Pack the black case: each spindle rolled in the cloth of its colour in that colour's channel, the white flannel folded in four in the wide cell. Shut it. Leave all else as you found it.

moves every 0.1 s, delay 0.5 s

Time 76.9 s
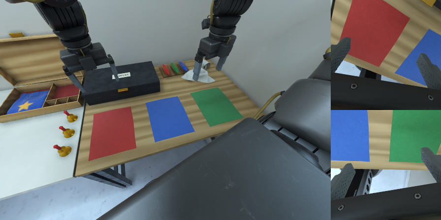C552 R539567349500600500585500552110e590475315 L439570336500600500585500552110e414499280 E469552

hold
R500499500 L500499500
R500496500e500496500 L500495500e500496500
R500491500e500491500 L500491500e500491500
R500486499e500485500 L500486499e499485500
R500482499e500481500 L500482499e499481500
R500477499e500478500 L500477500e500478500
R500473500e500476499 L500473500e501475500
R500470500e500474497 L500470500e503473499
R500471500e500474497 L500471500e502473499
R500474500e500475499 L500474500e501475500
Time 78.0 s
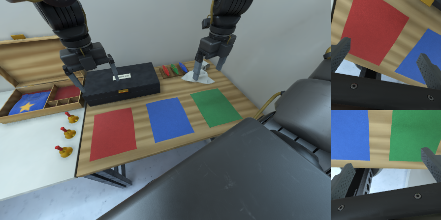C552 R539567349500600500585500552110e590475315 L439570336500600500585500552110e415499280 E469552

R500477500e500476501 L500477500e499477500
R499478500e500477501 L500478500e499477500
R499476500e500477500 L500477500e500477500
R500477500e500477500 L500477499e500477500
R500476500e500476499 L500476499e500476500
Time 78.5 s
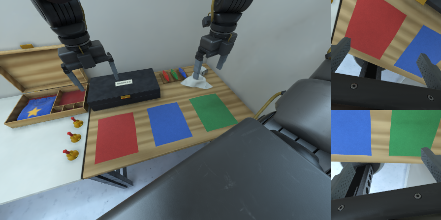C552 R539565349500600500585500552110e590475314 L439568336500600500585500552110e415498279 E469552

R500477499e500477500 L500477500e500477500
R500477500e500478500 L500478500e500478500
R500478500e500478501 L500479500e500478500
R500477500e500477500 L500476500e500477500
R500477499e500477500 L499476500e500477500
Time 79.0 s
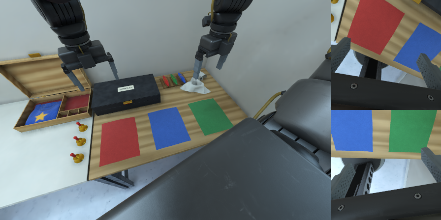C552 R539565349500600500585500552110e590475314 L439568336500600500585500552110e415498279 E469552

R500478499e500477500 L500477500e499478500
R500477500e500477500 L500477499e500477500
R500477500e500477501 L500478500e500477500
R500476500e500477501 L500477500e500476500
R500475500e500476500 L500475500e500476500
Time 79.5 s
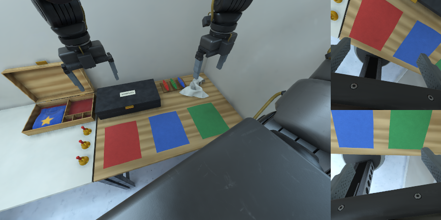C552 R539565349500600500585500552110e590475314 L439568336500600500585500552110e415498279 E469552

R500476500e500476500 L500475499e500476500
R500477500e500476500 L500477500e499476500
R500476499e500476500 L500476500e500476500
R500476500e500476500 L500476500e500476500
R499476500e500476500 L500476500e500476500
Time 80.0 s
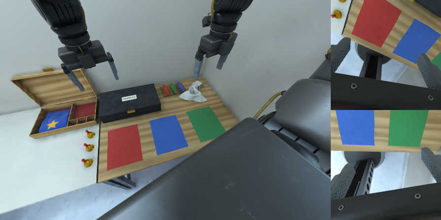C552 R539565349500600500585500552110e590475314 L439568336500600500585500552110e415498279 E469552

R500476500e500476500 L500476499e500476500
R500477499e500476500 L499477499e499477500
R500479499e500478502 L500480500e498478501
R500484500e500480504 L500485500e497482501
R500489500e500486503 L500489500e498487501
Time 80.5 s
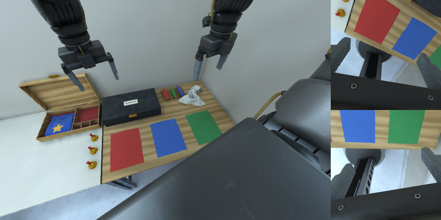C552 R539565349500600500585500552110e590475314 L439568336500600500585500552110e415498279 E469552

R500494500
hold
hold
hold
hold
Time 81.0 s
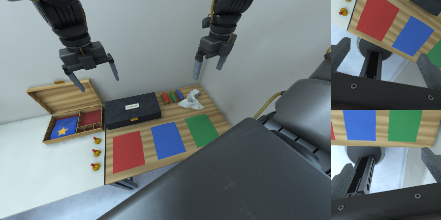C552 R539566349500600500585500552110e590475315 L439569337500600500586500552110e415499280 E469552

hold
L500499500 B500500505
B500500519
R499500500 L499499499 B500500537
B500500552
R495499499 L495500499 B500500562
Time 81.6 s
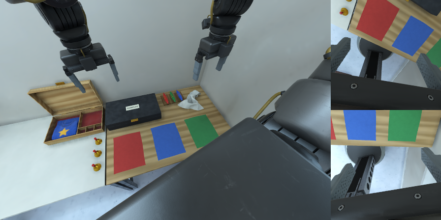C552 R539567349500600500585500552110e590475315 L439570336500600500585500552110e414499280 E469552

L496500499 B500500567
R498499499 B500500564
B500500555
B500500542
R503500500 B500500525
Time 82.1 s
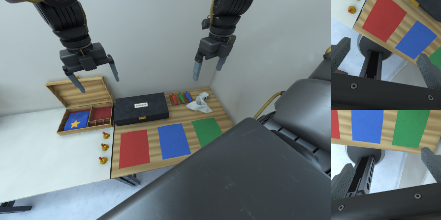C552 R539567349500600500585500552110e592475313 L439570336500600500585500552110e415499282 E469552

hold
R503500500 L503500501
hold
hold
hold
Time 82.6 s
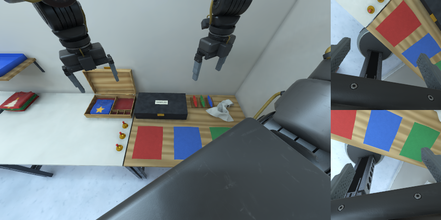C552 R538567349500600500585500552110e591475315 L439570336500600500585500552110e415499280 E469552

L498499499
hold
hold
hold
E499501
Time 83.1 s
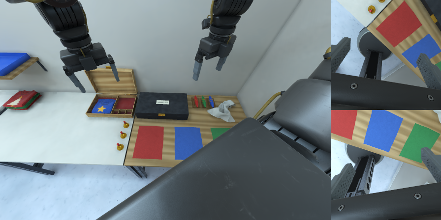C552 R539567349500600500585500552110e590475315 L439570336500600500585500552110e414499280 E469552

E488508
E472520
E462526
E468522
hold
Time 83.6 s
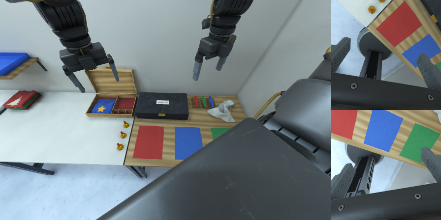C552 R539567349500600500585500552110e590475315 L439569336500600500585500552110e414499280 E469552

hold
hold
hold
hold
hold
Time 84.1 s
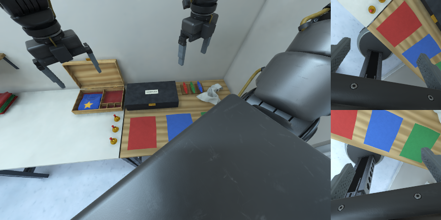C557 R523565355500600500578500563110e578474329 L425568329500600500578500563110e409497269 E461557

hold
R500500501
R500501503500500502500
R499503506501499504500
R499506509502499506500
R499508513503498509500
R498510517503498511500
R497512520504498513500e526522508
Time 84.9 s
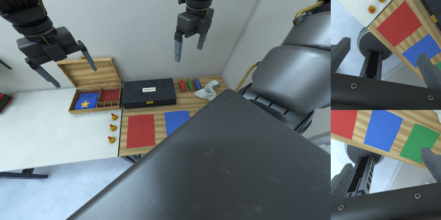C558 R521565356500600500577500564110e576473330 L424568328500600500577500564110e408497268 E460558

R496514523505498514500e528526509
R495516525507498516500e532532510
R494518527508499517500e534540513
R493521529508500518500e535546513
R492523530509501519500e534552513
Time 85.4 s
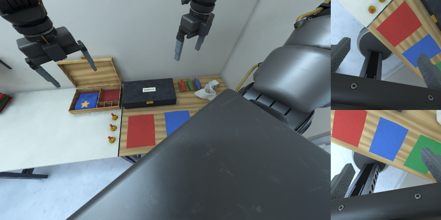C558 R520569362486599503574508566110e584479333 L424568328500600500577500564110e408497268 E460558

R491526530510502519500e532558512
R489528529511503519500e529564512
R486531527511504518500
R484533525511506517500
R481536522510507515500e512577510
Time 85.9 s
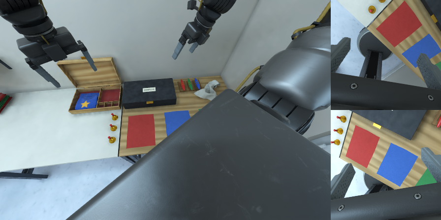C558 R517577375460591513569520569110e598496339 L424568328500600500577500564110e408497268 E460558

R478538518510508513500e505580509
R475540513509509512500e497579507
R472541508507510510500e490580505
R468541503506510508500e482578504
R466541499505511505500e474576503
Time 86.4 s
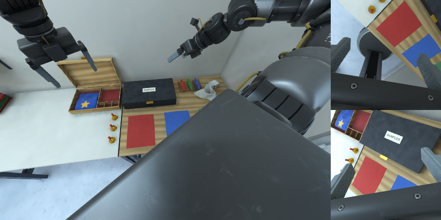C558 R511592388437571531566528569110e611526344 L424568328500600500577500564110e408497268 E460558

R467542498504514503500e468571501
R470541500503517500500e462565501
R476539501501519496500e458556502
R481534499500519493500e457546503
R484530495500519492500e456537503
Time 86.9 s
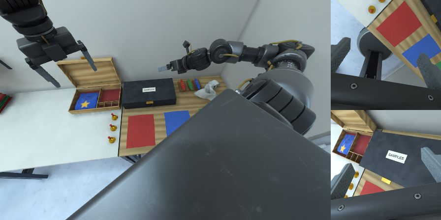C558 R498611393432556548571532563110e609564348 L424568328500600500577500564110e408497268 E460558

R485526491500517491500e457531504
R486522488500515490500
R487518486500513490500
R488514484500511490500
R489510484500509491500e465515500
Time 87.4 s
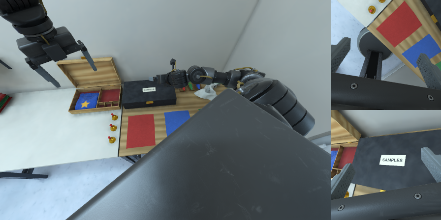C558 R486630393451557566587526541110e591593349 L424568328500600500577500564110e408497268 E460558

R490507484499507491500e469513499
R492505485500506492500e473509500
R494503487500505494500e478506500
R496502490500504496500e483504500
R497501493500503497500
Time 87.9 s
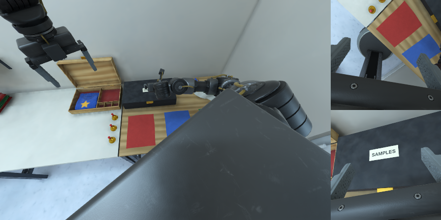C558 R480639387477562575597512520110e571605351 L424568328500600500577500564110e408497268 E460558

R498501495
R499499498500500499500
hold
hold
hold
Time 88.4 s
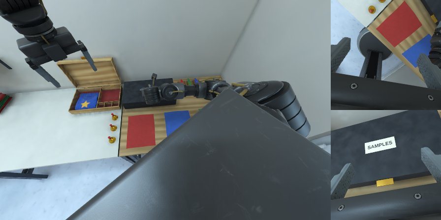C558 R476641381490564576599502512110e559609351 L424568328500600500577500564110e408497268 E460558

R498512497500500500460
R495523494
R493530493
R493530493
R493530493
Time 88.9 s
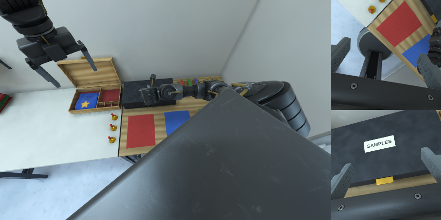C558 R476641380491564576599500511110e557610350 L424568328500600500577500564110e408497268 E460558

R494530492
R494530492
R494530492500500500500
R493530492
R494528493
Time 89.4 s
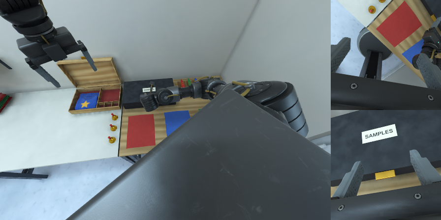C558 R474652377491564576599500511070e554608353 L424568328500600500577500564110e408497268 E460558

R496519495
hold
hold
hold
hold
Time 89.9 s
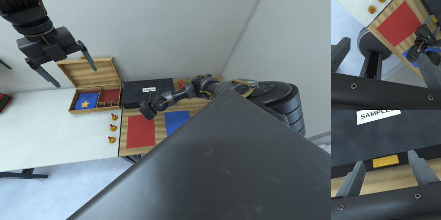C558 R470667374492564577599500511070e546606354 L424568328500600500577500564110e408497268 E460558

R499500500500500500496
R499501502
R499502503
R500503505
R499504505
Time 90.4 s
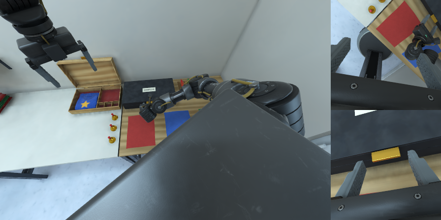C558 R470670373491564576599500511070e543607354 L424568328500600500577500564110e408497268 E460558

R499504505
R499504505
R500504505
R500504505
R500503503
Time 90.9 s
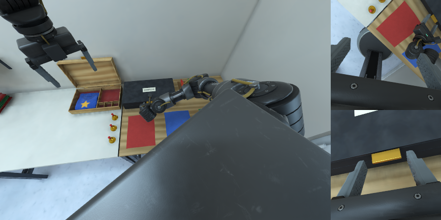C558 R470671374491564576599500511066e542606354 L424568328500600500577500564110e408497268 E460558

hold
hold
R500500500500500500493
hold
hold
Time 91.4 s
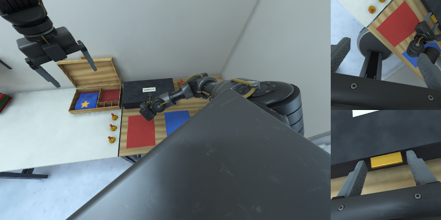C558 R469673377492564576599500511066e542606355 L424568328500600500577500564110e408497268 E460558

hold
R500500500499500500493
hold
R500500500500500500493
hold
hold
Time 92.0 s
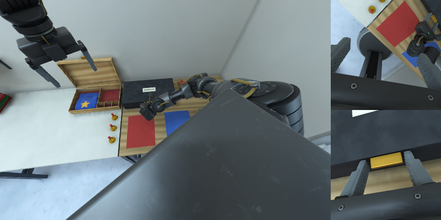C558 R469674377491564576599500511059e541606355 L424568328500600500577500564110e408497268 E460558

hold
R499500500500500500493
R499500500500500500504
hold
hold
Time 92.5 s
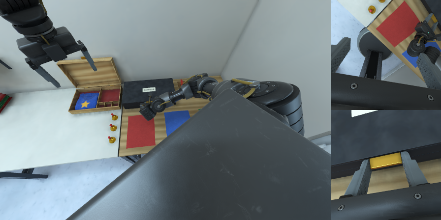C558 R469674377492564576599500511050e541606355 L424568328500600500577500564110e408497268 E460558

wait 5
R499498500
R500497500
R500495500499500501500
R500493501
R500490501
R500488502
R499487502
R499485503500500500500
R499482504
R500479505
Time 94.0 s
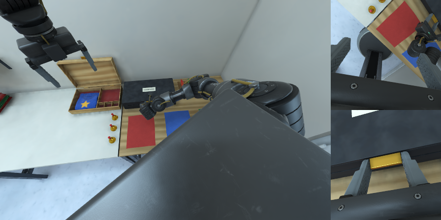C558 R469672377492565575599500511050e543607354 L424568328500600500577500564110e408497268 E460558

R500479506500500500500
R500479507
R499480508
R499479509500500500500
R499480509
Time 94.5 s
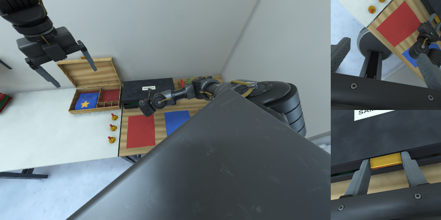C558 R469666379492566575599500511050e546608353 L424568328500600500577500564110e408497268 E460558

R499480510
R499481511500500500500
R499481511499500500500
R499482512
R499482513
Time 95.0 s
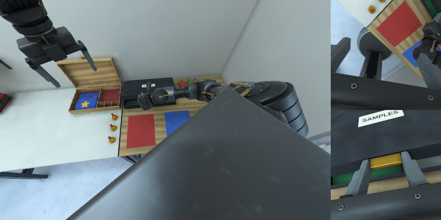C558 R469656382492567574599500511050e550611351 L424568328500600500577500564110e408497268 E460558

R499482513500500500500
R499483514
R499484514
R499484515500500500500
R499485515
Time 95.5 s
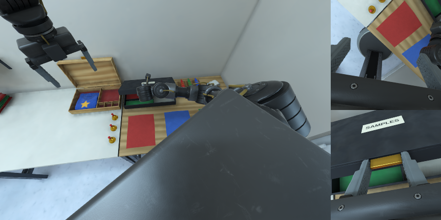C558 R468648387492568573599500511050e550615347 L424568328500600500577500564110e408497268 E460558

R498485516499500500500
R498486516
R498486517
R499488516500500500500
R499490514
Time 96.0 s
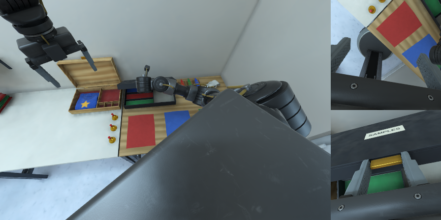C558 R468639394492569572599500511050e547617345 L424568328500600500577500564110e408497268 E460558

R500495508
hold
R500499501
hold
hold
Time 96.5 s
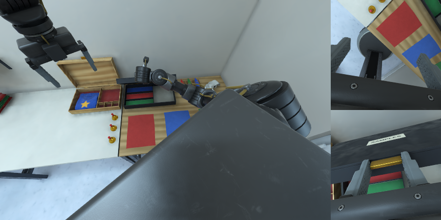C558 R467633402492570571599500511050e542617344 L424568328500600500577500564110e408497268 E460558

hold
R500496506
R499492511
R498490516
R498490517500500500500
R498490518
R498490519499500500500
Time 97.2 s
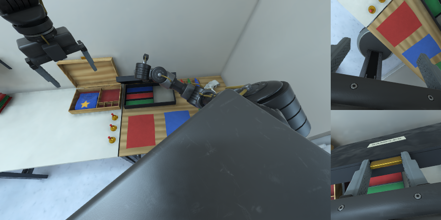C558 R467632403492570571599500511050e541617344 L424568328500600500577500564110e408497268 E460558

R498491520
R498491520
R498492520500500500500
R498493520
R498494520
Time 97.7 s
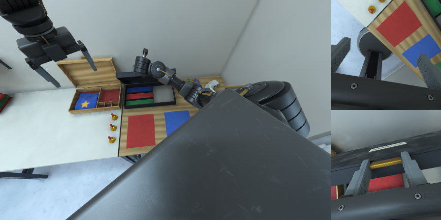C558 R466628410492571570599500511050e537616346 L424568328500600500577500564110e408497268 E460558

R498495520500500500500
R498495521
R498496521499500500500
R498497521
R498498520
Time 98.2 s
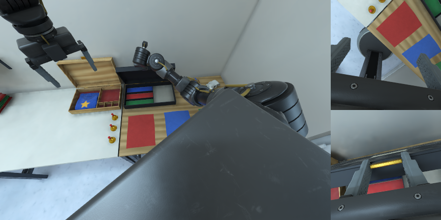C558 R465624420492572569599500511050e532612348 L424568328500600500577500564110e408497268 E460558

R498498521500500500500e496484511
R498499521e495484511
R498500520e495485510
R499500517500500500500e495488508
R499500514
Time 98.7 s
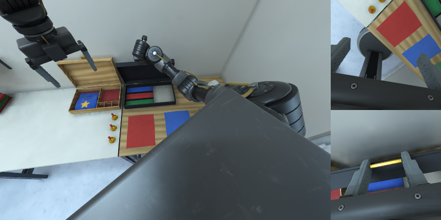C558 R464622430492573568599500511050e528607352 L424568328500600500577500564110e408497268 E460558

R499500511
R500500506
R500499502500500500500
hold
hold
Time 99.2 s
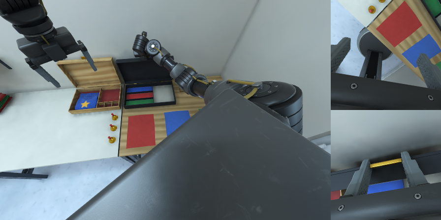C558 R463622440492574567599500511050e526600357 L424568328500600500577500564110e408497268 E460558

hold
R500499500
R500499501
R500500503
R500500504
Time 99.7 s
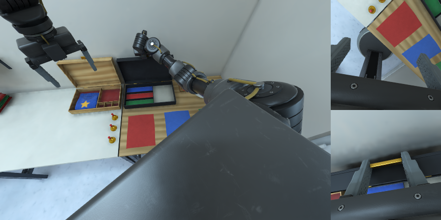C558 R462622443492574567599500511050e524597358 L424568328500600500577500564110e408497268 E460558

R500500505
R500500505
R500500505
R500500505
R500500505
R500500505500500500500
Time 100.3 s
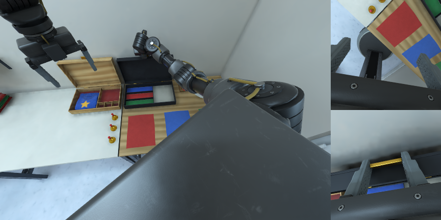C558 R462622444492574567599500511050e524597359 L424568328500600500577500564110e408497268 E460558

R500500505
R500501505
R500501505
R500501505
R500499499500500500500
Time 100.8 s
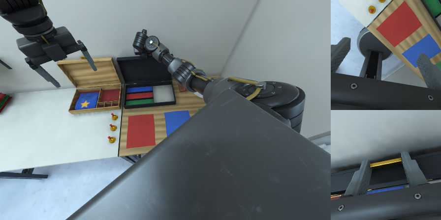C558 R462623446492574567599500511050e523595359 L424568328500600500577500564110e408497268 E460558

hold
hold
hold
hold
hold
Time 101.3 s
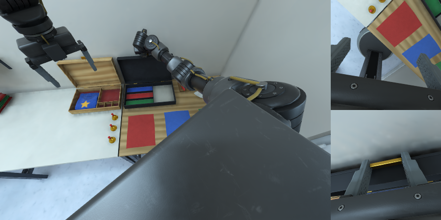C558 R462623449493574566599500511050e521593360 L424568328500600500577500564110e408497268 E460558

R500500499500500500516
hold
hold
hold
hold
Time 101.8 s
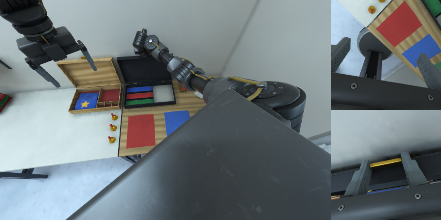C558 R462623448493574566599500511050e522593360 L424568328500600500577500564110e408497268 E460558

hold
R500497498
R501492494
R502485487
R503477478
R502474477
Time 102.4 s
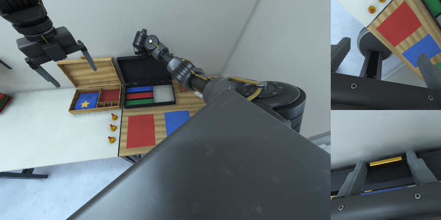C558 R462623448493574566599500511066e522593360 L424568328500600500577500564110e408497268 E460558

R502483485
hold
R500500499
hold
R500500499500500500493
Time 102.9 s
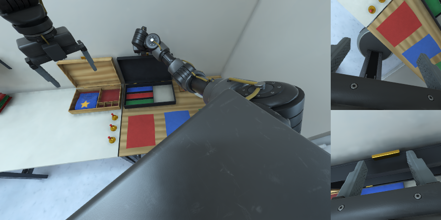C558 R462617442492574566599500511066e523596359 L424568328500600500577500564110e408497268 E460558

R512502494499500500500
R528506487497500500500
R541509482496500500497
R545510481496500499500
R545510482496500499500
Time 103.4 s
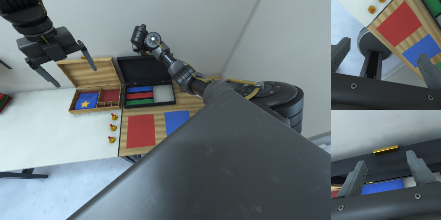C558 R463614439493574566599500511066e523598357 L424568328500600500577500564110e408497268 E460558

R545510482495500499500
R544512483495500499500
R545513485495501499496
R547515489495501499500
R549518493494501499500
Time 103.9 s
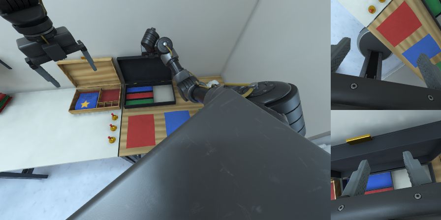C558 R477617433492578563599500511056e527608351 L424568328500600500577500564110e408497268 E460558

R549521496494500499500
R549522498493500498500
R549523500493500498500
R550523501493500499500
R550523501494501499500
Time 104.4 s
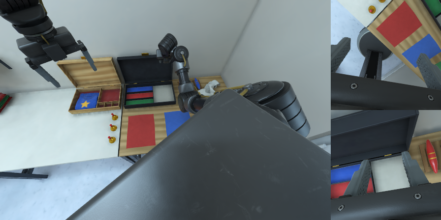C558 R499623426493582556599501511052e528619340 L424568328500600500577500564110e408497268 E460558

R550523501494501499500
R549524501494500499500
R549524501494500499500
R545524501494500499500
R543525502493500499500
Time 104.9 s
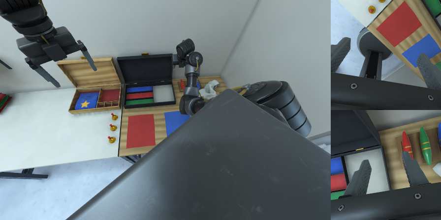C558 R523634426494588546599501512052e530623336 L424568328500600500577500564110e408497268 E460558

R537526504495500499500
R533528506
R527529506e533499499
R523530507e532498499
R520530508
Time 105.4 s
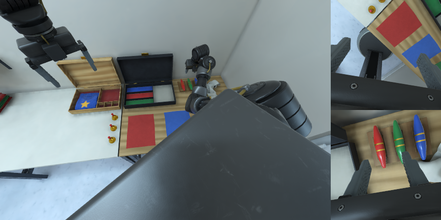C558 R546646426495593537599501511052e538623337 L424568328500600500577500564110e408497268 E460558

R519531508
R519530508
R518530508
R513521506
R506510503
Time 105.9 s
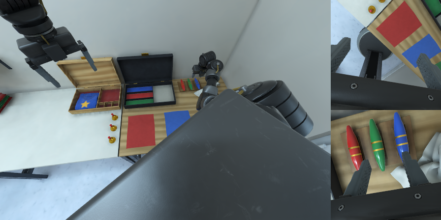C558 R560660430496594534599500511052e553622339 L424568328500600500577500564110e408497268 E460558

R501501500
hold
hold
hold
R499511505500500500496
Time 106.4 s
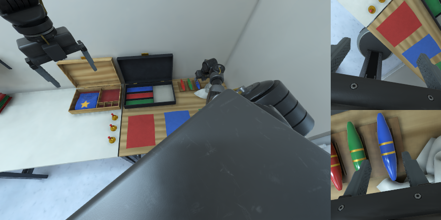C558 R568673433496594534599500511052e564619340 L424568328500600500577500564110e408497268 E460558

R499521509
R499528511
R500527510500501499500
R500521507
R500512504
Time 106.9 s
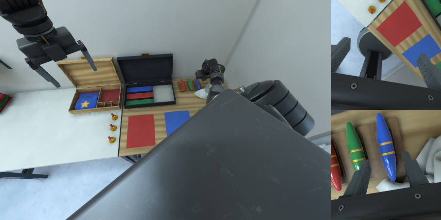C558 R568673433496594534599500511052e564619340 L424568328500600500577500564110e408497268 E460558

R500507502
R500506502500500500503
hold
hold
R499500500501500500495
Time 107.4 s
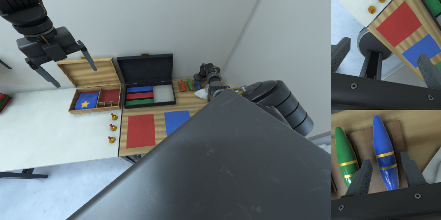C558 R568685437497594534599500511048e565614345 L424568328500600500577500564110e408497268 E460558

hold
R500500499500500500493
R500499500500500500493
hold
R500500500500500500493
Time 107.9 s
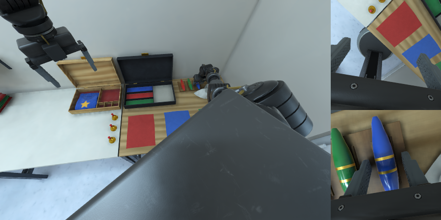C558 R568687438497594534599500511051e564612347 L424568328500600500577500564110e408497268 E460558

hold
R500500500500500500493
hold
R500499500500500500493
hold
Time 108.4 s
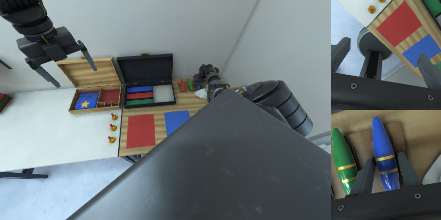C558 R568687438497594534599500511033e564612347 L424568328500600500577500564110e408497268 E460558

hold
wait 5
Re503498501
R499500500e508494504
Re512489506
Re512487508
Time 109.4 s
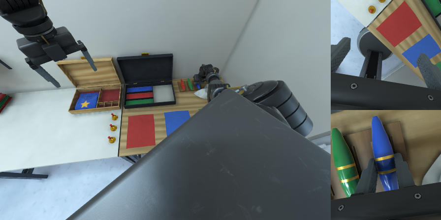C558 R568687438497594534599500511028e564612347 L424568328500600500577500564110e408497268 E460558

Re511486509
Re509486509
Re507486509
Re505485509
Re503485509
Re502486509
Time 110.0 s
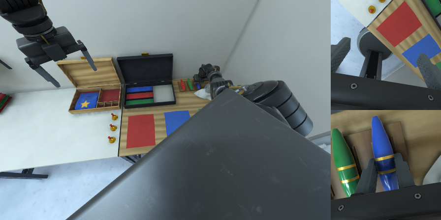C558 R568687439497594534599499510028e568609349 L424568328500600500577500564110e408497268 E460558

Re501487509
Re500488509
Re499489508
Re497490507
Re497490507
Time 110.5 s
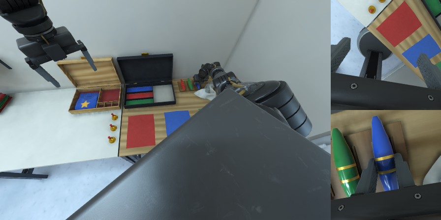C558 R568687438497594534599500511028e571602353 L424568328500600500577500564110e408497268 E460558

R500495498
R500489496
R501482494
R500478492500499501500
R500475490
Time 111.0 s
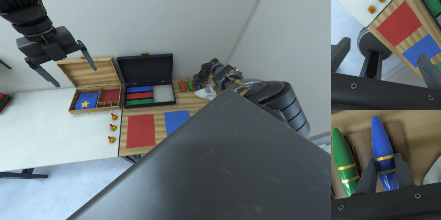C558 R568687438497594534599500510028e571596357 L424567328500600500577500564110e408497268 E460558

R499473488
R498471487
R497469485
R496471483
R495473480
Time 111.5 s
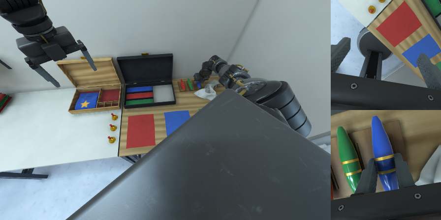C558 R568681437497594534599500511028e579595355 L424567328500600500577500564110e408497268 E460558

R493480478499496500500
R490486475499490500500
R487493471499485500500e521488490
R485498468500483500500
R485501466500482501500
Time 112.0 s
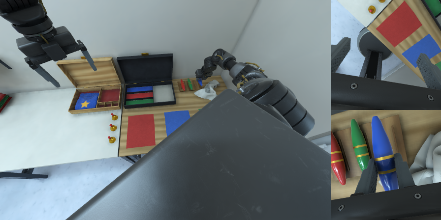C558 R567668430496594535599500511028e592591350 L424568328500600500577500564110e408497268 E460558

R484503465500482501500
R484504465499483500500
R484504465500483500500
R484504465500483500500
R484504465500483501500
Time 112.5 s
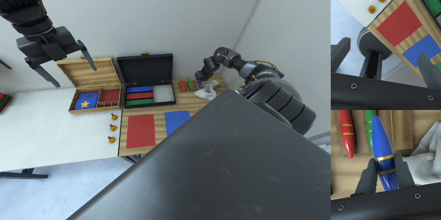C558 R562662417491594533596499527028e603586345 L424568328500600500577500564110e408497268 E460558

R483503465499483501500
R484504465499483500500
R484504465500483500500
R484504465500483500500
R484504465500483500500
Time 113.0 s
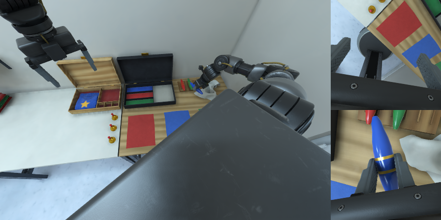C558 R554664401482594529585499553028e610582339 L424568328500600500577500564110e408497268 E460558

R484504465500483500500
R484504465500483501500
R484504465500483501500
R484504465499483500500
R484504465499483500500
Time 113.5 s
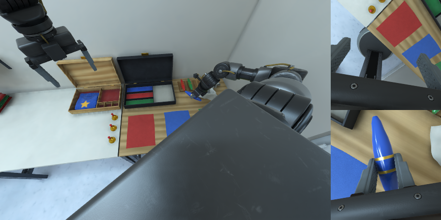C558 R547665384474594523566500575028e614580336 L424567328500600500577500564110e408497268 E460558

R483504466500483500500
R484504465500483500500
R484504465500483500500
R485504465500483500500
R485506467500483500500
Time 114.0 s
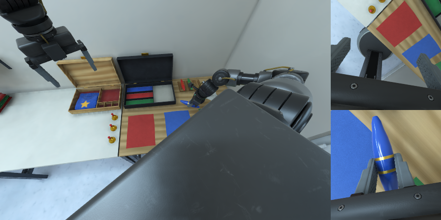C558 R539668367469594515542500591028e615582334 L424567328500600500577500564110e408497268 E460558

R486507469499483500500
R488510473499486500500
R490512477500491500500
R492515480500495500500
R493517482500496500500
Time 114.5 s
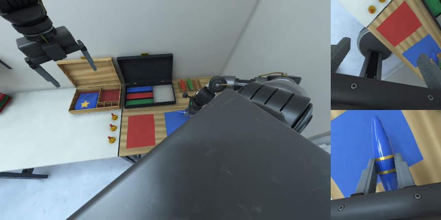C558 R531670351466594506515500599028e613587333 L424567328500600500577500564110e408497268 E460558

R494519484500497500500
R494519486500497500500
R495520486500497500500
R495519487500497500500
R496515489500498500500
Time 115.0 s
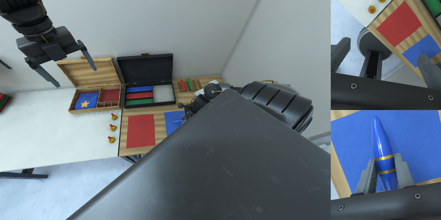C558 R526675338466594498495500600028e609596330 L424567328500600500577500564110e408497268 E460558

hold
R500502498
hold
hold
hold
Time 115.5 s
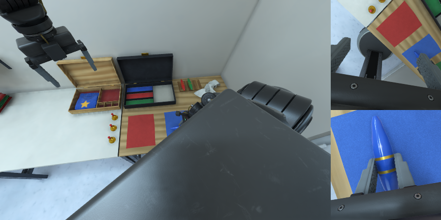C558 R523684331466594496490500599028e607604324 L424567328500600500577500564110e408497268 E460558

R500501500
R500502500
R500503500
R500503500
R499503500
R499503500501500500500
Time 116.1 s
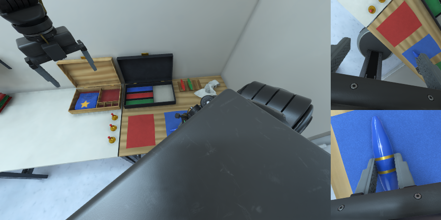C558 R522686330466594496489500599028e606606323 L424567328500600500577500564110e408497268 E460558

R500503501
R501504500
R500504500
R500503500
R500500500
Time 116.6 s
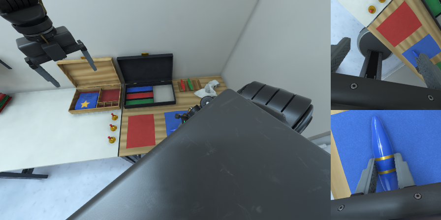C558 R522688330466594496489500599028e606606322 L424567328500600500577500564110e408497268 E460558

hold
hold
hold
hold
hold
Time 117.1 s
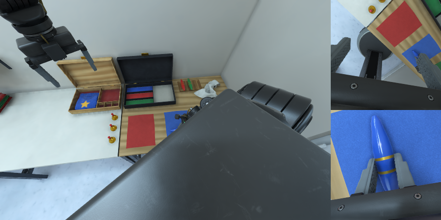C558 R522689330466594497489500599028e606607322 L424567328500600500577500564110e408497268 E460558

R500500500500500500516
hold
hold
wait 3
R500499500
R501491500
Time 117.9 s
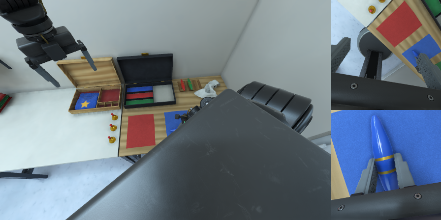C558 R522689330466594496489500599031e606607321 L424567328500600500577500564110e408497268 E460558

R503481500
R502472497500499495500
R500470493500499489493
R500479486501500486500e467505533
R501492479502500486500e462511528
R502502476501500487493e461512524
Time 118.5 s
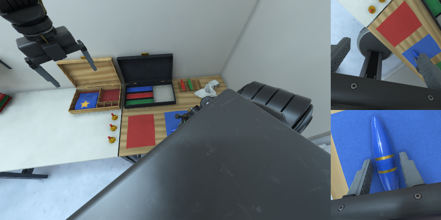C558 R523687330466594497489500599044e606606322 L424567328500600500577500564110e408497268 E460558

R501503477501500489500e459507528
R502504480501500490500e457498534
R503509484501499492500e463497528
R503514489501499493500e473502515
R502518490500500494500e478508505
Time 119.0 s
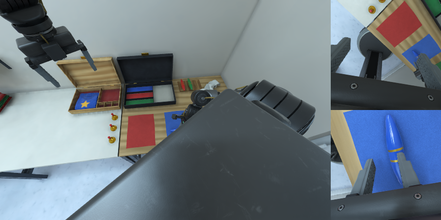C558 R524678324482598498489500599031e598605333 L424568328500600500577500564110e409497268 E460558

R501517490500500495503e480508503
R501515493500500496500e487505502
R501513498e495501501
R500511500500500500495e501499500
R500510500e503498500
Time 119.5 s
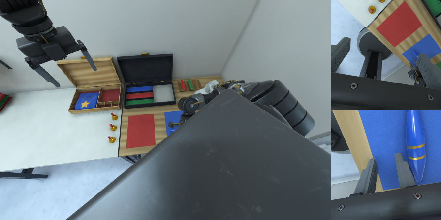C558 R525682316496600500488500599030e581607345 L424568328500600500577500564110e409497268 E460558

R500506500
R500503500500500500500
hold
hold
hold
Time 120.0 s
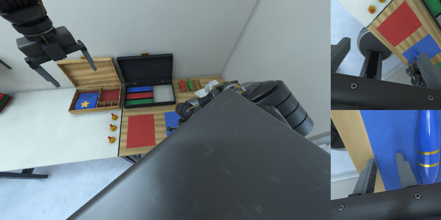C558 R525689314500600500488500599028e576608346 L424567328500600500577500564110e409497268 E460558

hold
hold
hold
R500501500
R500502500
R500503500
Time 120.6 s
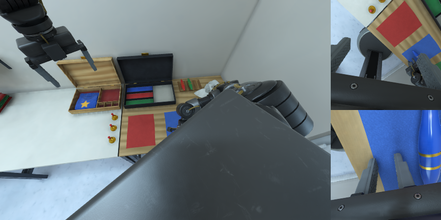C558 R525690314500600500488500599028e576608346 L424567328500600500577500564110e408497268 E460558

R500503500500500500496
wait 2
R500502500
R500502500500500500496
hold
R500502500500500500497
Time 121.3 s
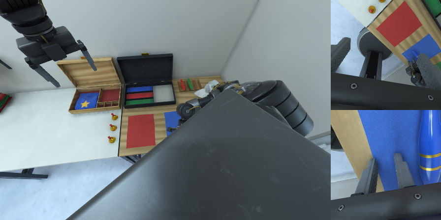C558 R525691314500600500488500599028e577608346 L424567328500600500577500564110e408497268 E460558

hold
R500502500500500500497
hold
hold
hold
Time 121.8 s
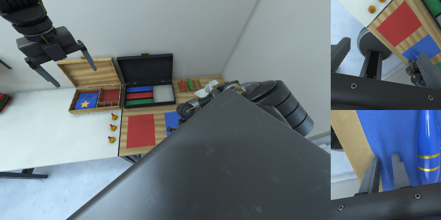C558 R525691314500600500488500599021e577608346 L424568328500600500577500564110e408497268 E460558

R500502500500500500497
hold
R500502500500501500497
hold
R501502500500500500497
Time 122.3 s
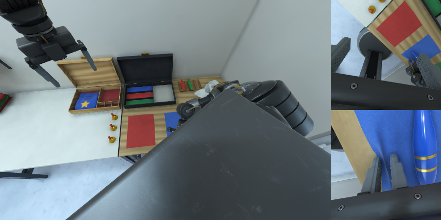C558 R525691314500600500488500599015e577608346 L424567328500600500577500564110e408497268 E460558

hold
R500502500500500500504
hold
R500502500500500500497
R501502499500500500497
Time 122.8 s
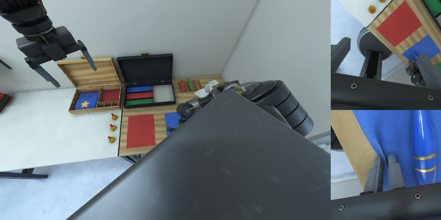C558 R525691314500600500489500599010e577608346 L424567328500600500577500564110e408497268 E460558

R501502499
hold
R500502500500500500505
hold
R500502500500500500497
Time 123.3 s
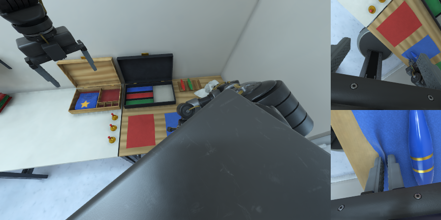C558 R525691314500600500488500599008e577608346 L424567328500600500577500564110e408497268 E460558

hold
hold
R500502499500500500504
R500502500500500500504
hold
hold
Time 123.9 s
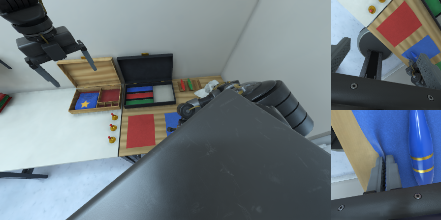C558 R525691314500600500488500599004e577608346 L424567328500600500577500564110e408497268 E460558

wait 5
R500497500
R500493501500501499500e492496507
R500489502e490493511
R500487504e489490513
R500486507e491486515
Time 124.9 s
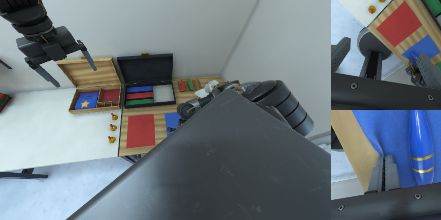C558 R525691314500600500488500599002e577608346 L424567328500600500577500564110e408497268 E460558

R499486509e491483517
R499487512e492481517
R498489514e494481516
R498491516e496480515
R498494517e498481512
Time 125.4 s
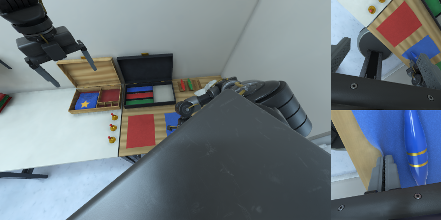C558 R525686315500600500489500599002e574606349 L424567328500600500577500564110e409497268 E460558

R498498518e502485508
R498501517e504490504
R498503516
R499503514
R499503513
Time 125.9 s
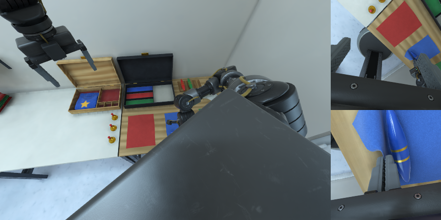C558 R524681321500600500489500599002e571597356 L424567328500600500577500564110e409497268 E460558

R499503511
R499502507
hold
hold
hold
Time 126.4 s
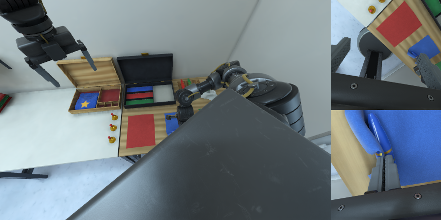C558 R523682329501600500489500599002e573592359 L424567328500600500577500564110e408497268 E460558

hold
hold
hold
hold
R499498503
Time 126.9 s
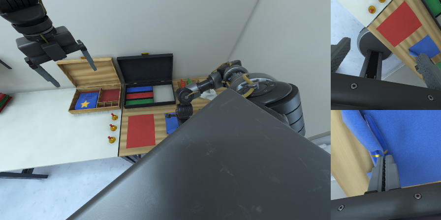C558 R523682332500600500489500599002e574591359 L424567328500600500577500564110e408497268 E460558

R499497507
R498497510
R499499511
R498501512
R499502512
R498504511
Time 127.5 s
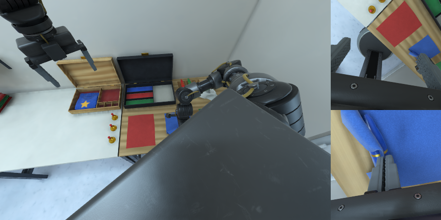C558 R523682332500600500489500599002e574591359 L424567328500600500577500564110e408497268 E460558

R499505511
R499507509
R500508507
hold
hold
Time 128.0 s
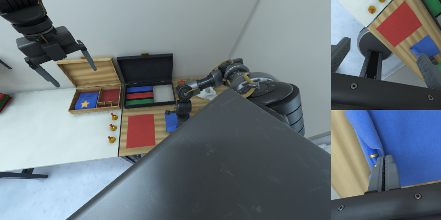C558 R522682338501600500489500599002e574590360 L424567328500600500577500564110e408497268 E460558

hold
hold
R500500500
hold
hold
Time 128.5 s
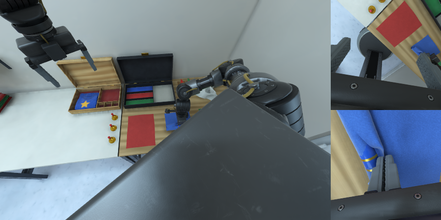C558 R522685341500600500489500599002e575590359 L424567328500600500577500564110e408497268 E460558

hold
R499503501501500501500
R498505502501500501514
R499504503500501500506
R499502503500500500512
R499500504500500500500
R499499504500500500512
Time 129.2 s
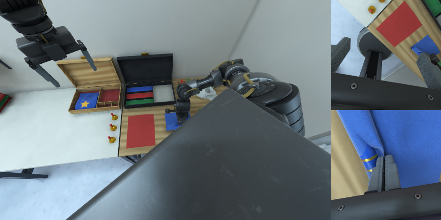C558 R522685341500600500489500599002e575590359 L424567328500600500577500564110e408497268 E460558

R500497504
R500496503
R500492502
R500488501
R500485500
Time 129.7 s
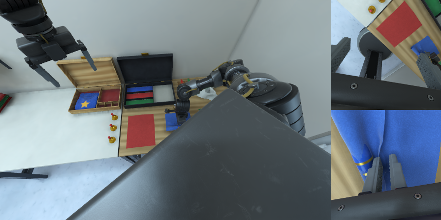C558 R521686343500600500489500599014e575590359 L424567328500600500577500564110e408497268 E460558

R500485500500500500526
R500486496
R501487492
R501487488
R501488488
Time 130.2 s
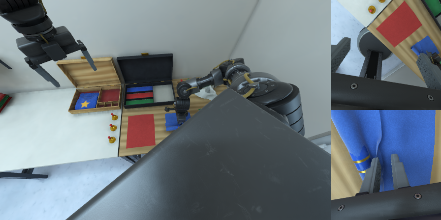C558 R521683344500600500489500599018e575589360 L424567328500600500577500564110e408497268 E460558

R501492492
hold
hold
R500500500
hold
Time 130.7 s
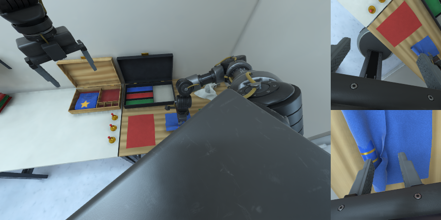C558 R522677342500600500489500599045e575586361 L424567328500600500577500564110e408497268 E460558

R503500495500500500493
R509501486
R514502479
R517503475500499500493
R516506476
R514511477500499500493
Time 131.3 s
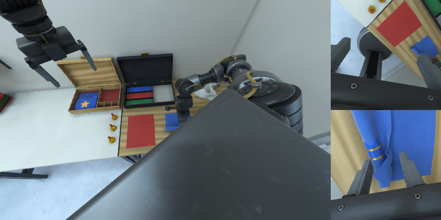C558 R522675340500600500489500599044e575586361 L424567328500600500577500564110e408497268 E460558

R510516482
R506517489500500500493
R503514495
R501507499500500500494
hold
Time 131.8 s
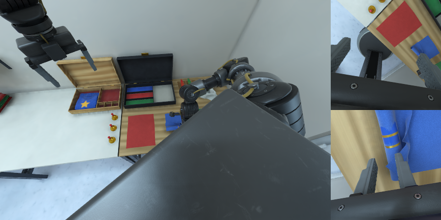C558 R528677330500600500489500599024e579588359 L424567328500600500577500564110e408497268 E460558

hold
R505500499
R510501499
R514502500
R514502501500501500503
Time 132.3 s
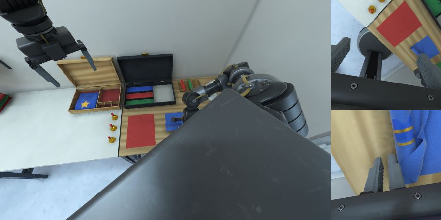C558 R531683326500600500488500599010e581592356 L424567328500600500577500564110e408497268 E460558

R509501506
R503500511e504491503
R499500515500500500495
R498500516
R498500516
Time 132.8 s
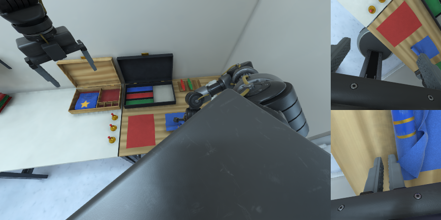C558 R535683326500600500488500599010e584590355 L424567328500600500577500564110e408497268 E460558

R498499516
R499500516
R499501516
R499502516
R499502516
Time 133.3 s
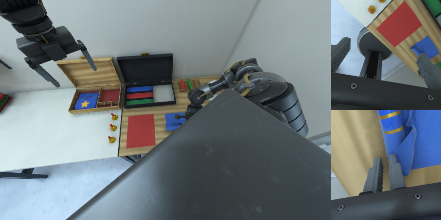C558 R536683331500600500489500599006e587587355 L424567328500600500577500564110e409497268 E460558

R499504515
R499506515
R499507514500500500497
R500507514
R498502510
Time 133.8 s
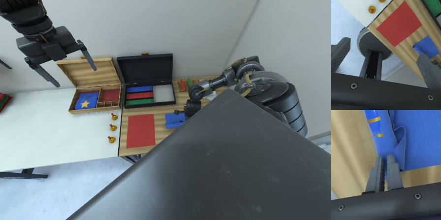C558 R535684339500600500489500599006e587585356 L424567328500600500577500564110e409497268 E460558

R497494506500500500507
R495487503
R495482502500500500500
R496486500
hold
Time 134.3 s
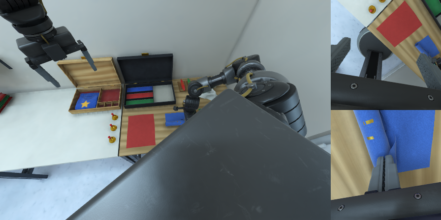C558 R534684347500600500489500599001e587584358 L424567328500600500577500564110e408497269 E460558

hold
hold
hold
hold
hold
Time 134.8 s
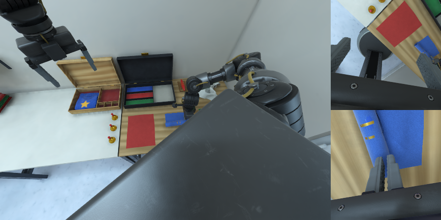C558 R532678348500600500489500599006e586581358 L424567328500600500577500564110e408497268 E460558

hold
hold
R487499486500500500513
R476498473
R474499472
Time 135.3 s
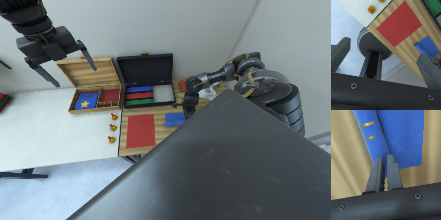C558 R532678347500600500489500599006e586581358 L424567328500600500577500564110e408497268 E460558

R483500481
R489502487
R492503489
R495504493
R498506496
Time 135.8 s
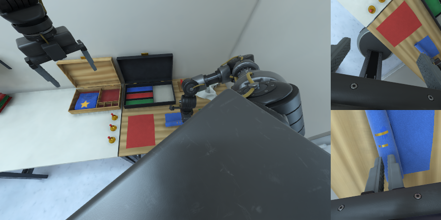C558 R527678341500600500489500599016e582584359 L424567328500600500577500564110e408497268 E460558

R500507497
R500507497
hold
hold
hold
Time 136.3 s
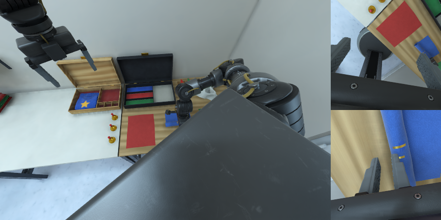C558 R522679336500600500489500599019e575589360 L424567328500600500577500564110e408497268 E460558

R500500500
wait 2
R500501500
R500502500
R500502500
R500502500
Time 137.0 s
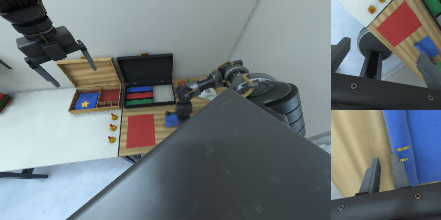C558 R522681335500600500489500599019e575591359 L424567328500600500577500564110e408497268 E460558

R500502500
R500502500
R500502500
R500502500
R500503500
hold
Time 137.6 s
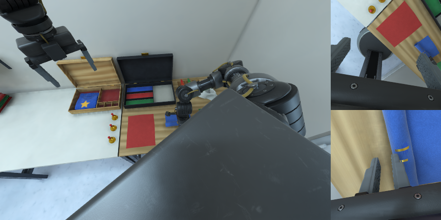C558 R522682335500600500489500599019e575591359 L424567328500600500577500564110e408497268 E460558

R500502499
R500502499
R500503500
R500502500
hold
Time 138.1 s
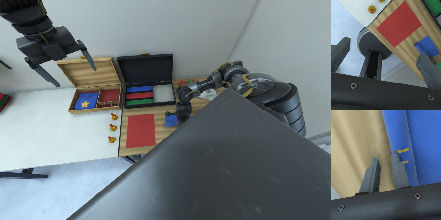C558 R522683335500600500489500599019e575592358 L424567328500600500577500564110e408497268 E460558

hold
hold
R500499502499500500500
R500498505
R499498507
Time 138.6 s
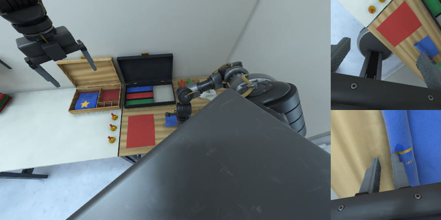C558 R522685335500600500489500599019e575592358 L424567328500600500577500564110e408497268 E460558

R499499506e500494504
R499499506
R500498506
R499498506
R499499506
R499499506
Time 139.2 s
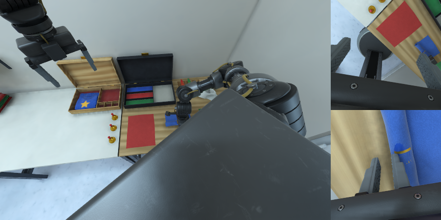C558 R522684337500600499489501599019e575592358 L424567328500600500577500564110e408497268 E460558

R499499506
R499500506
R499500507
R499501507
R500501507
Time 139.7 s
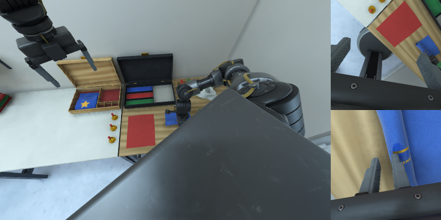C558 R522683339500600499489501599019e575590360 L424567328500600500577500564110e408497268 E460558

R500501506
R500501505
R500501505
R500501505
R500501506
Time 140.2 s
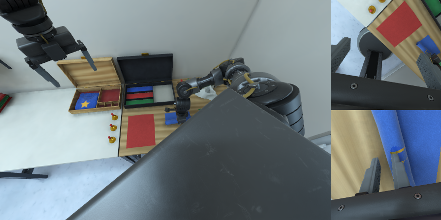C558 R521683343500600499489501599019e575589360 L424567328500600500577500564110e408497268 E460558

R500501506
R500502506
R500502506
R500502506
R500502506
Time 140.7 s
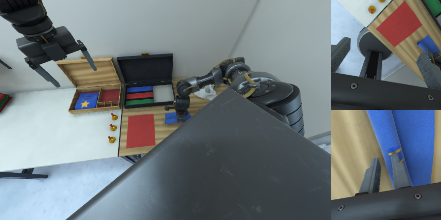C558 R521683345500600499489501599019e575588360 L424567328500600500577500564110e408497268 E460558

R500503505
R500503505
R500503504
hold
hold
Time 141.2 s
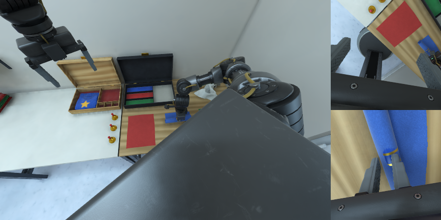C558 R521683348500600499489501599019e575588361 L424567328500600500577500564110e408497268 E460558

hold
hold
hold
R500501501
R500499503
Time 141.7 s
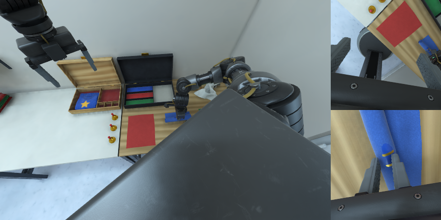C558 R521684351500600500489500599020e575587361 L424567328500600500577500564110e408497268 E460558

R500499505
R499498506
R499498506
R499498506
R499499506
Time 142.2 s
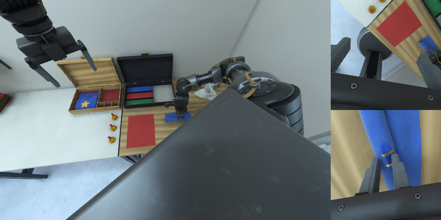C558 R521684351500600500489500599019e575587361 L424567328500600500577500564110e408497268 E460558

R499500506
R499500506
R499500506
R499500506
R500500505
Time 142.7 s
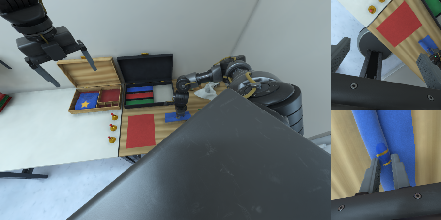C558 R520683354500600499489501599019e575587361 L424567328500600500577500564110e408497268 E460558

R500500505
R499500506
R499500506
R499500506
R499500506
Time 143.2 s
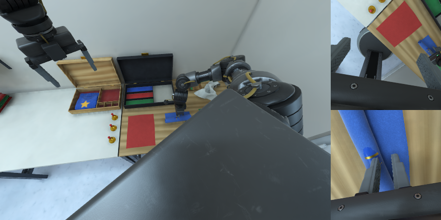C558 R520683357500600499489501599019e574586361 L424567328500600500577500564110e408497268 E460558

R499500506
R499500506
R499501506
R499501506
R499501506
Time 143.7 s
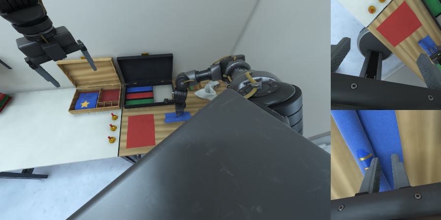C558 R520683360500600499489501599019e574586362 L424567328500600500577500564110e408497268 E460558

R500501506
R499501505
R499501503
hold
hold
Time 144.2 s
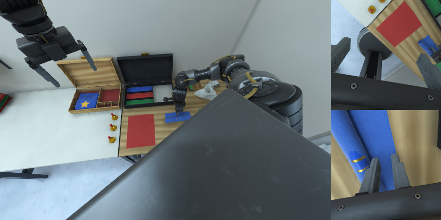C558 R519684362500600499489501599019e573586362 L424567328500600500577500564110e408497268 E460558

hold
R501496500
R501492499
R501487496
R501486490
R502489479
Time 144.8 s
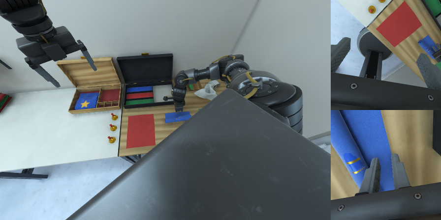C558 R519684364500600499489501599019e573586362 L424567328500600500577500564110e408497268 E460558

R503494470
R504502469
R503506475
R501506485
hold
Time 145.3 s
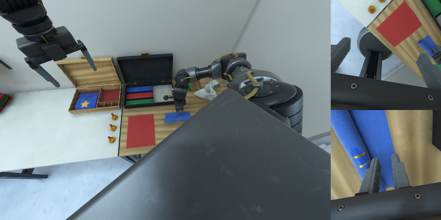C558 R519679362500600500489500599019e574584362 L424567328500600500577500564110e408497268 E460558

hold
R500500500
hold
R501500492
R502501478501500500500
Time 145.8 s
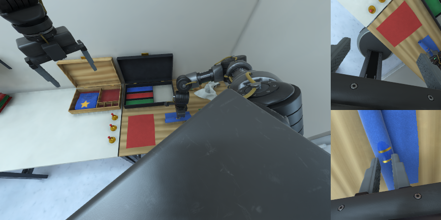C558 R521680351500600500489501599019e575586361 L424567328500600500577500564110e408497268 E460558

R503503473
R502507480
R502508491
R501507497
R501505500
R500505500
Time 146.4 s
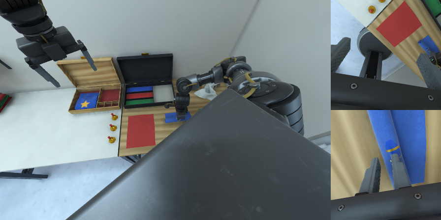C558 R521681346500600500489500599019e576587360 L424568328500600500577500564110e408497268 E460558

R499503501
R499500503
R499498505
R499498506
R499498506
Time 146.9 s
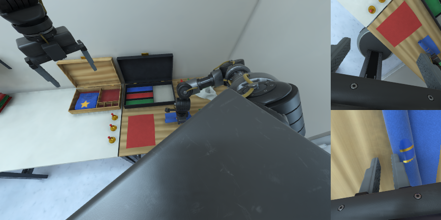C558 R522684342500600500489500599019e575590359 L424567328500600500577500564110e408497268 E460558

R500498507
R500498506
R500499506
R499499506
R499499506e499495503
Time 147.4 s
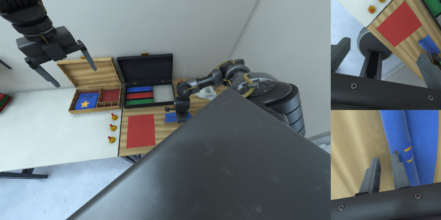C558 R521684344500600500489500599019e575590359 L424567328500600500577500564110e408497268 E460558

R499499506
R499500506
R500500506
R499500506
R500500506
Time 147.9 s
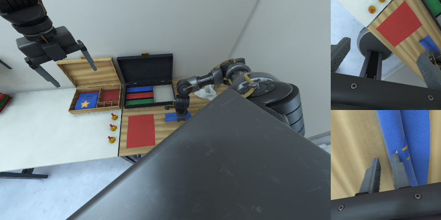C558 R521683347500600500489500599019e576589360 L424567328500600500577500564110e408497268 E460558

R499500506
R499500507
R499500507
R499500506
R500501506
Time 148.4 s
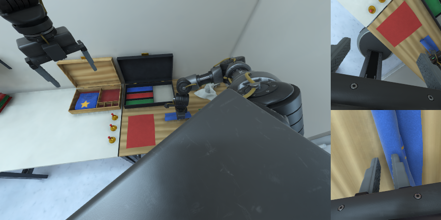C558 R521683350500600500489500599019e575587361 L424568328500600500577500564110e408497268 E460558

R500501506
R500501506
R499501506
R499502506
R499502506
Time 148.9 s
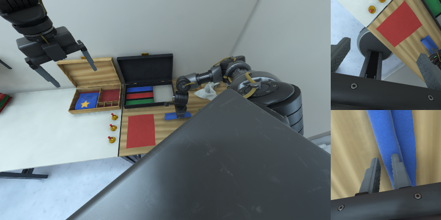C558 R520683353500600500489500599019e575587361 L424568328500600500577500564110e408497268 E460558

R500502505
R500502505
R500501505
R499500506
R499499506
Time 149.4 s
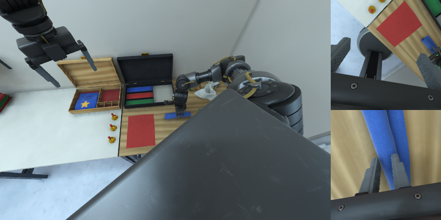C558 R520683357500600500489500599019e574587361 L424568328500600500577500564110e408497268 E460558

R499498506
R499498506
R499499506
R499500506
R499500506
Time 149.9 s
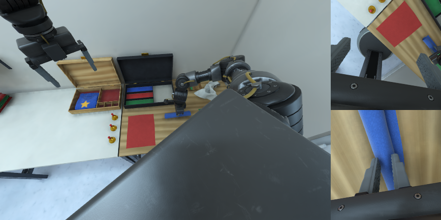C558 R520684359500600500489500599019e574586361 L424568328500600500577500564110e408497268 E460558

R499500507
R500500505
R500500503
hold
hold
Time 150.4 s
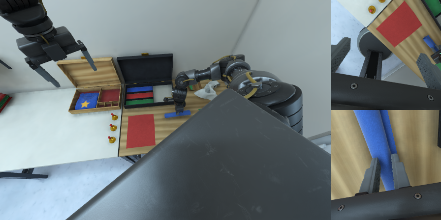C558 R519683362500600500489500599019e574586362 L424568328500600500577500564110e408497268 E460558

hold
hold
R500501502
R499501505
R499501507
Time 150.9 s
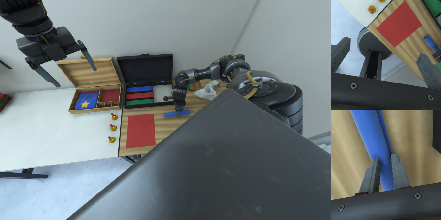C558 R519683364500600500489500599019e573585362 L424568328500600500577500564110e408497268 E460558

R499501507
R500501506
R500501506
R500501506
R499501506
R499502506
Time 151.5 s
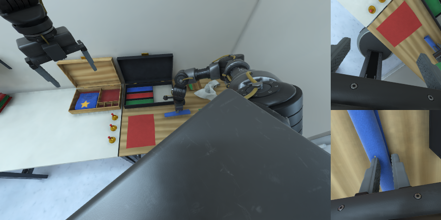C558 R519683366500600500489500599019e573585363 L424568328500600500577500564110e408497268 E460558

R499502506
R499503506
R500504506
R500504506
R500504506
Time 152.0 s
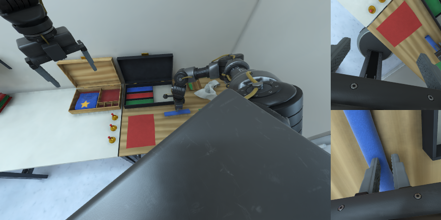C558 R519683369500600500489500599020e572585363 L424568328500600500577500564110e408497268 E460558

R499505506
R499505505
hold
hold
hold
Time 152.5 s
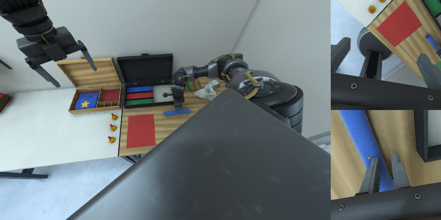C558 R518683372500600500489500599019e571585363 L424568328500600500577500564110e408497268 E460558

hold
R500494500
R501489499501500501526
R501486494504499506500
R501487486506499510531
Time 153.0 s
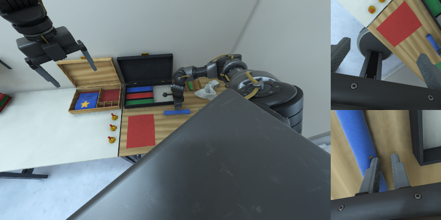C558 R518685373500600500489500599019e570586363 L424568328500600500577500564110e408497268 E460558

R502491483507499512500
R502495485507499511500
R501499487507499510500
R500500488506499510500
R500500492504499507500
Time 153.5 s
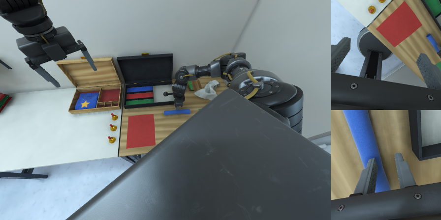C558 R519681371496600503488496599037e574584363 L424568328500600500577500564110e409497268 E460558

hold
hold
R500500499
hold
R500503499499500501503
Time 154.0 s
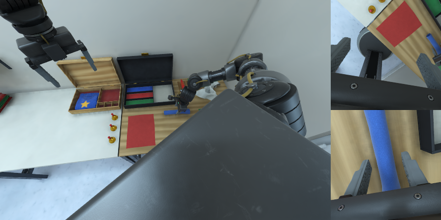C558 R519679365479597514489484598050e588581357 L424568328500600500577500564110e408497268 E460558

R500507500498500504500
R501511500497500506500
R501513501496500507496
R501512501497499507500
R501511502499499505494
R501510502500499504500
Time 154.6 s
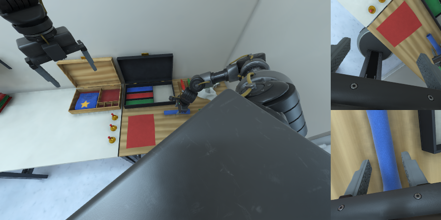C558 R519680364476596514489483598050e590581356 L424568328500600500577500564110e408497268 E460558

R499510501
R500508501500500502500
hold
hold
R500500500
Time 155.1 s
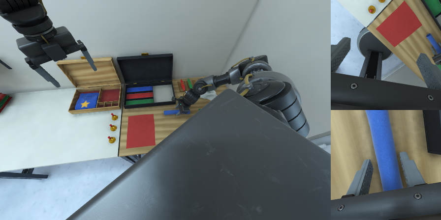C558 R519686365467594510489486598046e593582354 L424568328500600500577500564110e408497268 E460558

R500500500500500500493
hold
hold
R500500500500500500493
hold
R500500499500500500493
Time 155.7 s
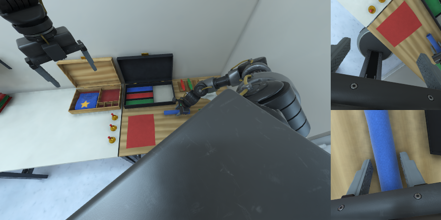C558 R519688365465593509489486598046e593584353 L424568328500600500577500564110e408497268 E460558

hold
hold
hold
R500500500500500500493
R500500500500500500504
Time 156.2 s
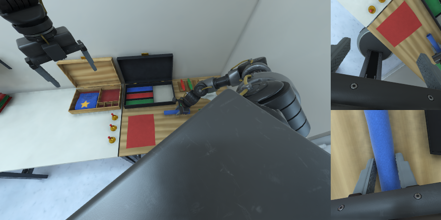C558 R519688366465593509489486598032e593584353 L424568328500600500577500564110e408497268 E460558

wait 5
R499495500
R499490500
R497485502
R496483502
R494479504
R492475505501500500500
R489471507e498486507
R487470508502500500500
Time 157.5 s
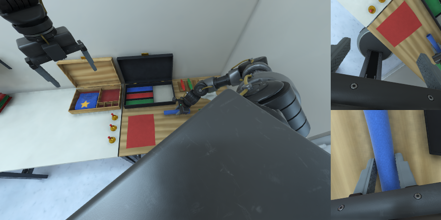C558 R519687365465593509489486598031e593583353 L424568328500600500577500564110e408497268 E460558

R484472511
R480474513502499500500
R475478516
R471482520501500500500
R466487523501501500500
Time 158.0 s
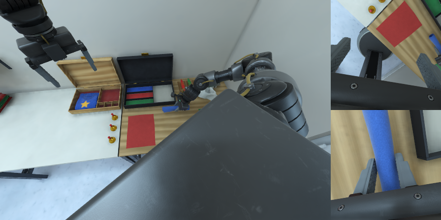C558 R516676367465593510489485598031e594578355 L424568328500600500577500564110e408497268 E460558

R463489525502500500500
R461491526502500500500
R461492527502500500500
R460493528502500500500e460503513
R460493528502500500500
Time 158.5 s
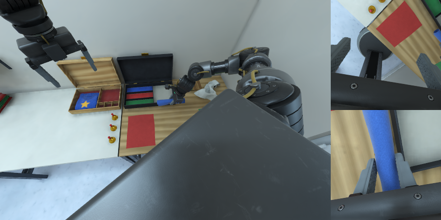C558 R506665374464593512489483598031e588576360 L424568328500600500577500564110e408497268 E460558

R460492527502500500500
R460492527502501500500
R460492527502501500500
R460492527502500500500
R460492527503500501500
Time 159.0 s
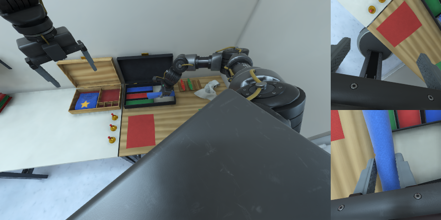C558 R488660387464592515489480597031e571579366 L424568328500600500577500564110e408497268 E460558

R462493527
R464495526502500500500
R466496526502500500500
R469498524
R473501523
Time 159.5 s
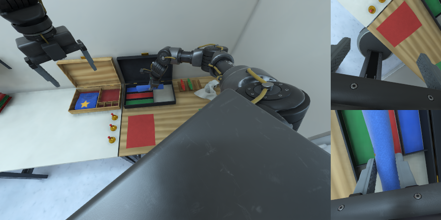C558 R468657400464592517489478597031e550579369 L424567328500600500577500564110e408497268 E460558

R477503523
R480504521
R488502514
hold
R500500501
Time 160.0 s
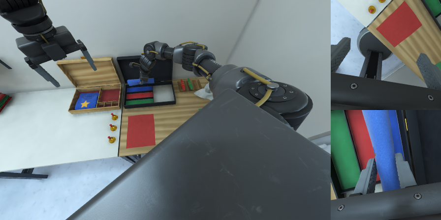C558 R451655413463591519489475596031e527577369 L424567328500600500577500564110e409497268 E460558

hold
hold
R500502500 L500502500
R499508500e501507501 L499508499e500507500
R499517499e502516501 L499517499e500516500
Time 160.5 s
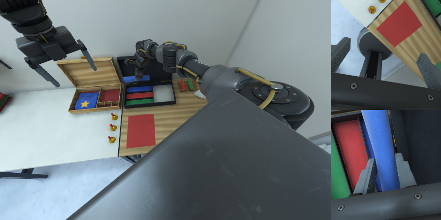C558 R444656421464591520489475596031e508574363 L424567328500600500577500564110e409497268 E460558

R500525499e501524500 L500524500e500524500
R501529501e497527498 L500529501e498527501
R500529501e497527498 L500529500e498527501
R500527500e498526499 L500528499e498526500
R499523500e500524500 L500524499e500524500
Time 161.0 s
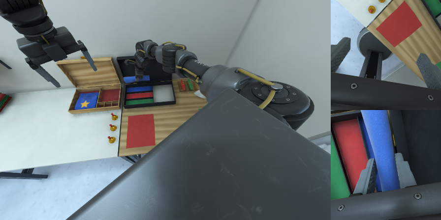C558 R443656421463591520489475596031e507574363 L424568328500600500577500564110e408497268 E460558

R500520499e504523502 L500520499e502522500
R500513500e506518504 L500513500e503517499
Re505508502
hold
R500499499
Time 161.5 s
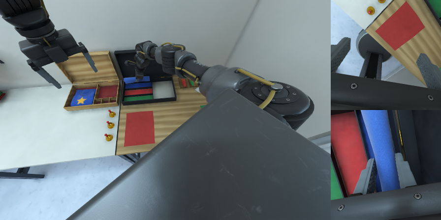C558 R443658421463591520489475596031e507574362 L424569328500600500577500564110e408498268 E460558

hold
hold
hold
R500505502
R499509503
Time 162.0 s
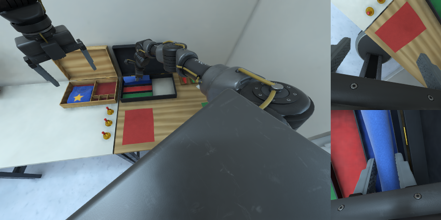C558 R443656421463591520489475596031e508573363 L424567328500600500577500564110e409497268 E460558

R498512504500501500500e469504482
R497510505499501500500e470505481
R498507505e479508484
R500506503498499500500e488510489
R500507502498500500500e496511493
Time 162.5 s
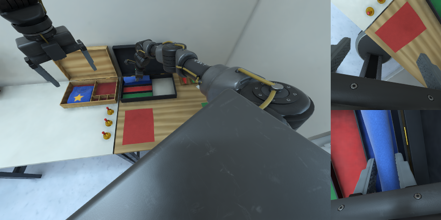C558 R443656421463591520489475596031e507574363 L424567328500600500577500564110e409497268 E460558

R500508501498500500500e502508498
R500506500498500499500e503504500
R501504499e503503501 L500500499
hold
hold
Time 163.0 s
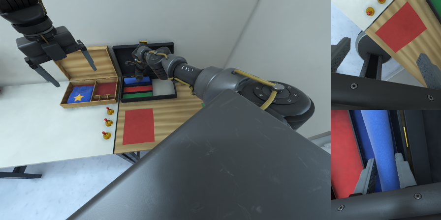C558 R443661423463591518490477597031e496577356 L424567328500600500577500564110e409497268 E460558

hold
hold
hold
hold
R500500500
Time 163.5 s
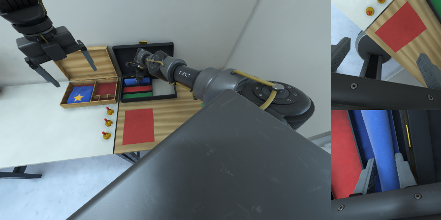C558 R442663423464592516489479597031e496579355 L424567328500600500577500564110e409497268 E460558

R500502499
R500504498e504499503
R501505498
R501504499
R500504498500500501500
R500504498
R500503499
R500503499
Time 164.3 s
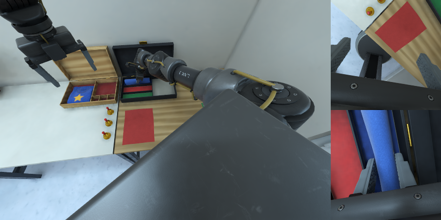C558 R442664423464592516489479597031e496579355 L424567328500600500577500564110e409497268 E460558

R500503499
R500503500
R500503499e501503499
R500499499e500498501
Re501497502
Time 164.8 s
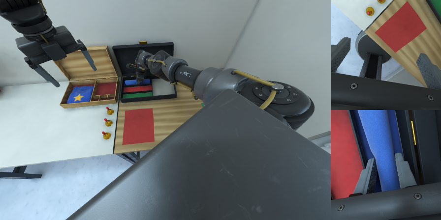C558 R443666422464592516489479597031e498580356 L424567328500600500577500564110e409497268 E460558

R500500500
hold
hold
hold
hold
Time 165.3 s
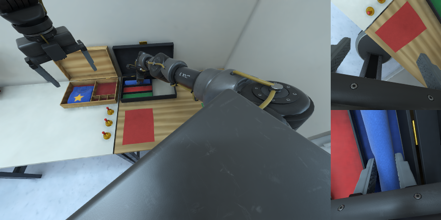C558 R443667422463592516489479597031e497581356 L424567328500600500577500564110e408497268 E460558

R500500500500499500514
R500500500500499500508
hold
hold
hold
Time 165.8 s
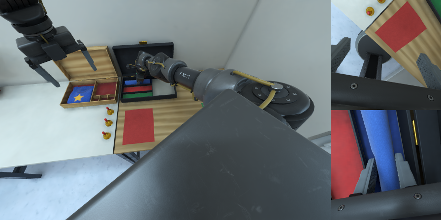C558 R443667422463592516489479597031e497581355 L424567328500600500577500564110e409497268 E460558

hold
R502498500500501500500
R504493499
R506486498500500500503
R507480496
R509476495500500500507
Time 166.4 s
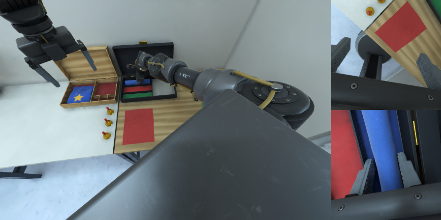C558 R443667422463592515489479597039e497581355 L424567328500600500577500564110e409497268 E460558

R511470494
R511471494
R507481496
hold
hold
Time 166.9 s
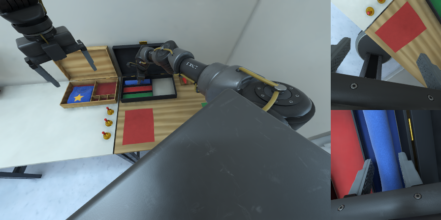C558 R445662421463592516489479597045e504573362 L424567328500600500577500564110e409497268 E460558

hold
hold
R501500499500499500500
R501498499 L501498499
R500492500e500495500 L500492500e500493500
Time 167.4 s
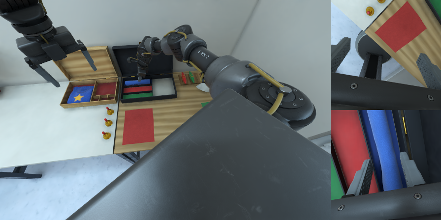C558 R448653420463592516490479597046e515562369 L424567328500600500577500564110e408497268 E460558

R499483501e499486499 L500484500e500484500
R500475500e500478500 L500475500e501476500
R500471499e501473501 L500471499e502473499
R501471499e502472501 L500471499e503474499
R500475500e500476500 L500476499e501477500
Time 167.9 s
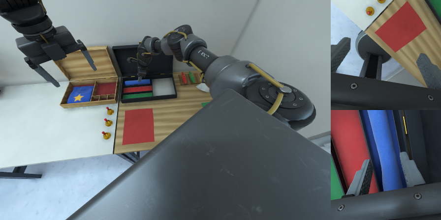C558 R448653419463592516489479597046e515562369 L424567328500600500577500564110e409497268 E460558

R500478500e500478500 L500478500e500478500
R500479500e499479499 L500479501e499478500
R500483500e498481498 L500483500e497479501
L500491499
R500497499 L500497499
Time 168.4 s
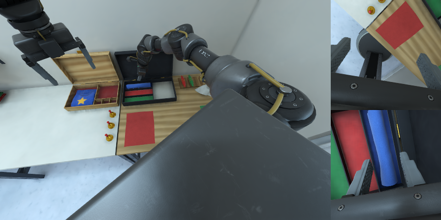C558 R448651420463592516489479597046e516563370 L424565328500600500577500564110e409497268 E460558

hold
hold
hold
hold
R510498498499507500504
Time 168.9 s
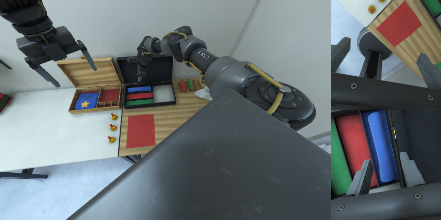C558 R448653420463592516489479597046e515563369 L424568328500600500577500564110e408497268 E460558

R519497496499513499500
R525496496499516499500
R525496495499516500500
R526496495498517500500
R525497494498517500500
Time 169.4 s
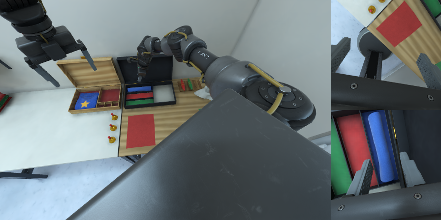C558 R448653419463592516489479597046e515563369 L424567328500600500577500564110e409497268 E460558

R524497495498517500500
R525497495498516500500
R526497495498516499500
R526497495498517499500
R526498495498517499500e518494501
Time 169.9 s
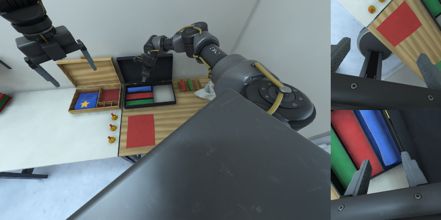C558 R460651417469592523516481597050e528561372 L424567328500600500577500564110e408497268 E460558

R527499497498517500505
R529501499499516501500
R532503501499517502500
R534505504499517502497
R535506505498517503500
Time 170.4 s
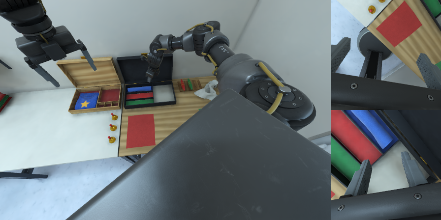C558 R472650415477593528542484589050e539560374 L424567328500600500577500564110e409497268 E460558

R535508505498516503500
R535507505499516503500
R535507505499517502500
R536507505499517502500
R535507505499517502500
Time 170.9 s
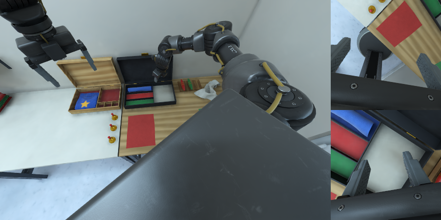C558 R487651415483593531566487574055e550560374 L424567328500600500577500564110e409497268 E460558

R535507505499517503500e522500495
R535507506499517503500e521498495
R536507505499516503500
R535507505499516502500
R536507505498517502500
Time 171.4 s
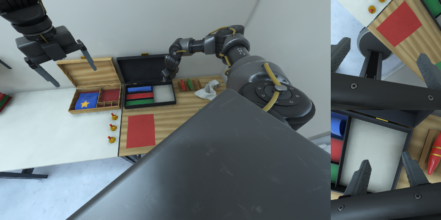C558 R504655418488593533584492554052e562562372 L424567328500600500577500564110e409497268 E460558

R533508506499517503500
R530511507499516503500
R524514509499510502500
R517518510
R512521511500501500500
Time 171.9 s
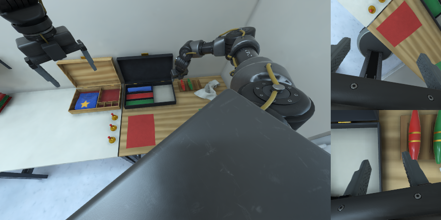C558 R521658421493594534596497529052e572563370 L424567328500600500577500564110e409497268 E460558

R509524511
R508524512
R507522511
R505515508
hold
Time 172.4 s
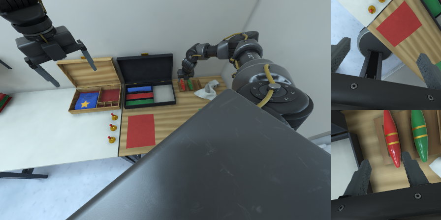C558 R533665425496594534599500511052e576566368 L424567328500600500577500564110e408497268 E460558

hold
hold
hold
hold
R499509503500500500496
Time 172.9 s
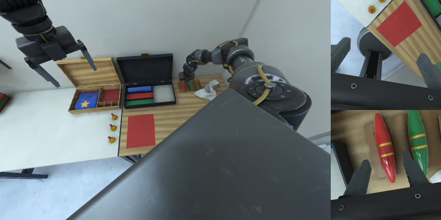C558 R536675430496594534599500511052e571572367 L424567328500600500577500564110e409497268 E460558

R499517507
R498524508
R498522509
R498517506
R499511504
R500507502501500500503
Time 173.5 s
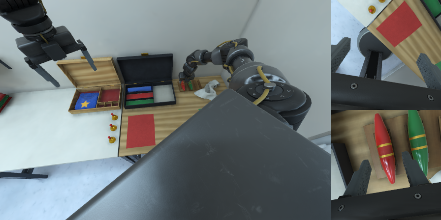C558 R536676430496594534599500511048e570573368 L424567328500600500577500564110e409497268 E460558

R500506502
R501504501500500500495
R500502501
hold
R499500500500500500493
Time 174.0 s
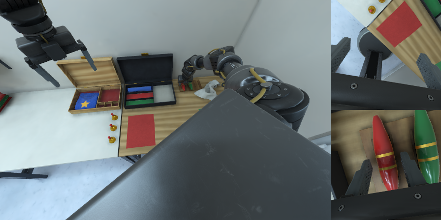C558 R536685433496594534599500511048e562581367 L424567328500600500577500564110e409497268 E460558

hold
R500499499501500500493
hold
R501500500500500500493
hold
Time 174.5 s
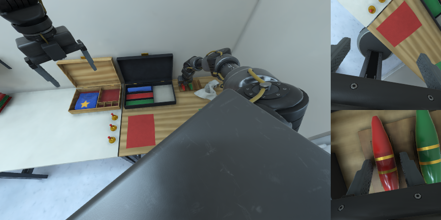C558 R536687434496594534599500511045e560582367 L424567328500600500577500564110e409497268 E460558

R500500500500500500493
hold
hold
hold
hold
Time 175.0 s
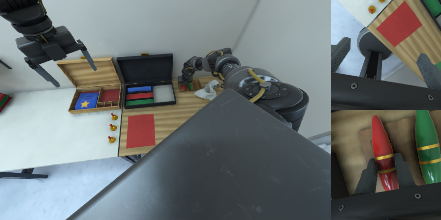C558 R536687434496594534599500511028e561582367 L424567328500600500577500564110e409497268 E460558

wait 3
R500493498e503491504
R500486495e510485505
R501480493499499499500e516482503
R502478491e518483502
R501474489
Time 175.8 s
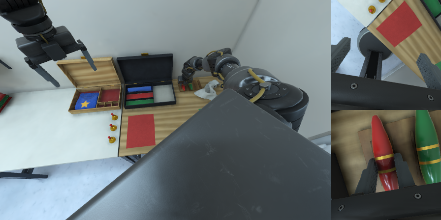C558 R536687434496594534599500511028e561582367 L424567328500600500577500564110e409497268 E460558

R501472486
R501470484
R500470481
R497471479
R494476476
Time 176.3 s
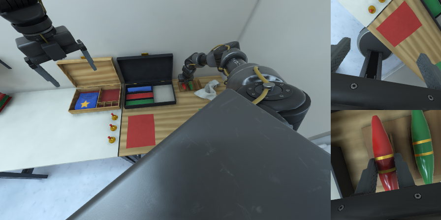C558 R536679431497594534599499512028e566576368 L424567328500600500577500564110e409497268 E460558

R489483474500494500500
R483489471500488500500
R478495469500484501500e507494498
R475499467499483501500
R473502465499482500500
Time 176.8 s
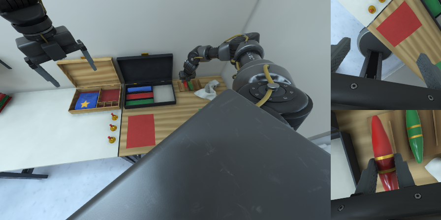C558 R536665423497594534599499512028e578567367 L424567328500600500577500564110e409497268 E460558

R472504465500483500500
R471504465500483500500
R471504465500483500500
R471504465499483500500
R471504464499483500500e488505504
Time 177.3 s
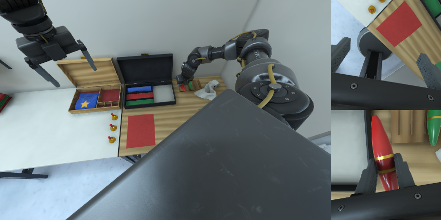C558 R526662408489594532595500533028e583563365 L424567328500600500577500564110e409497268 E460558

R471504464500483500500e486504505
R471504464500483501500
R472504465500483501500
R472504465499483500500
R472504465500483500500
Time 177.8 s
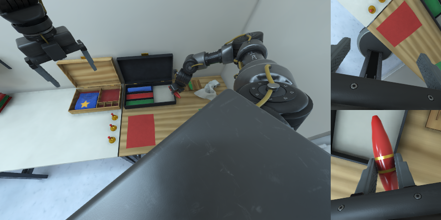C558 R513664392481594528582500558028e580566366 L424567328500600500577500564110e409497268 E460558

R472504465500483500500
R471504464500483500500e476509504
R471504465500483500500e473508504
R471504465499483500500e471507504
R472504465499483500500
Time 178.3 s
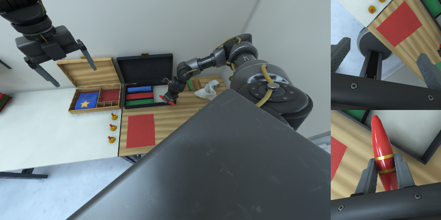C558 R499665375473594521562500579028e573569368 L424567328500600500577500564110e409497268 E460558

R472503465500483500500
R472504464500483500500
R472504465500483501500
R472505466500483500500e467510498
R474506468500483500500e467508497
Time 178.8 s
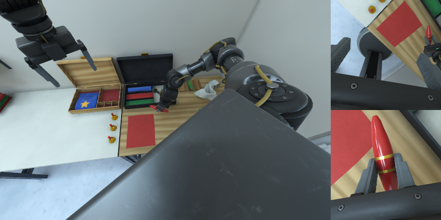C558 R485668358469594512537500593028e561573370 L424567328500600500577500564110e409497268 E460558

R476508470500484500500e468508496
R479511474500489500500
R481514476499493500500
R483516479499496500500
R485518482500497501500
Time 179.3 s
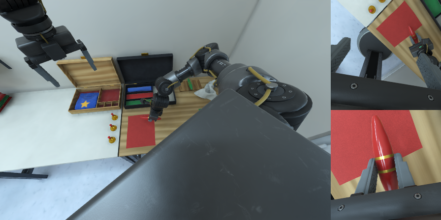C558 R472670341466594503509500600028e546579370 L424567328500600500577500564110e409497268 E460558

R487520483501497500500
R487520484500497500500
R487520484500497500500
R487519485500497500500e484513490
R492512490e488508493
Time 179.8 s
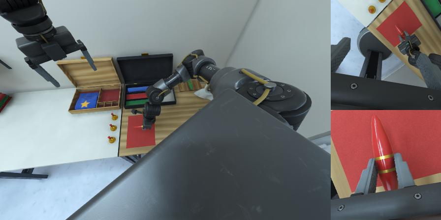C558 R462676329466594497494501600028e533584367 L424567328500600500577500564110e409497268 E460558

R496504496e495502498
R500500499
hold
hold
R500501500
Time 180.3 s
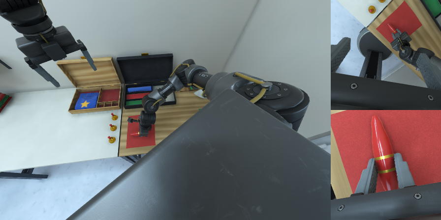C558 R456686322467594496489501599028e525592361 L424567328500600500577500564110e409497268 E460558

R500502500
R500503500
R500503501500500501500
R500504501
R500504501
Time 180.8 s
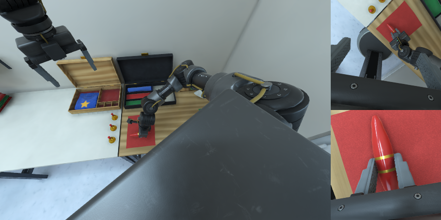C558 R456687321467594496489501599028e523593360 L424567328500600500577500564110e409497268 E460558

R500504500
R499503500501500500500
R500500500500500500500
hold
hold
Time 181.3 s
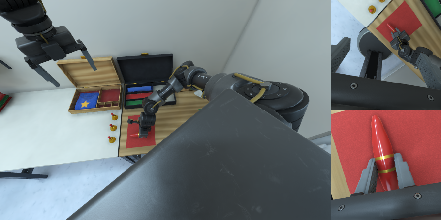C558 R455688321466594496489501599028e524594360 L424567328500600500577500564110e409497268 E460558

hold
hold
hold
R500500499501500500516
hold
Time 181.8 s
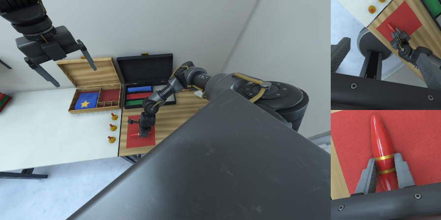C558 R456688322466594496489500599028e524594360 L424567328500600500577500564110e409497268 E460558

hold
hold
hold
hold
R500498500
R501490500
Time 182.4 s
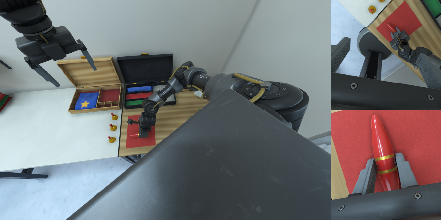C558 R456689321466594496489500599040e524595360 L424567328500600500577500564110e409497268 E460558

R503481500500500499500
R502472497500500494500
R500470493501500489493
R498480484502500486500
R501494476502500485500
R502503470502500485493e449499477
R504505470502500486500e454501475
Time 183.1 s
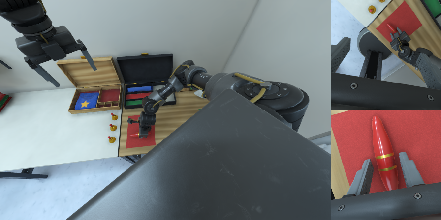C558 R456685321466594496489500599044e524593361 L424567328500600500577500564110e409497268 E460558

R503509477502500489494e465504477
R502514484501500492500e478508481
R501518490501500494500
R502518492501500495500
R501515494
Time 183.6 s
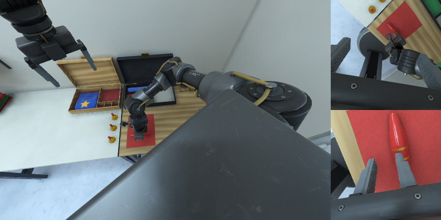C558 R457678313486599498489500599030e506587357 L424567328500600500577500564110e409497268 E460558

R500512497500500499500
R500511499
R501510500
R500507501
R500503500
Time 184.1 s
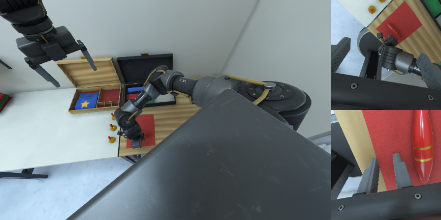C558 R458685305499600500489499599024e494591348 L424567328500600500577500564110e409497268 E460558

hold
hold
hold
hold
R500501500
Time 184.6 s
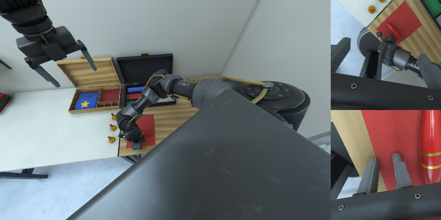C558 R458690305500600500489500599024e494594345 L424567328500600500577500564110e409497268 E460558

R500503500
R500503500
R500504500500500500496
R500503500
hold
hold
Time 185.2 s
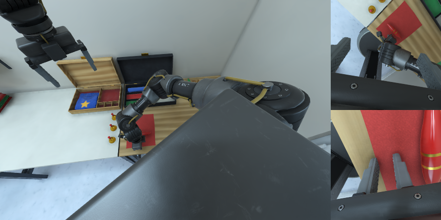C558 R458690305500600500489500599024e495595345 L424567328500600500577500564110e409497268 E460558

R501502501500500500496
hold
R501503501500500500497
hold
R500502501501500500497
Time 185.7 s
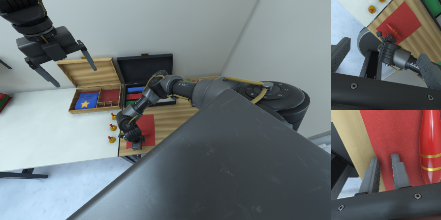C558 R457691305500600500489500599020e495595346 L424567328500600500577500564110e408497268 E460558

hold
hold
hold
R500503500500500500497
hold
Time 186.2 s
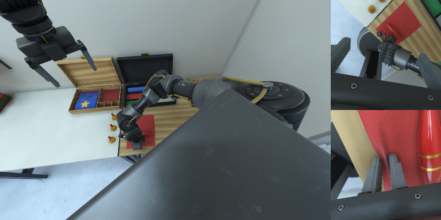C558 R458691305500600500489500599011e495595346 L424567328500600500577500564110e408497268 E460558

hold
R501502501
R501502501500500500497
hold
R500503500500500500505
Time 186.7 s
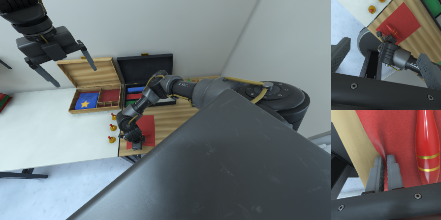C558 R457691305500600500489500599007e494595345 L424567328500600500577500564110e408497268 E460558

hold
R500502500500500500497
hold
hold
R500503499
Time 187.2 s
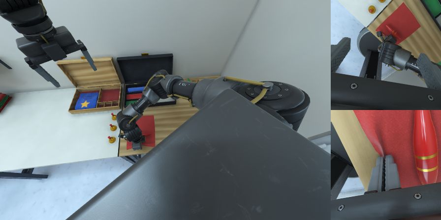C558 R458690305500600500489500599002e495595346 L424567328500600500577500564110e409497268 E460558

hold
hold
R501502500
R501502500500500500504
hold
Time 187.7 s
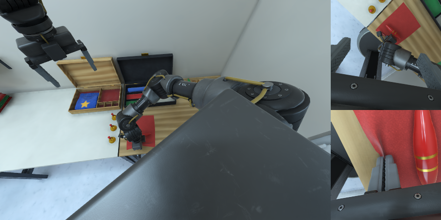C558 R457690305500600500488500599002e495595346 L424567328500600500577500564110e408497268 E460558

hold
hold
hold
hold
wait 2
R500497500
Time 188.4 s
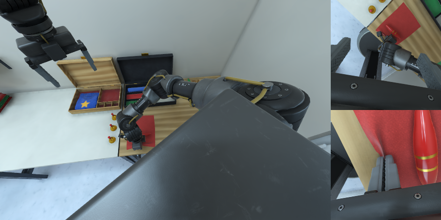C558 R458690305500600500489499599002e495595346 L424567328500600500577500564110e409497268 E460558

R501493501499501499500
R500489502
R500486504
R499484506498500500500
R499484509496500499500
R499486512494500499500
R498487515493500499500
R498489517491500499500
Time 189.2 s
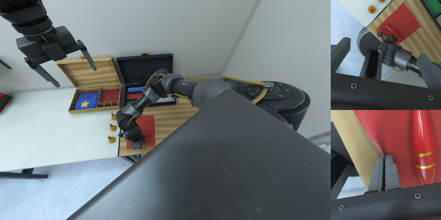C558 R458688305500600500489500599002e495594346 L424567328500600500577500564110e409497268 E460558

R498492517490500499500
R498496518490500499500
R498499518490500499500
R498502518490500499500
R498504517490500499500
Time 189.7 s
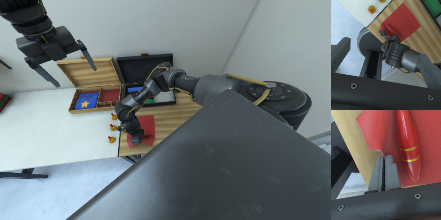C558 R457681310501600493489507599002e498589352 L424567328500600500577500564110e409497268 E460558

R498505516489500499500
R498505515489500499500
R498504515491500500500
R498504514492500500500
R499505514493500499500
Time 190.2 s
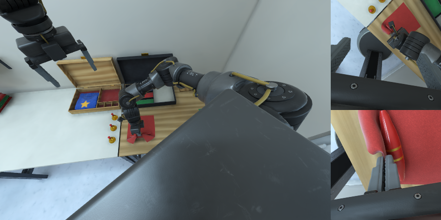C558 R456679318503597477489524597002e504586357 L424567328500600500577500564110e409497268 E460558

R499505513493500499500
R499506512493500499500
R499507510494501499500
R499508508496500499500
R499507507497500499500
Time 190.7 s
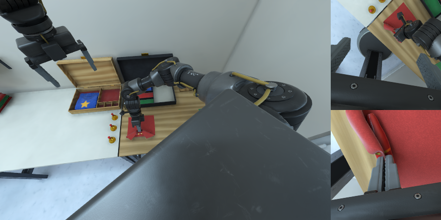C558 R455682326504592461490539591002e505587357 L424567328500600500577500564110e409497268 E460558

R499504504
R500502502
hold
hold
hold
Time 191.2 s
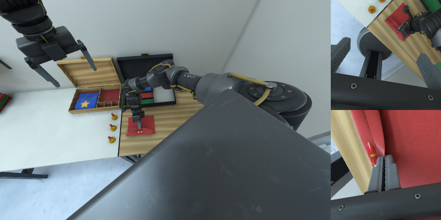C558 R455685331506587451491549587002e500588353 L424567328500600500577500564110e409497268 E460558

hold
R499499501500500501514
R499499502500500501511
R499499504
R500500505501500500506
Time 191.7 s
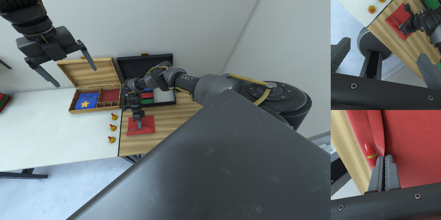C558 R455686333506586450491550586002e498589351 L424567328500600500577500564110e409497268 E460558

R500499505
R499496506
R499490507503500501500
R500484508508500501495
R505479504513500501500
R511477497516500502493e529482524
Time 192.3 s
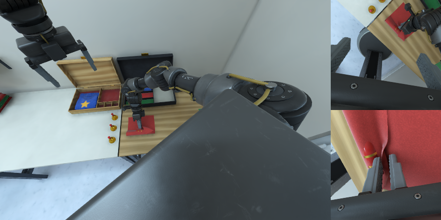C558 R455686334506587450491550586013e498588352 L424567328500600500577500564110e409497268 E460558

R517483485518500502496
R521491474518500502500
R523496466518500502500
R523498466517500502500
R521505467516499502500
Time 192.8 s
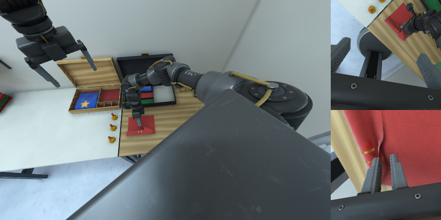C558 R455681337505591459490541591012e503584357 L424567328500600500577500564110e409497268 E460558

R517514470513499502500
R512519478508500501500
R506520488e494513491
R502513497e497506496
hold
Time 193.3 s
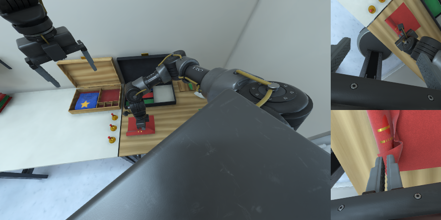C558 R464676326501599488490512599006e511583362 L424568328500600500577500564110e408497268 E460558

hold
hold
hold
R501502496
R501504494
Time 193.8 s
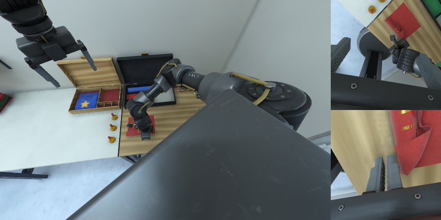C558 R469683317500600500489500599006e508589357 L424567328500600500577500564110e409497268 E460558

R501506494500499499500
R500506499
R499504505
R499500509
R499496511
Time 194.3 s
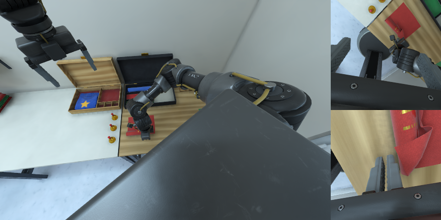C558 R470683317500600500489500599006e508589357 L424567328500600500577500564110e409497268 E460558

R499495512
R498495512
R498497512
R498498512
R499500512
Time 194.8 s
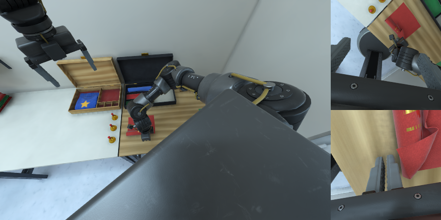C558 R470685317501600500488500599006e508590356 L424567328500600500577500564110e409497268 E460558

R499500512
R499500512
R498500513
R499502514
R499503515
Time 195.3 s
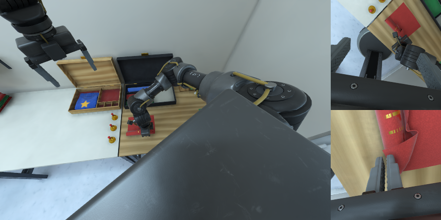C558 R469683323500600500488500599006e510588359 L424567328500600500577500564110e409497268 E460558

R499504515
R499506515
R499508515
R500509514
R500509514
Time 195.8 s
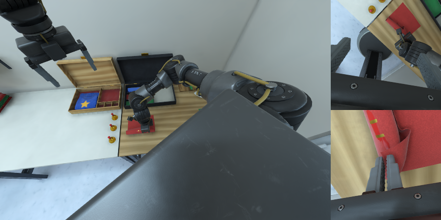C558 R468683329500600500488500599006e512586360 L424567328500600500577500564110e409497268 E460558

R498503510
R496496506
R494489503
R493483500500500501514e494487503
R491485489
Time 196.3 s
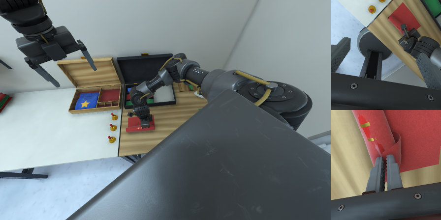C558 R467684336500600500488500599006e513585362 L424567328500600500577500564110e408497268 E460558

R488490478
R486494471
R486496472
R490498481
R496499492
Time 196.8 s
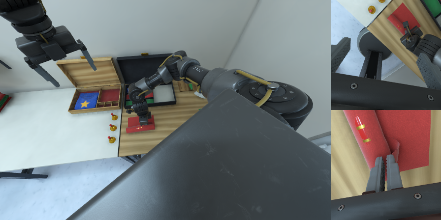C558 R465680338500600500488500599010e513582362 L424567328500600500577500564110e409497267 E460558

hold
hold
hold
hold
R494502487500501499500
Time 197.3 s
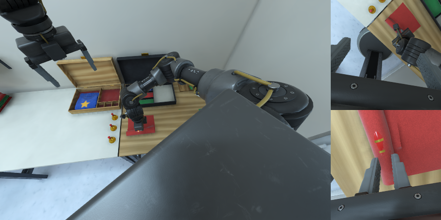C558 R459677328500600500488500599020e505582359 L424567328500600500577500564110e409497268 E460558

R489505475
R490511473
R496515482
R500515492
R501511497
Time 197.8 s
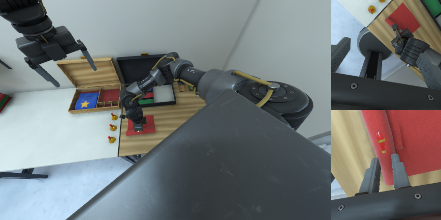C558 R459677328500600500488500599020e505583359 L424567328500600500577500564110e409497268 E460558

R501508500
R501507501
R500504503
R499500505
R499498507
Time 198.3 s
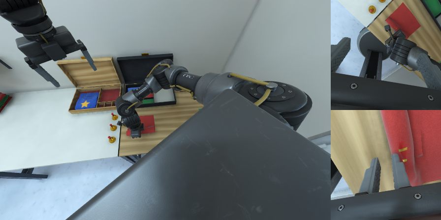C558 R456682319501600500489500599020e499588353 L424567328500600500577500564110e409497268 E460558

R499498507
R499498508
R499498508
R499498507
R499499507
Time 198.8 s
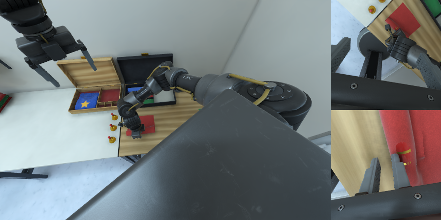C558 R456685320501600500489500599020e500589353 L424567328500600500577500564110e409497268 E460558

R499500507
R500500508
R500500508
R500501508e501495503
R499501507
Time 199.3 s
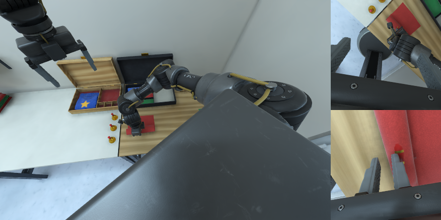C558 R456684323501600500489500599020e501588354 L424567328500600500577500564110e409497268 E460558

R500501507
R500501507
R500501508
R500502507
R500502508
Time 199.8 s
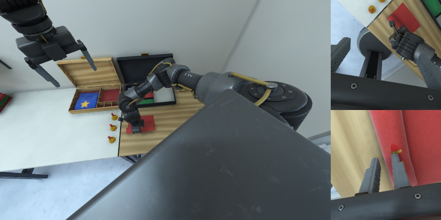C558 R455683327500600500489500599020e501586355 L424567328500600500577500564110e409497268 E460558

R500503508
R500504508
R500504507
R500504507
R501503507
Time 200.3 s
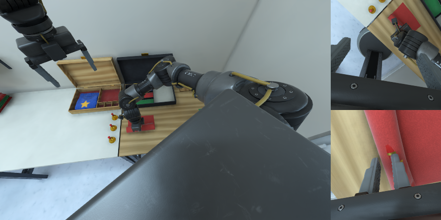C558 R455683330500600500489500599019e501585356 L424567328500600500577500564110e408497268 E460558

R501502507
R500501507
R500500507
R499499507
R499499507
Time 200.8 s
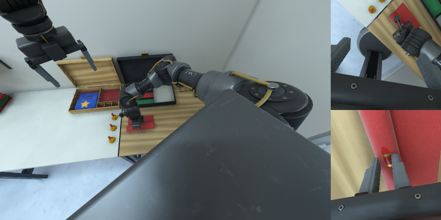C558 R454683334500600500489500599020e502584356 L424567328500600500577500564110e409497268 E460558

R499499507
R500500507
R499500507
R499500507
R500500507
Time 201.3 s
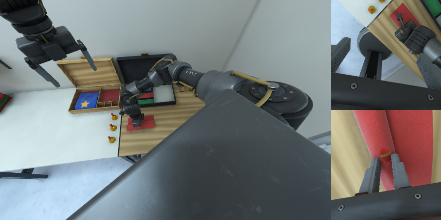C558 R454684337501600500489500599020e503584357 L424567328500600500577500564110e409497268 E460558

R500501508
R499501508
R499501508
R500502507
R500502507
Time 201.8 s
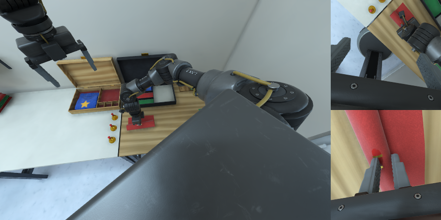C558 R454683341500600500489500599020e503583358 L424567328500600500577500564110e409497268 E460558

R500503507
R500504508
R500505508
R500505507
hold
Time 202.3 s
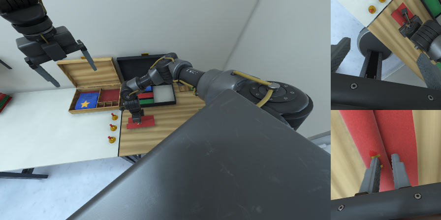C558 R453683345500600500489500599020e503583358 L424567328500600500577500564110e409497268 E460558

hold
hold
R501504500
hold
hold
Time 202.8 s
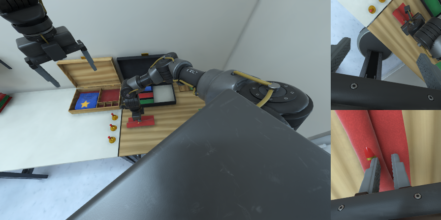C558 R453684348500600500489500599020e503582358 L424567328500600500577500564110e408497268 E460558

hold
hold
R500494499
R500489499
R500485495
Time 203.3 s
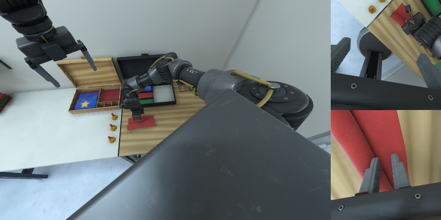C558 R453684349501600500489501599020e503583358 L424567328500600500577500564110e409497268 E460558

R501485488
R503489477
R504494469e496500498
R503502470
R502506478
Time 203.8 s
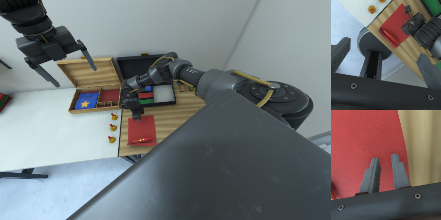C558 R453683348500600500489500599020e504582359 L424567328500600500577500564110e409497268 E460558

R501506488
hold
hold
hold
hold
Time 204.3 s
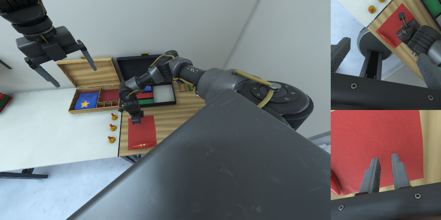C558 R454679338500600500489500599020e503581359 L424567328500600500577500564110e409497268 E460558

hold
R505492480500499503536
R509486461500498507500
R512488450499496509500
R512494452499496509500
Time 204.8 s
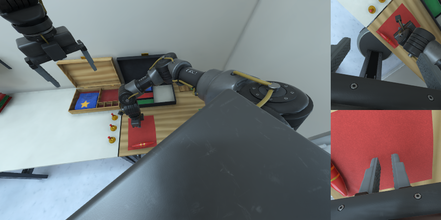C558 R454680335500600500489500599020e503582357 L424567328500600500577500564110e409497268 E460558

R512499454498496509500e507513497
R510502457498496508500
R508511466
R505518478499499502500
R503515489500500501500
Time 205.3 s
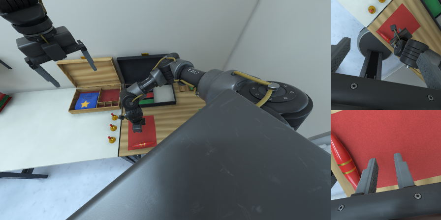C558 R457676323493600500487499599035e506584358 L424568328500600500577500564110e409497268 E460558

R501507496
hold
hold
hold
R500504500500500500496
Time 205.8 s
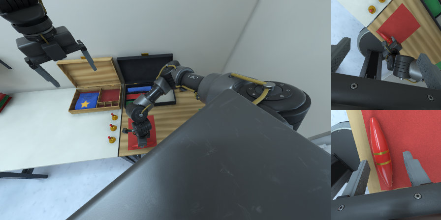C558 R461680306483599497482500598056e507591355 L424567328500600500577500564110e409497268 E460558

R500509500
R500512500
R500512500
R500512500499500500500
R500512500
R500508500
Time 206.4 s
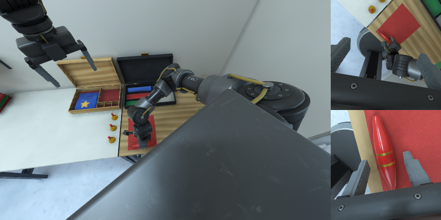C558 R462682305482598497482499598056e508593355 L424567328500600500577500564110e409497268 E460558

hold
hold
R500500500500500500493
hold
hold
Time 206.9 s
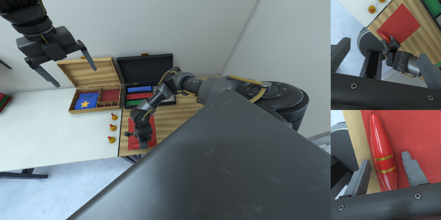C558 R461688305483598496482500598052e510597353 L424567328500600500577500564110e409497268 E460558

R500499500500500500493
hold
R500500500500500500493
hold
R500500500500500500493
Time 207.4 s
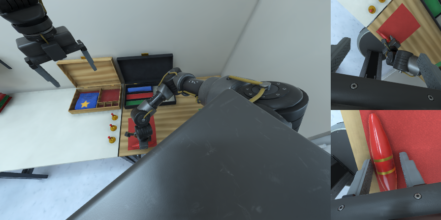C558 R461689305483598496482500598045e510597353 L424567328500600500577500564110e409497268 E460558

hold
hold
hold
R500500500500500500493
R500500499500500500504
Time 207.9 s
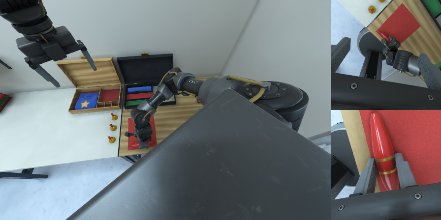C558 R461689305483598496482501598031e510597353 L424567328500600500577500564110e409497268 E460558

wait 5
R501494500501500500500
R500489501
R498487506
R496489512500500499500
R494494518500501499500e500488508
R492498523500503500500e502489508
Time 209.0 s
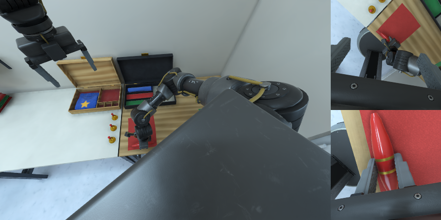C558 R461689305483598496482501598028e510598353 L424567328500600500577500564110e409497268 E460558

R493501525500503500500
R492501524500503500500
R495504517500502500500
R497506510
R499508506
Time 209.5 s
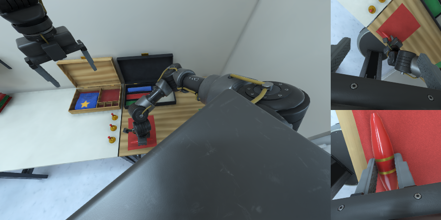C558 R460684310483599497483500598028e509593355 L424567328500600500577500564110e409497268 E460558

R499507505
R500505503
hold
hold
hold
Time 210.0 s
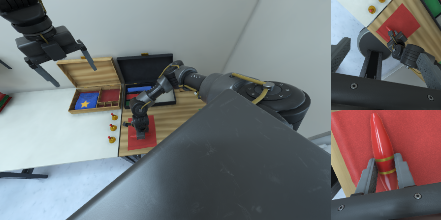C558 R457686318483599498486500599028e511591357 L424567328500600500577500564110e409497268 E460558

hold
R500501500
R499502500
R499503499
R500503499
R500503499
R500503500
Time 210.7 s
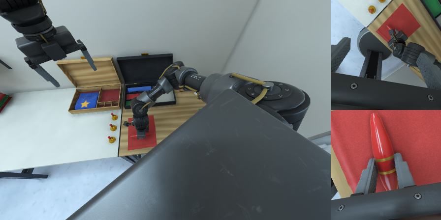C558 R457687319483599498486500599028e512592357 L424567328500600500577500564110e409497268 E460558

R500500500
hold
hold
hold
hold
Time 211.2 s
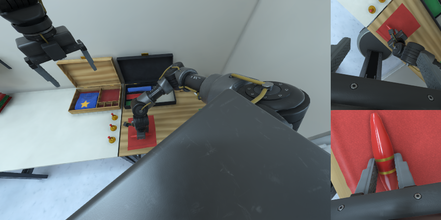C558 R457689319483599498486500599028e512593357 L424567328500600500577500564110e409497268 E460558

hold
hold
R500500500500500500516
hold
hold
hold
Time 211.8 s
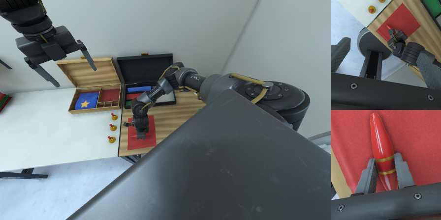C558 R457688319483599498486500599028e512593357 L424567328500600500577500564110e409497268 E460558

hold
hold
hold
hold
R500497500
R501489500
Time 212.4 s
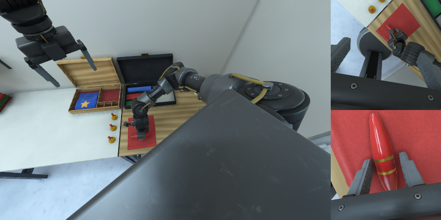C558 R457689319483599498486500599044e512593357 L424567328500600500577500564110e409497268 E460558

R502479499
R504472498501500497500
R505471493501500495493
R507482484501500493500
R510495476501500493500
R512503471501500493500e475503485
R511506472501500493493e473500485
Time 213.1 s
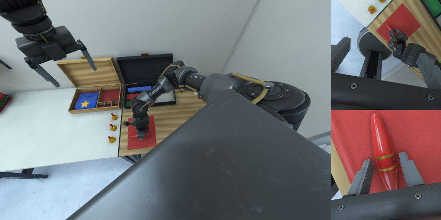C558 R457685319483599498486500599044e512591358 L424567328500600500577500564110e409497268 E460558

R508510478501500494500e475499486
R505515486501500496494e484504488
R503518490500500497500e492509490
R503518492500500498500e495511490
R502515495
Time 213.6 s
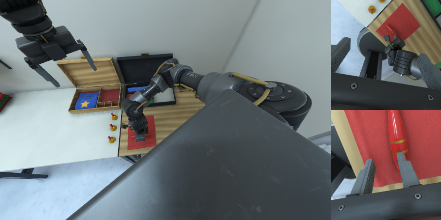C558 R461678311492600499486500599037e504588356 L424567328500600500577500564110e409497268 E460558

R501512497
R500511499
R500510500
R500506500
hold
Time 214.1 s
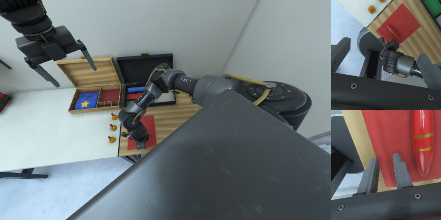C558 R464685304499600500486500599024e496591349 L424567328500600500577500564110e409497268 E460558

hold
hold
R500501500
R500502500
hold
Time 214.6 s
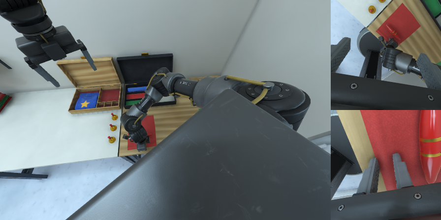C558 R464690303499600500486500599024e497594348 L424567328500600500577500564110e409497268 E460558

R500502500500500500496
R500503500
hold
R500502500
R500502501500500500496
hold
R500502501500500500497
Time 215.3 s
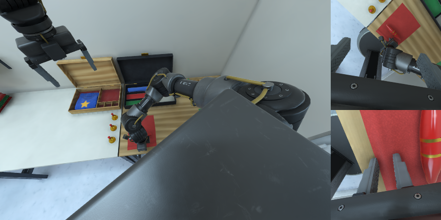C558 R464690303499600500486500599024e497594348 L424567328500600500577500564110e409497268 E460558

hold
hold
R501503501501500500497
hold
R501502500
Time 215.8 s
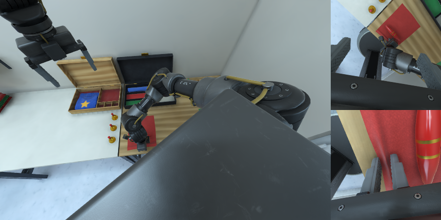C558 R464690303499600500486500599014e497594348 L424567328500600500577500564110e409497268 E460558

hold
R500502501500500500497
hold
R500503501
hold
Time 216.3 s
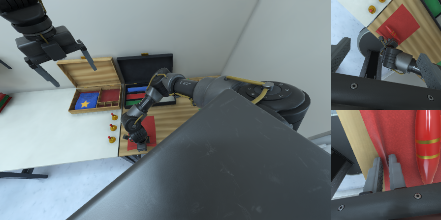C558 R464690303499600500486500599011e497594348 L424567328500600500577500564110e409497268 E460558

R500502501500500500497
hold
R501502500500500500505
R501502500500500500497
hold
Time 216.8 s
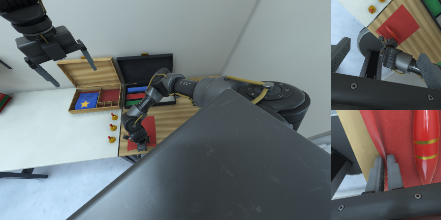C558 R464690303499600500486500599007e497594348 L424567328500600500577500564110e409497268 E460558

hold
R500503500
hold
R500502500
R500502500500500500504
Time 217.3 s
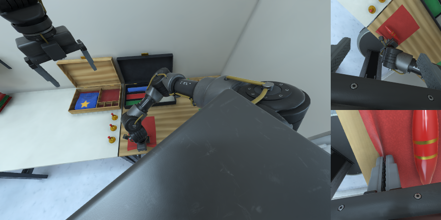C558 R464690303499600500486500599002e497594348 L424567328500600500577500564110e409497268 E460558

hold
hold
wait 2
R500497500500502499500
R500493500500503499500
R499489502
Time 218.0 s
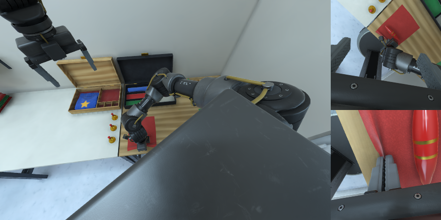C558 R464690303499600500486500599002e497594348 L424567328500600500577500564110e409497268 E460558

R499486504
R499485507498500499500
R499484509496500499500
R498485512494500499500
R498487514493500499500
R498490516491500499500
R498492517490500499500
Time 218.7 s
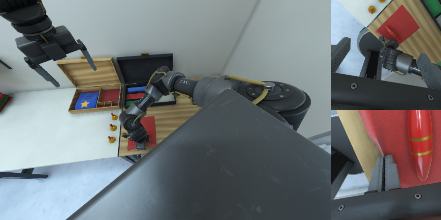C558 R464687304500600500489500599002e497592349 L424567328500600500577500564110e409497268 E460558

R498496518490500499500
R497498518490501499500
R497501518490501499500
R498504517489500499500
R498505516489500500500
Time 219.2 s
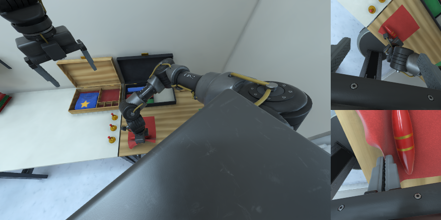C558 R463680310502600490489510599002e502586355 L424567328500600500577500564110e409497268 E460558

R498505515490500499500
R498505515491500499500
R498505514492500499500
R499505513492500499500
R498505512493500499500
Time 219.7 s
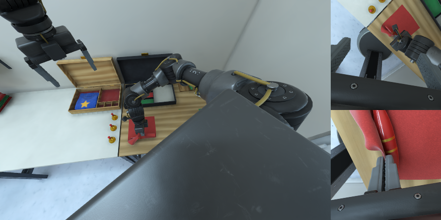C558 R462679318504596473490527596002e508585359 L424567328500600500577500564110e409497268 E460558

R498506512494500499500
R498507511495500500500
R499507509496500500500
R499507507497500500500
hold
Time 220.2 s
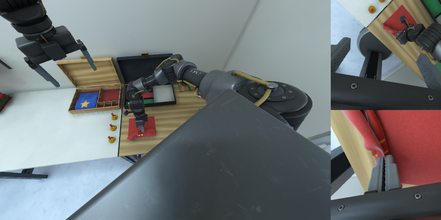C558 R461682326505591459490541590002e509585359 L424567328500600500577500564110e409497268 E460558

hold
R500500500
hold
hold
R500500501499500500514
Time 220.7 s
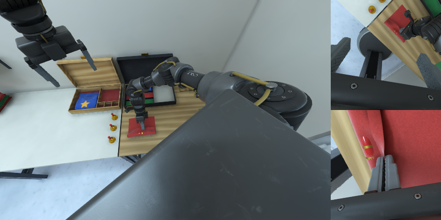C558 R460685330506587451490549587002e505587357 L424567328500600500577500564110e409497268 E460558

R499500502499500500511
R499500503
R499500504
R500499506500500500504
R500497507
R500492508503500500500
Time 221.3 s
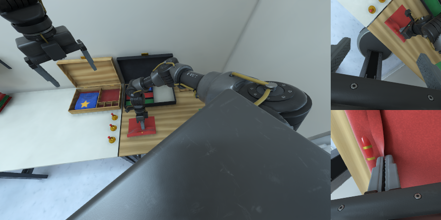C558 R460686331506587451490550586002e505587356 L424567328500600500577500564110e409497268 E460558

R499487508508500500503
R497481503513500501500e512481514
R495478494516500502500
R495483482518500502500
R495490471518500502500
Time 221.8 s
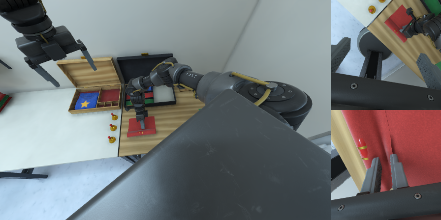C558 R460685333506586450490550586017e504587356 L424567328500600500577500564110e409497268 E460558

R496496464518500502500
R496499464517500502500
R498505468516500502500
R500510477514500501500
R501509487509500501500
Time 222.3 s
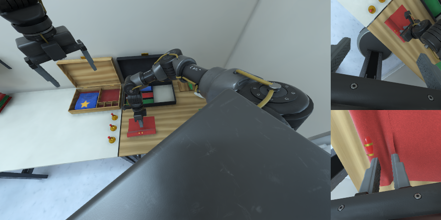C558 R458677333504595469490531595020e508580361 L424567328500600500577500564110e409497268 E460558

hold
hold
hold
hold
R501505499
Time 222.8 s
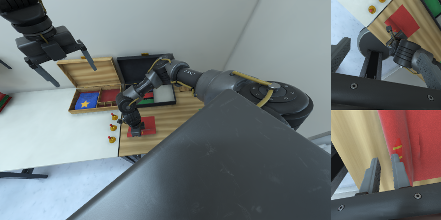C558 R457678318501600496489504599020e499583355 L424567328500600500577500564110e409497268 E460558

R501510499500499500500
R501512499
R500509500
R500507500
R501506500
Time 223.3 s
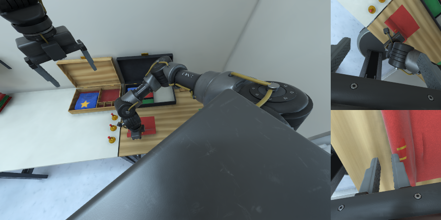C558 R457679316500600500489500599020e497584354 L424567328500600500577500564110e409497268 E460558

hold
hold
R500502501
hold
hold
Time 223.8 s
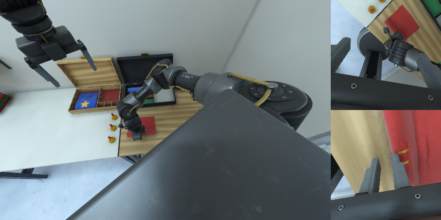C558 R458684316500600500488500599020e498587353 L424567328500600500577500564110e409497268 E460558

hold
hold
R500499501
R500499504
R499499506
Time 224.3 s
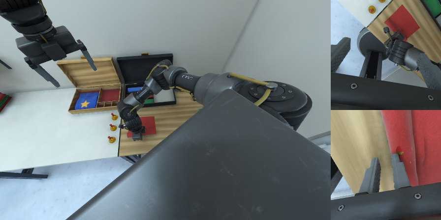C558 R458685316500600500488500599020e498587352 L424567328500600500577500564110e409497268 E460558

R499500506
R499500506
R500499506
R499499507
R499500507
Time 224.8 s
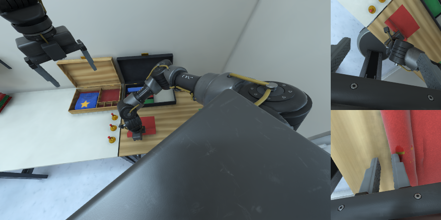C558 R458684317500600500488500599020e498587353 L424567328500600500577500564110e409497268 E460558

R499500507
R500501506
R499501506
R499501506
R499500506
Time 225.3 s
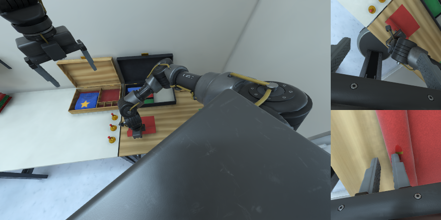C558 R457684320500600500488500599020e499586354 L424567328500600500577500564110e409497268 E460558

R500500507
R499501507
R499501507
R499501506
R499500506
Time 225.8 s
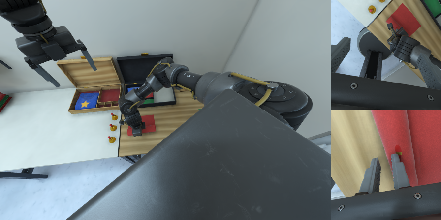C558 R457684323500600500488500599020e500586354 L424567328500600500577500564110e409497268 E460558

R499501506
R499501507
R500502507
R500502507
R500503506
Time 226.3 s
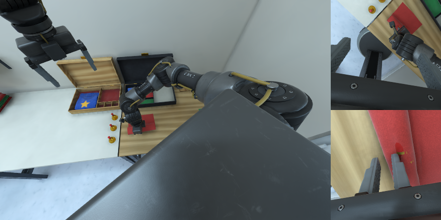C558 R457685326500600500488500599020e501586355 L424567328500600500577500564110e409497268 E460558

R499503506
R499502506
R499501506
R499500506
R499500506
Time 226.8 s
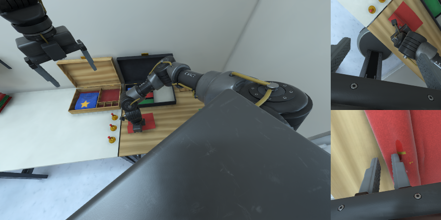C558 R456685329500600500489500599020e502585356 L424567328500600500577500564110e409497268 E460558

R499500507
R499500506
R499500506
R500500506
R500501507
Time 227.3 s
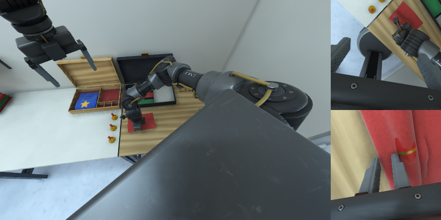C558 R456686332500600500488500599020e502585356 L424567328500600500577500564110e409497268 E460558

R500501507
R499501505
hold
R500500501
hold
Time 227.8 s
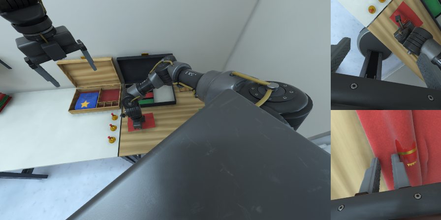C558 R455686335500600500488500599020e503585357 L424567328500600500577500564110e409497268 E460558

hold
hold
R500494499
R500488499500501500510
R500481501
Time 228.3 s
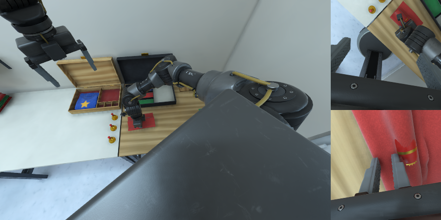C558 R455687337500600500488500599020e503585357 L424567328500600500577500564110e409497268 E460558

R500480504500500500530
R499485509
R498493514
R498498516
R498498516
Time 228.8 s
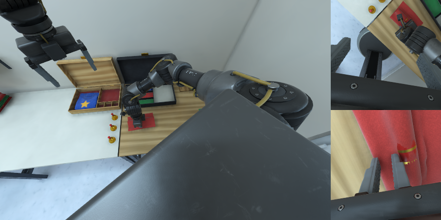C558 R455685337500600500489500599020e503584357 L424567328500600500577500564110e409497268 E460558

R499499511
R499499505
hold
hold
hold
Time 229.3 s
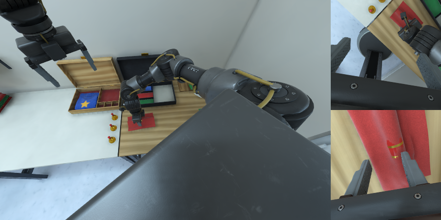C558 R455679342500600500489500599050e504580360 L424567328500600500577500564110e409497268 E460558

R498511503501495500503
R496520506501491500496
R496521505
R498513502500497500500
R500508500500499500500
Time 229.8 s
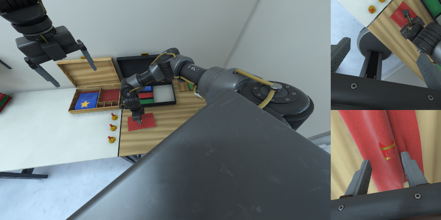C558 R454679345500600500489500599050e505579360 L424567328500600500577500564110e409497268 E460558

R500506500
R500506500
R500506499
hold
hold
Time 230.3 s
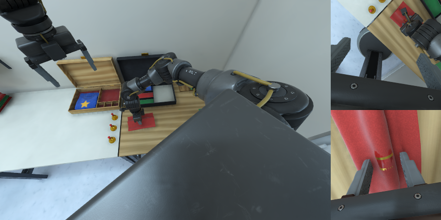C558 R453686346500600500481500598046e503582358 L424567328500600500577500564110e409497268 E460558

hold
R500500500500500500493
hold
hold
R500500500500500500493
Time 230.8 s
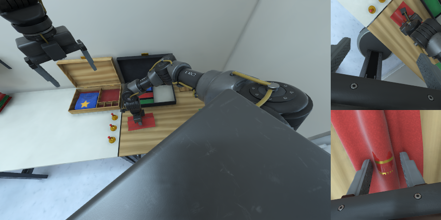C558 R453688346500600500480500598046e502584357 L424567328500600500577500564110e409497268 E460558

hold
R500500500500500500493
hold
hold
hold
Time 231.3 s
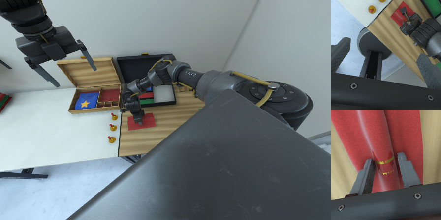C558 R453688346500600500480500598033e502584357 L424567328500600500577500564110e409497268 E460558

R500499499500500500493
R500499499500500500504
hold
hold
hold
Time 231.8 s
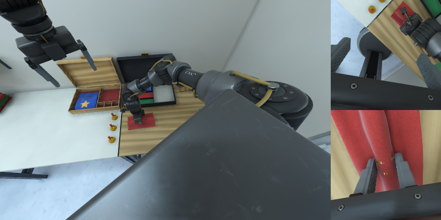C558 R453688347500600500480500598030e502584357 L424567328500600500577500564110e409497268 E460558

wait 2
R501498501
R501497500
R501497495501500501500
R502498488503501501500
R503499484504501501500e498500499
R503500484504501501500
R502500484504501501500
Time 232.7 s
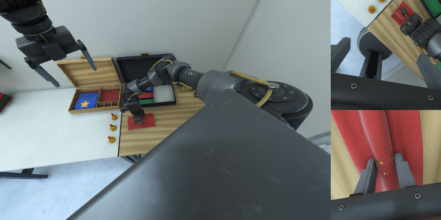C558 R453688346500600500480500598030e502584357 L424567328500600500577500564110e409497268 E460558

R503500484504501500500
R503500484504501500500
R503500484504501500500
R503500484504501501500
R502500485504501501500
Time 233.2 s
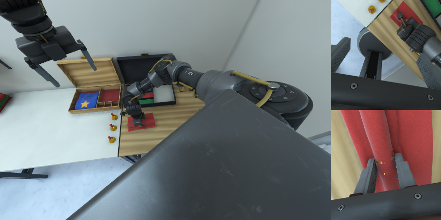C558 R454687341499600505482494598030e502584357 L424567328500600500577500564110e409497268 E460558

R503501485503502500504
R502501488506503500500
R502501489508504501500
R501501489507503501500
R502501490505502501500
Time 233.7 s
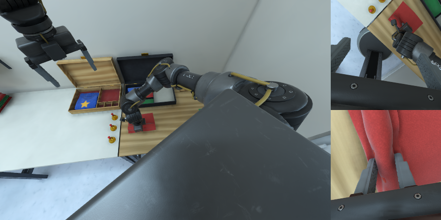C558 R456687333497599514483486598029e500586354 L424567328500600500577500564110e409497268 E460558

R501501492
R501502496
R501502494
hold
hold
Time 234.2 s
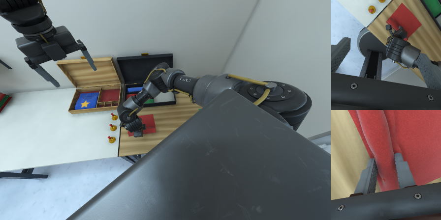C558 R456688327497597522488477597030e496589350 L424567328500600500577500564110e409497268 E460558

hold
hold
R500499500498497500500
R499499500496495499500
R499499500495493499500
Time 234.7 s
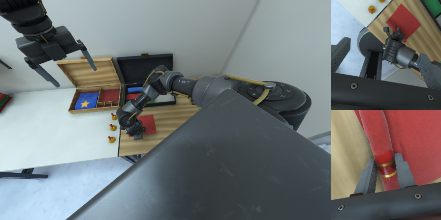C558 R457688325497597524489476596030e494591348 L424567328500600500577500564110e409497268 E460558

R500499500494493499500
R501499501491495499500
R500499501488498498500
R500500502486500497500e510493510
R499499501485500497500
R499499501485500497500
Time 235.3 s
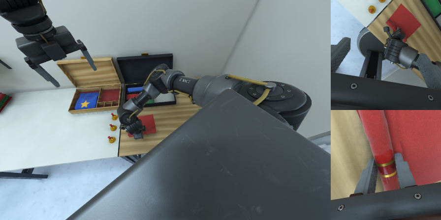C558 R457688325497598520483480597030e496590349 L424567328500600500577500564110e409497268 E460558

R499499501486500497500
R500500502486500497500
R500500502486500497500
R500500501485500497500
R500499501487500497514
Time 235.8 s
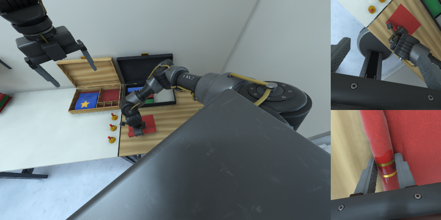C558 R457688325500600501479499598029e500588354 L424567328500600500577500564110e409497268 E460558

R500499501491500498510
hold
hold
hold
hold
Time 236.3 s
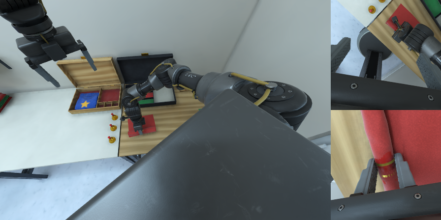C558 R456688326505597477479524595029e503588355 L424567328500600500577500564110e409497268 E460558

hold
hold
R500499500
R500493502
R499486503501500500500
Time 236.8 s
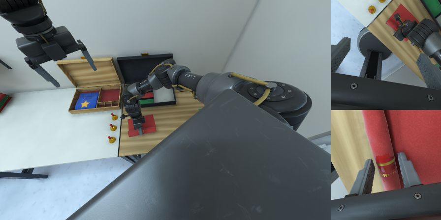C558 R456688326507595469480531593039e502588355 L424567328500600500577500564110e409497268 E460558

R499479503505500501500
R500477500510500502493
R502484494513500503500
R502493489515500503500
R503500485516500503504
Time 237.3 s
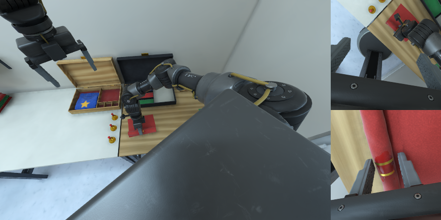C558 R457687327507595469480531593039e502587355 L424567328500600500577500564110e409497268 E460558

R502501486516500503493
R502501491511500502500
Re494498498
R500500500501500500493
hold
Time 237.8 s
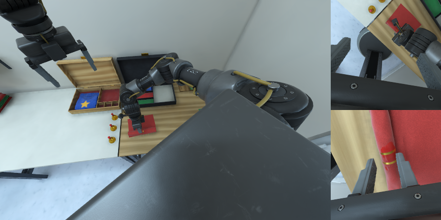C558 R457679325503599485479515597032e504583358 L424567328500600500577500564110e408497268 E460558

R500500500500500500496
hold
hold
R503504500
R506508501499500501500
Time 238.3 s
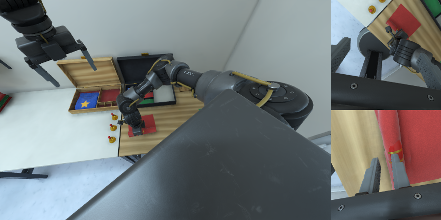C558 R457679322500600500479500598018e500583356 L424567328500600500577500564110e409497268 E460558

R505508501
hold
R500500500
hold
hold
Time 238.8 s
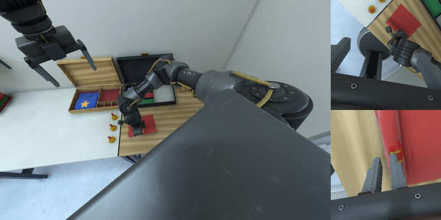C558 R458680322500600500479500598014e500583356 L424567328500600500577500564110e409497268 E460558

hold
hold
R500501500
R500502500
hold
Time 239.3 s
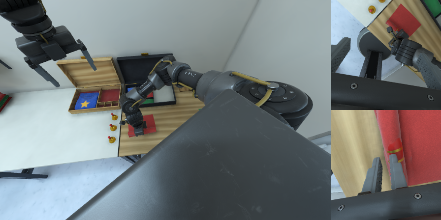C558 R459681322499600499479500598014e502585356 L424567328500600500577500564110e409497268 E460558

R499502500500499499500
R499502500
R500503500
R501503500501500500500
hold
R500500500500500500500
hold
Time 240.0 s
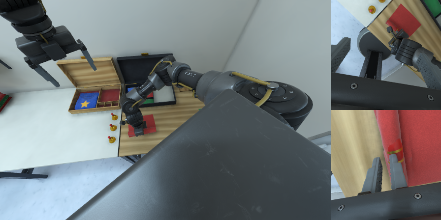C558 R459682322500600499479501598014e502585356 L424567328500600500577500564110e409497268 E460558

hold
R500500500
hold
hold
R500500502
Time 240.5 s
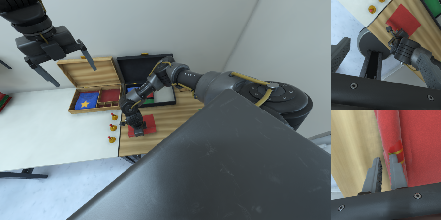C558 R459683322500600500478500598014e501585355 L424567328500600500577500564110e409497268 E460558

R499501504501500500500
R499501506
R499501506
R499500506
R498500506
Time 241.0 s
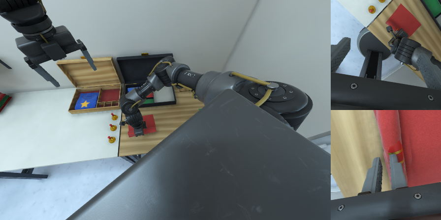C558 R459683322500600500478500598014e501585355 L424567328500600500577500564110e409497268 E460558

R498500506
R499501506
R499501506
R499501506
R499501506
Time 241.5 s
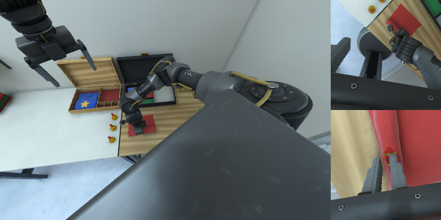C558 R458683325500600501478499598014e502585356 L424567328500600500577500564110e409497268 E460558

R499501506
R499501506
R498501505
R498500505
R499500505
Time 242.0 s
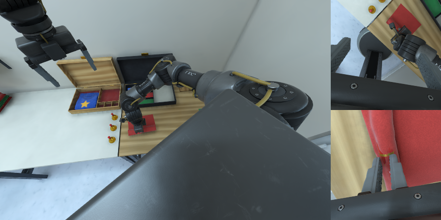C558 R458683328500600501478499598014e502584357 L424567328500600500577500564110e409497268 E460558

R499500506
R499500506
R498500507
R499501507
R499501507
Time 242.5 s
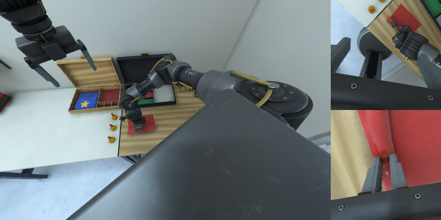C558 R457683330500600501478500598014e502584357 L424567328500600500577500564110e409497268 E460558

R499501506
R499501506
R499501506
R499501506
R499501506
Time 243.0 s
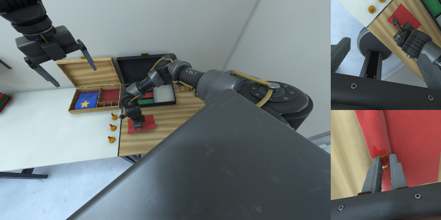C558 R456683333500600500478500598014e503583357 L424567328500600500577500564110e409497268 E460558

hold
hold
hold
R500499500
R500497500
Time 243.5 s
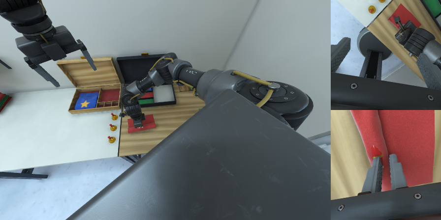C558 R456683336500600500478500598014e503583358 L424567328500600500577500564110e409497268 E460558

R500494500
R501491499500500500506
R502491491
R504494483
R505499477
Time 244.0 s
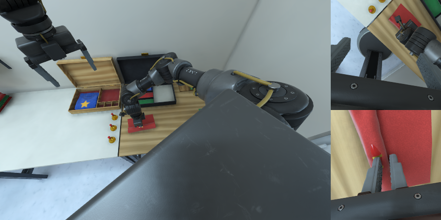C558 R455683337500600500478500598014e503582358 L424567328500600500577500564110e409497268 E460558

R505503477
R503503484
hold
hold
hold
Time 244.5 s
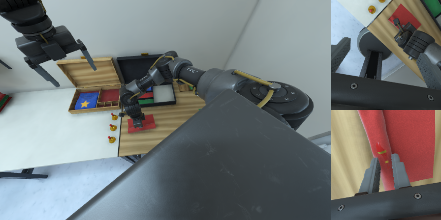C558 R456679333500600501478500598020e503581359 L424567328500600500577500564110e409497268 E460558

R500504501500501501500e500500500
R500507501
R500508501
R500506500499500500500
R499503501
R499501504
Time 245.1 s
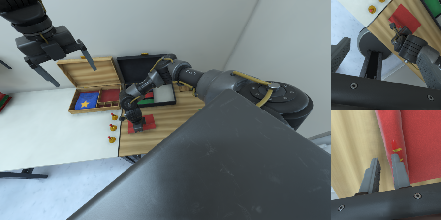C558 R458680328500600500478500598020e503583357 L424567328500600500577500564110e409497268 E460558

R499501506
R499500506
R499501506
R499501506
R499501506
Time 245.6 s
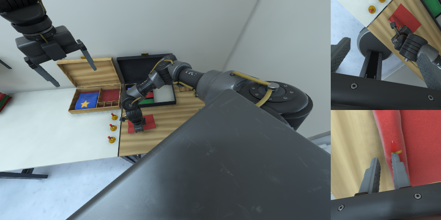C558 R457683329500600500479500598020e503584357 L424567328500600500577500564110e409497268 E460558

R499501506
R499501506
R499501506
R499500506
R499500506
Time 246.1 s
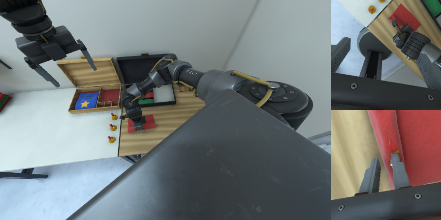C558 R457683331499600500479500598020e503584358 L424567328500600500577500564110e409497268 E460558

R498500506
R498500506
R498500506
R499500506
R499501506
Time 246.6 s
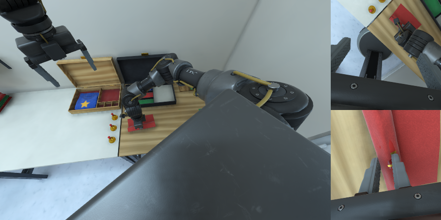C558 R456683334499600500479500598020e504583358 L424567328500600500577500564110e409497268 E460558

R499501505
R499501505
R499502506
R498502507
R498501507
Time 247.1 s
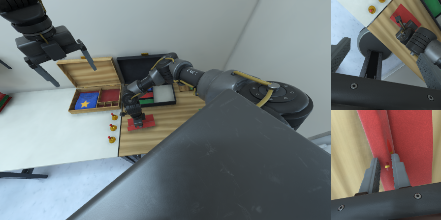C558 R456683337499600500479500598020e504583358 L424567328500600500577500564110e409497268 E460558

R498501507
R499501506
R499501506
R499501506
R499501506
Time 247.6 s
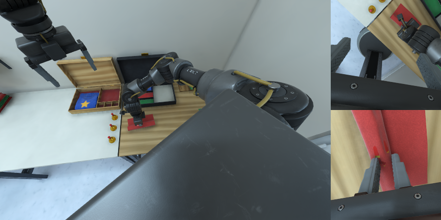C558 R455683340500600499479501598020e504582359 L424567328500600500577500564110e409497268 E460558

R499500506
R499500506
R499500506
R499501506
R499501506
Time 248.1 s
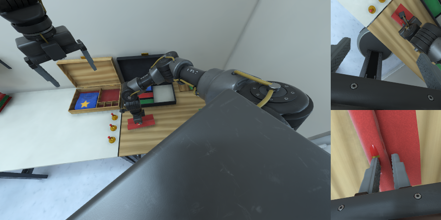C558 R454683343500600500479500598020e504582359 L424567328500600500577500564110e409497268 E460558

R499501506
R499501505
R499500503
hold
R500500500
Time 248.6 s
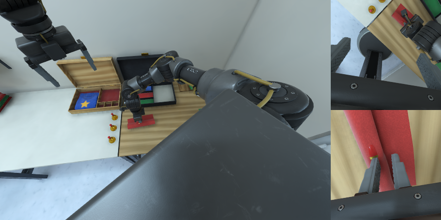C558 R454683346499600500479500598020e504581359 L424567328500600500577500564110e409497268 E460558

hold
hold
R500499500
R500497500
R500493500
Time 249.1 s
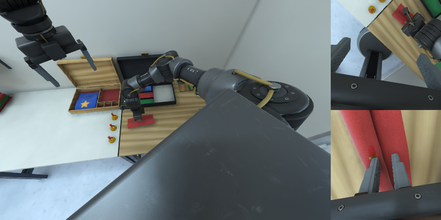C558 R453683348499600499479500598020e504581359 L424567328500600500577500564110e409497268 E460558

R500491498
R502491490
R504494480e499496501
R506498474
R506502474
R504504482
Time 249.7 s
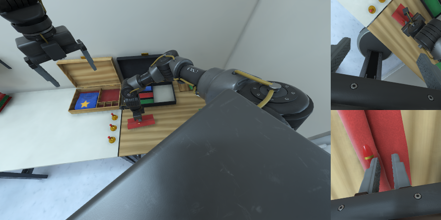C558 R453682348499600500479500598020e504580359 L424567328500600500577500564110e409497268 E460558

hold
hold
hold
hold
R501502495
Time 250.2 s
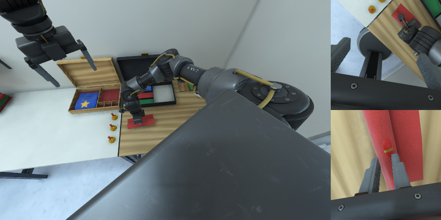C558 R455680339499600500479500598020e504580360 L424567328500600500577500564110e409497268 E460558

R502505491500499499500
R502507491
R500506497
R499504502
R499501505
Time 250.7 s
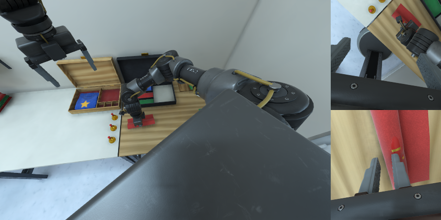C558 R455681337499600500479500598020e504581359 L424567328500600500577500564110e409497268 E460558

R499500506
R499500506
R499500506
R499500506
R499500506
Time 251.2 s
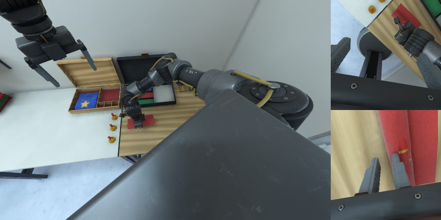C558 R456683335500600500478500598020e503583358 L424567328500600500577500564110e409497268 E460558

R499501506
R499501506
R499501506
R499501506
R499501506
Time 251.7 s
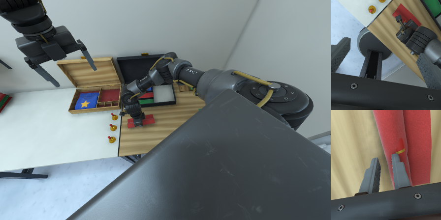C558 R455683338500600500478500598020e503582358 L424567328500600500577500564110e409497268 E460558

R498501506
R499501506
R499501505
R499502505
R499502505
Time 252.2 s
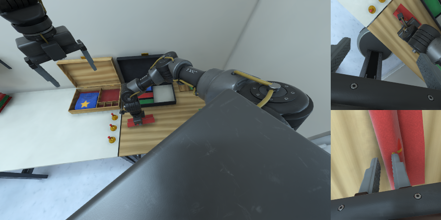C558 R455683341500600500478500598020e503582358 L424567328500600500577500564110e409497268 E460558

R499502506
R499502506
R499502506
R499502505
R498501505
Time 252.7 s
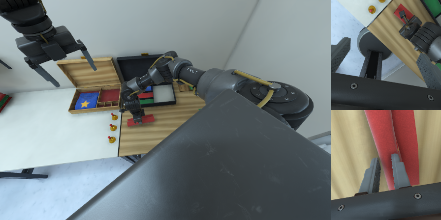C558 R454683344500600500478500598020e503581359 L424567328500600500577500564110e409497268 E460558

R498500505
R498499506
R499499506
R499498506
R499499506
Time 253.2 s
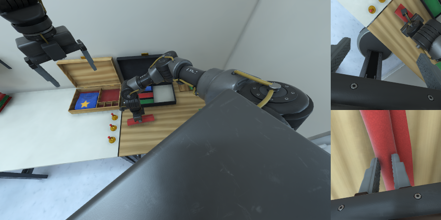C558 R453684347500600500478500598020e503581358 L424567328500600500577500564110e409497268 E460558

R499499506
R499500506
R499500506
R499500506
R499501506
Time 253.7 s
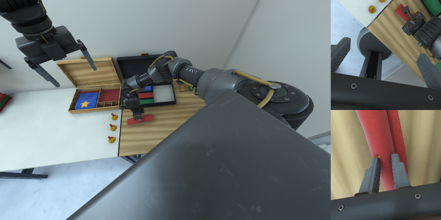C558 R453683349500600500478500598020e503581359 L424567328500600500577500564110e409497268 E460558

R498500506
R498500506
R499501506
R499501506
hold
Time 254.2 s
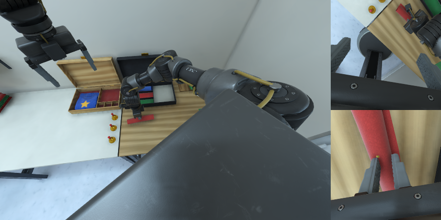C558 R452683352500600500478501598020e503580359 L424567328500600500577500564110e409497268 E460558

hold
hold
R500499500
R500497500
R500494500
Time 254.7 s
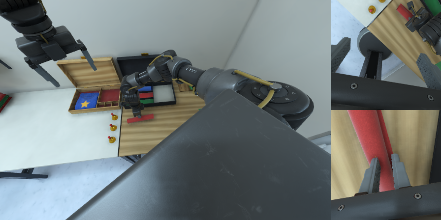C558 R452683355500600499478501598020e502580358 L424567328500600500577500564110e409497268 E460558

R500491498
R502491490
R505493480e503496503
R506499474e502500501
R506503474
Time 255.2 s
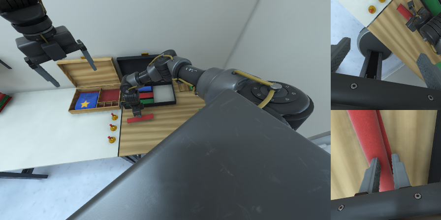C558 R451683355500600500478501598020e502580359 L424567328500600500577500564110e409497268 E460558

R504504482
hold
hold
hold
R499503502
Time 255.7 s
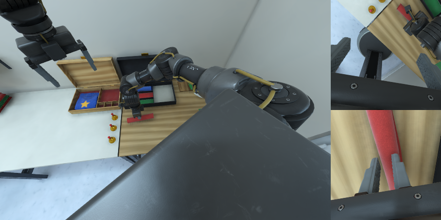C558 R453679350500600500478500598020e503578360 L424567328500600500577500564110e409497268 E460558

R499506503500501500500
R499507503
R499506502
R499504502
R499502504
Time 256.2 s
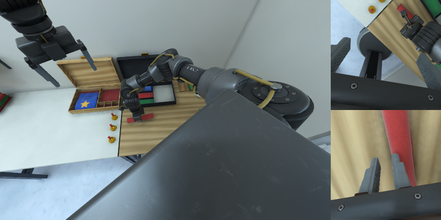C558 R454680345500600500478500598020e504579359 L424567328500600500577500564110e409497268 E460558

R499500506
R499500506
R499500506
R499501507
R499501507
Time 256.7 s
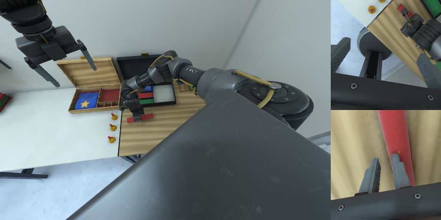C558 R453683346500600500479500598020e503581358 L424567328500600500577500564110e409497268 E460558

R499501506
R499501505
R499500506
R499501506
R499501507
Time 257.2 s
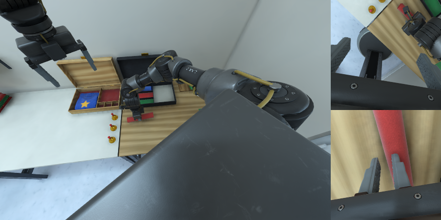C558 R453683349500600500479500598020e503580359 L424567328500600500577500564110e409497268 E460558

R499501506
R499501506
R499501506
R499502506
R499502506
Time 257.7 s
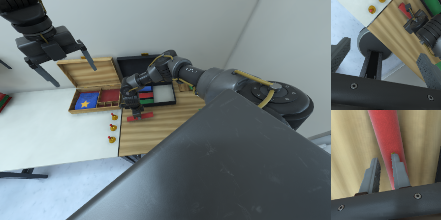C558 R452683352500600500479500598020e502580359 L424567328500600500577500564110e409497268 E460558

R499502506
R499501506
R499502506
hold
hold
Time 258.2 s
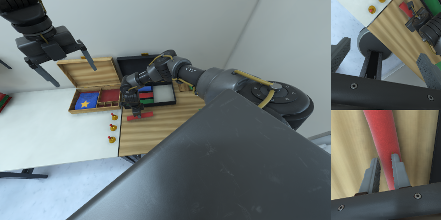C558 R451683355500600500479500598020e502580358 L424567328500600500577500564110e409497268 E460558

hold
R500496500501500500504
R499493500501500501532
R499491501502499507500
R499493500503499513500
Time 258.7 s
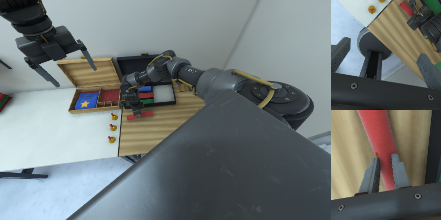C558 R451684358500600500479501598020e501580358 L424567328500600500577500564110e409497268 E460558

R501496500504499517500
R501500498503499518500
R501500499502499512500e528503509
R500500498501500506500
hold
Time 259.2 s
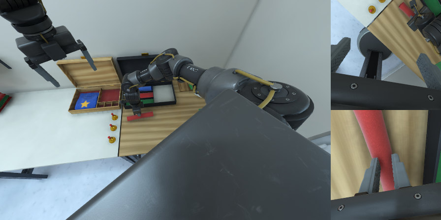C558 R451681358495600502478497598020e504579360 L424567328500600500577500564110e409497268 E460558

R499501499
hold
hold
hold
hold
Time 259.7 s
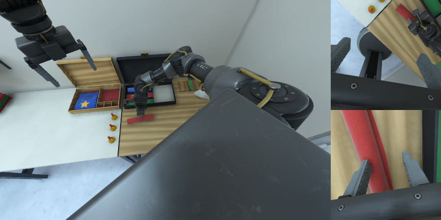C558 R450680357476597505479489597052e518580365 L424567328500600500577500564110e408497268 E460558

R503495490498500493493
R507491479496500486500
R508492470496500482500
R508499469496501482493
R505505476497501487500
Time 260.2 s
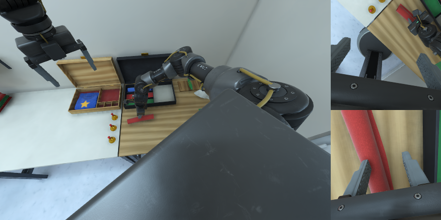C558 R450681357476597505479489597052e518580365 L424567328500600500577500564110e409497268 E460558

R503510487499500494493
R502511496500500498500
R501509499500500500493
R500504502
R499501504500500500495
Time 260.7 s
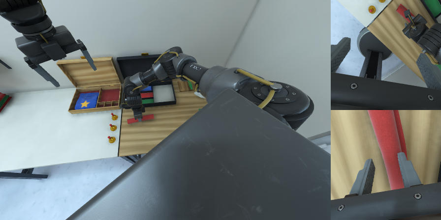C558 R454679347497600500478499598039e508579362 L424567328500600500577500564110e409497268 E460558

R498500505
R498500505
R499500506
R499500506
R499500506
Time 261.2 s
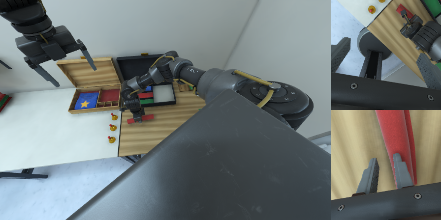C558 R454683345500600500478500598020e504581359 L424567328500600500577500564110e409497268 E460558

R499500505
R499500506e497496500
R498500506
R498500505
R499500505
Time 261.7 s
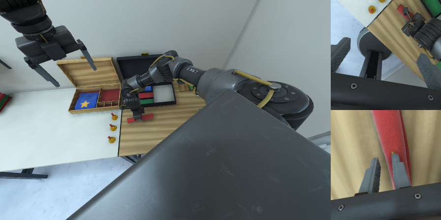C558 R453683348500600499478501598020e504581359 L424567328500600500577500564110e409497268 E460558

R499500506
R499500507
R498501506
R499501506
R499501505
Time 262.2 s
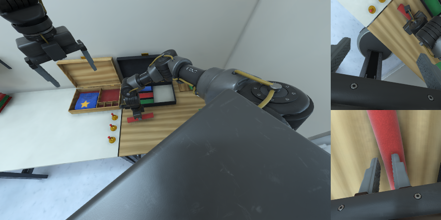C558 R453683351500600499478501598020e503580359 L424567328500600500577500564110e409497268 E460558

R499500506
R499500506
R499500506
R499501505
R498502505
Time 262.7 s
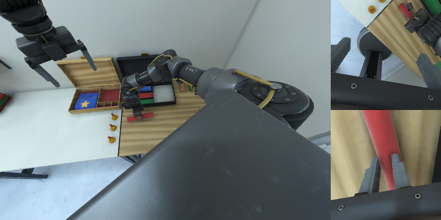C558 R452683354500600499478501598020e502580359 L424567328500600500577500564110e409497268 E460558

R499502504
hold
hold
R500500501500500500530
R500500501500500501500
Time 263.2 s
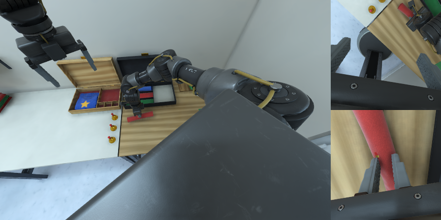C558 R452683356500600499478501598020e502580358 L424567328500600500577500564110e409497268 E460558

R500500500499500505500
R500501500499500509500
R500504499499500513500
R500507499500500515500
R500510498501500516500
R500510500502500515500
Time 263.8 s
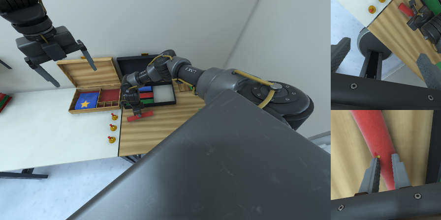C558 R451683357500600499478501598026e502580358 L424567328500600500577500564110e409497268 E460558

R500507499
R500503500501499504500
R499500500
R499500500500500501493
hold
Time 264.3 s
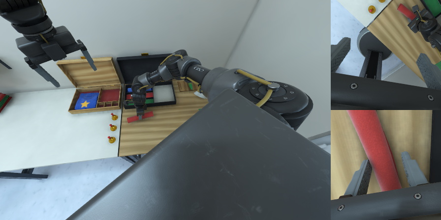C558 R451686357480598499478497598050e516583363 L424567328500600500577500564110e408497268 E460558

R500500500
hold
R500500500500500500493
hold
R500500500500500500493
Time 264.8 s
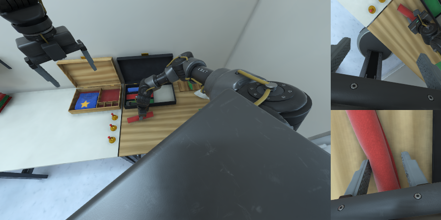C558 R451688357472596500478494597050e521585364 L424567328500600500577500564110e409497268 E460558

hold
R500500500500500500493
hold
hold
hold
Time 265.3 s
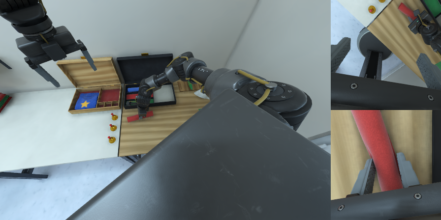C558 R451688357472596500478494597036e521585364 L424567328500600500577500564110e409497268 E460558

hold
hold
hold
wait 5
R500496500
R500492501501500500500
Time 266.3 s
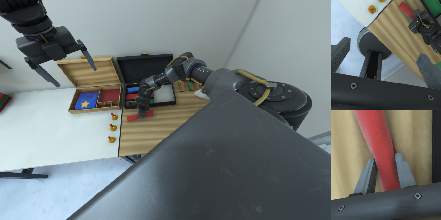C558 R451688357472596500478494597031e521585364 L424567328500600500577500564110e409497268 E460558

R500488502
R500486502
R500482503501500499500
R499479505e500485506
R498475507502500500500e499482507
R498474508e501482507
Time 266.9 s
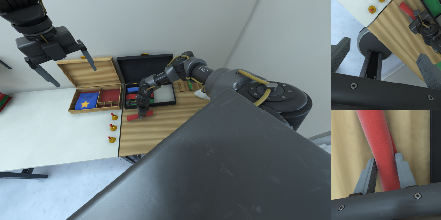C558 R451686357472596501478493597031e522585364 L424567328500600500577500564110e409497268 E460558

R497475512502500501500e501483506
R497478517
R496483525502502500500
R495487534502504500500
R494492542503505500500
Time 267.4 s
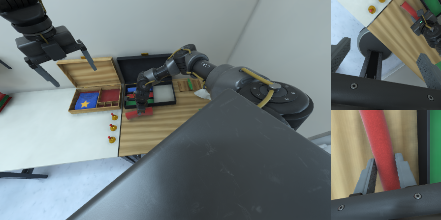C558 R451676360472596503479491597031e522579367 L424567328500600500577500564110e409497268 E460558

R493495547503505501500
R492496548503505501500
R492496548503506501500
R493497546503506500500
R494500543503505500500
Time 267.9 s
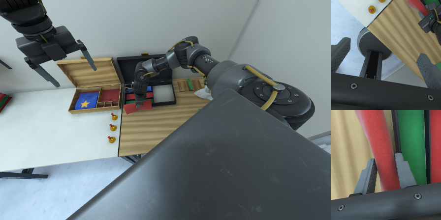C558 R449668371472596506481488598031e523572369 L424567328500600500577500564110e409497268 E460558

R495503536503503500500
R497507531
R498510524
R498512519
R499514513500500500500
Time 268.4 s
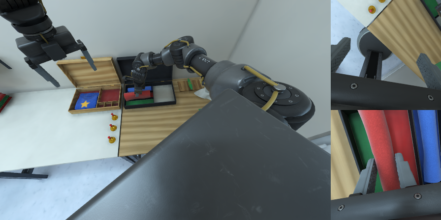C558 R445666394472595513490484598031e518571368 L424567328500600500577500564110e409497268 E460558

R500516509499500500500
R500517506
R500516504499500500500e478516481
R500510502
R499503501
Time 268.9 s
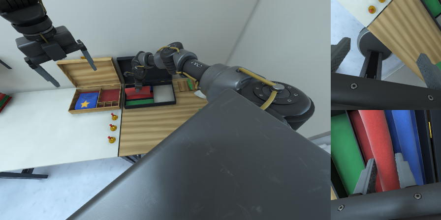C558 R444670407472595515492482598031e508575363 L424567328500600500577500564110e409497268 E460558

hold
hold
hold
hold
hold
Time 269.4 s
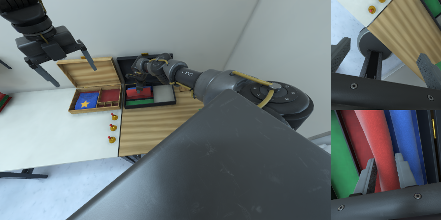C558 R444677409472595513492484598031e498582355 L424567328500600500577500564110e409497268 E460558

R501503499
R501506499499501500500
R501509498
R499508498498500500500
R499507497e494510491
R499507495e499506496
R500507496499500500500e504502502
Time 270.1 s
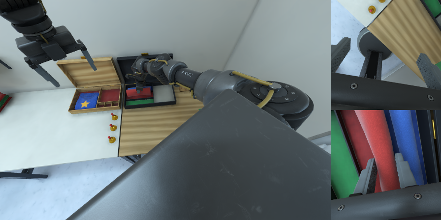C558 R444677409472595513492484598031e498582355 L424567328500600500577500564110e409497268 E460558

R501507495e503502501
R501506495499500500500e503501501
R500505495499500500500e503501501
R500505494498500500500e502502500
R500504495e501503499
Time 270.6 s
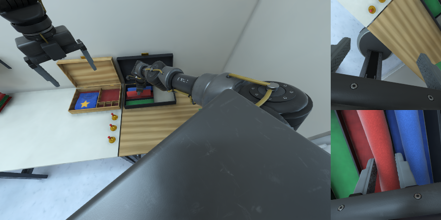C558 R444681408472595511492486599031e494587350 L424567328500600500577500564110e409497268 E460558

R501503497
hold
hold
hold
hold
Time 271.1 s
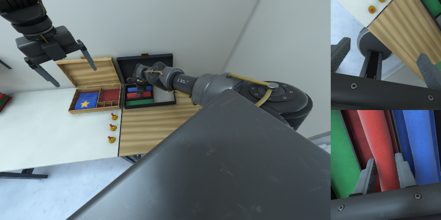C558 R444684405472596509492489599031e495588350 L424567328500600500577500564110e409497268 E460558

R500501500
R500502500499500500500
R500503499
R499503499
R499503500
R499503499499500500500
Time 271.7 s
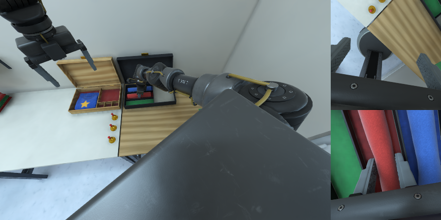C558 R444685404472596508492489599031e495588350 L424567328500600500577500564110e409497268 E460558

R500500499500500500500
hold
hold
hold
hold
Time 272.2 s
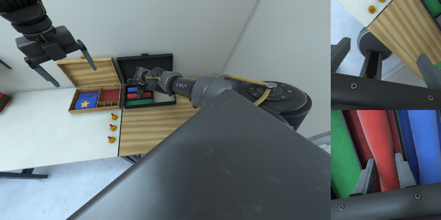C558 R444686405472596507492490599031e494592347 L424567328500600500577500564110e409497268 E460558

hold
R500500500499500500515
R500500500499500500509
hold
hold
hold
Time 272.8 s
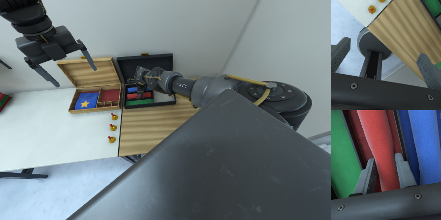C558 R444686404472596507492490599031e494591347 L424567328500600500577500564110e409497268 E460558

hold
R501499500
R504496500500501500500e506487512
R504489499500501500504e513475524
R505479499500500500500e522465534
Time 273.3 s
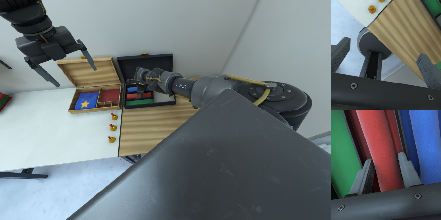C558 R444686404472596506492491599040e494592347 L424567328500600500577500564110e409497268 E460558

R506472497500499500508e530464535
R509464497
R513459496
R522459497
R529463499
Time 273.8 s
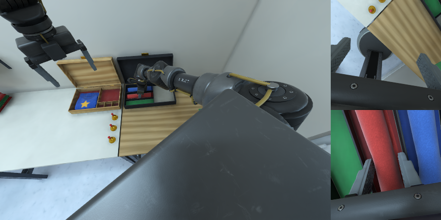C558 R445684404472596507493491599041e496587351 L424567328500600500577500564110e409497268 E460558

R523476500
R511490500499500500505
hold
hold
R499500499500500500497
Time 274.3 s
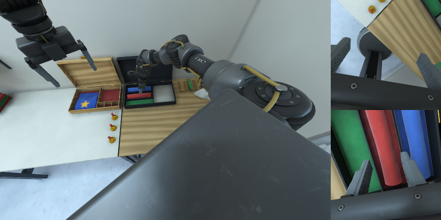C558 R452667403472596508493490599048e514570367 L424567328500600500577500564110e409497268 E460558

hold
hold
R501500500500500500507
hold
hold
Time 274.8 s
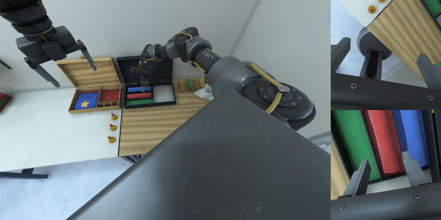C558 R456663403472596507493491599053e522565370 L424567328500600500577500564110e409497268 E460558

R509497502500506500500
R519494504500513500500
R526492507501517500500
R527493506501517500500
R526493506501517500500e524493505
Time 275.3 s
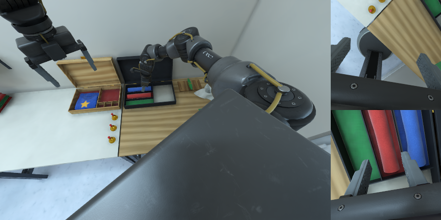C558 R456663403472596507493491599050e522565371 L424567328500600500577500564110e409497268 E460558

R525493506500518500500
R524493506500517500500
R525493506500517500500
R526493505501517499500
R526493506501518499500
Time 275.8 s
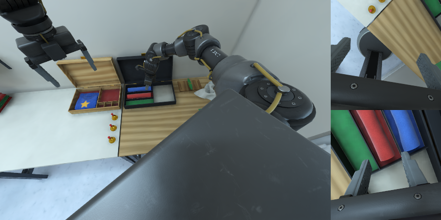C558 R465660405474596514514490598050e531563373 L424567328500600500577500564110e408497268 E460558

R525493506501517500500
R526494506500517500505
R532497507500517501500
R539501509500518502500e530498498
R545505510500518502497
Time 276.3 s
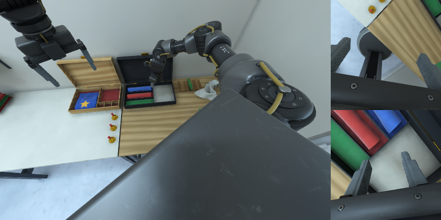C558 R477656408480595522542489590050e542561374 L424567328500600500577500564110e409496268 E460558

R545505510500517503500
R545505510500517503500
R545504511500518503500
R544504510500518503500
R544504510500518503500
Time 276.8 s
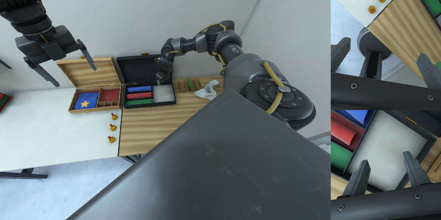C558 R493655412485595527567489574055e553560374 L424567328500600500577500564110e409497268 E460558

R544504510500517503500e525498493
R545504511500517503500
R545504511500518503500
R545505510500518503500
R544504510500518502500
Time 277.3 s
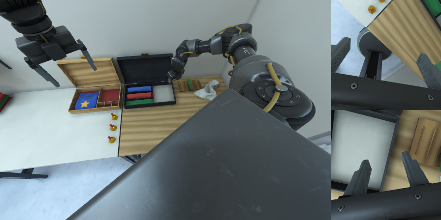C558 R514657417489594531586493551052e568561371 L424567328500600500577500564110e409497268 E460558

R543505510500516502500
R532511512500511502500
R521519512
R513524513
R511525513
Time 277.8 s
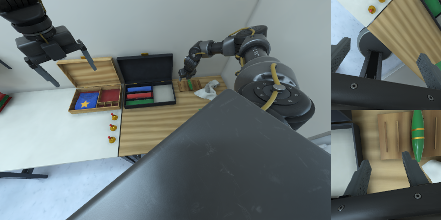C558 R536660422494594533597498524052e580561367 L424567328500600500577500564110e409497268 E460558

R512525513
R511524513500500500496
R507523511
R502523509e480516503
R499523508
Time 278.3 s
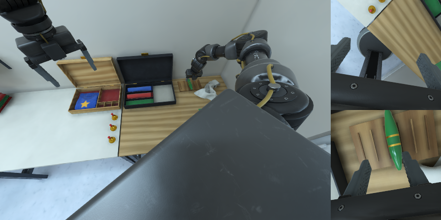C558 R549667428496594533599500511052e583564365 L424567328500600500577500564110e409497268 E460558

R499521508
R499516506
R500511504
R500507502501500500503
R500506502
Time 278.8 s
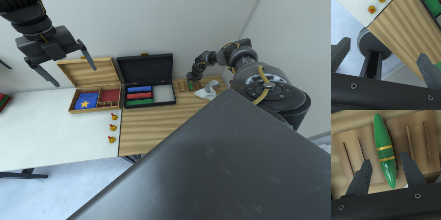C558 R552679433496594533599500511048e575573366 L424567328500600500577500564110e408497268 E460558

R500504502
hold
R500500499500500500495
hold
R500499500500500500493
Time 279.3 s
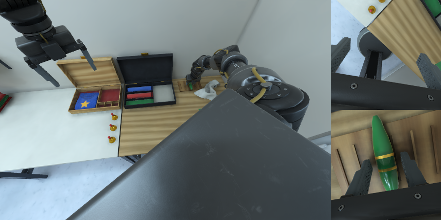C558 R552686436496594534599500511048e568579366 L424567328500600500577500564110e409497268 E460558

R500500500500500500493
hold
R499500500500500500493
hold
R500499500500500500493
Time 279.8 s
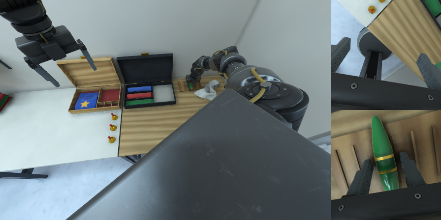C558 R552686436496594534599500511044e567580366 L424567328500600500577500564110e409497268 E460558

hold
R500500499500500500493
hold
hold
hold
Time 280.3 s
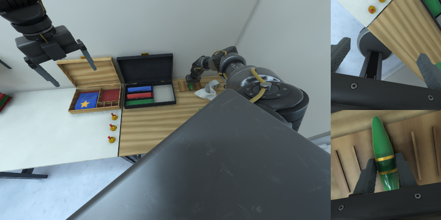C558 R552686436496594534599500511029e567581366 L424567328500600500577500564110e409497268 E460558

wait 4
R500493498
R501487496
R501480494
R501478492
R501474489
R502471486
R502468483e528474496
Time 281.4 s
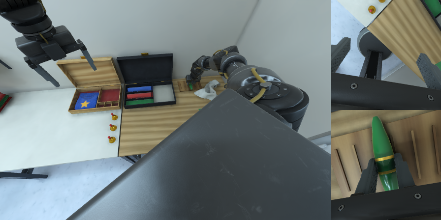C558 R552685436496594534599500511028e567580366 L424567328500600500577500564110e409497268 E460558

R502467482e527474494
R503469479e527476492
R505474478500499500500
R507482476500493500500
R508489474500487500500
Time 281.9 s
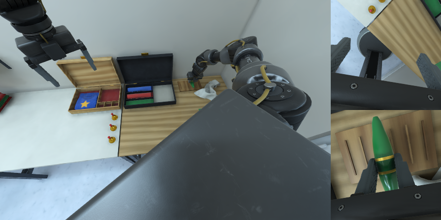C558 R552673431496594534599500511028e579570366 L424567328500600500577500564110e409497268 E460558

R511497471499484500500
R512502469499483500500
R513504469500483500500
R513503469500482500500
R513503468500482500500
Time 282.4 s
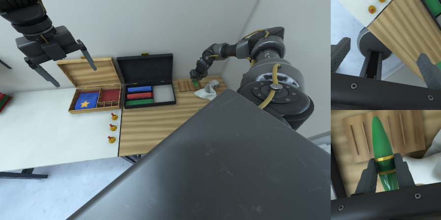C558 R555661421495594534599500516028e592560361 L424567328500600500577500564110e409497268 E460558

R513503468499483500500
R513504469500483500500
R513504469500483501500
R513504469500483501500
R513504469499483500500
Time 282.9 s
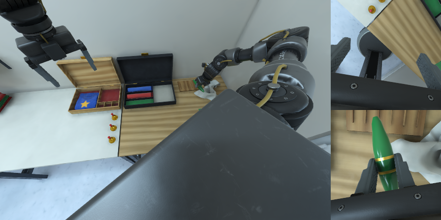C558 R560662406486594531590499544028e604556353 L424567328500600500577500564110e409497268 E460558

R513503469499482500500
R513503469500482500500
R513503469500483500500
R513504468500483500500
R512504469500483501500
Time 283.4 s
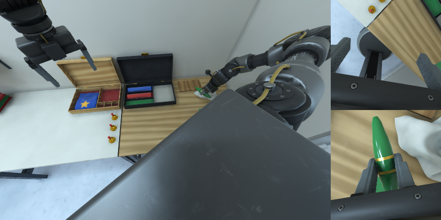C558 R567664391477594525574500567028e613553345 L424567328500600500577500564110e409497268 E460558

R513504468500482500500
R513504469500483500500e508496489 Le500500500
R513503469499483500500
R512503469499483501500
R513503468500483500500
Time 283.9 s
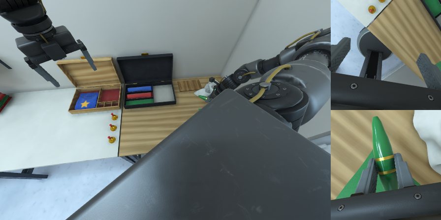C558 R573666376471594518551500586028e619549339 L424567328500600500577500564110e409497268 E460558

R513504469500483500500
R512504471500484500500
R508502481500489500500
R504500491500495500500
hold
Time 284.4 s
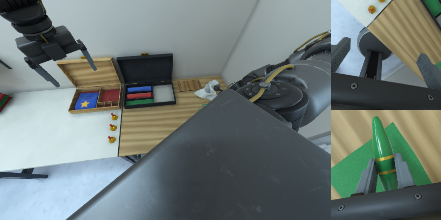C558 R579668361467594508525500597028e622547334 L424567328500600500577500564110e409497268 E460558

R500500500
hold
R501503496500498500500
R505509490500496500500
R508515485500494500500
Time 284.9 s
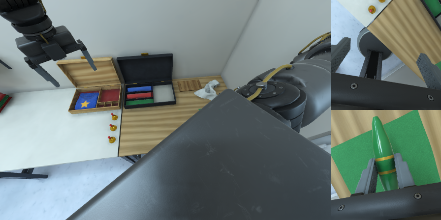C558 R583669352466594502506500600028e624545333 L424567328500600500577500564110e409497268 E460558

R509517483500493500500
R508517484500493500500
R509516483500493500500
R507516485500494500500
R506514488
R503513492500498500500
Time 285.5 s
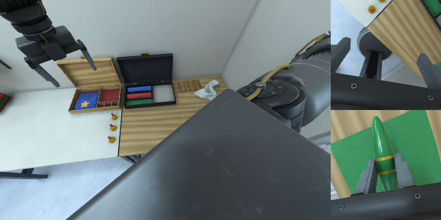C558 R585672349466594500502500600028e623546334 L424567328500600500577500564110e409497268 E460558

R503512492500498500500
R503512492
R502512493500498499500
R502509494
R501505497
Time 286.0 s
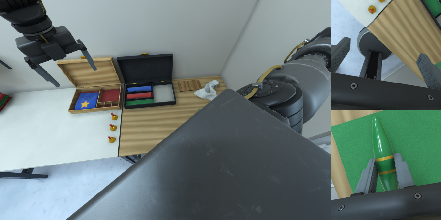C558 R588680342466594497492500600028e619552339 L424567328500600500577500564110e409497268 E460558

hold
hold
hold
R499500500
R499502500
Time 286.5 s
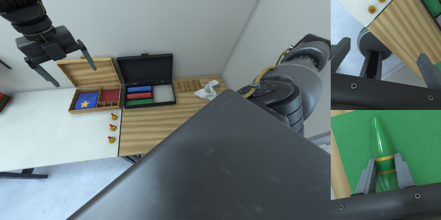C558 R589686338467594496489501599028e616557342 L424567328500600500577500564110e409497268 E460558

R499503500
R500503500
R500503500
R500503499
R500503499
R500503500
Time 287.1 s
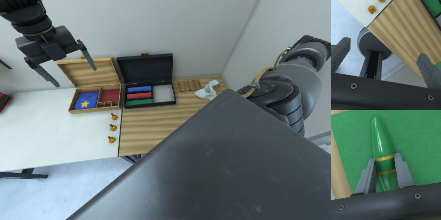C558 R590687338467594496489501599028e615557342 L424567328500600500577500564110e409497268 E460558

R500503500
hold
R500500500
hold
hold
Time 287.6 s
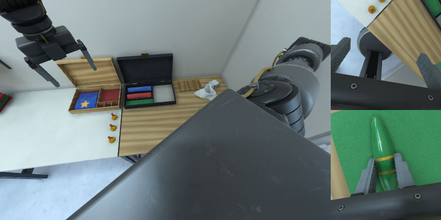C558 R590688338467594496489501599028e614559343 L424567328500600500577500564110e409497268 E460558

hold
hold
hold
R500500499500500501516
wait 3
R500500500501500500500
R501498500
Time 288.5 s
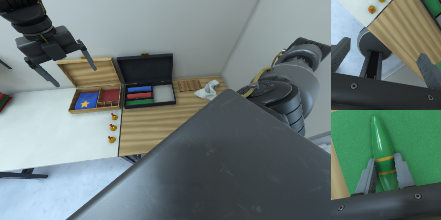C558 R590689338467594496489500599028e614560344 L424567328500600500577500564110e409497268 E460558

R506488500501500497500
R511477500501500494500
R513470497501500491500e517466484 Le500500500
R512471491501500489493
R510479481501500486500
R507489473502500485500
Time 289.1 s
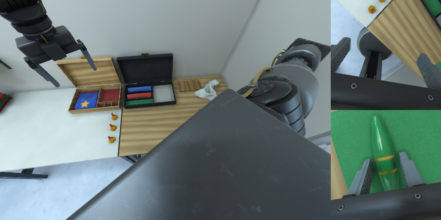C558 R590689338466594496489500599044e614560343 L424567328500600500577500564110e409497268 E460558

R505503468501500485493
R505511468501500487500
R502515478501500492494
R501515487500500495500
R500515494500500498500
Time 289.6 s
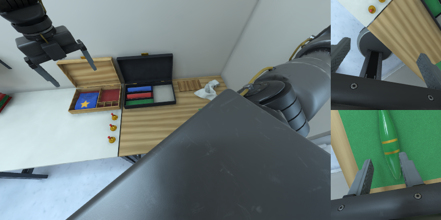C558 R595677335481598498489500599037e620547337 L424567328500600500577500564110e409497268 E460558

R500513496
R501508497500500499500
hold
hold
R499500500
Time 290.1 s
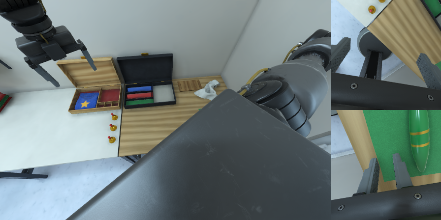C558 R597681323498600500489500599024e618553340 L424567328500600500577500564110e409497268 E460558

hold
R500504501
R500509501
R500512501
R500510500
R500506500
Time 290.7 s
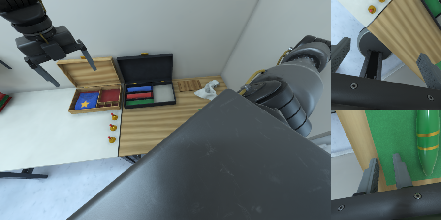C558 R597685322500600500489500599024e617557341 L424567328500600500577500564110e409497268 E460558

R500504500
R500503500
hold
hold
hold
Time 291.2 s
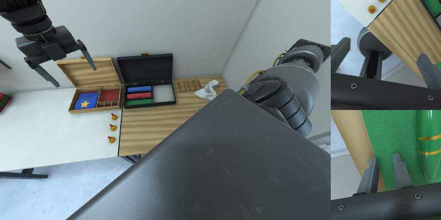C558 R597689322500600500489500599024e615560342 L424567328500600500577500564110e409497268 E460558

hold
R499501500
R499502500
R500503500
R500503499500500500496
hold
R500502500
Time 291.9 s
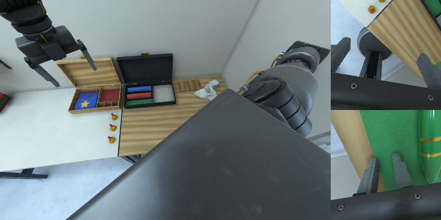C558 R597690322500600500489500599024e614562343 L424567328500600500577500564110e409497268 E460558

hold
R500502501500500500496
hold
R500503500
hold
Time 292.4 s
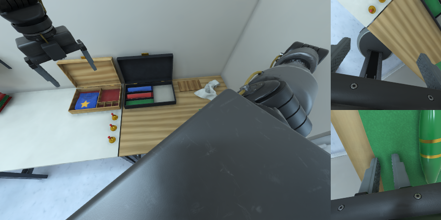C558 R597690322500600500489500599020e614562343 L424567328500600500577500564110e409497268 E460558

R500502500500500500496
hold
R500502501500500500497
hold
R500503501501500501497
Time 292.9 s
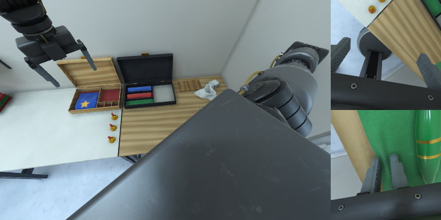C558 R597690322500600500489500599016e614562343 L424567328500600500577500564110e409497268 E460558

hold
R500502500500500500504
hold
R500502500500500500497
hold
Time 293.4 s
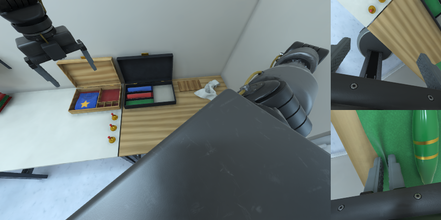C558 R597690322500600500489500599010e614562343 L424567328500600500577500564110e409497268 E460558

R500503500
R500503500500500500505
R500502500500500500497
hold
hold
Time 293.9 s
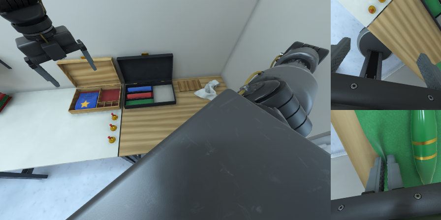C558 R597690322500600500489500599007e614562343 L424567328500600500577500564110e409497268 E460558

hold
hold
R500503500500500500504
hold
hold
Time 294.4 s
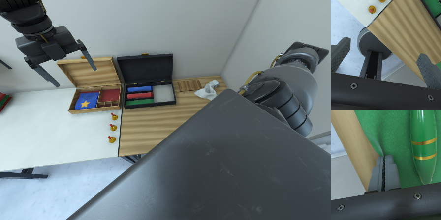C558 R597690322500600500489500599002e614562343 L424567328500600500577500564110e409497268 E460558

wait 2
R500497501
R500493502499499500500
R499489504
R499486505
R499484506498500500500
R499484509496500499500
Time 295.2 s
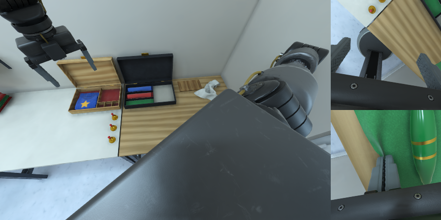C558 R597690322500600500489500599002e614562343 L424567328500600500577500564110e409497268 E460558

R498486512494500499500
R498488514493500499500
R498490517491500499500
R498492518490500499500
R498495518490500499500
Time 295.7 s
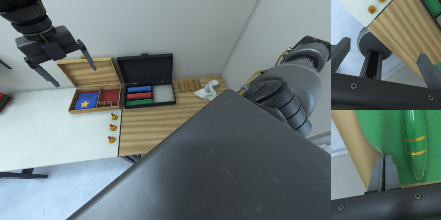C558 R597685324500600499488501599002e616557341 L424567328500600500577500564110e409497268 E460558

R498498518490500498500
R498502518490500498500
R497504517489500498500
R498505516489500499500
R497505516489500499500
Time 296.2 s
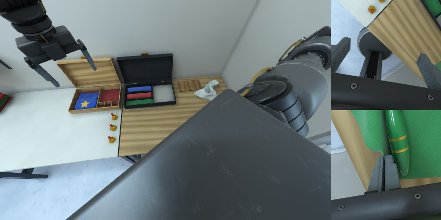C558 R596680331501599486488514598002e618552341 L424567328500600500577500564110e409497268 E460558

R498505515491500499500
R498505514492500498500
R499505513492500498500
R498505513492500499500
R498506512493500499500
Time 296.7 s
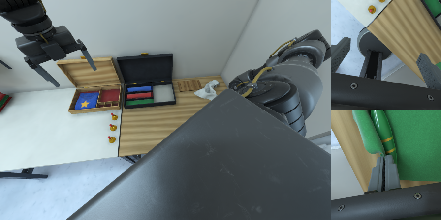C558 R595680339503595470489531595002e613557345 L424567328500600500577500564110e409497268 E460558

R498507511495500499500
R499508508496500499500
R499507506497499500500
R499504504
hold
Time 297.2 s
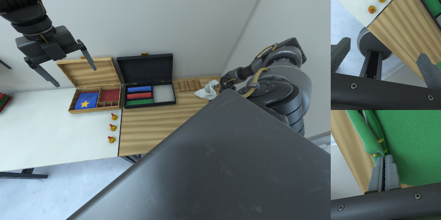C558 R594683346505590456490544589002e605565351 L424567328500600500577500564110e409497268 E460558

hold
hold
hold
hold
R500501501500500500514
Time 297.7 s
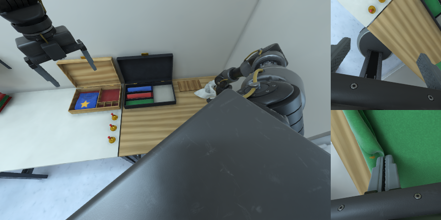C558 R593686350506586450489550586002e599572354 L424567328500600500577500564110e409497268 E460558

R500501502500500500511
R500501503
R499500504500500500509
R499499505
R499498506
R499493508504500500500
R499487508508500501500
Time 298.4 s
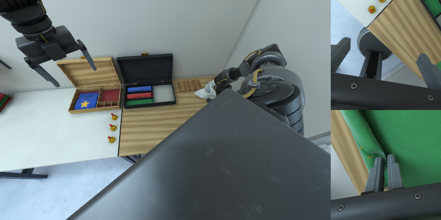C558 R594686351506587450489550586015e598572354 L424567328500600500577500564110e409497268 E460558

R499481503513500501500
R497479496516500502497
R496482486518500502507
R495487478518500503500
R495494473518500503500
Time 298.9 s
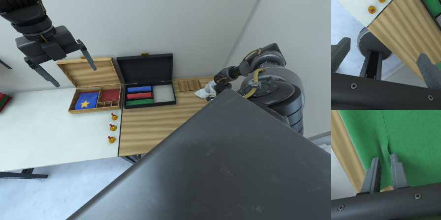C558 R593685354505588453489548587017e598572355 L424567328500600500577500564110e409497268 E460558

R495498472518501503500
R495502474516501503500
R497504477513500502500
R498504486508500501500
R500502494
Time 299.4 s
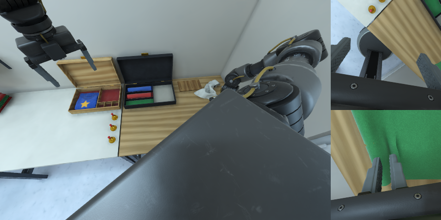C558 R591677349503598478488522597014e612557346 L424567328500600500577500564110e409497268 E460558

hold
hold
hold
R501505497501500500500
R502509495
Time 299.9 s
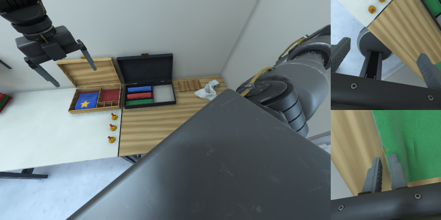C558 R590678339500600499488501599014e617551341 L424567328500600500577500564110e409497268 E460558

R502511494
R501509497
R499506499
hold
hold
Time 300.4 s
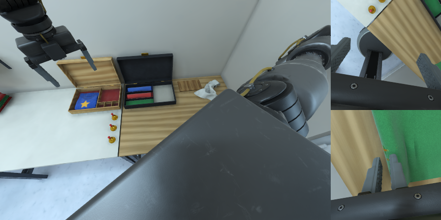C558 R590679339500600500488500599014e617551341 L424567328500600500577500564110e409497268 E460558

hold
R500501500
R500503500
R500503502
R499501504
R499500506
R499500506
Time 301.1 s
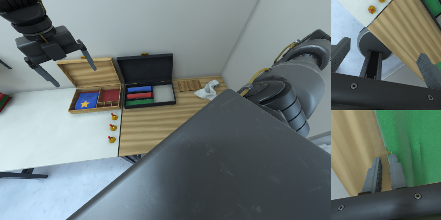C558 R590682337500600500488500599014e616554342 L424567328500600500577500564110e409497268 E460558

R499500506
R499500506
R499500506
R499500506
R499500506
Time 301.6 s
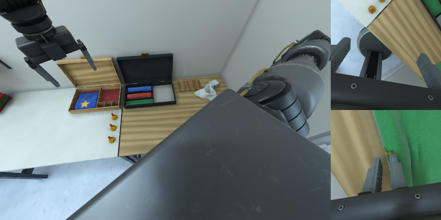C558 R590683339500600500488500599014e616555342 L424567328500600500577500564110e409497268 E460558

R499500506
R499500506
R499501506
R500501505
R500501505
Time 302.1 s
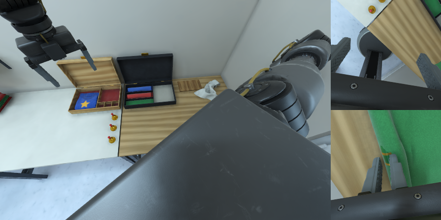C558 R590683342500600500488500599014e616555343 L424567328500600500577500564110e409497268 E460558

R500501506
R499501507
R499500506
R499499506
R499499506
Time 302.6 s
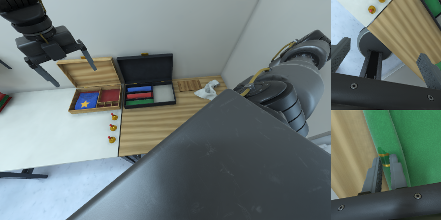C558 R590683345500600500488500599014e615555343 L424567328500600500577500564110e409497268 E460558

R499499506
R499499506
R500500506
R499500506
R499500506
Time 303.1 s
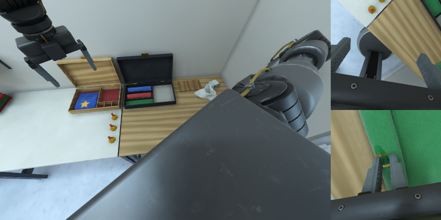C558 R589683347500600500488500599014e615556343 L424567328500600500577500564110e409497268 E460558

R499500506
R500501506
hold
hold
hold
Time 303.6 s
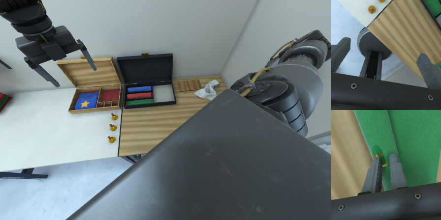C558 R589683350500600500488500599014e614556344 L424567328500600500577500564110e409497268 E460558

hold
R500499500
R500496500
R500493500
R500491498500500500506
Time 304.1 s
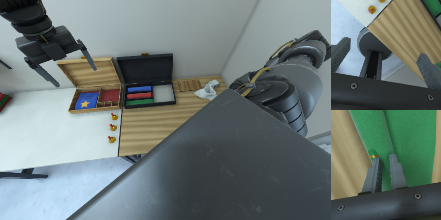C558 R589683353500600500488500599014e614556344 L424567328500600500577500564110e409497268 E460558

R501491491
R502493482
R503499477
R502503477
R501504485
hold
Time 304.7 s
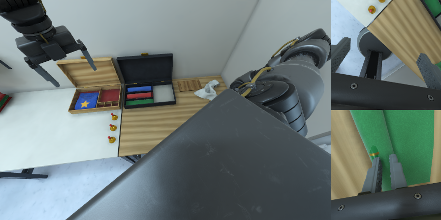C558 R589681352500600500488500599016e615555343 L424567328500600500577500564110e409497268 E460558

hold
hold
R501503499500499500500
R501506499
R500508500
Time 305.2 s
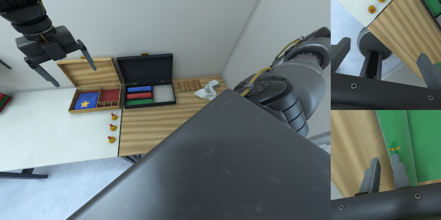C558 R590680344500600500488500599020e616553342 L424567328500600500577500564110e409497268 E460558

R499506501
R499503503
R499501504
R499500506
R499500506
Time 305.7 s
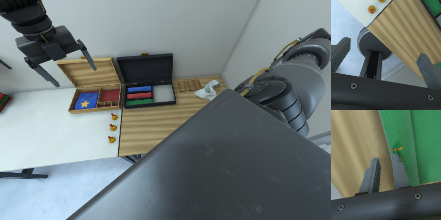C558 R590682343500600500487500599020e616554342 L424567328500600500577500564110e409497268 E460558

R499500506
R499500506
R500501506
R500501506
R500501506
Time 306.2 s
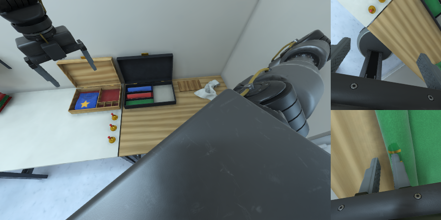C558 R590683345500600500487500599020e615555343 L424567328500600500577500564110e409497268 E460558

R499501506
R499501506
R499500506
R500500506
R500501506
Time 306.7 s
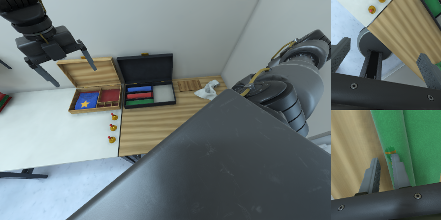C558 R589683348500600500488500599020e615555343 L424567328500600500577500564110e409497268 E460558

R499501506
R499501506
R500501505
R500501505
R499501505
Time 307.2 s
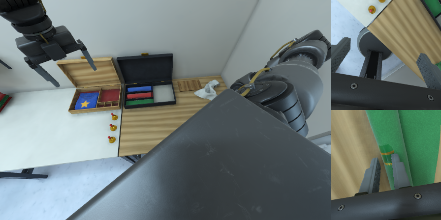C558 R589683351500600500488500599020e614556344 L424567328500600500577500564110e409497268 E460558

R498501506
R499501506
R499500506
R499499506
R499498506
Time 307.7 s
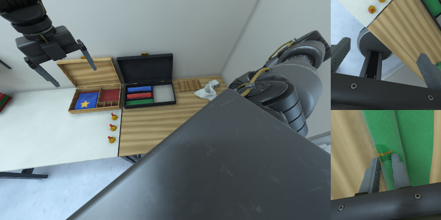C558 R589683354500600500488500599020e614557344 L424567328500600500577500564110e409497268 E460558

R499499506
R499499506
R499499506
R499499506
R499500506
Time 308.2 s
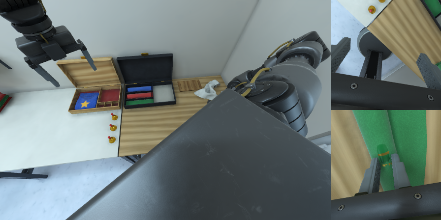C558 R588683357500600500487500599020e613557345 L424567328500600500577500564110e409497268 E460558

R499500506
R499500506
R500500506
R500500506
R499500506
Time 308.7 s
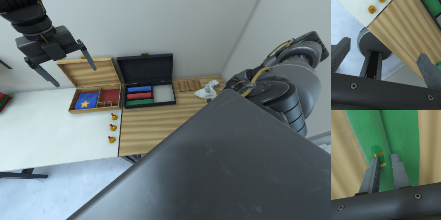C558 R588683360500600500487500599020e613557345 L424567328500600500577500564110e409497268 E460558

R499500506
R499500506
hold
hold
hold
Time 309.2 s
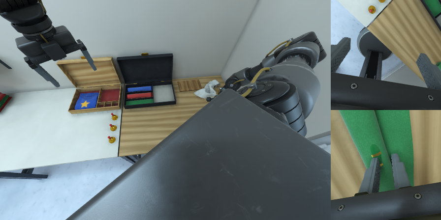C558 R587683363500600500487500599020e612558346 L424567328500600500577500564110e409497268 E460558

hold
hold
R500499499
R500497499
R500493499
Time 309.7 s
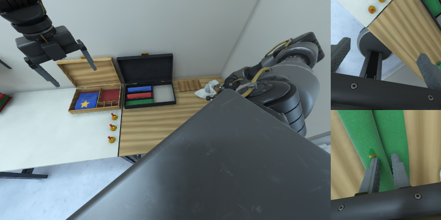C558 R587683365500600500487500599020e612558346 L424567328500600500577500564110e409497268 E460558

R500490498
R501491490
R502494480
R503499473
R504502474
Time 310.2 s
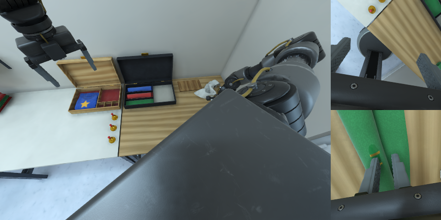C558 R587682364500600500487500599020e612558346 L424567328500600500577500564110e409497268 E460558

R503503483
hold
hold
R499500500
hold
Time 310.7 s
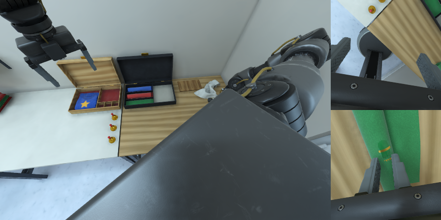C558 R588680357500600500488500599020e614555344 L424567328500600500577500564110e409497268 E460558

hold
hold
R499501494500499500500
R499502488
R500504488500499500500
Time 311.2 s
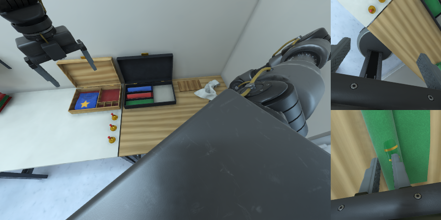C558 R589680354500600500488500599020e615554343 L424567328500600500577500564110e409497268 E460558

R501505493
R500506498
R500505500
R500503502
R500501504
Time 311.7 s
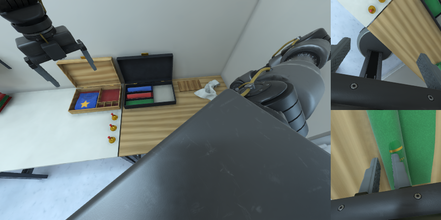C558 R588681351500600500487500599020e615555343 L424567328500600500577500564110e409497268 E460558

R499500505
R499499506
R499499506
R499500506
R499500506
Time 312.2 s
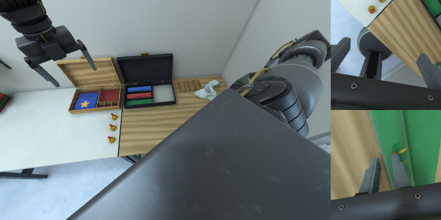C558 R588683351500600500486500599020e614556344 L424567328500600500577500564110e409497268 E460558

R499500506
R498500506
R498500506
R499500506
R500500506
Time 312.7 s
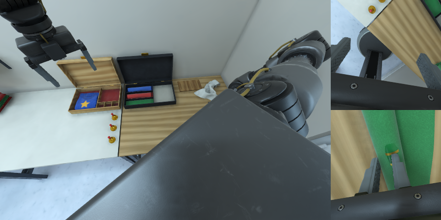C558 R588683354500600500486500599020e614556344 L424567328500600500577500564110e409497268 E460558

R499500506
R499499506
R499500505
R499500505
R499500506
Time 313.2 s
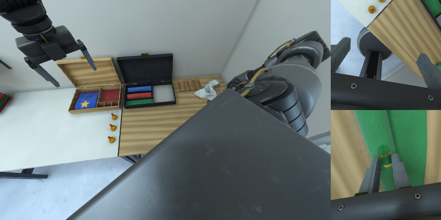C558 R588683357500600500486500599020e613557345 L424567328500600500577500564110e409497268 E460558

R499500507
R499501506
R499502506
R499502506
R500502506
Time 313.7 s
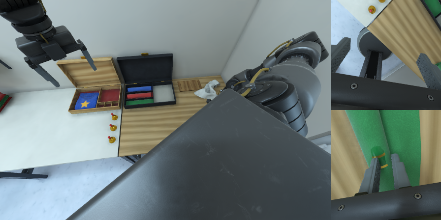C558 R587683359500600500486500599020e613558345 L424567328500600500577500564110e409497268 E460558

R500501506
R500500506
R499500506
R499500506
R499499506
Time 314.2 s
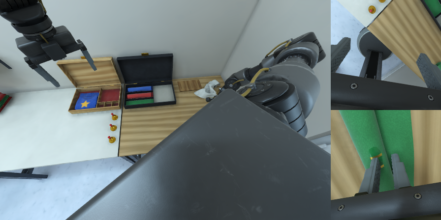C558 R587683363500600500486500599020e612558346 L424567328500600500577500564110e409497268 E460558

R499499506
R499500506
R499500506
R499500506
R499499506
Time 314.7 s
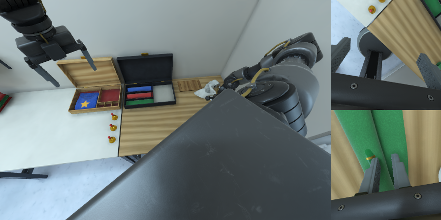C558 R586683365500600500486500599020e611559347 L424567328500600500577500564110e409497268 E460558

R499499505
R499499505
R499500506
R499500506
hold
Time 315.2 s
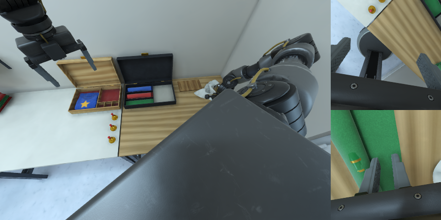C558 R586683368500600500486500599020e610560347 L424567328500600500577500564110e409497268 E460558

hold
hold
R500493496500499500500
R501488491
R503487478
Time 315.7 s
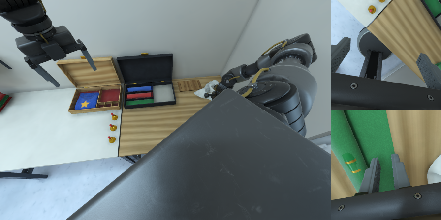C558 R586683371500600500486500599020e610560348 L424567328500600500577500564110e409497268 E460558

R505491465
R507497457
R506502458
R505507469
R503511483
R501511494
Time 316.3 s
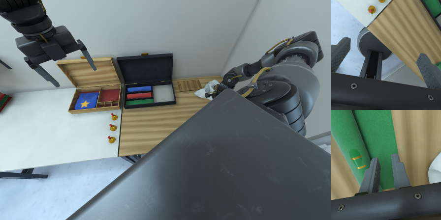C558 R586680368500600500485500599020e612557346 L424567328500600500577500564110e409497268 E460558

R500508499
R499504502
R499501504
R499500506
R499500506
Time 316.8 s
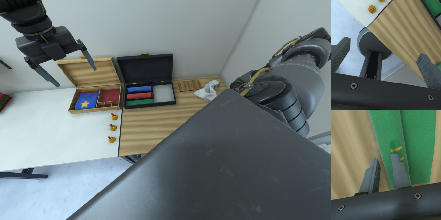C558 R588681352500600500486500599020e615555344 L424567328500600500577500564110e409497268 E460558

R499500507
R499500507
R499500507
R499501506
R499501506
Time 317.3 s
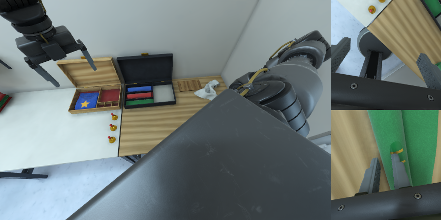C558 R588683353500600500485500599020e614557344 L424567328500600500577500564110e409497268 E460558

R499500506
R498500506
R499500506
R499500506
R499500506
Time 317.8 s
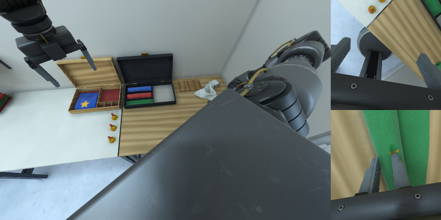C558 R588683356500600500485500599020e614557345 L424567328500600500577500564110e409497268 E460558

R499501507
R499501507
R499501507
R499500506
R499501506
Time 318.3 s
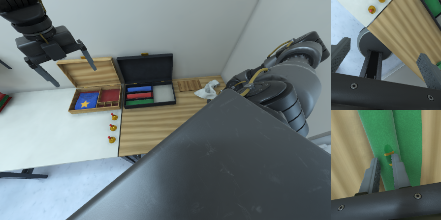C558 R587683359500600500485500599020e613558345 L424567328500600500577500564110e409497268 E460558

R499501505
R499501504
hold
hold
R500501500
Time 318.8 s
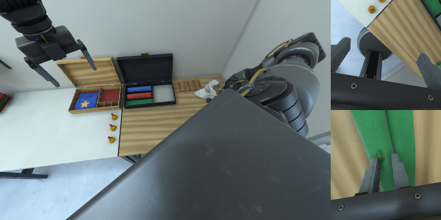C558 R587684362500600500486500599020e612559346 L424567328500600500577500564110e409497268 E460558

hold
R500501499501499501530
R501500497501497502500
R501502496503496504500
R501506496506497508500
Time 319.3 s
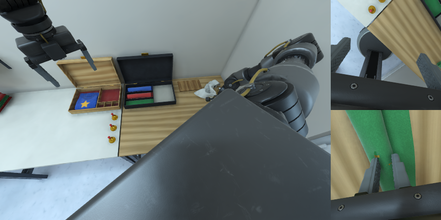C558 R587684363500600500485500599020e612559346 L424567328500600500577500564110e409497268 E460558

R501508497508497511500
R500510497509496514500
R500508500510496513507
R500504501511498509500
R500501502512499505500
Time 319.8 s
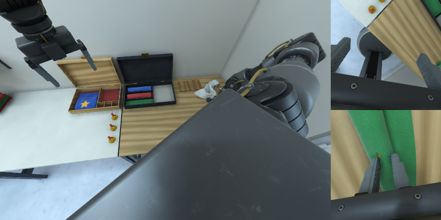C558 R587684363497600502483498598020e612558346 L424567328500600500577500564110e409497268 E460558

R499499501512500503493
R500499501511500502500
R500499501509500502493
R500500501
R499500501503500501493
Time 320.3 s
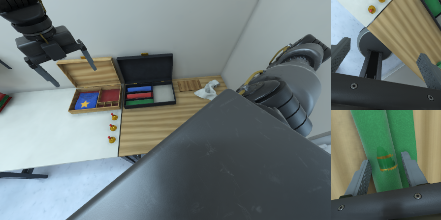C558 R587688362479597515479480596044e614559343 L424567328500600500577500564110e408497268 E460558

hold
hold
hold
hold
R500500501493500499500
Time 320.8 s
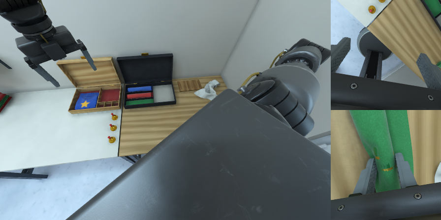C558 R587687363476592530480465591031e615561343 L424567328500600500577500564110e409497268 E460558

R500500501487500497500
R500499502483500496500
R499499502483500496500
R500500502483500496500
R500500502483500496500
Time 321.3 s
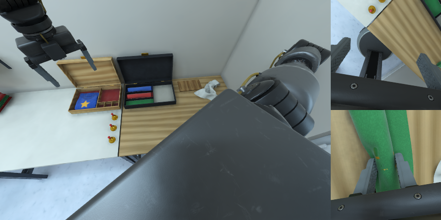C558 R587687363475592531480464591031e615561343 L424567328500600500577500564110e409497268 E460558

R500500502483500496500
R499499502483500496500
R499500502483500496500
R499499502483500496500e481515514
R499500502483500496500
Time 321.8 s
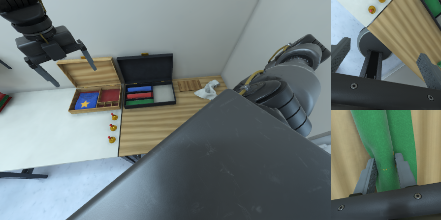C558 R587687364481598506479490597031e614559344 L424567328500600500577500564110e409497268 E460558

R499500502483500496500
R499500501483500496500
R499499502484500496500
R499499502489500497500
hold
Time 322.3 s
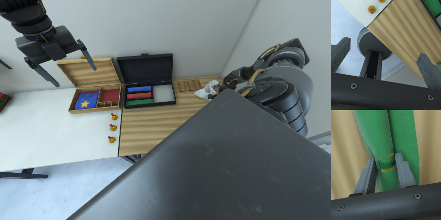C558 R586687365487597478479519596031e608565349 L424567328500600500577500564110e409497268 E460558

hold
hold
hold
hold
hold
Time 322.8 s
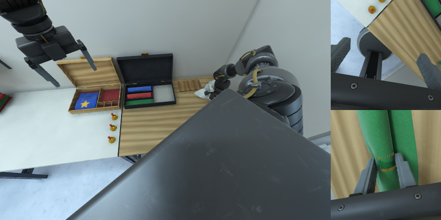C558 R586687365492589456481542589031e594574356 L424567328500600500577500564110e409497268 E460558

R500500500500500500514
R500500499500500500507
hold
hold
hold
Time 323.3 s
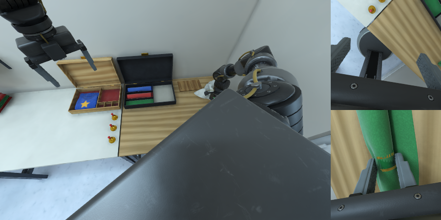C558 R586687366492589456481542589031e593575357 L424567328500600500577500564110e409497268 E460558

R500500501
R500501500502500501503
R500501500504500501500
R501501499509500502500
R501501499514500503500
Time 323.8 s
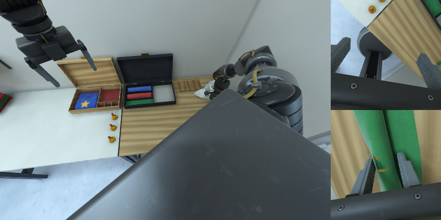C558 R586687366492589456481542589037e593575357 L424567328500600500577500564110e409497268 E460558

R500500500518500504500
R499499500519500504500
R499499501520500505500
R499499500520500505500
R500499500520500505500
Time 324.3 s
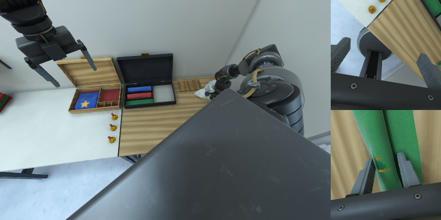C558 R586687365490592463480535592039e597573355 L424567328500600500577500564110e409497268 E460558

R500499500519500504500
R500499501519500504500
R500500501519500504500
R500500500520500505496
R500500500520500505500
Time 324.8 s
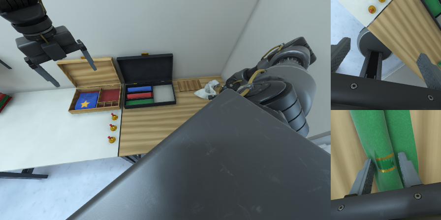C558 R586688365484598493479503598040e610563347 L424567328500600500577500564110e409497268 E460558

R501500500516500504500
hold
hold
hold
R499500499500500500493
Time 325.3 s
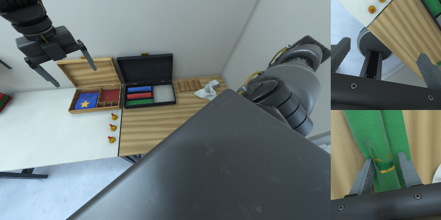C558 R586687366477594524480471594039e614559344 L424567328500600500577500564110e409497268 E460558

hold
R500500500500500500493
hold
R500500500
hold
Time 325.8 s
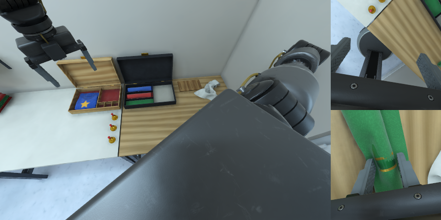C558 R586687366475591534481461590032e614562343 L424567328500600500577500564110e409497268 E460558

hold
hold
R500500500
hold
hold
R499500500
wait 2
R500500500
R500500500499500500500
R500501501494500499500
R499502502488500497500
R499501503484500496500
R499501503482500496500
R500502503482500496500
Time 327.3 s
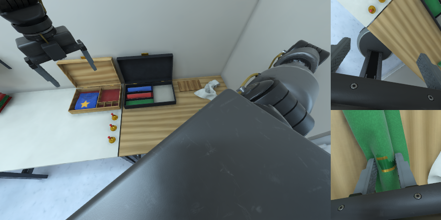C558 R586687366475591534481461590031e614562343 L424567328500600500577500564110e409497268 E460558

R500501502482500496500
R500501502483500496504
R503501496497500499504
hold
R500499500501500500500
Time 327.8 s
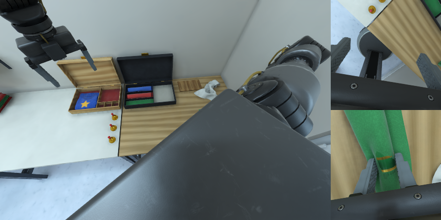C558 R586687367478596517479478595031e614560344 L424567328500600500577500564110e409497268 E460558

hold
hold
hold
R500498500499500500500
R500497500498500499500
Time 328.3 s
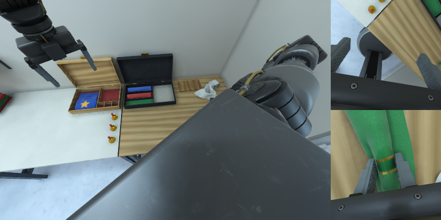C558 R586688367480598509480487597031e613560345 L424567328500600500577500564110e408497268 E460558

R500497501494500498500
R499498500490500498500
R499499501487500497500
R500500501486500497500
R500500501487500497500
R499500500487500497500
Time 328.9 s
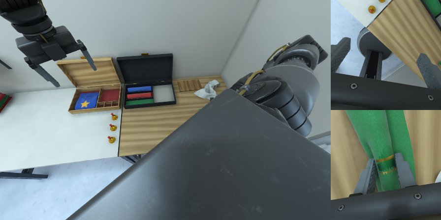C558 R586687367480598508479488597031e613560345 L424567328500600500577500564110e408497268 E460558

R500499500487500497500
R499499501486500497500
R500499501486500497500
R499500501486500497500
R500500501486500496500
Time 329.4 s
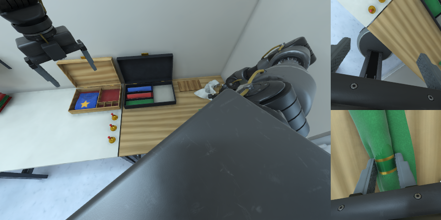C558 R586687368484598489479508598031e609563348 L424567328500600500577500564110e409497268 E460558

R499500501487500497500
R499499500491500498500
hold
hold
hold
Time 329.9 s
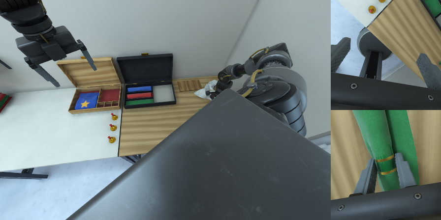C558 R586687368489594467480530593031e600571353 L424567328500600500577500564110e409497268 E460558

R500500500
hold
hold
R500500500
R500501500500500500515
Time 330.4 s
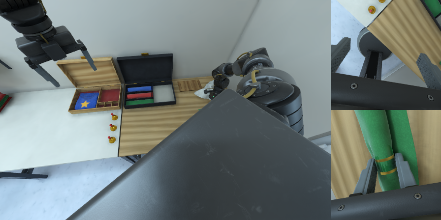C558 R586687368491589455481543589031e591577357 L424567328500600500577500564110e409497268 E460558

R500501500501500500507
R500501500502500500500
R500500500504500500500
R500500500507500501500
R501500500510500502500
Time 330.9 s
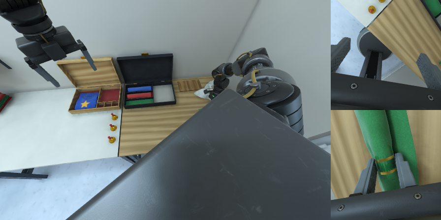C558 R585687368491589456481542589031e591577357 L424567328500600500577500564110e409497268 E460558

R501500500513500503500
R500499500515500504500
R500499500516500504500
R499499501516500504500
R500500500515500503500
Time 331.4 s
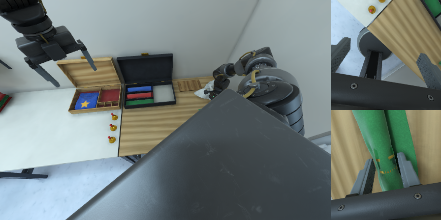C558 R586687369491591460481538591038e595575356 L424567328500600500577500564110e409497268 E460558

R500499500515500503500
R500499500515500503500
R500499500516500504500
R500500500516500504500
R500500500516500504500
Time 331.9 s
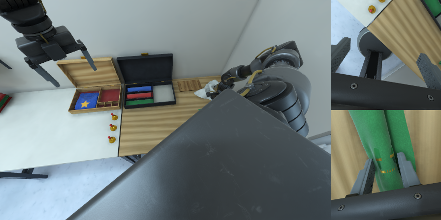C558 R585687369486597483479514597038e607566349 L424567328500600500577500564110e409497268 E460558

R499500500516500503500
R499499501515500503500
R500499500515500503500
R500499500510500503500
R500500499505500502500
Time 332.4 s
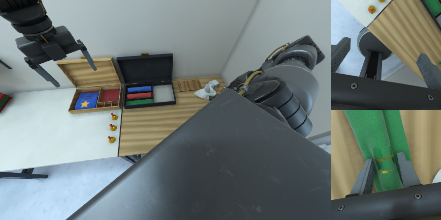C558 R585687369481598507479489597038e613560345 L424567328500600500577500564110e409497268 E460558

hold
R500501500500500500493
hold
R499500500500500500493
R500500500500500500493
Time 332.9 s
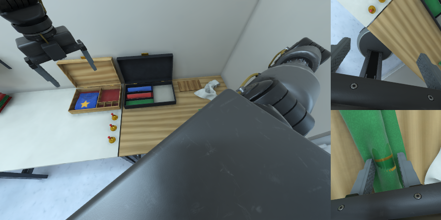C558 R585687369476592530480465592038e614561343 L424567328500600500577500564110e409497268 E460558

hold
R500500500500500500493
R500500499500500500504
hold
R500501499
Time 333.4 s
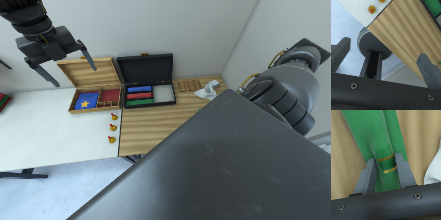C558 R585687369476592531481464591031e614561343 L424567328500600500577500564110e409497268 E460558

hold
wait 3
R500497501497500499500
R499491502494500499500
R498480504489501498500
R496469504485501497500
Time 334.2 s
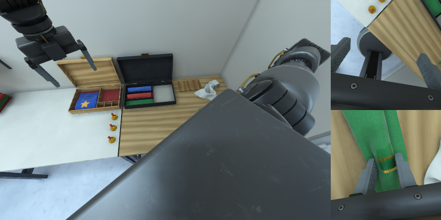C558 R585687369476592531481464591030e614561343 L424567328500600500577500564110e409497268 E460558

R493459505482502496500
R488455505482502496500
R477455509486503497504
R468461509488503498504
R501502500500500500500
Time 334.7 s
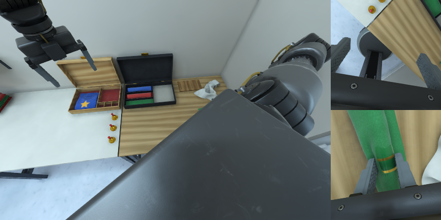C558 R585683370478595522481473594030e615557343 L424567328500600500577500564110e408497268 E460558

R515517496505499501496
R518516493504499500500
hold
R500499499
R499499500500500500505
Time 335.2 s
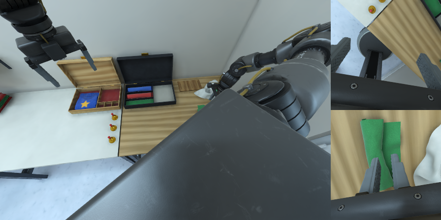C558 R576663374482598500484497599019e616548343 L424567328500600500577500564110e409497268 E460558

R502505494499503496500
R507515486497507492500
R508521479496510489500
R505522479496510488500
R501520484497507491500
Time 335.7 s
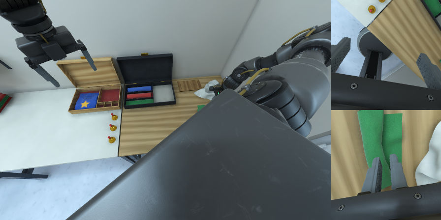C558 R581669372482598504483492598015e616548342 L424567328500600500577500564110e408497268 E460558

R500517489498504494500
R500511494500502497500
R500505496
hold
hold
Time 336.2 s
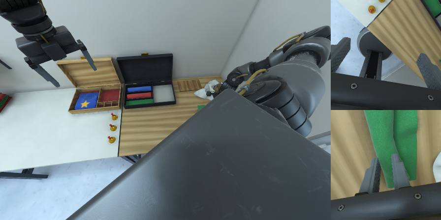C558 R583676365496600501494499600020e614553344 L424567328500600500577500564110e408497268 E460558

hold
R500500500
R500503500
R500505500
R500506500
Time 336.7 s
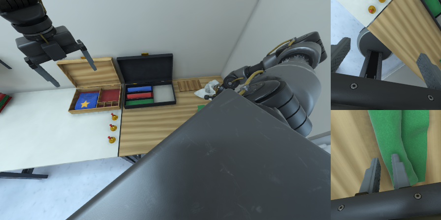C558 R583680362500600500497500600020e613558345 L424567328500600500577500564110e408497268 E460558

R500504500
R500503500
R499502500
hold
R500502500
R500502500
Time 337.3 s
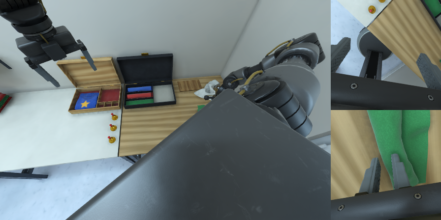C558 R583682363500600500497500600020e612559346 L424567328500600500577500564110e409497268 E460558

R500502499
R500502500
R500503500
R500500500
hold
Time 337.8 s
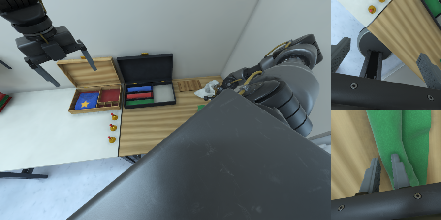C558 R583683363500600500497500600020e612560346 L424567328500600500577500564110e409497268 E460558

hold
hold
hold
hold
hold
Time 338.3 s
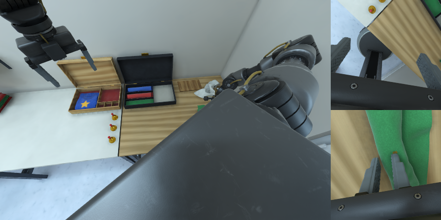C558 R583683363500600501497499600019e612560346 L424567328500600500577500564110e409497268 E460558

R500500502499501500500
R500500504
R500501507
R500501507
R500501507
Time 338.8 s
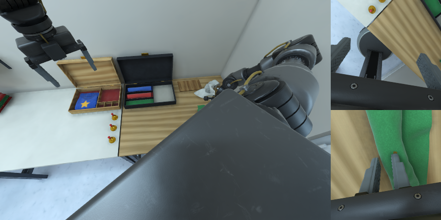C558 R583683363500600500497500600019e612560346 L424567328500600500577500564110e409497268 E460558

R500501506
R500501506
R499500506
R499501506
R500501507
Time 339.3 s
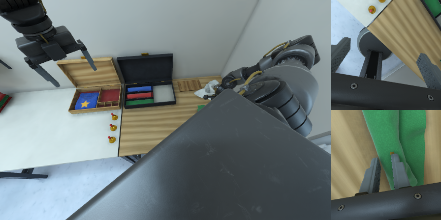C558 R583683365500600500498500600020e611561346 L424567328500600500577500564110e409497268 E460558

R500501507
R500502506
R500502506
R500502506
hold
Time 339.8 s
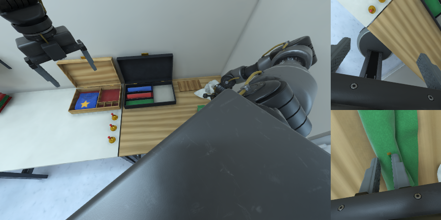C558 R583683368500600500498500600020e611562347 L424567328500600500577500564110e409497268 E460558

hold
hold
R500499503
R500499505
R499498506501501500500
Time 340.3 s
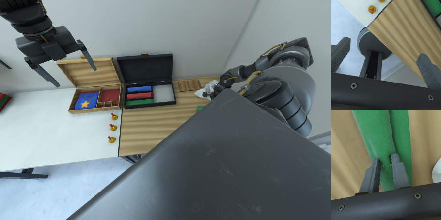C558 R583684371500600499498501600020e610563348 L424567328500600500577500564110e409497268 E460558

R499499506
R500499506
R500499506
R500499506
R500500506
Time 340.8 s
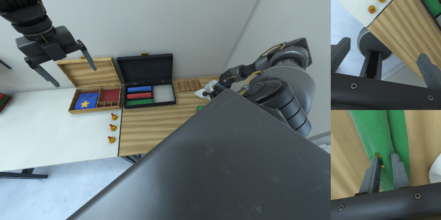C558 R583684373500600500498500600020e609563348 L424567328500600500577500564110e409497268 E460558

R500500506
R499500506
R499500506
R500500506
R500496504
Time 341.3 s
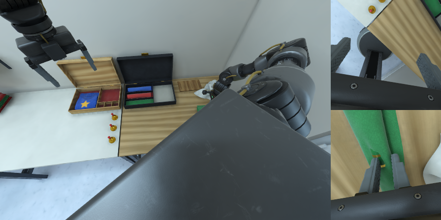C558 R583683375500600500498500600020e609564348 L424567328500600500577500564110e409497268 E460558

R500493500
R501493485
R501497471
R501503474
R500507487
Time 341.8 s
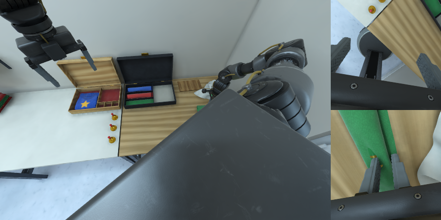C558 R583683378500600500498500600020e608564349 L424567328500600500577500564110e409497268 E460558

R499507498
hold
R500501501
hold
hold
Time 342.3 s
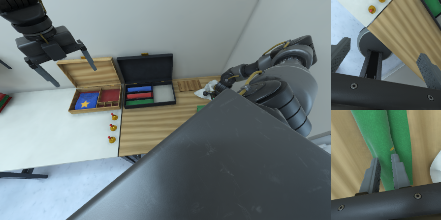C558 R583682371500600500498500600020e610561347 L424567328500600500577500564110e409497268 E460558

hold
hold
R500500503
R500500506
R499501508
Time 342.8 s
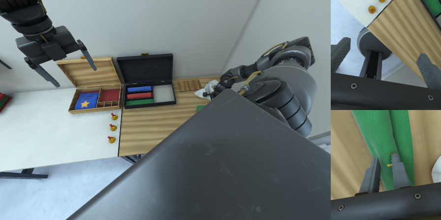C558 R583683371500600500498500600020e610562347 L424567328500600500577500564110e409497268 E460558

R499501508
R500501508
R500501508
R500501507
R499501508
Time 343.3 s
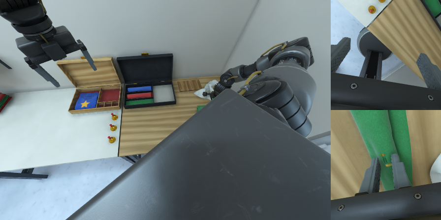C558 R583683372500600500498500600020e610562347 L424567328500600500577500564110e409497268 E460558

R500501508
R500501508
R500501508
R500500508
R500500509
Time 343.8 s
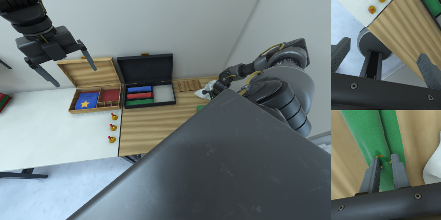C558 R583683376500600500499500600020e609564348 L424567328500600500577500564110e409497268 E460558

R500500509
R500496508
R500492504
R500493488
R500497471
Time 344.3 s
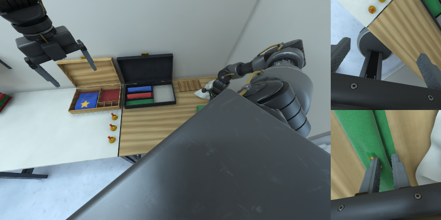C558 R583683380500600500499500600020e608565349 L424567328500600500577500564110e409497268 E460558

R501503472
R501507486
R500507498
hold
hold
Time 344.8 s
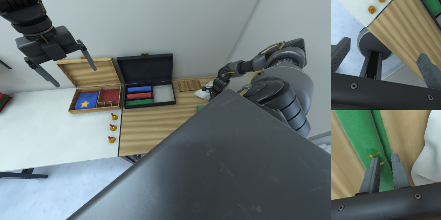C558 R583681379500600500498500600020e608564349 L424567328500600500577500564110e409497268 E460558

hold
R500500499
hold
hold
hold
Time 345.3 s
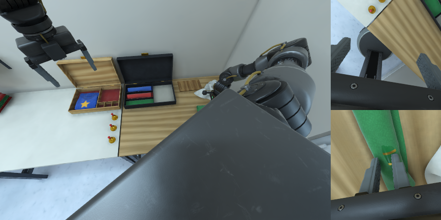C558 R583683374500600500499500600020e609563348 L424567328500600500577500564110e409497268 E460558

R499501503500499500500
R499501505500498500500
R499501507
R499502507500499500500
R499502507
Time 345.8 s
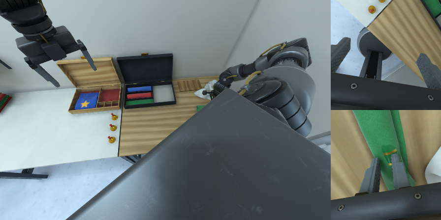C558 R583683374500600500498500600020e609563348 L424567328500600500577500564110e409497268 E460558

R499502506
R500501506
R500501505500500500536
R500500503500499502500
R500500501500498504500
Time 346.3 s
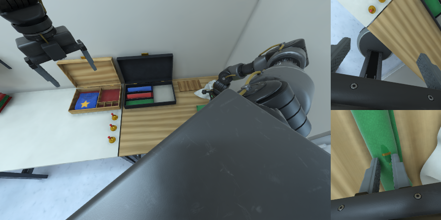C558 R583683377500600500496500600020e608564348 L424567328500600500577500564110e409497268 E460558

R501502498501497507500
R500506495501497509500
R500509496502497510500
R499511497502498510493
R500509500503498507500
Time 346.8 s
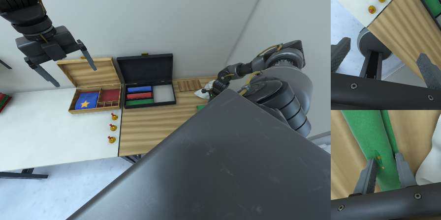C558 R583684379498600500496500600039e607565349 L424567328500600500577500564110e409497268 E460558

R499507501504499504500
R499503502506500501493
R499501502507500501500
R500500502506500500493
R500500502504500500500
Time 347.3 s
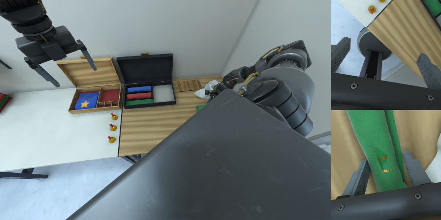C558 R582688378484599502491496600056e609565347 L424567328500600500577500564110e409497268 E460558

R500500501502500500493
hold
R500500499500500500493
hold
hold
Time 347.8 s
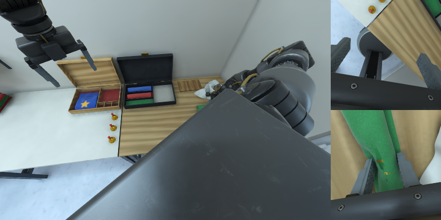C558 R582689379482598511491488599037e611565346 L424567328500600500577500564110e409497268 E460558

hold
R500496500
R500492500499500500500
R500486500497500500500
R499481500495500500500
R498474501495500500500
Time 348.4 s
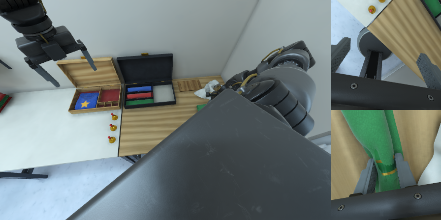C558 R582689379482598512491486599030e611565346 L424567328500600500577500564110e409497268 E460558

R495468501495500500500
R492464500495500500500
R485462500495500500500
R474466502495499499500
R464471504496498499500
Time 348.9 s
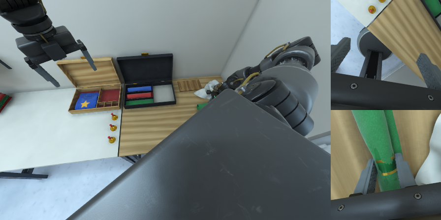C558 R582683379482598508491490599030e612562346 L424567328500600500577500564110e409497268 E460558

R455482504
R450492507502501503493
R447496506
R513501498500500499500
hold
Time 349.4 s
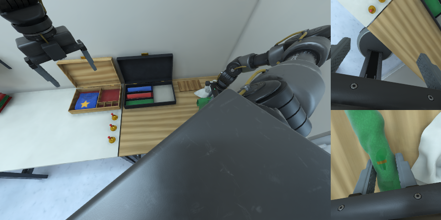C558 R576666378486599496489502599026e614553345 L424567328500600500577500564110e408497268 E460558

R532501496500500499500
hold
hold
R499500501500500500503
hold
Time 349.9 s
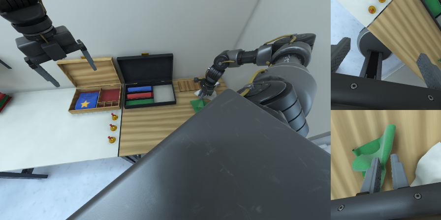C558 R565664380485599497489501599017e609559349 L424567328500600500577500564110e409497267 E460558

hold
R501499499500500500495
hold
hold
R499500501500500500505
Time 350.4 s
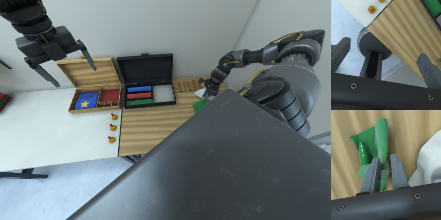C558 R567664380484599497489501599019e611556347 L424567328500600500577500564110e409497268 E460558

hold
R500500500
hold
hold
hold
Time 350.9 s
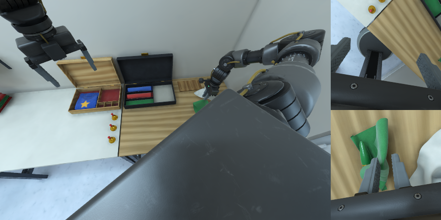C558 R567664380484599497489501599020e611556347 L424567328500600500577500564110e409497268 E460558

hold
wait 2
R498500500500499500500
R489505500500495499500
R478511501501491498500
R471517501501488496500
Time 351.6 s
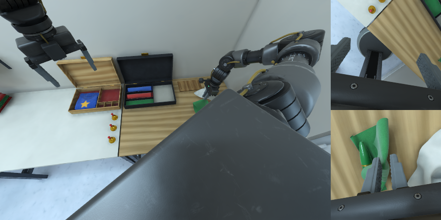C558 R567664380484599497489501599015e611556347 L424567328500600500577500564110e409497268 E460558

R473519500501487495500
R475520497502487495500
R479520494502487495500
R481520491502487495500
R483520489502487495500
R484520488503488495500
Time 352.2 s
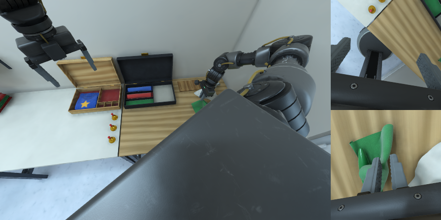C558 R560667381487599497479500598015e607562350 L424567328500600500577500564110e408497268 E460558

R486519487503489495500
R488517486502490497500
R491514486500492499500
R494509491500495500500
hold
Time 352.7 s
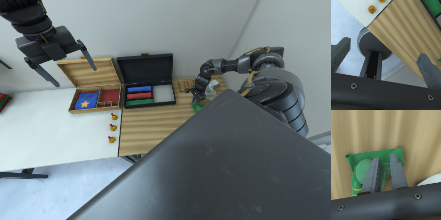C558 R550677378496600497458500591015e597573355 L424567328500600500577500564110e409497268 E460558

hold
hold
hold
R496500498
R492501497
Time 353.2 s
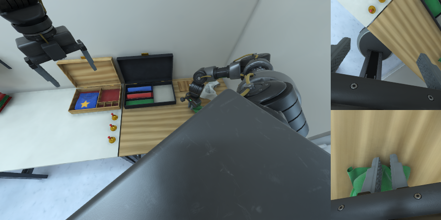C558 R545685372500600499445500584015e592580355 L424567328500600500577500564110e409497268 E460558

R488501496
R488500497
R487500496
R487500496
R487500497
R487500497
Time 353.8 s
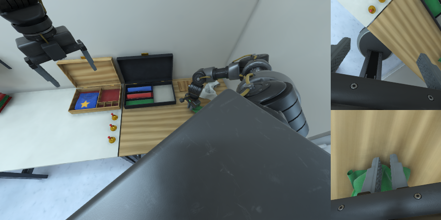C558 R543685371500600500445500583015e591581356 L424567328500600500577500564110e408497268 E460558

R487500497
R487500496
R487500496e490502504
R487500496
R487500497
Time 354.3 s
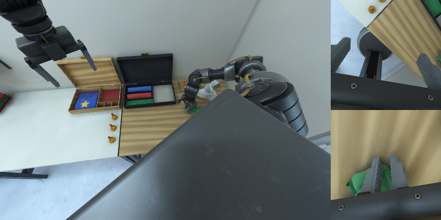C558 R537685369500600500445500583015e588584356 L424567328500600500577500564110e409497268 E460558

R487500497
R487500497
R488500497
R488500496
R487500496
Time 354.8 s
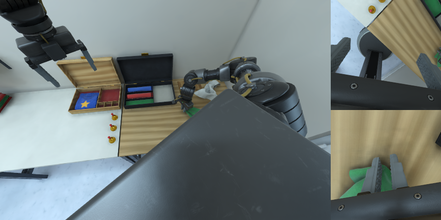C558 R531685368500600500445500583015e583585358 L424567328500600500577500564110e409497268 E460558

R489500497
R491500498
hold
hold
hold
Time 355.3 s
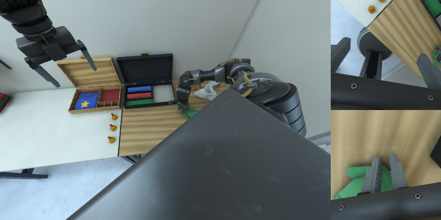C558 R525686366500600500445500583015e579588359 L424567328500600500577500564110e409497268 E460558

hold
hold
hold
hold
hold
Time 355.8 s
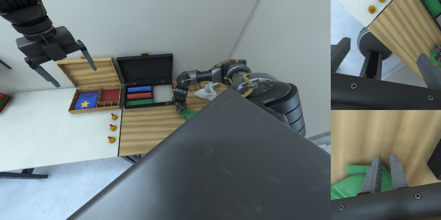C558 R522686366500600500445500583015e576589359 L424567328500600500577500564110e409497268 E460558

hold
hold
hold
hold
hold
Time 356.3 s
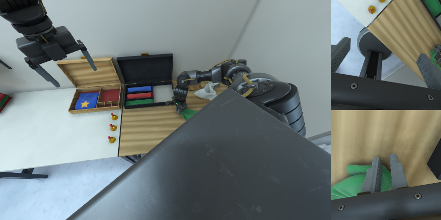C558 R522686366500600500445500583015e576589359 L424567328500600500577500564110e409497268 E460558

hold
hold
hold
R491500496500501500500
R481500493500502500500
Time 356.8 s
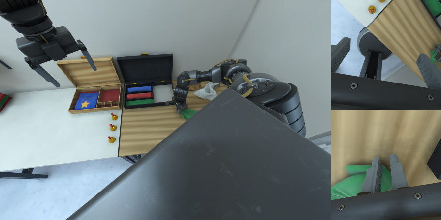C558 R522686366500600500445500583015e576589359 L424567328500600500577500564110e409497268 E460558

R472500490500504500500
R468500488500505500500
R466500487500506500500
R466499486500506500500
R467499486500506500500e467504505
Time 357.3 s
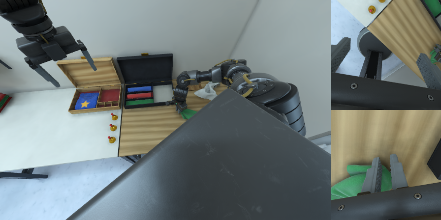C558 R521686365500600500445500584015e575590359 L424567328500600500577500564110e408497268 E460558

R467499487500506500500e465500506
R467500487500506500500e463497507
R467500487500506500500e464498504
R467500486500506500500e463496504
R466500486500506500500e463498501
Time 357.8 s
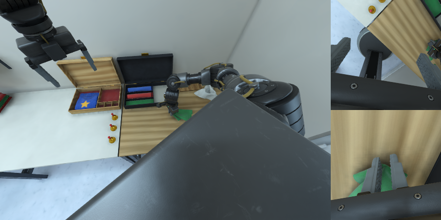C558 R506686360500600499452500588015e563595360 L424567328500600500577500564110e409497268 E460558

R466500487500506500500e464501498
R468499487500506500500e465500497
R473499489500506500500e469497498
R478499492500505500540e476496499
R488500496500503500540
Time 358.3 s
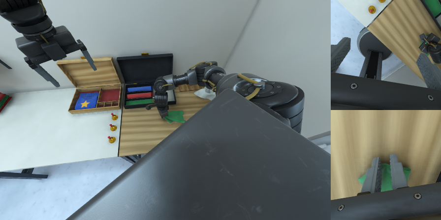C558 R490686353500600500461500592015e546594363 L424567328500600500577500564110e409497268 E460558

R495500499500501500540
R500500500500500500540
R501500500500500500528
hold
hold
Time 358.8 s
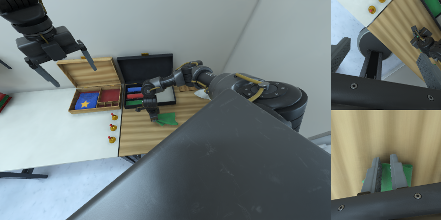C558 R476686348500600500471500596015e531593362 L424567328500600500577500564110e409497268 E460558

hold
hold
hold
R500499500
R498494501
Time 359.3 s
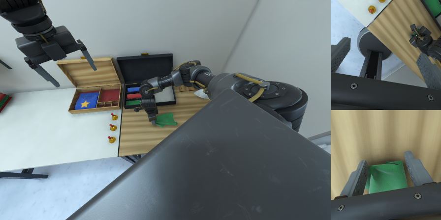C558 R475685348500600500472500596060e529593362 L424567328500600500577500564110e409497268 E460558

R496488503e496489505
R496484505e494483508
R496484505e495483508
R498489503
hold
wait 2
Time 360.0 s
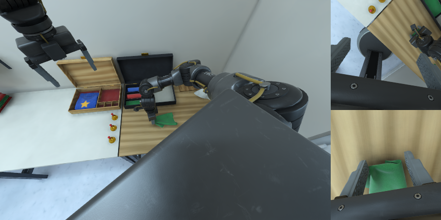C558 R474684348500600500472500596060e529592362 L424567328500600500577500564110e409497268 E460558

R506488500500499500500e503487506
R512476499500498500500e506471513
R515467499500497500500e506461516
R516466498500496500500e506459515
R515465498500495500500e507463512
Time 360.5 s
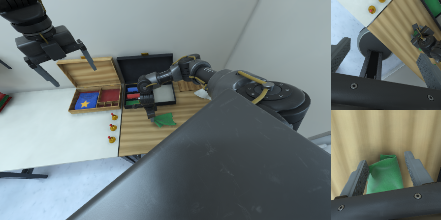C558 R473679349500600500472500596060e527587364 L424567328500600500577500564110e409497268 E460558

R515465498500495500500e506462510
R514465498499496499500e510466509
R514465499499496499500e508465507
R514464498499495499500e509464506
R514464497500494500500e509466504
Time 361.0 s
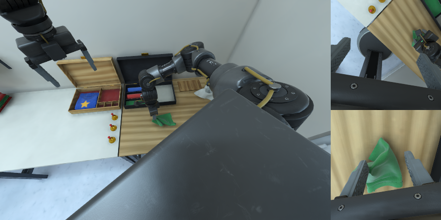C558 R478669349500600500468500595060e530575370 L424567328500600500577500564110e409497268 E460558

R513464497500494500500e509462504
R513463497500494500500e509462501
R513463497500494499500
R512465497500494499500e512470500
R509477498e507477499
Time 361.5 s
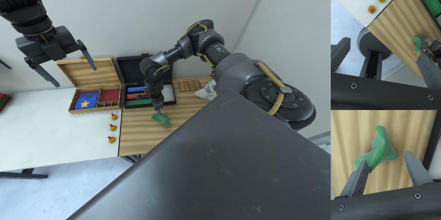C558 R485652348500600500461500592060e534557374 L424567328500600500577500564110e409497268 E460558

hold
hold
hold
hold
hold
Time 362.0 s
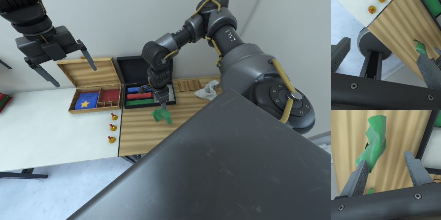C558 R492634347500600500452500588060e539541375 L424567328500600500577500564110e409497268 E460558

hold
hold
hold
hold
hold
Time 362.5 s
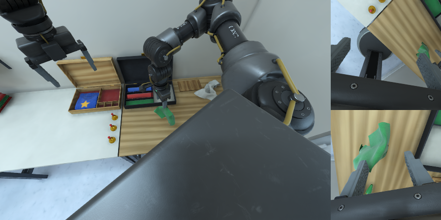C558 R493632347500600500451500587060e540538374 L424567328500600500577500564110e409497268 E460558

hold
hold
hold
hold
hold
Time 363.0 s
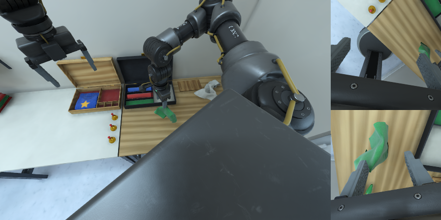C558 R493632347500600500451500587060e540538374 L424567328500600500577500564110e409497268 E460558

hold
hold
hold
hold
hold
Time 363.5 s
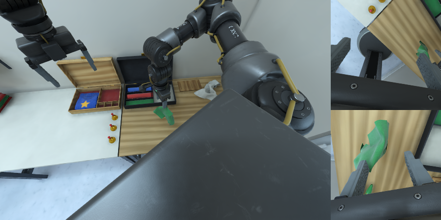C558 R493632347500600500451500587060e540538374 L424567328500600500577500564110e409497268 E460558

hold
hold
hold
hold
hold
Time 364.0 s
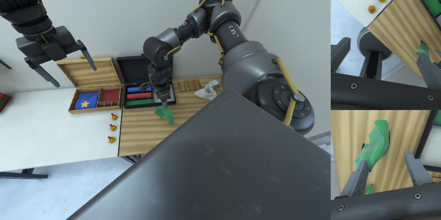C558 R493632347500600500451500587060e540538374 L424567328500600500577500564110e409497268 E460558

hold
hold
hold
hold
hold
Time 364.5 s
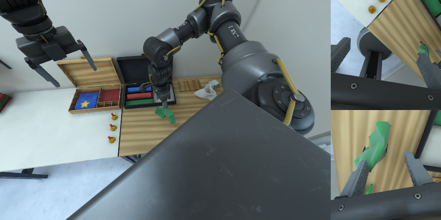C558 R493632347500600500451500587060e540538374 L424567328500600500577500564110e409497268 E460558

hold
hold
hold
hold
hold
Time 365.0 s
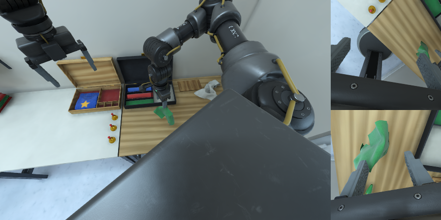C558 R493632347500600500451500587060e540538374 L424567328500600500577500564110e409497268 E460558

hold
hold
hold
hold
hold
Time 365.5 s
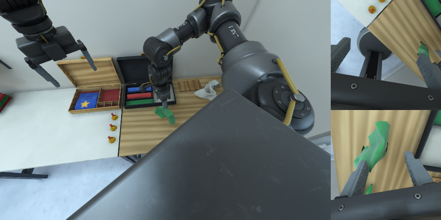C558 R493632347500600500451500587060e540538374 L424567328500600500577500564110e409497268 E460558

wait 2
R499499499 L499500498 B500500499
R497499498500499500500 L498500496500499500500 B501500495
R497500497 L498500494 B503500490
R497500497 L498500493500499500500 B504500486
R498501497499499500500 L498500494500499500500 B504500485
R497500497499498500500 L498500494500498500500 B504500487
R495500497500498500500 L497499494 B502500493
R492499497501498500500 L494500493500498500500
R491499497500498500500 L492500492500498500500
R493499498 L493499493
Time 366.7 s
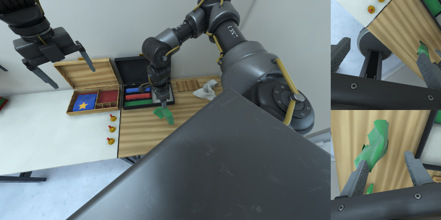C558 R492632346500600500450500587060e539538375 L423567326500600500576500565110e406497267 E460558

R495500499500499500500 L496499496500499500500
hold
hold
R501500500
hold
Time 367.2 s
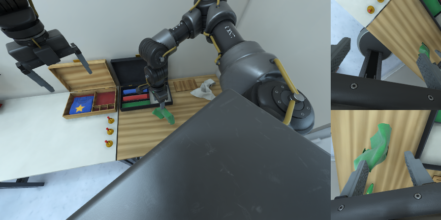C558 R489632345500600500447500585060e535538374 L421567323500600500574500567110e402497264 E460558

hold
hold
hold
hold
hold
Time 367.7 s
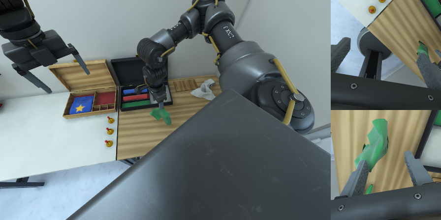C558 R488632344500600500446501584060e534538374 L420567322500600500573500568110e401496263 E460558

E501500
E516502
E545505
E578509
E603512
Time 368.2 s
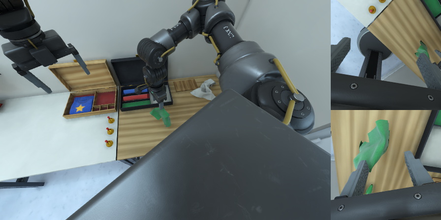C558 R488632344500600500446500584060e534538374 L420567322500600500573500568110e401496263 E460558

E610513
E597511
E566507
hold
hold
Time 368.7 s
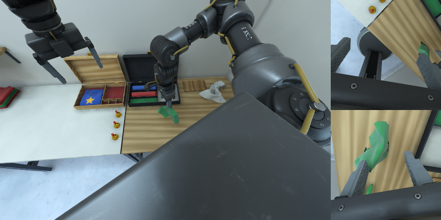C559 R504632345500600500459500591060e554538368 L433567333500600500582500557110e407496277 E468559

hold
hold
hold
hold
hold
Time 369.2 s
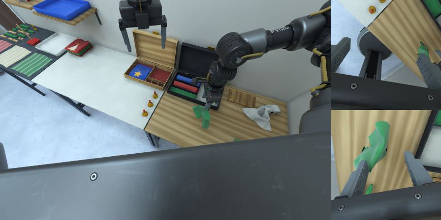C562 R551631333500600500503500600060e606537331 L483566352500600500599500515110e434495314 E494562

hold
hold
hold
hold
hold
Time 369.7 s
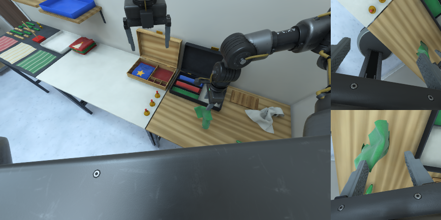C562 R553631332500600500505500600060e608537329 L484566352500600500599500514110e436495315 E495562

hold
hold
hold
hold
hold
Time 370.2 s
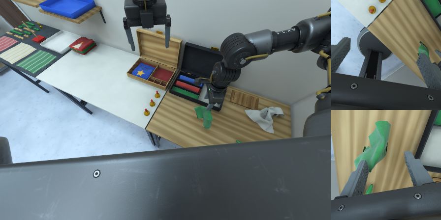C562 R553631332500600500505500600060e608537329 L484566352500600500599500514110e436495315 E495562

hold
hold
hold
hold
L501507499500507500460e500499499
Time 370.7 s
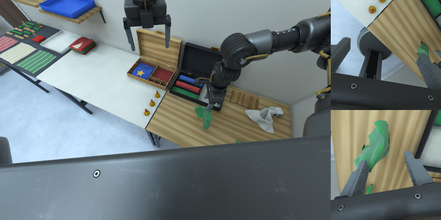C562 R553631332500600500505500600060e608537329 L484566352500600500599500514110e436495315 E495562

L502514498500513500460e500498499
L503518497500517500460e500497498
L503518497500518500466e501497498
L503518497500518500500e501500500
L503519497500518500500e500504503
L504518498500518499500
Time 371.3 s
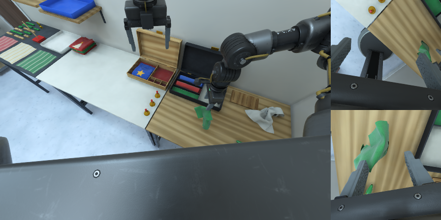C562 R553631332500600500505500600060e608537329 L485568352500600500600500509101e436495315 E495562

L503519497500518500500
L503518498500518500500
L504519497500518500500
L504518497500518500500
L503518497500517500500
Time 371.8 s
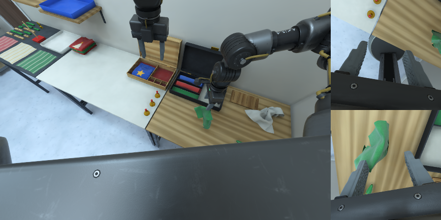C562 R553631332500600500505500600060e608537329 L486577351500600500598500479060e436495315 E495562

L503518498500517500500
L503519498500518500500
L503519498500518499500
L503518497500518500500
L503518497500518500500
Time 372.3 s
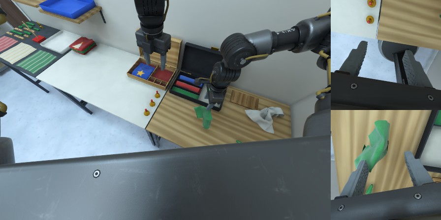C562 R553631332500600500505500600060e608537329 L488586350500600500587500451060e437499317 E495562

L504519497500518500500
L504519497500518500500
L503518497500517500470
L504520497500518500500
L505521496500518499500
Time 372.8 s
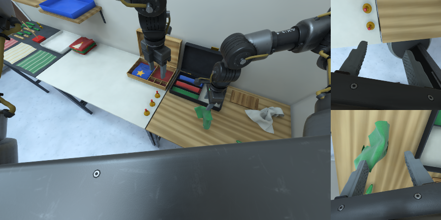C562 R553631332500600500505500600060e608537329 L490595349500600500569500427060e438503319 E495562

L505522496500518500500
L505522496500517500500
L505523496500517500500
L506523497500518500500
L506522496500518500500
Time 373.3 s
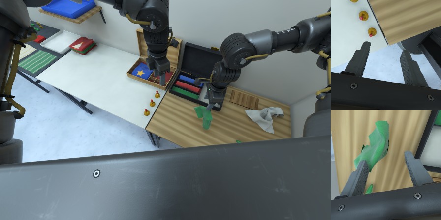C562 R553631332500600500505500600060e608537329 L491604347500600500544500410044e440508321 E495562

L506522496501518500500e510510502
L505522496501518499500e509510502
L505523496500518499500e507515504
L505522496500518500500e504521506
L505522497500517500500e503524506
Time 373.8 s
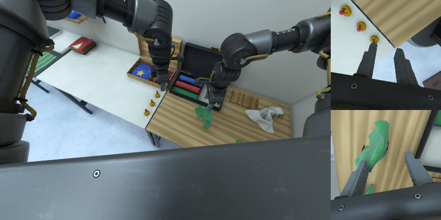C562 R553631332500600500505500600060e608537329 L494615345500600499516499401030e444514323 E495562

L505522497500518500500e504523505
L505523497500518500500e505521504
L506522496500518500500e505523504
L506521496501516500500e505522503
L503514497500511500500e502515502
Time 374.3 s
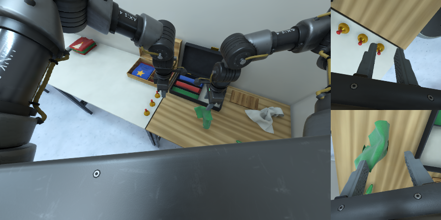C562 R553631332500600500505500600060e608537329 L497626344500600500486500401030e448521325 E495562

L501506499
hold
hold
hold
hold
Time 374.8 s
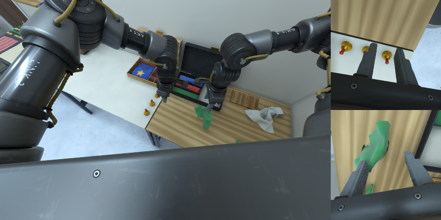C562 R553631332500600500505500600060e608537329 L499636342500600500458500409030e450531327 E495562

hold
R499500500 L499500500
B500500499
R498500499 L498500499 B501500497
R498500499500499500500 L498500498 B502500494
R498500499 L498500498500499500500 B502500493
R497500500 L497500498 B502500491
R496499499500499500500 L495500497500498500500 B502500490
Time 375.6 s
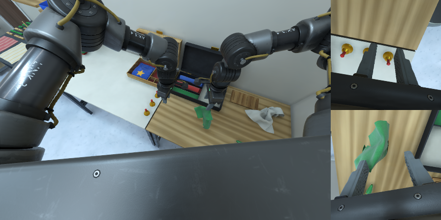C562 R553631332500600500505500600060e608537329 L499637342500600499457499410030e450533327 E495562

R494499499500498500500 L493499496 B503500488
R492500500500498500500 L491500495500498500500 B504500487
R491500500500498500500 L490500496500498500500 B504500485
R490500501500497500500 L489500495500497500500 B504500484
R489500500500497500500 L488500495500497500500 B505500483
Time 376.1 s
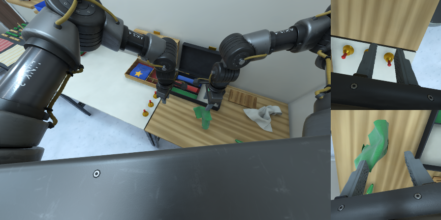C562 R551631331500600499504501600060e606537330 L498637341500600499457499410030e449533327 E495562

R487500500500497500500 L487499493500496500500 B505500482
R486500500500496500500 L485500493500496500500 B505500480
R485499500500496500500 L485500492500496500500 B506500479
R485499499500496500500 L484500492500496500500 B506500478
R484500500500496500500 L483500492500496500500 B506500477
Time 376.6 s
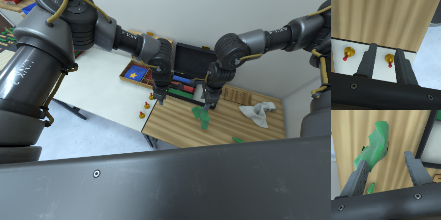C562 R548631331500600499499501600060e602537332 L494637339500600500461500408030e444533327 E495562

R483500499500495500500 L482500491500495500500 B506500477
R482500499500495500500 L482500490500495500500 B507500477
R481500499500495500500 L481500490500495500500e485495499 B507500476
R481500499500495500500 L481500489500495500500e484496499 B506500475
R481500499500495501500 L481500489500495500500 B506500475
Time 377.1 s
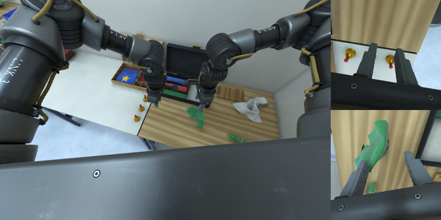C562 R541631331500600499493501600060e595537335 L487637336500600500467500406030e437532328 E495562

R481500498500495501500 L481499488500495500500 B507500475
R480500497500495500500 L480500487500495500500 B507500475
R480500498500494500500e478497504 L480500488499495500500 B507500474
R480500498500494500500 L481500487499495500500 B507500475
R480499497500494500500 L481500487500495500500 B507500475
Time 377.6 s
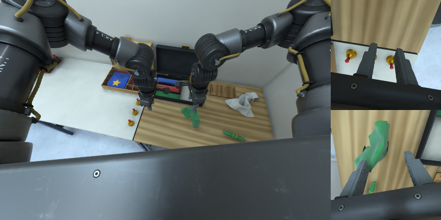C562 R532631331501600499485501599060e587538338 L478637331500600500475500403030e429531327 E495562

R480499496500495500500 L481500486500494500500 B506500476
R480500496500495500500 L482500486500494500500 B506500476
R481500496500495500500 L482500486500495501500 B506500477
R481500496500495500500 L483500487500495501500 B506500478
R482500497500495500500 L483500487500495500500 B506500478
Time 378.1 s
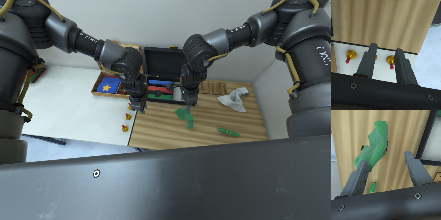C562 R523631330500600499476501597060e577537340 L469637325501600500484500401030e419531327 E495562

R482500497500495500500 L484499487500495500500e487497496 B506500479
R483499496500495500500 L485500487499495500500e488496497 B506500480
R484499495500495501500 L486500488500495500500e489498497 B505500482
R485500496500496501500 L487500488500496500500 B504500484
R486501496500496500500 L488500488500496500500 B504500485
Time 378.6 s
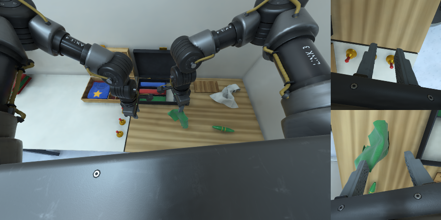C562 R513631328501600499468501595060e567537341 L460637318500600500492500400030e412531325 E495562

R487499496501496500500 L489499490500496500500 B504500486
R488499497501496500500 L489500491500497500500 B504500487
R489500498500497500500 L491500491500497500500 B503500489
R490500498500498500500 L492500492500497500500 B503500490
R491500497500498500500 L493500493 B502500492
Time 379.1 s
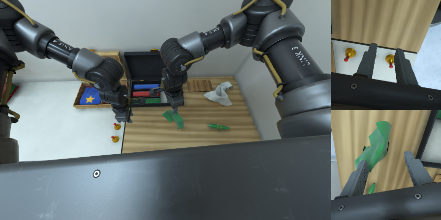C562 R505631326500600499461501592060e559538341 L453637312500600500500500400030e406531324 E495562

R492499497500498500500 L493500494500498500500 B501500494
R493500498500498500500 L494500495500498500500 B501500496
R494500498500498500500 L495500496
R496500499 L497500497499499500500
R497500500 L498500498
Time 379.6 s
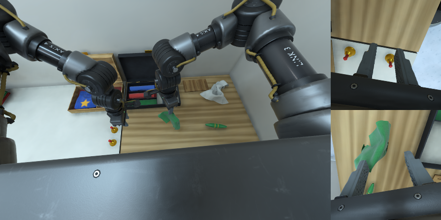C562 R500631325500600500456500590060e553538340 L448637308500600500506500400030e401531323 E495562

L499499498500499500500
R499499500500499500500 L499499499
hold
hold
hold
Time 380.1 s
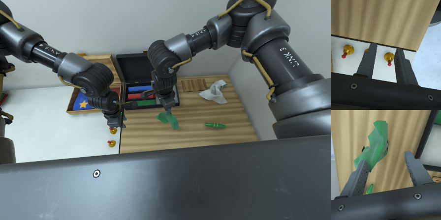C562 R497631325501600500453500588060e550538340 L446638306500600500508500400030e399532322 E495562

hold
hold
hold
hold
hold
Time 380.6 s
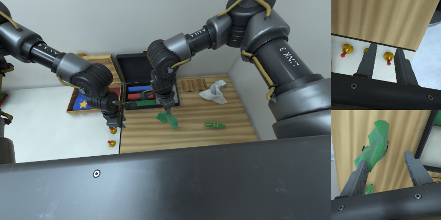C562 R497631325501600500452501588060e550538340 L446637306500600500509500400030e399532322 E495562

hold
hold
hold
hold
hold
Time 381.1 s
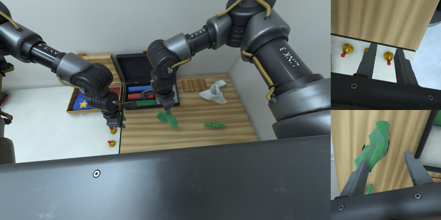C562 R497631325501600500452500588060e550538340 L446637306500600500509500400030e399532322 E495562

hold
hold
hold
hold
hold
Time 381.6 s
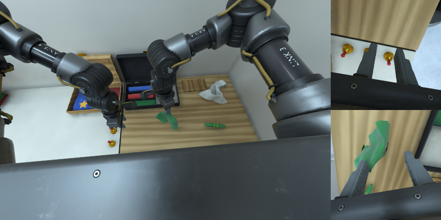C562 R497631325501600500452500588060e550538340 L446637306500600500509500400030e399532322 E495562

hold
hold
hold
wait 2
R502500495500494500493e498493499
R504501490500488500500e496487498
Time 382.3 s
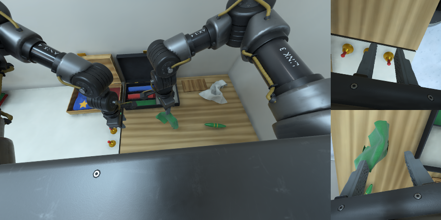C562 R497631325501600500452501588060e550538340 L446637306500600500509500400030e399532322 E495562

R506501487500484500500e496488498
R506501487500484500500e498494499
R506501487500484500497
R506502487500484500500
R506501487500484500500
R506501487500484500500
R505501487500484500500
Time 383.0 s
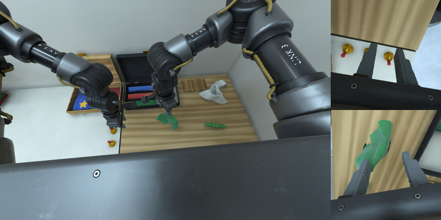C562 R498631322501600500442500581053e549535339 L446637306500600500509500400030e399532322 E495562

R505502487500484500500
R506501487499485500500
R506502487499485500493
R504503488500484500500
R503505488500483500500
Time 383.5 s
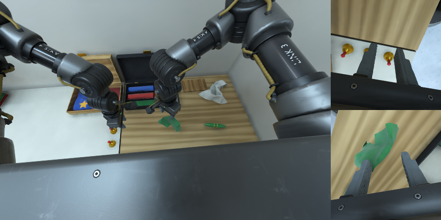C562 R501632316500600500422500563050e548535339 L446638306500600500509500400030e399532322 E495562

R502506488500483500500
R502506488500483500497e494502500
R502506488500483500500
R503506488500483500500
R503507488500483500500
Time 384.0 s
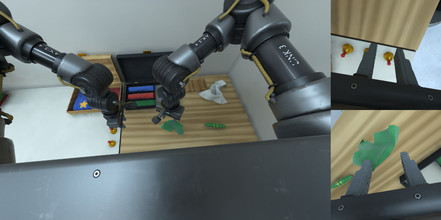C562 R503633309500600500409500540042e547536339 L446638306500600500509500400030e399532322 E495562

R503507488500483500500
R502506488500483500500
R502506489500484500500
R501509493500489500500
R501511497
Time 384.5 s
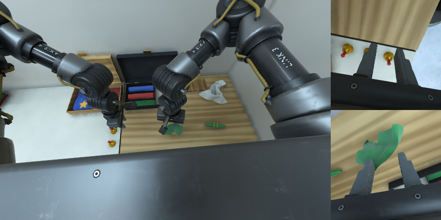C562 R504636304500600500401500513040e544538339 L446638306500600500509500400030e399532322 E495562

R501513500
R500513501
R500516506
R499517511
R499519515
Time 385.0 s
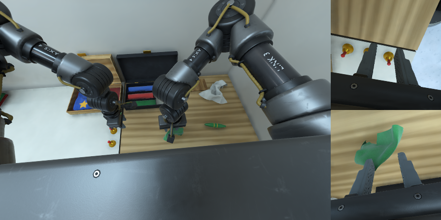C562 R505639299500600500401500487040e541542339 L446638306500600500509500400030e399532322 E495562

R498519517
R499518518
R499517519
R499516519
R498516519e507507501
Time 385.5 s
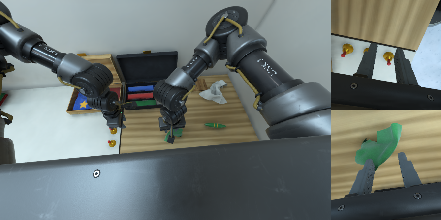C562 R505647301500600500401500486040e542548339 L446638306500600500509500400030e399532322 E495562

R498515519
R498515519
R498515519
R499516519
R499515518
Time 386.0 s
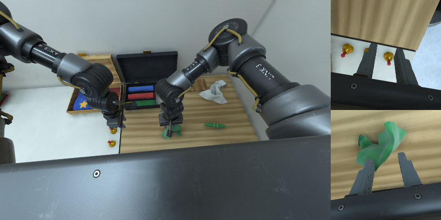C562 R504655309500600500401500486040e547555340 L446638306500600500509500400030e399532322 E495562

R499515517
R498514515
R499514515
R499514515
R499514515
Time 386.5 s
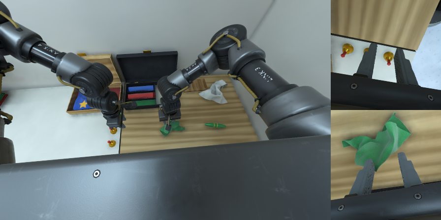C562 R503663319500600500401500486040e549559339 L446637306500600500509500400030e399532322 E495562

R498514515
R499514516
R499514515
R498514515
R498513516e502516496
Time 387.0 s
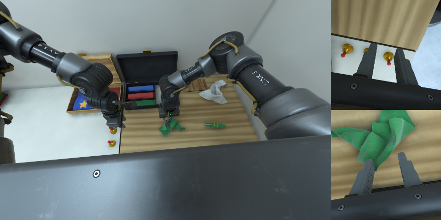C562 R503670326500600500401500486040e550563339 L446637306500600500509500400030e399532322 E495562

R499512515
R500511515
R499511515
R498511515
R498511514
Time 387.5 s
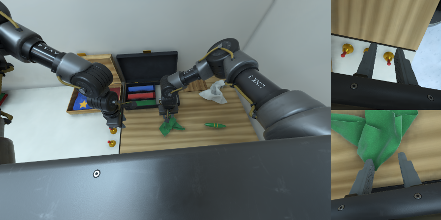C562 R502677334500600500401500486040e549568338 L446637306500600500509500400030e399532322 E495562

R499507509
R500503504
hold
hold
hold
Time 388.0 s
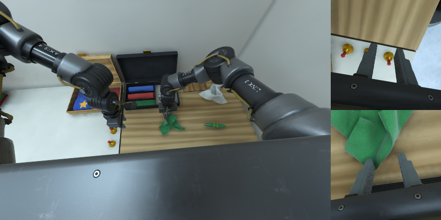C562 R502683341500600500401500486040e548574336 L446638306500600500509500400030e399532322 E495562

hold
hold
hold
hold
hold
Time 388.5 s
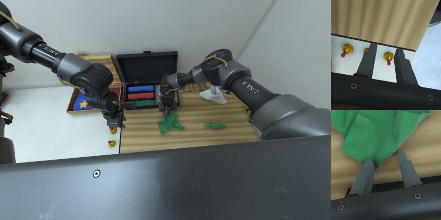C562 R501684344500600500401500486040e547575336 L446638306500600500509500400030e399532322 E495562

hold
R500500500496500500500 L510511501500498500496
R500499500492500499500 L519522502500495500500
R500499501489500499500 L526529502500494500500
R500499501489500499500 L527529503500493500500
R500499501490500499500 L527529502500493500500
R499499500490500499500 L526529502500493500500
R500499500490500499500 L526529502500494500500
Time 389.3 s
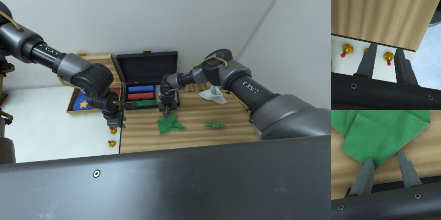C562 R502684344500600499401500486040e547575336 L447639307500600500510500400030e400533323 E495562

R500499500490500499500 L526528502500494500500e528525504
R500499500493500500500 L527526503501494500500
L527524504501495500500
L527523504500495500500
L528522503500496500500
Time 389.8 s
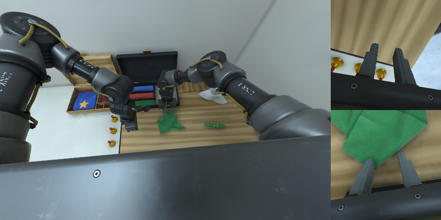C562 R501684344502598482401499486040e542576334 L459653307500600500521500402026e413547328 E495562

L527522503500496499500
L527522503501496499500
L527522504501495500500
L527522504500495500500
L522520503500497500500e516526492
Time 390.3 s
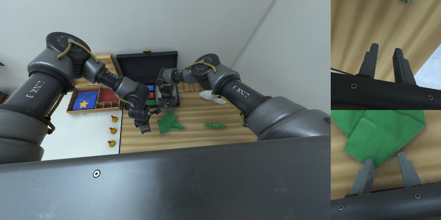C562 R501683344502596472401498486040e537577332 L472665309500600500530500404026e427559329 E495562

L517518502
L513517502
L512516502
L508511501
hold
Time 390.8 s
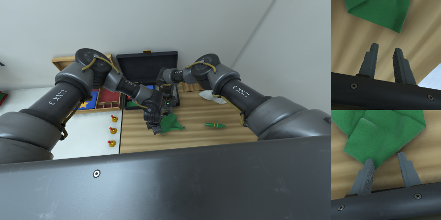C562 R501683344502596472401498486040e538577333 L485676311500600500537500407026e439570327 E495562

hold
hold
hold
L500506501e497510497
L501512501e495518494
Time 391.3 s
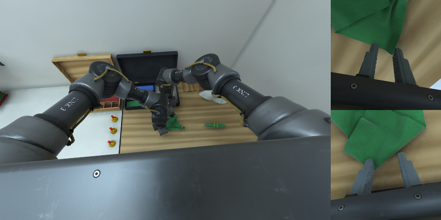C562 R501684344502596472401498486040e538577332 L492684312500600500538500407026e444578324 E495562

L501512500e495517494
L500508500
L500505500
R500500500 L500504500
L500502500
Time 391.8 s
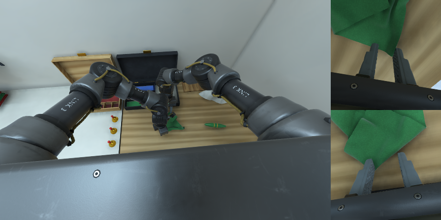C562 R501683344502596472401498486040e538577333 L492685312500600500538500407026e444579323 E495562

hold
hold
hold
L500501500
L500502500
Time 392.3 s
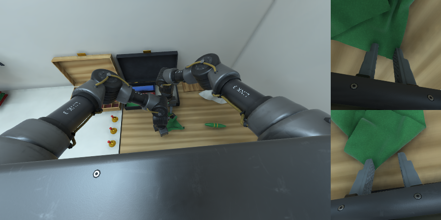C562 R501683344502596472401498486040e538577333 L492689312500600500538500407026e443584322 E495562

hold
L500502500500500500496
L500502500
hold
L500502500500500500497
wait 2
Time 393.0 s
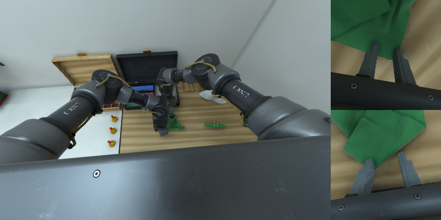C562 R501683344502596472401498486040e537577333 L492689312500600500538500407026e442585321 E495562

L499502500500500500497
hold
L499502500501500500496
hold
L499502501500500500497
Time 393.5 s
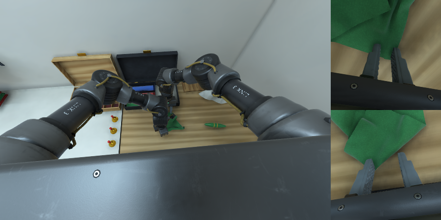C562 R501683344502596472401498486040e537577333 L492689312500600500537500407019e443585321 E495562

hold
L499502501500500500497
hold
hold
hold
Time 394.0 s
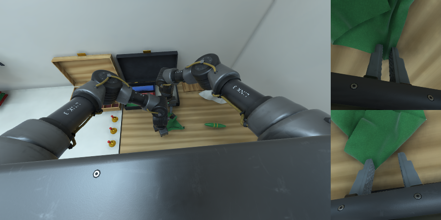C562 R501683344502596472401498486040e537577333 L492689312500600500537500407013e442585321 E495562

L500502500500499500495
hold
hold
hold
hold
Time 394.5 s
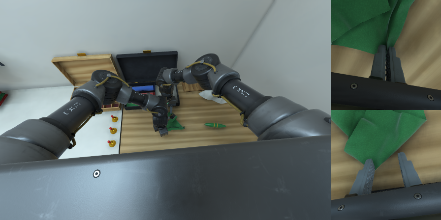C562 R501683344502596472401498486040e537577333 L492689312500600500537500407004e442585321 E495562

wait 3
R501491501501500500500
R501482501503500500500
R502477502504500500500
R502477501503500500500
R503477502503500500500
R502478502503500501500
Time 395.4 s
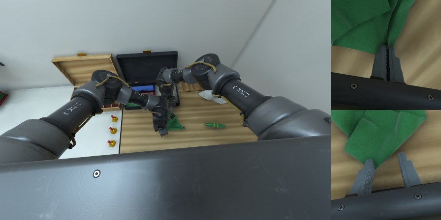C562 R501683344502596472401498486040e537577333 L492689312500600500538500408002e442585321 E495562

R501485502
hold
L499503500
hold
hold
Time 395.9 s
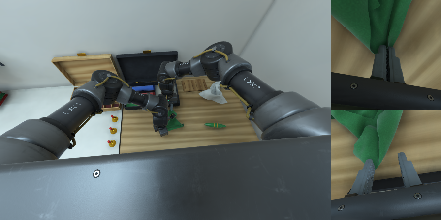C562 R502673345502598478401499486039e544569337 L492689312500600500538500407002e442585321 E495562

hold
hold
hold
R501498501
R501497501
R501495501501500499500
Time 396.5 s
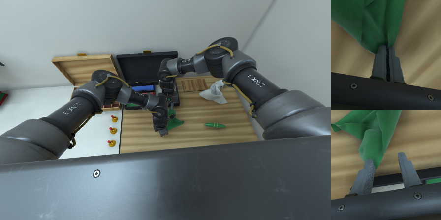C562 R502670345501598479401498486039e547566338 L492689312500600500538500407002e442585321 E495562

R500495501
R500494501501500500500
R501495501
R501495502
R501495502
R501494502501500500500
R501494501
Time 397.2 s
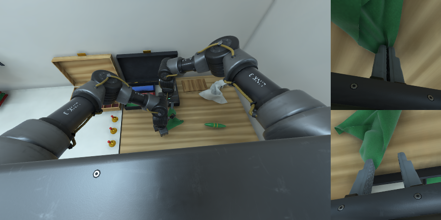C562 R502668345502598480401499486039e547565338 L492689312500600500538500407002e442585321 E495562

R501494502
R501494502
R501494503501500499500
R502494503
R502494503502499500500
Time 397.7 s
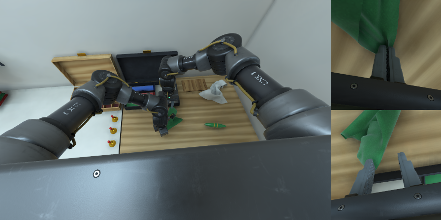C562 R503666345501598480401498486039e549564339 L492689312501600500538500408002e442585321 E495562

R502493503
R500501500500500500500 L500500500500500500500
R500503501
R500502501501500499500
hold
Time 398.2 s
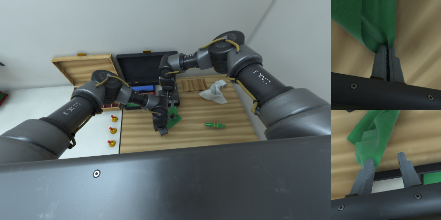C562 R503664345501598481401499487039e549562339 L492689313501600501538500408002e442585321 E495562

hold
hold
hold
hold
hold
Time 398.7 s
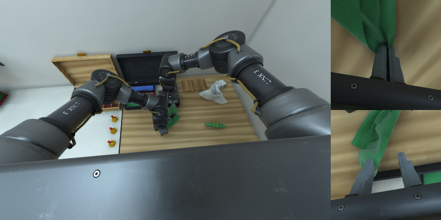C562 R503664345501598481401498486039e550562339 L492689313501600501538501408002e442584321 E495562

hold
hold
R501499502
R501498502
R501497502
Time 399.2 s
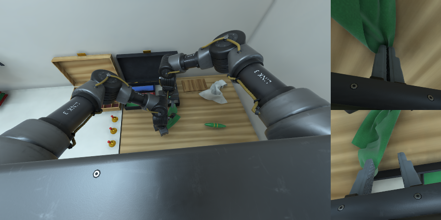C562 R503664345501598481401499486039e550562339 L492689313501600501538501408002e442584321 E495562

R501497502
R501497502
R501496502
R501496502
R501496502
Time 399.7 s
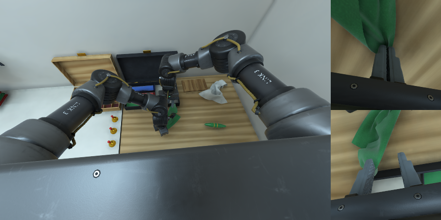C562 R503664345501598481401499486039e550562339 L492689313501600501538501408002e442584321 E495562

R501496502
R501496502
R501496502
R501495502
hold
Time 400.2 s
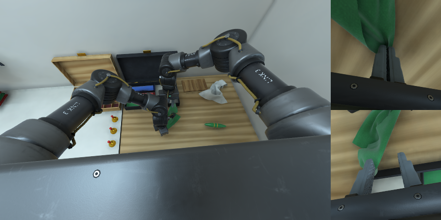C562 R503663345501598481401499486039e550561339 L492689313501600502538501408002e442584321 E495562

R501495503
R501495503
R501495503
R501495503
R502495503
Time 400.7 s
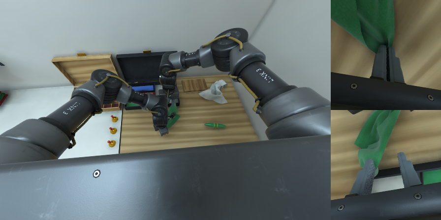C562 R503662345501598481401498486039e551560339 L492689313501600502538501408002e442584321 E495562

R502495503
R502495503
R502495504
R502495504
R502495504
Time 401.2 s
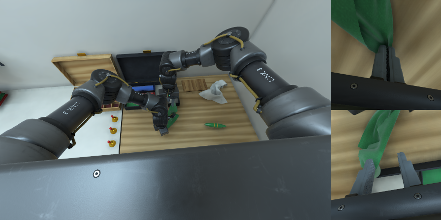C562 R503660345501598481401498486039e551560340 L493689313501600502538501408002e442584321 E495562

R502494503
R502494504
R502494504
R502495503
R502495503
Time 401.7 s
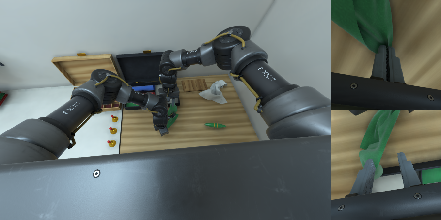C562 R503659345501598481401498486038e551559340 L493689314501600502538501408002e442584322 E495562

R502495503
R502495503
R502495504
R502494504
hold
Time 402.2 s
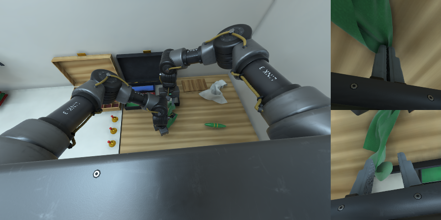C562 R503658345501598481401498486039e552558340 L493689314501600502538501408002e442584322 E495562

hold
hold
hold
hold
hold
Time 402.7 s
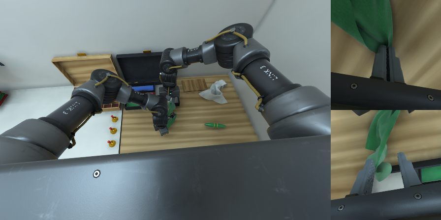C562 R504657345501598481401498486038e552557340 L493688314501600502538502408002e442584322 E495562

hold
hold
hold
hold
hold
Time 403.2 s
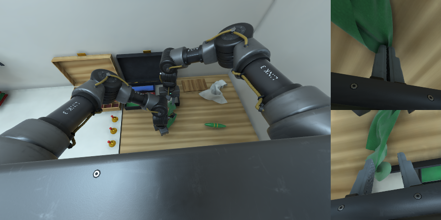C562 R504657345501598481401498486038e552557340 L493688314501600502538502408002e442584322 E495562

hold
hold
hold
hold
hold
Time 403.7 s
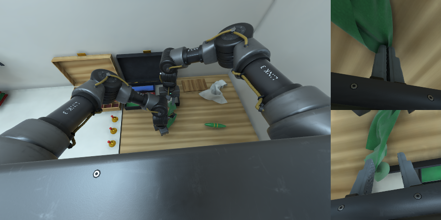C562 R504657345501598481401498486038e552557340 L493688314501600502538502408002e442584322 E495562

hold
hold
hold
hold
hold
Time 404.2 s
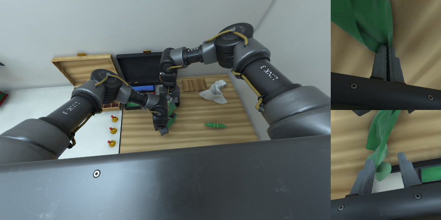C562 R504657345501598481401498486038e552557340 L493688314501600502538502408002e442584322 E495562

hold
hold
hold
hold
hold
hold
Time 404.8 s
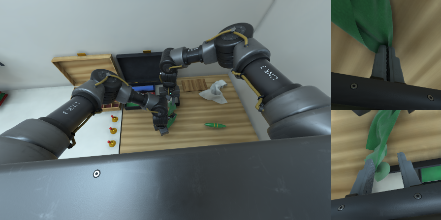C562 R504657345501598481401498486038e552557340 L493688314501600502538502408002e442584322 E495562

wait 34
R501496504
R501495504
R501494504501499498500
R502493504
R502493504
R502493504
R502493504
R503492504501500499500
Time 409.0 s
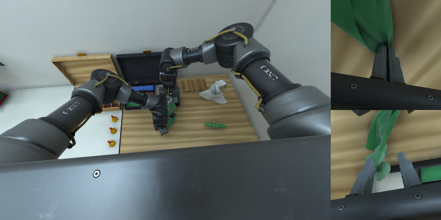C562 R503657345501598480401498486038e552557340 L493688314501600502538502408002e442584322 E495562

R503492505
R502493504
R500497500
R500497499500500499500
R500497499
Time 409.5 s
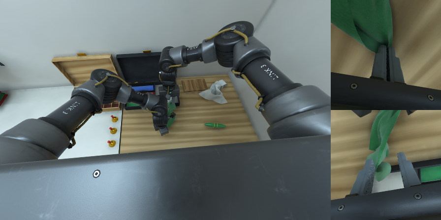C562 R503655345501598480401498486038e552556340 L493688314502600503538502408002e442584322 E495562

R500497500499500500500
R500497500
R500497500
R500497500
R500497500499500499500
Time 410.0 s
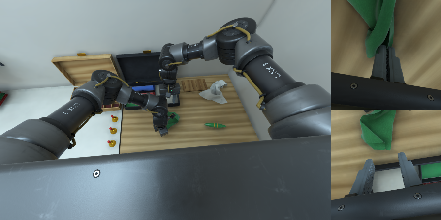C562 R504653347503598481401500486040e552554340 L492689313501600501538500408002e442585321 E495562

R500496500
R500497500
R501497500
R501497500
R501496500
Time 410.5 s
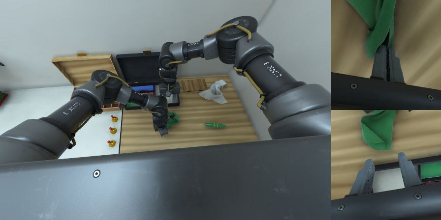C562 R504651347503598480401500486040e552553340 L492689313501600501538500408002e442585321 E495562

R500497500499500500500
R500497500
R500497500
R500496500
R500497500
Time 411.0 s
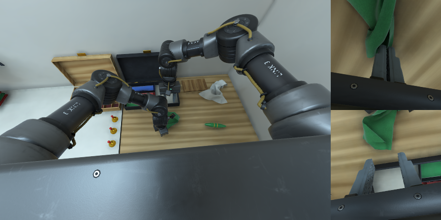C562 R504650347503598479401500486040e552552340 L492689313501600501538500408002e442585321 E495562

R500497500499500500500
hold
hold
hold
R507499498502506499493 L500496499
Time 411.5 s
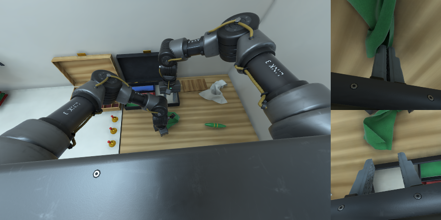C562 R505648347503598478401500486040e552551340 L492689313501600501538500408002e442585321 E495562

R513498496503513498500 L499491499
R518498495503517497500 L499488499
R518498495503518498500 L499487499499501501500
R518498494503518498497 L499481501499502501500
R517497494503518498500 L498473503500503501500
R517498494503517497500 L498468504500503500500
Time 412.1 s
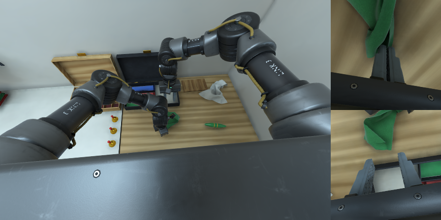C562 R505648347503597478401500488040e553551341 L492689312501600501538500408002e442585321 E495562

R517498494503517497500 L497467505500503500500
R517498494503517498500e520497498 L498468505500503500500e496472509
R518498495503518498500e520491498 L497469505500503500500
R518497495503518498500e517489499 L498468505499503500500
R518497495503518498500e517492499 L497467505499504500500
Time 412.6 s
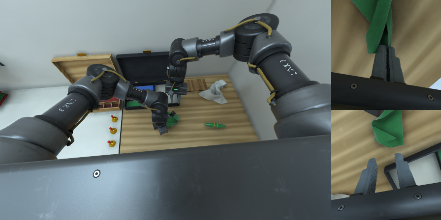C562 R514647344501598483402504517030e565552341 L491681313500600500536500407002e441579324 E495562

R517497494503517498500 L494467504500505501500
R516498494503517498496 L492468503500506500500
R515500493503517498500 L491468502500506500500
R514504491502517498500 L490468503500506500500
R513506490502517499500 L490467503500507501500
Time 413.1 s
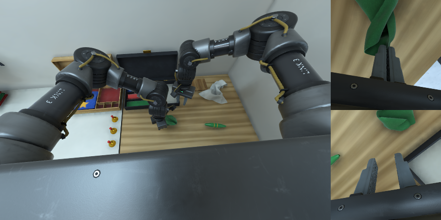C562 R522646342500599488411506545030e575549340 L490665315501600500531500405002e438566328 E495562

R512506490502517499500 L490468502499507501500
R512505490502517499500 L490468502499506500500e489466500
R512505490502516499500 L490468502500506500500e491458499
R512505489502516500500 L492470501500505500500e493462498
R512506489502516500500 L495474500e495472497
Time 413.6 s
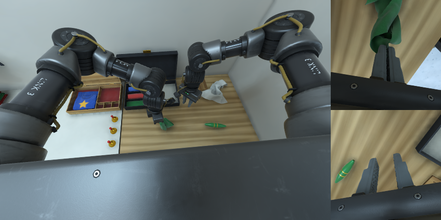C562 R530645339501600492428506569026e583549339 L487649317500600501523500403002e434554330 E495562

R513506490502517500500 L497476500
R512506490502517499500 L497475500500501500500
R512505490501517499500 L497475500500502500500
R512505489501516499500 L496476499
R512505490502516500500 L496476499500501500500
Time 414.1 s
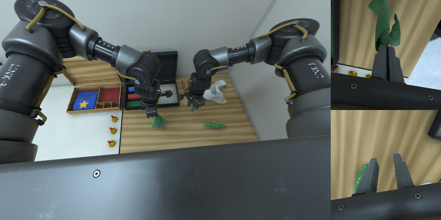C562 R535648334500600496450504586026e590553337 L482634318500600500512500401002e429538329 E495562

R511505491502515500500 L497478499500501500500
R507504494501511500500 L498485500
L499494500
hold
R500499500
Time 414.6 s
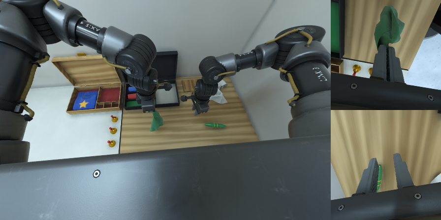C562 R541651329500600498476502597026e596556335 L481622318500600500510500400002e426527328 E495562

R500499500
hold
hold
hold
hold
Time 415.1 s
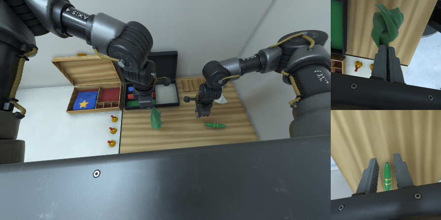C562 R544652326500600500491500600026e599558333 L480616318500600500509500400002e424523326 E495562

hold
hold
hold
hold
hold
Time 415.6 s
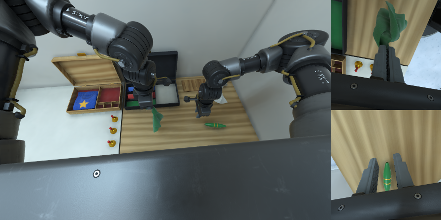C562 R544652326500600500491500600026e599558333 L480616318500600500509500400002e424523326 E495562

hold
hold
hold
hold
hold
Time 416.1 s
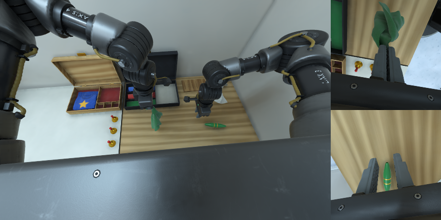C562 R544652326500600500491500600026e599558333 L480616318500600500509500400002e424523326 E495562

hold
hold
hold
hold
hold
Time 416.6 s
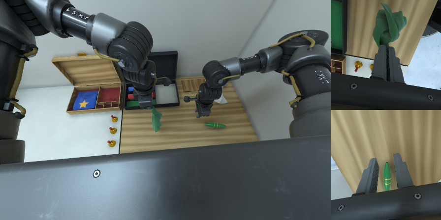C562 R544652326500600500491500600026e599558333 L480616318500600500509500400002e424523326 E495562

hold
hold
hold
hold
hold
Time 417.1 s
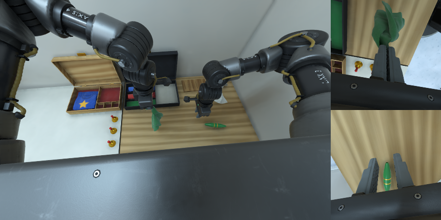C562 R544652326500600500491500600026e599558333 L480616318500600500509500400002e424523326 E495562

hold
hold
hold
hold
hold
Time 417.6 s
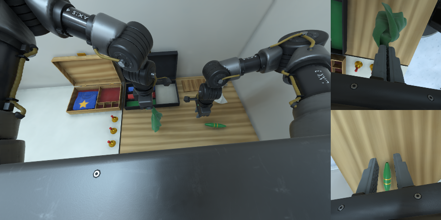C562 R544652326500600500491500600026e599558333 L480616318500600500509500400002e424523326 E495562

hold
hold
hold
hold
hold
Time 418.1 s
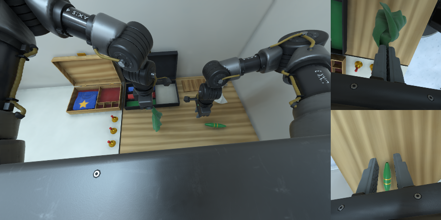C562 R544652326500600500491500600026e599558333 L480616318500600500509500400002e424523326 E495562

hold
hold
hold
hold
hold
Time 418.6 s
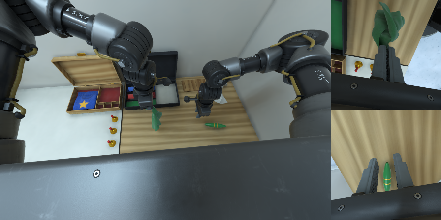C562 R544652326500600500491500600026e599558333 L480616318500600500509500400002e424523326 E495562

hold
hold
hold
hold
hold
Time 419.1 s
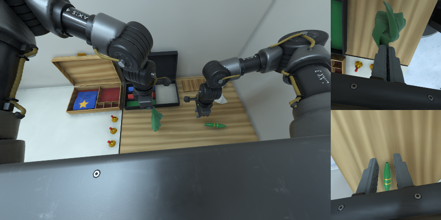C562 R544652326500600500491500600026e599558333 L480616318500600500509500400002e424523326 E495562

hold
hold
hold
hold
hold
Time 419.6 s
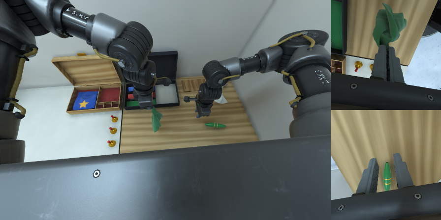C562 R544652326500600500491500600026e599558333 L480616318500600500509500400002e424523326 E495562

hold
hold
hold
hold
hold
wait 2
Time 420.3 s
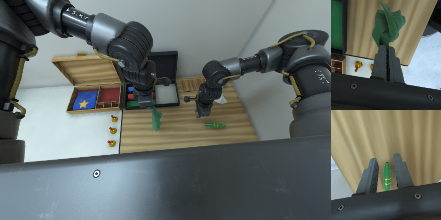C562 R544652326500600500491500600026e599558333 L480616318500600500509500400002e424523326 E495562

hold
hold
hold
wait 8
R491498499500500505510
R482496498499500511500e514501494
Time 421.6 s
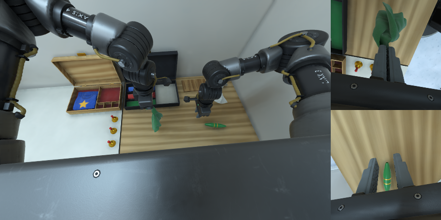C562 R544652326500600500491500600026e599558333 L480616318500600500509500400002e424523326 E495562

R477494498499500515500e519502491
R477493498498500516500
R477493498498500516500
R477493498498500516500
R476493499499500516500
R476494499499500516500
R476494498499500516500
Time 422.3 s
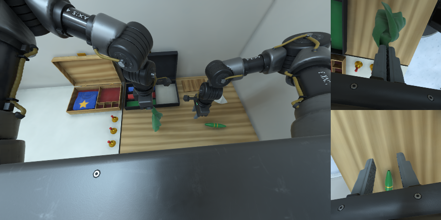C562 R539651326489599499491500600036e603558331 L480616318500600500509500400002e425523326 E495562

R476494498498500517500
R476495498498500517500
R475496498498500518500
R474497498499500518500
R473497498499500519500
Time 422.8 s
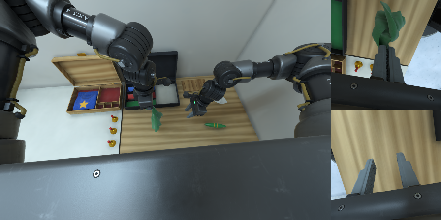C562 R528648325464593497491500600036e611563326 L480616318500600500509500400002e424523326 E495562

R474498498498500519500e505521488
R474498498498500519500e503522489
R474498497498500519500e500523490
R475498497499500518500
R484498498499501512500
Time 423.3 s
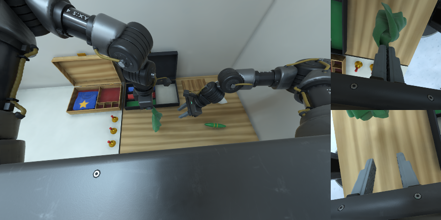C562 R516646324439579494490500600036e617571320 L480616318500600500509500400002e424523326 E495562

R493499499
hold
hold
R499500501500492500496
R497500503500485500500
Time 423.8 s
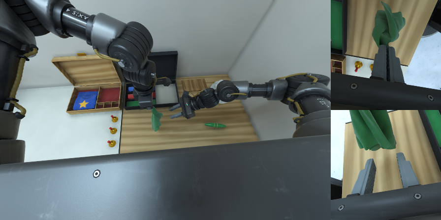C562 R503644323418557492490500600036e617582315 L480616318500600500509500400002e424523326 E495562

R496500505500481501500
R497500504499480501500
R498500504499480500500
R498499504500480500500
R497499504500481500500
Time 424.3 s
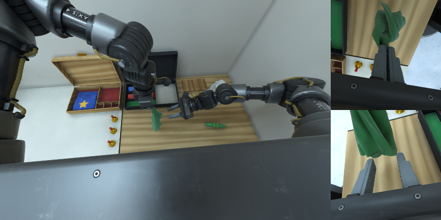C562 R502644323416553490488500599036e617584315 L480616318500600500509500400002e424523327 E495562

R497500504499481501500
R497500504499480501500
R497500504499480500500
R497499504500480500500
R496500503500482500500
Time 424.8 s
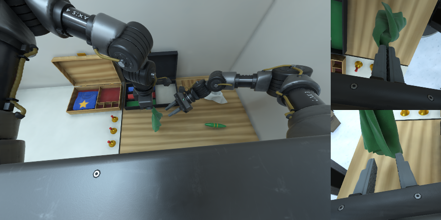C562 R500644325423552463457500590032e605578325 L480616318500600500509500400002e424523326 E495562

R495502499500488500500
R493505494
R493507491500499500500
R493507490
R493506490
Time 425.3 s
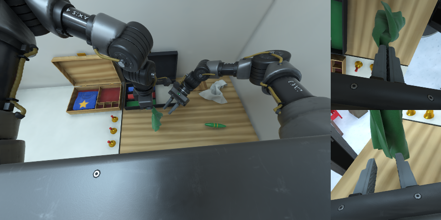C562 R499644327438551440430500572032e587572334 L480616318500600500509500400002e425523326 E495562

R493507491
R492507492
R493506492
R495503494
hold
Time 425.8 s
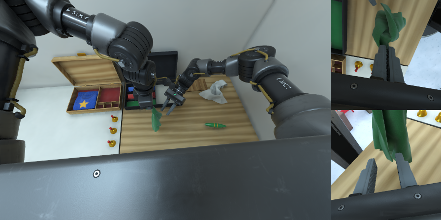C562 R496646325445550433423500564032e578572336 L480616318500600500509500400002e424523326 E495562

hold
R500500500
hold
hold
hold
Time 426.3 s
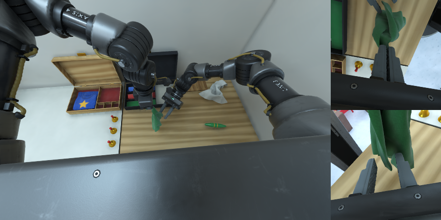C562 R493649321445550433423500564032e577575336 L480616318500600500509500400002e425523326 E495562

hold
hold
hold
hold
hold
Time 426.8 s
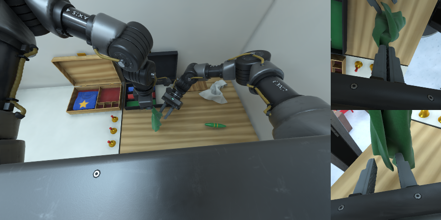C562 R493649321445550433423500564032e577575336 L480616318500600500509500400002e425523326 E495562

R499501500500500500493
R498501499
hold
R499500500500500500493
hold
R500500500500500500493
hold
R500500500500500500496
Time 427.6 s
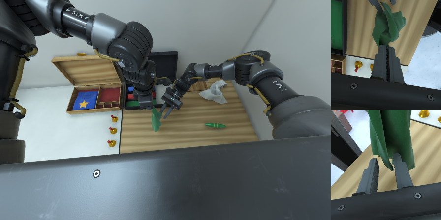C562 R492649321445550433423500564025e576575336 L480616318500600500509500400002e424523326 E495562

hold
R500500500500500500497
hold
hold
hold
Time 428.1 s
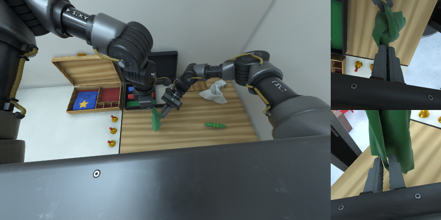C562 R492649321445550433423500564011e576575336 L480616318500600500509500400002e425523326 E495562

hold
R500500500500500500504
hold
hold
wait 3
R502495502503505497500 L496500502
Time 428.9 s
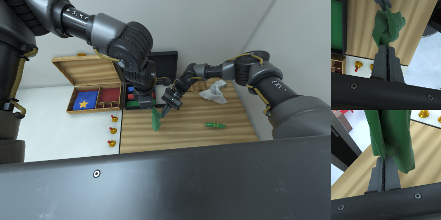C562 R492649321445550433423500564002e576575336 L480616318500600500509500400002e425523326 E495562

R503490506505510494500e523489499 L491501505
R505486509507513492500 L488501507
R504487508506513492500 L488502506
R504487508506513492500 L487502506
R504487508506513492500 L487502506
R504487509506512492500 L487502507
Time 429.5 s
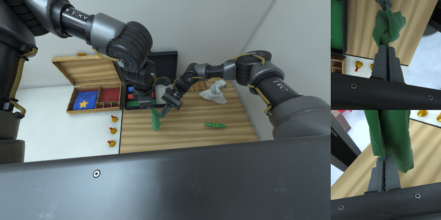C562 R493649322444553436425501567002e577575335 L479616318500600500509500400002e424523326 E495562

R504487508507512492500 L488502507
R504487509507513491500 L488502507
R504488508506513491500 L488502507
R504488510505511491500 L490503508
R504490510504509491500 L492505511500500499500
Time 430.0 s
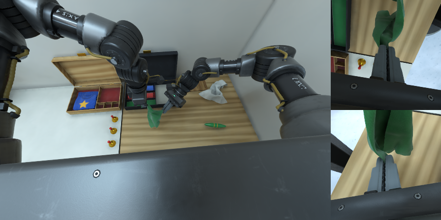C562 R495642326440567456442502581002e589569334 L473617321500600500509500400002e418524326 E495562

R503490512503508491500 L493507513500500498500
R502491512502508491500 L493507514500500497500e489505498
R502490513502509491500 L493507514
R502490512503509490500 L493507514501500498500
R503490512503509490500 L494507513501500498500
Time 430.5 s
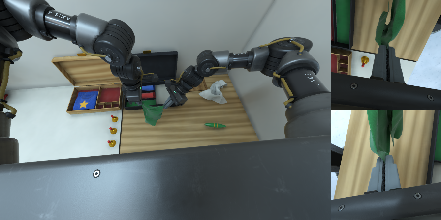C562 R497637330444579475459500591002e594563335 L467618325500600500509500400002e412525325 E495562

R503490512503508490500 L494507513501500497500
R503490512503508491500 L493507513
R503490512503508491500 L493507513500500498500
R503490512502509491500 L494506514500500498500
R503490511502508491500 L495506512501500498500
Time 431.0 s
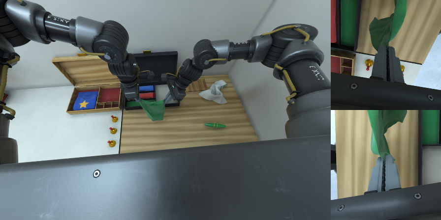C562 R498632336454587486473502596002e590555337 L464622332504600500509500400002e407528324 E495562

R502494507502506494500e486484502 L496505508
Re494490501
L499500501500500500500
R501499500
R501499500
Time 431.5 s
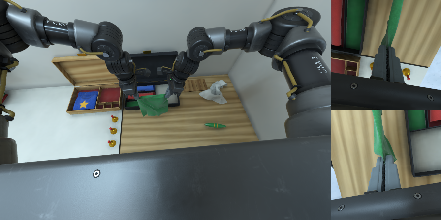C562 R499628342466594495487501599002e583547339 L461625338508600500509500400002e403531324 E495562

hold
hold
hold
hold
hold
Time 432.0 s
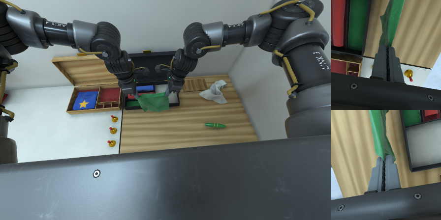C562 R500626343469595498491499600002e579542340 L461626340509600501509500400002e401532323 E495562

hold
hold
hold
hold
hold
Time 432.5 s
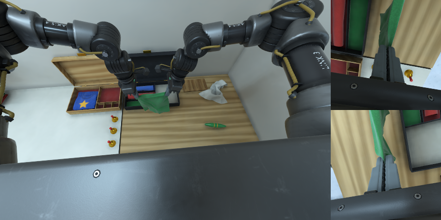C562 R500626343469595498491499600002e579542340 L461626340509600501509500400002e401532323 E495562

hold
hold
hold
hold
hold
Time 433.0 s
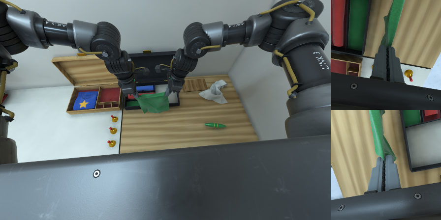C562 R500626343469595498491499600002e579542340 L461626340509600501509500400002e401532323 E495562

hold
hold
hold
hold
hold
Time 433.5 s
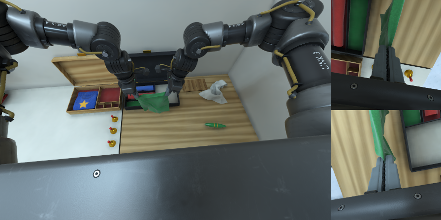C562 R500626343469595498491499600002e579542340 L461626340509600501509500400002e401532323 E495562

hold
hold
hold
hold
hold
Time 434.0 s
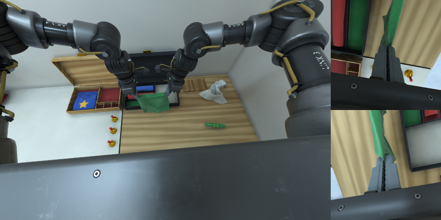C562 R500626343469595498491499600002e579542340 L461626340509600501509500400002e401532323 E495562

hold
hold
hold
hold
hold
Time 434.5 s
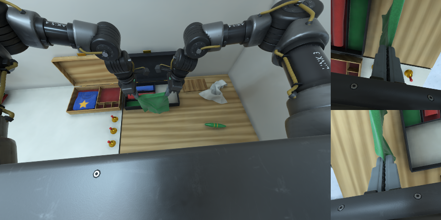C562 R500626343469595498491499600002e579542340 L461626340509600501509500400002e401532323 E495562

hold
R500503505 L499502505
R500506511 L498505510
R499507514 L498507514
R499507515 L498507515
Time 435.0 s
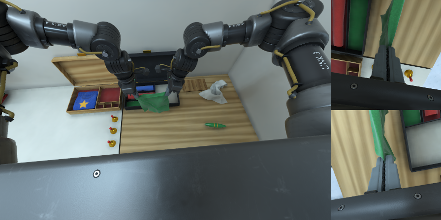C562 R500626343469595498491499600002e579542340 L461626340509600501509500400002e401532323 E495562

R500507514 L498506514
R500508513 L498507512
R501510505 L499510505
R501513498 L500514497
R501516492 L500515492e501508501
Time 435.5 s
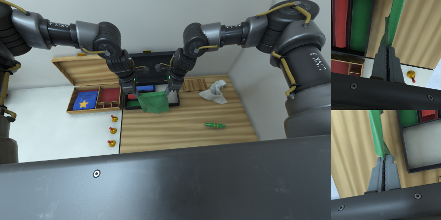C562 R499628347469595497491500600002e579543340 L460628344509600501509500400002e402534324 E495562

R501517490 L500516490e501508501
R502519486501500500500 L501519486501500500500
R503521481 L502522481502500500500
R503523478502501500500 L502524477503500500500
R503524477503501500500 L501524476
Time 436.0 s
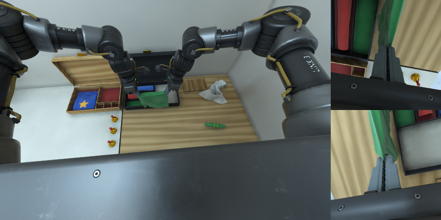C562 R499633350469595498491500600002e577547340 L460633347509600501509500400002e403537324 E495562

R503522477503501500500 L501522477503500500500
R503521477503501500500 L501521478503500501500
R502520478503501500500 L502520478503500501500
R502520478503501500500 L502520477503500501500
R502519478503501501500e499516497 L502520478504499500500e505516501
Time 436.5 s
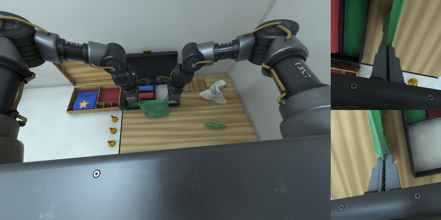C562 R500643342469595500491498600002e578554339 L461643339509600504509503400002e402543325 E495562

R502519477504501501500 L501520478504499500500
R503519478504501500500 L501519478504500500500
R503520478503501500500 L501520477503500501500
R503520479503501500500 L502520478503500501500
R503521478503501500500 L502521478503500501500
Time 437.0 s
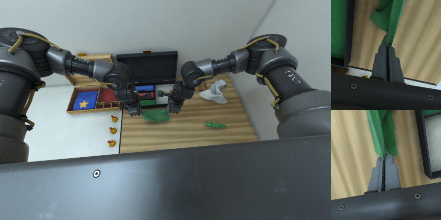C562 R501653332469595505493493599002e579563338 L461653328508599509509508401002e403552325 E495562

R503520478504501500500 L501520479504500501500
R502520478504501500500 L501520478504500501500
R502519480504501501500 L501519480503499500500
R502518481503501501500 L501518481503499500500
R503517483503501500500 L501517482503500500500
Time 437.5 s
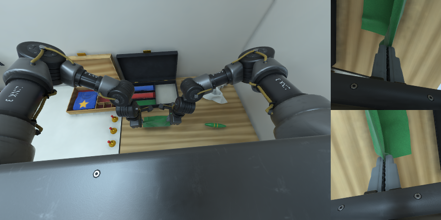C562 R502663321469594511495487599002e578572336 L463662318508599514510514401002e406561325 E495562

R502517483503501500500e497518492 L501516483504500501500e509525494
R502517483503501500500 L501517483504500501500e506530490
R502517482504501500500 L501517482504500501500e507530489
R502516482504501500500 L501517481504500501500e511527491
R503516481505502501500 L501516481505499501500
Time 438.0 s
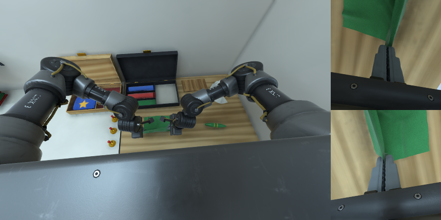C562 R503672312468593517497481598002e577584332 L463671308507598520511519402002e410573323 E495562

R503515481505502501500 L502516481505499501500
R503515481505501501500 L501515482505499501500
R502511484504501500500 L501512484504500501500
R501508486503501500500 L500508486504500501500
R501505488503501500500 L500506488e521512495
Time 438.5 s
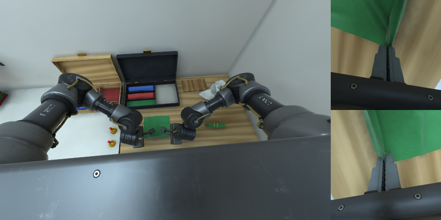C562 R504680303468592523498476597002e576594327 L464680300507596526510525404002e414586319 E495562

R501505489503501500500 L500505489502500500500e522508496
L500504494502500500500e516504498
R501501498 L500502497e509502499
Le503501499
hold
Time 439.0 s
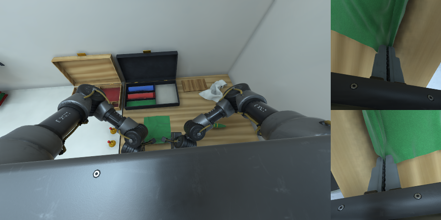C562 R505686295468590529501469595002e577603321 L465685292506594533511532406002e422597315 E495562

R500500500
R500500500500500500520 L500500500499499501520
hold
L500500500500500500500
hold
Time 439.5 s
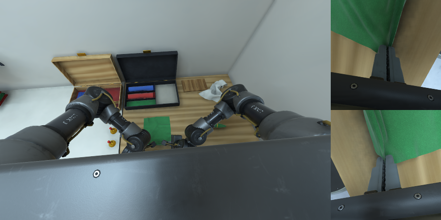C562 R505687293469590531502467594002e575604321 L465686289506593535511534407002e428599314 E495562

hold
hold
hold
R501500499 L500499499
R502496497500500500504 L500496498499500500504e507496501
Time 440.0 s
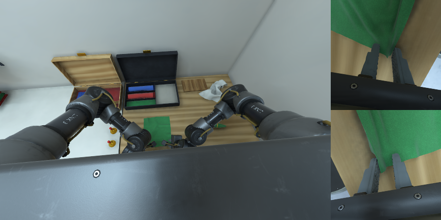C562 R505687293469590531502467595022e575604321 L465686289505594535511534407022e428599314 E495562

R503490494499499499500 L499491496e517491506
R505485494497499498508e522518480 L497486496498500500500e519483511
R508485498496499497500e520524475 L494484497496500501500e513477513
R510486502496499496500e505519482 L493483499495500501500e506474515
R510487504496499495500e489508495 L492482500495501501500e499474513
R512489507496499495516e484493510 L489483502494501501500e486475510
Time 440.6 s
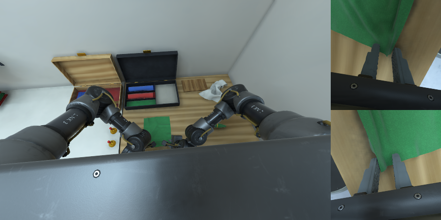C562 R505686292469590531501467595025e575604321 L465685289506594534511534406024e429599314 E495562

R521492512494500494500e496475522 L483484508492500502503e462474509
R531496517492501493500e511461529 L478485513491500503500
R537497519491502492500e522459525 L476484516490500502500e434475500
R538497519490501492500e528466515 L476485516490501502495e434480493
R538496518490501492500e532472508 L475485516490500502500e441479491
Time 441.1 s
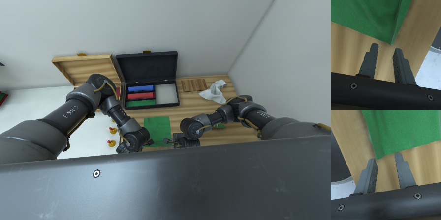C562 R509679292473593525498474596036e580611314 L462678288505596528510528404026e434589320 E495562

R537496519491501493500e532475504 L477486517491500502500
R537496519491501493500 L483488520493500501500
R538497519491502493500 L488491523495500500500
R539498517492502494500 L491493525496500500500
R540500516493503495500 L491494526497500500500
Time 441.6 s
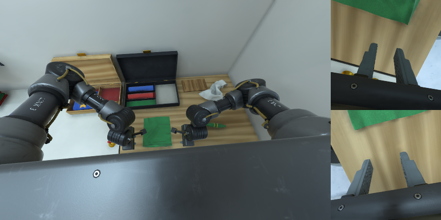C562 R524677300484598512497487599046e586597323 L451670294501599513509513401028e410577322 E495562

R541500515494503496500 L491494526497500500500
R541500515494504496500 L493494522497500499500
R542500515494504495500 L495496514
R541500514494504495500e521484493
R541499514494503495500
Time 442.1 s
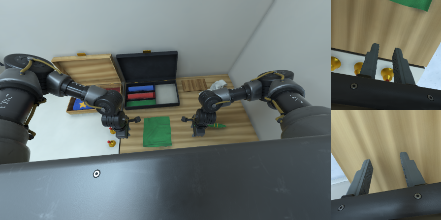C562 R543675308495600498499502600046e600586324 L444665304499600503509503400024e394567319 E495562

R540500514495503496500
R537503513497504497500
R534506512500504499500
R533508511501503500500
R529508509502503500500
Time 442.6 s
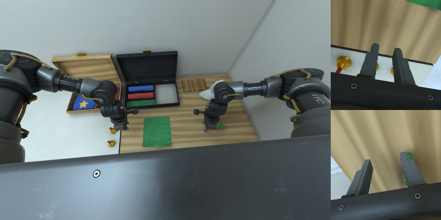C562 R563675316502599488505512599046e614579319 L441663312500600500509500400024e389563317 E495562

R518505506
hold
hold
hold
hold
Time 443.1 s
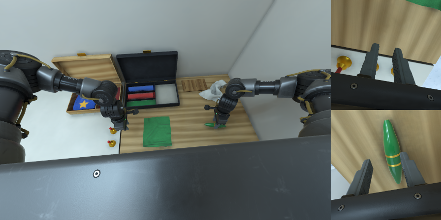C562 R580678322504599485511515598046e623575314 L441664312500600500509500400024e389563318 E495562

R500510500504500502503
R500520500508500504496
R501521499508500504500
R501515500506500502500
R500510501505500500500
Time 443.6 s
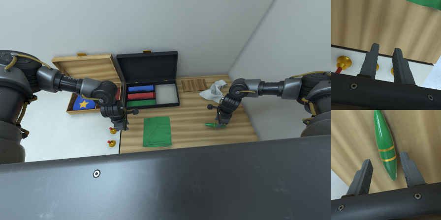C562 R583678323504599486513513598046e625575311 L441664312500600500509500400024e389563318 E495562

R500509501504500499500
R500506500
hold
hold
R500500500501500500493
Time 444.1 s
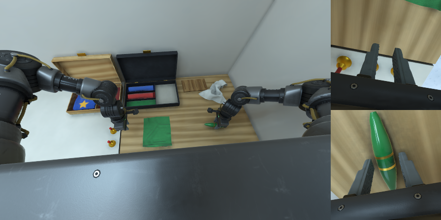C562 R583686323500600495512505599042e628578307 L441664312500600500509500400024e389563318 E495562

hold
hold
R500500499500500500493
hold
R500500499500500500493
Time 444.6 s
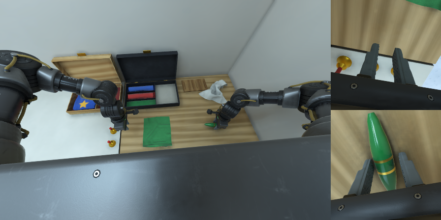C562 R583688323500600498512502599042e628580306 L441664312500600500509500400024e389563318 E495562

hold
R500500500
hold
hold
hold
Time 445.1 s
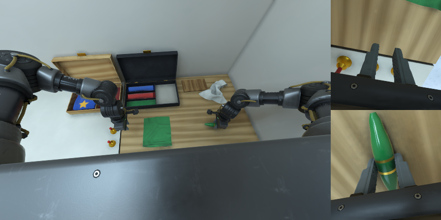C562 R583688323500600499512501599029e628580306 L441664312500600500509500400024e389563318 E495562

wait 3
R498493501498500500500e498494506
R494486501496500501500
R484480502496498501500
R472480501496497500500
R460486501498496500500
R453492500499496500500
R450498499500496500500 L500500500
R449498499501497500500e459509525
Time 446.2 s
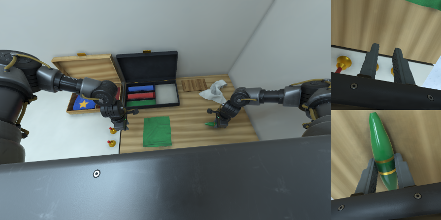C562 R582685323500600497512503599028e627578308 L441663312500600500509500400024e389562318 E495562

R449499499501497500500
R449498499501497500500
R450498499501497500500
R449498499501497500500
R449498499501497500500
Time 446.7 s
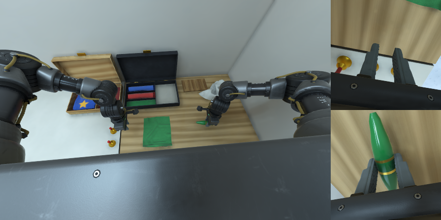C562 R564679323500600494506506600028e616579317 L441663312500600500509500400024e389562318 E495562

R450498499501497500500e450504514
R449498499501497500500e448501512
R449498499501496500500e445493513
R450498499e446493510
R451498498501497500500e449496505
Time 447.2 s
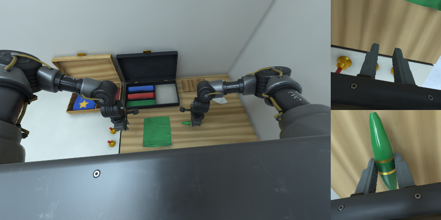C562 R540679323500600495501505600028e595584327 L442664312500600500509500400024e389563318 E495562

R457500496501497500500e457502500
R464502493
R469504491502498501500
R470503491502498501500
R470504490502498500500
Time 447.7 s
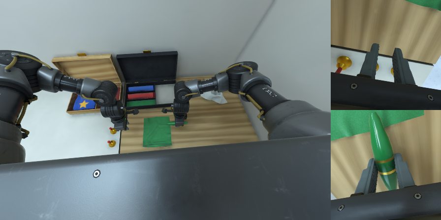C562 R515678322500600496496504600028e569584333 L442664312500600500509500400024e389563318 E495562

R470505491502499500500
R476508494
R482510497
R487512499
R489512498
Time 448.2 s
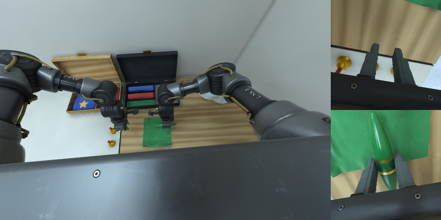C562 R497679319500600499492501600028e551586332 L442663312500600500509500400024e389563318 E495562

R493508499
hold
R499500500
hold
hold
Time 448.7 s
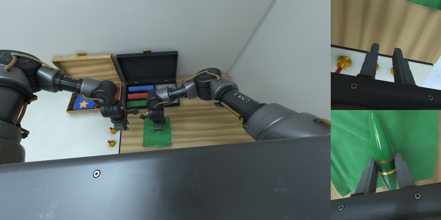C562 R486683317500600500491500600028e540589328 L442663312500600500509500400024e389562318 E495562

R501501500
R500502500
R500503500
R500503500
R500503500
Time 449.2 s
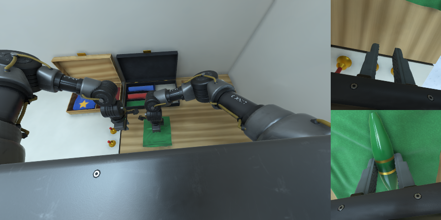C562 R484685317500600500491500600028e538590327 L442663312500600500509500400024e389563318 E495562

R500503500
R500503499
R500503499
R501503500
R500503500
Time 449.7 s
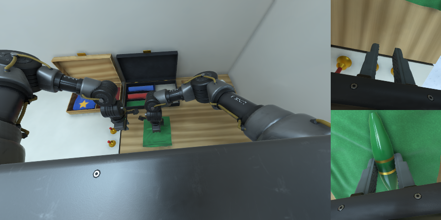C562 R484686317500600500491500600028e538591327 L442663312500600500509500400024e389563318 E495562

R500500500
hold
hold
hold
hold
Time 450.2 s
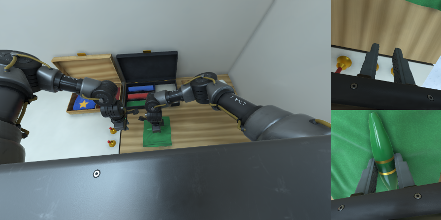C562 R484688317500600500491500600028e538592326 L442663312500600500509500400024e389563318 E495562

hold
R500500500500500500515 L500500502
R500500500500500500514 L501501503
L501501504
R501498500500500500511 L501501504
R502489500 L501501505
R503479501 L503502506
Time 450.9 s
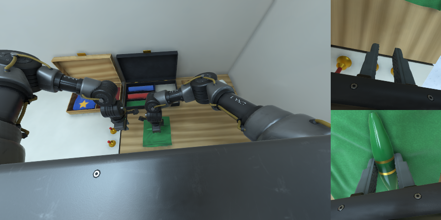C562 R484688317500600500491500600028e538592326 L442663312500600500509500400024e389563318 E495562

R507474505e507481512 L510508512
R513475510500499500493e510472516 L518514519
R522484520 L524517525
R529494529 L526517526
R533500534499500500504 L526517526
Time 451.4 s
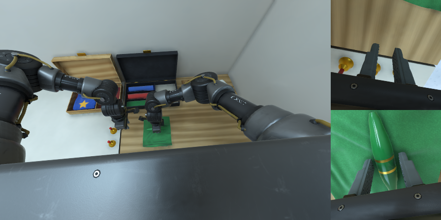C562 R485686317500600500491500600042e539591327 L442664314500600500509500400024e390563318 E495562

R531502534500501500493 L525518525
R521505525 L520517519
R510508514500500500500 L515516511
R503510509500500500494 L512516507
R502510507 L512516506
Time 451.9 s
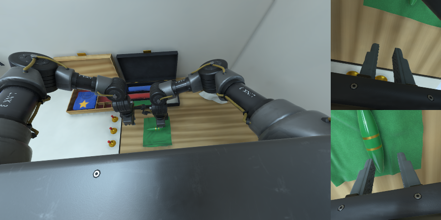C562 R492677323500600501490500600037e546582333 L450670323500600500509500400024e399567321 E495562

R502511508 L512516506
R502510507 L512514507
R502507505 L508509504
L504504502
hold
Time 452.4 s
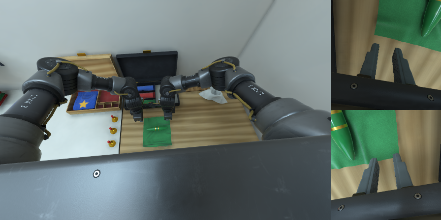C562 R501680334500600500491500600024e554581334 L459678331500600500509500400024e410573323 E495562

hold
hold
R500506498 L498506500e502501500
R500512497 L497511501
R500512497 L498512501
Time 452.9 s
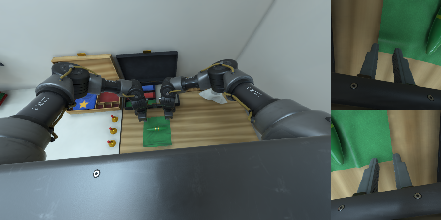C562 R502684337500600500491500600024e554583333 L464684333500600500509500400024e415578323 E495562

R500507499 L499508500
R500504500 L500505500
R500504500 L500503500
L501502500
hold
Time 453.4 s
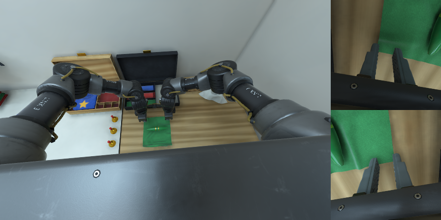C562 R502686336500600500491500600024e553584333 L463686333500600500509500400024e416578323 E495562

hold
R500500499
hold
hold
R500500500
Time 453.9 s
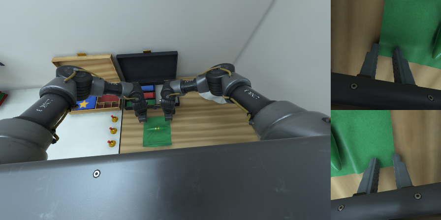C562 R502689336500600500491500600024e553586332 L463689334500600500509500400024e417580322 E495562

R500501500 L500501500
R500502500
R500503500
R500503500500500500496 L500501500500500500496
R500503500 L500502500
L500503500
L500503500
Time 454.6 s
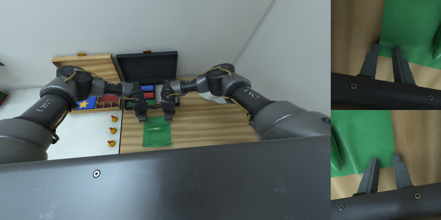C562 R502689336500600500491500600024e553586332 L463689334500600500509500400024e417580322 E495562

R500502500500500500496 L500503500500500500496
hold
R500502500499500500496 L499502500500500500496
R500503500
R500503500500500500497 L499502500500500500497
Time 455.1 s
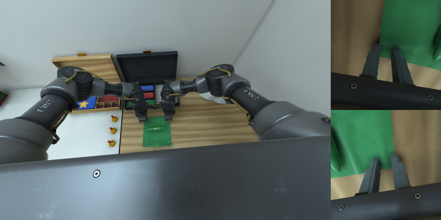C562 R502690337500600500491500600020e553587332 L463690334500600500509500400020e417581322 E495562

R500502500500500500494
L500502500500500500497
R501502500500500500505
L500502500500500500504
R501503500
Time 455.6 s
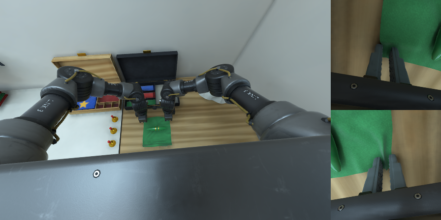C562 R502689336500600500491500600009e552587332 L463690334500600500509500400010e417581322 E495562

hold
hold
R500502500500500500497 L499503500500500500497
hold
L499502500
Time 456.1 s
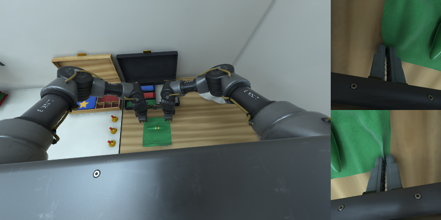C562 R502689336500600500491500600007e553587332 L463689334500600500509500400005e417581322 E495562

R501503500500500500505 L500502500500500500505
R501503500499500500497 L500502500500500500497
hold
R500502500 L499503500500500500497
hold
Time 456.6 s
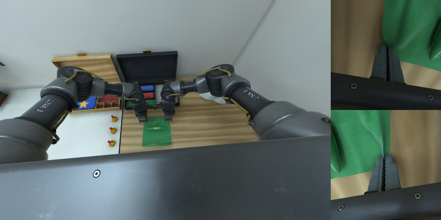C562 R502689336500600500491500600002e553587332 L463690334500600500509500400002e417581322 E495562

L499502500
R501503500
R501503500500500500504 L500502500500500500504
hold
hold
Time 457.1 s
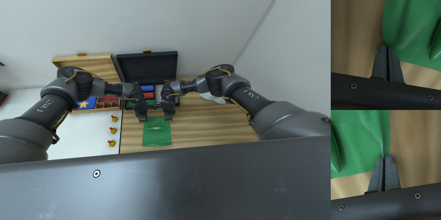C562 R502689336500600500491500600002e553587332 L463690334500600500508500400002e417581322 E495562

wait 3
R501498500 L499497500499499500500
R502492499 L498492500
R502487498 L499487499
R501485496500500502500 L500486496500500499500
R501485493502500503500 L501485492502500497500
R501486491504500505500 L501486490504500496500
R501486487505500506500 L501486487507500495500
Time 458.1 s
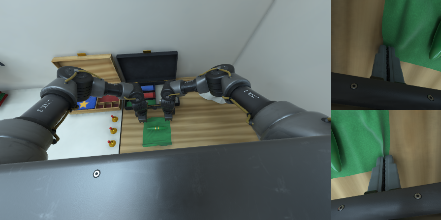C562 R502689336500600500491500600002e553587332 L463689334500600500509500400002e417581322 E495562

R502486484506500506500 L501486485508499495500
R502488482508500506500 L501488482509499495500
R502490481509501506500 L502490482510499496500
R502494481511501505500 L501494481511499497500
R502497481512502504500 L502497481512499498500e496508496
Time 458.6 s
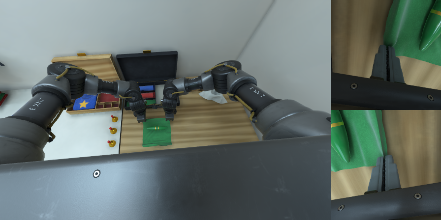C562 R502683334496600502491497600002e558584333 L463683331503600502509502400002e411577322 E495562

R502501482512502504500 L502501482513499499500
R502503483512502504500e496513494 L502503483513498499500
R502505484513502503500 L501505483513498500500
R501506485513502501500 L501506484513498500500
R501508485513502501500 L501507486513498501500
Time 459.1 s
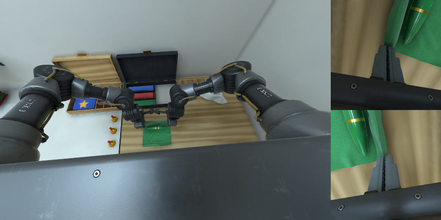C562 R503677325486598516493483598002e567585333 L464677323510598518511517402002e403578319 E495562

R501508488513502501500 L501508488513498501500
R501509489512502501500 L501509489512498501500e514523491
R501508491511502501500e492536475 L501508491511498501500e513521492
R501506494507501500500e498527480 L501505494507499501500e510514495
Le504507497
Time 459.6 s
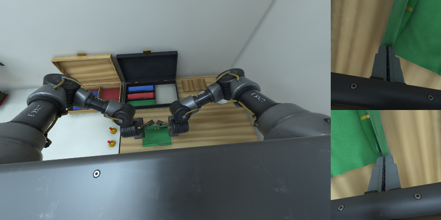C562 R504679317482592536498463593002e564592330 L464679315511592538514537408002e404586316 E495562

hold
hold
hold
hold
L500500499
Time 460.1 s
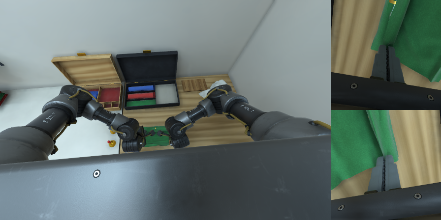C562 R505682312482583552501447585002e559605321 L465682310508583555516553417002e410596313 E495562

R500500499500500500514 L500501499500500500514
R500501499500500500506e504503497 L500501498500500500506
R500501497500500501511 L500501498500500499511
R500501496499500502500 L501501496499500498500
R500500495498499502503 L501501495498500498512
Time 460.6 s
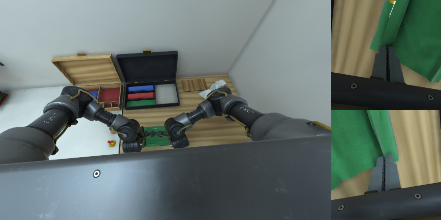C562 R505682312482583553500447585002e559607320 L465682310508583555516553417002e410596312 E495562

R501500495497499502500 L501501494497500498500
R501498493495499503500 L500498492496501497500
R502493491492499504500 L499493491494502495500e516466520
R505488492489498504500e512469520 L496488492490502494500e501459518
R507482495486497503500e528468519 L494482495487503494500e475461511
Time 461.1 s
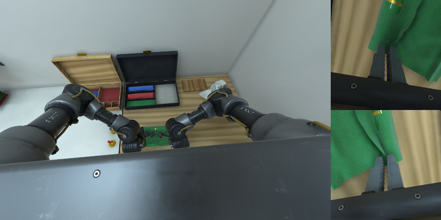C562 R505683311481583552501447585011e560606320 L465683309509583555517553417006e413594315 E495562

R513480503484496502507e544465517 L498480501485504496497e470466506
R521481512484496501500e556461514 L503483509485504500507e488470507
R530484520483496500500e561459510 L507488516485503505500e507474510
R535486523483495500500e558460505 L508490519485502508500e513477508
R537488527484495498500 L513493520486502509500e516487507
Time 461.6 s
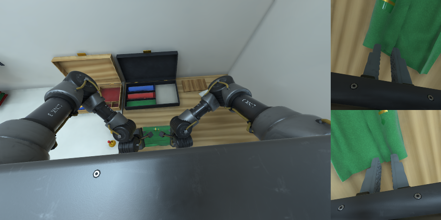C562 R506681308476587544502455589017e560596327 L465681305515587548518545412018e417583321 E495562

R539491531487496496500 L520498520487502508500e523498504
R540494535489498494500 L526505520488501508500e533503505
R542496536490498493500 L529507521488501507500e540501505
R539497535492499492500 L530508520490500507500
R530499528496499493500 L529509516492500506500
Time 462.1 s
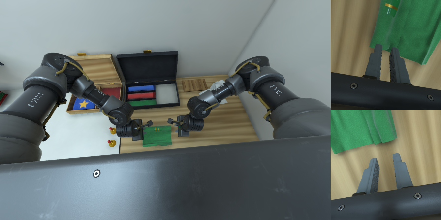C562 R516673314474595518496480598024e583578333 L466674310515596524513522403015e412569325 E495562

R518499519499500495500 L522509510495500504500
R507499509 L511505505
R501499503
L499500499
hold
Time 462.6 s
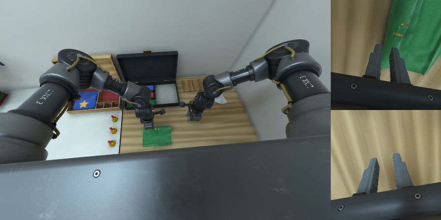C562 R535670330482598499491499600024e597564333 L477675320503600504509504401015e427569327 E495562

L500501500500500500506
L501505499500502500500
L501509497500503500500
L501510497
L501509499500501500500
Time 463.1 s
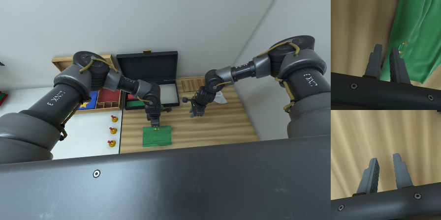C562 R540670335486599498491500600024e598562333 L483677322500600500509500400015e435571327 E495562

L501507500
L500506499
L500503497
L500501495
L500500493
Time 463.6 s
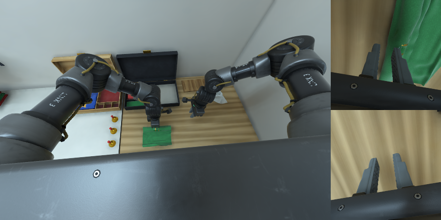C562 R540670335486599499491500600024e597562333 L483680321500600500506500400021e436573326 E495562

L500501492
L500501492
L500501492
L500501492
L500501492
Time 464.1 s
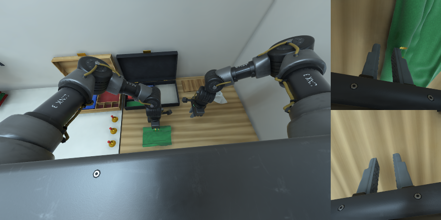C562 R540670335486599499491500600024e597562333 L484682321500600500506500400020e436575326 E495562

L500501493
L500502492
L500502492e504501500
L500503492
L500503493
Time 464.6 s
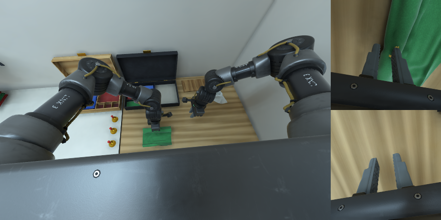C562 R540670335486599499491500600024e597562333 L484682317500600499506499400020e436575325 E495562

L501502493
L501501492
L500500492
L500499492
L500499492
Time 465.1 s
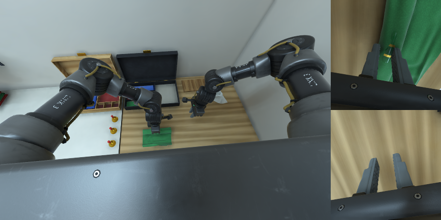C562 R540670335486599499491500600024e598562333 L484682313500600499506499400021e437575325 E495562

L501499492
L501500492
L501500493
L500500492
L500501492
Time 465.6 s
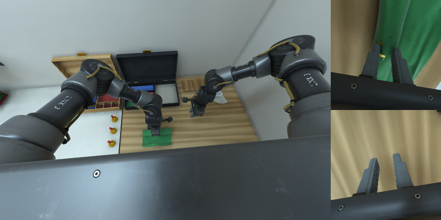C562 R540669335486599499491500600024e598562333 L484682310500600500506500400021e437577325 E495562

L500500492
L500497495
L500493501
L499493517
L498497529e494488504
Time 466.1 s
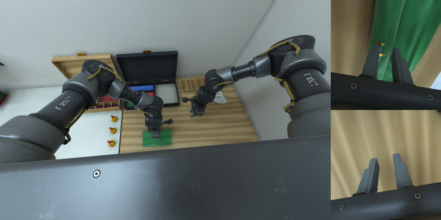C562 R540670335486599499491500600024e598562333 L485682306500600500506500400021e438577325 E495562

L498504525
L499508512
L500507502
hold
hold
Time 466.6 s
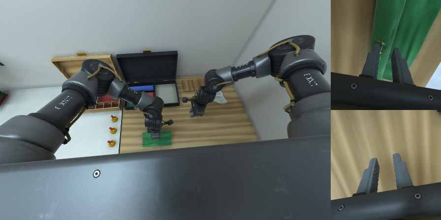C562 R540670335486599499491500600024e597562333 L484680306500600500506500400021e437576325 E495562

hold
hold
L500501497
L500501495
L500501492
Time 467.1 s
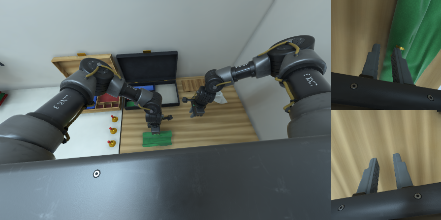C562 R540670335486599499491500600024e597562333 L484682312500600499506499400021e437576325 E495562

L500501492
L501501492
L501502492
L501501492
L500501492
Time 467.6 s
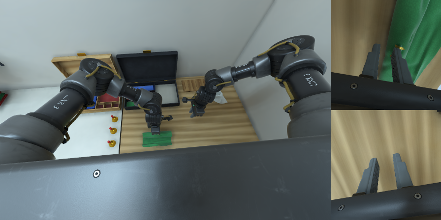C562 R540670335486599499491500600024e597562333 L484682312500600499506499400020e437576325 E495562

L500501492
L500502492
L501502492
L501503492
L501503493
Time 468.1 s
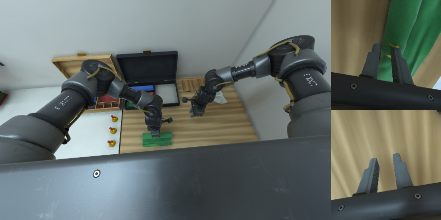C562 R540670335486599499491500600024e597562333 L484682308500600499506499400021e437577325 E495562

L500502493
L500501492
L500500492
L500499492
L500498493
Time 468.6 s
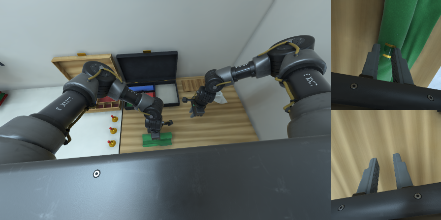C562 R540670335486599499491500600024e598562333 L485682304500600499506499400021e438578324 E495562

L501499492
L501499492
L501500492e505499500
L500500493e504499500
L500500493e502503499
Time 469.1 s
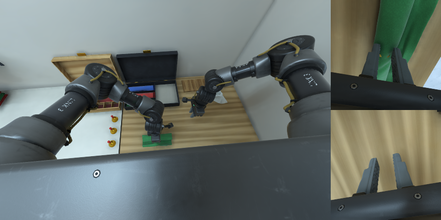C562 R540670335486599499491500600024e598562333 L485683301500600500506500400021e439580324 E495562

L500500492e498508497
L500496495e496506498
L500492501e495502499
L499493515
L499497526
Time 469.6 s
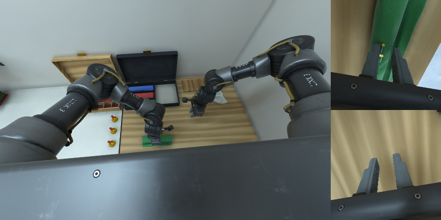C562 R540670335486599499491500600024e598562333 L485682297500600500506500400021e440580323 E495562

L498504524
L499508512
hold
L500503499
hold
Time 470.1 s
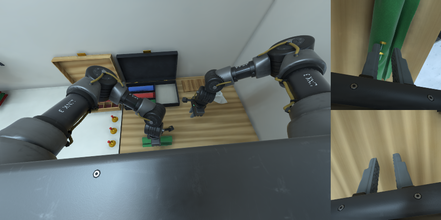C562 R540670335486599499491500600024e597562333 L485680297500600500506500400021e438581323 E495562

hold
hold
hold
L500500500
hold
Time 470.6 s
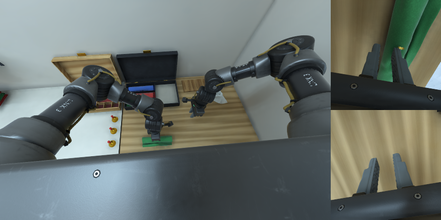C562 R540670335486599499491500600024e598562333 L485682303500600499506499400021e436581323 E495562

hold
L500500497
L500500495
L500500492
L500501492
L500501492
L500501493
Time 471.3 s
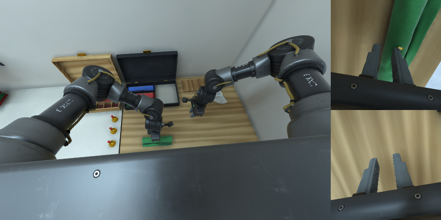C562 R540670335486599499491500600024e597562333 L485682303500600500506500400021e436581323 E495562

L501501493
L501501493
L501502492
L500503492
L500503492
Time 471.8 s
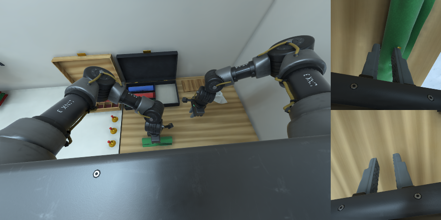C562 R540670335486599499491500600024e597562333 L485682300500600499506499400021e437582323 E495562

L500503493
L500502493
L500501493
L500499492
L501499492
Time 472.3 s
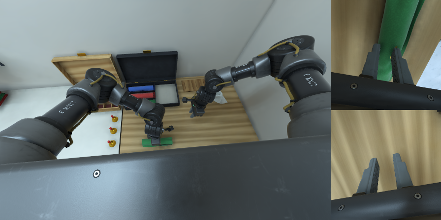C562 R540670335486599499491500600024e597562333 L485682296500600499506499400021e438584322 E495562

L501499492
L501499493
L500500493
L500500493
L500500492
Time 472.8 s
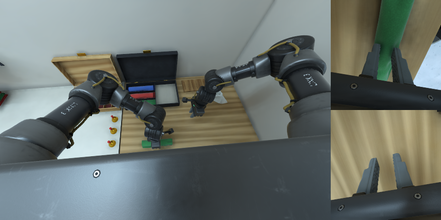C562 R540670335486599499491500600024e597562333 L485683293500600499506500400021e439585321 E495562

L500500492
L500497494e505497501
L500494498500500500540
L500493504500500500540
L500495507500500500540
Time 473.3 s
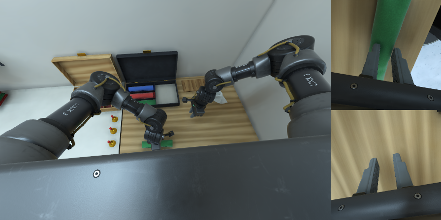C562 R540670335486599499491500600024e597562333 L485682289500600500506500400021e440586321 E495562

L499498510500500500540
L499500511500500500531
L499502509
L500504504
L500506500
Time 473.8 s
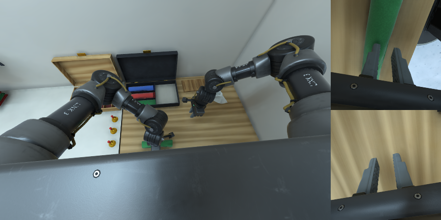C562 R540670335486599499491500600024e597562333 L485680288500600500506500400021e442585321 E495562

L500507499
L500508500
L500508500
hold
hold
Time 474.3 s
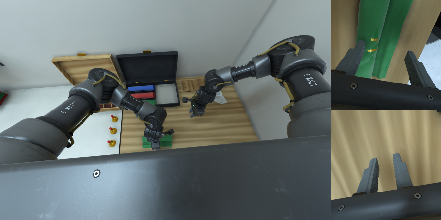C562 R540670335486599499491500600024e598562333 L485681292500600500506500400066e440584322 E495562

hold
L500503498
L500501498
L500500496
L500501494
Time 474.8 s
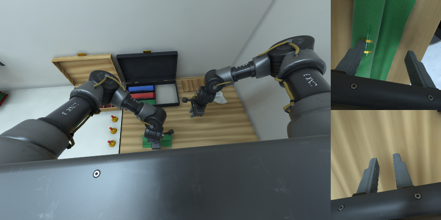C562 R540670335486599499491500600024e598562334 L485683293500600502506502400067e440585322 E495562

L501501493
L501501493
L500501494
L500501494
hold
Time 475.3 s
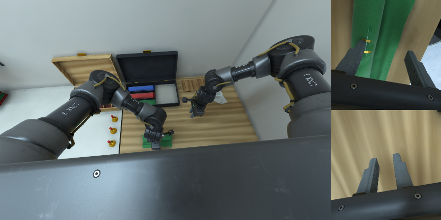C562 R540670335486599499491500600024e597562333 L485682292500600501506501400066e440585321 E495562

L500500497
L500496499
L500492500
L500491505
L499492510
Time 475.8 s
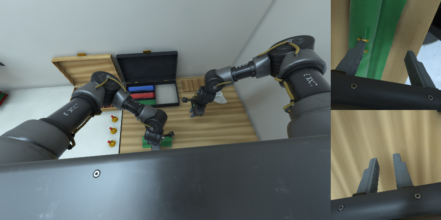C562 R540670335486599499491500600024e597562333 L486682289500600500506500400067e441586321 E495562

L498496515
L498499519e493491504
L498501521e493492504
L498501521e493493503
L499501513
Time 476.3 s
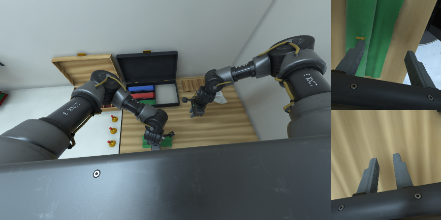C562 R540670335486599499491500600024e597562333 L486680289500600500506500400066e441585321 E495562

hold
hold
L500500500
hold
L500502502500500500494
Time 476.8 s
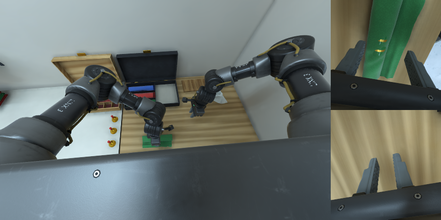C562 R540670335486599499491500600024e598562333 L485679298500600500506500400066e438581323 E495562

L500505504
L500509505
L500511503
L500513501
L500513499
L500511500
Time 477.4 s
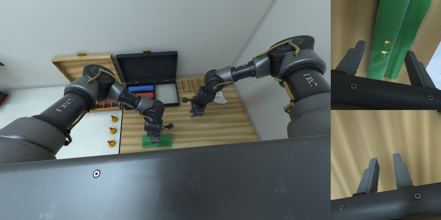C562 R540670335486599499491500600024e597562333 L485680299500600500506500400066e437581323 E495562

L500508500
L500506500
L500506499
hold
L500502500
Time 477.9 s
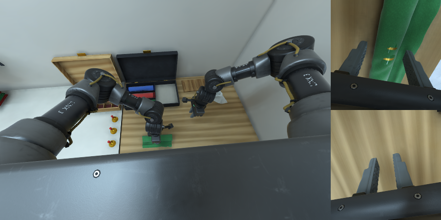C562 R540670335486599499491500600024e597562333 L485685301500600500506500400060e437584322 E495562

hold
L500500500500500500492
hold
hold
L499500499500500500494
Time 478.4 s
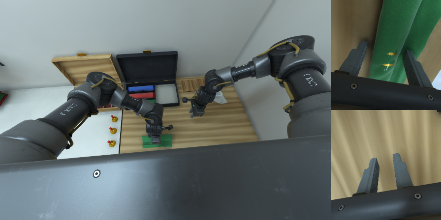C562 R540670335486599499491500600024e597562333 L485688300500600500506500400060e437587321 E495562

hold
hold
L500500500500500500492
hold
L500500499500500500492
hold
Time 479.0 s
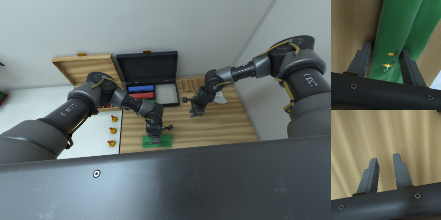C562 R540670335486599499491500600024e597562333 L485688300500600500506500400046e437587321 E495562

L500500499500500500492
hold
hold
hold
hold
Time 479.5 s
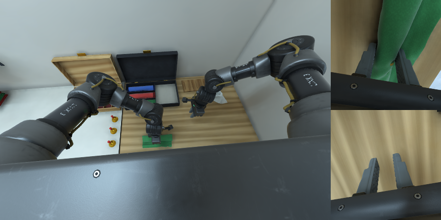C562 R540670335486599499491500600024e597562333 L485688300500600500506500400031e437587321 E495562

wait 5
L499496502
L499492503
L497488507
L495486510
L491485515
L488485518e488481508
L485487522
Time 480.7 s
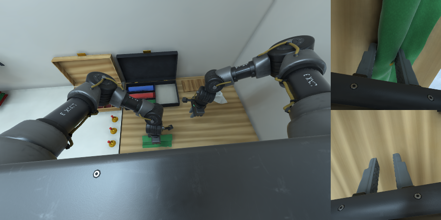C562 R540670335486599499491500600024e597562333 L485688300500600500506500400031e437587321 E495562

L483490525
L482492527500499500500
L480493528
L479494528
L480494528
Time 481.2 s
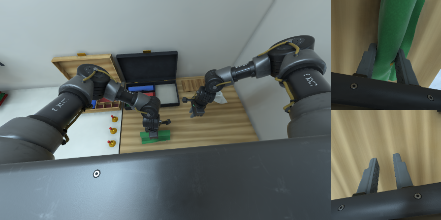C562 R540670335486599499491500600024e597562333 L481681307500600500506500400031e433580324 E495562

L480494528500499500500
L481494528e485487501
L481495528e487487501
L481495528
L482495527
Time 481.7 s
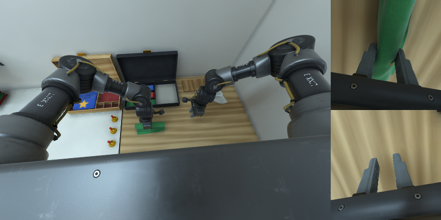C562 R540669335486599499491500600024e598562333 L472677320500600500507500400031e423573325 E495562

L484496526500499500500
L485497525
L486497525
L488497524
L490498524
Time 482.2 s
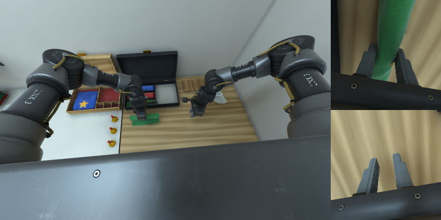C562 R540670335486599499491500600024e597562333 L463675333500600499508500400031e416568326 E495562

L491499523
L493499521
L495500519
L496500519
L497501518
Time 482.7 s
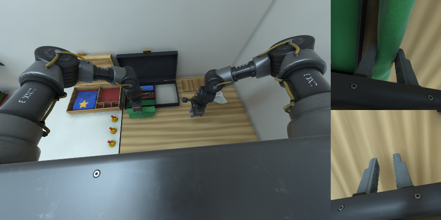C562 R540670335486599499491500600024e598562333 L456673345500600499509499400031e413566326 E495562

L497502518e511499502
L497503517
L498503517
L498504515
L499504513
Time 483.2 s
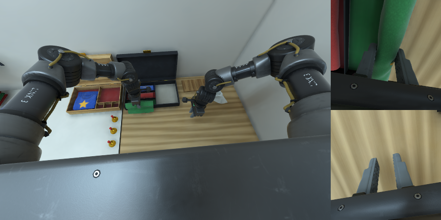C562 R540670335486599499491500600024e598562333 L453673355500600499509499400031e415565326 E495562

L499503509
hold
hold
hold
hold
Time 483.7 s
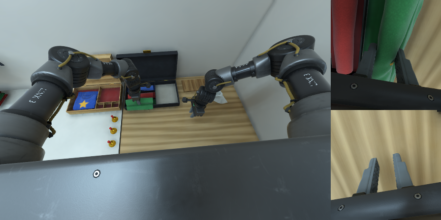C562 R540670335486599499491500600024e597562333 L452675363500600499509499400031e420566327 E495562

L500502501
L501505503
L501508504
L501508504
L501508503
L501507501
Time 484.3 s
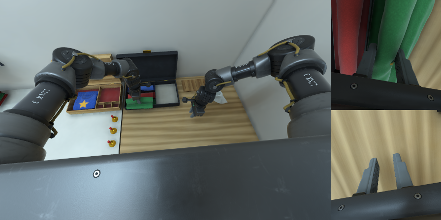C562 R540670335486599499491500600024e598562333 L452676365500600500509500400031e422568327 E495562

L501508500
L500508500
L500508500
L500508500
L501508499
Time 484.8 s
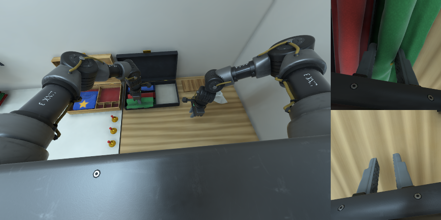C562 R540670335486599499491500600024e597562333 L452679367500600499509499400031e425571326 E495562

L501508499
L500505499
hold
hold
hold
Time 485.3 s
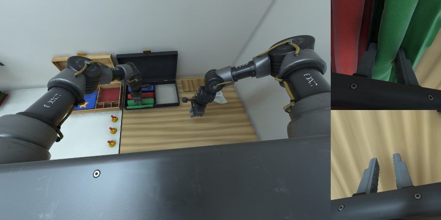C562 R540670335486599499491500600024e598562333 L452683367500600499509499400031e427574326 E495562

hold
hold
L500501500
L500503500
L500504500
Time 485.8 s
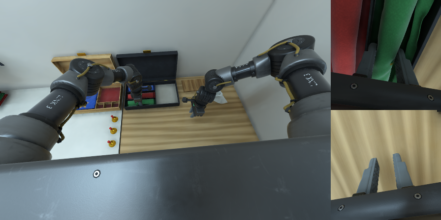C562 R540670335486599499491500600024e598562333 L452685366500600500509500400031e428576325 E495562

L500505500e501508497
L500505500
L500504499
L500500500
hold
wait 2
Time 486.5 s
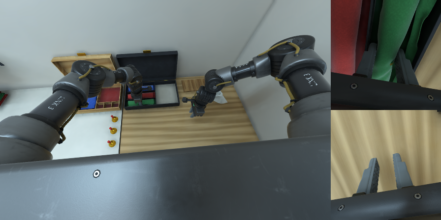C562 R540670335486599499491500600024e597562333 L452687366500600499509499400031e429577325 E495562

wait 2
L500500500500500500514
L500500500500500500508
hold
L500499500501500500500
L500496500
L500492500
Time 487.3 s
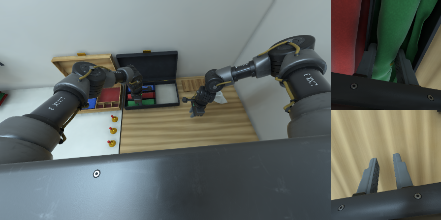C562 R540669335486599499491500600024e598562333 L452687367500600500509500400031e429579324 E495562

L500490500
L500489500
L499489500
L499489500
L500488500
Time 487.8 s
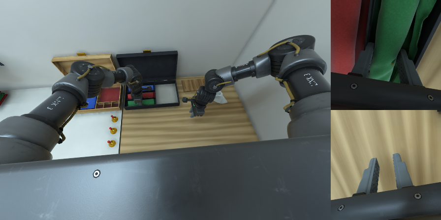C562 R540669335486599499491500600024e598562333 L452686366500600500509500400039e428578324 E495562

L501486499
L501484498
L500483498
L500479496
L500476493
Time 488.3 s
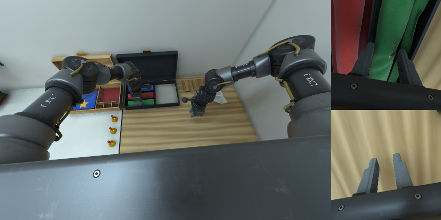C562 R540669335486599499491500600024e598562333 L452681366500600500509500400039e425574325 E495562

L500482494
L500492497
hold
hold
hold
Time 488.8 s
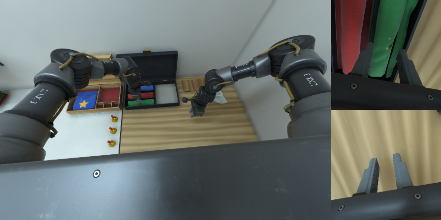C562 R540669335486599499491500600024e598562333 L453672365500600501509501400039e421568327 E495562

R503500506501492499500
R507499513501485499500e500499500
R509499517501481498500e502501499
R510499518501480498500
R510500517502480498500
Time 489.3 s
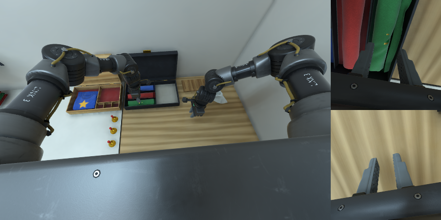C562 R540670335486599499491500600024e597562333 L453669364500600500509500400039e418565327 E495562

R509499518502479498500
R508499517502480498500e496498502
R509498517502480498500e500500500
R510499517502480498500
R510499517502480498500
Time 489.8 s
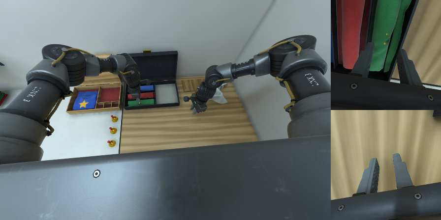C562 R543669341489599497466499594024e598562333 L453669364500600500509500400039e418565327 E495562

R509499518501480498500
R509499518501480498500e495498502
R509499517502480498500e499502500
R509500516502480498500
R509499517502480498500
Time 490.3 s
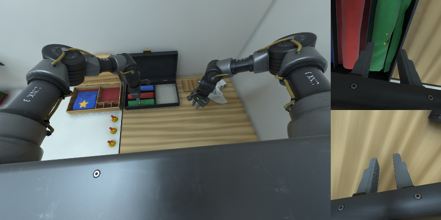C562 R548669350493600497436498577024e597560334 L453669364500600500509500400039e418565327 E495562

R509499518502480498500e495498502
R509500518502480498500e498502500
R509502517501480498500
R509502516501481499500
R509503516501482500500
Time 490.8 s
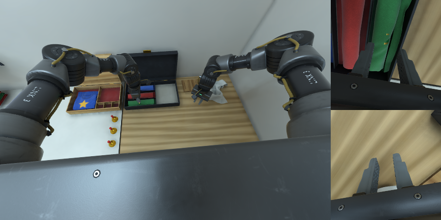C562 R552669358497600498414499552024e595560335 L453669364500600500509500400039e418565327 E495562

R509504516501483500500
R508505516500483500500
R509506515500483500500e496509500
R509507515500483500500
R509507515500483500500
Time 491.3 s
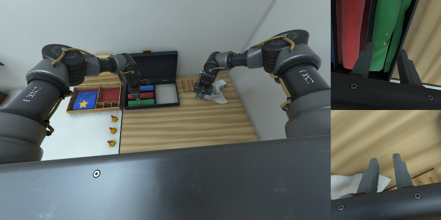C562 R557669366500600500402500521024e592559336 L453669364500600500509500400039e418565327 E495562

R509506516500483500500
R509506515500483500500e493511500
R509506515501483500500e495512499
R509506515501483500500e493513500
R508506516500483500500e487511500
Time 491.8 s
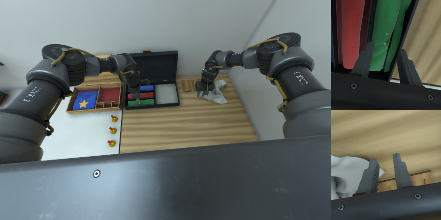C562 R561672374500600500400500492024e589562336 L453669364500600500509500400039e418565327 E495562

R509507515500483500500e486513500
R508507515500483500500e484514499
R509507515500483500500e481516499
R508506515500484500500e478516499
R506503510501490499500e486511499
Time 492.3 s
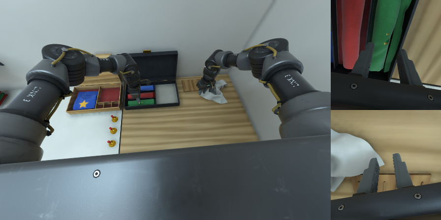C562 R565675381500600500407500464024e585566336 L453669364500600500509500400039e418565327 E495562

R502501504e496505499
Re501501500
R500500499500500500500
hold
hold
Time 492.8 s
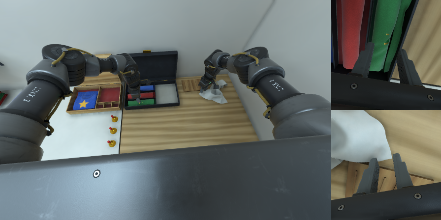C562 R569678388500600499420499440024e576573336 L453669364500600500509500400039e418565327 E495562

R501512503
R503523504
R502525503
R501516503
R500511502
R501510500
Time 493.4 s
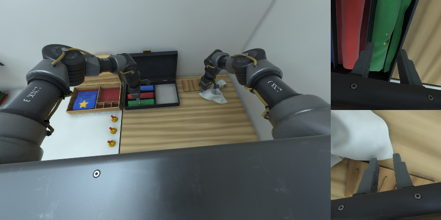C562 R569678389501600500421500439024e575575336 L453669364500600500509500400039e418565327 E495562

hold
hold
hold
hold
hold
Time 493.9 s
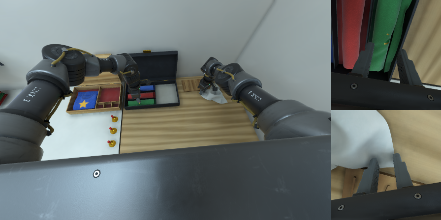C562 R570687390500600500421500439024e564587332 L453669364500600500509500400039e419565327 E495562

R500502500
R500503500
R500504500
R499504499500500500496
hold
R500503499
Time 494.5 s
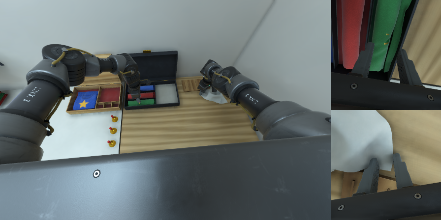C562 R570689390501600500421500439024e563589331 L453669364500600500509500400039e419565327 E495562

hold
hold
hold
hold
hold
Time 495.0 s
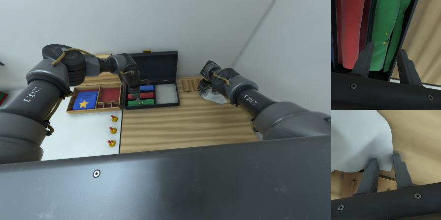C562 R571689391501600501421501439023e563590331 L453669364500600500509500400039e419565327 E495562

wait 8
R499502499
hold
R499503499
hold
hold
hold
hold
hold
hold
hold
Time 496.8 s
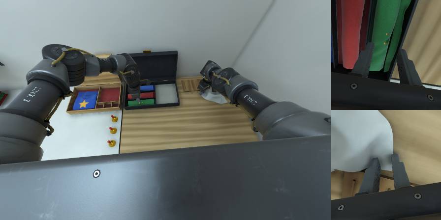C562 R570689391501600500421501439020e563590331 L453669364500600500509500400039e419565327 E495562

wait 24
R499503499499499501496
hold
hold
R499503498500500501497
hold
R499503498
R499503498499500500497
hold
R499503498499500501497
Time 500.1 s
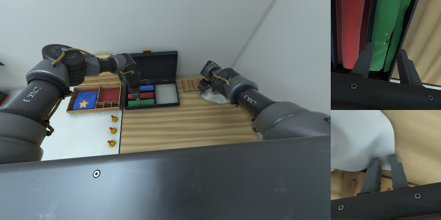C562 R571689391501600500421501439014e563590331 L453669364500600500509500400039e418565327 E495562

hold
R499503498500500501497
hold
R499503498499500500507
hold
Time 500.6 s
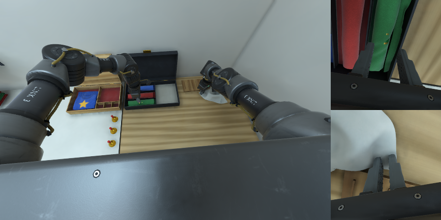C562 R571689391501600500421501439007e563590331 L453669364500600500509500400039e419565327 E495562

hold
hold
R500504498500500500497
R500503499
hold
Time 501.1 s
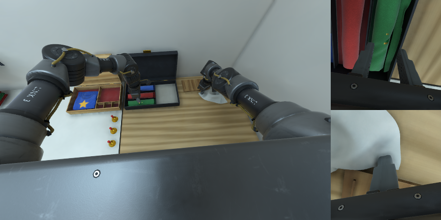C562 R571689391501600500421501439000e563590331 L453669364500600500509500400039e418565327 E495562

R499503498
hold
hold
R500496499500500501500
R500491497499501502540
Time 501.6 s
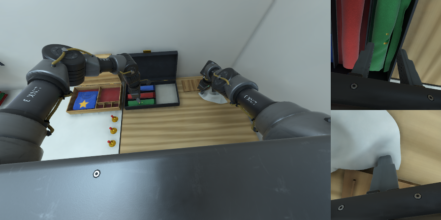C562 R571689391501600500421501439000e563590331 L453669364500600500509500400039e418565327 E495562

R502488498499506502540
R505487499499512501540e503492504
R506486501500516500526e501494503
R506488501500516500500e504493503
R504492501499511500500e506492503
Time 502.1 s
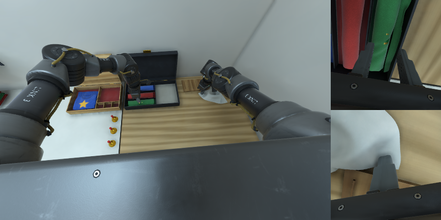C562 R570688391500600500421501439000e563590331 L453669364500600500509500400039e418565327 E495562

Re504495502
hold
hold
hold
R500499500
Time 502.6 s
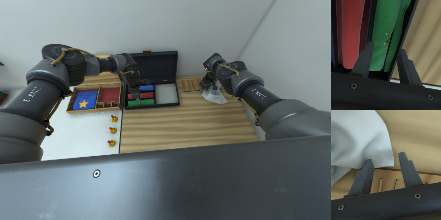C562 R573682391499600500410499457042e565585333 L453669364500600500509500400039e419565327 E495562

Re504499502 L500499500e497501500
Re510499504 Le495502501
Re517498506 Le494504501
Re522498505 Le494505501
Re523498504 Le494505501
Re521501503 Le495505501
R500499499 L500500500
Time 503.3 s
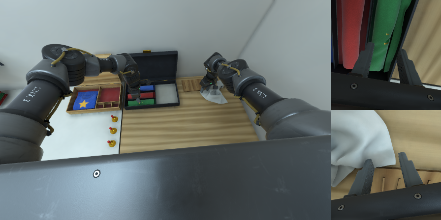C562 R573681391499600499409499459042e567583334 L453669364500600500509500400039e418565327 E495562

R500500499500500500500e511502501 Le497505500
Re507502500
hold
hold
hold
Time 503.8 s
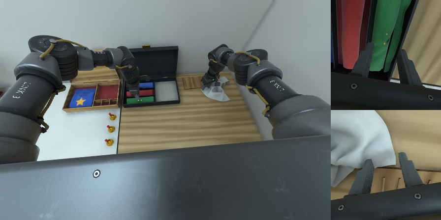C562 R573672391499600499409499459042e576574336 L453660364500600500509501400039e415558327 E495562

hold
hold
R501496498
R504491497500500500508
R513491498
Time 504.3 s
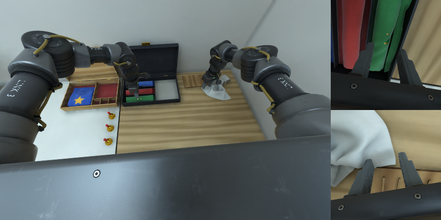C562 R573669391499600500409499459042e579571336 L453656364500600500509500400039e415556328 E495562

R519496499
R516505500
R507511500
R500514500
R500514500
R500512499
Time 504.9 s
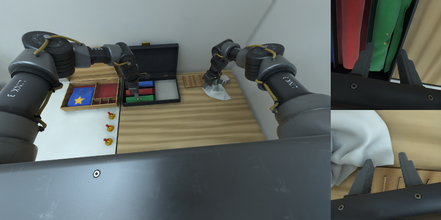C562 R575667390499600500409499459045e584569336 L453656364500600500509500400039e415556328 E495562

R500510500
R500508500
R499507500
R500504500
hold
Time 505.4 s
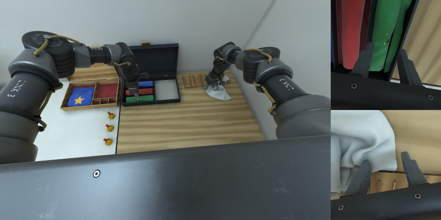C562 R579671390499600499409499459050e581573335 L453656364500600500509500400039e415556327 E495562

hold
hold
hold
R500501500
R500502500
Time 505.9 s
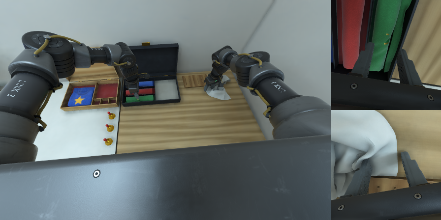C562 R579675390499600499409499459049e578576335 L453656364500600500509500400039e415556328 E495562

R500502499500500500494
R500502500
hold
R500502500500500500505
R499502499500500500494
hold
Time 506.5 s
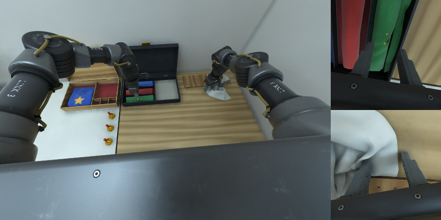C562 R579675390499600499409499459049e577577335 L453656364500600500509500400039e415556328 E495562

R500502500
R500502500500500500504
hold
R500503499
R500503499500500501494
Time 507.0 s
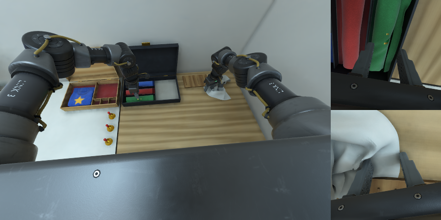C562 R579676390499600500409499459044e577577335 L453656364500600500509500400039e415556328 E495562

hold
hold
R500503499499500500504
R499503499499500500514
hold
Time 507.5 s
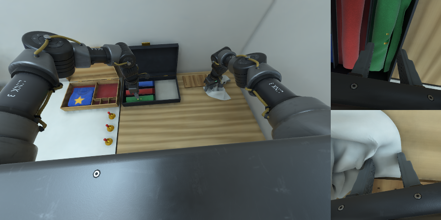C562 R579676390500600500409500459038e576577335 L453656364500600500509500400039e415556328 E495562

R499503499500500501494
R501503499500500501491
hold
hold
R500503498499500500492
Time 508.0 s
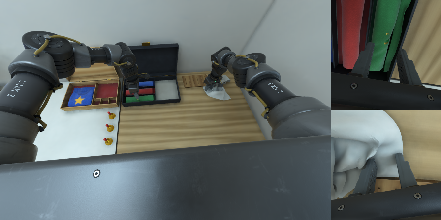C562 R579676391500600500409500459036e576578335 L453656364500600500509500400039e415556328 E495562

R501503498499500500491
hold
hold
R500503498499500501495
hold
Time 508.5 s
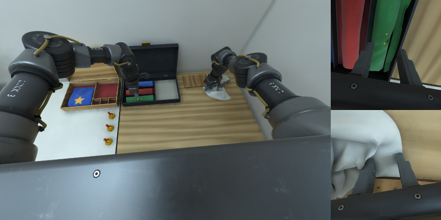C562 R579676391499600500409500459034e577577335 L453656364500600500509500400039e415556328 E495562

R499503498500500500495
R499503498500500500500
R499503498499500501494
R500503499499500501500
R499503499499500500497
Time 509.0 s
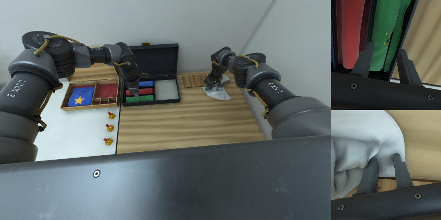C562 R579676391500600500409500459021e576578335 L453656364500600500509500400039e415556328 E495562

hold
R499503498500500501496
hold
hold
hold
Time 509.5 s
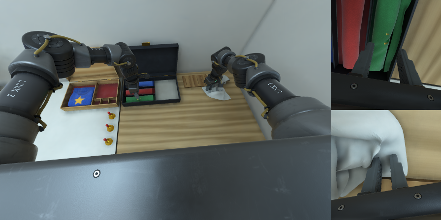C562 R579676391500600500409500459013e576578335 L453656364500600500509500400039e415556328 E495562

R499504498499500500496
hold
R499503498499500500497
hold
R500503499
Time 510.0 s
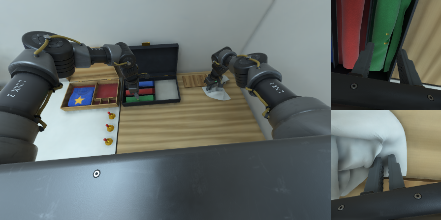C562 R579676391499600500409499459010e577578335 L453656364500600500509500400039e415556328 E495562

hold
hold
hold
hold
hold
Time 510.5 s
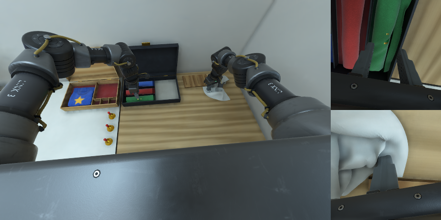C562 R579676390500600500409500459000e576578335 L453656364500600500509500400039e415556328 E495562

R501492498
R502482495
R503475495500504500500
R503475494500509500540
R503480494500515500540
R503486494500518500540
R503492495500520500540
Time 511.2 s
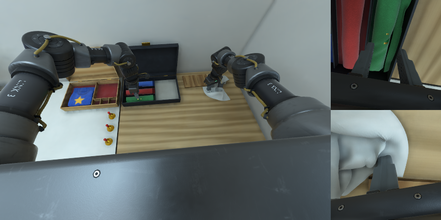C562 R579675390499600499409499459000e577577335 L453656364500600500509500400039e415556328 E495562

R504496495500520500540
R504498495500520500500
R504498495499520500500
R503498495499520500500
R504498495500520500500
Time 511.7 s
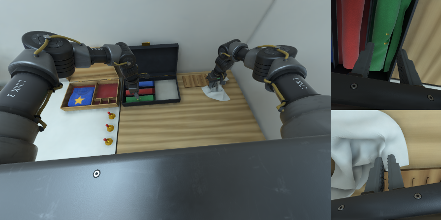C562 R580665388500600500403500475016e591569334 L453656364500600500509500400039e415556328 E495562

R504498495500520500500
R504497496500520500500
R503497495500520500500
R503498495500519500500
R503498495500519500500
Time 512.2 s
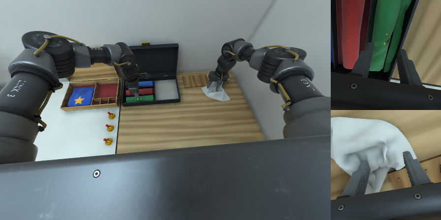C562 R582664386500600500400500508056e596569332 L453656364500600500509500400039e415556328 E495562

R504498496500520500500
R504498496500520500500
R503498495500520500500
R503498495500519500500
R503497495500519500500
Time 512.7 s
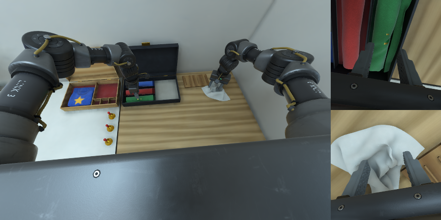C562 R584663383500600500409500540056e600570330 L453656364500600500509500400039e415556328 E495562

R504498495499519500500
R503497495499520500500
R503498496500520500500
R503497496500520500500e507496497
R504498495500520500500e508495497
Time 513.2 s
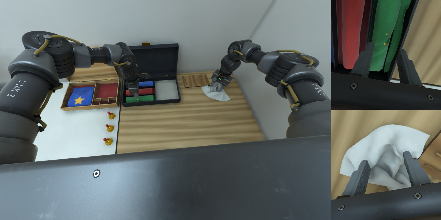C562 R585662381500600500427500568056e604571328 L453656364500600500509500400039e415556328 E495562

R504497495500519500500e507494498
R503498495500519500500e507496497
R503498496500518500500e506497497
R502499497500512500500
hold
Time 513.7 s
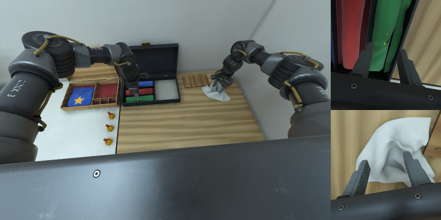C562 R587661379500600500453500588056e607572326 L453656364500600500509500400039e415556328 E495562

R500500499500501500500
hold
hold
R502516503503503500496
R504532506505505501500
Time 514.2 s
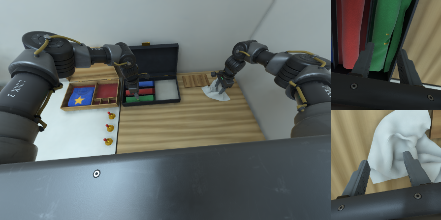C562 R589660377500600500481500598056e610570325 L453657364500600500509500400039e415556328 E495562

R504538504504505501500
R502531503
R500520501
R500511500
R499507500
R500506499
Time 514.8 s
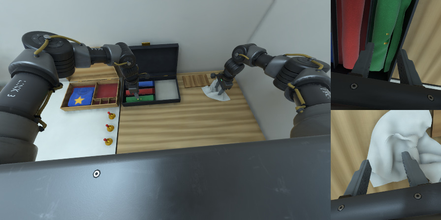C562 R589665378499600503485497599052e610573324 L453656364500600500509500400039e415556328 E495562

hold
hold
R500500500
hold
hold
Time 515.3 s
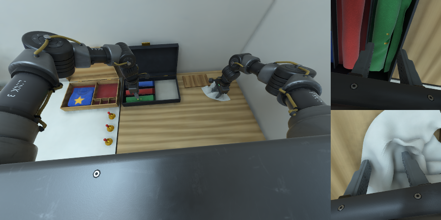C562 R590675379499600505487495599051e607579324 L453656364500600500509500400039e415556328 E495562

R500501500
hold
R500502500500500500493
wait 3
R500502500501500500493
hold
hold
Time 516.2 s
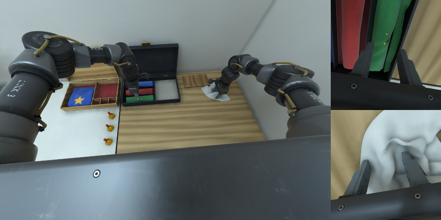C562 R590676378499600505487495599049e607579324 L453656364500600500509500400039e415556328 E495562

hold
R500503501500500500493
hold
R500502501
hold
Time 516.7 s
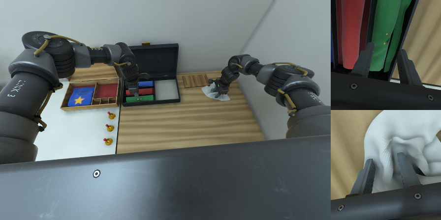C562 R590676378499600505487495599038e607579324 L453656364500600500509500400039e415556328 E495562

R500502500501500500493
hold
hold
R500503500500500500500
R500503500500500500493
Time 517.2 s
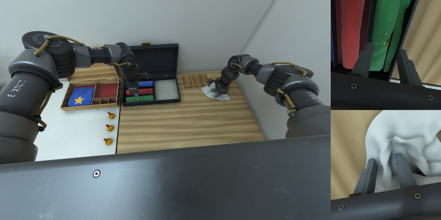C562 R590676379499600505487495599031e606579324 L453656364500600500509500400039e415556328 E495562

hold
R501502501
hold
R500502501500500500493
R500503500
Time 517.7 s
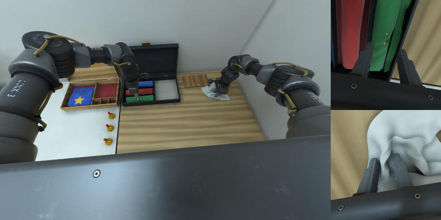C562 R590676379499600505487495599024e607579324 L453656364500600500509500400039e415556328 E495562

R500502500
hold
R500502500500500500495
R500503500
R500502500500500500497
hold
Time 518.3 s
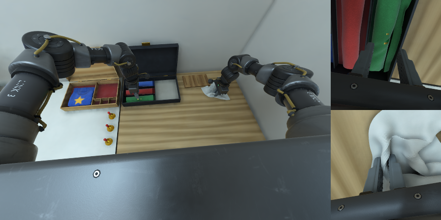C562 R590676379500600505487495599011e606579324 L453656364500600500509500400039e415556328 E495562

hold
R500503500
hold
hold
hold
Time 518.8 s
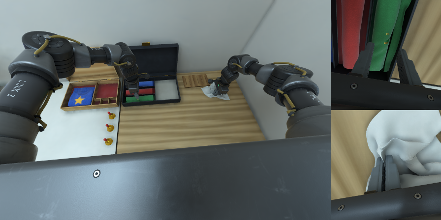C562 R590676379500600505487495599002e606579324 L453656364500600500509500400039e415556328 E495562

hold
R500493499501500500500 L500496498
R500483497 L500491495
R499473491 L500488494
R495468485 L501488492500500499511
R494467482 L503491490500500497500
R493467482e519481493 L504493488500500495500
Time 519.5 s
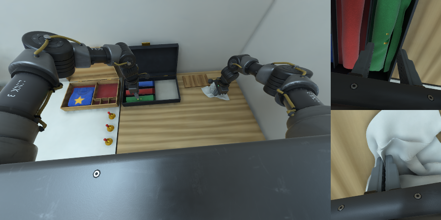C562 R590676379500600505487495599002e606579324 L453656364500600500509500400039e415556328 E495562

R491471481e516477496 L506496487500500493500
R487474478498501500500e512473499 L506496487501500492500
R485476476e508474501 L507496487501500492500
R484476476497501500500e505474502 L506495487501500493500
R484477476497501501500e504473502 L506496487500500493500
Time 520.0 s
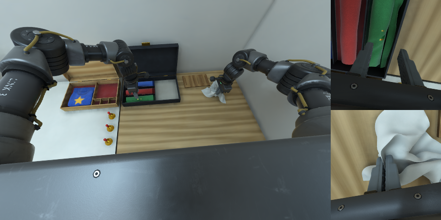C562 R588665374500600506487494599002e615574320 L453652361501600501509500400049e411553327 E495562

R484477476e503470503 L507496487500500492500
R484477476498501500500e501470503 L507496487500500492500
R484476476498501500500e498470505 L507496487501500492500
R484476476498502500500e498471504 L506495487501500493500
R484477476498501500500e496473504 L506496487500500493500e490502496
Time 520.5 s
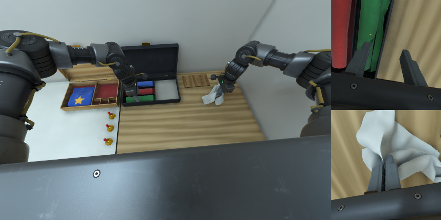C562 R583652364500600505488495599002e621562319 L456650355513599502509501400050e402553324 E495562

R479479478498501500500e491476506 L507495487500500493500e485503492
R474482481e488483509 L507496487501500492500
R471485483e484486511 L506496487501500492500
R469484484e479480513 L505495487501500492500
R470484484e477480513 L506496487500500492500
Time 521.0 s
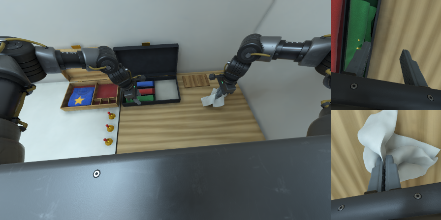C562 R575641352500600502490498600002e622548320 L459648349525597503509501400050e393555321 E495562

R471484483e477484512 L506496487500500493500
R471485482e478489511 L507496487500500493500
R470485483e478488511 L507495487501500493500
R470485483e474485511 L507496487501500492500
R470484484e470478510 L506496487501500492500
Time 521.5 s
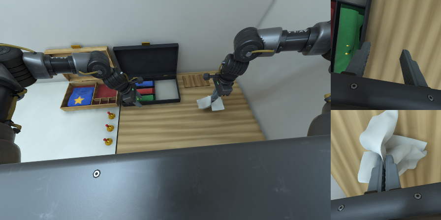C562 R563632343500600501491499600002e616538324 L462645343536593504509501400050e385557316 E495562

R473487487e472480509 L506496487501500492500
R477490490e476485507 L506495487500500493500
R480492493 L507495487500500493500
R481492495 L507496487500500493500
R480492495 L507496487501500492500
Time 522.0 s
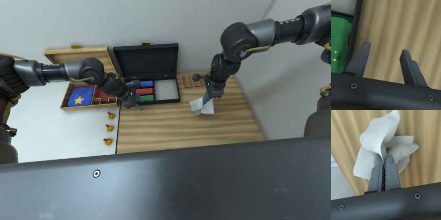C562 R549624335500600501491499600002e604531330 L466643336547588505509500400050e379560312 E495562

R479492494 L506496487501500492500
R479492494 L506496487501500492500
R480492494 L506496488501500493500
R480492494 L504497492
R481493494
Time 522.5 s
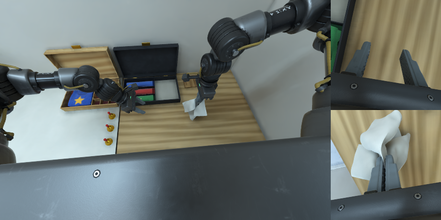C562 R538620330500600500491500600002e592525334 L469642330557582505509500400050e373564307 E495562

R488495497
R495498499
hold
hold
hold
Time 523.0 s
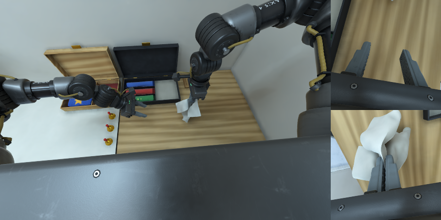C562 R528616327500600500491500600002e583522336 L472640325566575507510500400050e369568302 E495562

hold
hold
hold
hold
hold
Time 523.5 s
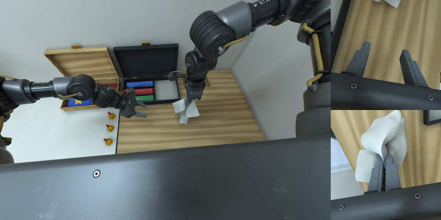C562 R524615326500600500491500600002e579521336 L472640325566575507509500400050e369568302 E495562

hold
hold
hold
hold
hold
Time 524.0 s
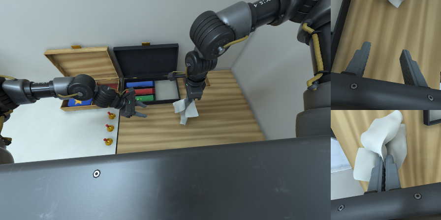C562 R525615326500600500491500600002e579521336 L472640325566575507509500400050e369568302 E495562

hold
hold
hold
hold
hold
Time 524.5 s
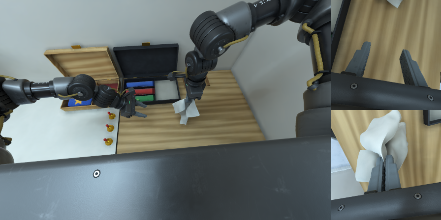C562 R525615326500600500491500600002e579521336 L472640325566575507509500400050e369568302 E495562

hold
hold
hold
hold
hold
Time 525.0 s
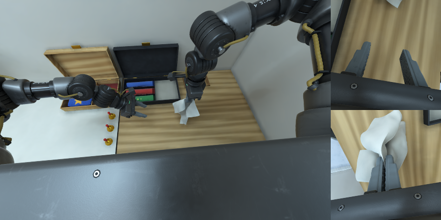C562 R525615326500600500491500600002e579521336 L472640325566575507509500400050e369568302 E495562

hold
hold
hold
hold
hold
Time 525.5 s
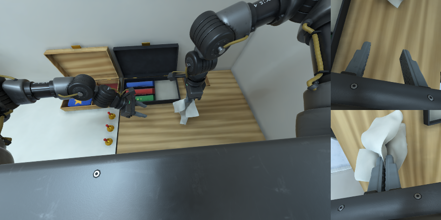C562 R525615326500600500491500600002e579521336 L472640325566575507509500400050e369568302 E495562

hold
hold
hold
hold
hold
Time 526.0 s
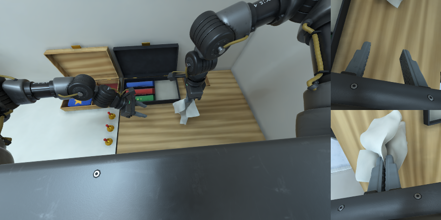C562 R525615326500600500491500600002e579521336 L472640325566575507509500400050e369568302 E495562

hold
hold
hold
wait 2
R500497500500505500500 L505497499505499497500
R500495500500510500500 L510494499510498495500
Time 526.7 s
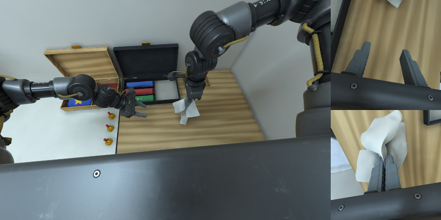C562 R525615326500600500491500600002e579521336 L472640325566575507509500400050e369568302 E495562

R500493499500514500500 L513493498513498494500
R500493499500514500500 L513492498514497494500
R500493499500514500500e500492497 L513493498514497494500
R500494500500514500500e499491497 L513493499514497494500
R500494500500514500500e501493498 L513493499514497493500
R500493500500514500500 L513493499514497493500
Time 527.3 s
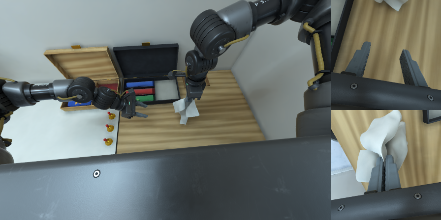C562 R524614326500600500497500600002e579520336 L473639324568572511511506401050e368570300 E495562

R500493500500514500500 L513493498514497494500
R501493500500514500500 L514493499514497494500
R501494500500514500500 L514493499514497493500
R501493499500514500500 L513493499514497493500
R500493499500514500500 L512493498514497494500
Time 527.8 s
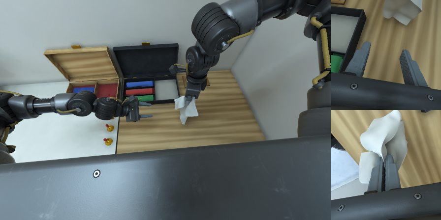C562 R525611326500600500521500598002e580517335 L480635324574560530516527405050e366580294 E495562

R500493500500514500500 L512492498514497494500
R500494500500514500500 L513493498513497493500e513530482
R500494500500514500500 L513493499513497493500e515529483
R500494500500514500500 L513493499514497494500e516529483
R500493500500514500500 L513493499514496494500e518528482
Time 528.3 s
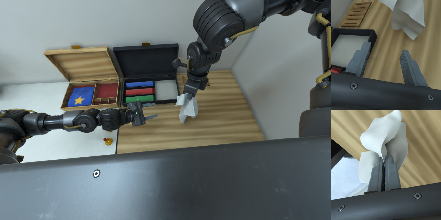C562 R525607326500600501543500590002e581515334 L486632323578543545524546414050e368594285 E495562

R500493500500514500500 L513493499514496494500e519527483
R500493499500513500500 L512493499513497494500
R501496499499509500500 L508496499509498496500
hold
hold
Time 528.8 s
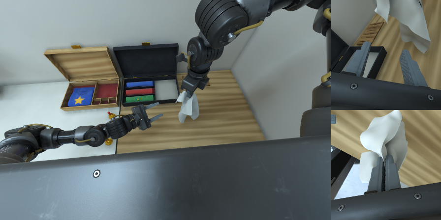C562 R525604326500600501563500578002e581513333 L492628323579524556533560428050e374608277 E495562

L500499500
hold
hold
R500500500
hold
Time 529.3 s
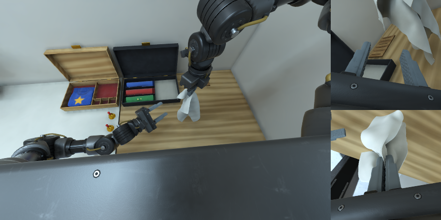C562 R525602326500600500575500566002e582511332 L497626322578508563541569440050e380617271 E495562

hold
hold
hold
hold
hold
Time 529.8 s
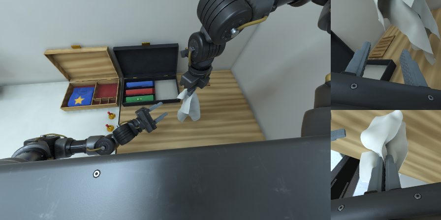C562 R525602326500600500575500566002e582511332 L497626322578508563541569440050e380617271 E495562

hold
hold
hold
hold
hold
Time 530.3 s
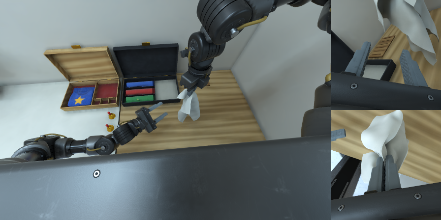C562 R525602326500600500575500566002e582511332 L497626322578508563541569440050e380617271 E495562

hold
hold
hold
hold
hold
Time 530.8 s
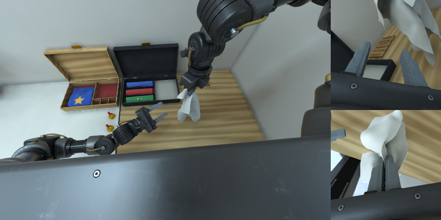C562 R525602326500600500575500566002e582511332 L497626322578508563541569440050e380617271 E495562

hold
hold
hold
L513497508500500500494
L526495516
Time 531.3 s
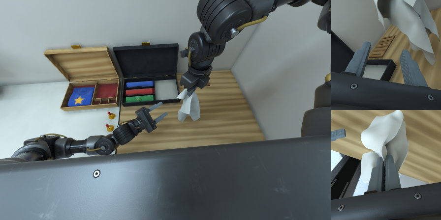C562 R525602326500600500575500566002e582511332 L497626322578508563541569440050e380617271 E495562

L534493521
L533495520500500500500
L527496518
L520499514
L515501511e515499514
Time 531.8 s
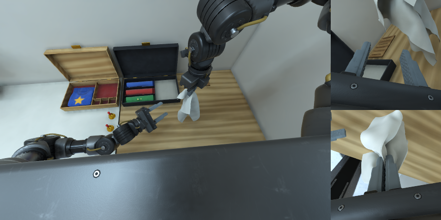C562 R525602326500600500575500566002e582511332 L498626323578508563541569440050e382617272 E495562

L513501511
L514501512
L514502511
L509501508
L504500503
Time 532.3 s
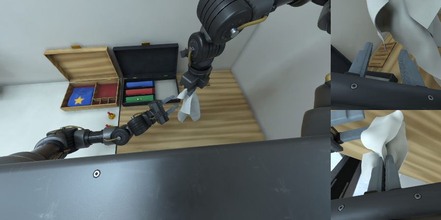C562 R525602326500600500575500566002e582511332 L512624332578508563541569440044e395620281 E495562

hold
L500500499500500500492
hold
hold
L500500500500500500492
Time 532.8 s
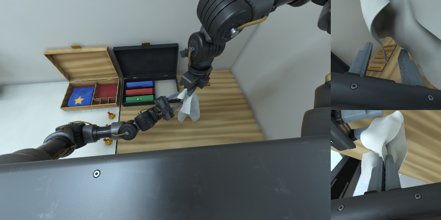C562 R525602326500600500575500566002e582511332 L518624337578508563541569440044e401620286 E495562

hold
L499500500500500500497
L500500500500500500492
hold
L500500499500500500492
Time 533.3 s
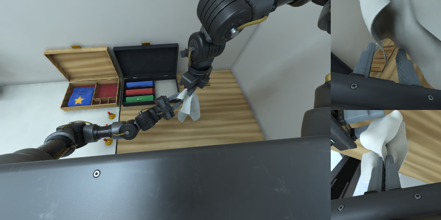C562 R525602326500600500575500566002e582511332 L518624338578508563541569440036e401620286 E495562

hold
L500500500500500500496
hold
L500499500500500500497
hold
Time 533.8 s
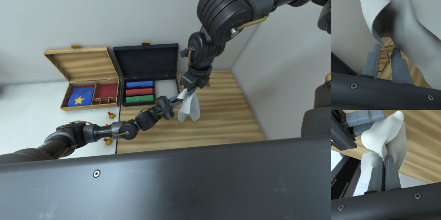C562 R525602326500600500575500566002e582511332 L518624338578508563541569440020e401620286 E495562

hold
hold
hold
hold
hold
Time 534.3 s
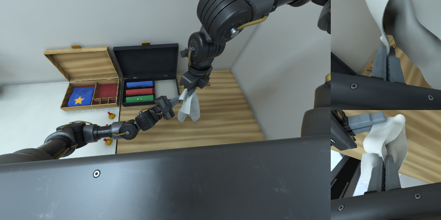C562 R525602326500600500575500566002e582511332 L518624338578508563541569440002e401620286 E495562

hold
R502504500501498500500 L498499500
R505508500501496500500 L496497500
R507512500500495500500 L495496500
R507511500500495500540 L495495500
R506509500500495500540 L493494499
R505506500500495500540 L492492499
R504505501500495500540 L491491499
R504504502500495501500 L490490499499500500500
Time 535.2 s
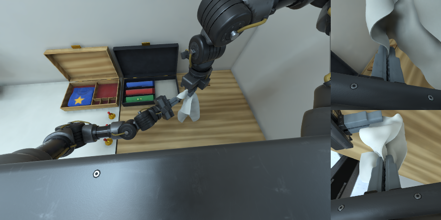C562 R526604326500600501573500568002e582512333 L517624338578508563541569440002e401620286 E495562

R505503504500493503500 L487488500496501503500
R506501506500491505500e520502495 L483485501491501507500
R507500507500490506500 L481483501489501509500
R507499507500490507500 L479482500488501509500
R507500507500490507500 L479483499487501509500
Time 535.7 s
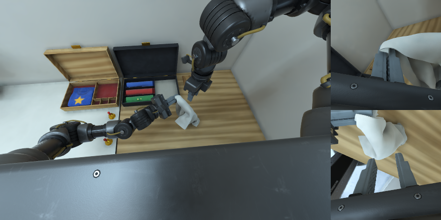C562 R529608327500600500567500574039e585516333 L514620337578508563541569440002e397618286 E495562

R506500507501490507500 L480484500488500509500
R504500505501493505500 L486490501492500507500
hold
L499499499
hold
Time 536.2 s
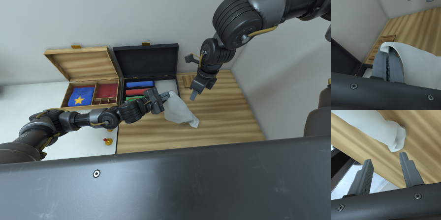C562 R532608329491600499555505583044e594518331 L505613337576525559533563430002e387606294 E495562

R500500499
hold
hold
hold
hold
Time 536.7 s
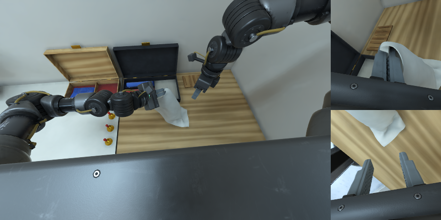C562 R533608331485599499548508588044e601520329 L500609337574536556529559424002e382589303 E495562

L500500500
hold
hold
hold
hold
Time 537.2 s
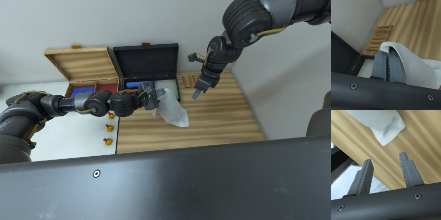C562 R533608331485599499548508588044e601520329 L500609337574536556529559424002e382589303 E495562

hold
hold
hold
hold
hold
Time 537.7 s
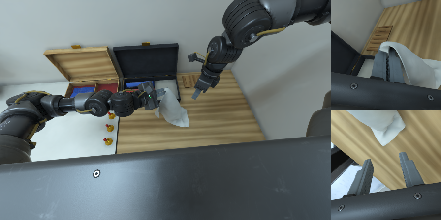C562 R533608331485599499548508588044e601520329 L501609337574536556529559424002e382589303 E495562

hold
hold
hold
hold
hold
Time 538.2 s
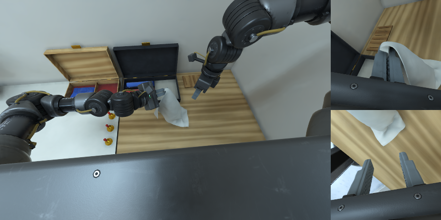C562 R533608331486599499548508588044e601520329 L501609337574536556529559424002e382589303 E495562

hold
hold
hold
hold
hold
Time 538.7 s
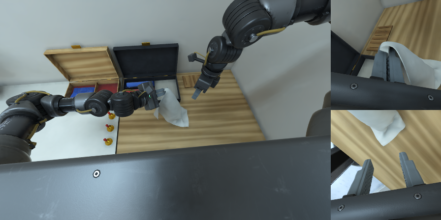C562 R533608331486599499548508588044e601520329 L501609337574536556529559424002e382589303 E495562

hold
hold
hold
hold
hold
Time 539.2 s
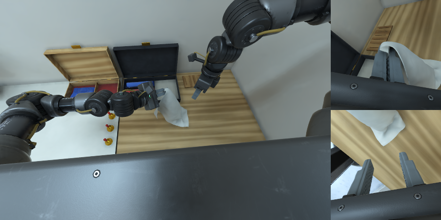C562 R533608331486599499548508588044e601520329 L501609337574536556529559424002e382589303 E495562

hold
hold
hold
hold
hold
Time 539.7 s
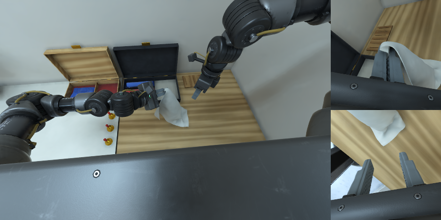C562 R533608331486599499548508588044e601520329 L501609337574536556529559424002e382589303 E495562

hold
R499500500 L499499499499500500500
R496503500502500504500 L495495499497500502500
R492506499504499508500 L489490499494500504500e494455519
R491508499506499511500 L485487499492501506500e493439523
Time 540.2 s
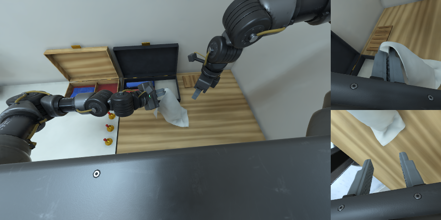C562 R533608331486599499548508588044e601520329 L501609337574536556529559424002e382589303 E495562

R491508500506499511500 L484486499491501507500e495435521
R491509500506500512500 L484486498491500507500
R490508499506500512500 L484486498491500507500
R489509499507500512500 L483486498491500507500
R490508499507499511500 L484486499491501507500
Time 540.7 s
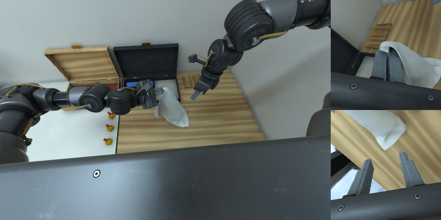C562 R531610331479598503547508588044e603523329 L498607337573541555527556422002e381583306 E495562

R490509499506499511500 L484486499491501507500
R490508499506499512500 L484487498491500507500
R489509499506500512500 L484486498491500507500
R489509499506500512500 L484486498491500507500
R490509499506500511500 L484485499491501507500
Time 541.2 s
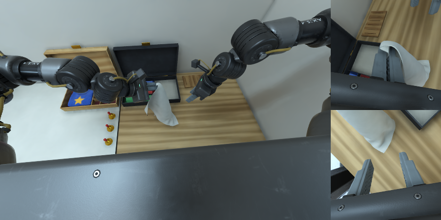C562 R526614331461591512545507589044e611532327 L490600336568556547521547414002e379555313 E495562

R490508500507499512500 L484486499491501506500
R490508500507499512500 L484486499491500506500
R490509500506499512500 L484486498492500506500
R490508499506500511500 L485485498492500507500
R490508499506500512500 L484486498491501507500e500474491
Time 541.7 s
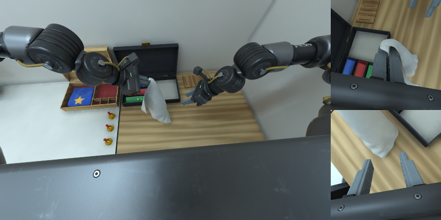C562 R521618330445581520543506590044e619546323 L482594335561569538516536408002e378535312 E495562

R490508499507500512500 L484486499491501507500
R490509499507499512500 L484486499491501506500
R490509499507499512500 L485486498492500506500
R489508499506499512500 L485486498492500506500
R490509500506500512500 L484486498491500506500
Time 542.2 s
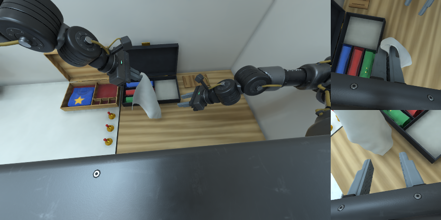C562 R516622330431567527541505591044e627562314 L475587335554580527513524404002e377523308 E495562

R490508499506500512500e498526486 L484486499491501506500
R490509500507500512500 L484486499491500507500
R489508499507499512500 L485487499492500507500
R490509499507499511500 L491491499
R491508499506500511500
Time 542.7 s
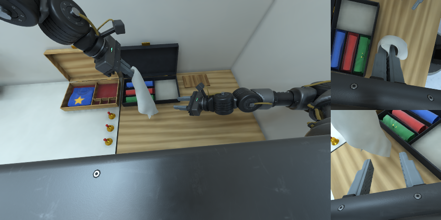C562 R511626330419549532539503592044e630578305 L467580334546588515510512401002e377513304 E495562

R494505500504500507500
R497502500 L499500500
hold
hold
hold
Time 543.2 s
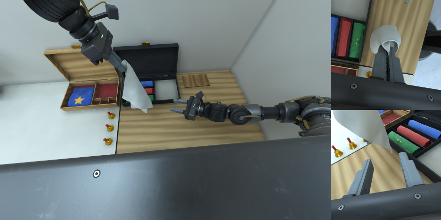C562 R506631330411530536538500593044e628590299 L461574333538593504510501400002e379507302 E495562

hold
hold
hold
hold
hold
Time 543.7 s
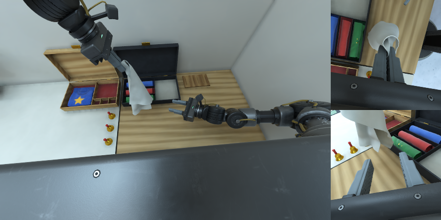C562 R505632330410524537538499593044e627594297 L461574334538593504510501400002e379506302 E495562

hold
hold
hold
hold
hold
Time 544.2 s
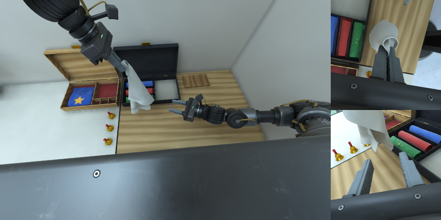C562 R505632330410525537538499593044e627594297 L461574334538593504510501400002e379506302 E495562

hold
hold
hold
hold
hold
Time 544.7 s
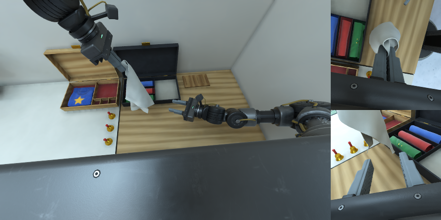C562 R505632330410525537538499593044e627594297 L461574334538593504510501400002e379506302 E495562

hold
hold
hold
hold
hold
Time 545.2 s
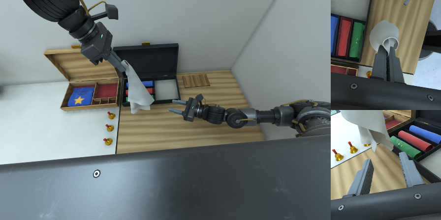C562 R505632330410525537538499593044e627594297 L461574334538593504510501400002e379506302 E495562

hold
hold
hold
hold
hold
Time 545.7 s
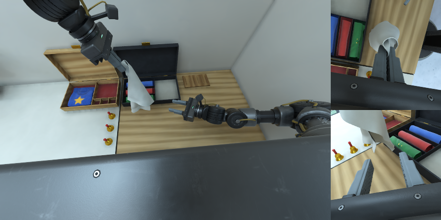C562 R505632330410525537538499593044e627594297 L461574334538593504510501400002e379506302 E495562

hold
hold
hold
hold
hold
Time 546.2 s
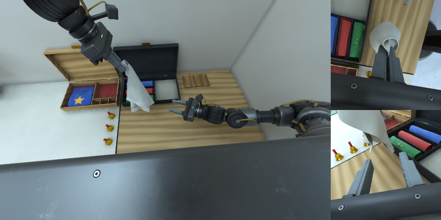C562 R505632330410525537538499593044e627594297 L461574334538593504510501400002e379506302 E495562

hold
hold
hold
hold
hold
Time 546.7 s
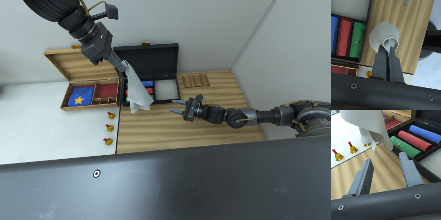C562 R505632330410525537538499593044e627594297 L461574334538593504510501400002e379506302 E495562

hold
hold
hold
hold
hold
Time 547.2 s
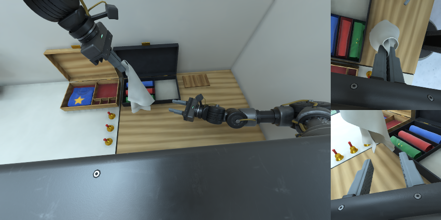C562 R505632330410525537538499593044e627594297 L461574334538593504510501400002e379506302 E495562

hold
hold
hold
hold
hold
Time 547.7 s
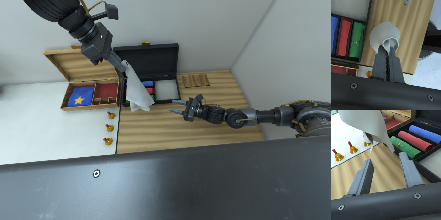C562 R505632330410525537538499593044e627594297 L461574334538593504510501400002e379506302 E495562

hold
hold
hold
hold
hold
L499501500498498505500
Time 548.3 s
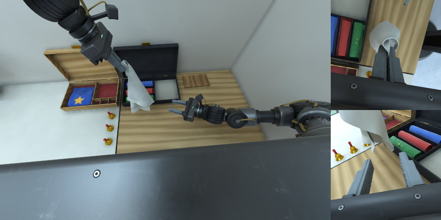C562 R505632330410525537538499593044e627594297 L461574334538593504510501400002e379506302 E495562

L497503500496496511500
L497504499495494514500
L497504499495494515500
L497504499496494515500
L496504500496494515500e535482508
L496504499495494514500e536480505
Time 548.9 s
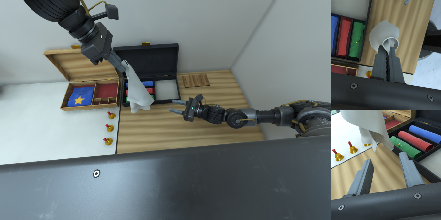C562 R505632330410525537538499593044e627594297 L461574334536593504510500401002e380506302 E495562

L496503500495494514500e538477502
L497503499495494514500e540478501
L497503500496494515500e542481501
L496504499496494515500
L496504499496494514500e542489502
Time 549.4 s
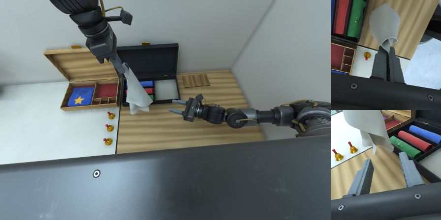C562 R505632330410525537538499593044e627594297 L459576333513599499520496402002e394498307 E495562

L496504500495494514500e544489500
L495503500495494514500e545492500
L496503499496494515500e545497501
L496504499496494515500e546498500
L496504500496494514500e545503501
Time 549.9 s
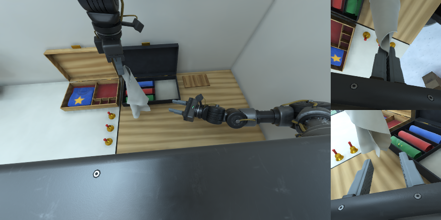C562 R505632330410524537538499593044e627594297 L457578333489599491531495405002e413489308 E495562

L496504500495494514500
L496504500495494514500
L496504499496495514500e543512501
L497503499498497510500e530507499
hold
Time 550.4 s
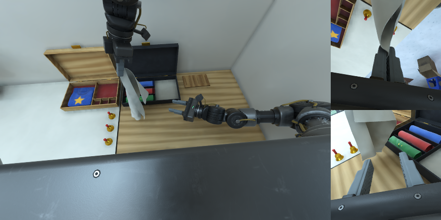C562 R505632330410525537538499593044e627594297 L455580333468593482542497409002e434486308 E495562

hold
hold
hold
hold
hold
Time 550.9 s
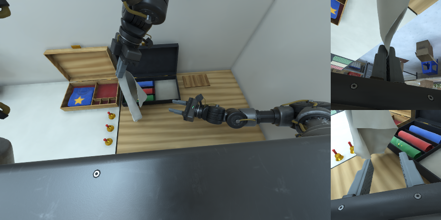C562 R505632330410525537538499593044e627594297 L453582333450582472550500413002e453491309 E495562

hold
L500499500
hold
hold
L500500500499499500500
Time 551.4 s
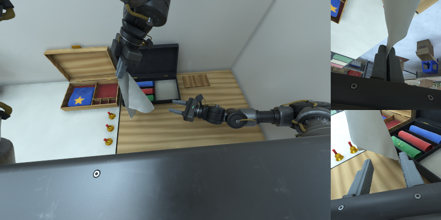C562 R505632330410525537538499593044e627594297 L453582333450582472550501413002e454491309 E495562

hold
hold
hold
hold
hold
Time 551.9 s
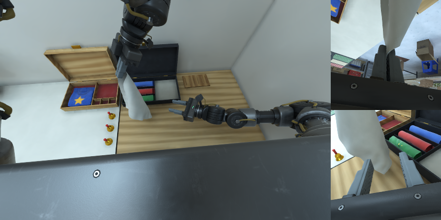C562 R505632330410525537538499593044e627594297 L453582333450582472550501413002e454491309 E495562

hold
hold
hold
hold
hold
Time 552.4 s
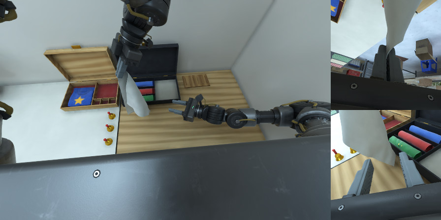C562 R505632330410525537538499593044e627594297 L453582333450582471551500414002e454491309 E495562

hold
hold
hold
hold
hold
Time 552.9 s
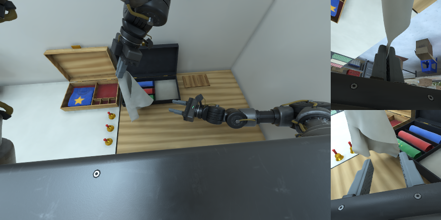C562 R505632330410525537538499593044e627594297 L453582333450582471551500414002e454491309 E495562

hold
hold
hold
hold
hold
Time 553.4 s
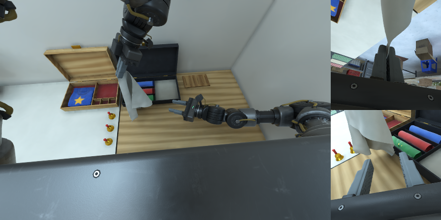C562 R505632330410525537538499593044e627594297 L453582333450582471551500414002e454491309 E495562

hold
hold
hold
hold
hold
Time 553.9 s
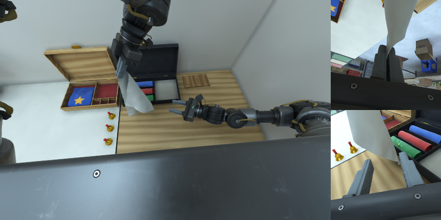C562 R505632330410525537538499593044e627594297 L453582333450582471551500414002e454491309 E495562

hold
hold
hold
hold
hold
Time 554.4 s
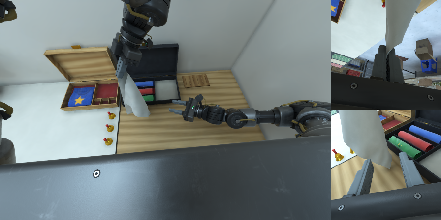C562 R505632330410525537538499593044e627594297 L453582333450582471551500414002e454491309 E495562

hold
hold
hold
hold
hold
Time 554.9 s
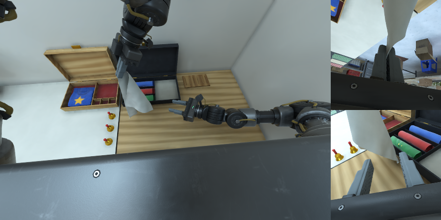C562 R505632330410525537538499593044e627594297 L453582333450582471551500414002e454491309 E495562

hold
hold
hold
hold
hold
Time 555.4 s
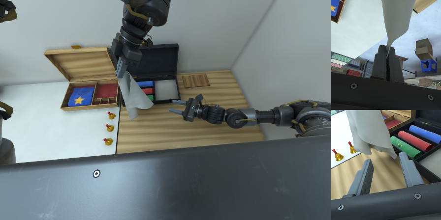C562 R505632330410525537538499593044e627594297 L453582333450582471551500414002e454491309 E495562

hold
hold
hold
hold
hold
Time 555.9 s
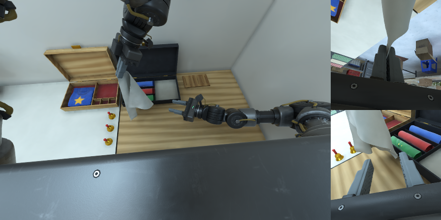C562 R505632330410525537538499593044e627594297 L453582333450582471551500414002e454491309 E495562

hold
hold
hold
hold
hold
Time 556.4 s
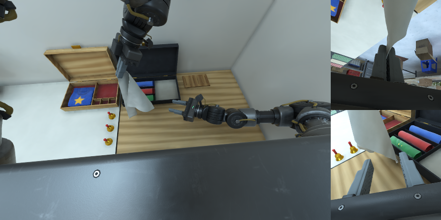C562 R505632330410525537538499593044e627594297 L453582333450582471551500414002e454491309 E495562

hold
hold
hold
hold
hold
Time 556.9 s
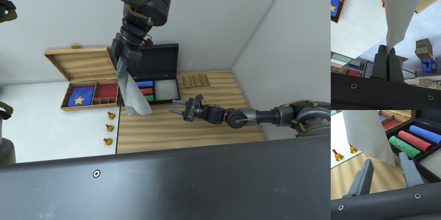C562 R505632330410525537538499593044e627594297 L453582333450582471551500414002e454491309 E495562

hold
hold
hold
hold
hold
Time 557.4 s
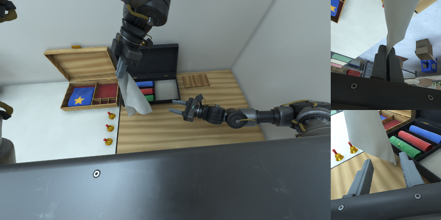C562 R505632330410525537538499593044e627594297 L453582333450582471551500414002e454491309 E495562

hold
hold
hold
hold
hold
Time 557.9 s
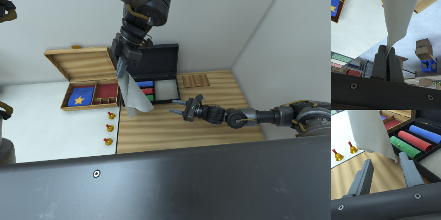C562 R505632330410525537538499593044e627594297 L453582333450582471551500414002e454491309 E495562

hold
hold
hold
hold
hold
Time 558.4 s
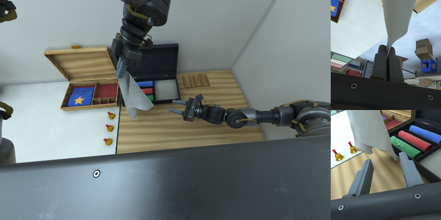C562 R505632330410525537538499593044e627594297 L453582333450582471551500414002e454491309 E495562

L500500499502507497500
L501500497503514495500
L502499496503518493500
L502500496503519493500
L502499497502519493500
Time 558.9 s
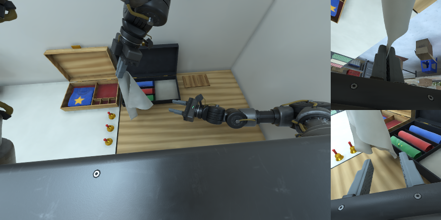C562 R505632330410525537538499593044e627594297 L453582333450582471551500414002e454491309 E495562

L502500497502519493500e483486490
L503500497501519493500
L502500497501519493500
L502499497500518492500
L501499497500518492500
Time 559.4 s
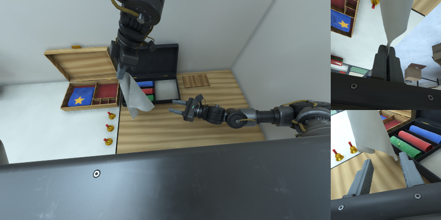C562 R505632330410524537538499593044e627594297 L454582332452587487528501404002e448486307 E495562

L502500497499519492500
L502500497499519493500
L502500497498519493500
L502500496498519493500e481495494
L502500497498519493500
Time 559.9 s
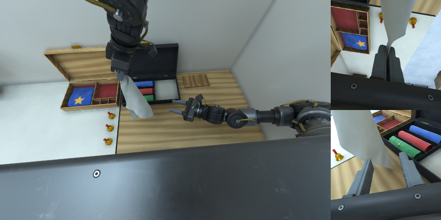C562 R505632330410524537538499593044e627594297 L455582330461592501498500400002e439480303 E495562

L502499497498518493500
L502500497497519493500
L502500497496519494500
L502500497495519494500
L502500497496518494500
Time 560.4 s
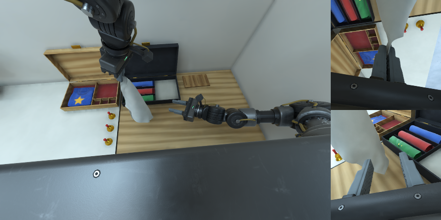C562 R505632330410525537538499593044e627594297 L456582329474596510466500406002e429478300 E495562

L502500497495518494500
L502500497495519495500
L502499497495519496500e488502498
L502500497495519496500
L502500497494518496500
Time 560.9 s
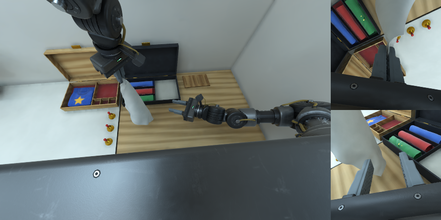C562 R505632330410525537538499593044e627594297 L457582328488599510439500421002e419478299 E495562

L502500497493518496500
L502500497493519496500
R499500500500500500496 L502500497493519497500
R497501500500498501500 L502501497494519497500e502502503
R495501501500495501500 L502502497494518498500
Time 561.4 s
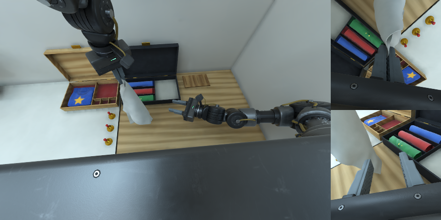C562 R505632330410525537538499593044e627594297 L458582326498600504417500444002e411479299 E495562

R495502501500493500500 L502504497493519498500
R494501502500492500500 L502506497493519499500
R494502501499493500500 L502509497493519499500
R494502501500493500500 L502510497493518500500
R495502501500493500500 L502512497492518501500
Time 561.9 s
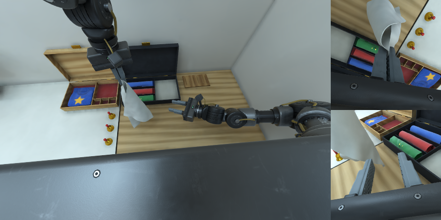C562 R505632330410524535536499593040e627594297 L459582325503600492404500472002e409482300 E495562

R494501501500493500500 L502513497493518501500
R494502502500493500500 L502514497496519501500e513513513
R494502501500493500500 L502514497498519500500e511511511
R494502502500492499500 L502515496500519500500
R494501501500493499500 L502516497500518500500
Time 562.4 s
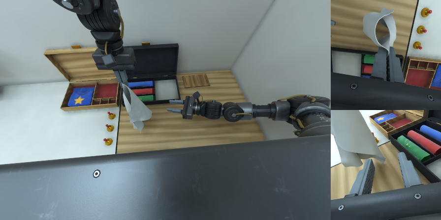C562 R502633330406524524525500597040e625592301 L460586323500598480400500503002e413484304 E495562

R494502501500493500500 L502516496500519500500
R494502500500493500500 L503515497500519500500
R494502502500493500500 L502514497500519500500
R494502502500493500500 L502514498501518500500
R493502501500493500500 L501513497500519500500
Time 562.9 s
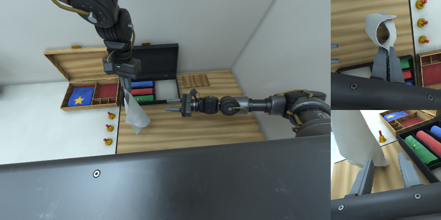C562 R499634331404524512513500599040e622591305 L461593322491597476406500533002e420489309 E495562

R493502501500492500500 L502511497500519500500
R494501501500493500500 L502509497500519500500
R495501502500493500500 L502508497500518500500e508507505
R497501501 L502506497500518500500e506506504
R498500501500498500500 L502504497500517500500
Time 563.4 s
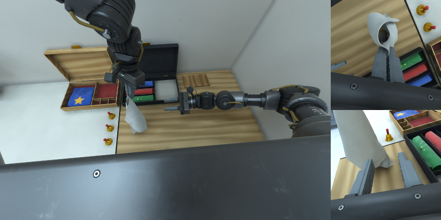C562 R496635332403524501501499600040e618590310 L462600321484597480421500561002e428491312 E495562

L501502498500512500500
L501500498
hold
hold
hold
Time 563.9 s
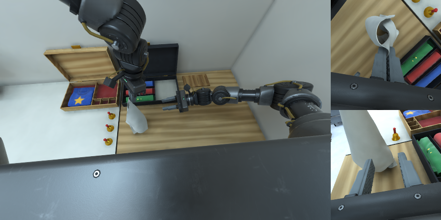C562 R494636332403524492491500600040e613589314 L463604319479597485443500582002e433494314 E495562

hold
hold
hold
hold
hold
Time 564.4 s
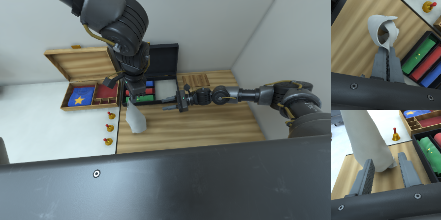C562 R494635333403524491491500600040e613589314 L463605319478597487449500586002e435494314 E495562

hold
hold
hold
hold
hold
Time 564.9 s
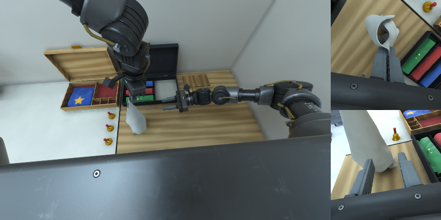C562 R494635333403524491491500600040e613589314 L463605319478597487449500586002e434494314 E495562

hold
hold
hold
hold
L500497500
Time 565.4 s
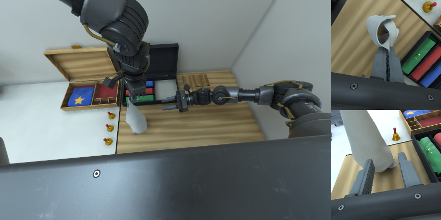C562 R494635333403524491491500600040e613589314 L463605319478597487449500586002e434494314 E495562

L500494500
L500489500
L500485500
L499482500
L499480501
L499478501
L500478501500499500500
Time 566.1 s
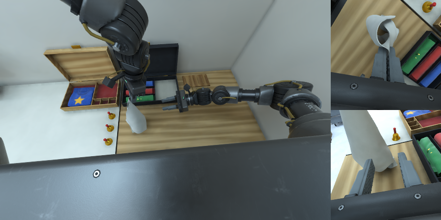C562 R494635333403524491491500600040e613589314 L463604319478597487449500586002e434493313 E495562

L499480501500497500500
L499483501500494500500
L499486502500492500500
L499491502500491500500
L499495502500489501500
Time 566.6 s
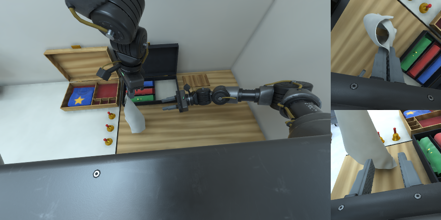C562 R494635333403524491491500600040e613589314 L463595319478597487449500586002e432487309 E495562

L499498502500487500500
L499500502500485500500
L499500502500483500500e491503502
L499500502500481500500
L499500502500480500500
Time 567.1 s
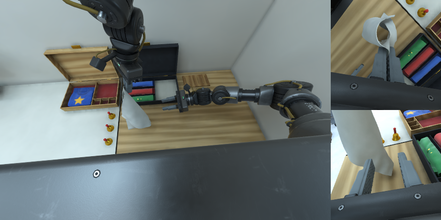C562 R494635333403524491491500600040e613589315 L463588320479597485441500581002e429483306 E495562

L499500502500480500500
L498500503500480500500
L498500503500480500500
L498500503500480500500
L499500502500480500500
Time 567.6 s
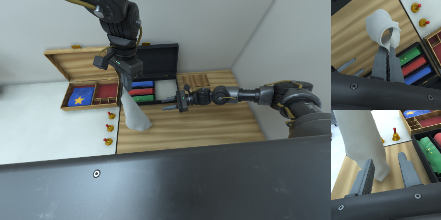C562 R494635333403524491491500600040e613589314 L463587321484597480422500563002e426485307 E495562

L499500502500480500500
L499500503500480500500e485504500
L499499503500480499500
L498499503500479500500
L499500502500479500500
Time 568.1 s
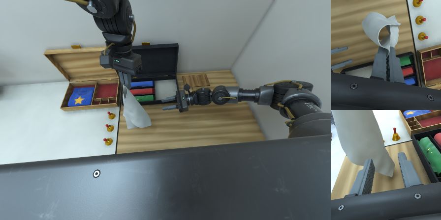C562 R494635333403524491491500600040e613589314 L462587322491597476406500534002e419488309 E495562

L498500503500480500500
L499500503500480499500
L499500503500480500500
L499500503500480500500
L498500502500480500500
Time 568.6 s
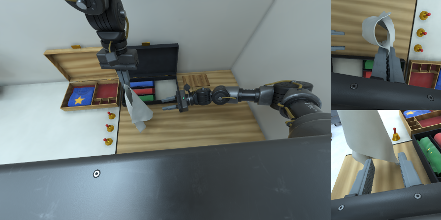C562 R494635333403524491491500600040e613589314 L461587324500597475400500501002e412491309 E495562

L498500502500480500500e485504497
L499500503500480500500
L499500503500480500500
L499499502500480499500
L499499502500480499500
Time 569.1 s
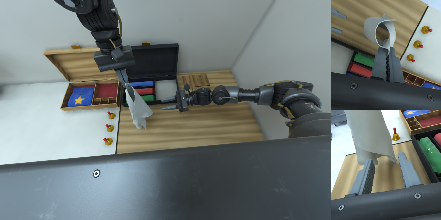C562 R494635333403524491491500600040e613589314 L461587325508597476406500467002e404495309 E495562

L499500503500480500500
L499500503500480500500
L499500502500480500500
L499500502500480500500e489502495
L499500502500480500500
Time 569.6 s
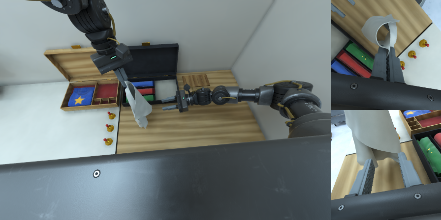C562 R494635333403524491491500600040e613589314 L460587326516597480422500438002e397498308 E495562

L499499502500480500500
L499499502500480500500
L499500502500480500500
L499500501500480500500
L499500501500481500500
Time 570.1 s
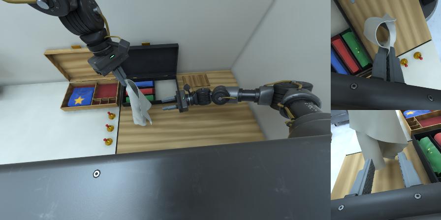C562 R494635333403524491491500600040e613589314 L460587328522597487447500415002e391500307 E495562

L499500501500483500500
L499500501500485500500e497498497
L500500501500487500500
L500500501500489500500
L500500501500492500500
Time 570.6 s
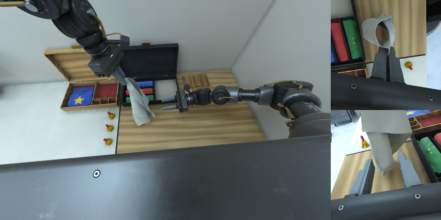C562 R494635333403524491491500600040e613589314 L459587329525597495478500403002e387502305 E495562

L499499501500494500500
L499499501500495500500
hold
L500500500
hold
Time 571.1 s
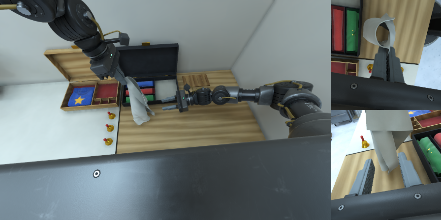C562 R494635333403524491491500600040e613589315 L459587329526597501502500400002e386501304 E495562

hold
hold
hold
L500500500500499500500
hold
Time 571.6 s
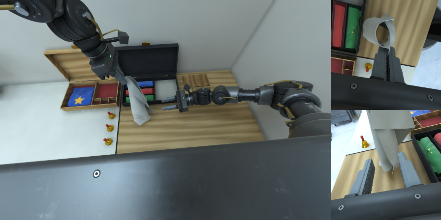C562 R494635333403524491491500600040e613589314 L459587330526597503509500400002e386501304 E495562

hold
hold
hold
hold
hold
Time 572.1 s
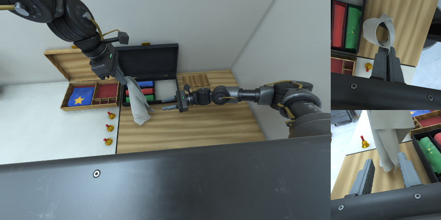C562 R494635333403524491491500600040e613589314 L459587330526597503509500400002e386502304 E495562

hold
hold
hold
hold
hold
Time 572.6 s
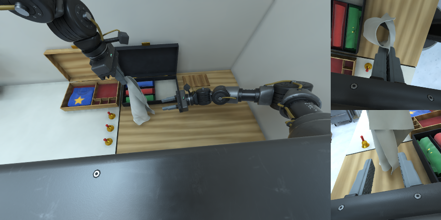C562 R494635333403524491491500600040e613589314 L459587330525597503510500400002e386502304 E495562

hold
hold
hold
hold
hold
hold
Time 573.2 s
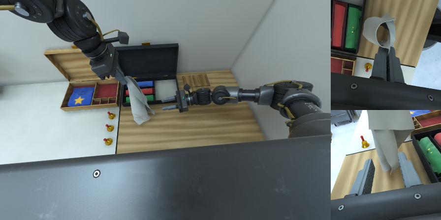C562 R494635333403524491491500600040e613589314 L459587330525597503510500400002e386502304 E495562

hold
hold
hold
hold
hold
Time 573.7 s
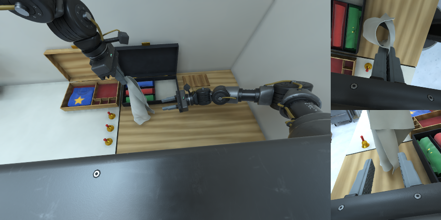C562 R494635333403524491491500600040e613589314 L459587330525597503510500400002e386502304 E495562

R498506499500504497496
R495513498500509495500
R494517497499512494500
R494517496499512494500e497510495
R494516497499512493500
R494517497499512493500
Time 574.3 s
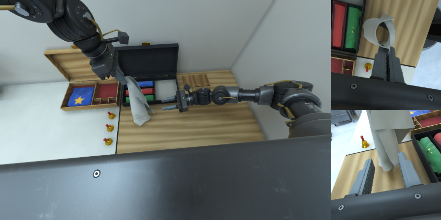C562 R494635333403524492491500600040e613589314 L459587330525597503510500400002e386502304 E495562

R494518497499512493500
R494517498500512493500
R494516497500512493500
R494515497499512494500
R496511498499508496500
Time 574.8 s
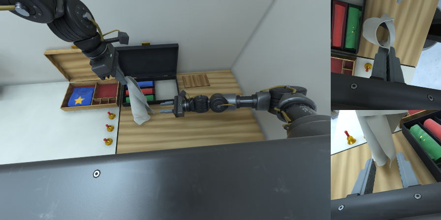C562 R491643331406534509510501599036e612593312 L459587330525597503510500400002e386502304 E495562

R498505499
hold
hold
hold
hold
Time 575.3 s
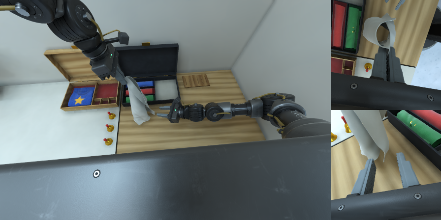C562 R488651330414544526529500596036e609600309 L459587330525597503510500400002e386502304 E495562

hold
hold
hold
hold
hold
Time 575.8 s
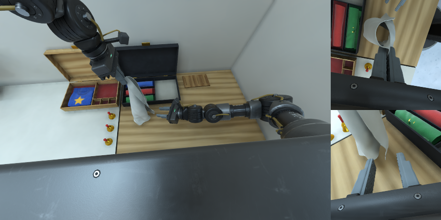C562 R488652330415545527531500595036e608602309 L459587330525597503510500400002e386502304 E495562

hold
R494503502
R488505504
R484507504
R484507505
R485507504
R485507505
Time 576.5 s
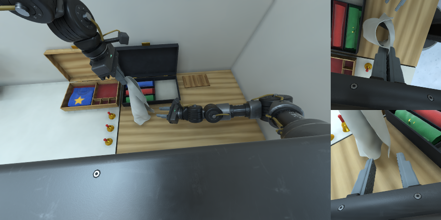C562 R488652330415545527531500595036e608602309 L459587330525597503510500400002e386502304 E495562

R485507504
R486506504e484504506
R490504503
hold
hold
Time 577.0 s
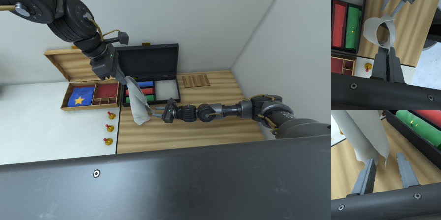C562 R481655332415545527530500595036e601605310 L459587330525597503510500400002e386502304 E495562

R501500499501500500492
hold
R500500499500500500500
R500500500500500500492
R500500500500500500492
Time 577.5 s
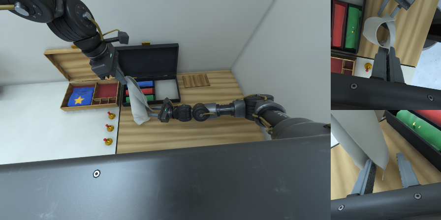C562 R476657334415545527531500595036e596606312 L459587330525597503510500400002e386501304 E495562

R500500500500500500495
hold
R500500500500500500492
hold
R500500500500500500496
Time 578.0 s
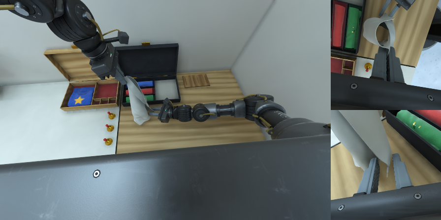C562 R476657334415544528531499595020e596606312 L459587330525597503510500400002e386501304 E495562

hold
R500500500500500500497
hold
hold
hold
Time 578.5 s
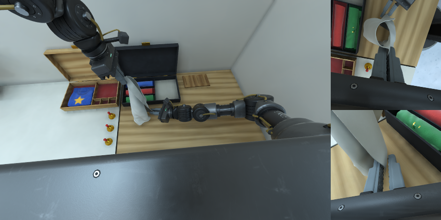C562 R476657334415544528531499595004e596606312 L459587330525597503510500400002e386502304 E495562

hold
hold
hold
hold
R506494499499499496500 L498501498498496498500
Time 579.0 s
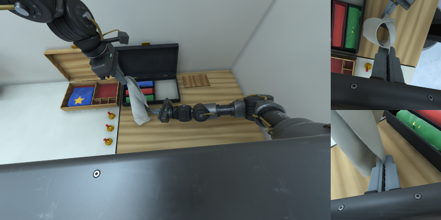C562 R476657334415544528531499595002e596606312 L459587330525597503510500400002e386502304 E495562

R512489498499498493500 L495503497496491496500
R516485499499497491500 L493505497494488495500
R516486499499496491500 L493505497493488496500
R515486499499496491500 L494505497493488496500
R516486499499496491500 L495504497494487496500
R516486499499496491500 L495505496494487496500
R515485498499496490500 L494505496494488496500
R515486498499497490500 L493505496494488496500e486508493
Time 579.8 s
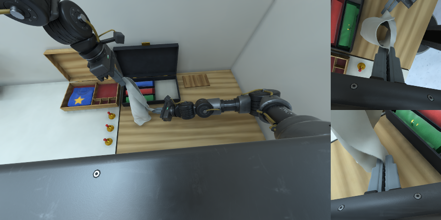C562 R480653334418552525528498596002e598601315 L457588329530595500521494402002e382504303 E495562

R515486499499497491500 L493504497494488495500
R516486499499496491500 L494504497493488495500
R516486498498496491500e498466515 L494505497493488496500
R516486499498496490500e496466515 L494505497494488496500
R515485499499496490500e496468513 L493505496494487496500
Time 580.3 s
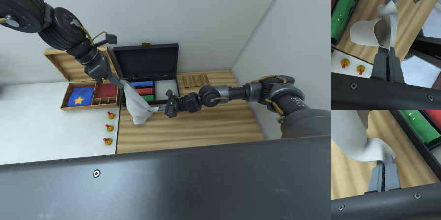C562 R488646333426564519522496598002e602589322 L454591327536593497539482410002e375510301 E495562

R515485498499496490500e496470511 L493505496494487496500
R514485497499496491500e495470510 L494505496493488496500
R515486497499497491500 L497507496494488496500
R514485496499497491500 L500509496494488495500
R514485495499497491500 L501510496494488495500
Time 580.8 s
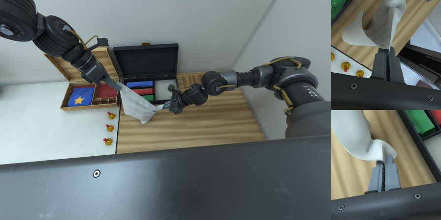C562 R496640332435575514515495599002e602574328 L451593326544590496555470422002e369515297 E495562

R513484494499496491500 L501510495493488496500
R513485494498496491500 L501510495494488496500
R513485494498496490500 L502510495494488496500
R514485495499497490500 L501510495494488495500
R513484495499497491500 L501510495494488495500
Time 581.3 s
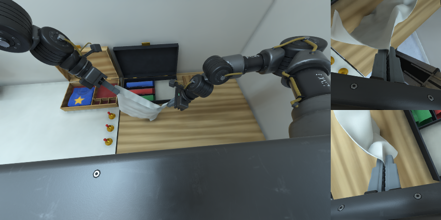C562 R503633331446584510509494599002e600561332 L449597324551586496567458438002e363521294 E495562

R513484494499496491500 L501510495494487496500
R513485495499496491500 L501510495493487496500e494510494
R514485495499496491500 L501510495493488496500
R514485495499497491500 L501511495494488496500
R513485494499496491500 L501511495494488496500
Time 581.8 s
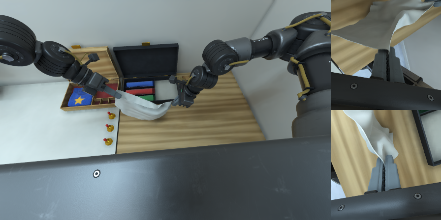C562 R509625328459591506503495600002e596547335 L450602322557582498574447458002e359528291 E495562

R513485494499496490500 L501510495494488495500
R513484494499496490500 L501510495494488495500
R512485495499497491500 L501510495494488496500
R508490497499498494500e493482498 L501507497496492498500
hold
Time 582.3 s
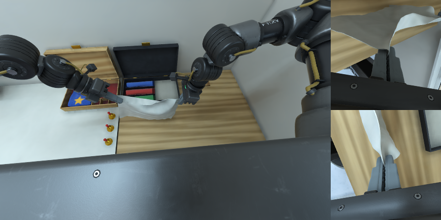C562 R516618326473596502496497600002e592536336 L450607319563578502577439479002e355534288 E495562

hold
hold
hold
hold
hold
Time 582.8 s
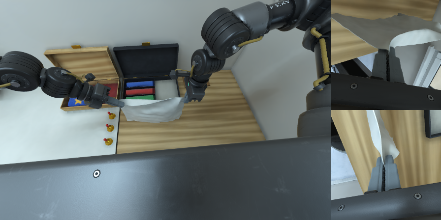C562 R521612324486599500491499600002e588525335 L451611318567574507575433498002e353540285 E495562

hold
hold
hold
hold
hold
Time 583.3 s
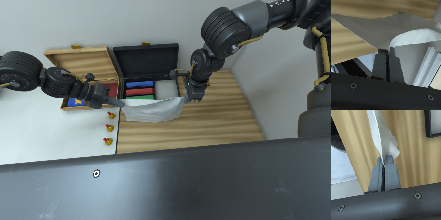C562 R521612324486599499491499600002e587524335 L451611318566574507575434498002e352540285 E495562

hold
hold
hold
hold
hold
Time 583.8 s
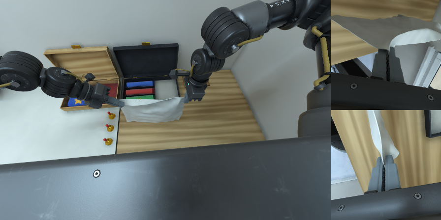C562 R521612324486599499491499600002e587524335 L451611318566574506575434498002e352540285 E495562

hold
hold
hold
hold
hold
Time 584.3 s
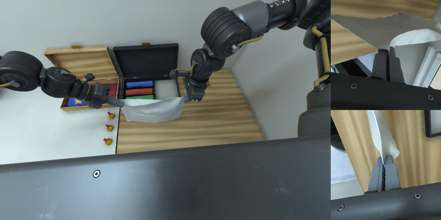C562 R521612324486599499491499600002e587524335 L451611318566574506575434498002e352540285 E495562

hold
hold
hold
hold
R503500498499500500500 L502502498
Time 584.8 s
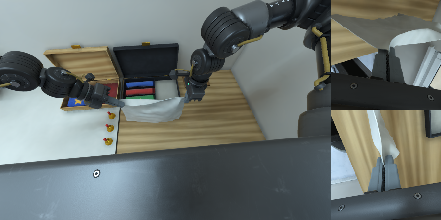C562 R521612324486599499491499600002e587524335 L451611318566574506575434498002e352540285 E495562

R505500497 L504504497
R506500496 L506506496
R506500496499499500500 L506507496
R507500495498499500500 L507507495
R508501493497500500500 L509508493
R509502492497500500500 L511508491
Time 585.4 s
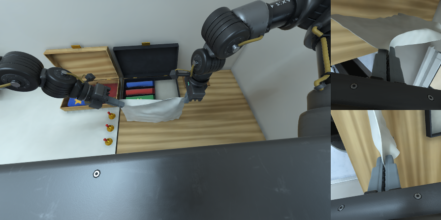C562 R522612323486599499491500600002e588524335 L451611317566574507575434498002e353540285 E495562

R510502491497500500500 L511509491
R510502491497499500500 L510508491e505503508
R510502491497499499500 L510508491
R509502491 L510507492
R509503491498500499500 L509508492
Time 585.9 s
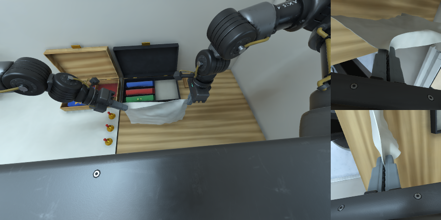C562 R525612321486599496491503600002e591525334 L455615315566574506575434498002e354542287 E495562

R508503492497500500500 L508508492
R508504492497500500500 L508507491
R508504492497499500500 L509507492
R507503492497499500500 L508507493
R505503495 L506507495
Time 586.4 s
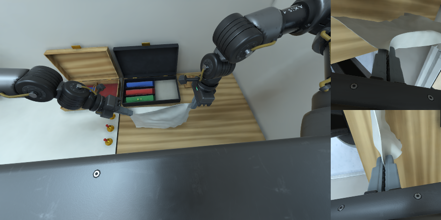C562 R529613317487599492490507599002e595527333 L460619311566575507575434498002e357545292 E495562

R503504497 L503506497
R502505498 L502505498
R501506499 L501505500
R501507503 L500506503
R500507507 L499507507
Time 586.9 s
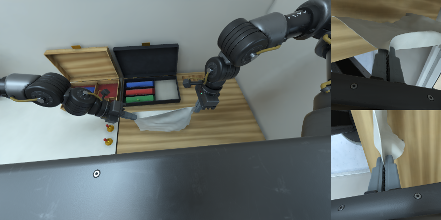C562 R533615313487598487489512599002e599529332 L464623307566575507575434498002e359549295 E495562

R500507510 L499508509
R499507510 L499507510
R499508512501501500500 L499508513
R498508515502501500500 L499508515
R498508517 L499508517
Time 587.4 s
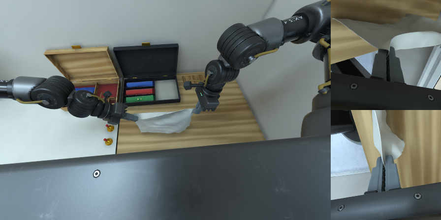C562 R534618313487598487489512599002e600531332 L464626307566575507575434498002e360551296 E495562

R498508517502500500500 L499508517
R499509517502500500500 L498509517
R499509517502500500500 L498509517e504501505
R499510517502500500500 L498510517e506502506
R498512518503500500500 L498511518e506503506
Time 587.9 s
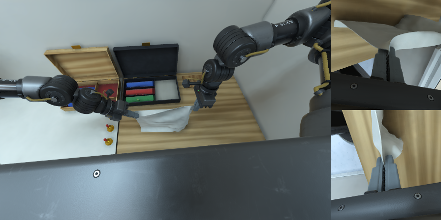C562 R533622319487598488490511599002e600534333 L464630313566574506575434498002e361553297 E495562

R498513518503500501500 L498512518
R498514518503501501500 L498513519
R499513518503501501500e497505501 L498513518
R499513518503500500500e495505502 L499513518
R499513518503500500500 L498513518
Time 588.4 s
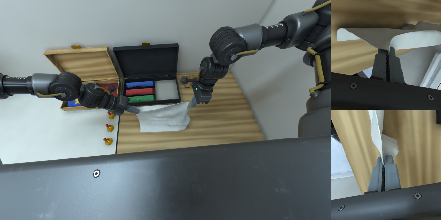C562 R532626327487599491490508599002e599537333 L463634322566575506575434498002e363555299 E495562

R498514518503501500500 L498514518
R498513518503501500500 L498513518
R498514518503500500500 L499513518
R499513517 L499512517
R499513516 L499511516
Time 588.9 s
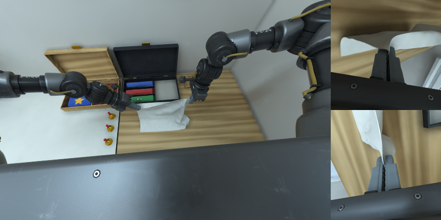C562 R532633336486599495490503599002e598541334 L462640330566574506575434498002e366558302 E495562

R498512516 L498511516e509504507
R498513516 L498511516e509503507
R498512516 L498512516e509506506
R499512515 L498511515e508506505
R499508509 L499507510
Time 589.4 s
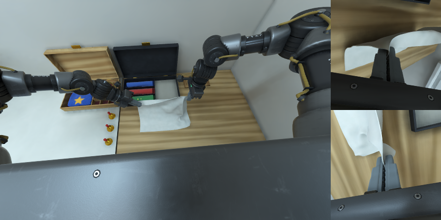C562 R531639345486599499491500600002e596545335 L462646339567574506575433498002e370561305 E495562

R500503504
hold
hold
hold
hold
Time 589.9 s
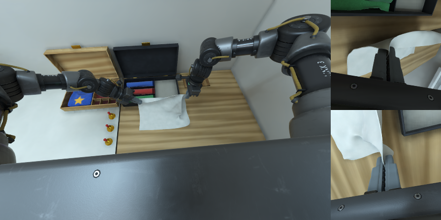C562 R530645352486599499491500600002e592550336 L461652346566574506575433498002e374564307 E495562

R500505496502501500500 L500503497
R501509492505501500500 L500507493
R501512489506501500500 L500509490499499500500
R501512488507501499500 L500508490
R501511486508502499500 L500507487
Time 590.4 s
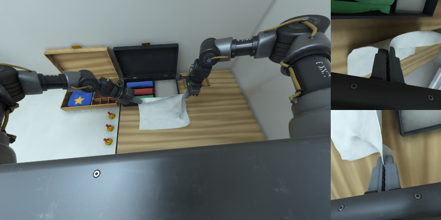C562 R530645353486599499491499600002e592550337 L461652347566574507575434498002e375564308 E495562

R501510483509502499500 L500507483500499500500
R502509481510502499500 L500506481499499499500
R502510480510502499500 L500505480
R502510479510502499500e493511501 L500506479499499500500e493503493
R502512478509501499500e490513502 L500507478499499500500e494503493
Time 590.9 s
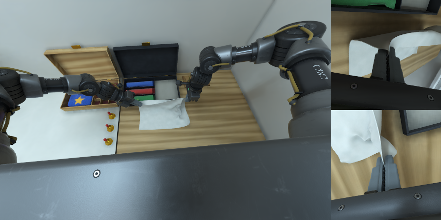C562 R530650349487599508492491599002e593553336 L461655344566575507575434499002e374566307 E495562

R502513478510501499500e487516502 L500508478499499500500
R502513478510501499500e483519502 L500509477
R502515478510502499500 L500511478499499500500
R502516479509501499500 L501513478
R502517480509501500500 L501514480
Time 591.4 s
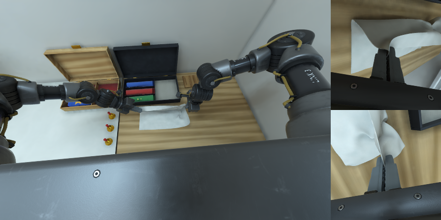C562 R531655339489596524496475597002e593559335 L461658334567574507574433501002e371569303 E495562

R501516482508501500500 L501514480
R501516483507501500500 L501514482
R501515486506500500500 L501513484
R501516487505500500500 L501514486
R501515488504500500500e468517496 L501513488
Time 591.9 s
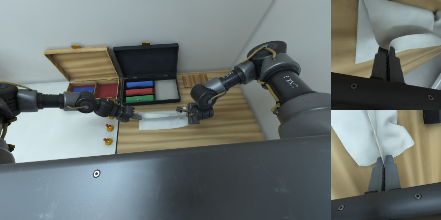C562 R532662329491592539497461592002e585568336 L461663324567574507574433503002e369573300 E495562

R501510492e473508497 L501508492
L500503497500499500500
hold
hold
hold
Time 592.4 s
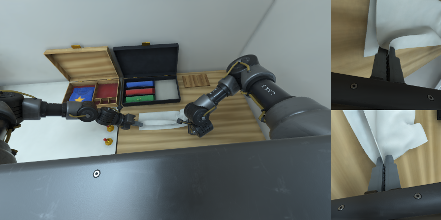C562 R533669321490587548498451587002e573580335 L462670316567574506574433503002e368579296 E495562

hold
R500499500501500500500
R500500500 L500500498
R500502499 L500501495
R501503499 L500502492
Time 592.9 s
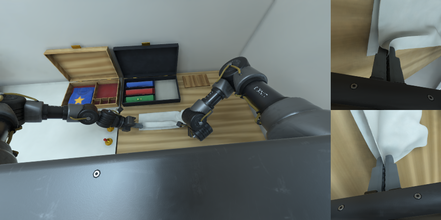C562 R533671320491586549498450587002e567582334 L462672314566574507574433503002e368581295 E495562

R501503498 L500502491
R501502498500501500515 L500502493500500500514
R500501498500501500514e494499502 L500501496500500500512
R500500499e493496503
Re495496502
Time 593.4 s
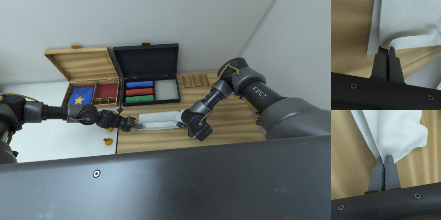C562 R533672320491586550498450586002e566582334 L462672313567574507574433503002e368581295 E495562

L501499500
R500499500e494497503
R500497497498500500500e495492504 L497497499e498495501
R501493493495499500500e501486505 L489495499
R502490489492499499500e510484506 L483493498
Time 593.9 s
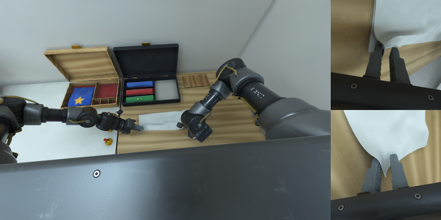C562 R533672319491586550499450586016e564583334 L462673311566574507574433503014e367582294 E495562

R502490486491499499500e512485505 L480492498
R501487488490500499500e515483505 L482488498
R499483491489500499500e519478507 L486483499
R499479495488500499500e525476505 L490478498
R498478496488499499500e526476504 L491476499
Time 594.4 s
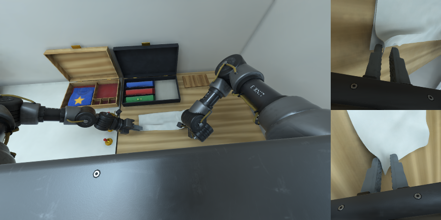C562 R533671318491588547498453588016e562580335 L459671311567574507574433503014e366580293 E495562

R499483497491499499500 L493480499
R499490499495499500500 L496489499
hold
hold
hold
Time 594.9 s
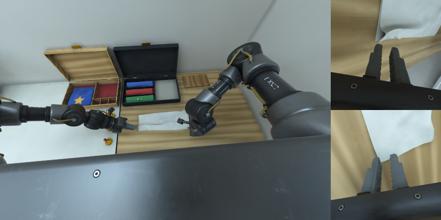C562 R533663313492595530497469595016e570570338 L452664310567574507574433503014e360574289 E495562

R495501502499493499530
R489501503498486497500
R486501505498482497500
R484501506498481497500
R485501506498482497500
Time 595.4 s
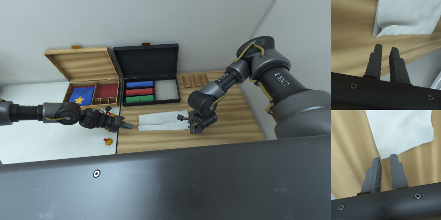C562 R533660313492597524496475597016e575566338 L451660309566574507574433503014e357570287 E495562

R485501505497482497500
R486501505497481497500
R485501506498481497500
R485501506498481497500
R485501506498482497500
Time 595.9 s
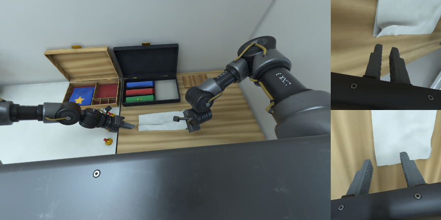C562 R528660315491598519472479594046e576566338 L451660309566574507574433503014e357570287 E495562

R485500505498482497500
R485500505498481497500e484494502
R486501505498481497500e483493502
R486501506498481497500
R485501505497482497500
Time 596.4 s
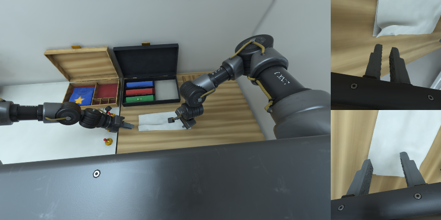C562 R520661318492599513443485581046e573565339 L451660309566574507574433503014e357570287 E495562

R485501505497482497500
R485501505498482496500
R486501506498481497500
R486502505498481497500
R486504505498482497500
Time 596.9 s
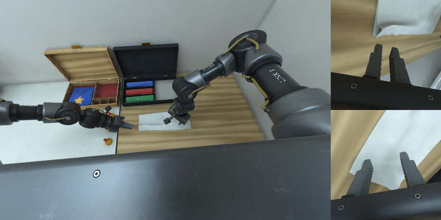C562 R513661320494600507420491559046e566562340 L451660310567574507574433503014e357570287 E495562

R485507505499482498500
R485510505500483499500
R485512504500484500500
R486514503500484500500
R487515503500484500500
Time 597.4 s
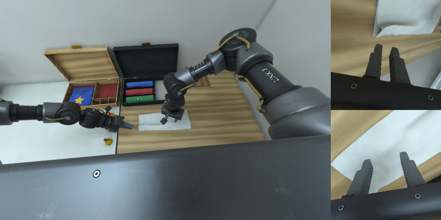C562 R506662323498600501405498532046e557561340 L451660310566574507574433503014e357570287 E495562

R489516503500485500500
R491515502500490500500
R495514501
R498510500
R499506500
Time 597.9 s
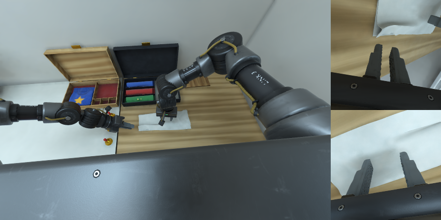C562 R499667325500600500400500504046e548563339 L451660310566574507574433503014e357570287 E495562

R500503500
R500501500
hold
hold
R500502500
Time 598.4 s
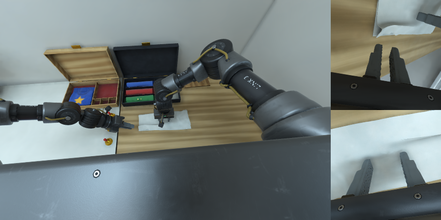C562 R496674326500600500400500493046e544567337 L451660309566574507574433503014e357570287 E495562

R500504500
R500505500
R500505500
hold
hold
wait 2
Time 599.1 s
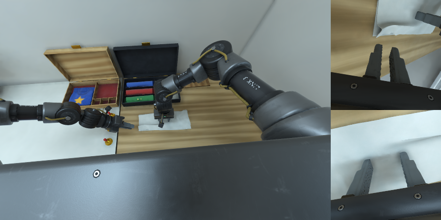C562 R496675326500600500400500493046e544569337 L451660310566574507574433503014e357570287 E495562

R501501500
R501502500
hold
R500503500
R500503500500500500496
hold
L500500501
R501503500
R501503500500500500496
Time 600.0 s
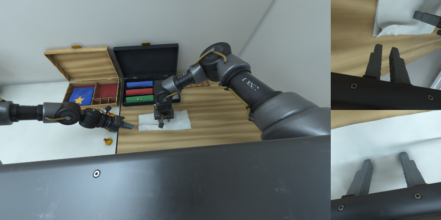C562 R496676326500600500400500493046e544570337 L451660310567574507574433503014e357570287 E495562

hold
R501503500500500500497
hold
R500503500500500500497
hold
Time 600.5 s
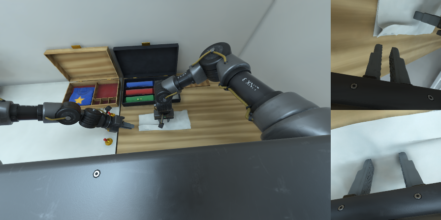C562 R496676326500600500400500493039e543570337 L451660310566574507574433503014e357570288 E495562

hold
hold
R501503500500500500495
hold
hold
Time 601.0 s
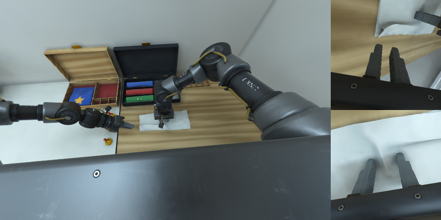C562 R496676326500600501400500493035e544570337 L451660310566574507574433503014e357570288 E495562

hold
R501503500500500500495
hold
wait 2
R500503500500500500495
hold
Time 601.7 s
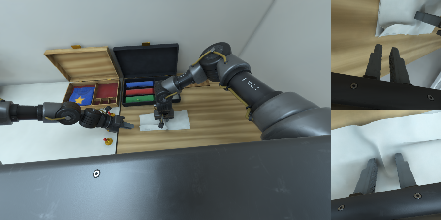C562 R496676326500600501400500493031e544570337 L451660310567574507574433503014e357570288 E495562

hold
hold
R500503500500500500496
hold
R501503500500500500497
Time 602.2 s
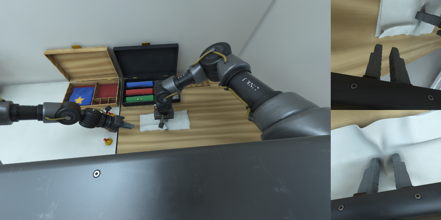C562 R496676326500600501400500493023e544570337 L451660310566574507574433503014e357570288 E495562

hold
R501503500500500500496
hold
hold
hold
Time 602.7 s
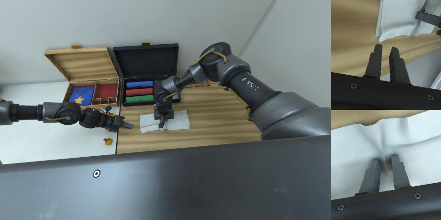C562 R496676326500600501400500493019e543570337 L451660310566574507574433503014e357570288 E495562

R500503500500500500495
hold
hold
hold
R501504500500500500497
R501503500500500500497
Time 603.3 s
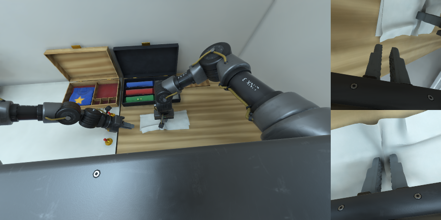C562 R496676326500600501400500493015e544570337 L451660310566574507574433503014e357570288 E495562

R501503500500500500497
hold
R500503500499500500497
hold
hold
hold
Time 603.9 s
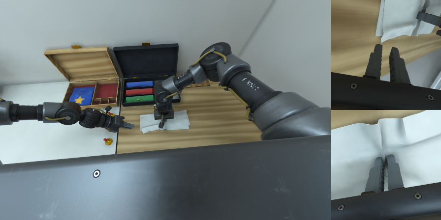C562 R496676326500600501400500493008e544570337 L451660310567574507574433503014e357570288 E495562

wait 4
R500499500
R500498500
R499496500
R499494499
R500491499
R500490499
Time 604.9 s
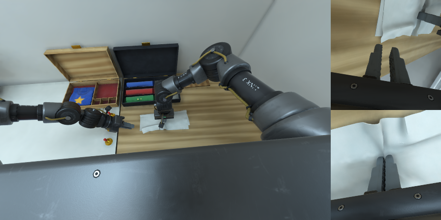C562 R496676326500600500400500493002e544570337 L451660310566574507574433503014e357570288 E495562

R500490500
R500490500
R500490500
R500490500
R500490500
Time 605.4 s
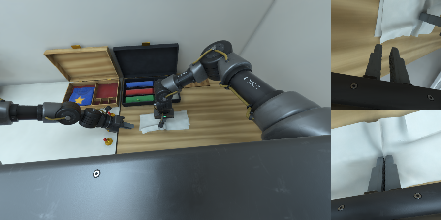C562 R496674326500600500400500493002e544568337 L451660310567574507574433503014e357570287 E495562

R500490499
hold
R500497500
hold
hold
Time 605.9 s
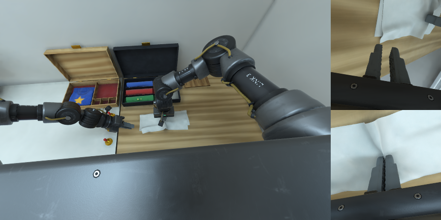C562 R496669326500600500400500493002e545565338 L451660310567574507574433503014e357570287 E495562

hold
hold
R501506500
R501511500
R500514500
R499513501
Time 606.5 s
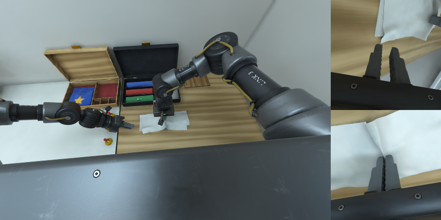C562 R496666326500600500400500493002e545563338 L451660310567574507574433503014e357570287 E495562

R500512500
R500510500
R500508500
R500508500
R501508500
R501508500
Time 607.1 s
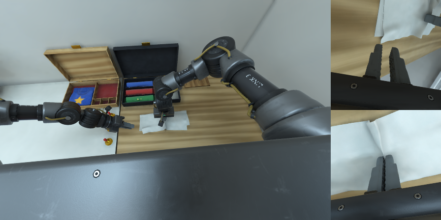C562 R496671326500600500400500492002e544566337 L451660310566574507574433503014e357570287 E495562

hold
R500502500
hold
hold
hold
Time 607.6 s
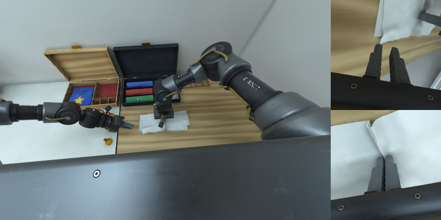C562 R496675326500600500400500492002e544570336 L451660310566574507574433503014e357570287 E495562

hold
R500501500500500500514
R500501500500500500507
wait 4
R500502500500500500508
hold
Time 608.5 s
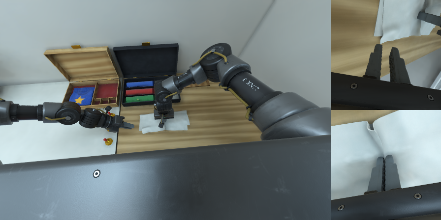C562 R496676326500600500400500493002e544570336 L451660310566574507574433503014e357570287 E495562

R500501500
hold
R500502500500500500509
hold
R501501500
hold
R501502500500501500508
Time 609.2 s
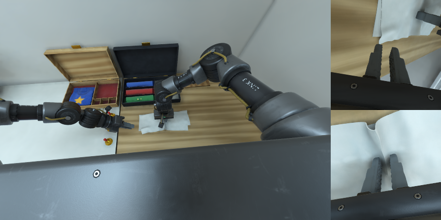C562 R496676326500600500400500492015e544570336 L451660310566574507574433503014e357570288 E495562

hold
R500501499500500500500
hold
R500502500500500500509
hold
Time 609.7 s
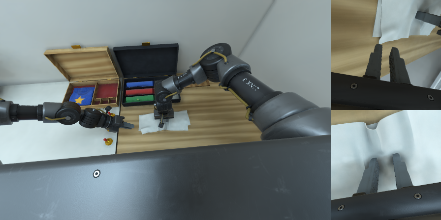C562 R496676326500600500400500493030e544570336 L451660310567574507574433503014e357570287 E495562

hold
R501501500
R501501500500500500509
R501502500
hold
hold
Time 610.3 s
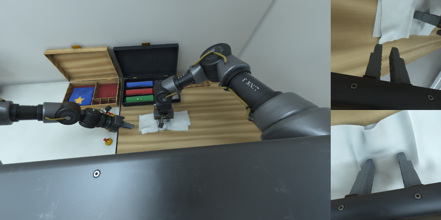C562 R496676326500600501400500493039e544570336 L451660310567574507574433503014e357570288 E495562

R501502500500500500508
hold
hold
R501501500
hold
hold
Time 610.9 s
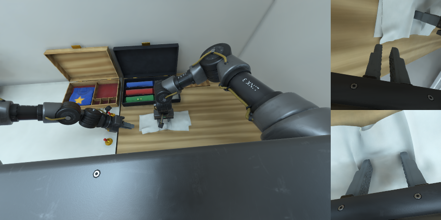C562 R496676326500600501400500493047e544570336 L451660310567574507574433503014e357570288 E495562

R502495500499500500500
R502489502499500499540
R501484512499500499540
R499483521
R498488528
R497495528
R498499519
R499500508
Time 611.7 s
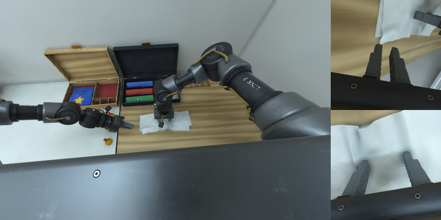C562 R496674326500600500400500493055e544569337 L451660310567574507574433503014e357570287 E495562

hold
hold
hold
hold
R512499498500500500492 L504503505501504506494
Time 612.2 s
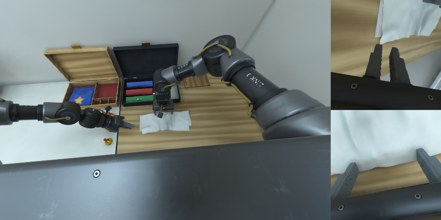C562 R495670337501600499400501493095e544565338 L451660310566574507574433503014e357570287 E495562

R523499496 L508506510502507513500
R531498496500500500492 L512507514502509518500
R532499497500500501492 L513507514502509519497
R531498496500500501492 L511507513503510519500
R530498495500500500492e527493503 L509508513503510518500
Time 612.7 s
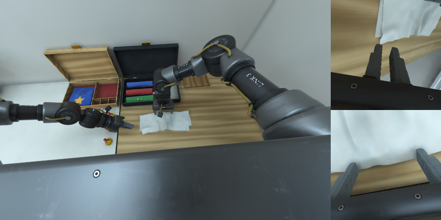C562 R495670337501600500400501493095e544565338 L451660310566575507575433503014e357570287 E495562

R528497495500500499492 L509508513503510518500
R529498495500500499492 L510508513503509518500e550497533
R530498495499500500492 L511507514503509519500e553499530
R530499495499500500492 L511507513503509517500e553498526
R527503495500500500492 L510510511502506512500
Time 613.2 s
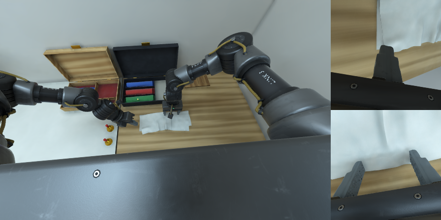C562 R509669335500600500400500493071e557563339 L455663316543590502590457488000e371566304 E495562

R523508494500500500492 L508514508
R519511494500500500492 L505516505
R517511494500500500492e519512495 L505515505
R511511495500500500492e515514495 L504512503
R506510498500500500492e510515495 L503509501e500512497
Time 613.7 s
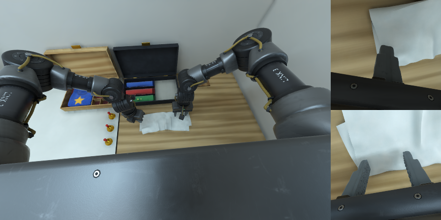C562 R523668333500600499400500493051e569561340 L460667322516599502595485472000e395564320 E495562

R501509500500500500492e503512497 L501507501e496513495
R500508500500500500492 L499506500e496512495
R499505500500500500492 L498504500e498507497
R500502500500500500492
R500500500500500500492
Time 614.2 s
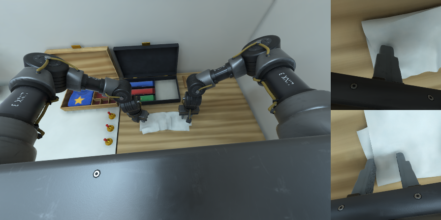C562 R531673331500600499400500493031e579565338 L463674325514599502595487472000e403568322 E495562

R500500500500500500493
R500500500500500500496
R500500500500500500497
hold
hold
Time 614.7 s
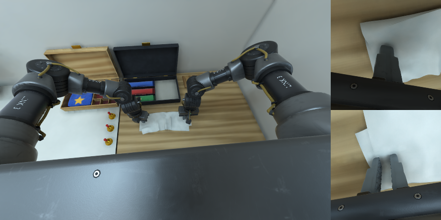C562 R531676331500600499400500493011e579569337 L463676325514599502595487472000e402573321 E495562

hold
R500501501 L500501501
R501501504 L499502502
R501501506 L498501504
R502501508 L497501506
R502502508 L497502507
R502501508 L497502506
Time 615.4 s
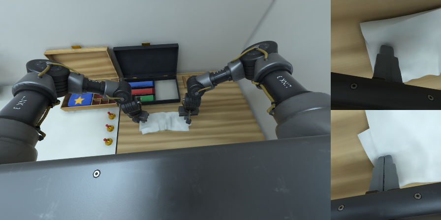C562 R531676331500600499400500493000e579569337 L463676325514599502595487472000e402573321 E495562

R502501507 L497501506
R502501508 L496501506
R501501508 L496502506
R501501508 L497502506
R501501506 L497502505
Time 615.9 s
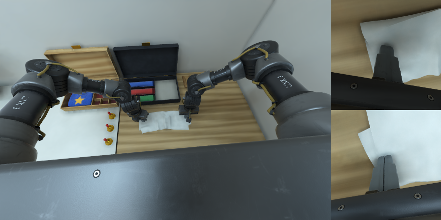C562 R532676333500600499400500493000e580568337 L462676327514599502595487472000e402573321 E495562

R501501504
hold
hold
hold
hold
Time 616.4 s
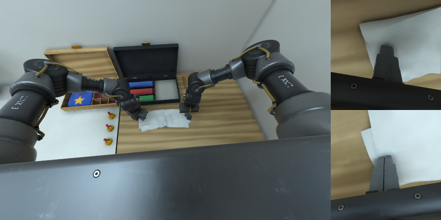C562 R533676337500600499400500493000e580568337 L461676329514599502595487472000e401572321 E495562

hold
R501502500 L498502501
R502502501 L496502501
R504501501 L495502501
R505501501 L494502500
R505502500 L494502500
R504502500 L494502500
R504501500 L494502499
R505501500 L494503499
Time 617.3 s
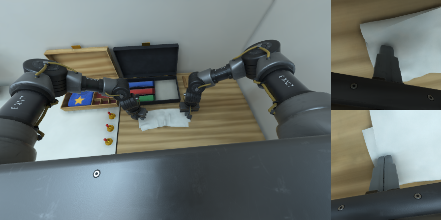C562 R533676338500600499400500493000e581568337 L460676330514599502595487472000e401572321 E495562

R505501500 L494503499
hold
hold
hold
R500495500 L497497500499501501500
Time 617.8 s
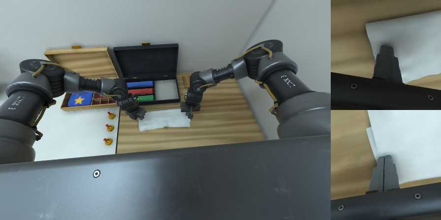C562 R535676338500600499400500493000e582567337 L458676330514599502595487472000e399572320 E495562

R498490500501501499540 L496490500
R488487502501501499540 L490480502
R477487502500500500540 L483473503500501500500
R469488504500500500540 L477470504
R468489504500500500540 L476471504
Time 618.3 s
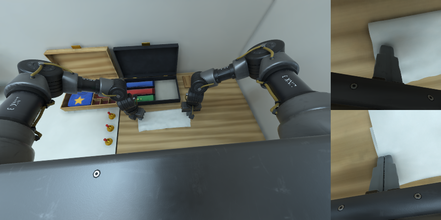C562 R536676338500600499400500493000e583567337 L458676330514599502595487472000e398572320 E495562

R468490504500500500540 L480475504e484476496
R469491504500500500534 L486479505e488479497
R466495504 L489480506
R462500504 L489480506
R460505503 L488481505
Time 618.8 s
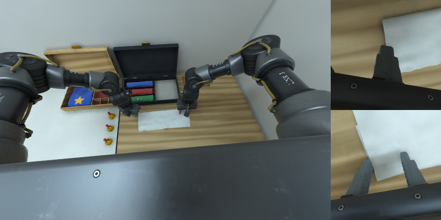C562 R528670339500600500400500493055e578565338 L451665331514599501595487470000e392565319 E495562

R460506503 L489482505
R461506504e461506495 L493488503
R463504504e463504494
R476503502e474502496
R489501500 L500500500
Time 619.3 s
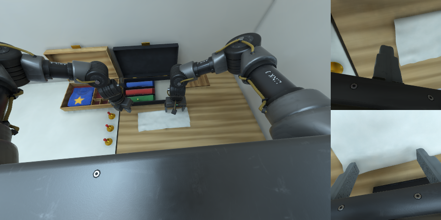C562 R511668341500600500400500493096e563564340 L444655333514599501595487470000e384555316 E495562

hold
hold
hold
hold
R499508503500496500500
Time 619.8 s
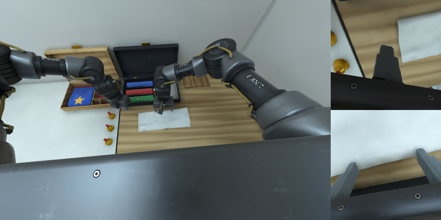C562 R495670342501600500400501493096e546567337 L441651334514599501595487470000e382551315 E495562

R498514506500494500500
R499515505500495500500
R499510502
R500507500
R500506500
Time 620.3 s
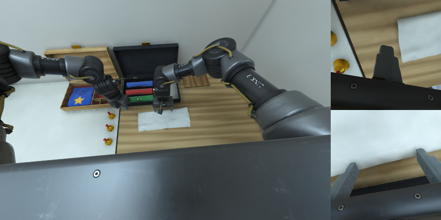C562 R495670342500600500400500493096e545566337 L441650334514599501595487470000e382551315 E495562

R501505500
hold
hold
hold
hold
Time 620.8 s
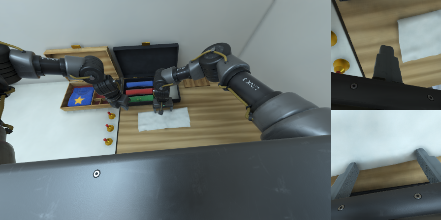C562 R494676344500600500401500488096e543570336 L441651334514599501595487470000e382551315 E495562

hold
R501502500500500499494
hold
R501503500
R501503500
R501503500500500500493
hold
R501502500
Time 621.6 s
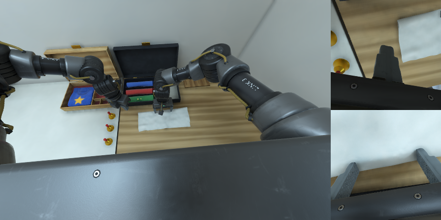C562 R494676344500600500401500487095e543570336 L441651335514599501595487470000e382551315 E495562

hold
R501503500500500499493
hold
R501503500500500500497
hold
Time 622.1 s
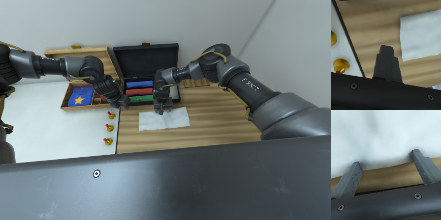C562 R494676344500600500401500487083e543571336 L441650335514599501595487470000e382551315 E495562

R501502500500500499495
R501503500
hold
hold
hold
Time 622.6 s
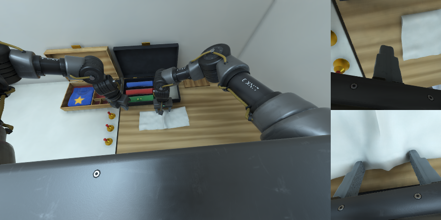C562 R494676344500600500401500487074e543571336 L441650335514599501595487470000e382551315 E495562

hold
hold
R501502500
hold
R501503500
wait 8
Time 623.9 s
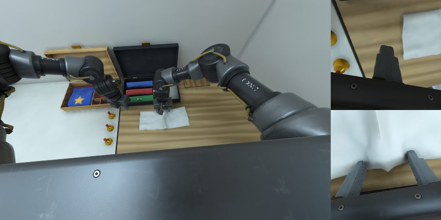C562 R494676344500600500401500487069e543571336 L441650335514599501595487470000e382551315 E495562

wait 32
R501502500500500500493
hold
R501503500
hold
R501503499500500499497
hold
R501503499500500500495
hold
hold
hold
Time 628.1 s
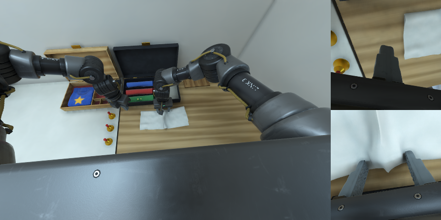C562 R494676344500600500401500487060e543571336 L441650335514599501595487470000e382551315 E495562

hold
R501502500
R501503500500500499493
hold
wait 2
R502503500500500500497
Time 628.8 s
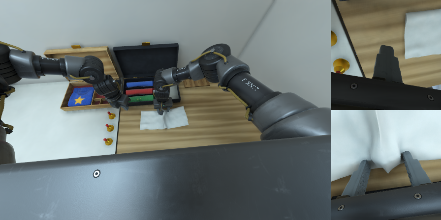C562 R494676344500600500401500487055e543571336 L441650335514599501595487470000e382551315 E495562

hold
R502502500500500500495
hold
R501503500500500499497
R501503499500500499490
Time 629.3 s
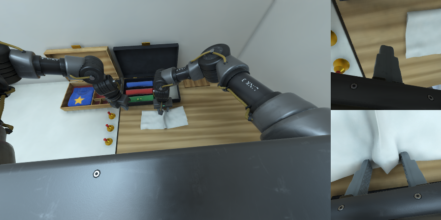C562 R494676344500600500401500487049e543571336 L441650335514599501595487470000e382551315 E495562

R500503499500500500495
hold
R501503499500500500495
hold
hold
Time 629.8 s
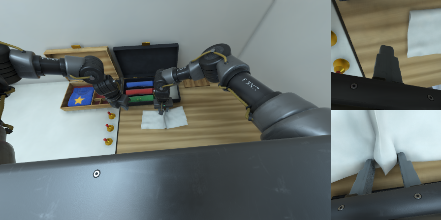C562 R494676344500600500401500487039e543570336 L441650335514599501595487470000e382551315 E495562

hold
R501502500
hold
R501503500
hold
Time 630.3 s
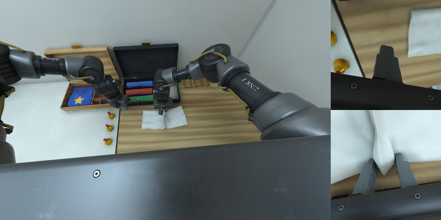C562 R494676344500600500401500487032e543571336 L441650335514599501595487470000e382551315 E495562

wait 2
R501497500
R502494499500500500518
R501491496
R501490491
R501493487503500500500
R501497484505500500500
R501500482506500500500
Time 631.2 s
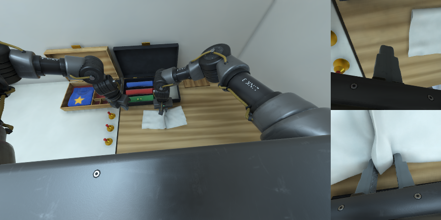C562 R494676344500600500401500487027e543570336 L441650335514599501595487470000e382551315 E495562

R502501483506500500500
R502501483506500500500
R502502483505500501500
R501503487503500501500
R501505492
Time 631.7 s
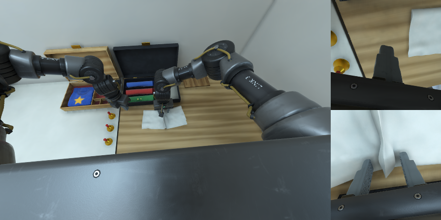C562 R495673339500600503401500487045e545568337 L441650334514599501595487470000e382551315 E495562

R500507495
R500507496
hold
hold
hold
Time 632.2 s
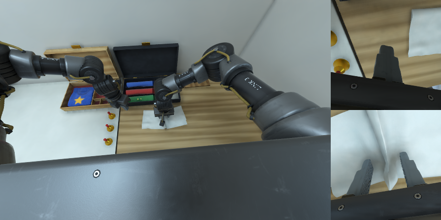C562 R496673332499599512401501487045e546570337 L441650334514599501595487470000e382551315 E495562

R500500500500500500492
hold
hold
R500500500500500500492
hold
R501500500500500500497
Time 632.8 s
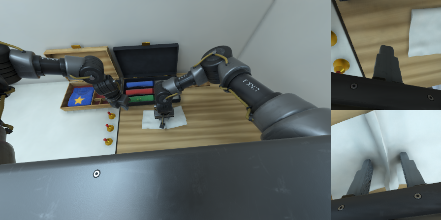C562 R496675330499599512401501487045e545572336 L441651334514599501595487470000e382551315 E495562

hold
hold
R500500500500500500492
hold
R500500500500500500493
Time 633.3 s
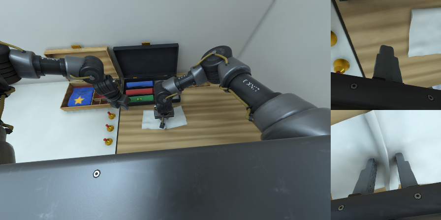C562 R496676330499599512401501488033e545572336 L441651334514599501595487470000e382551315 E495562

hold
hold
hold
R500500500500500500494
hold
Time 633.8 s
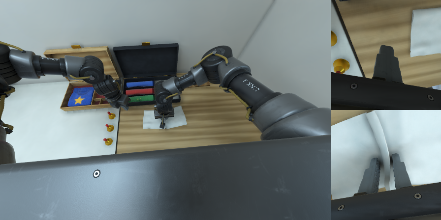C562 R496676330499599512401501488022e545572336 L441651334514599501595487470000e382551315 E495562

R500500500500500500497
hold
R500501500500500500497
hold
hold
hold
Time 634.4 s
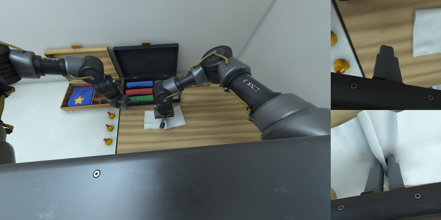C562 R496675330499599512401501488009e545572336 L441651334514599501595487470000e382551315 E495562

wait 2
R500497500
R500493500
R500490500
R500489500 L500500500
R500486499
R500483500498500499500
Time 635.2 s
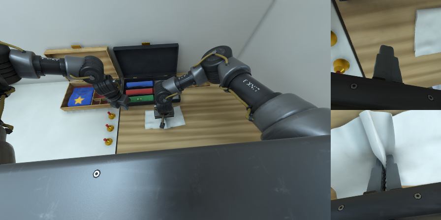C562 R496675330499599512401501488004e545572336 L441651334514599501595487470000e382551315 E495562

R500481500
R500481500497500499500
R500480500497500500500
R500480501497500500500e503481504
R500481500497500500500
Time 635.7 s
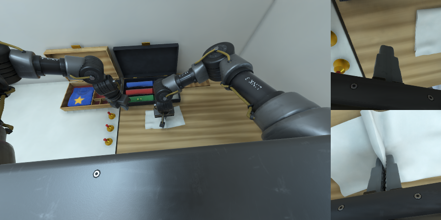C562 R496671330499599512401501488004e546569337 L441651335514599501595487470000e382551315 E495562

R500481500
R500480500498501500500
R500479501497502500500
R500479501497503499500
R501479501
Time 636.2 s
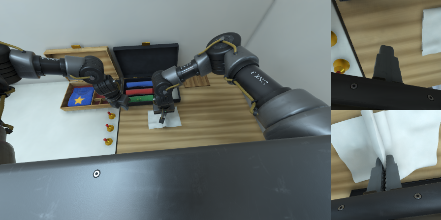C562 R496662330500600508401501487004e547562339 L441651334514599501595487470000e382551315 E495562

R501479501498502500500
R500478501498503500500
R501479501498503500500
R501480501498502500500
R500487500
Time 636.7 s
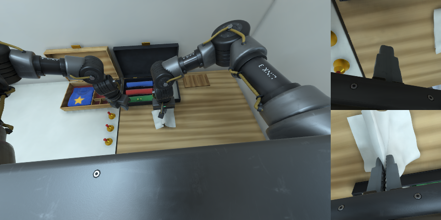C562 R496652331500600504401500490004e548555340 L441651334514599501595487470000e382551315 E495562

R500494500499501500500
hold
hold
hold
hold
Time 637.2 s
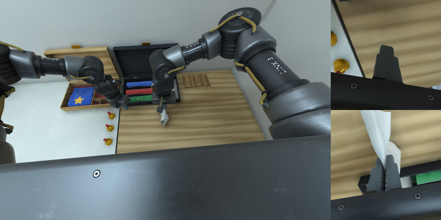C562 R496642331500600501400500493004e550548340 L441651334514599501595487470000e382551315 E495562

hold
hold
hold
hold
hold
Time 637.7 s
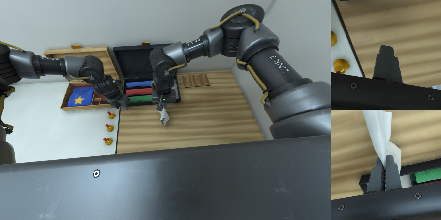C562 R496640331500600500400500494004e550547340 L441651334514599501595487470000e382551315 E495562

hold
hold
hold
hold
R500499501502506500500
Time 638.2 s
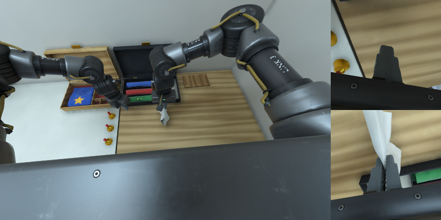C562 R496640331500600500400500494004e550547340 L441651334514599501595487470000e382551315 E495562

R500497503505512500500e496490500
R500494506506516501500e495483499
R501491509506516501500e497483499
R501489513505517502500
R501488517505517502500
R502487522506517502500
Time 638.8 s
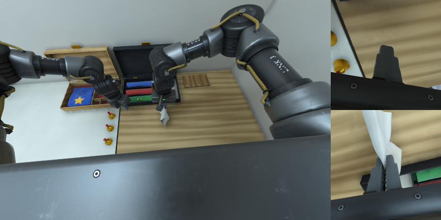C562 R496640331500600501400500499004e550547340 L441651334514599501595487470000e382551315 E495562

R501488524506516502500
R501488527506516503500
R501489528506516503500
R502492530506516504500
R503495530506516504500
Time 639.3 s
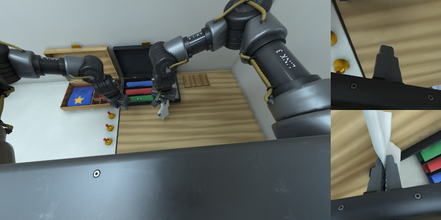C562 R496635337499599511404497526004e550540340 L441650334514599501595487470000e382551315 E495562

R502498530506516504500
R502499529506516504500
R501500529506516505500
R502499529506516505500e503500500
R502500529505516506500
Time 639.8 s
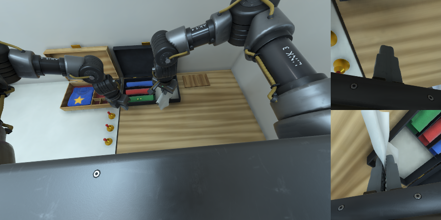C562 R497630351499598520414488550004e552538340 L441650335514599501595487470000e382551315 E495562

R502499529506515506500
R502499530506515506500
R501499530506515506500
R501500529505515507500
R502500529505515507500
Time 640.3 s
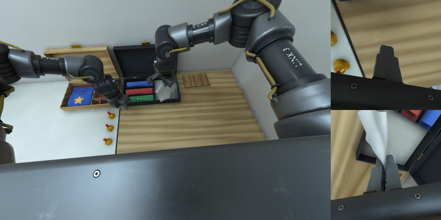C562 R498630365498595530432477569004e554539341 L441650334514599501595487470000e382550315 E495562

R502500530506515507500
R502500529506515507500
R501500527506515508500
R501499526506515508500
R501499523505515509500
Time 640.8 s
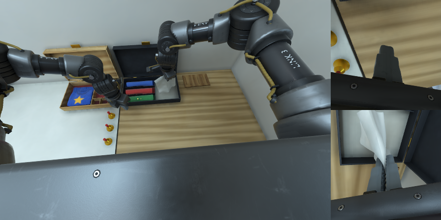C562 R499629379497592538454465581004e555541341 L441650334514599501595487470000e382550315 E495562

R501500520505513508500
R502500516506509506500
R501499512506504503500
R501499508504501501500
R500500505
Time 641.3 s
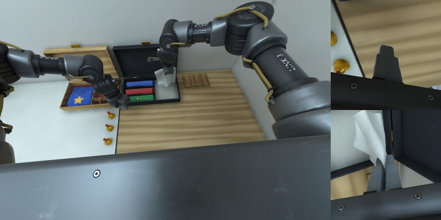C562 R499629393497588548480453586004e555545341 L441650334514599501595487470000e382550315 E495562

R500504503
R500508502
R500511502
R500511503
R500510502
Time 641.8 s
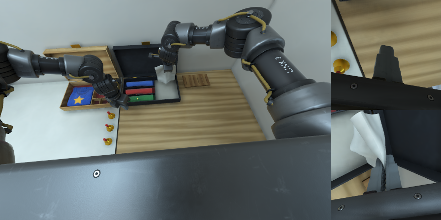C562 R500629399496584554493446584004e556548341 L441650334514599501595487470000e382550315 E495562

R500510502
R500510502
R500510502
R500506501
hold
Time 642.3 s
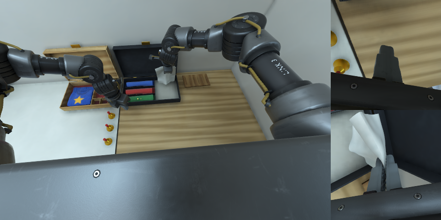C562 R500634401496584554493446584004e555551341 L441650334514599501595487470000e382550315 E495562

hold
hold
hold
R500500500
hold
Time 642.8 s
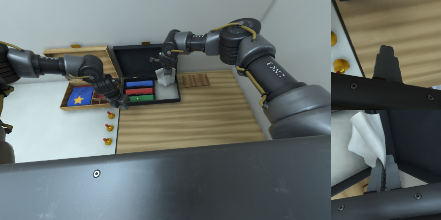C562 R500638401496584554493446584004e554554340 L441650334514599501595487470000e382550315 E495562

hold
hold
hold
hold
R500499505
R500498510
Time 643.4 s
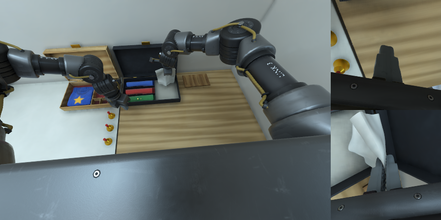C562 R500638401496584554493446584004e554554341 L441650334514599501595487470000e382550315 E495562

R500498513
R500499511
R500501503
R501503493
R501504487
R502505486
R502507485
R502509485
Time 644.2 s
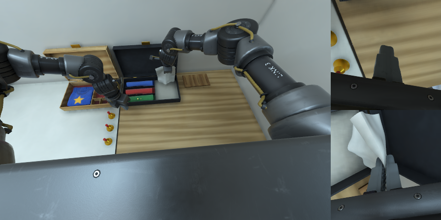C562 R500637406496584554493446584004e552554340 L441650334514599501595487470000e382550315 E495562

R501510485
R501511485
R501513484
R502515483
R502516483
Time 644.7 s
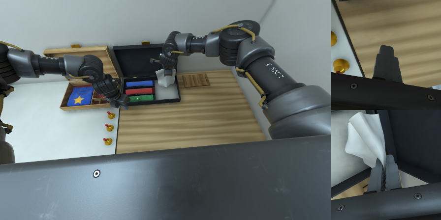C562 R500639401496584554493445583004e555556341 L441650335514599501595487470000e382550315 E495562

R502515484e502507499
R501510489
hold
hold
hold
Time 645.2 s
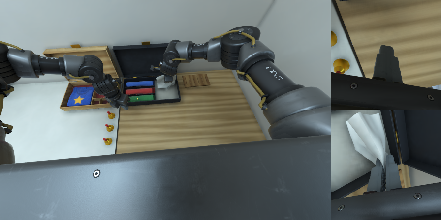C562 R501645393496584554493445583004e557559340 L441650335514599501595487470000e382550315 E495562

hold
hold
hold
hold
hold
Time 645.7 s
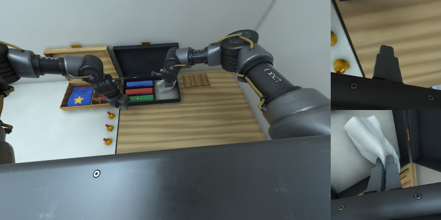C562 R501650389496584554493446584004e558561340 L441650335514599501595487470000e382550315 E495562

hold
R500490498498500500500
R500481496497500500500
R500473495496500500500
R500474494496500499500
R500474494495500499500
R500475492495500499500
R501475488494501500500
R502475483494501500500
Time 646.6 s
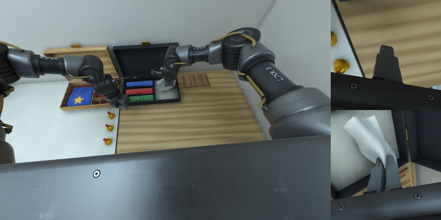C562 R501646388496585553493447585004e558559340 L441650334514599501595487470000e382550315 E495562

R502477480494500499500e501479501
R502480477494500499500e499475500
R502485474493500499500e500474499
R502489472493500499500e498477499
R502493471493500499500e499477498
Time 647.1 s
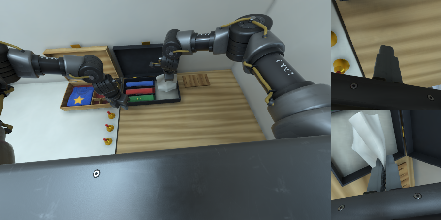C562 R501634384496589546492454588004e560551341 L441650334514599501595487470000e382550315 E495562

R502496471494500500500e497480498
R503499471494500500500e499483498
R503499472493500499500e497486498
R502501473493500499500
R501502475494500500500
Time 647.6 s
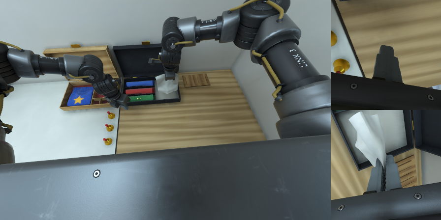C562 R502625373497593537492463593004e560540341 L441650335514599501595487470000e382550315 E495562

R501503478495500500500
R502506479496500500500e499498500
R502507480496500499500e495493499
R502507482496500499500e495494499
R501509486e497502500
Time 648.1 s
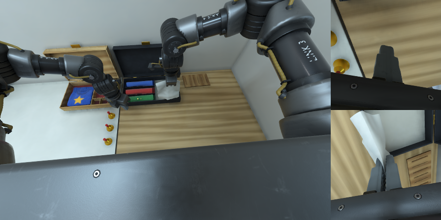C562 R503624360498596527491473596004e559532340 L441649334514599501595487470000e382550315 E495562

R501511490498500500500e499507501
R501514493498500500500
R501515495
R501515495
R501514495499500500500
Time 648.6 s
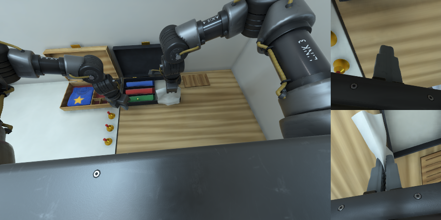C562 R504627350499598521491479597004e558531340 L441650335514599501595487470000e382550315 E495562

R500509497
hold
hold
hold
hold
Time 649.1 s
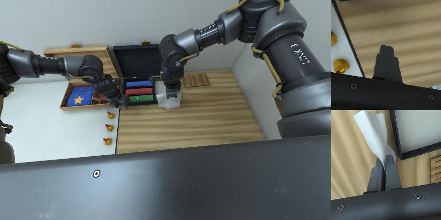C562 R504633346499598518491482598004e557536340 L441650334514599501595487470000e382550315 E495562

hold
hold
hold
hold
hold
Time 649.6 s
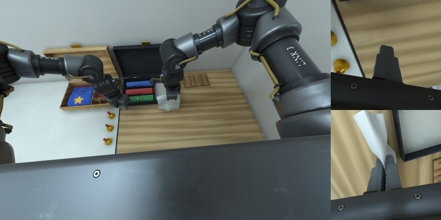C562 R504636345499598517491483598004e557538341 L441650334514599501595487470000e382550315 E495562

hold
hold
hold
hold
hold
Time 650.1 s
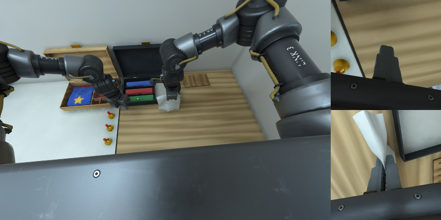C562 R504636345499598517491483598004e557538341 L441650334514599501595487470000e382550315 E495562

hold
hold
hold
hold
hold
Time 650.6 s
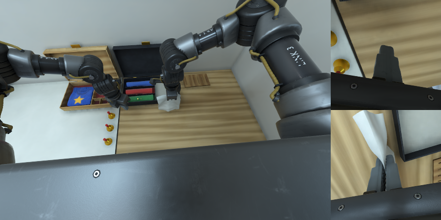C562 R504636345499598517491483598004e557538341 L441650334514599501595487470000e382550315 E495562

hold
hold
hold
hold
hold
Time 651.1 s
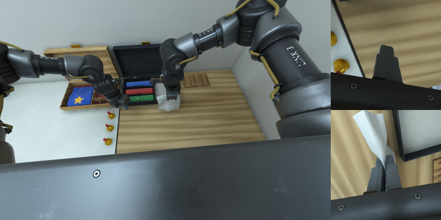C562 R504636345499598517491483598004e557538341 L441650334514599501595487470000e382550315 E495562

hold
hold
R500503507
R499505513
R499507518
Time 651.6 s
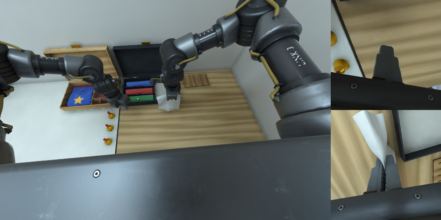C562 R504636345499598517491483598004e557538341 L441650334514599501595487470000e382550315 E495562

R498507519
R499506519
R499505518
R499504518
R498503519
R498504519e496502500
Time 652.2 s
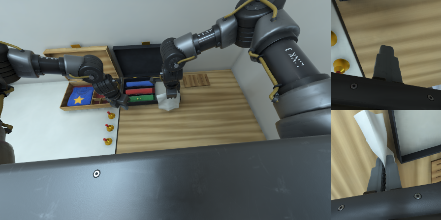C562 R504637349499599517491483598004e557539341 L441650335514599501595487470000e382550315 E495562

R498505519e495503500
R498508519e495505500
R498511519501500500500e495507500
R499513519
R499513519501500500500
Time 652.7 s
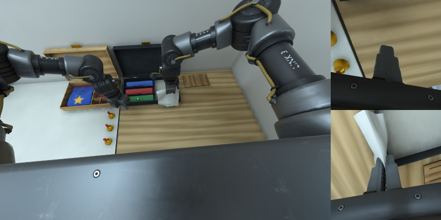C562 R503640359499599517491483598004e557542341 L441650335514599501595487470000e382550315 E495562

R499515520
R499516520502500500500
R498516519
R498515519502500501500
R498516519502500501500
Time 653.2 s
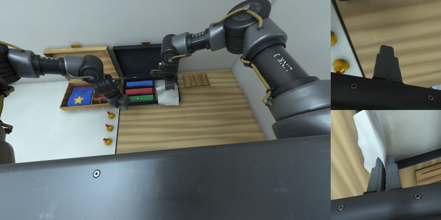C562 R503644368499598518491482598004e553544341 L441650334514599501595487470000e382550315 E495562

R499517520
R499517519502500500500
R498516518502500500500
R499510512
R499504505
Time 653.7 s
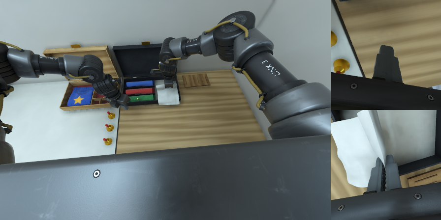C562 R502651377499598519491481598004e549551340 L441649334514599501595487470000e382550315 E495562

hold
hold
hold
hold
R499502504501500500500
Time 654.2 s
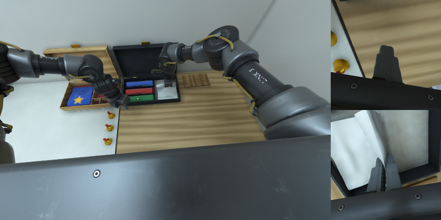C562 R501659386499598522491478597004e543559338 L441650334514599501595487470000e382550315 E495562

R499505509502500500500
R498507512503500500500
R498507513503501500500
R498506513503500501500
R498507513503500501500
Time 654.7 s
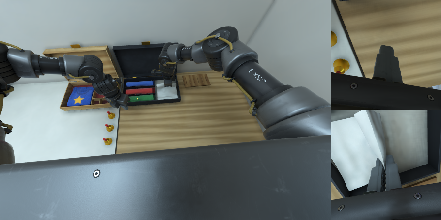C562 R501659386499598522491478597004e543559338 L441649334514599501595487470000e382550315 E495562

R498507512503500500500
R498508511503500500500
R499508511503500500500
R499509511503500500500
R499509511503500500500
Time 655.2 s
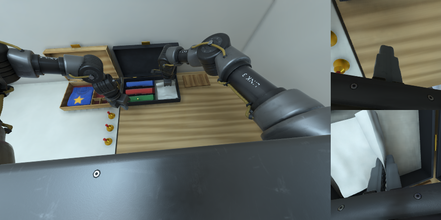C562 R500662392498597526492474596004e540563337 L441649334514599501595487470000e382550315 E495562

R499509509503500500500
R499505506
hold
R500500501
hold
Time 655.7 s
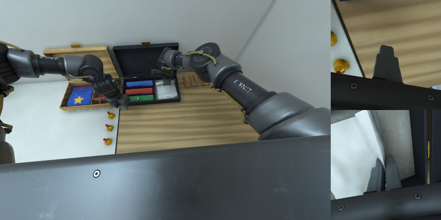C562 R499667398498595530491470595004e535569334 L441649334514599501595487470000e382550315 E495562

hold
hold
R500499501500500500518
R500499502
R500499503501500500500
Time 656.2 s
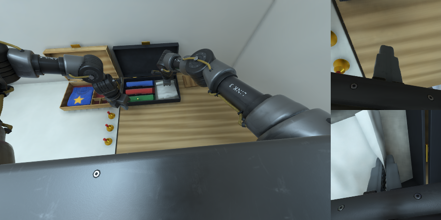C562 R499669400498595532491467594004e532572332 L441649334514599501595487470000e382550315 E495562

R500500503
R500500503
R500499503501500501506
R500496505503500501500
R500492508504500501500
R499490509504500500500
R499489509504500500500e503498502
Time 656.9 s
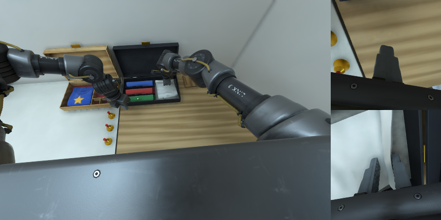C562 R499668401498594533491467594022e531573332 L441649334514599501595487470000e382550315 E495562

R499489509504500500500e505499501
R500489509504500501504
R501485505504500500500
R502481501505500500500
R503477498504500501500
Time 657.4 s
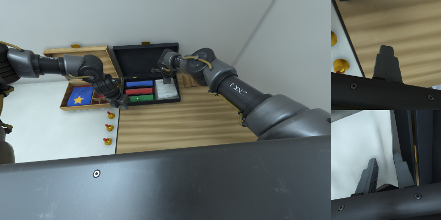C562 R499666404497593537492463592028e532572332 L441649334514599501595487470000e382550315 E495562

R504477497504500501504
R506477492
R508478487
R510477484
R510477483
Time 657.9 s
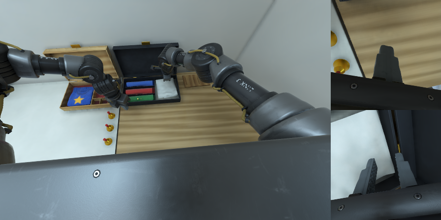C562 R499660406497590544492456590032e537568335 L441650334514599501595487470000e382550315 E495562

R511478483
R510479485
R507486490
hold
hold
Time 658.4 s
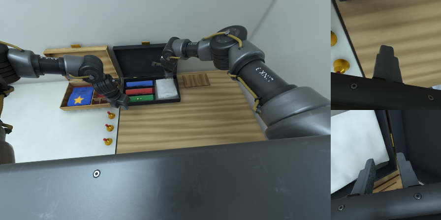C562 R502648402496588547492453588036e550558340 L441650334514599501595487470000e382550315 E495562

hold
hold
R497492499501505503514 L497492497500500500530
R494484498503511506500e501492501 L494485494
R492479497504514508500e501490501 L492480493
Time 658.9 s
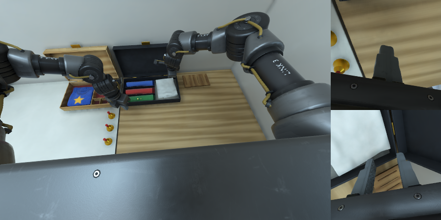C562 R506640397496588547492453588036e558551341 L441650335514599501595487470000e382550315 E495562

R492479496503514509500 L493481492
R492479497503514509500 L492480493
R493479498503514509500 L492481492500500501530
R492479498503514509500 L491482491
R491479498503514509516 L488486488
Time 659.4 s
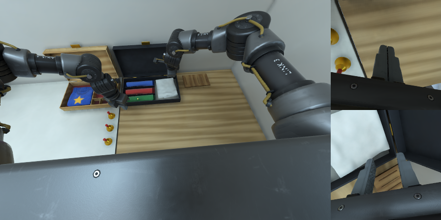C562 R505638396496587548500452588036e558550341 L440647333514599501595487470007e380549314 E495562

R489480499503513509500 L487487487
R486482501504513509500 L486487487
R485483503504512510500 L487487487
R486484503504512510500 L487487487
R486483503504513511500 L487487487
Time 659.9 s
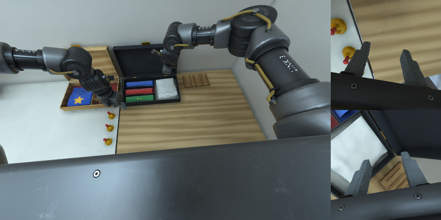C562 R501628395495584554527449582050e559547341 L436638330513599501595488470058e375542310 E495562

R485483502504513510500e487495498 L488487488
R485483502504513510500e486494498 L487487487
R486483503504512510500 L488488487
R485484502504512511500 L492492492e492492490
R486483503504512511504 L497496497
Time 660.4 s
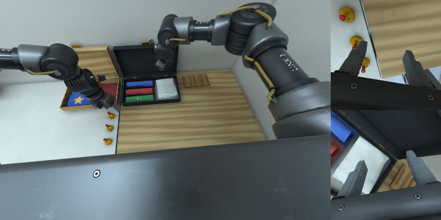C562 R495619396494580560552451570066e556545341 L430632324513599501595488470060e369538304 E495562

R486485506503512511500 L500499499499500500500
R485486510503512511500
R485487512504511511500
R483487511504511512500
R484487511504511512500 L500500500
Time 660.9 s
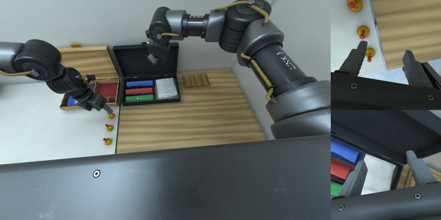C562 R488611397494575566573458554066e550543340 L424626318513599502595488470060e363534297 E495562

R485487511504511512500
R485487511504511512500
R485488512504511512500
R487494515503509510500
R491501519502506508500
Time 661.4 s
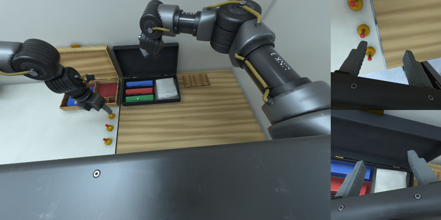C562 R480604401494570571589471536070e544543339 L424625318513599501595487471060e363533297 E495562

R493505521502505507500
R494505522502504506500
R493505521502504506500
R493505520501504506500
R494504513501503504500
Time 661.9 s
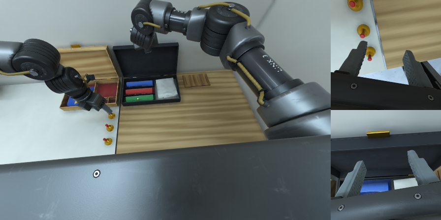C562 R473598407494564576598488518070e536544338 L424625318513599501595488471060e363533297 E495562

R498501506
hold
hold
hold
hold
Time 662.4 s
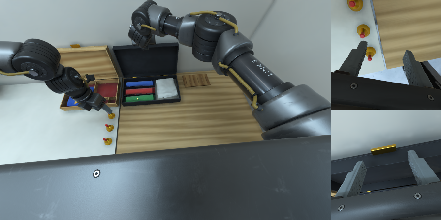C562 R469601417494562578600498510070e530548335 L424625318513599501595488471060e362533297 E495562

R500501501500500500496
R500502503
R500503504
R499503505
R499504505
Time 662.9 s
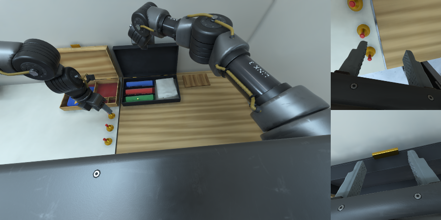C562 R469601419494561579600499508070e529549335 L424625318513599501595488470060e362533297 E495562

R500504505
R500504505
R500503505
R500503505
R500503505
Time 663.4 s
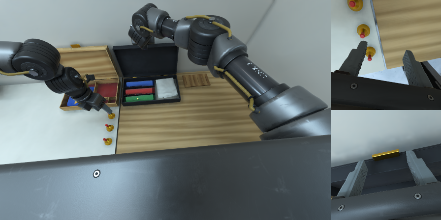C562 R469602420494562579600499508066e527549334 L424625318513599501595488471060e362533297 E495562

R500504505
R499504504500500500503
R499503505
R500503505
R500504505500500500496
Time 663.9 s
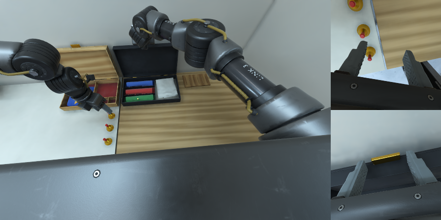C562 R469604423494561579600499508066e525551333 L424625318513599501595488471060e362533297 E495562

R500504504e492503495
R500503503e492501496
R500501502500500500506e496500498
Re499500500
hold
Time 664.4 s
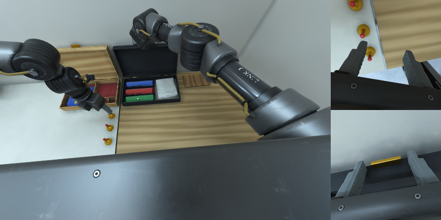C562 R468606426494562579600499508069e522553332 L424625318513599501595488471060e363533297 E495562

hold
hold
hold
R500499500500500500493
hold
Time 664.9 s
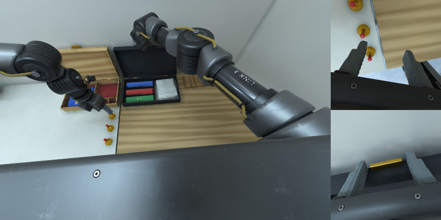C562 R468609427494562579600499508064e519555330 L424627318513599501595487470060e363534298 E495562

hold
R500500499500500500493
hold
R501500500500500500493
hold
hold
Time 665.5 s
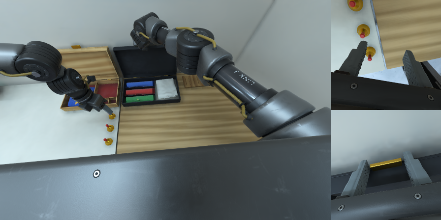C562 R468609427494562578600499508057e519555330 L424627318513599501595488470060e363534298 E495562

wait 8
R500500500e505504503
Re509508504
Re513513505
Re514514505
R500500500500500500504e513516504
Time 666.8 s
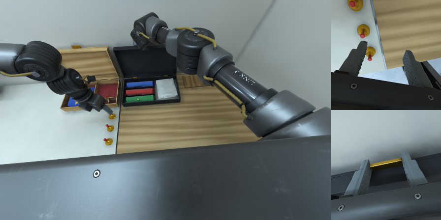C562 R468609427494562579600499508050e519555330 L424627318513599501595487470060e363534298 E495562

Re513519503
Re516526502
Re518534501
Re519542499
Re519550497
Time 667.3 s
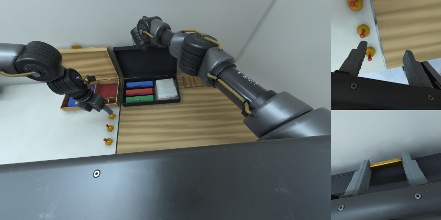C562 R468609427494562579600499508050e523558332 L424627318513599501595488470060e363534298 E495562

Re515547495
R508501501e505526494
R503500497e504518495
R502499493
R502499490
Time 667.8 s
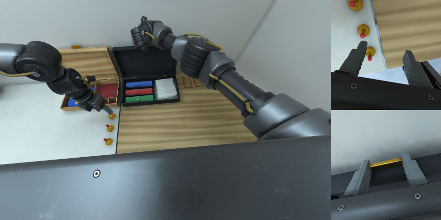C562 R466608426493561579599499510050e524561332 L424627318513599501595488470060e363534298 E495562

R502499488499500500500
R502499486
R502499484
R503499483
R503499482
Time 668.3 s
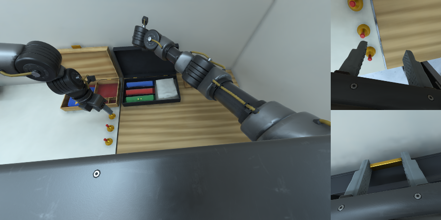C562 R468608425494561579600499508050e529576330 L424627318513599501595487470060e363534298 E495562

R503500481498499499500
R503500480
R503501480
R502501480499500499500
R502502480
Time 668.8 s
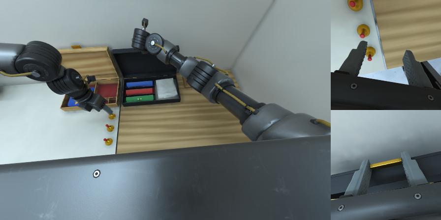C562 R469607418494562578600500508050e534582330 L424627318513599501595487470060e363534298 E495562

R502502480
R502503480499500499500
R502503480
R502504480
R502505480499499499500
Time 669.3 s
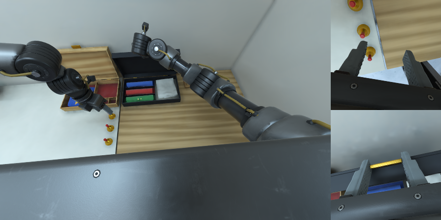C562 R470608408494563577600500508050e539588328 L424627318513599501595487470060e363534297 E495562

R501505481
R501506480
R501507481499500499500
R501507480
R501508481498500499500
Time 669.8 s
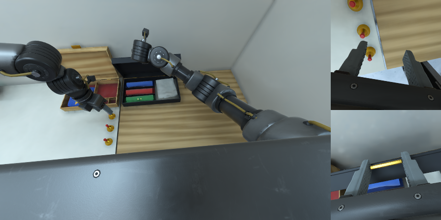C562 R471609399494564577600500508050e541595325 L424627318513599501595487470060e363534297 E495562

R501508481
R501509481
R501509482
R501510482499500500500
R501510482
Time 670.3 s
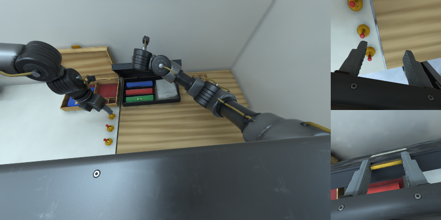C562 R472613390494565576600500508050e544600322 L424627318513599501595488470060e363534297 E495562

R501511483499500499500
R500511484499500499500
R501512483
R501513484499500499500
R501513485
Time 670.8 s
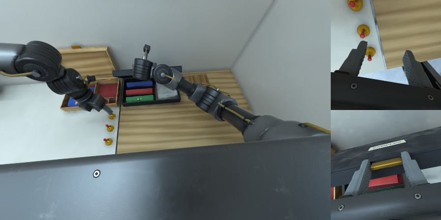C562 R472617381494566575600500508050e546604319 L424627318513599501595488470060e363534297 E495562

R501513486
R500508490499500500500
hold
hold
hold
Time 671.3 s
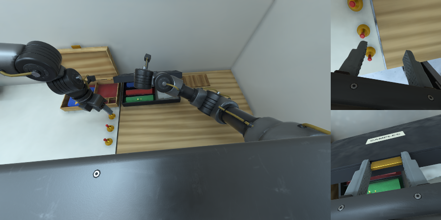C562 R473623374494567574600500509050e549608317 L424627318513599501595488470060e363534297 E495562

R500505494
R500511490
R501515487
R501515488499500500500
R501516487
R501516488
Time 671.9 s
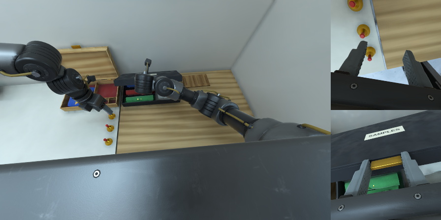C562 R473626371494567574600500509050e550610316 L424627318513599501595488471060e362534297 E495562

R501516489499501499500
R501517489
R501518489
R501517490499500500500
R501517491
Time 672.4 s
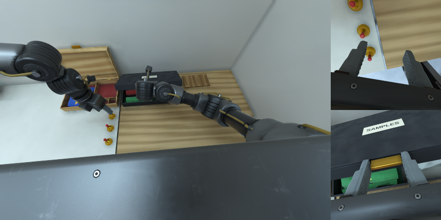C562 R474633366493568573600500509050e553611315 L424627318513599501595488470060e363534297 E495562

R501518491
R501518492
R501518493499500499500
R501518493
R501519494498501499500
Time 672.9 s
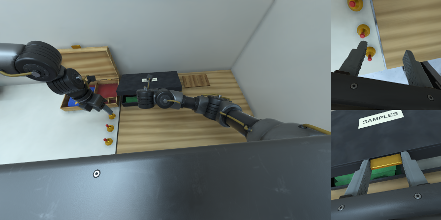C562 R474641361494568573600500509050e554612315 L424627318513599501595488470060e363534297 E495562

R501517495
R501514496
R501509497
hold
hold
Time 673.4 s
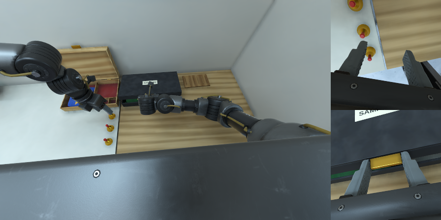C562 R474650357494569572600500509050e556612314 L424627318513599501595488470060e363534297 E495562

hold
hold
R500501499
R500504498
R500505498
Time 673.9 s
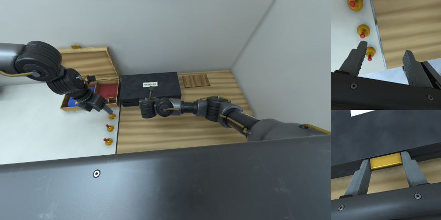C562 R475656356494570571600500509050e556613314 L424627318513599501595488470060e363534297 E495562

R500505498
R500505498
R500505498
R500504499
R501504499499500500500
R500499499500500500500
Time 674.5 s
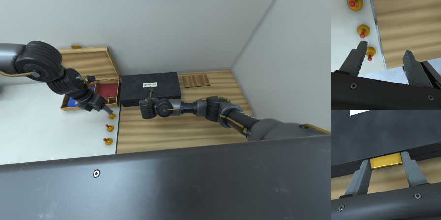C562 R475658356494570571600500509050e555613314 L424627318513599501595488471060e363534297 E495562

hold
hold
hold
hold
hold
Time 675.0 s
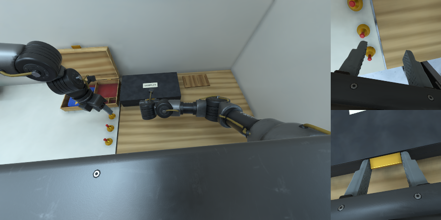C562 R475659356494570571600500509050e555612314 L424627318513599501595488470060e363535298 E495562

R500500499499500500518
hold
hold
hold
hold
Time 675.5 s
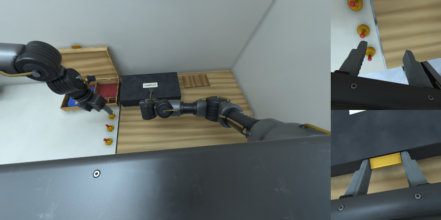C562 R475659355494570571600500509050e555612314 L424627318513599501595488470060e363534298 E495562

hold
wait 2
R501498498500500500504
R501492492
R501487487
R501484484
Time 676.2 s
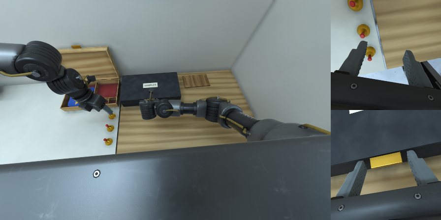C562 R475659355494571571600500509068e555613314 L424627318513599501595488470060e363534297 E495562

R503484484
R507483482
R510482481
R511482480
R510482479
R510483479
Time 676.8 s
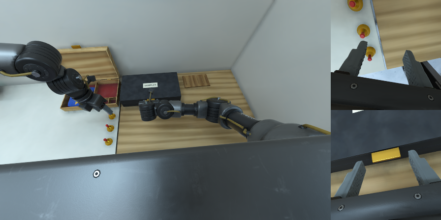C562 R475655351494571570600500509072e556614313 L424627318513599501595488470060e363534298 E495562

R511482480
R511482480499500500500
R510485482
R506491489
hold
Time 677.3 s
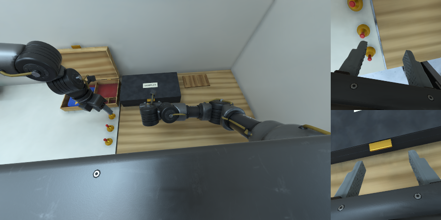C562 R479647342494571570600500509072e559615312 L424627318513599501595488470060e362534297 E495562

hold
hold
hold
R500500500
hold
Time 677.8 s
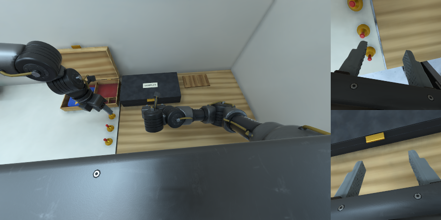C562 R483639333493571570600500509072e561617310 L424627318513599501595488470060e362534298 E495562

hold
hold
hold
hold
hold
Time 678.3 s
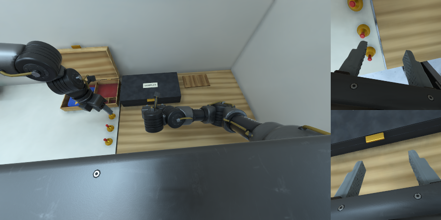C562 R484639333494571570600500509072e561617310 L424627318513599501595488470060e363534298 E495562

hold
hold
hold
hold
hold
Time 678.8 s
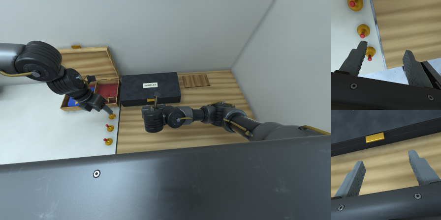C562 R483639333494571570600500509072e561617310 L424627318513599501595488470060e363534298 E495562

done
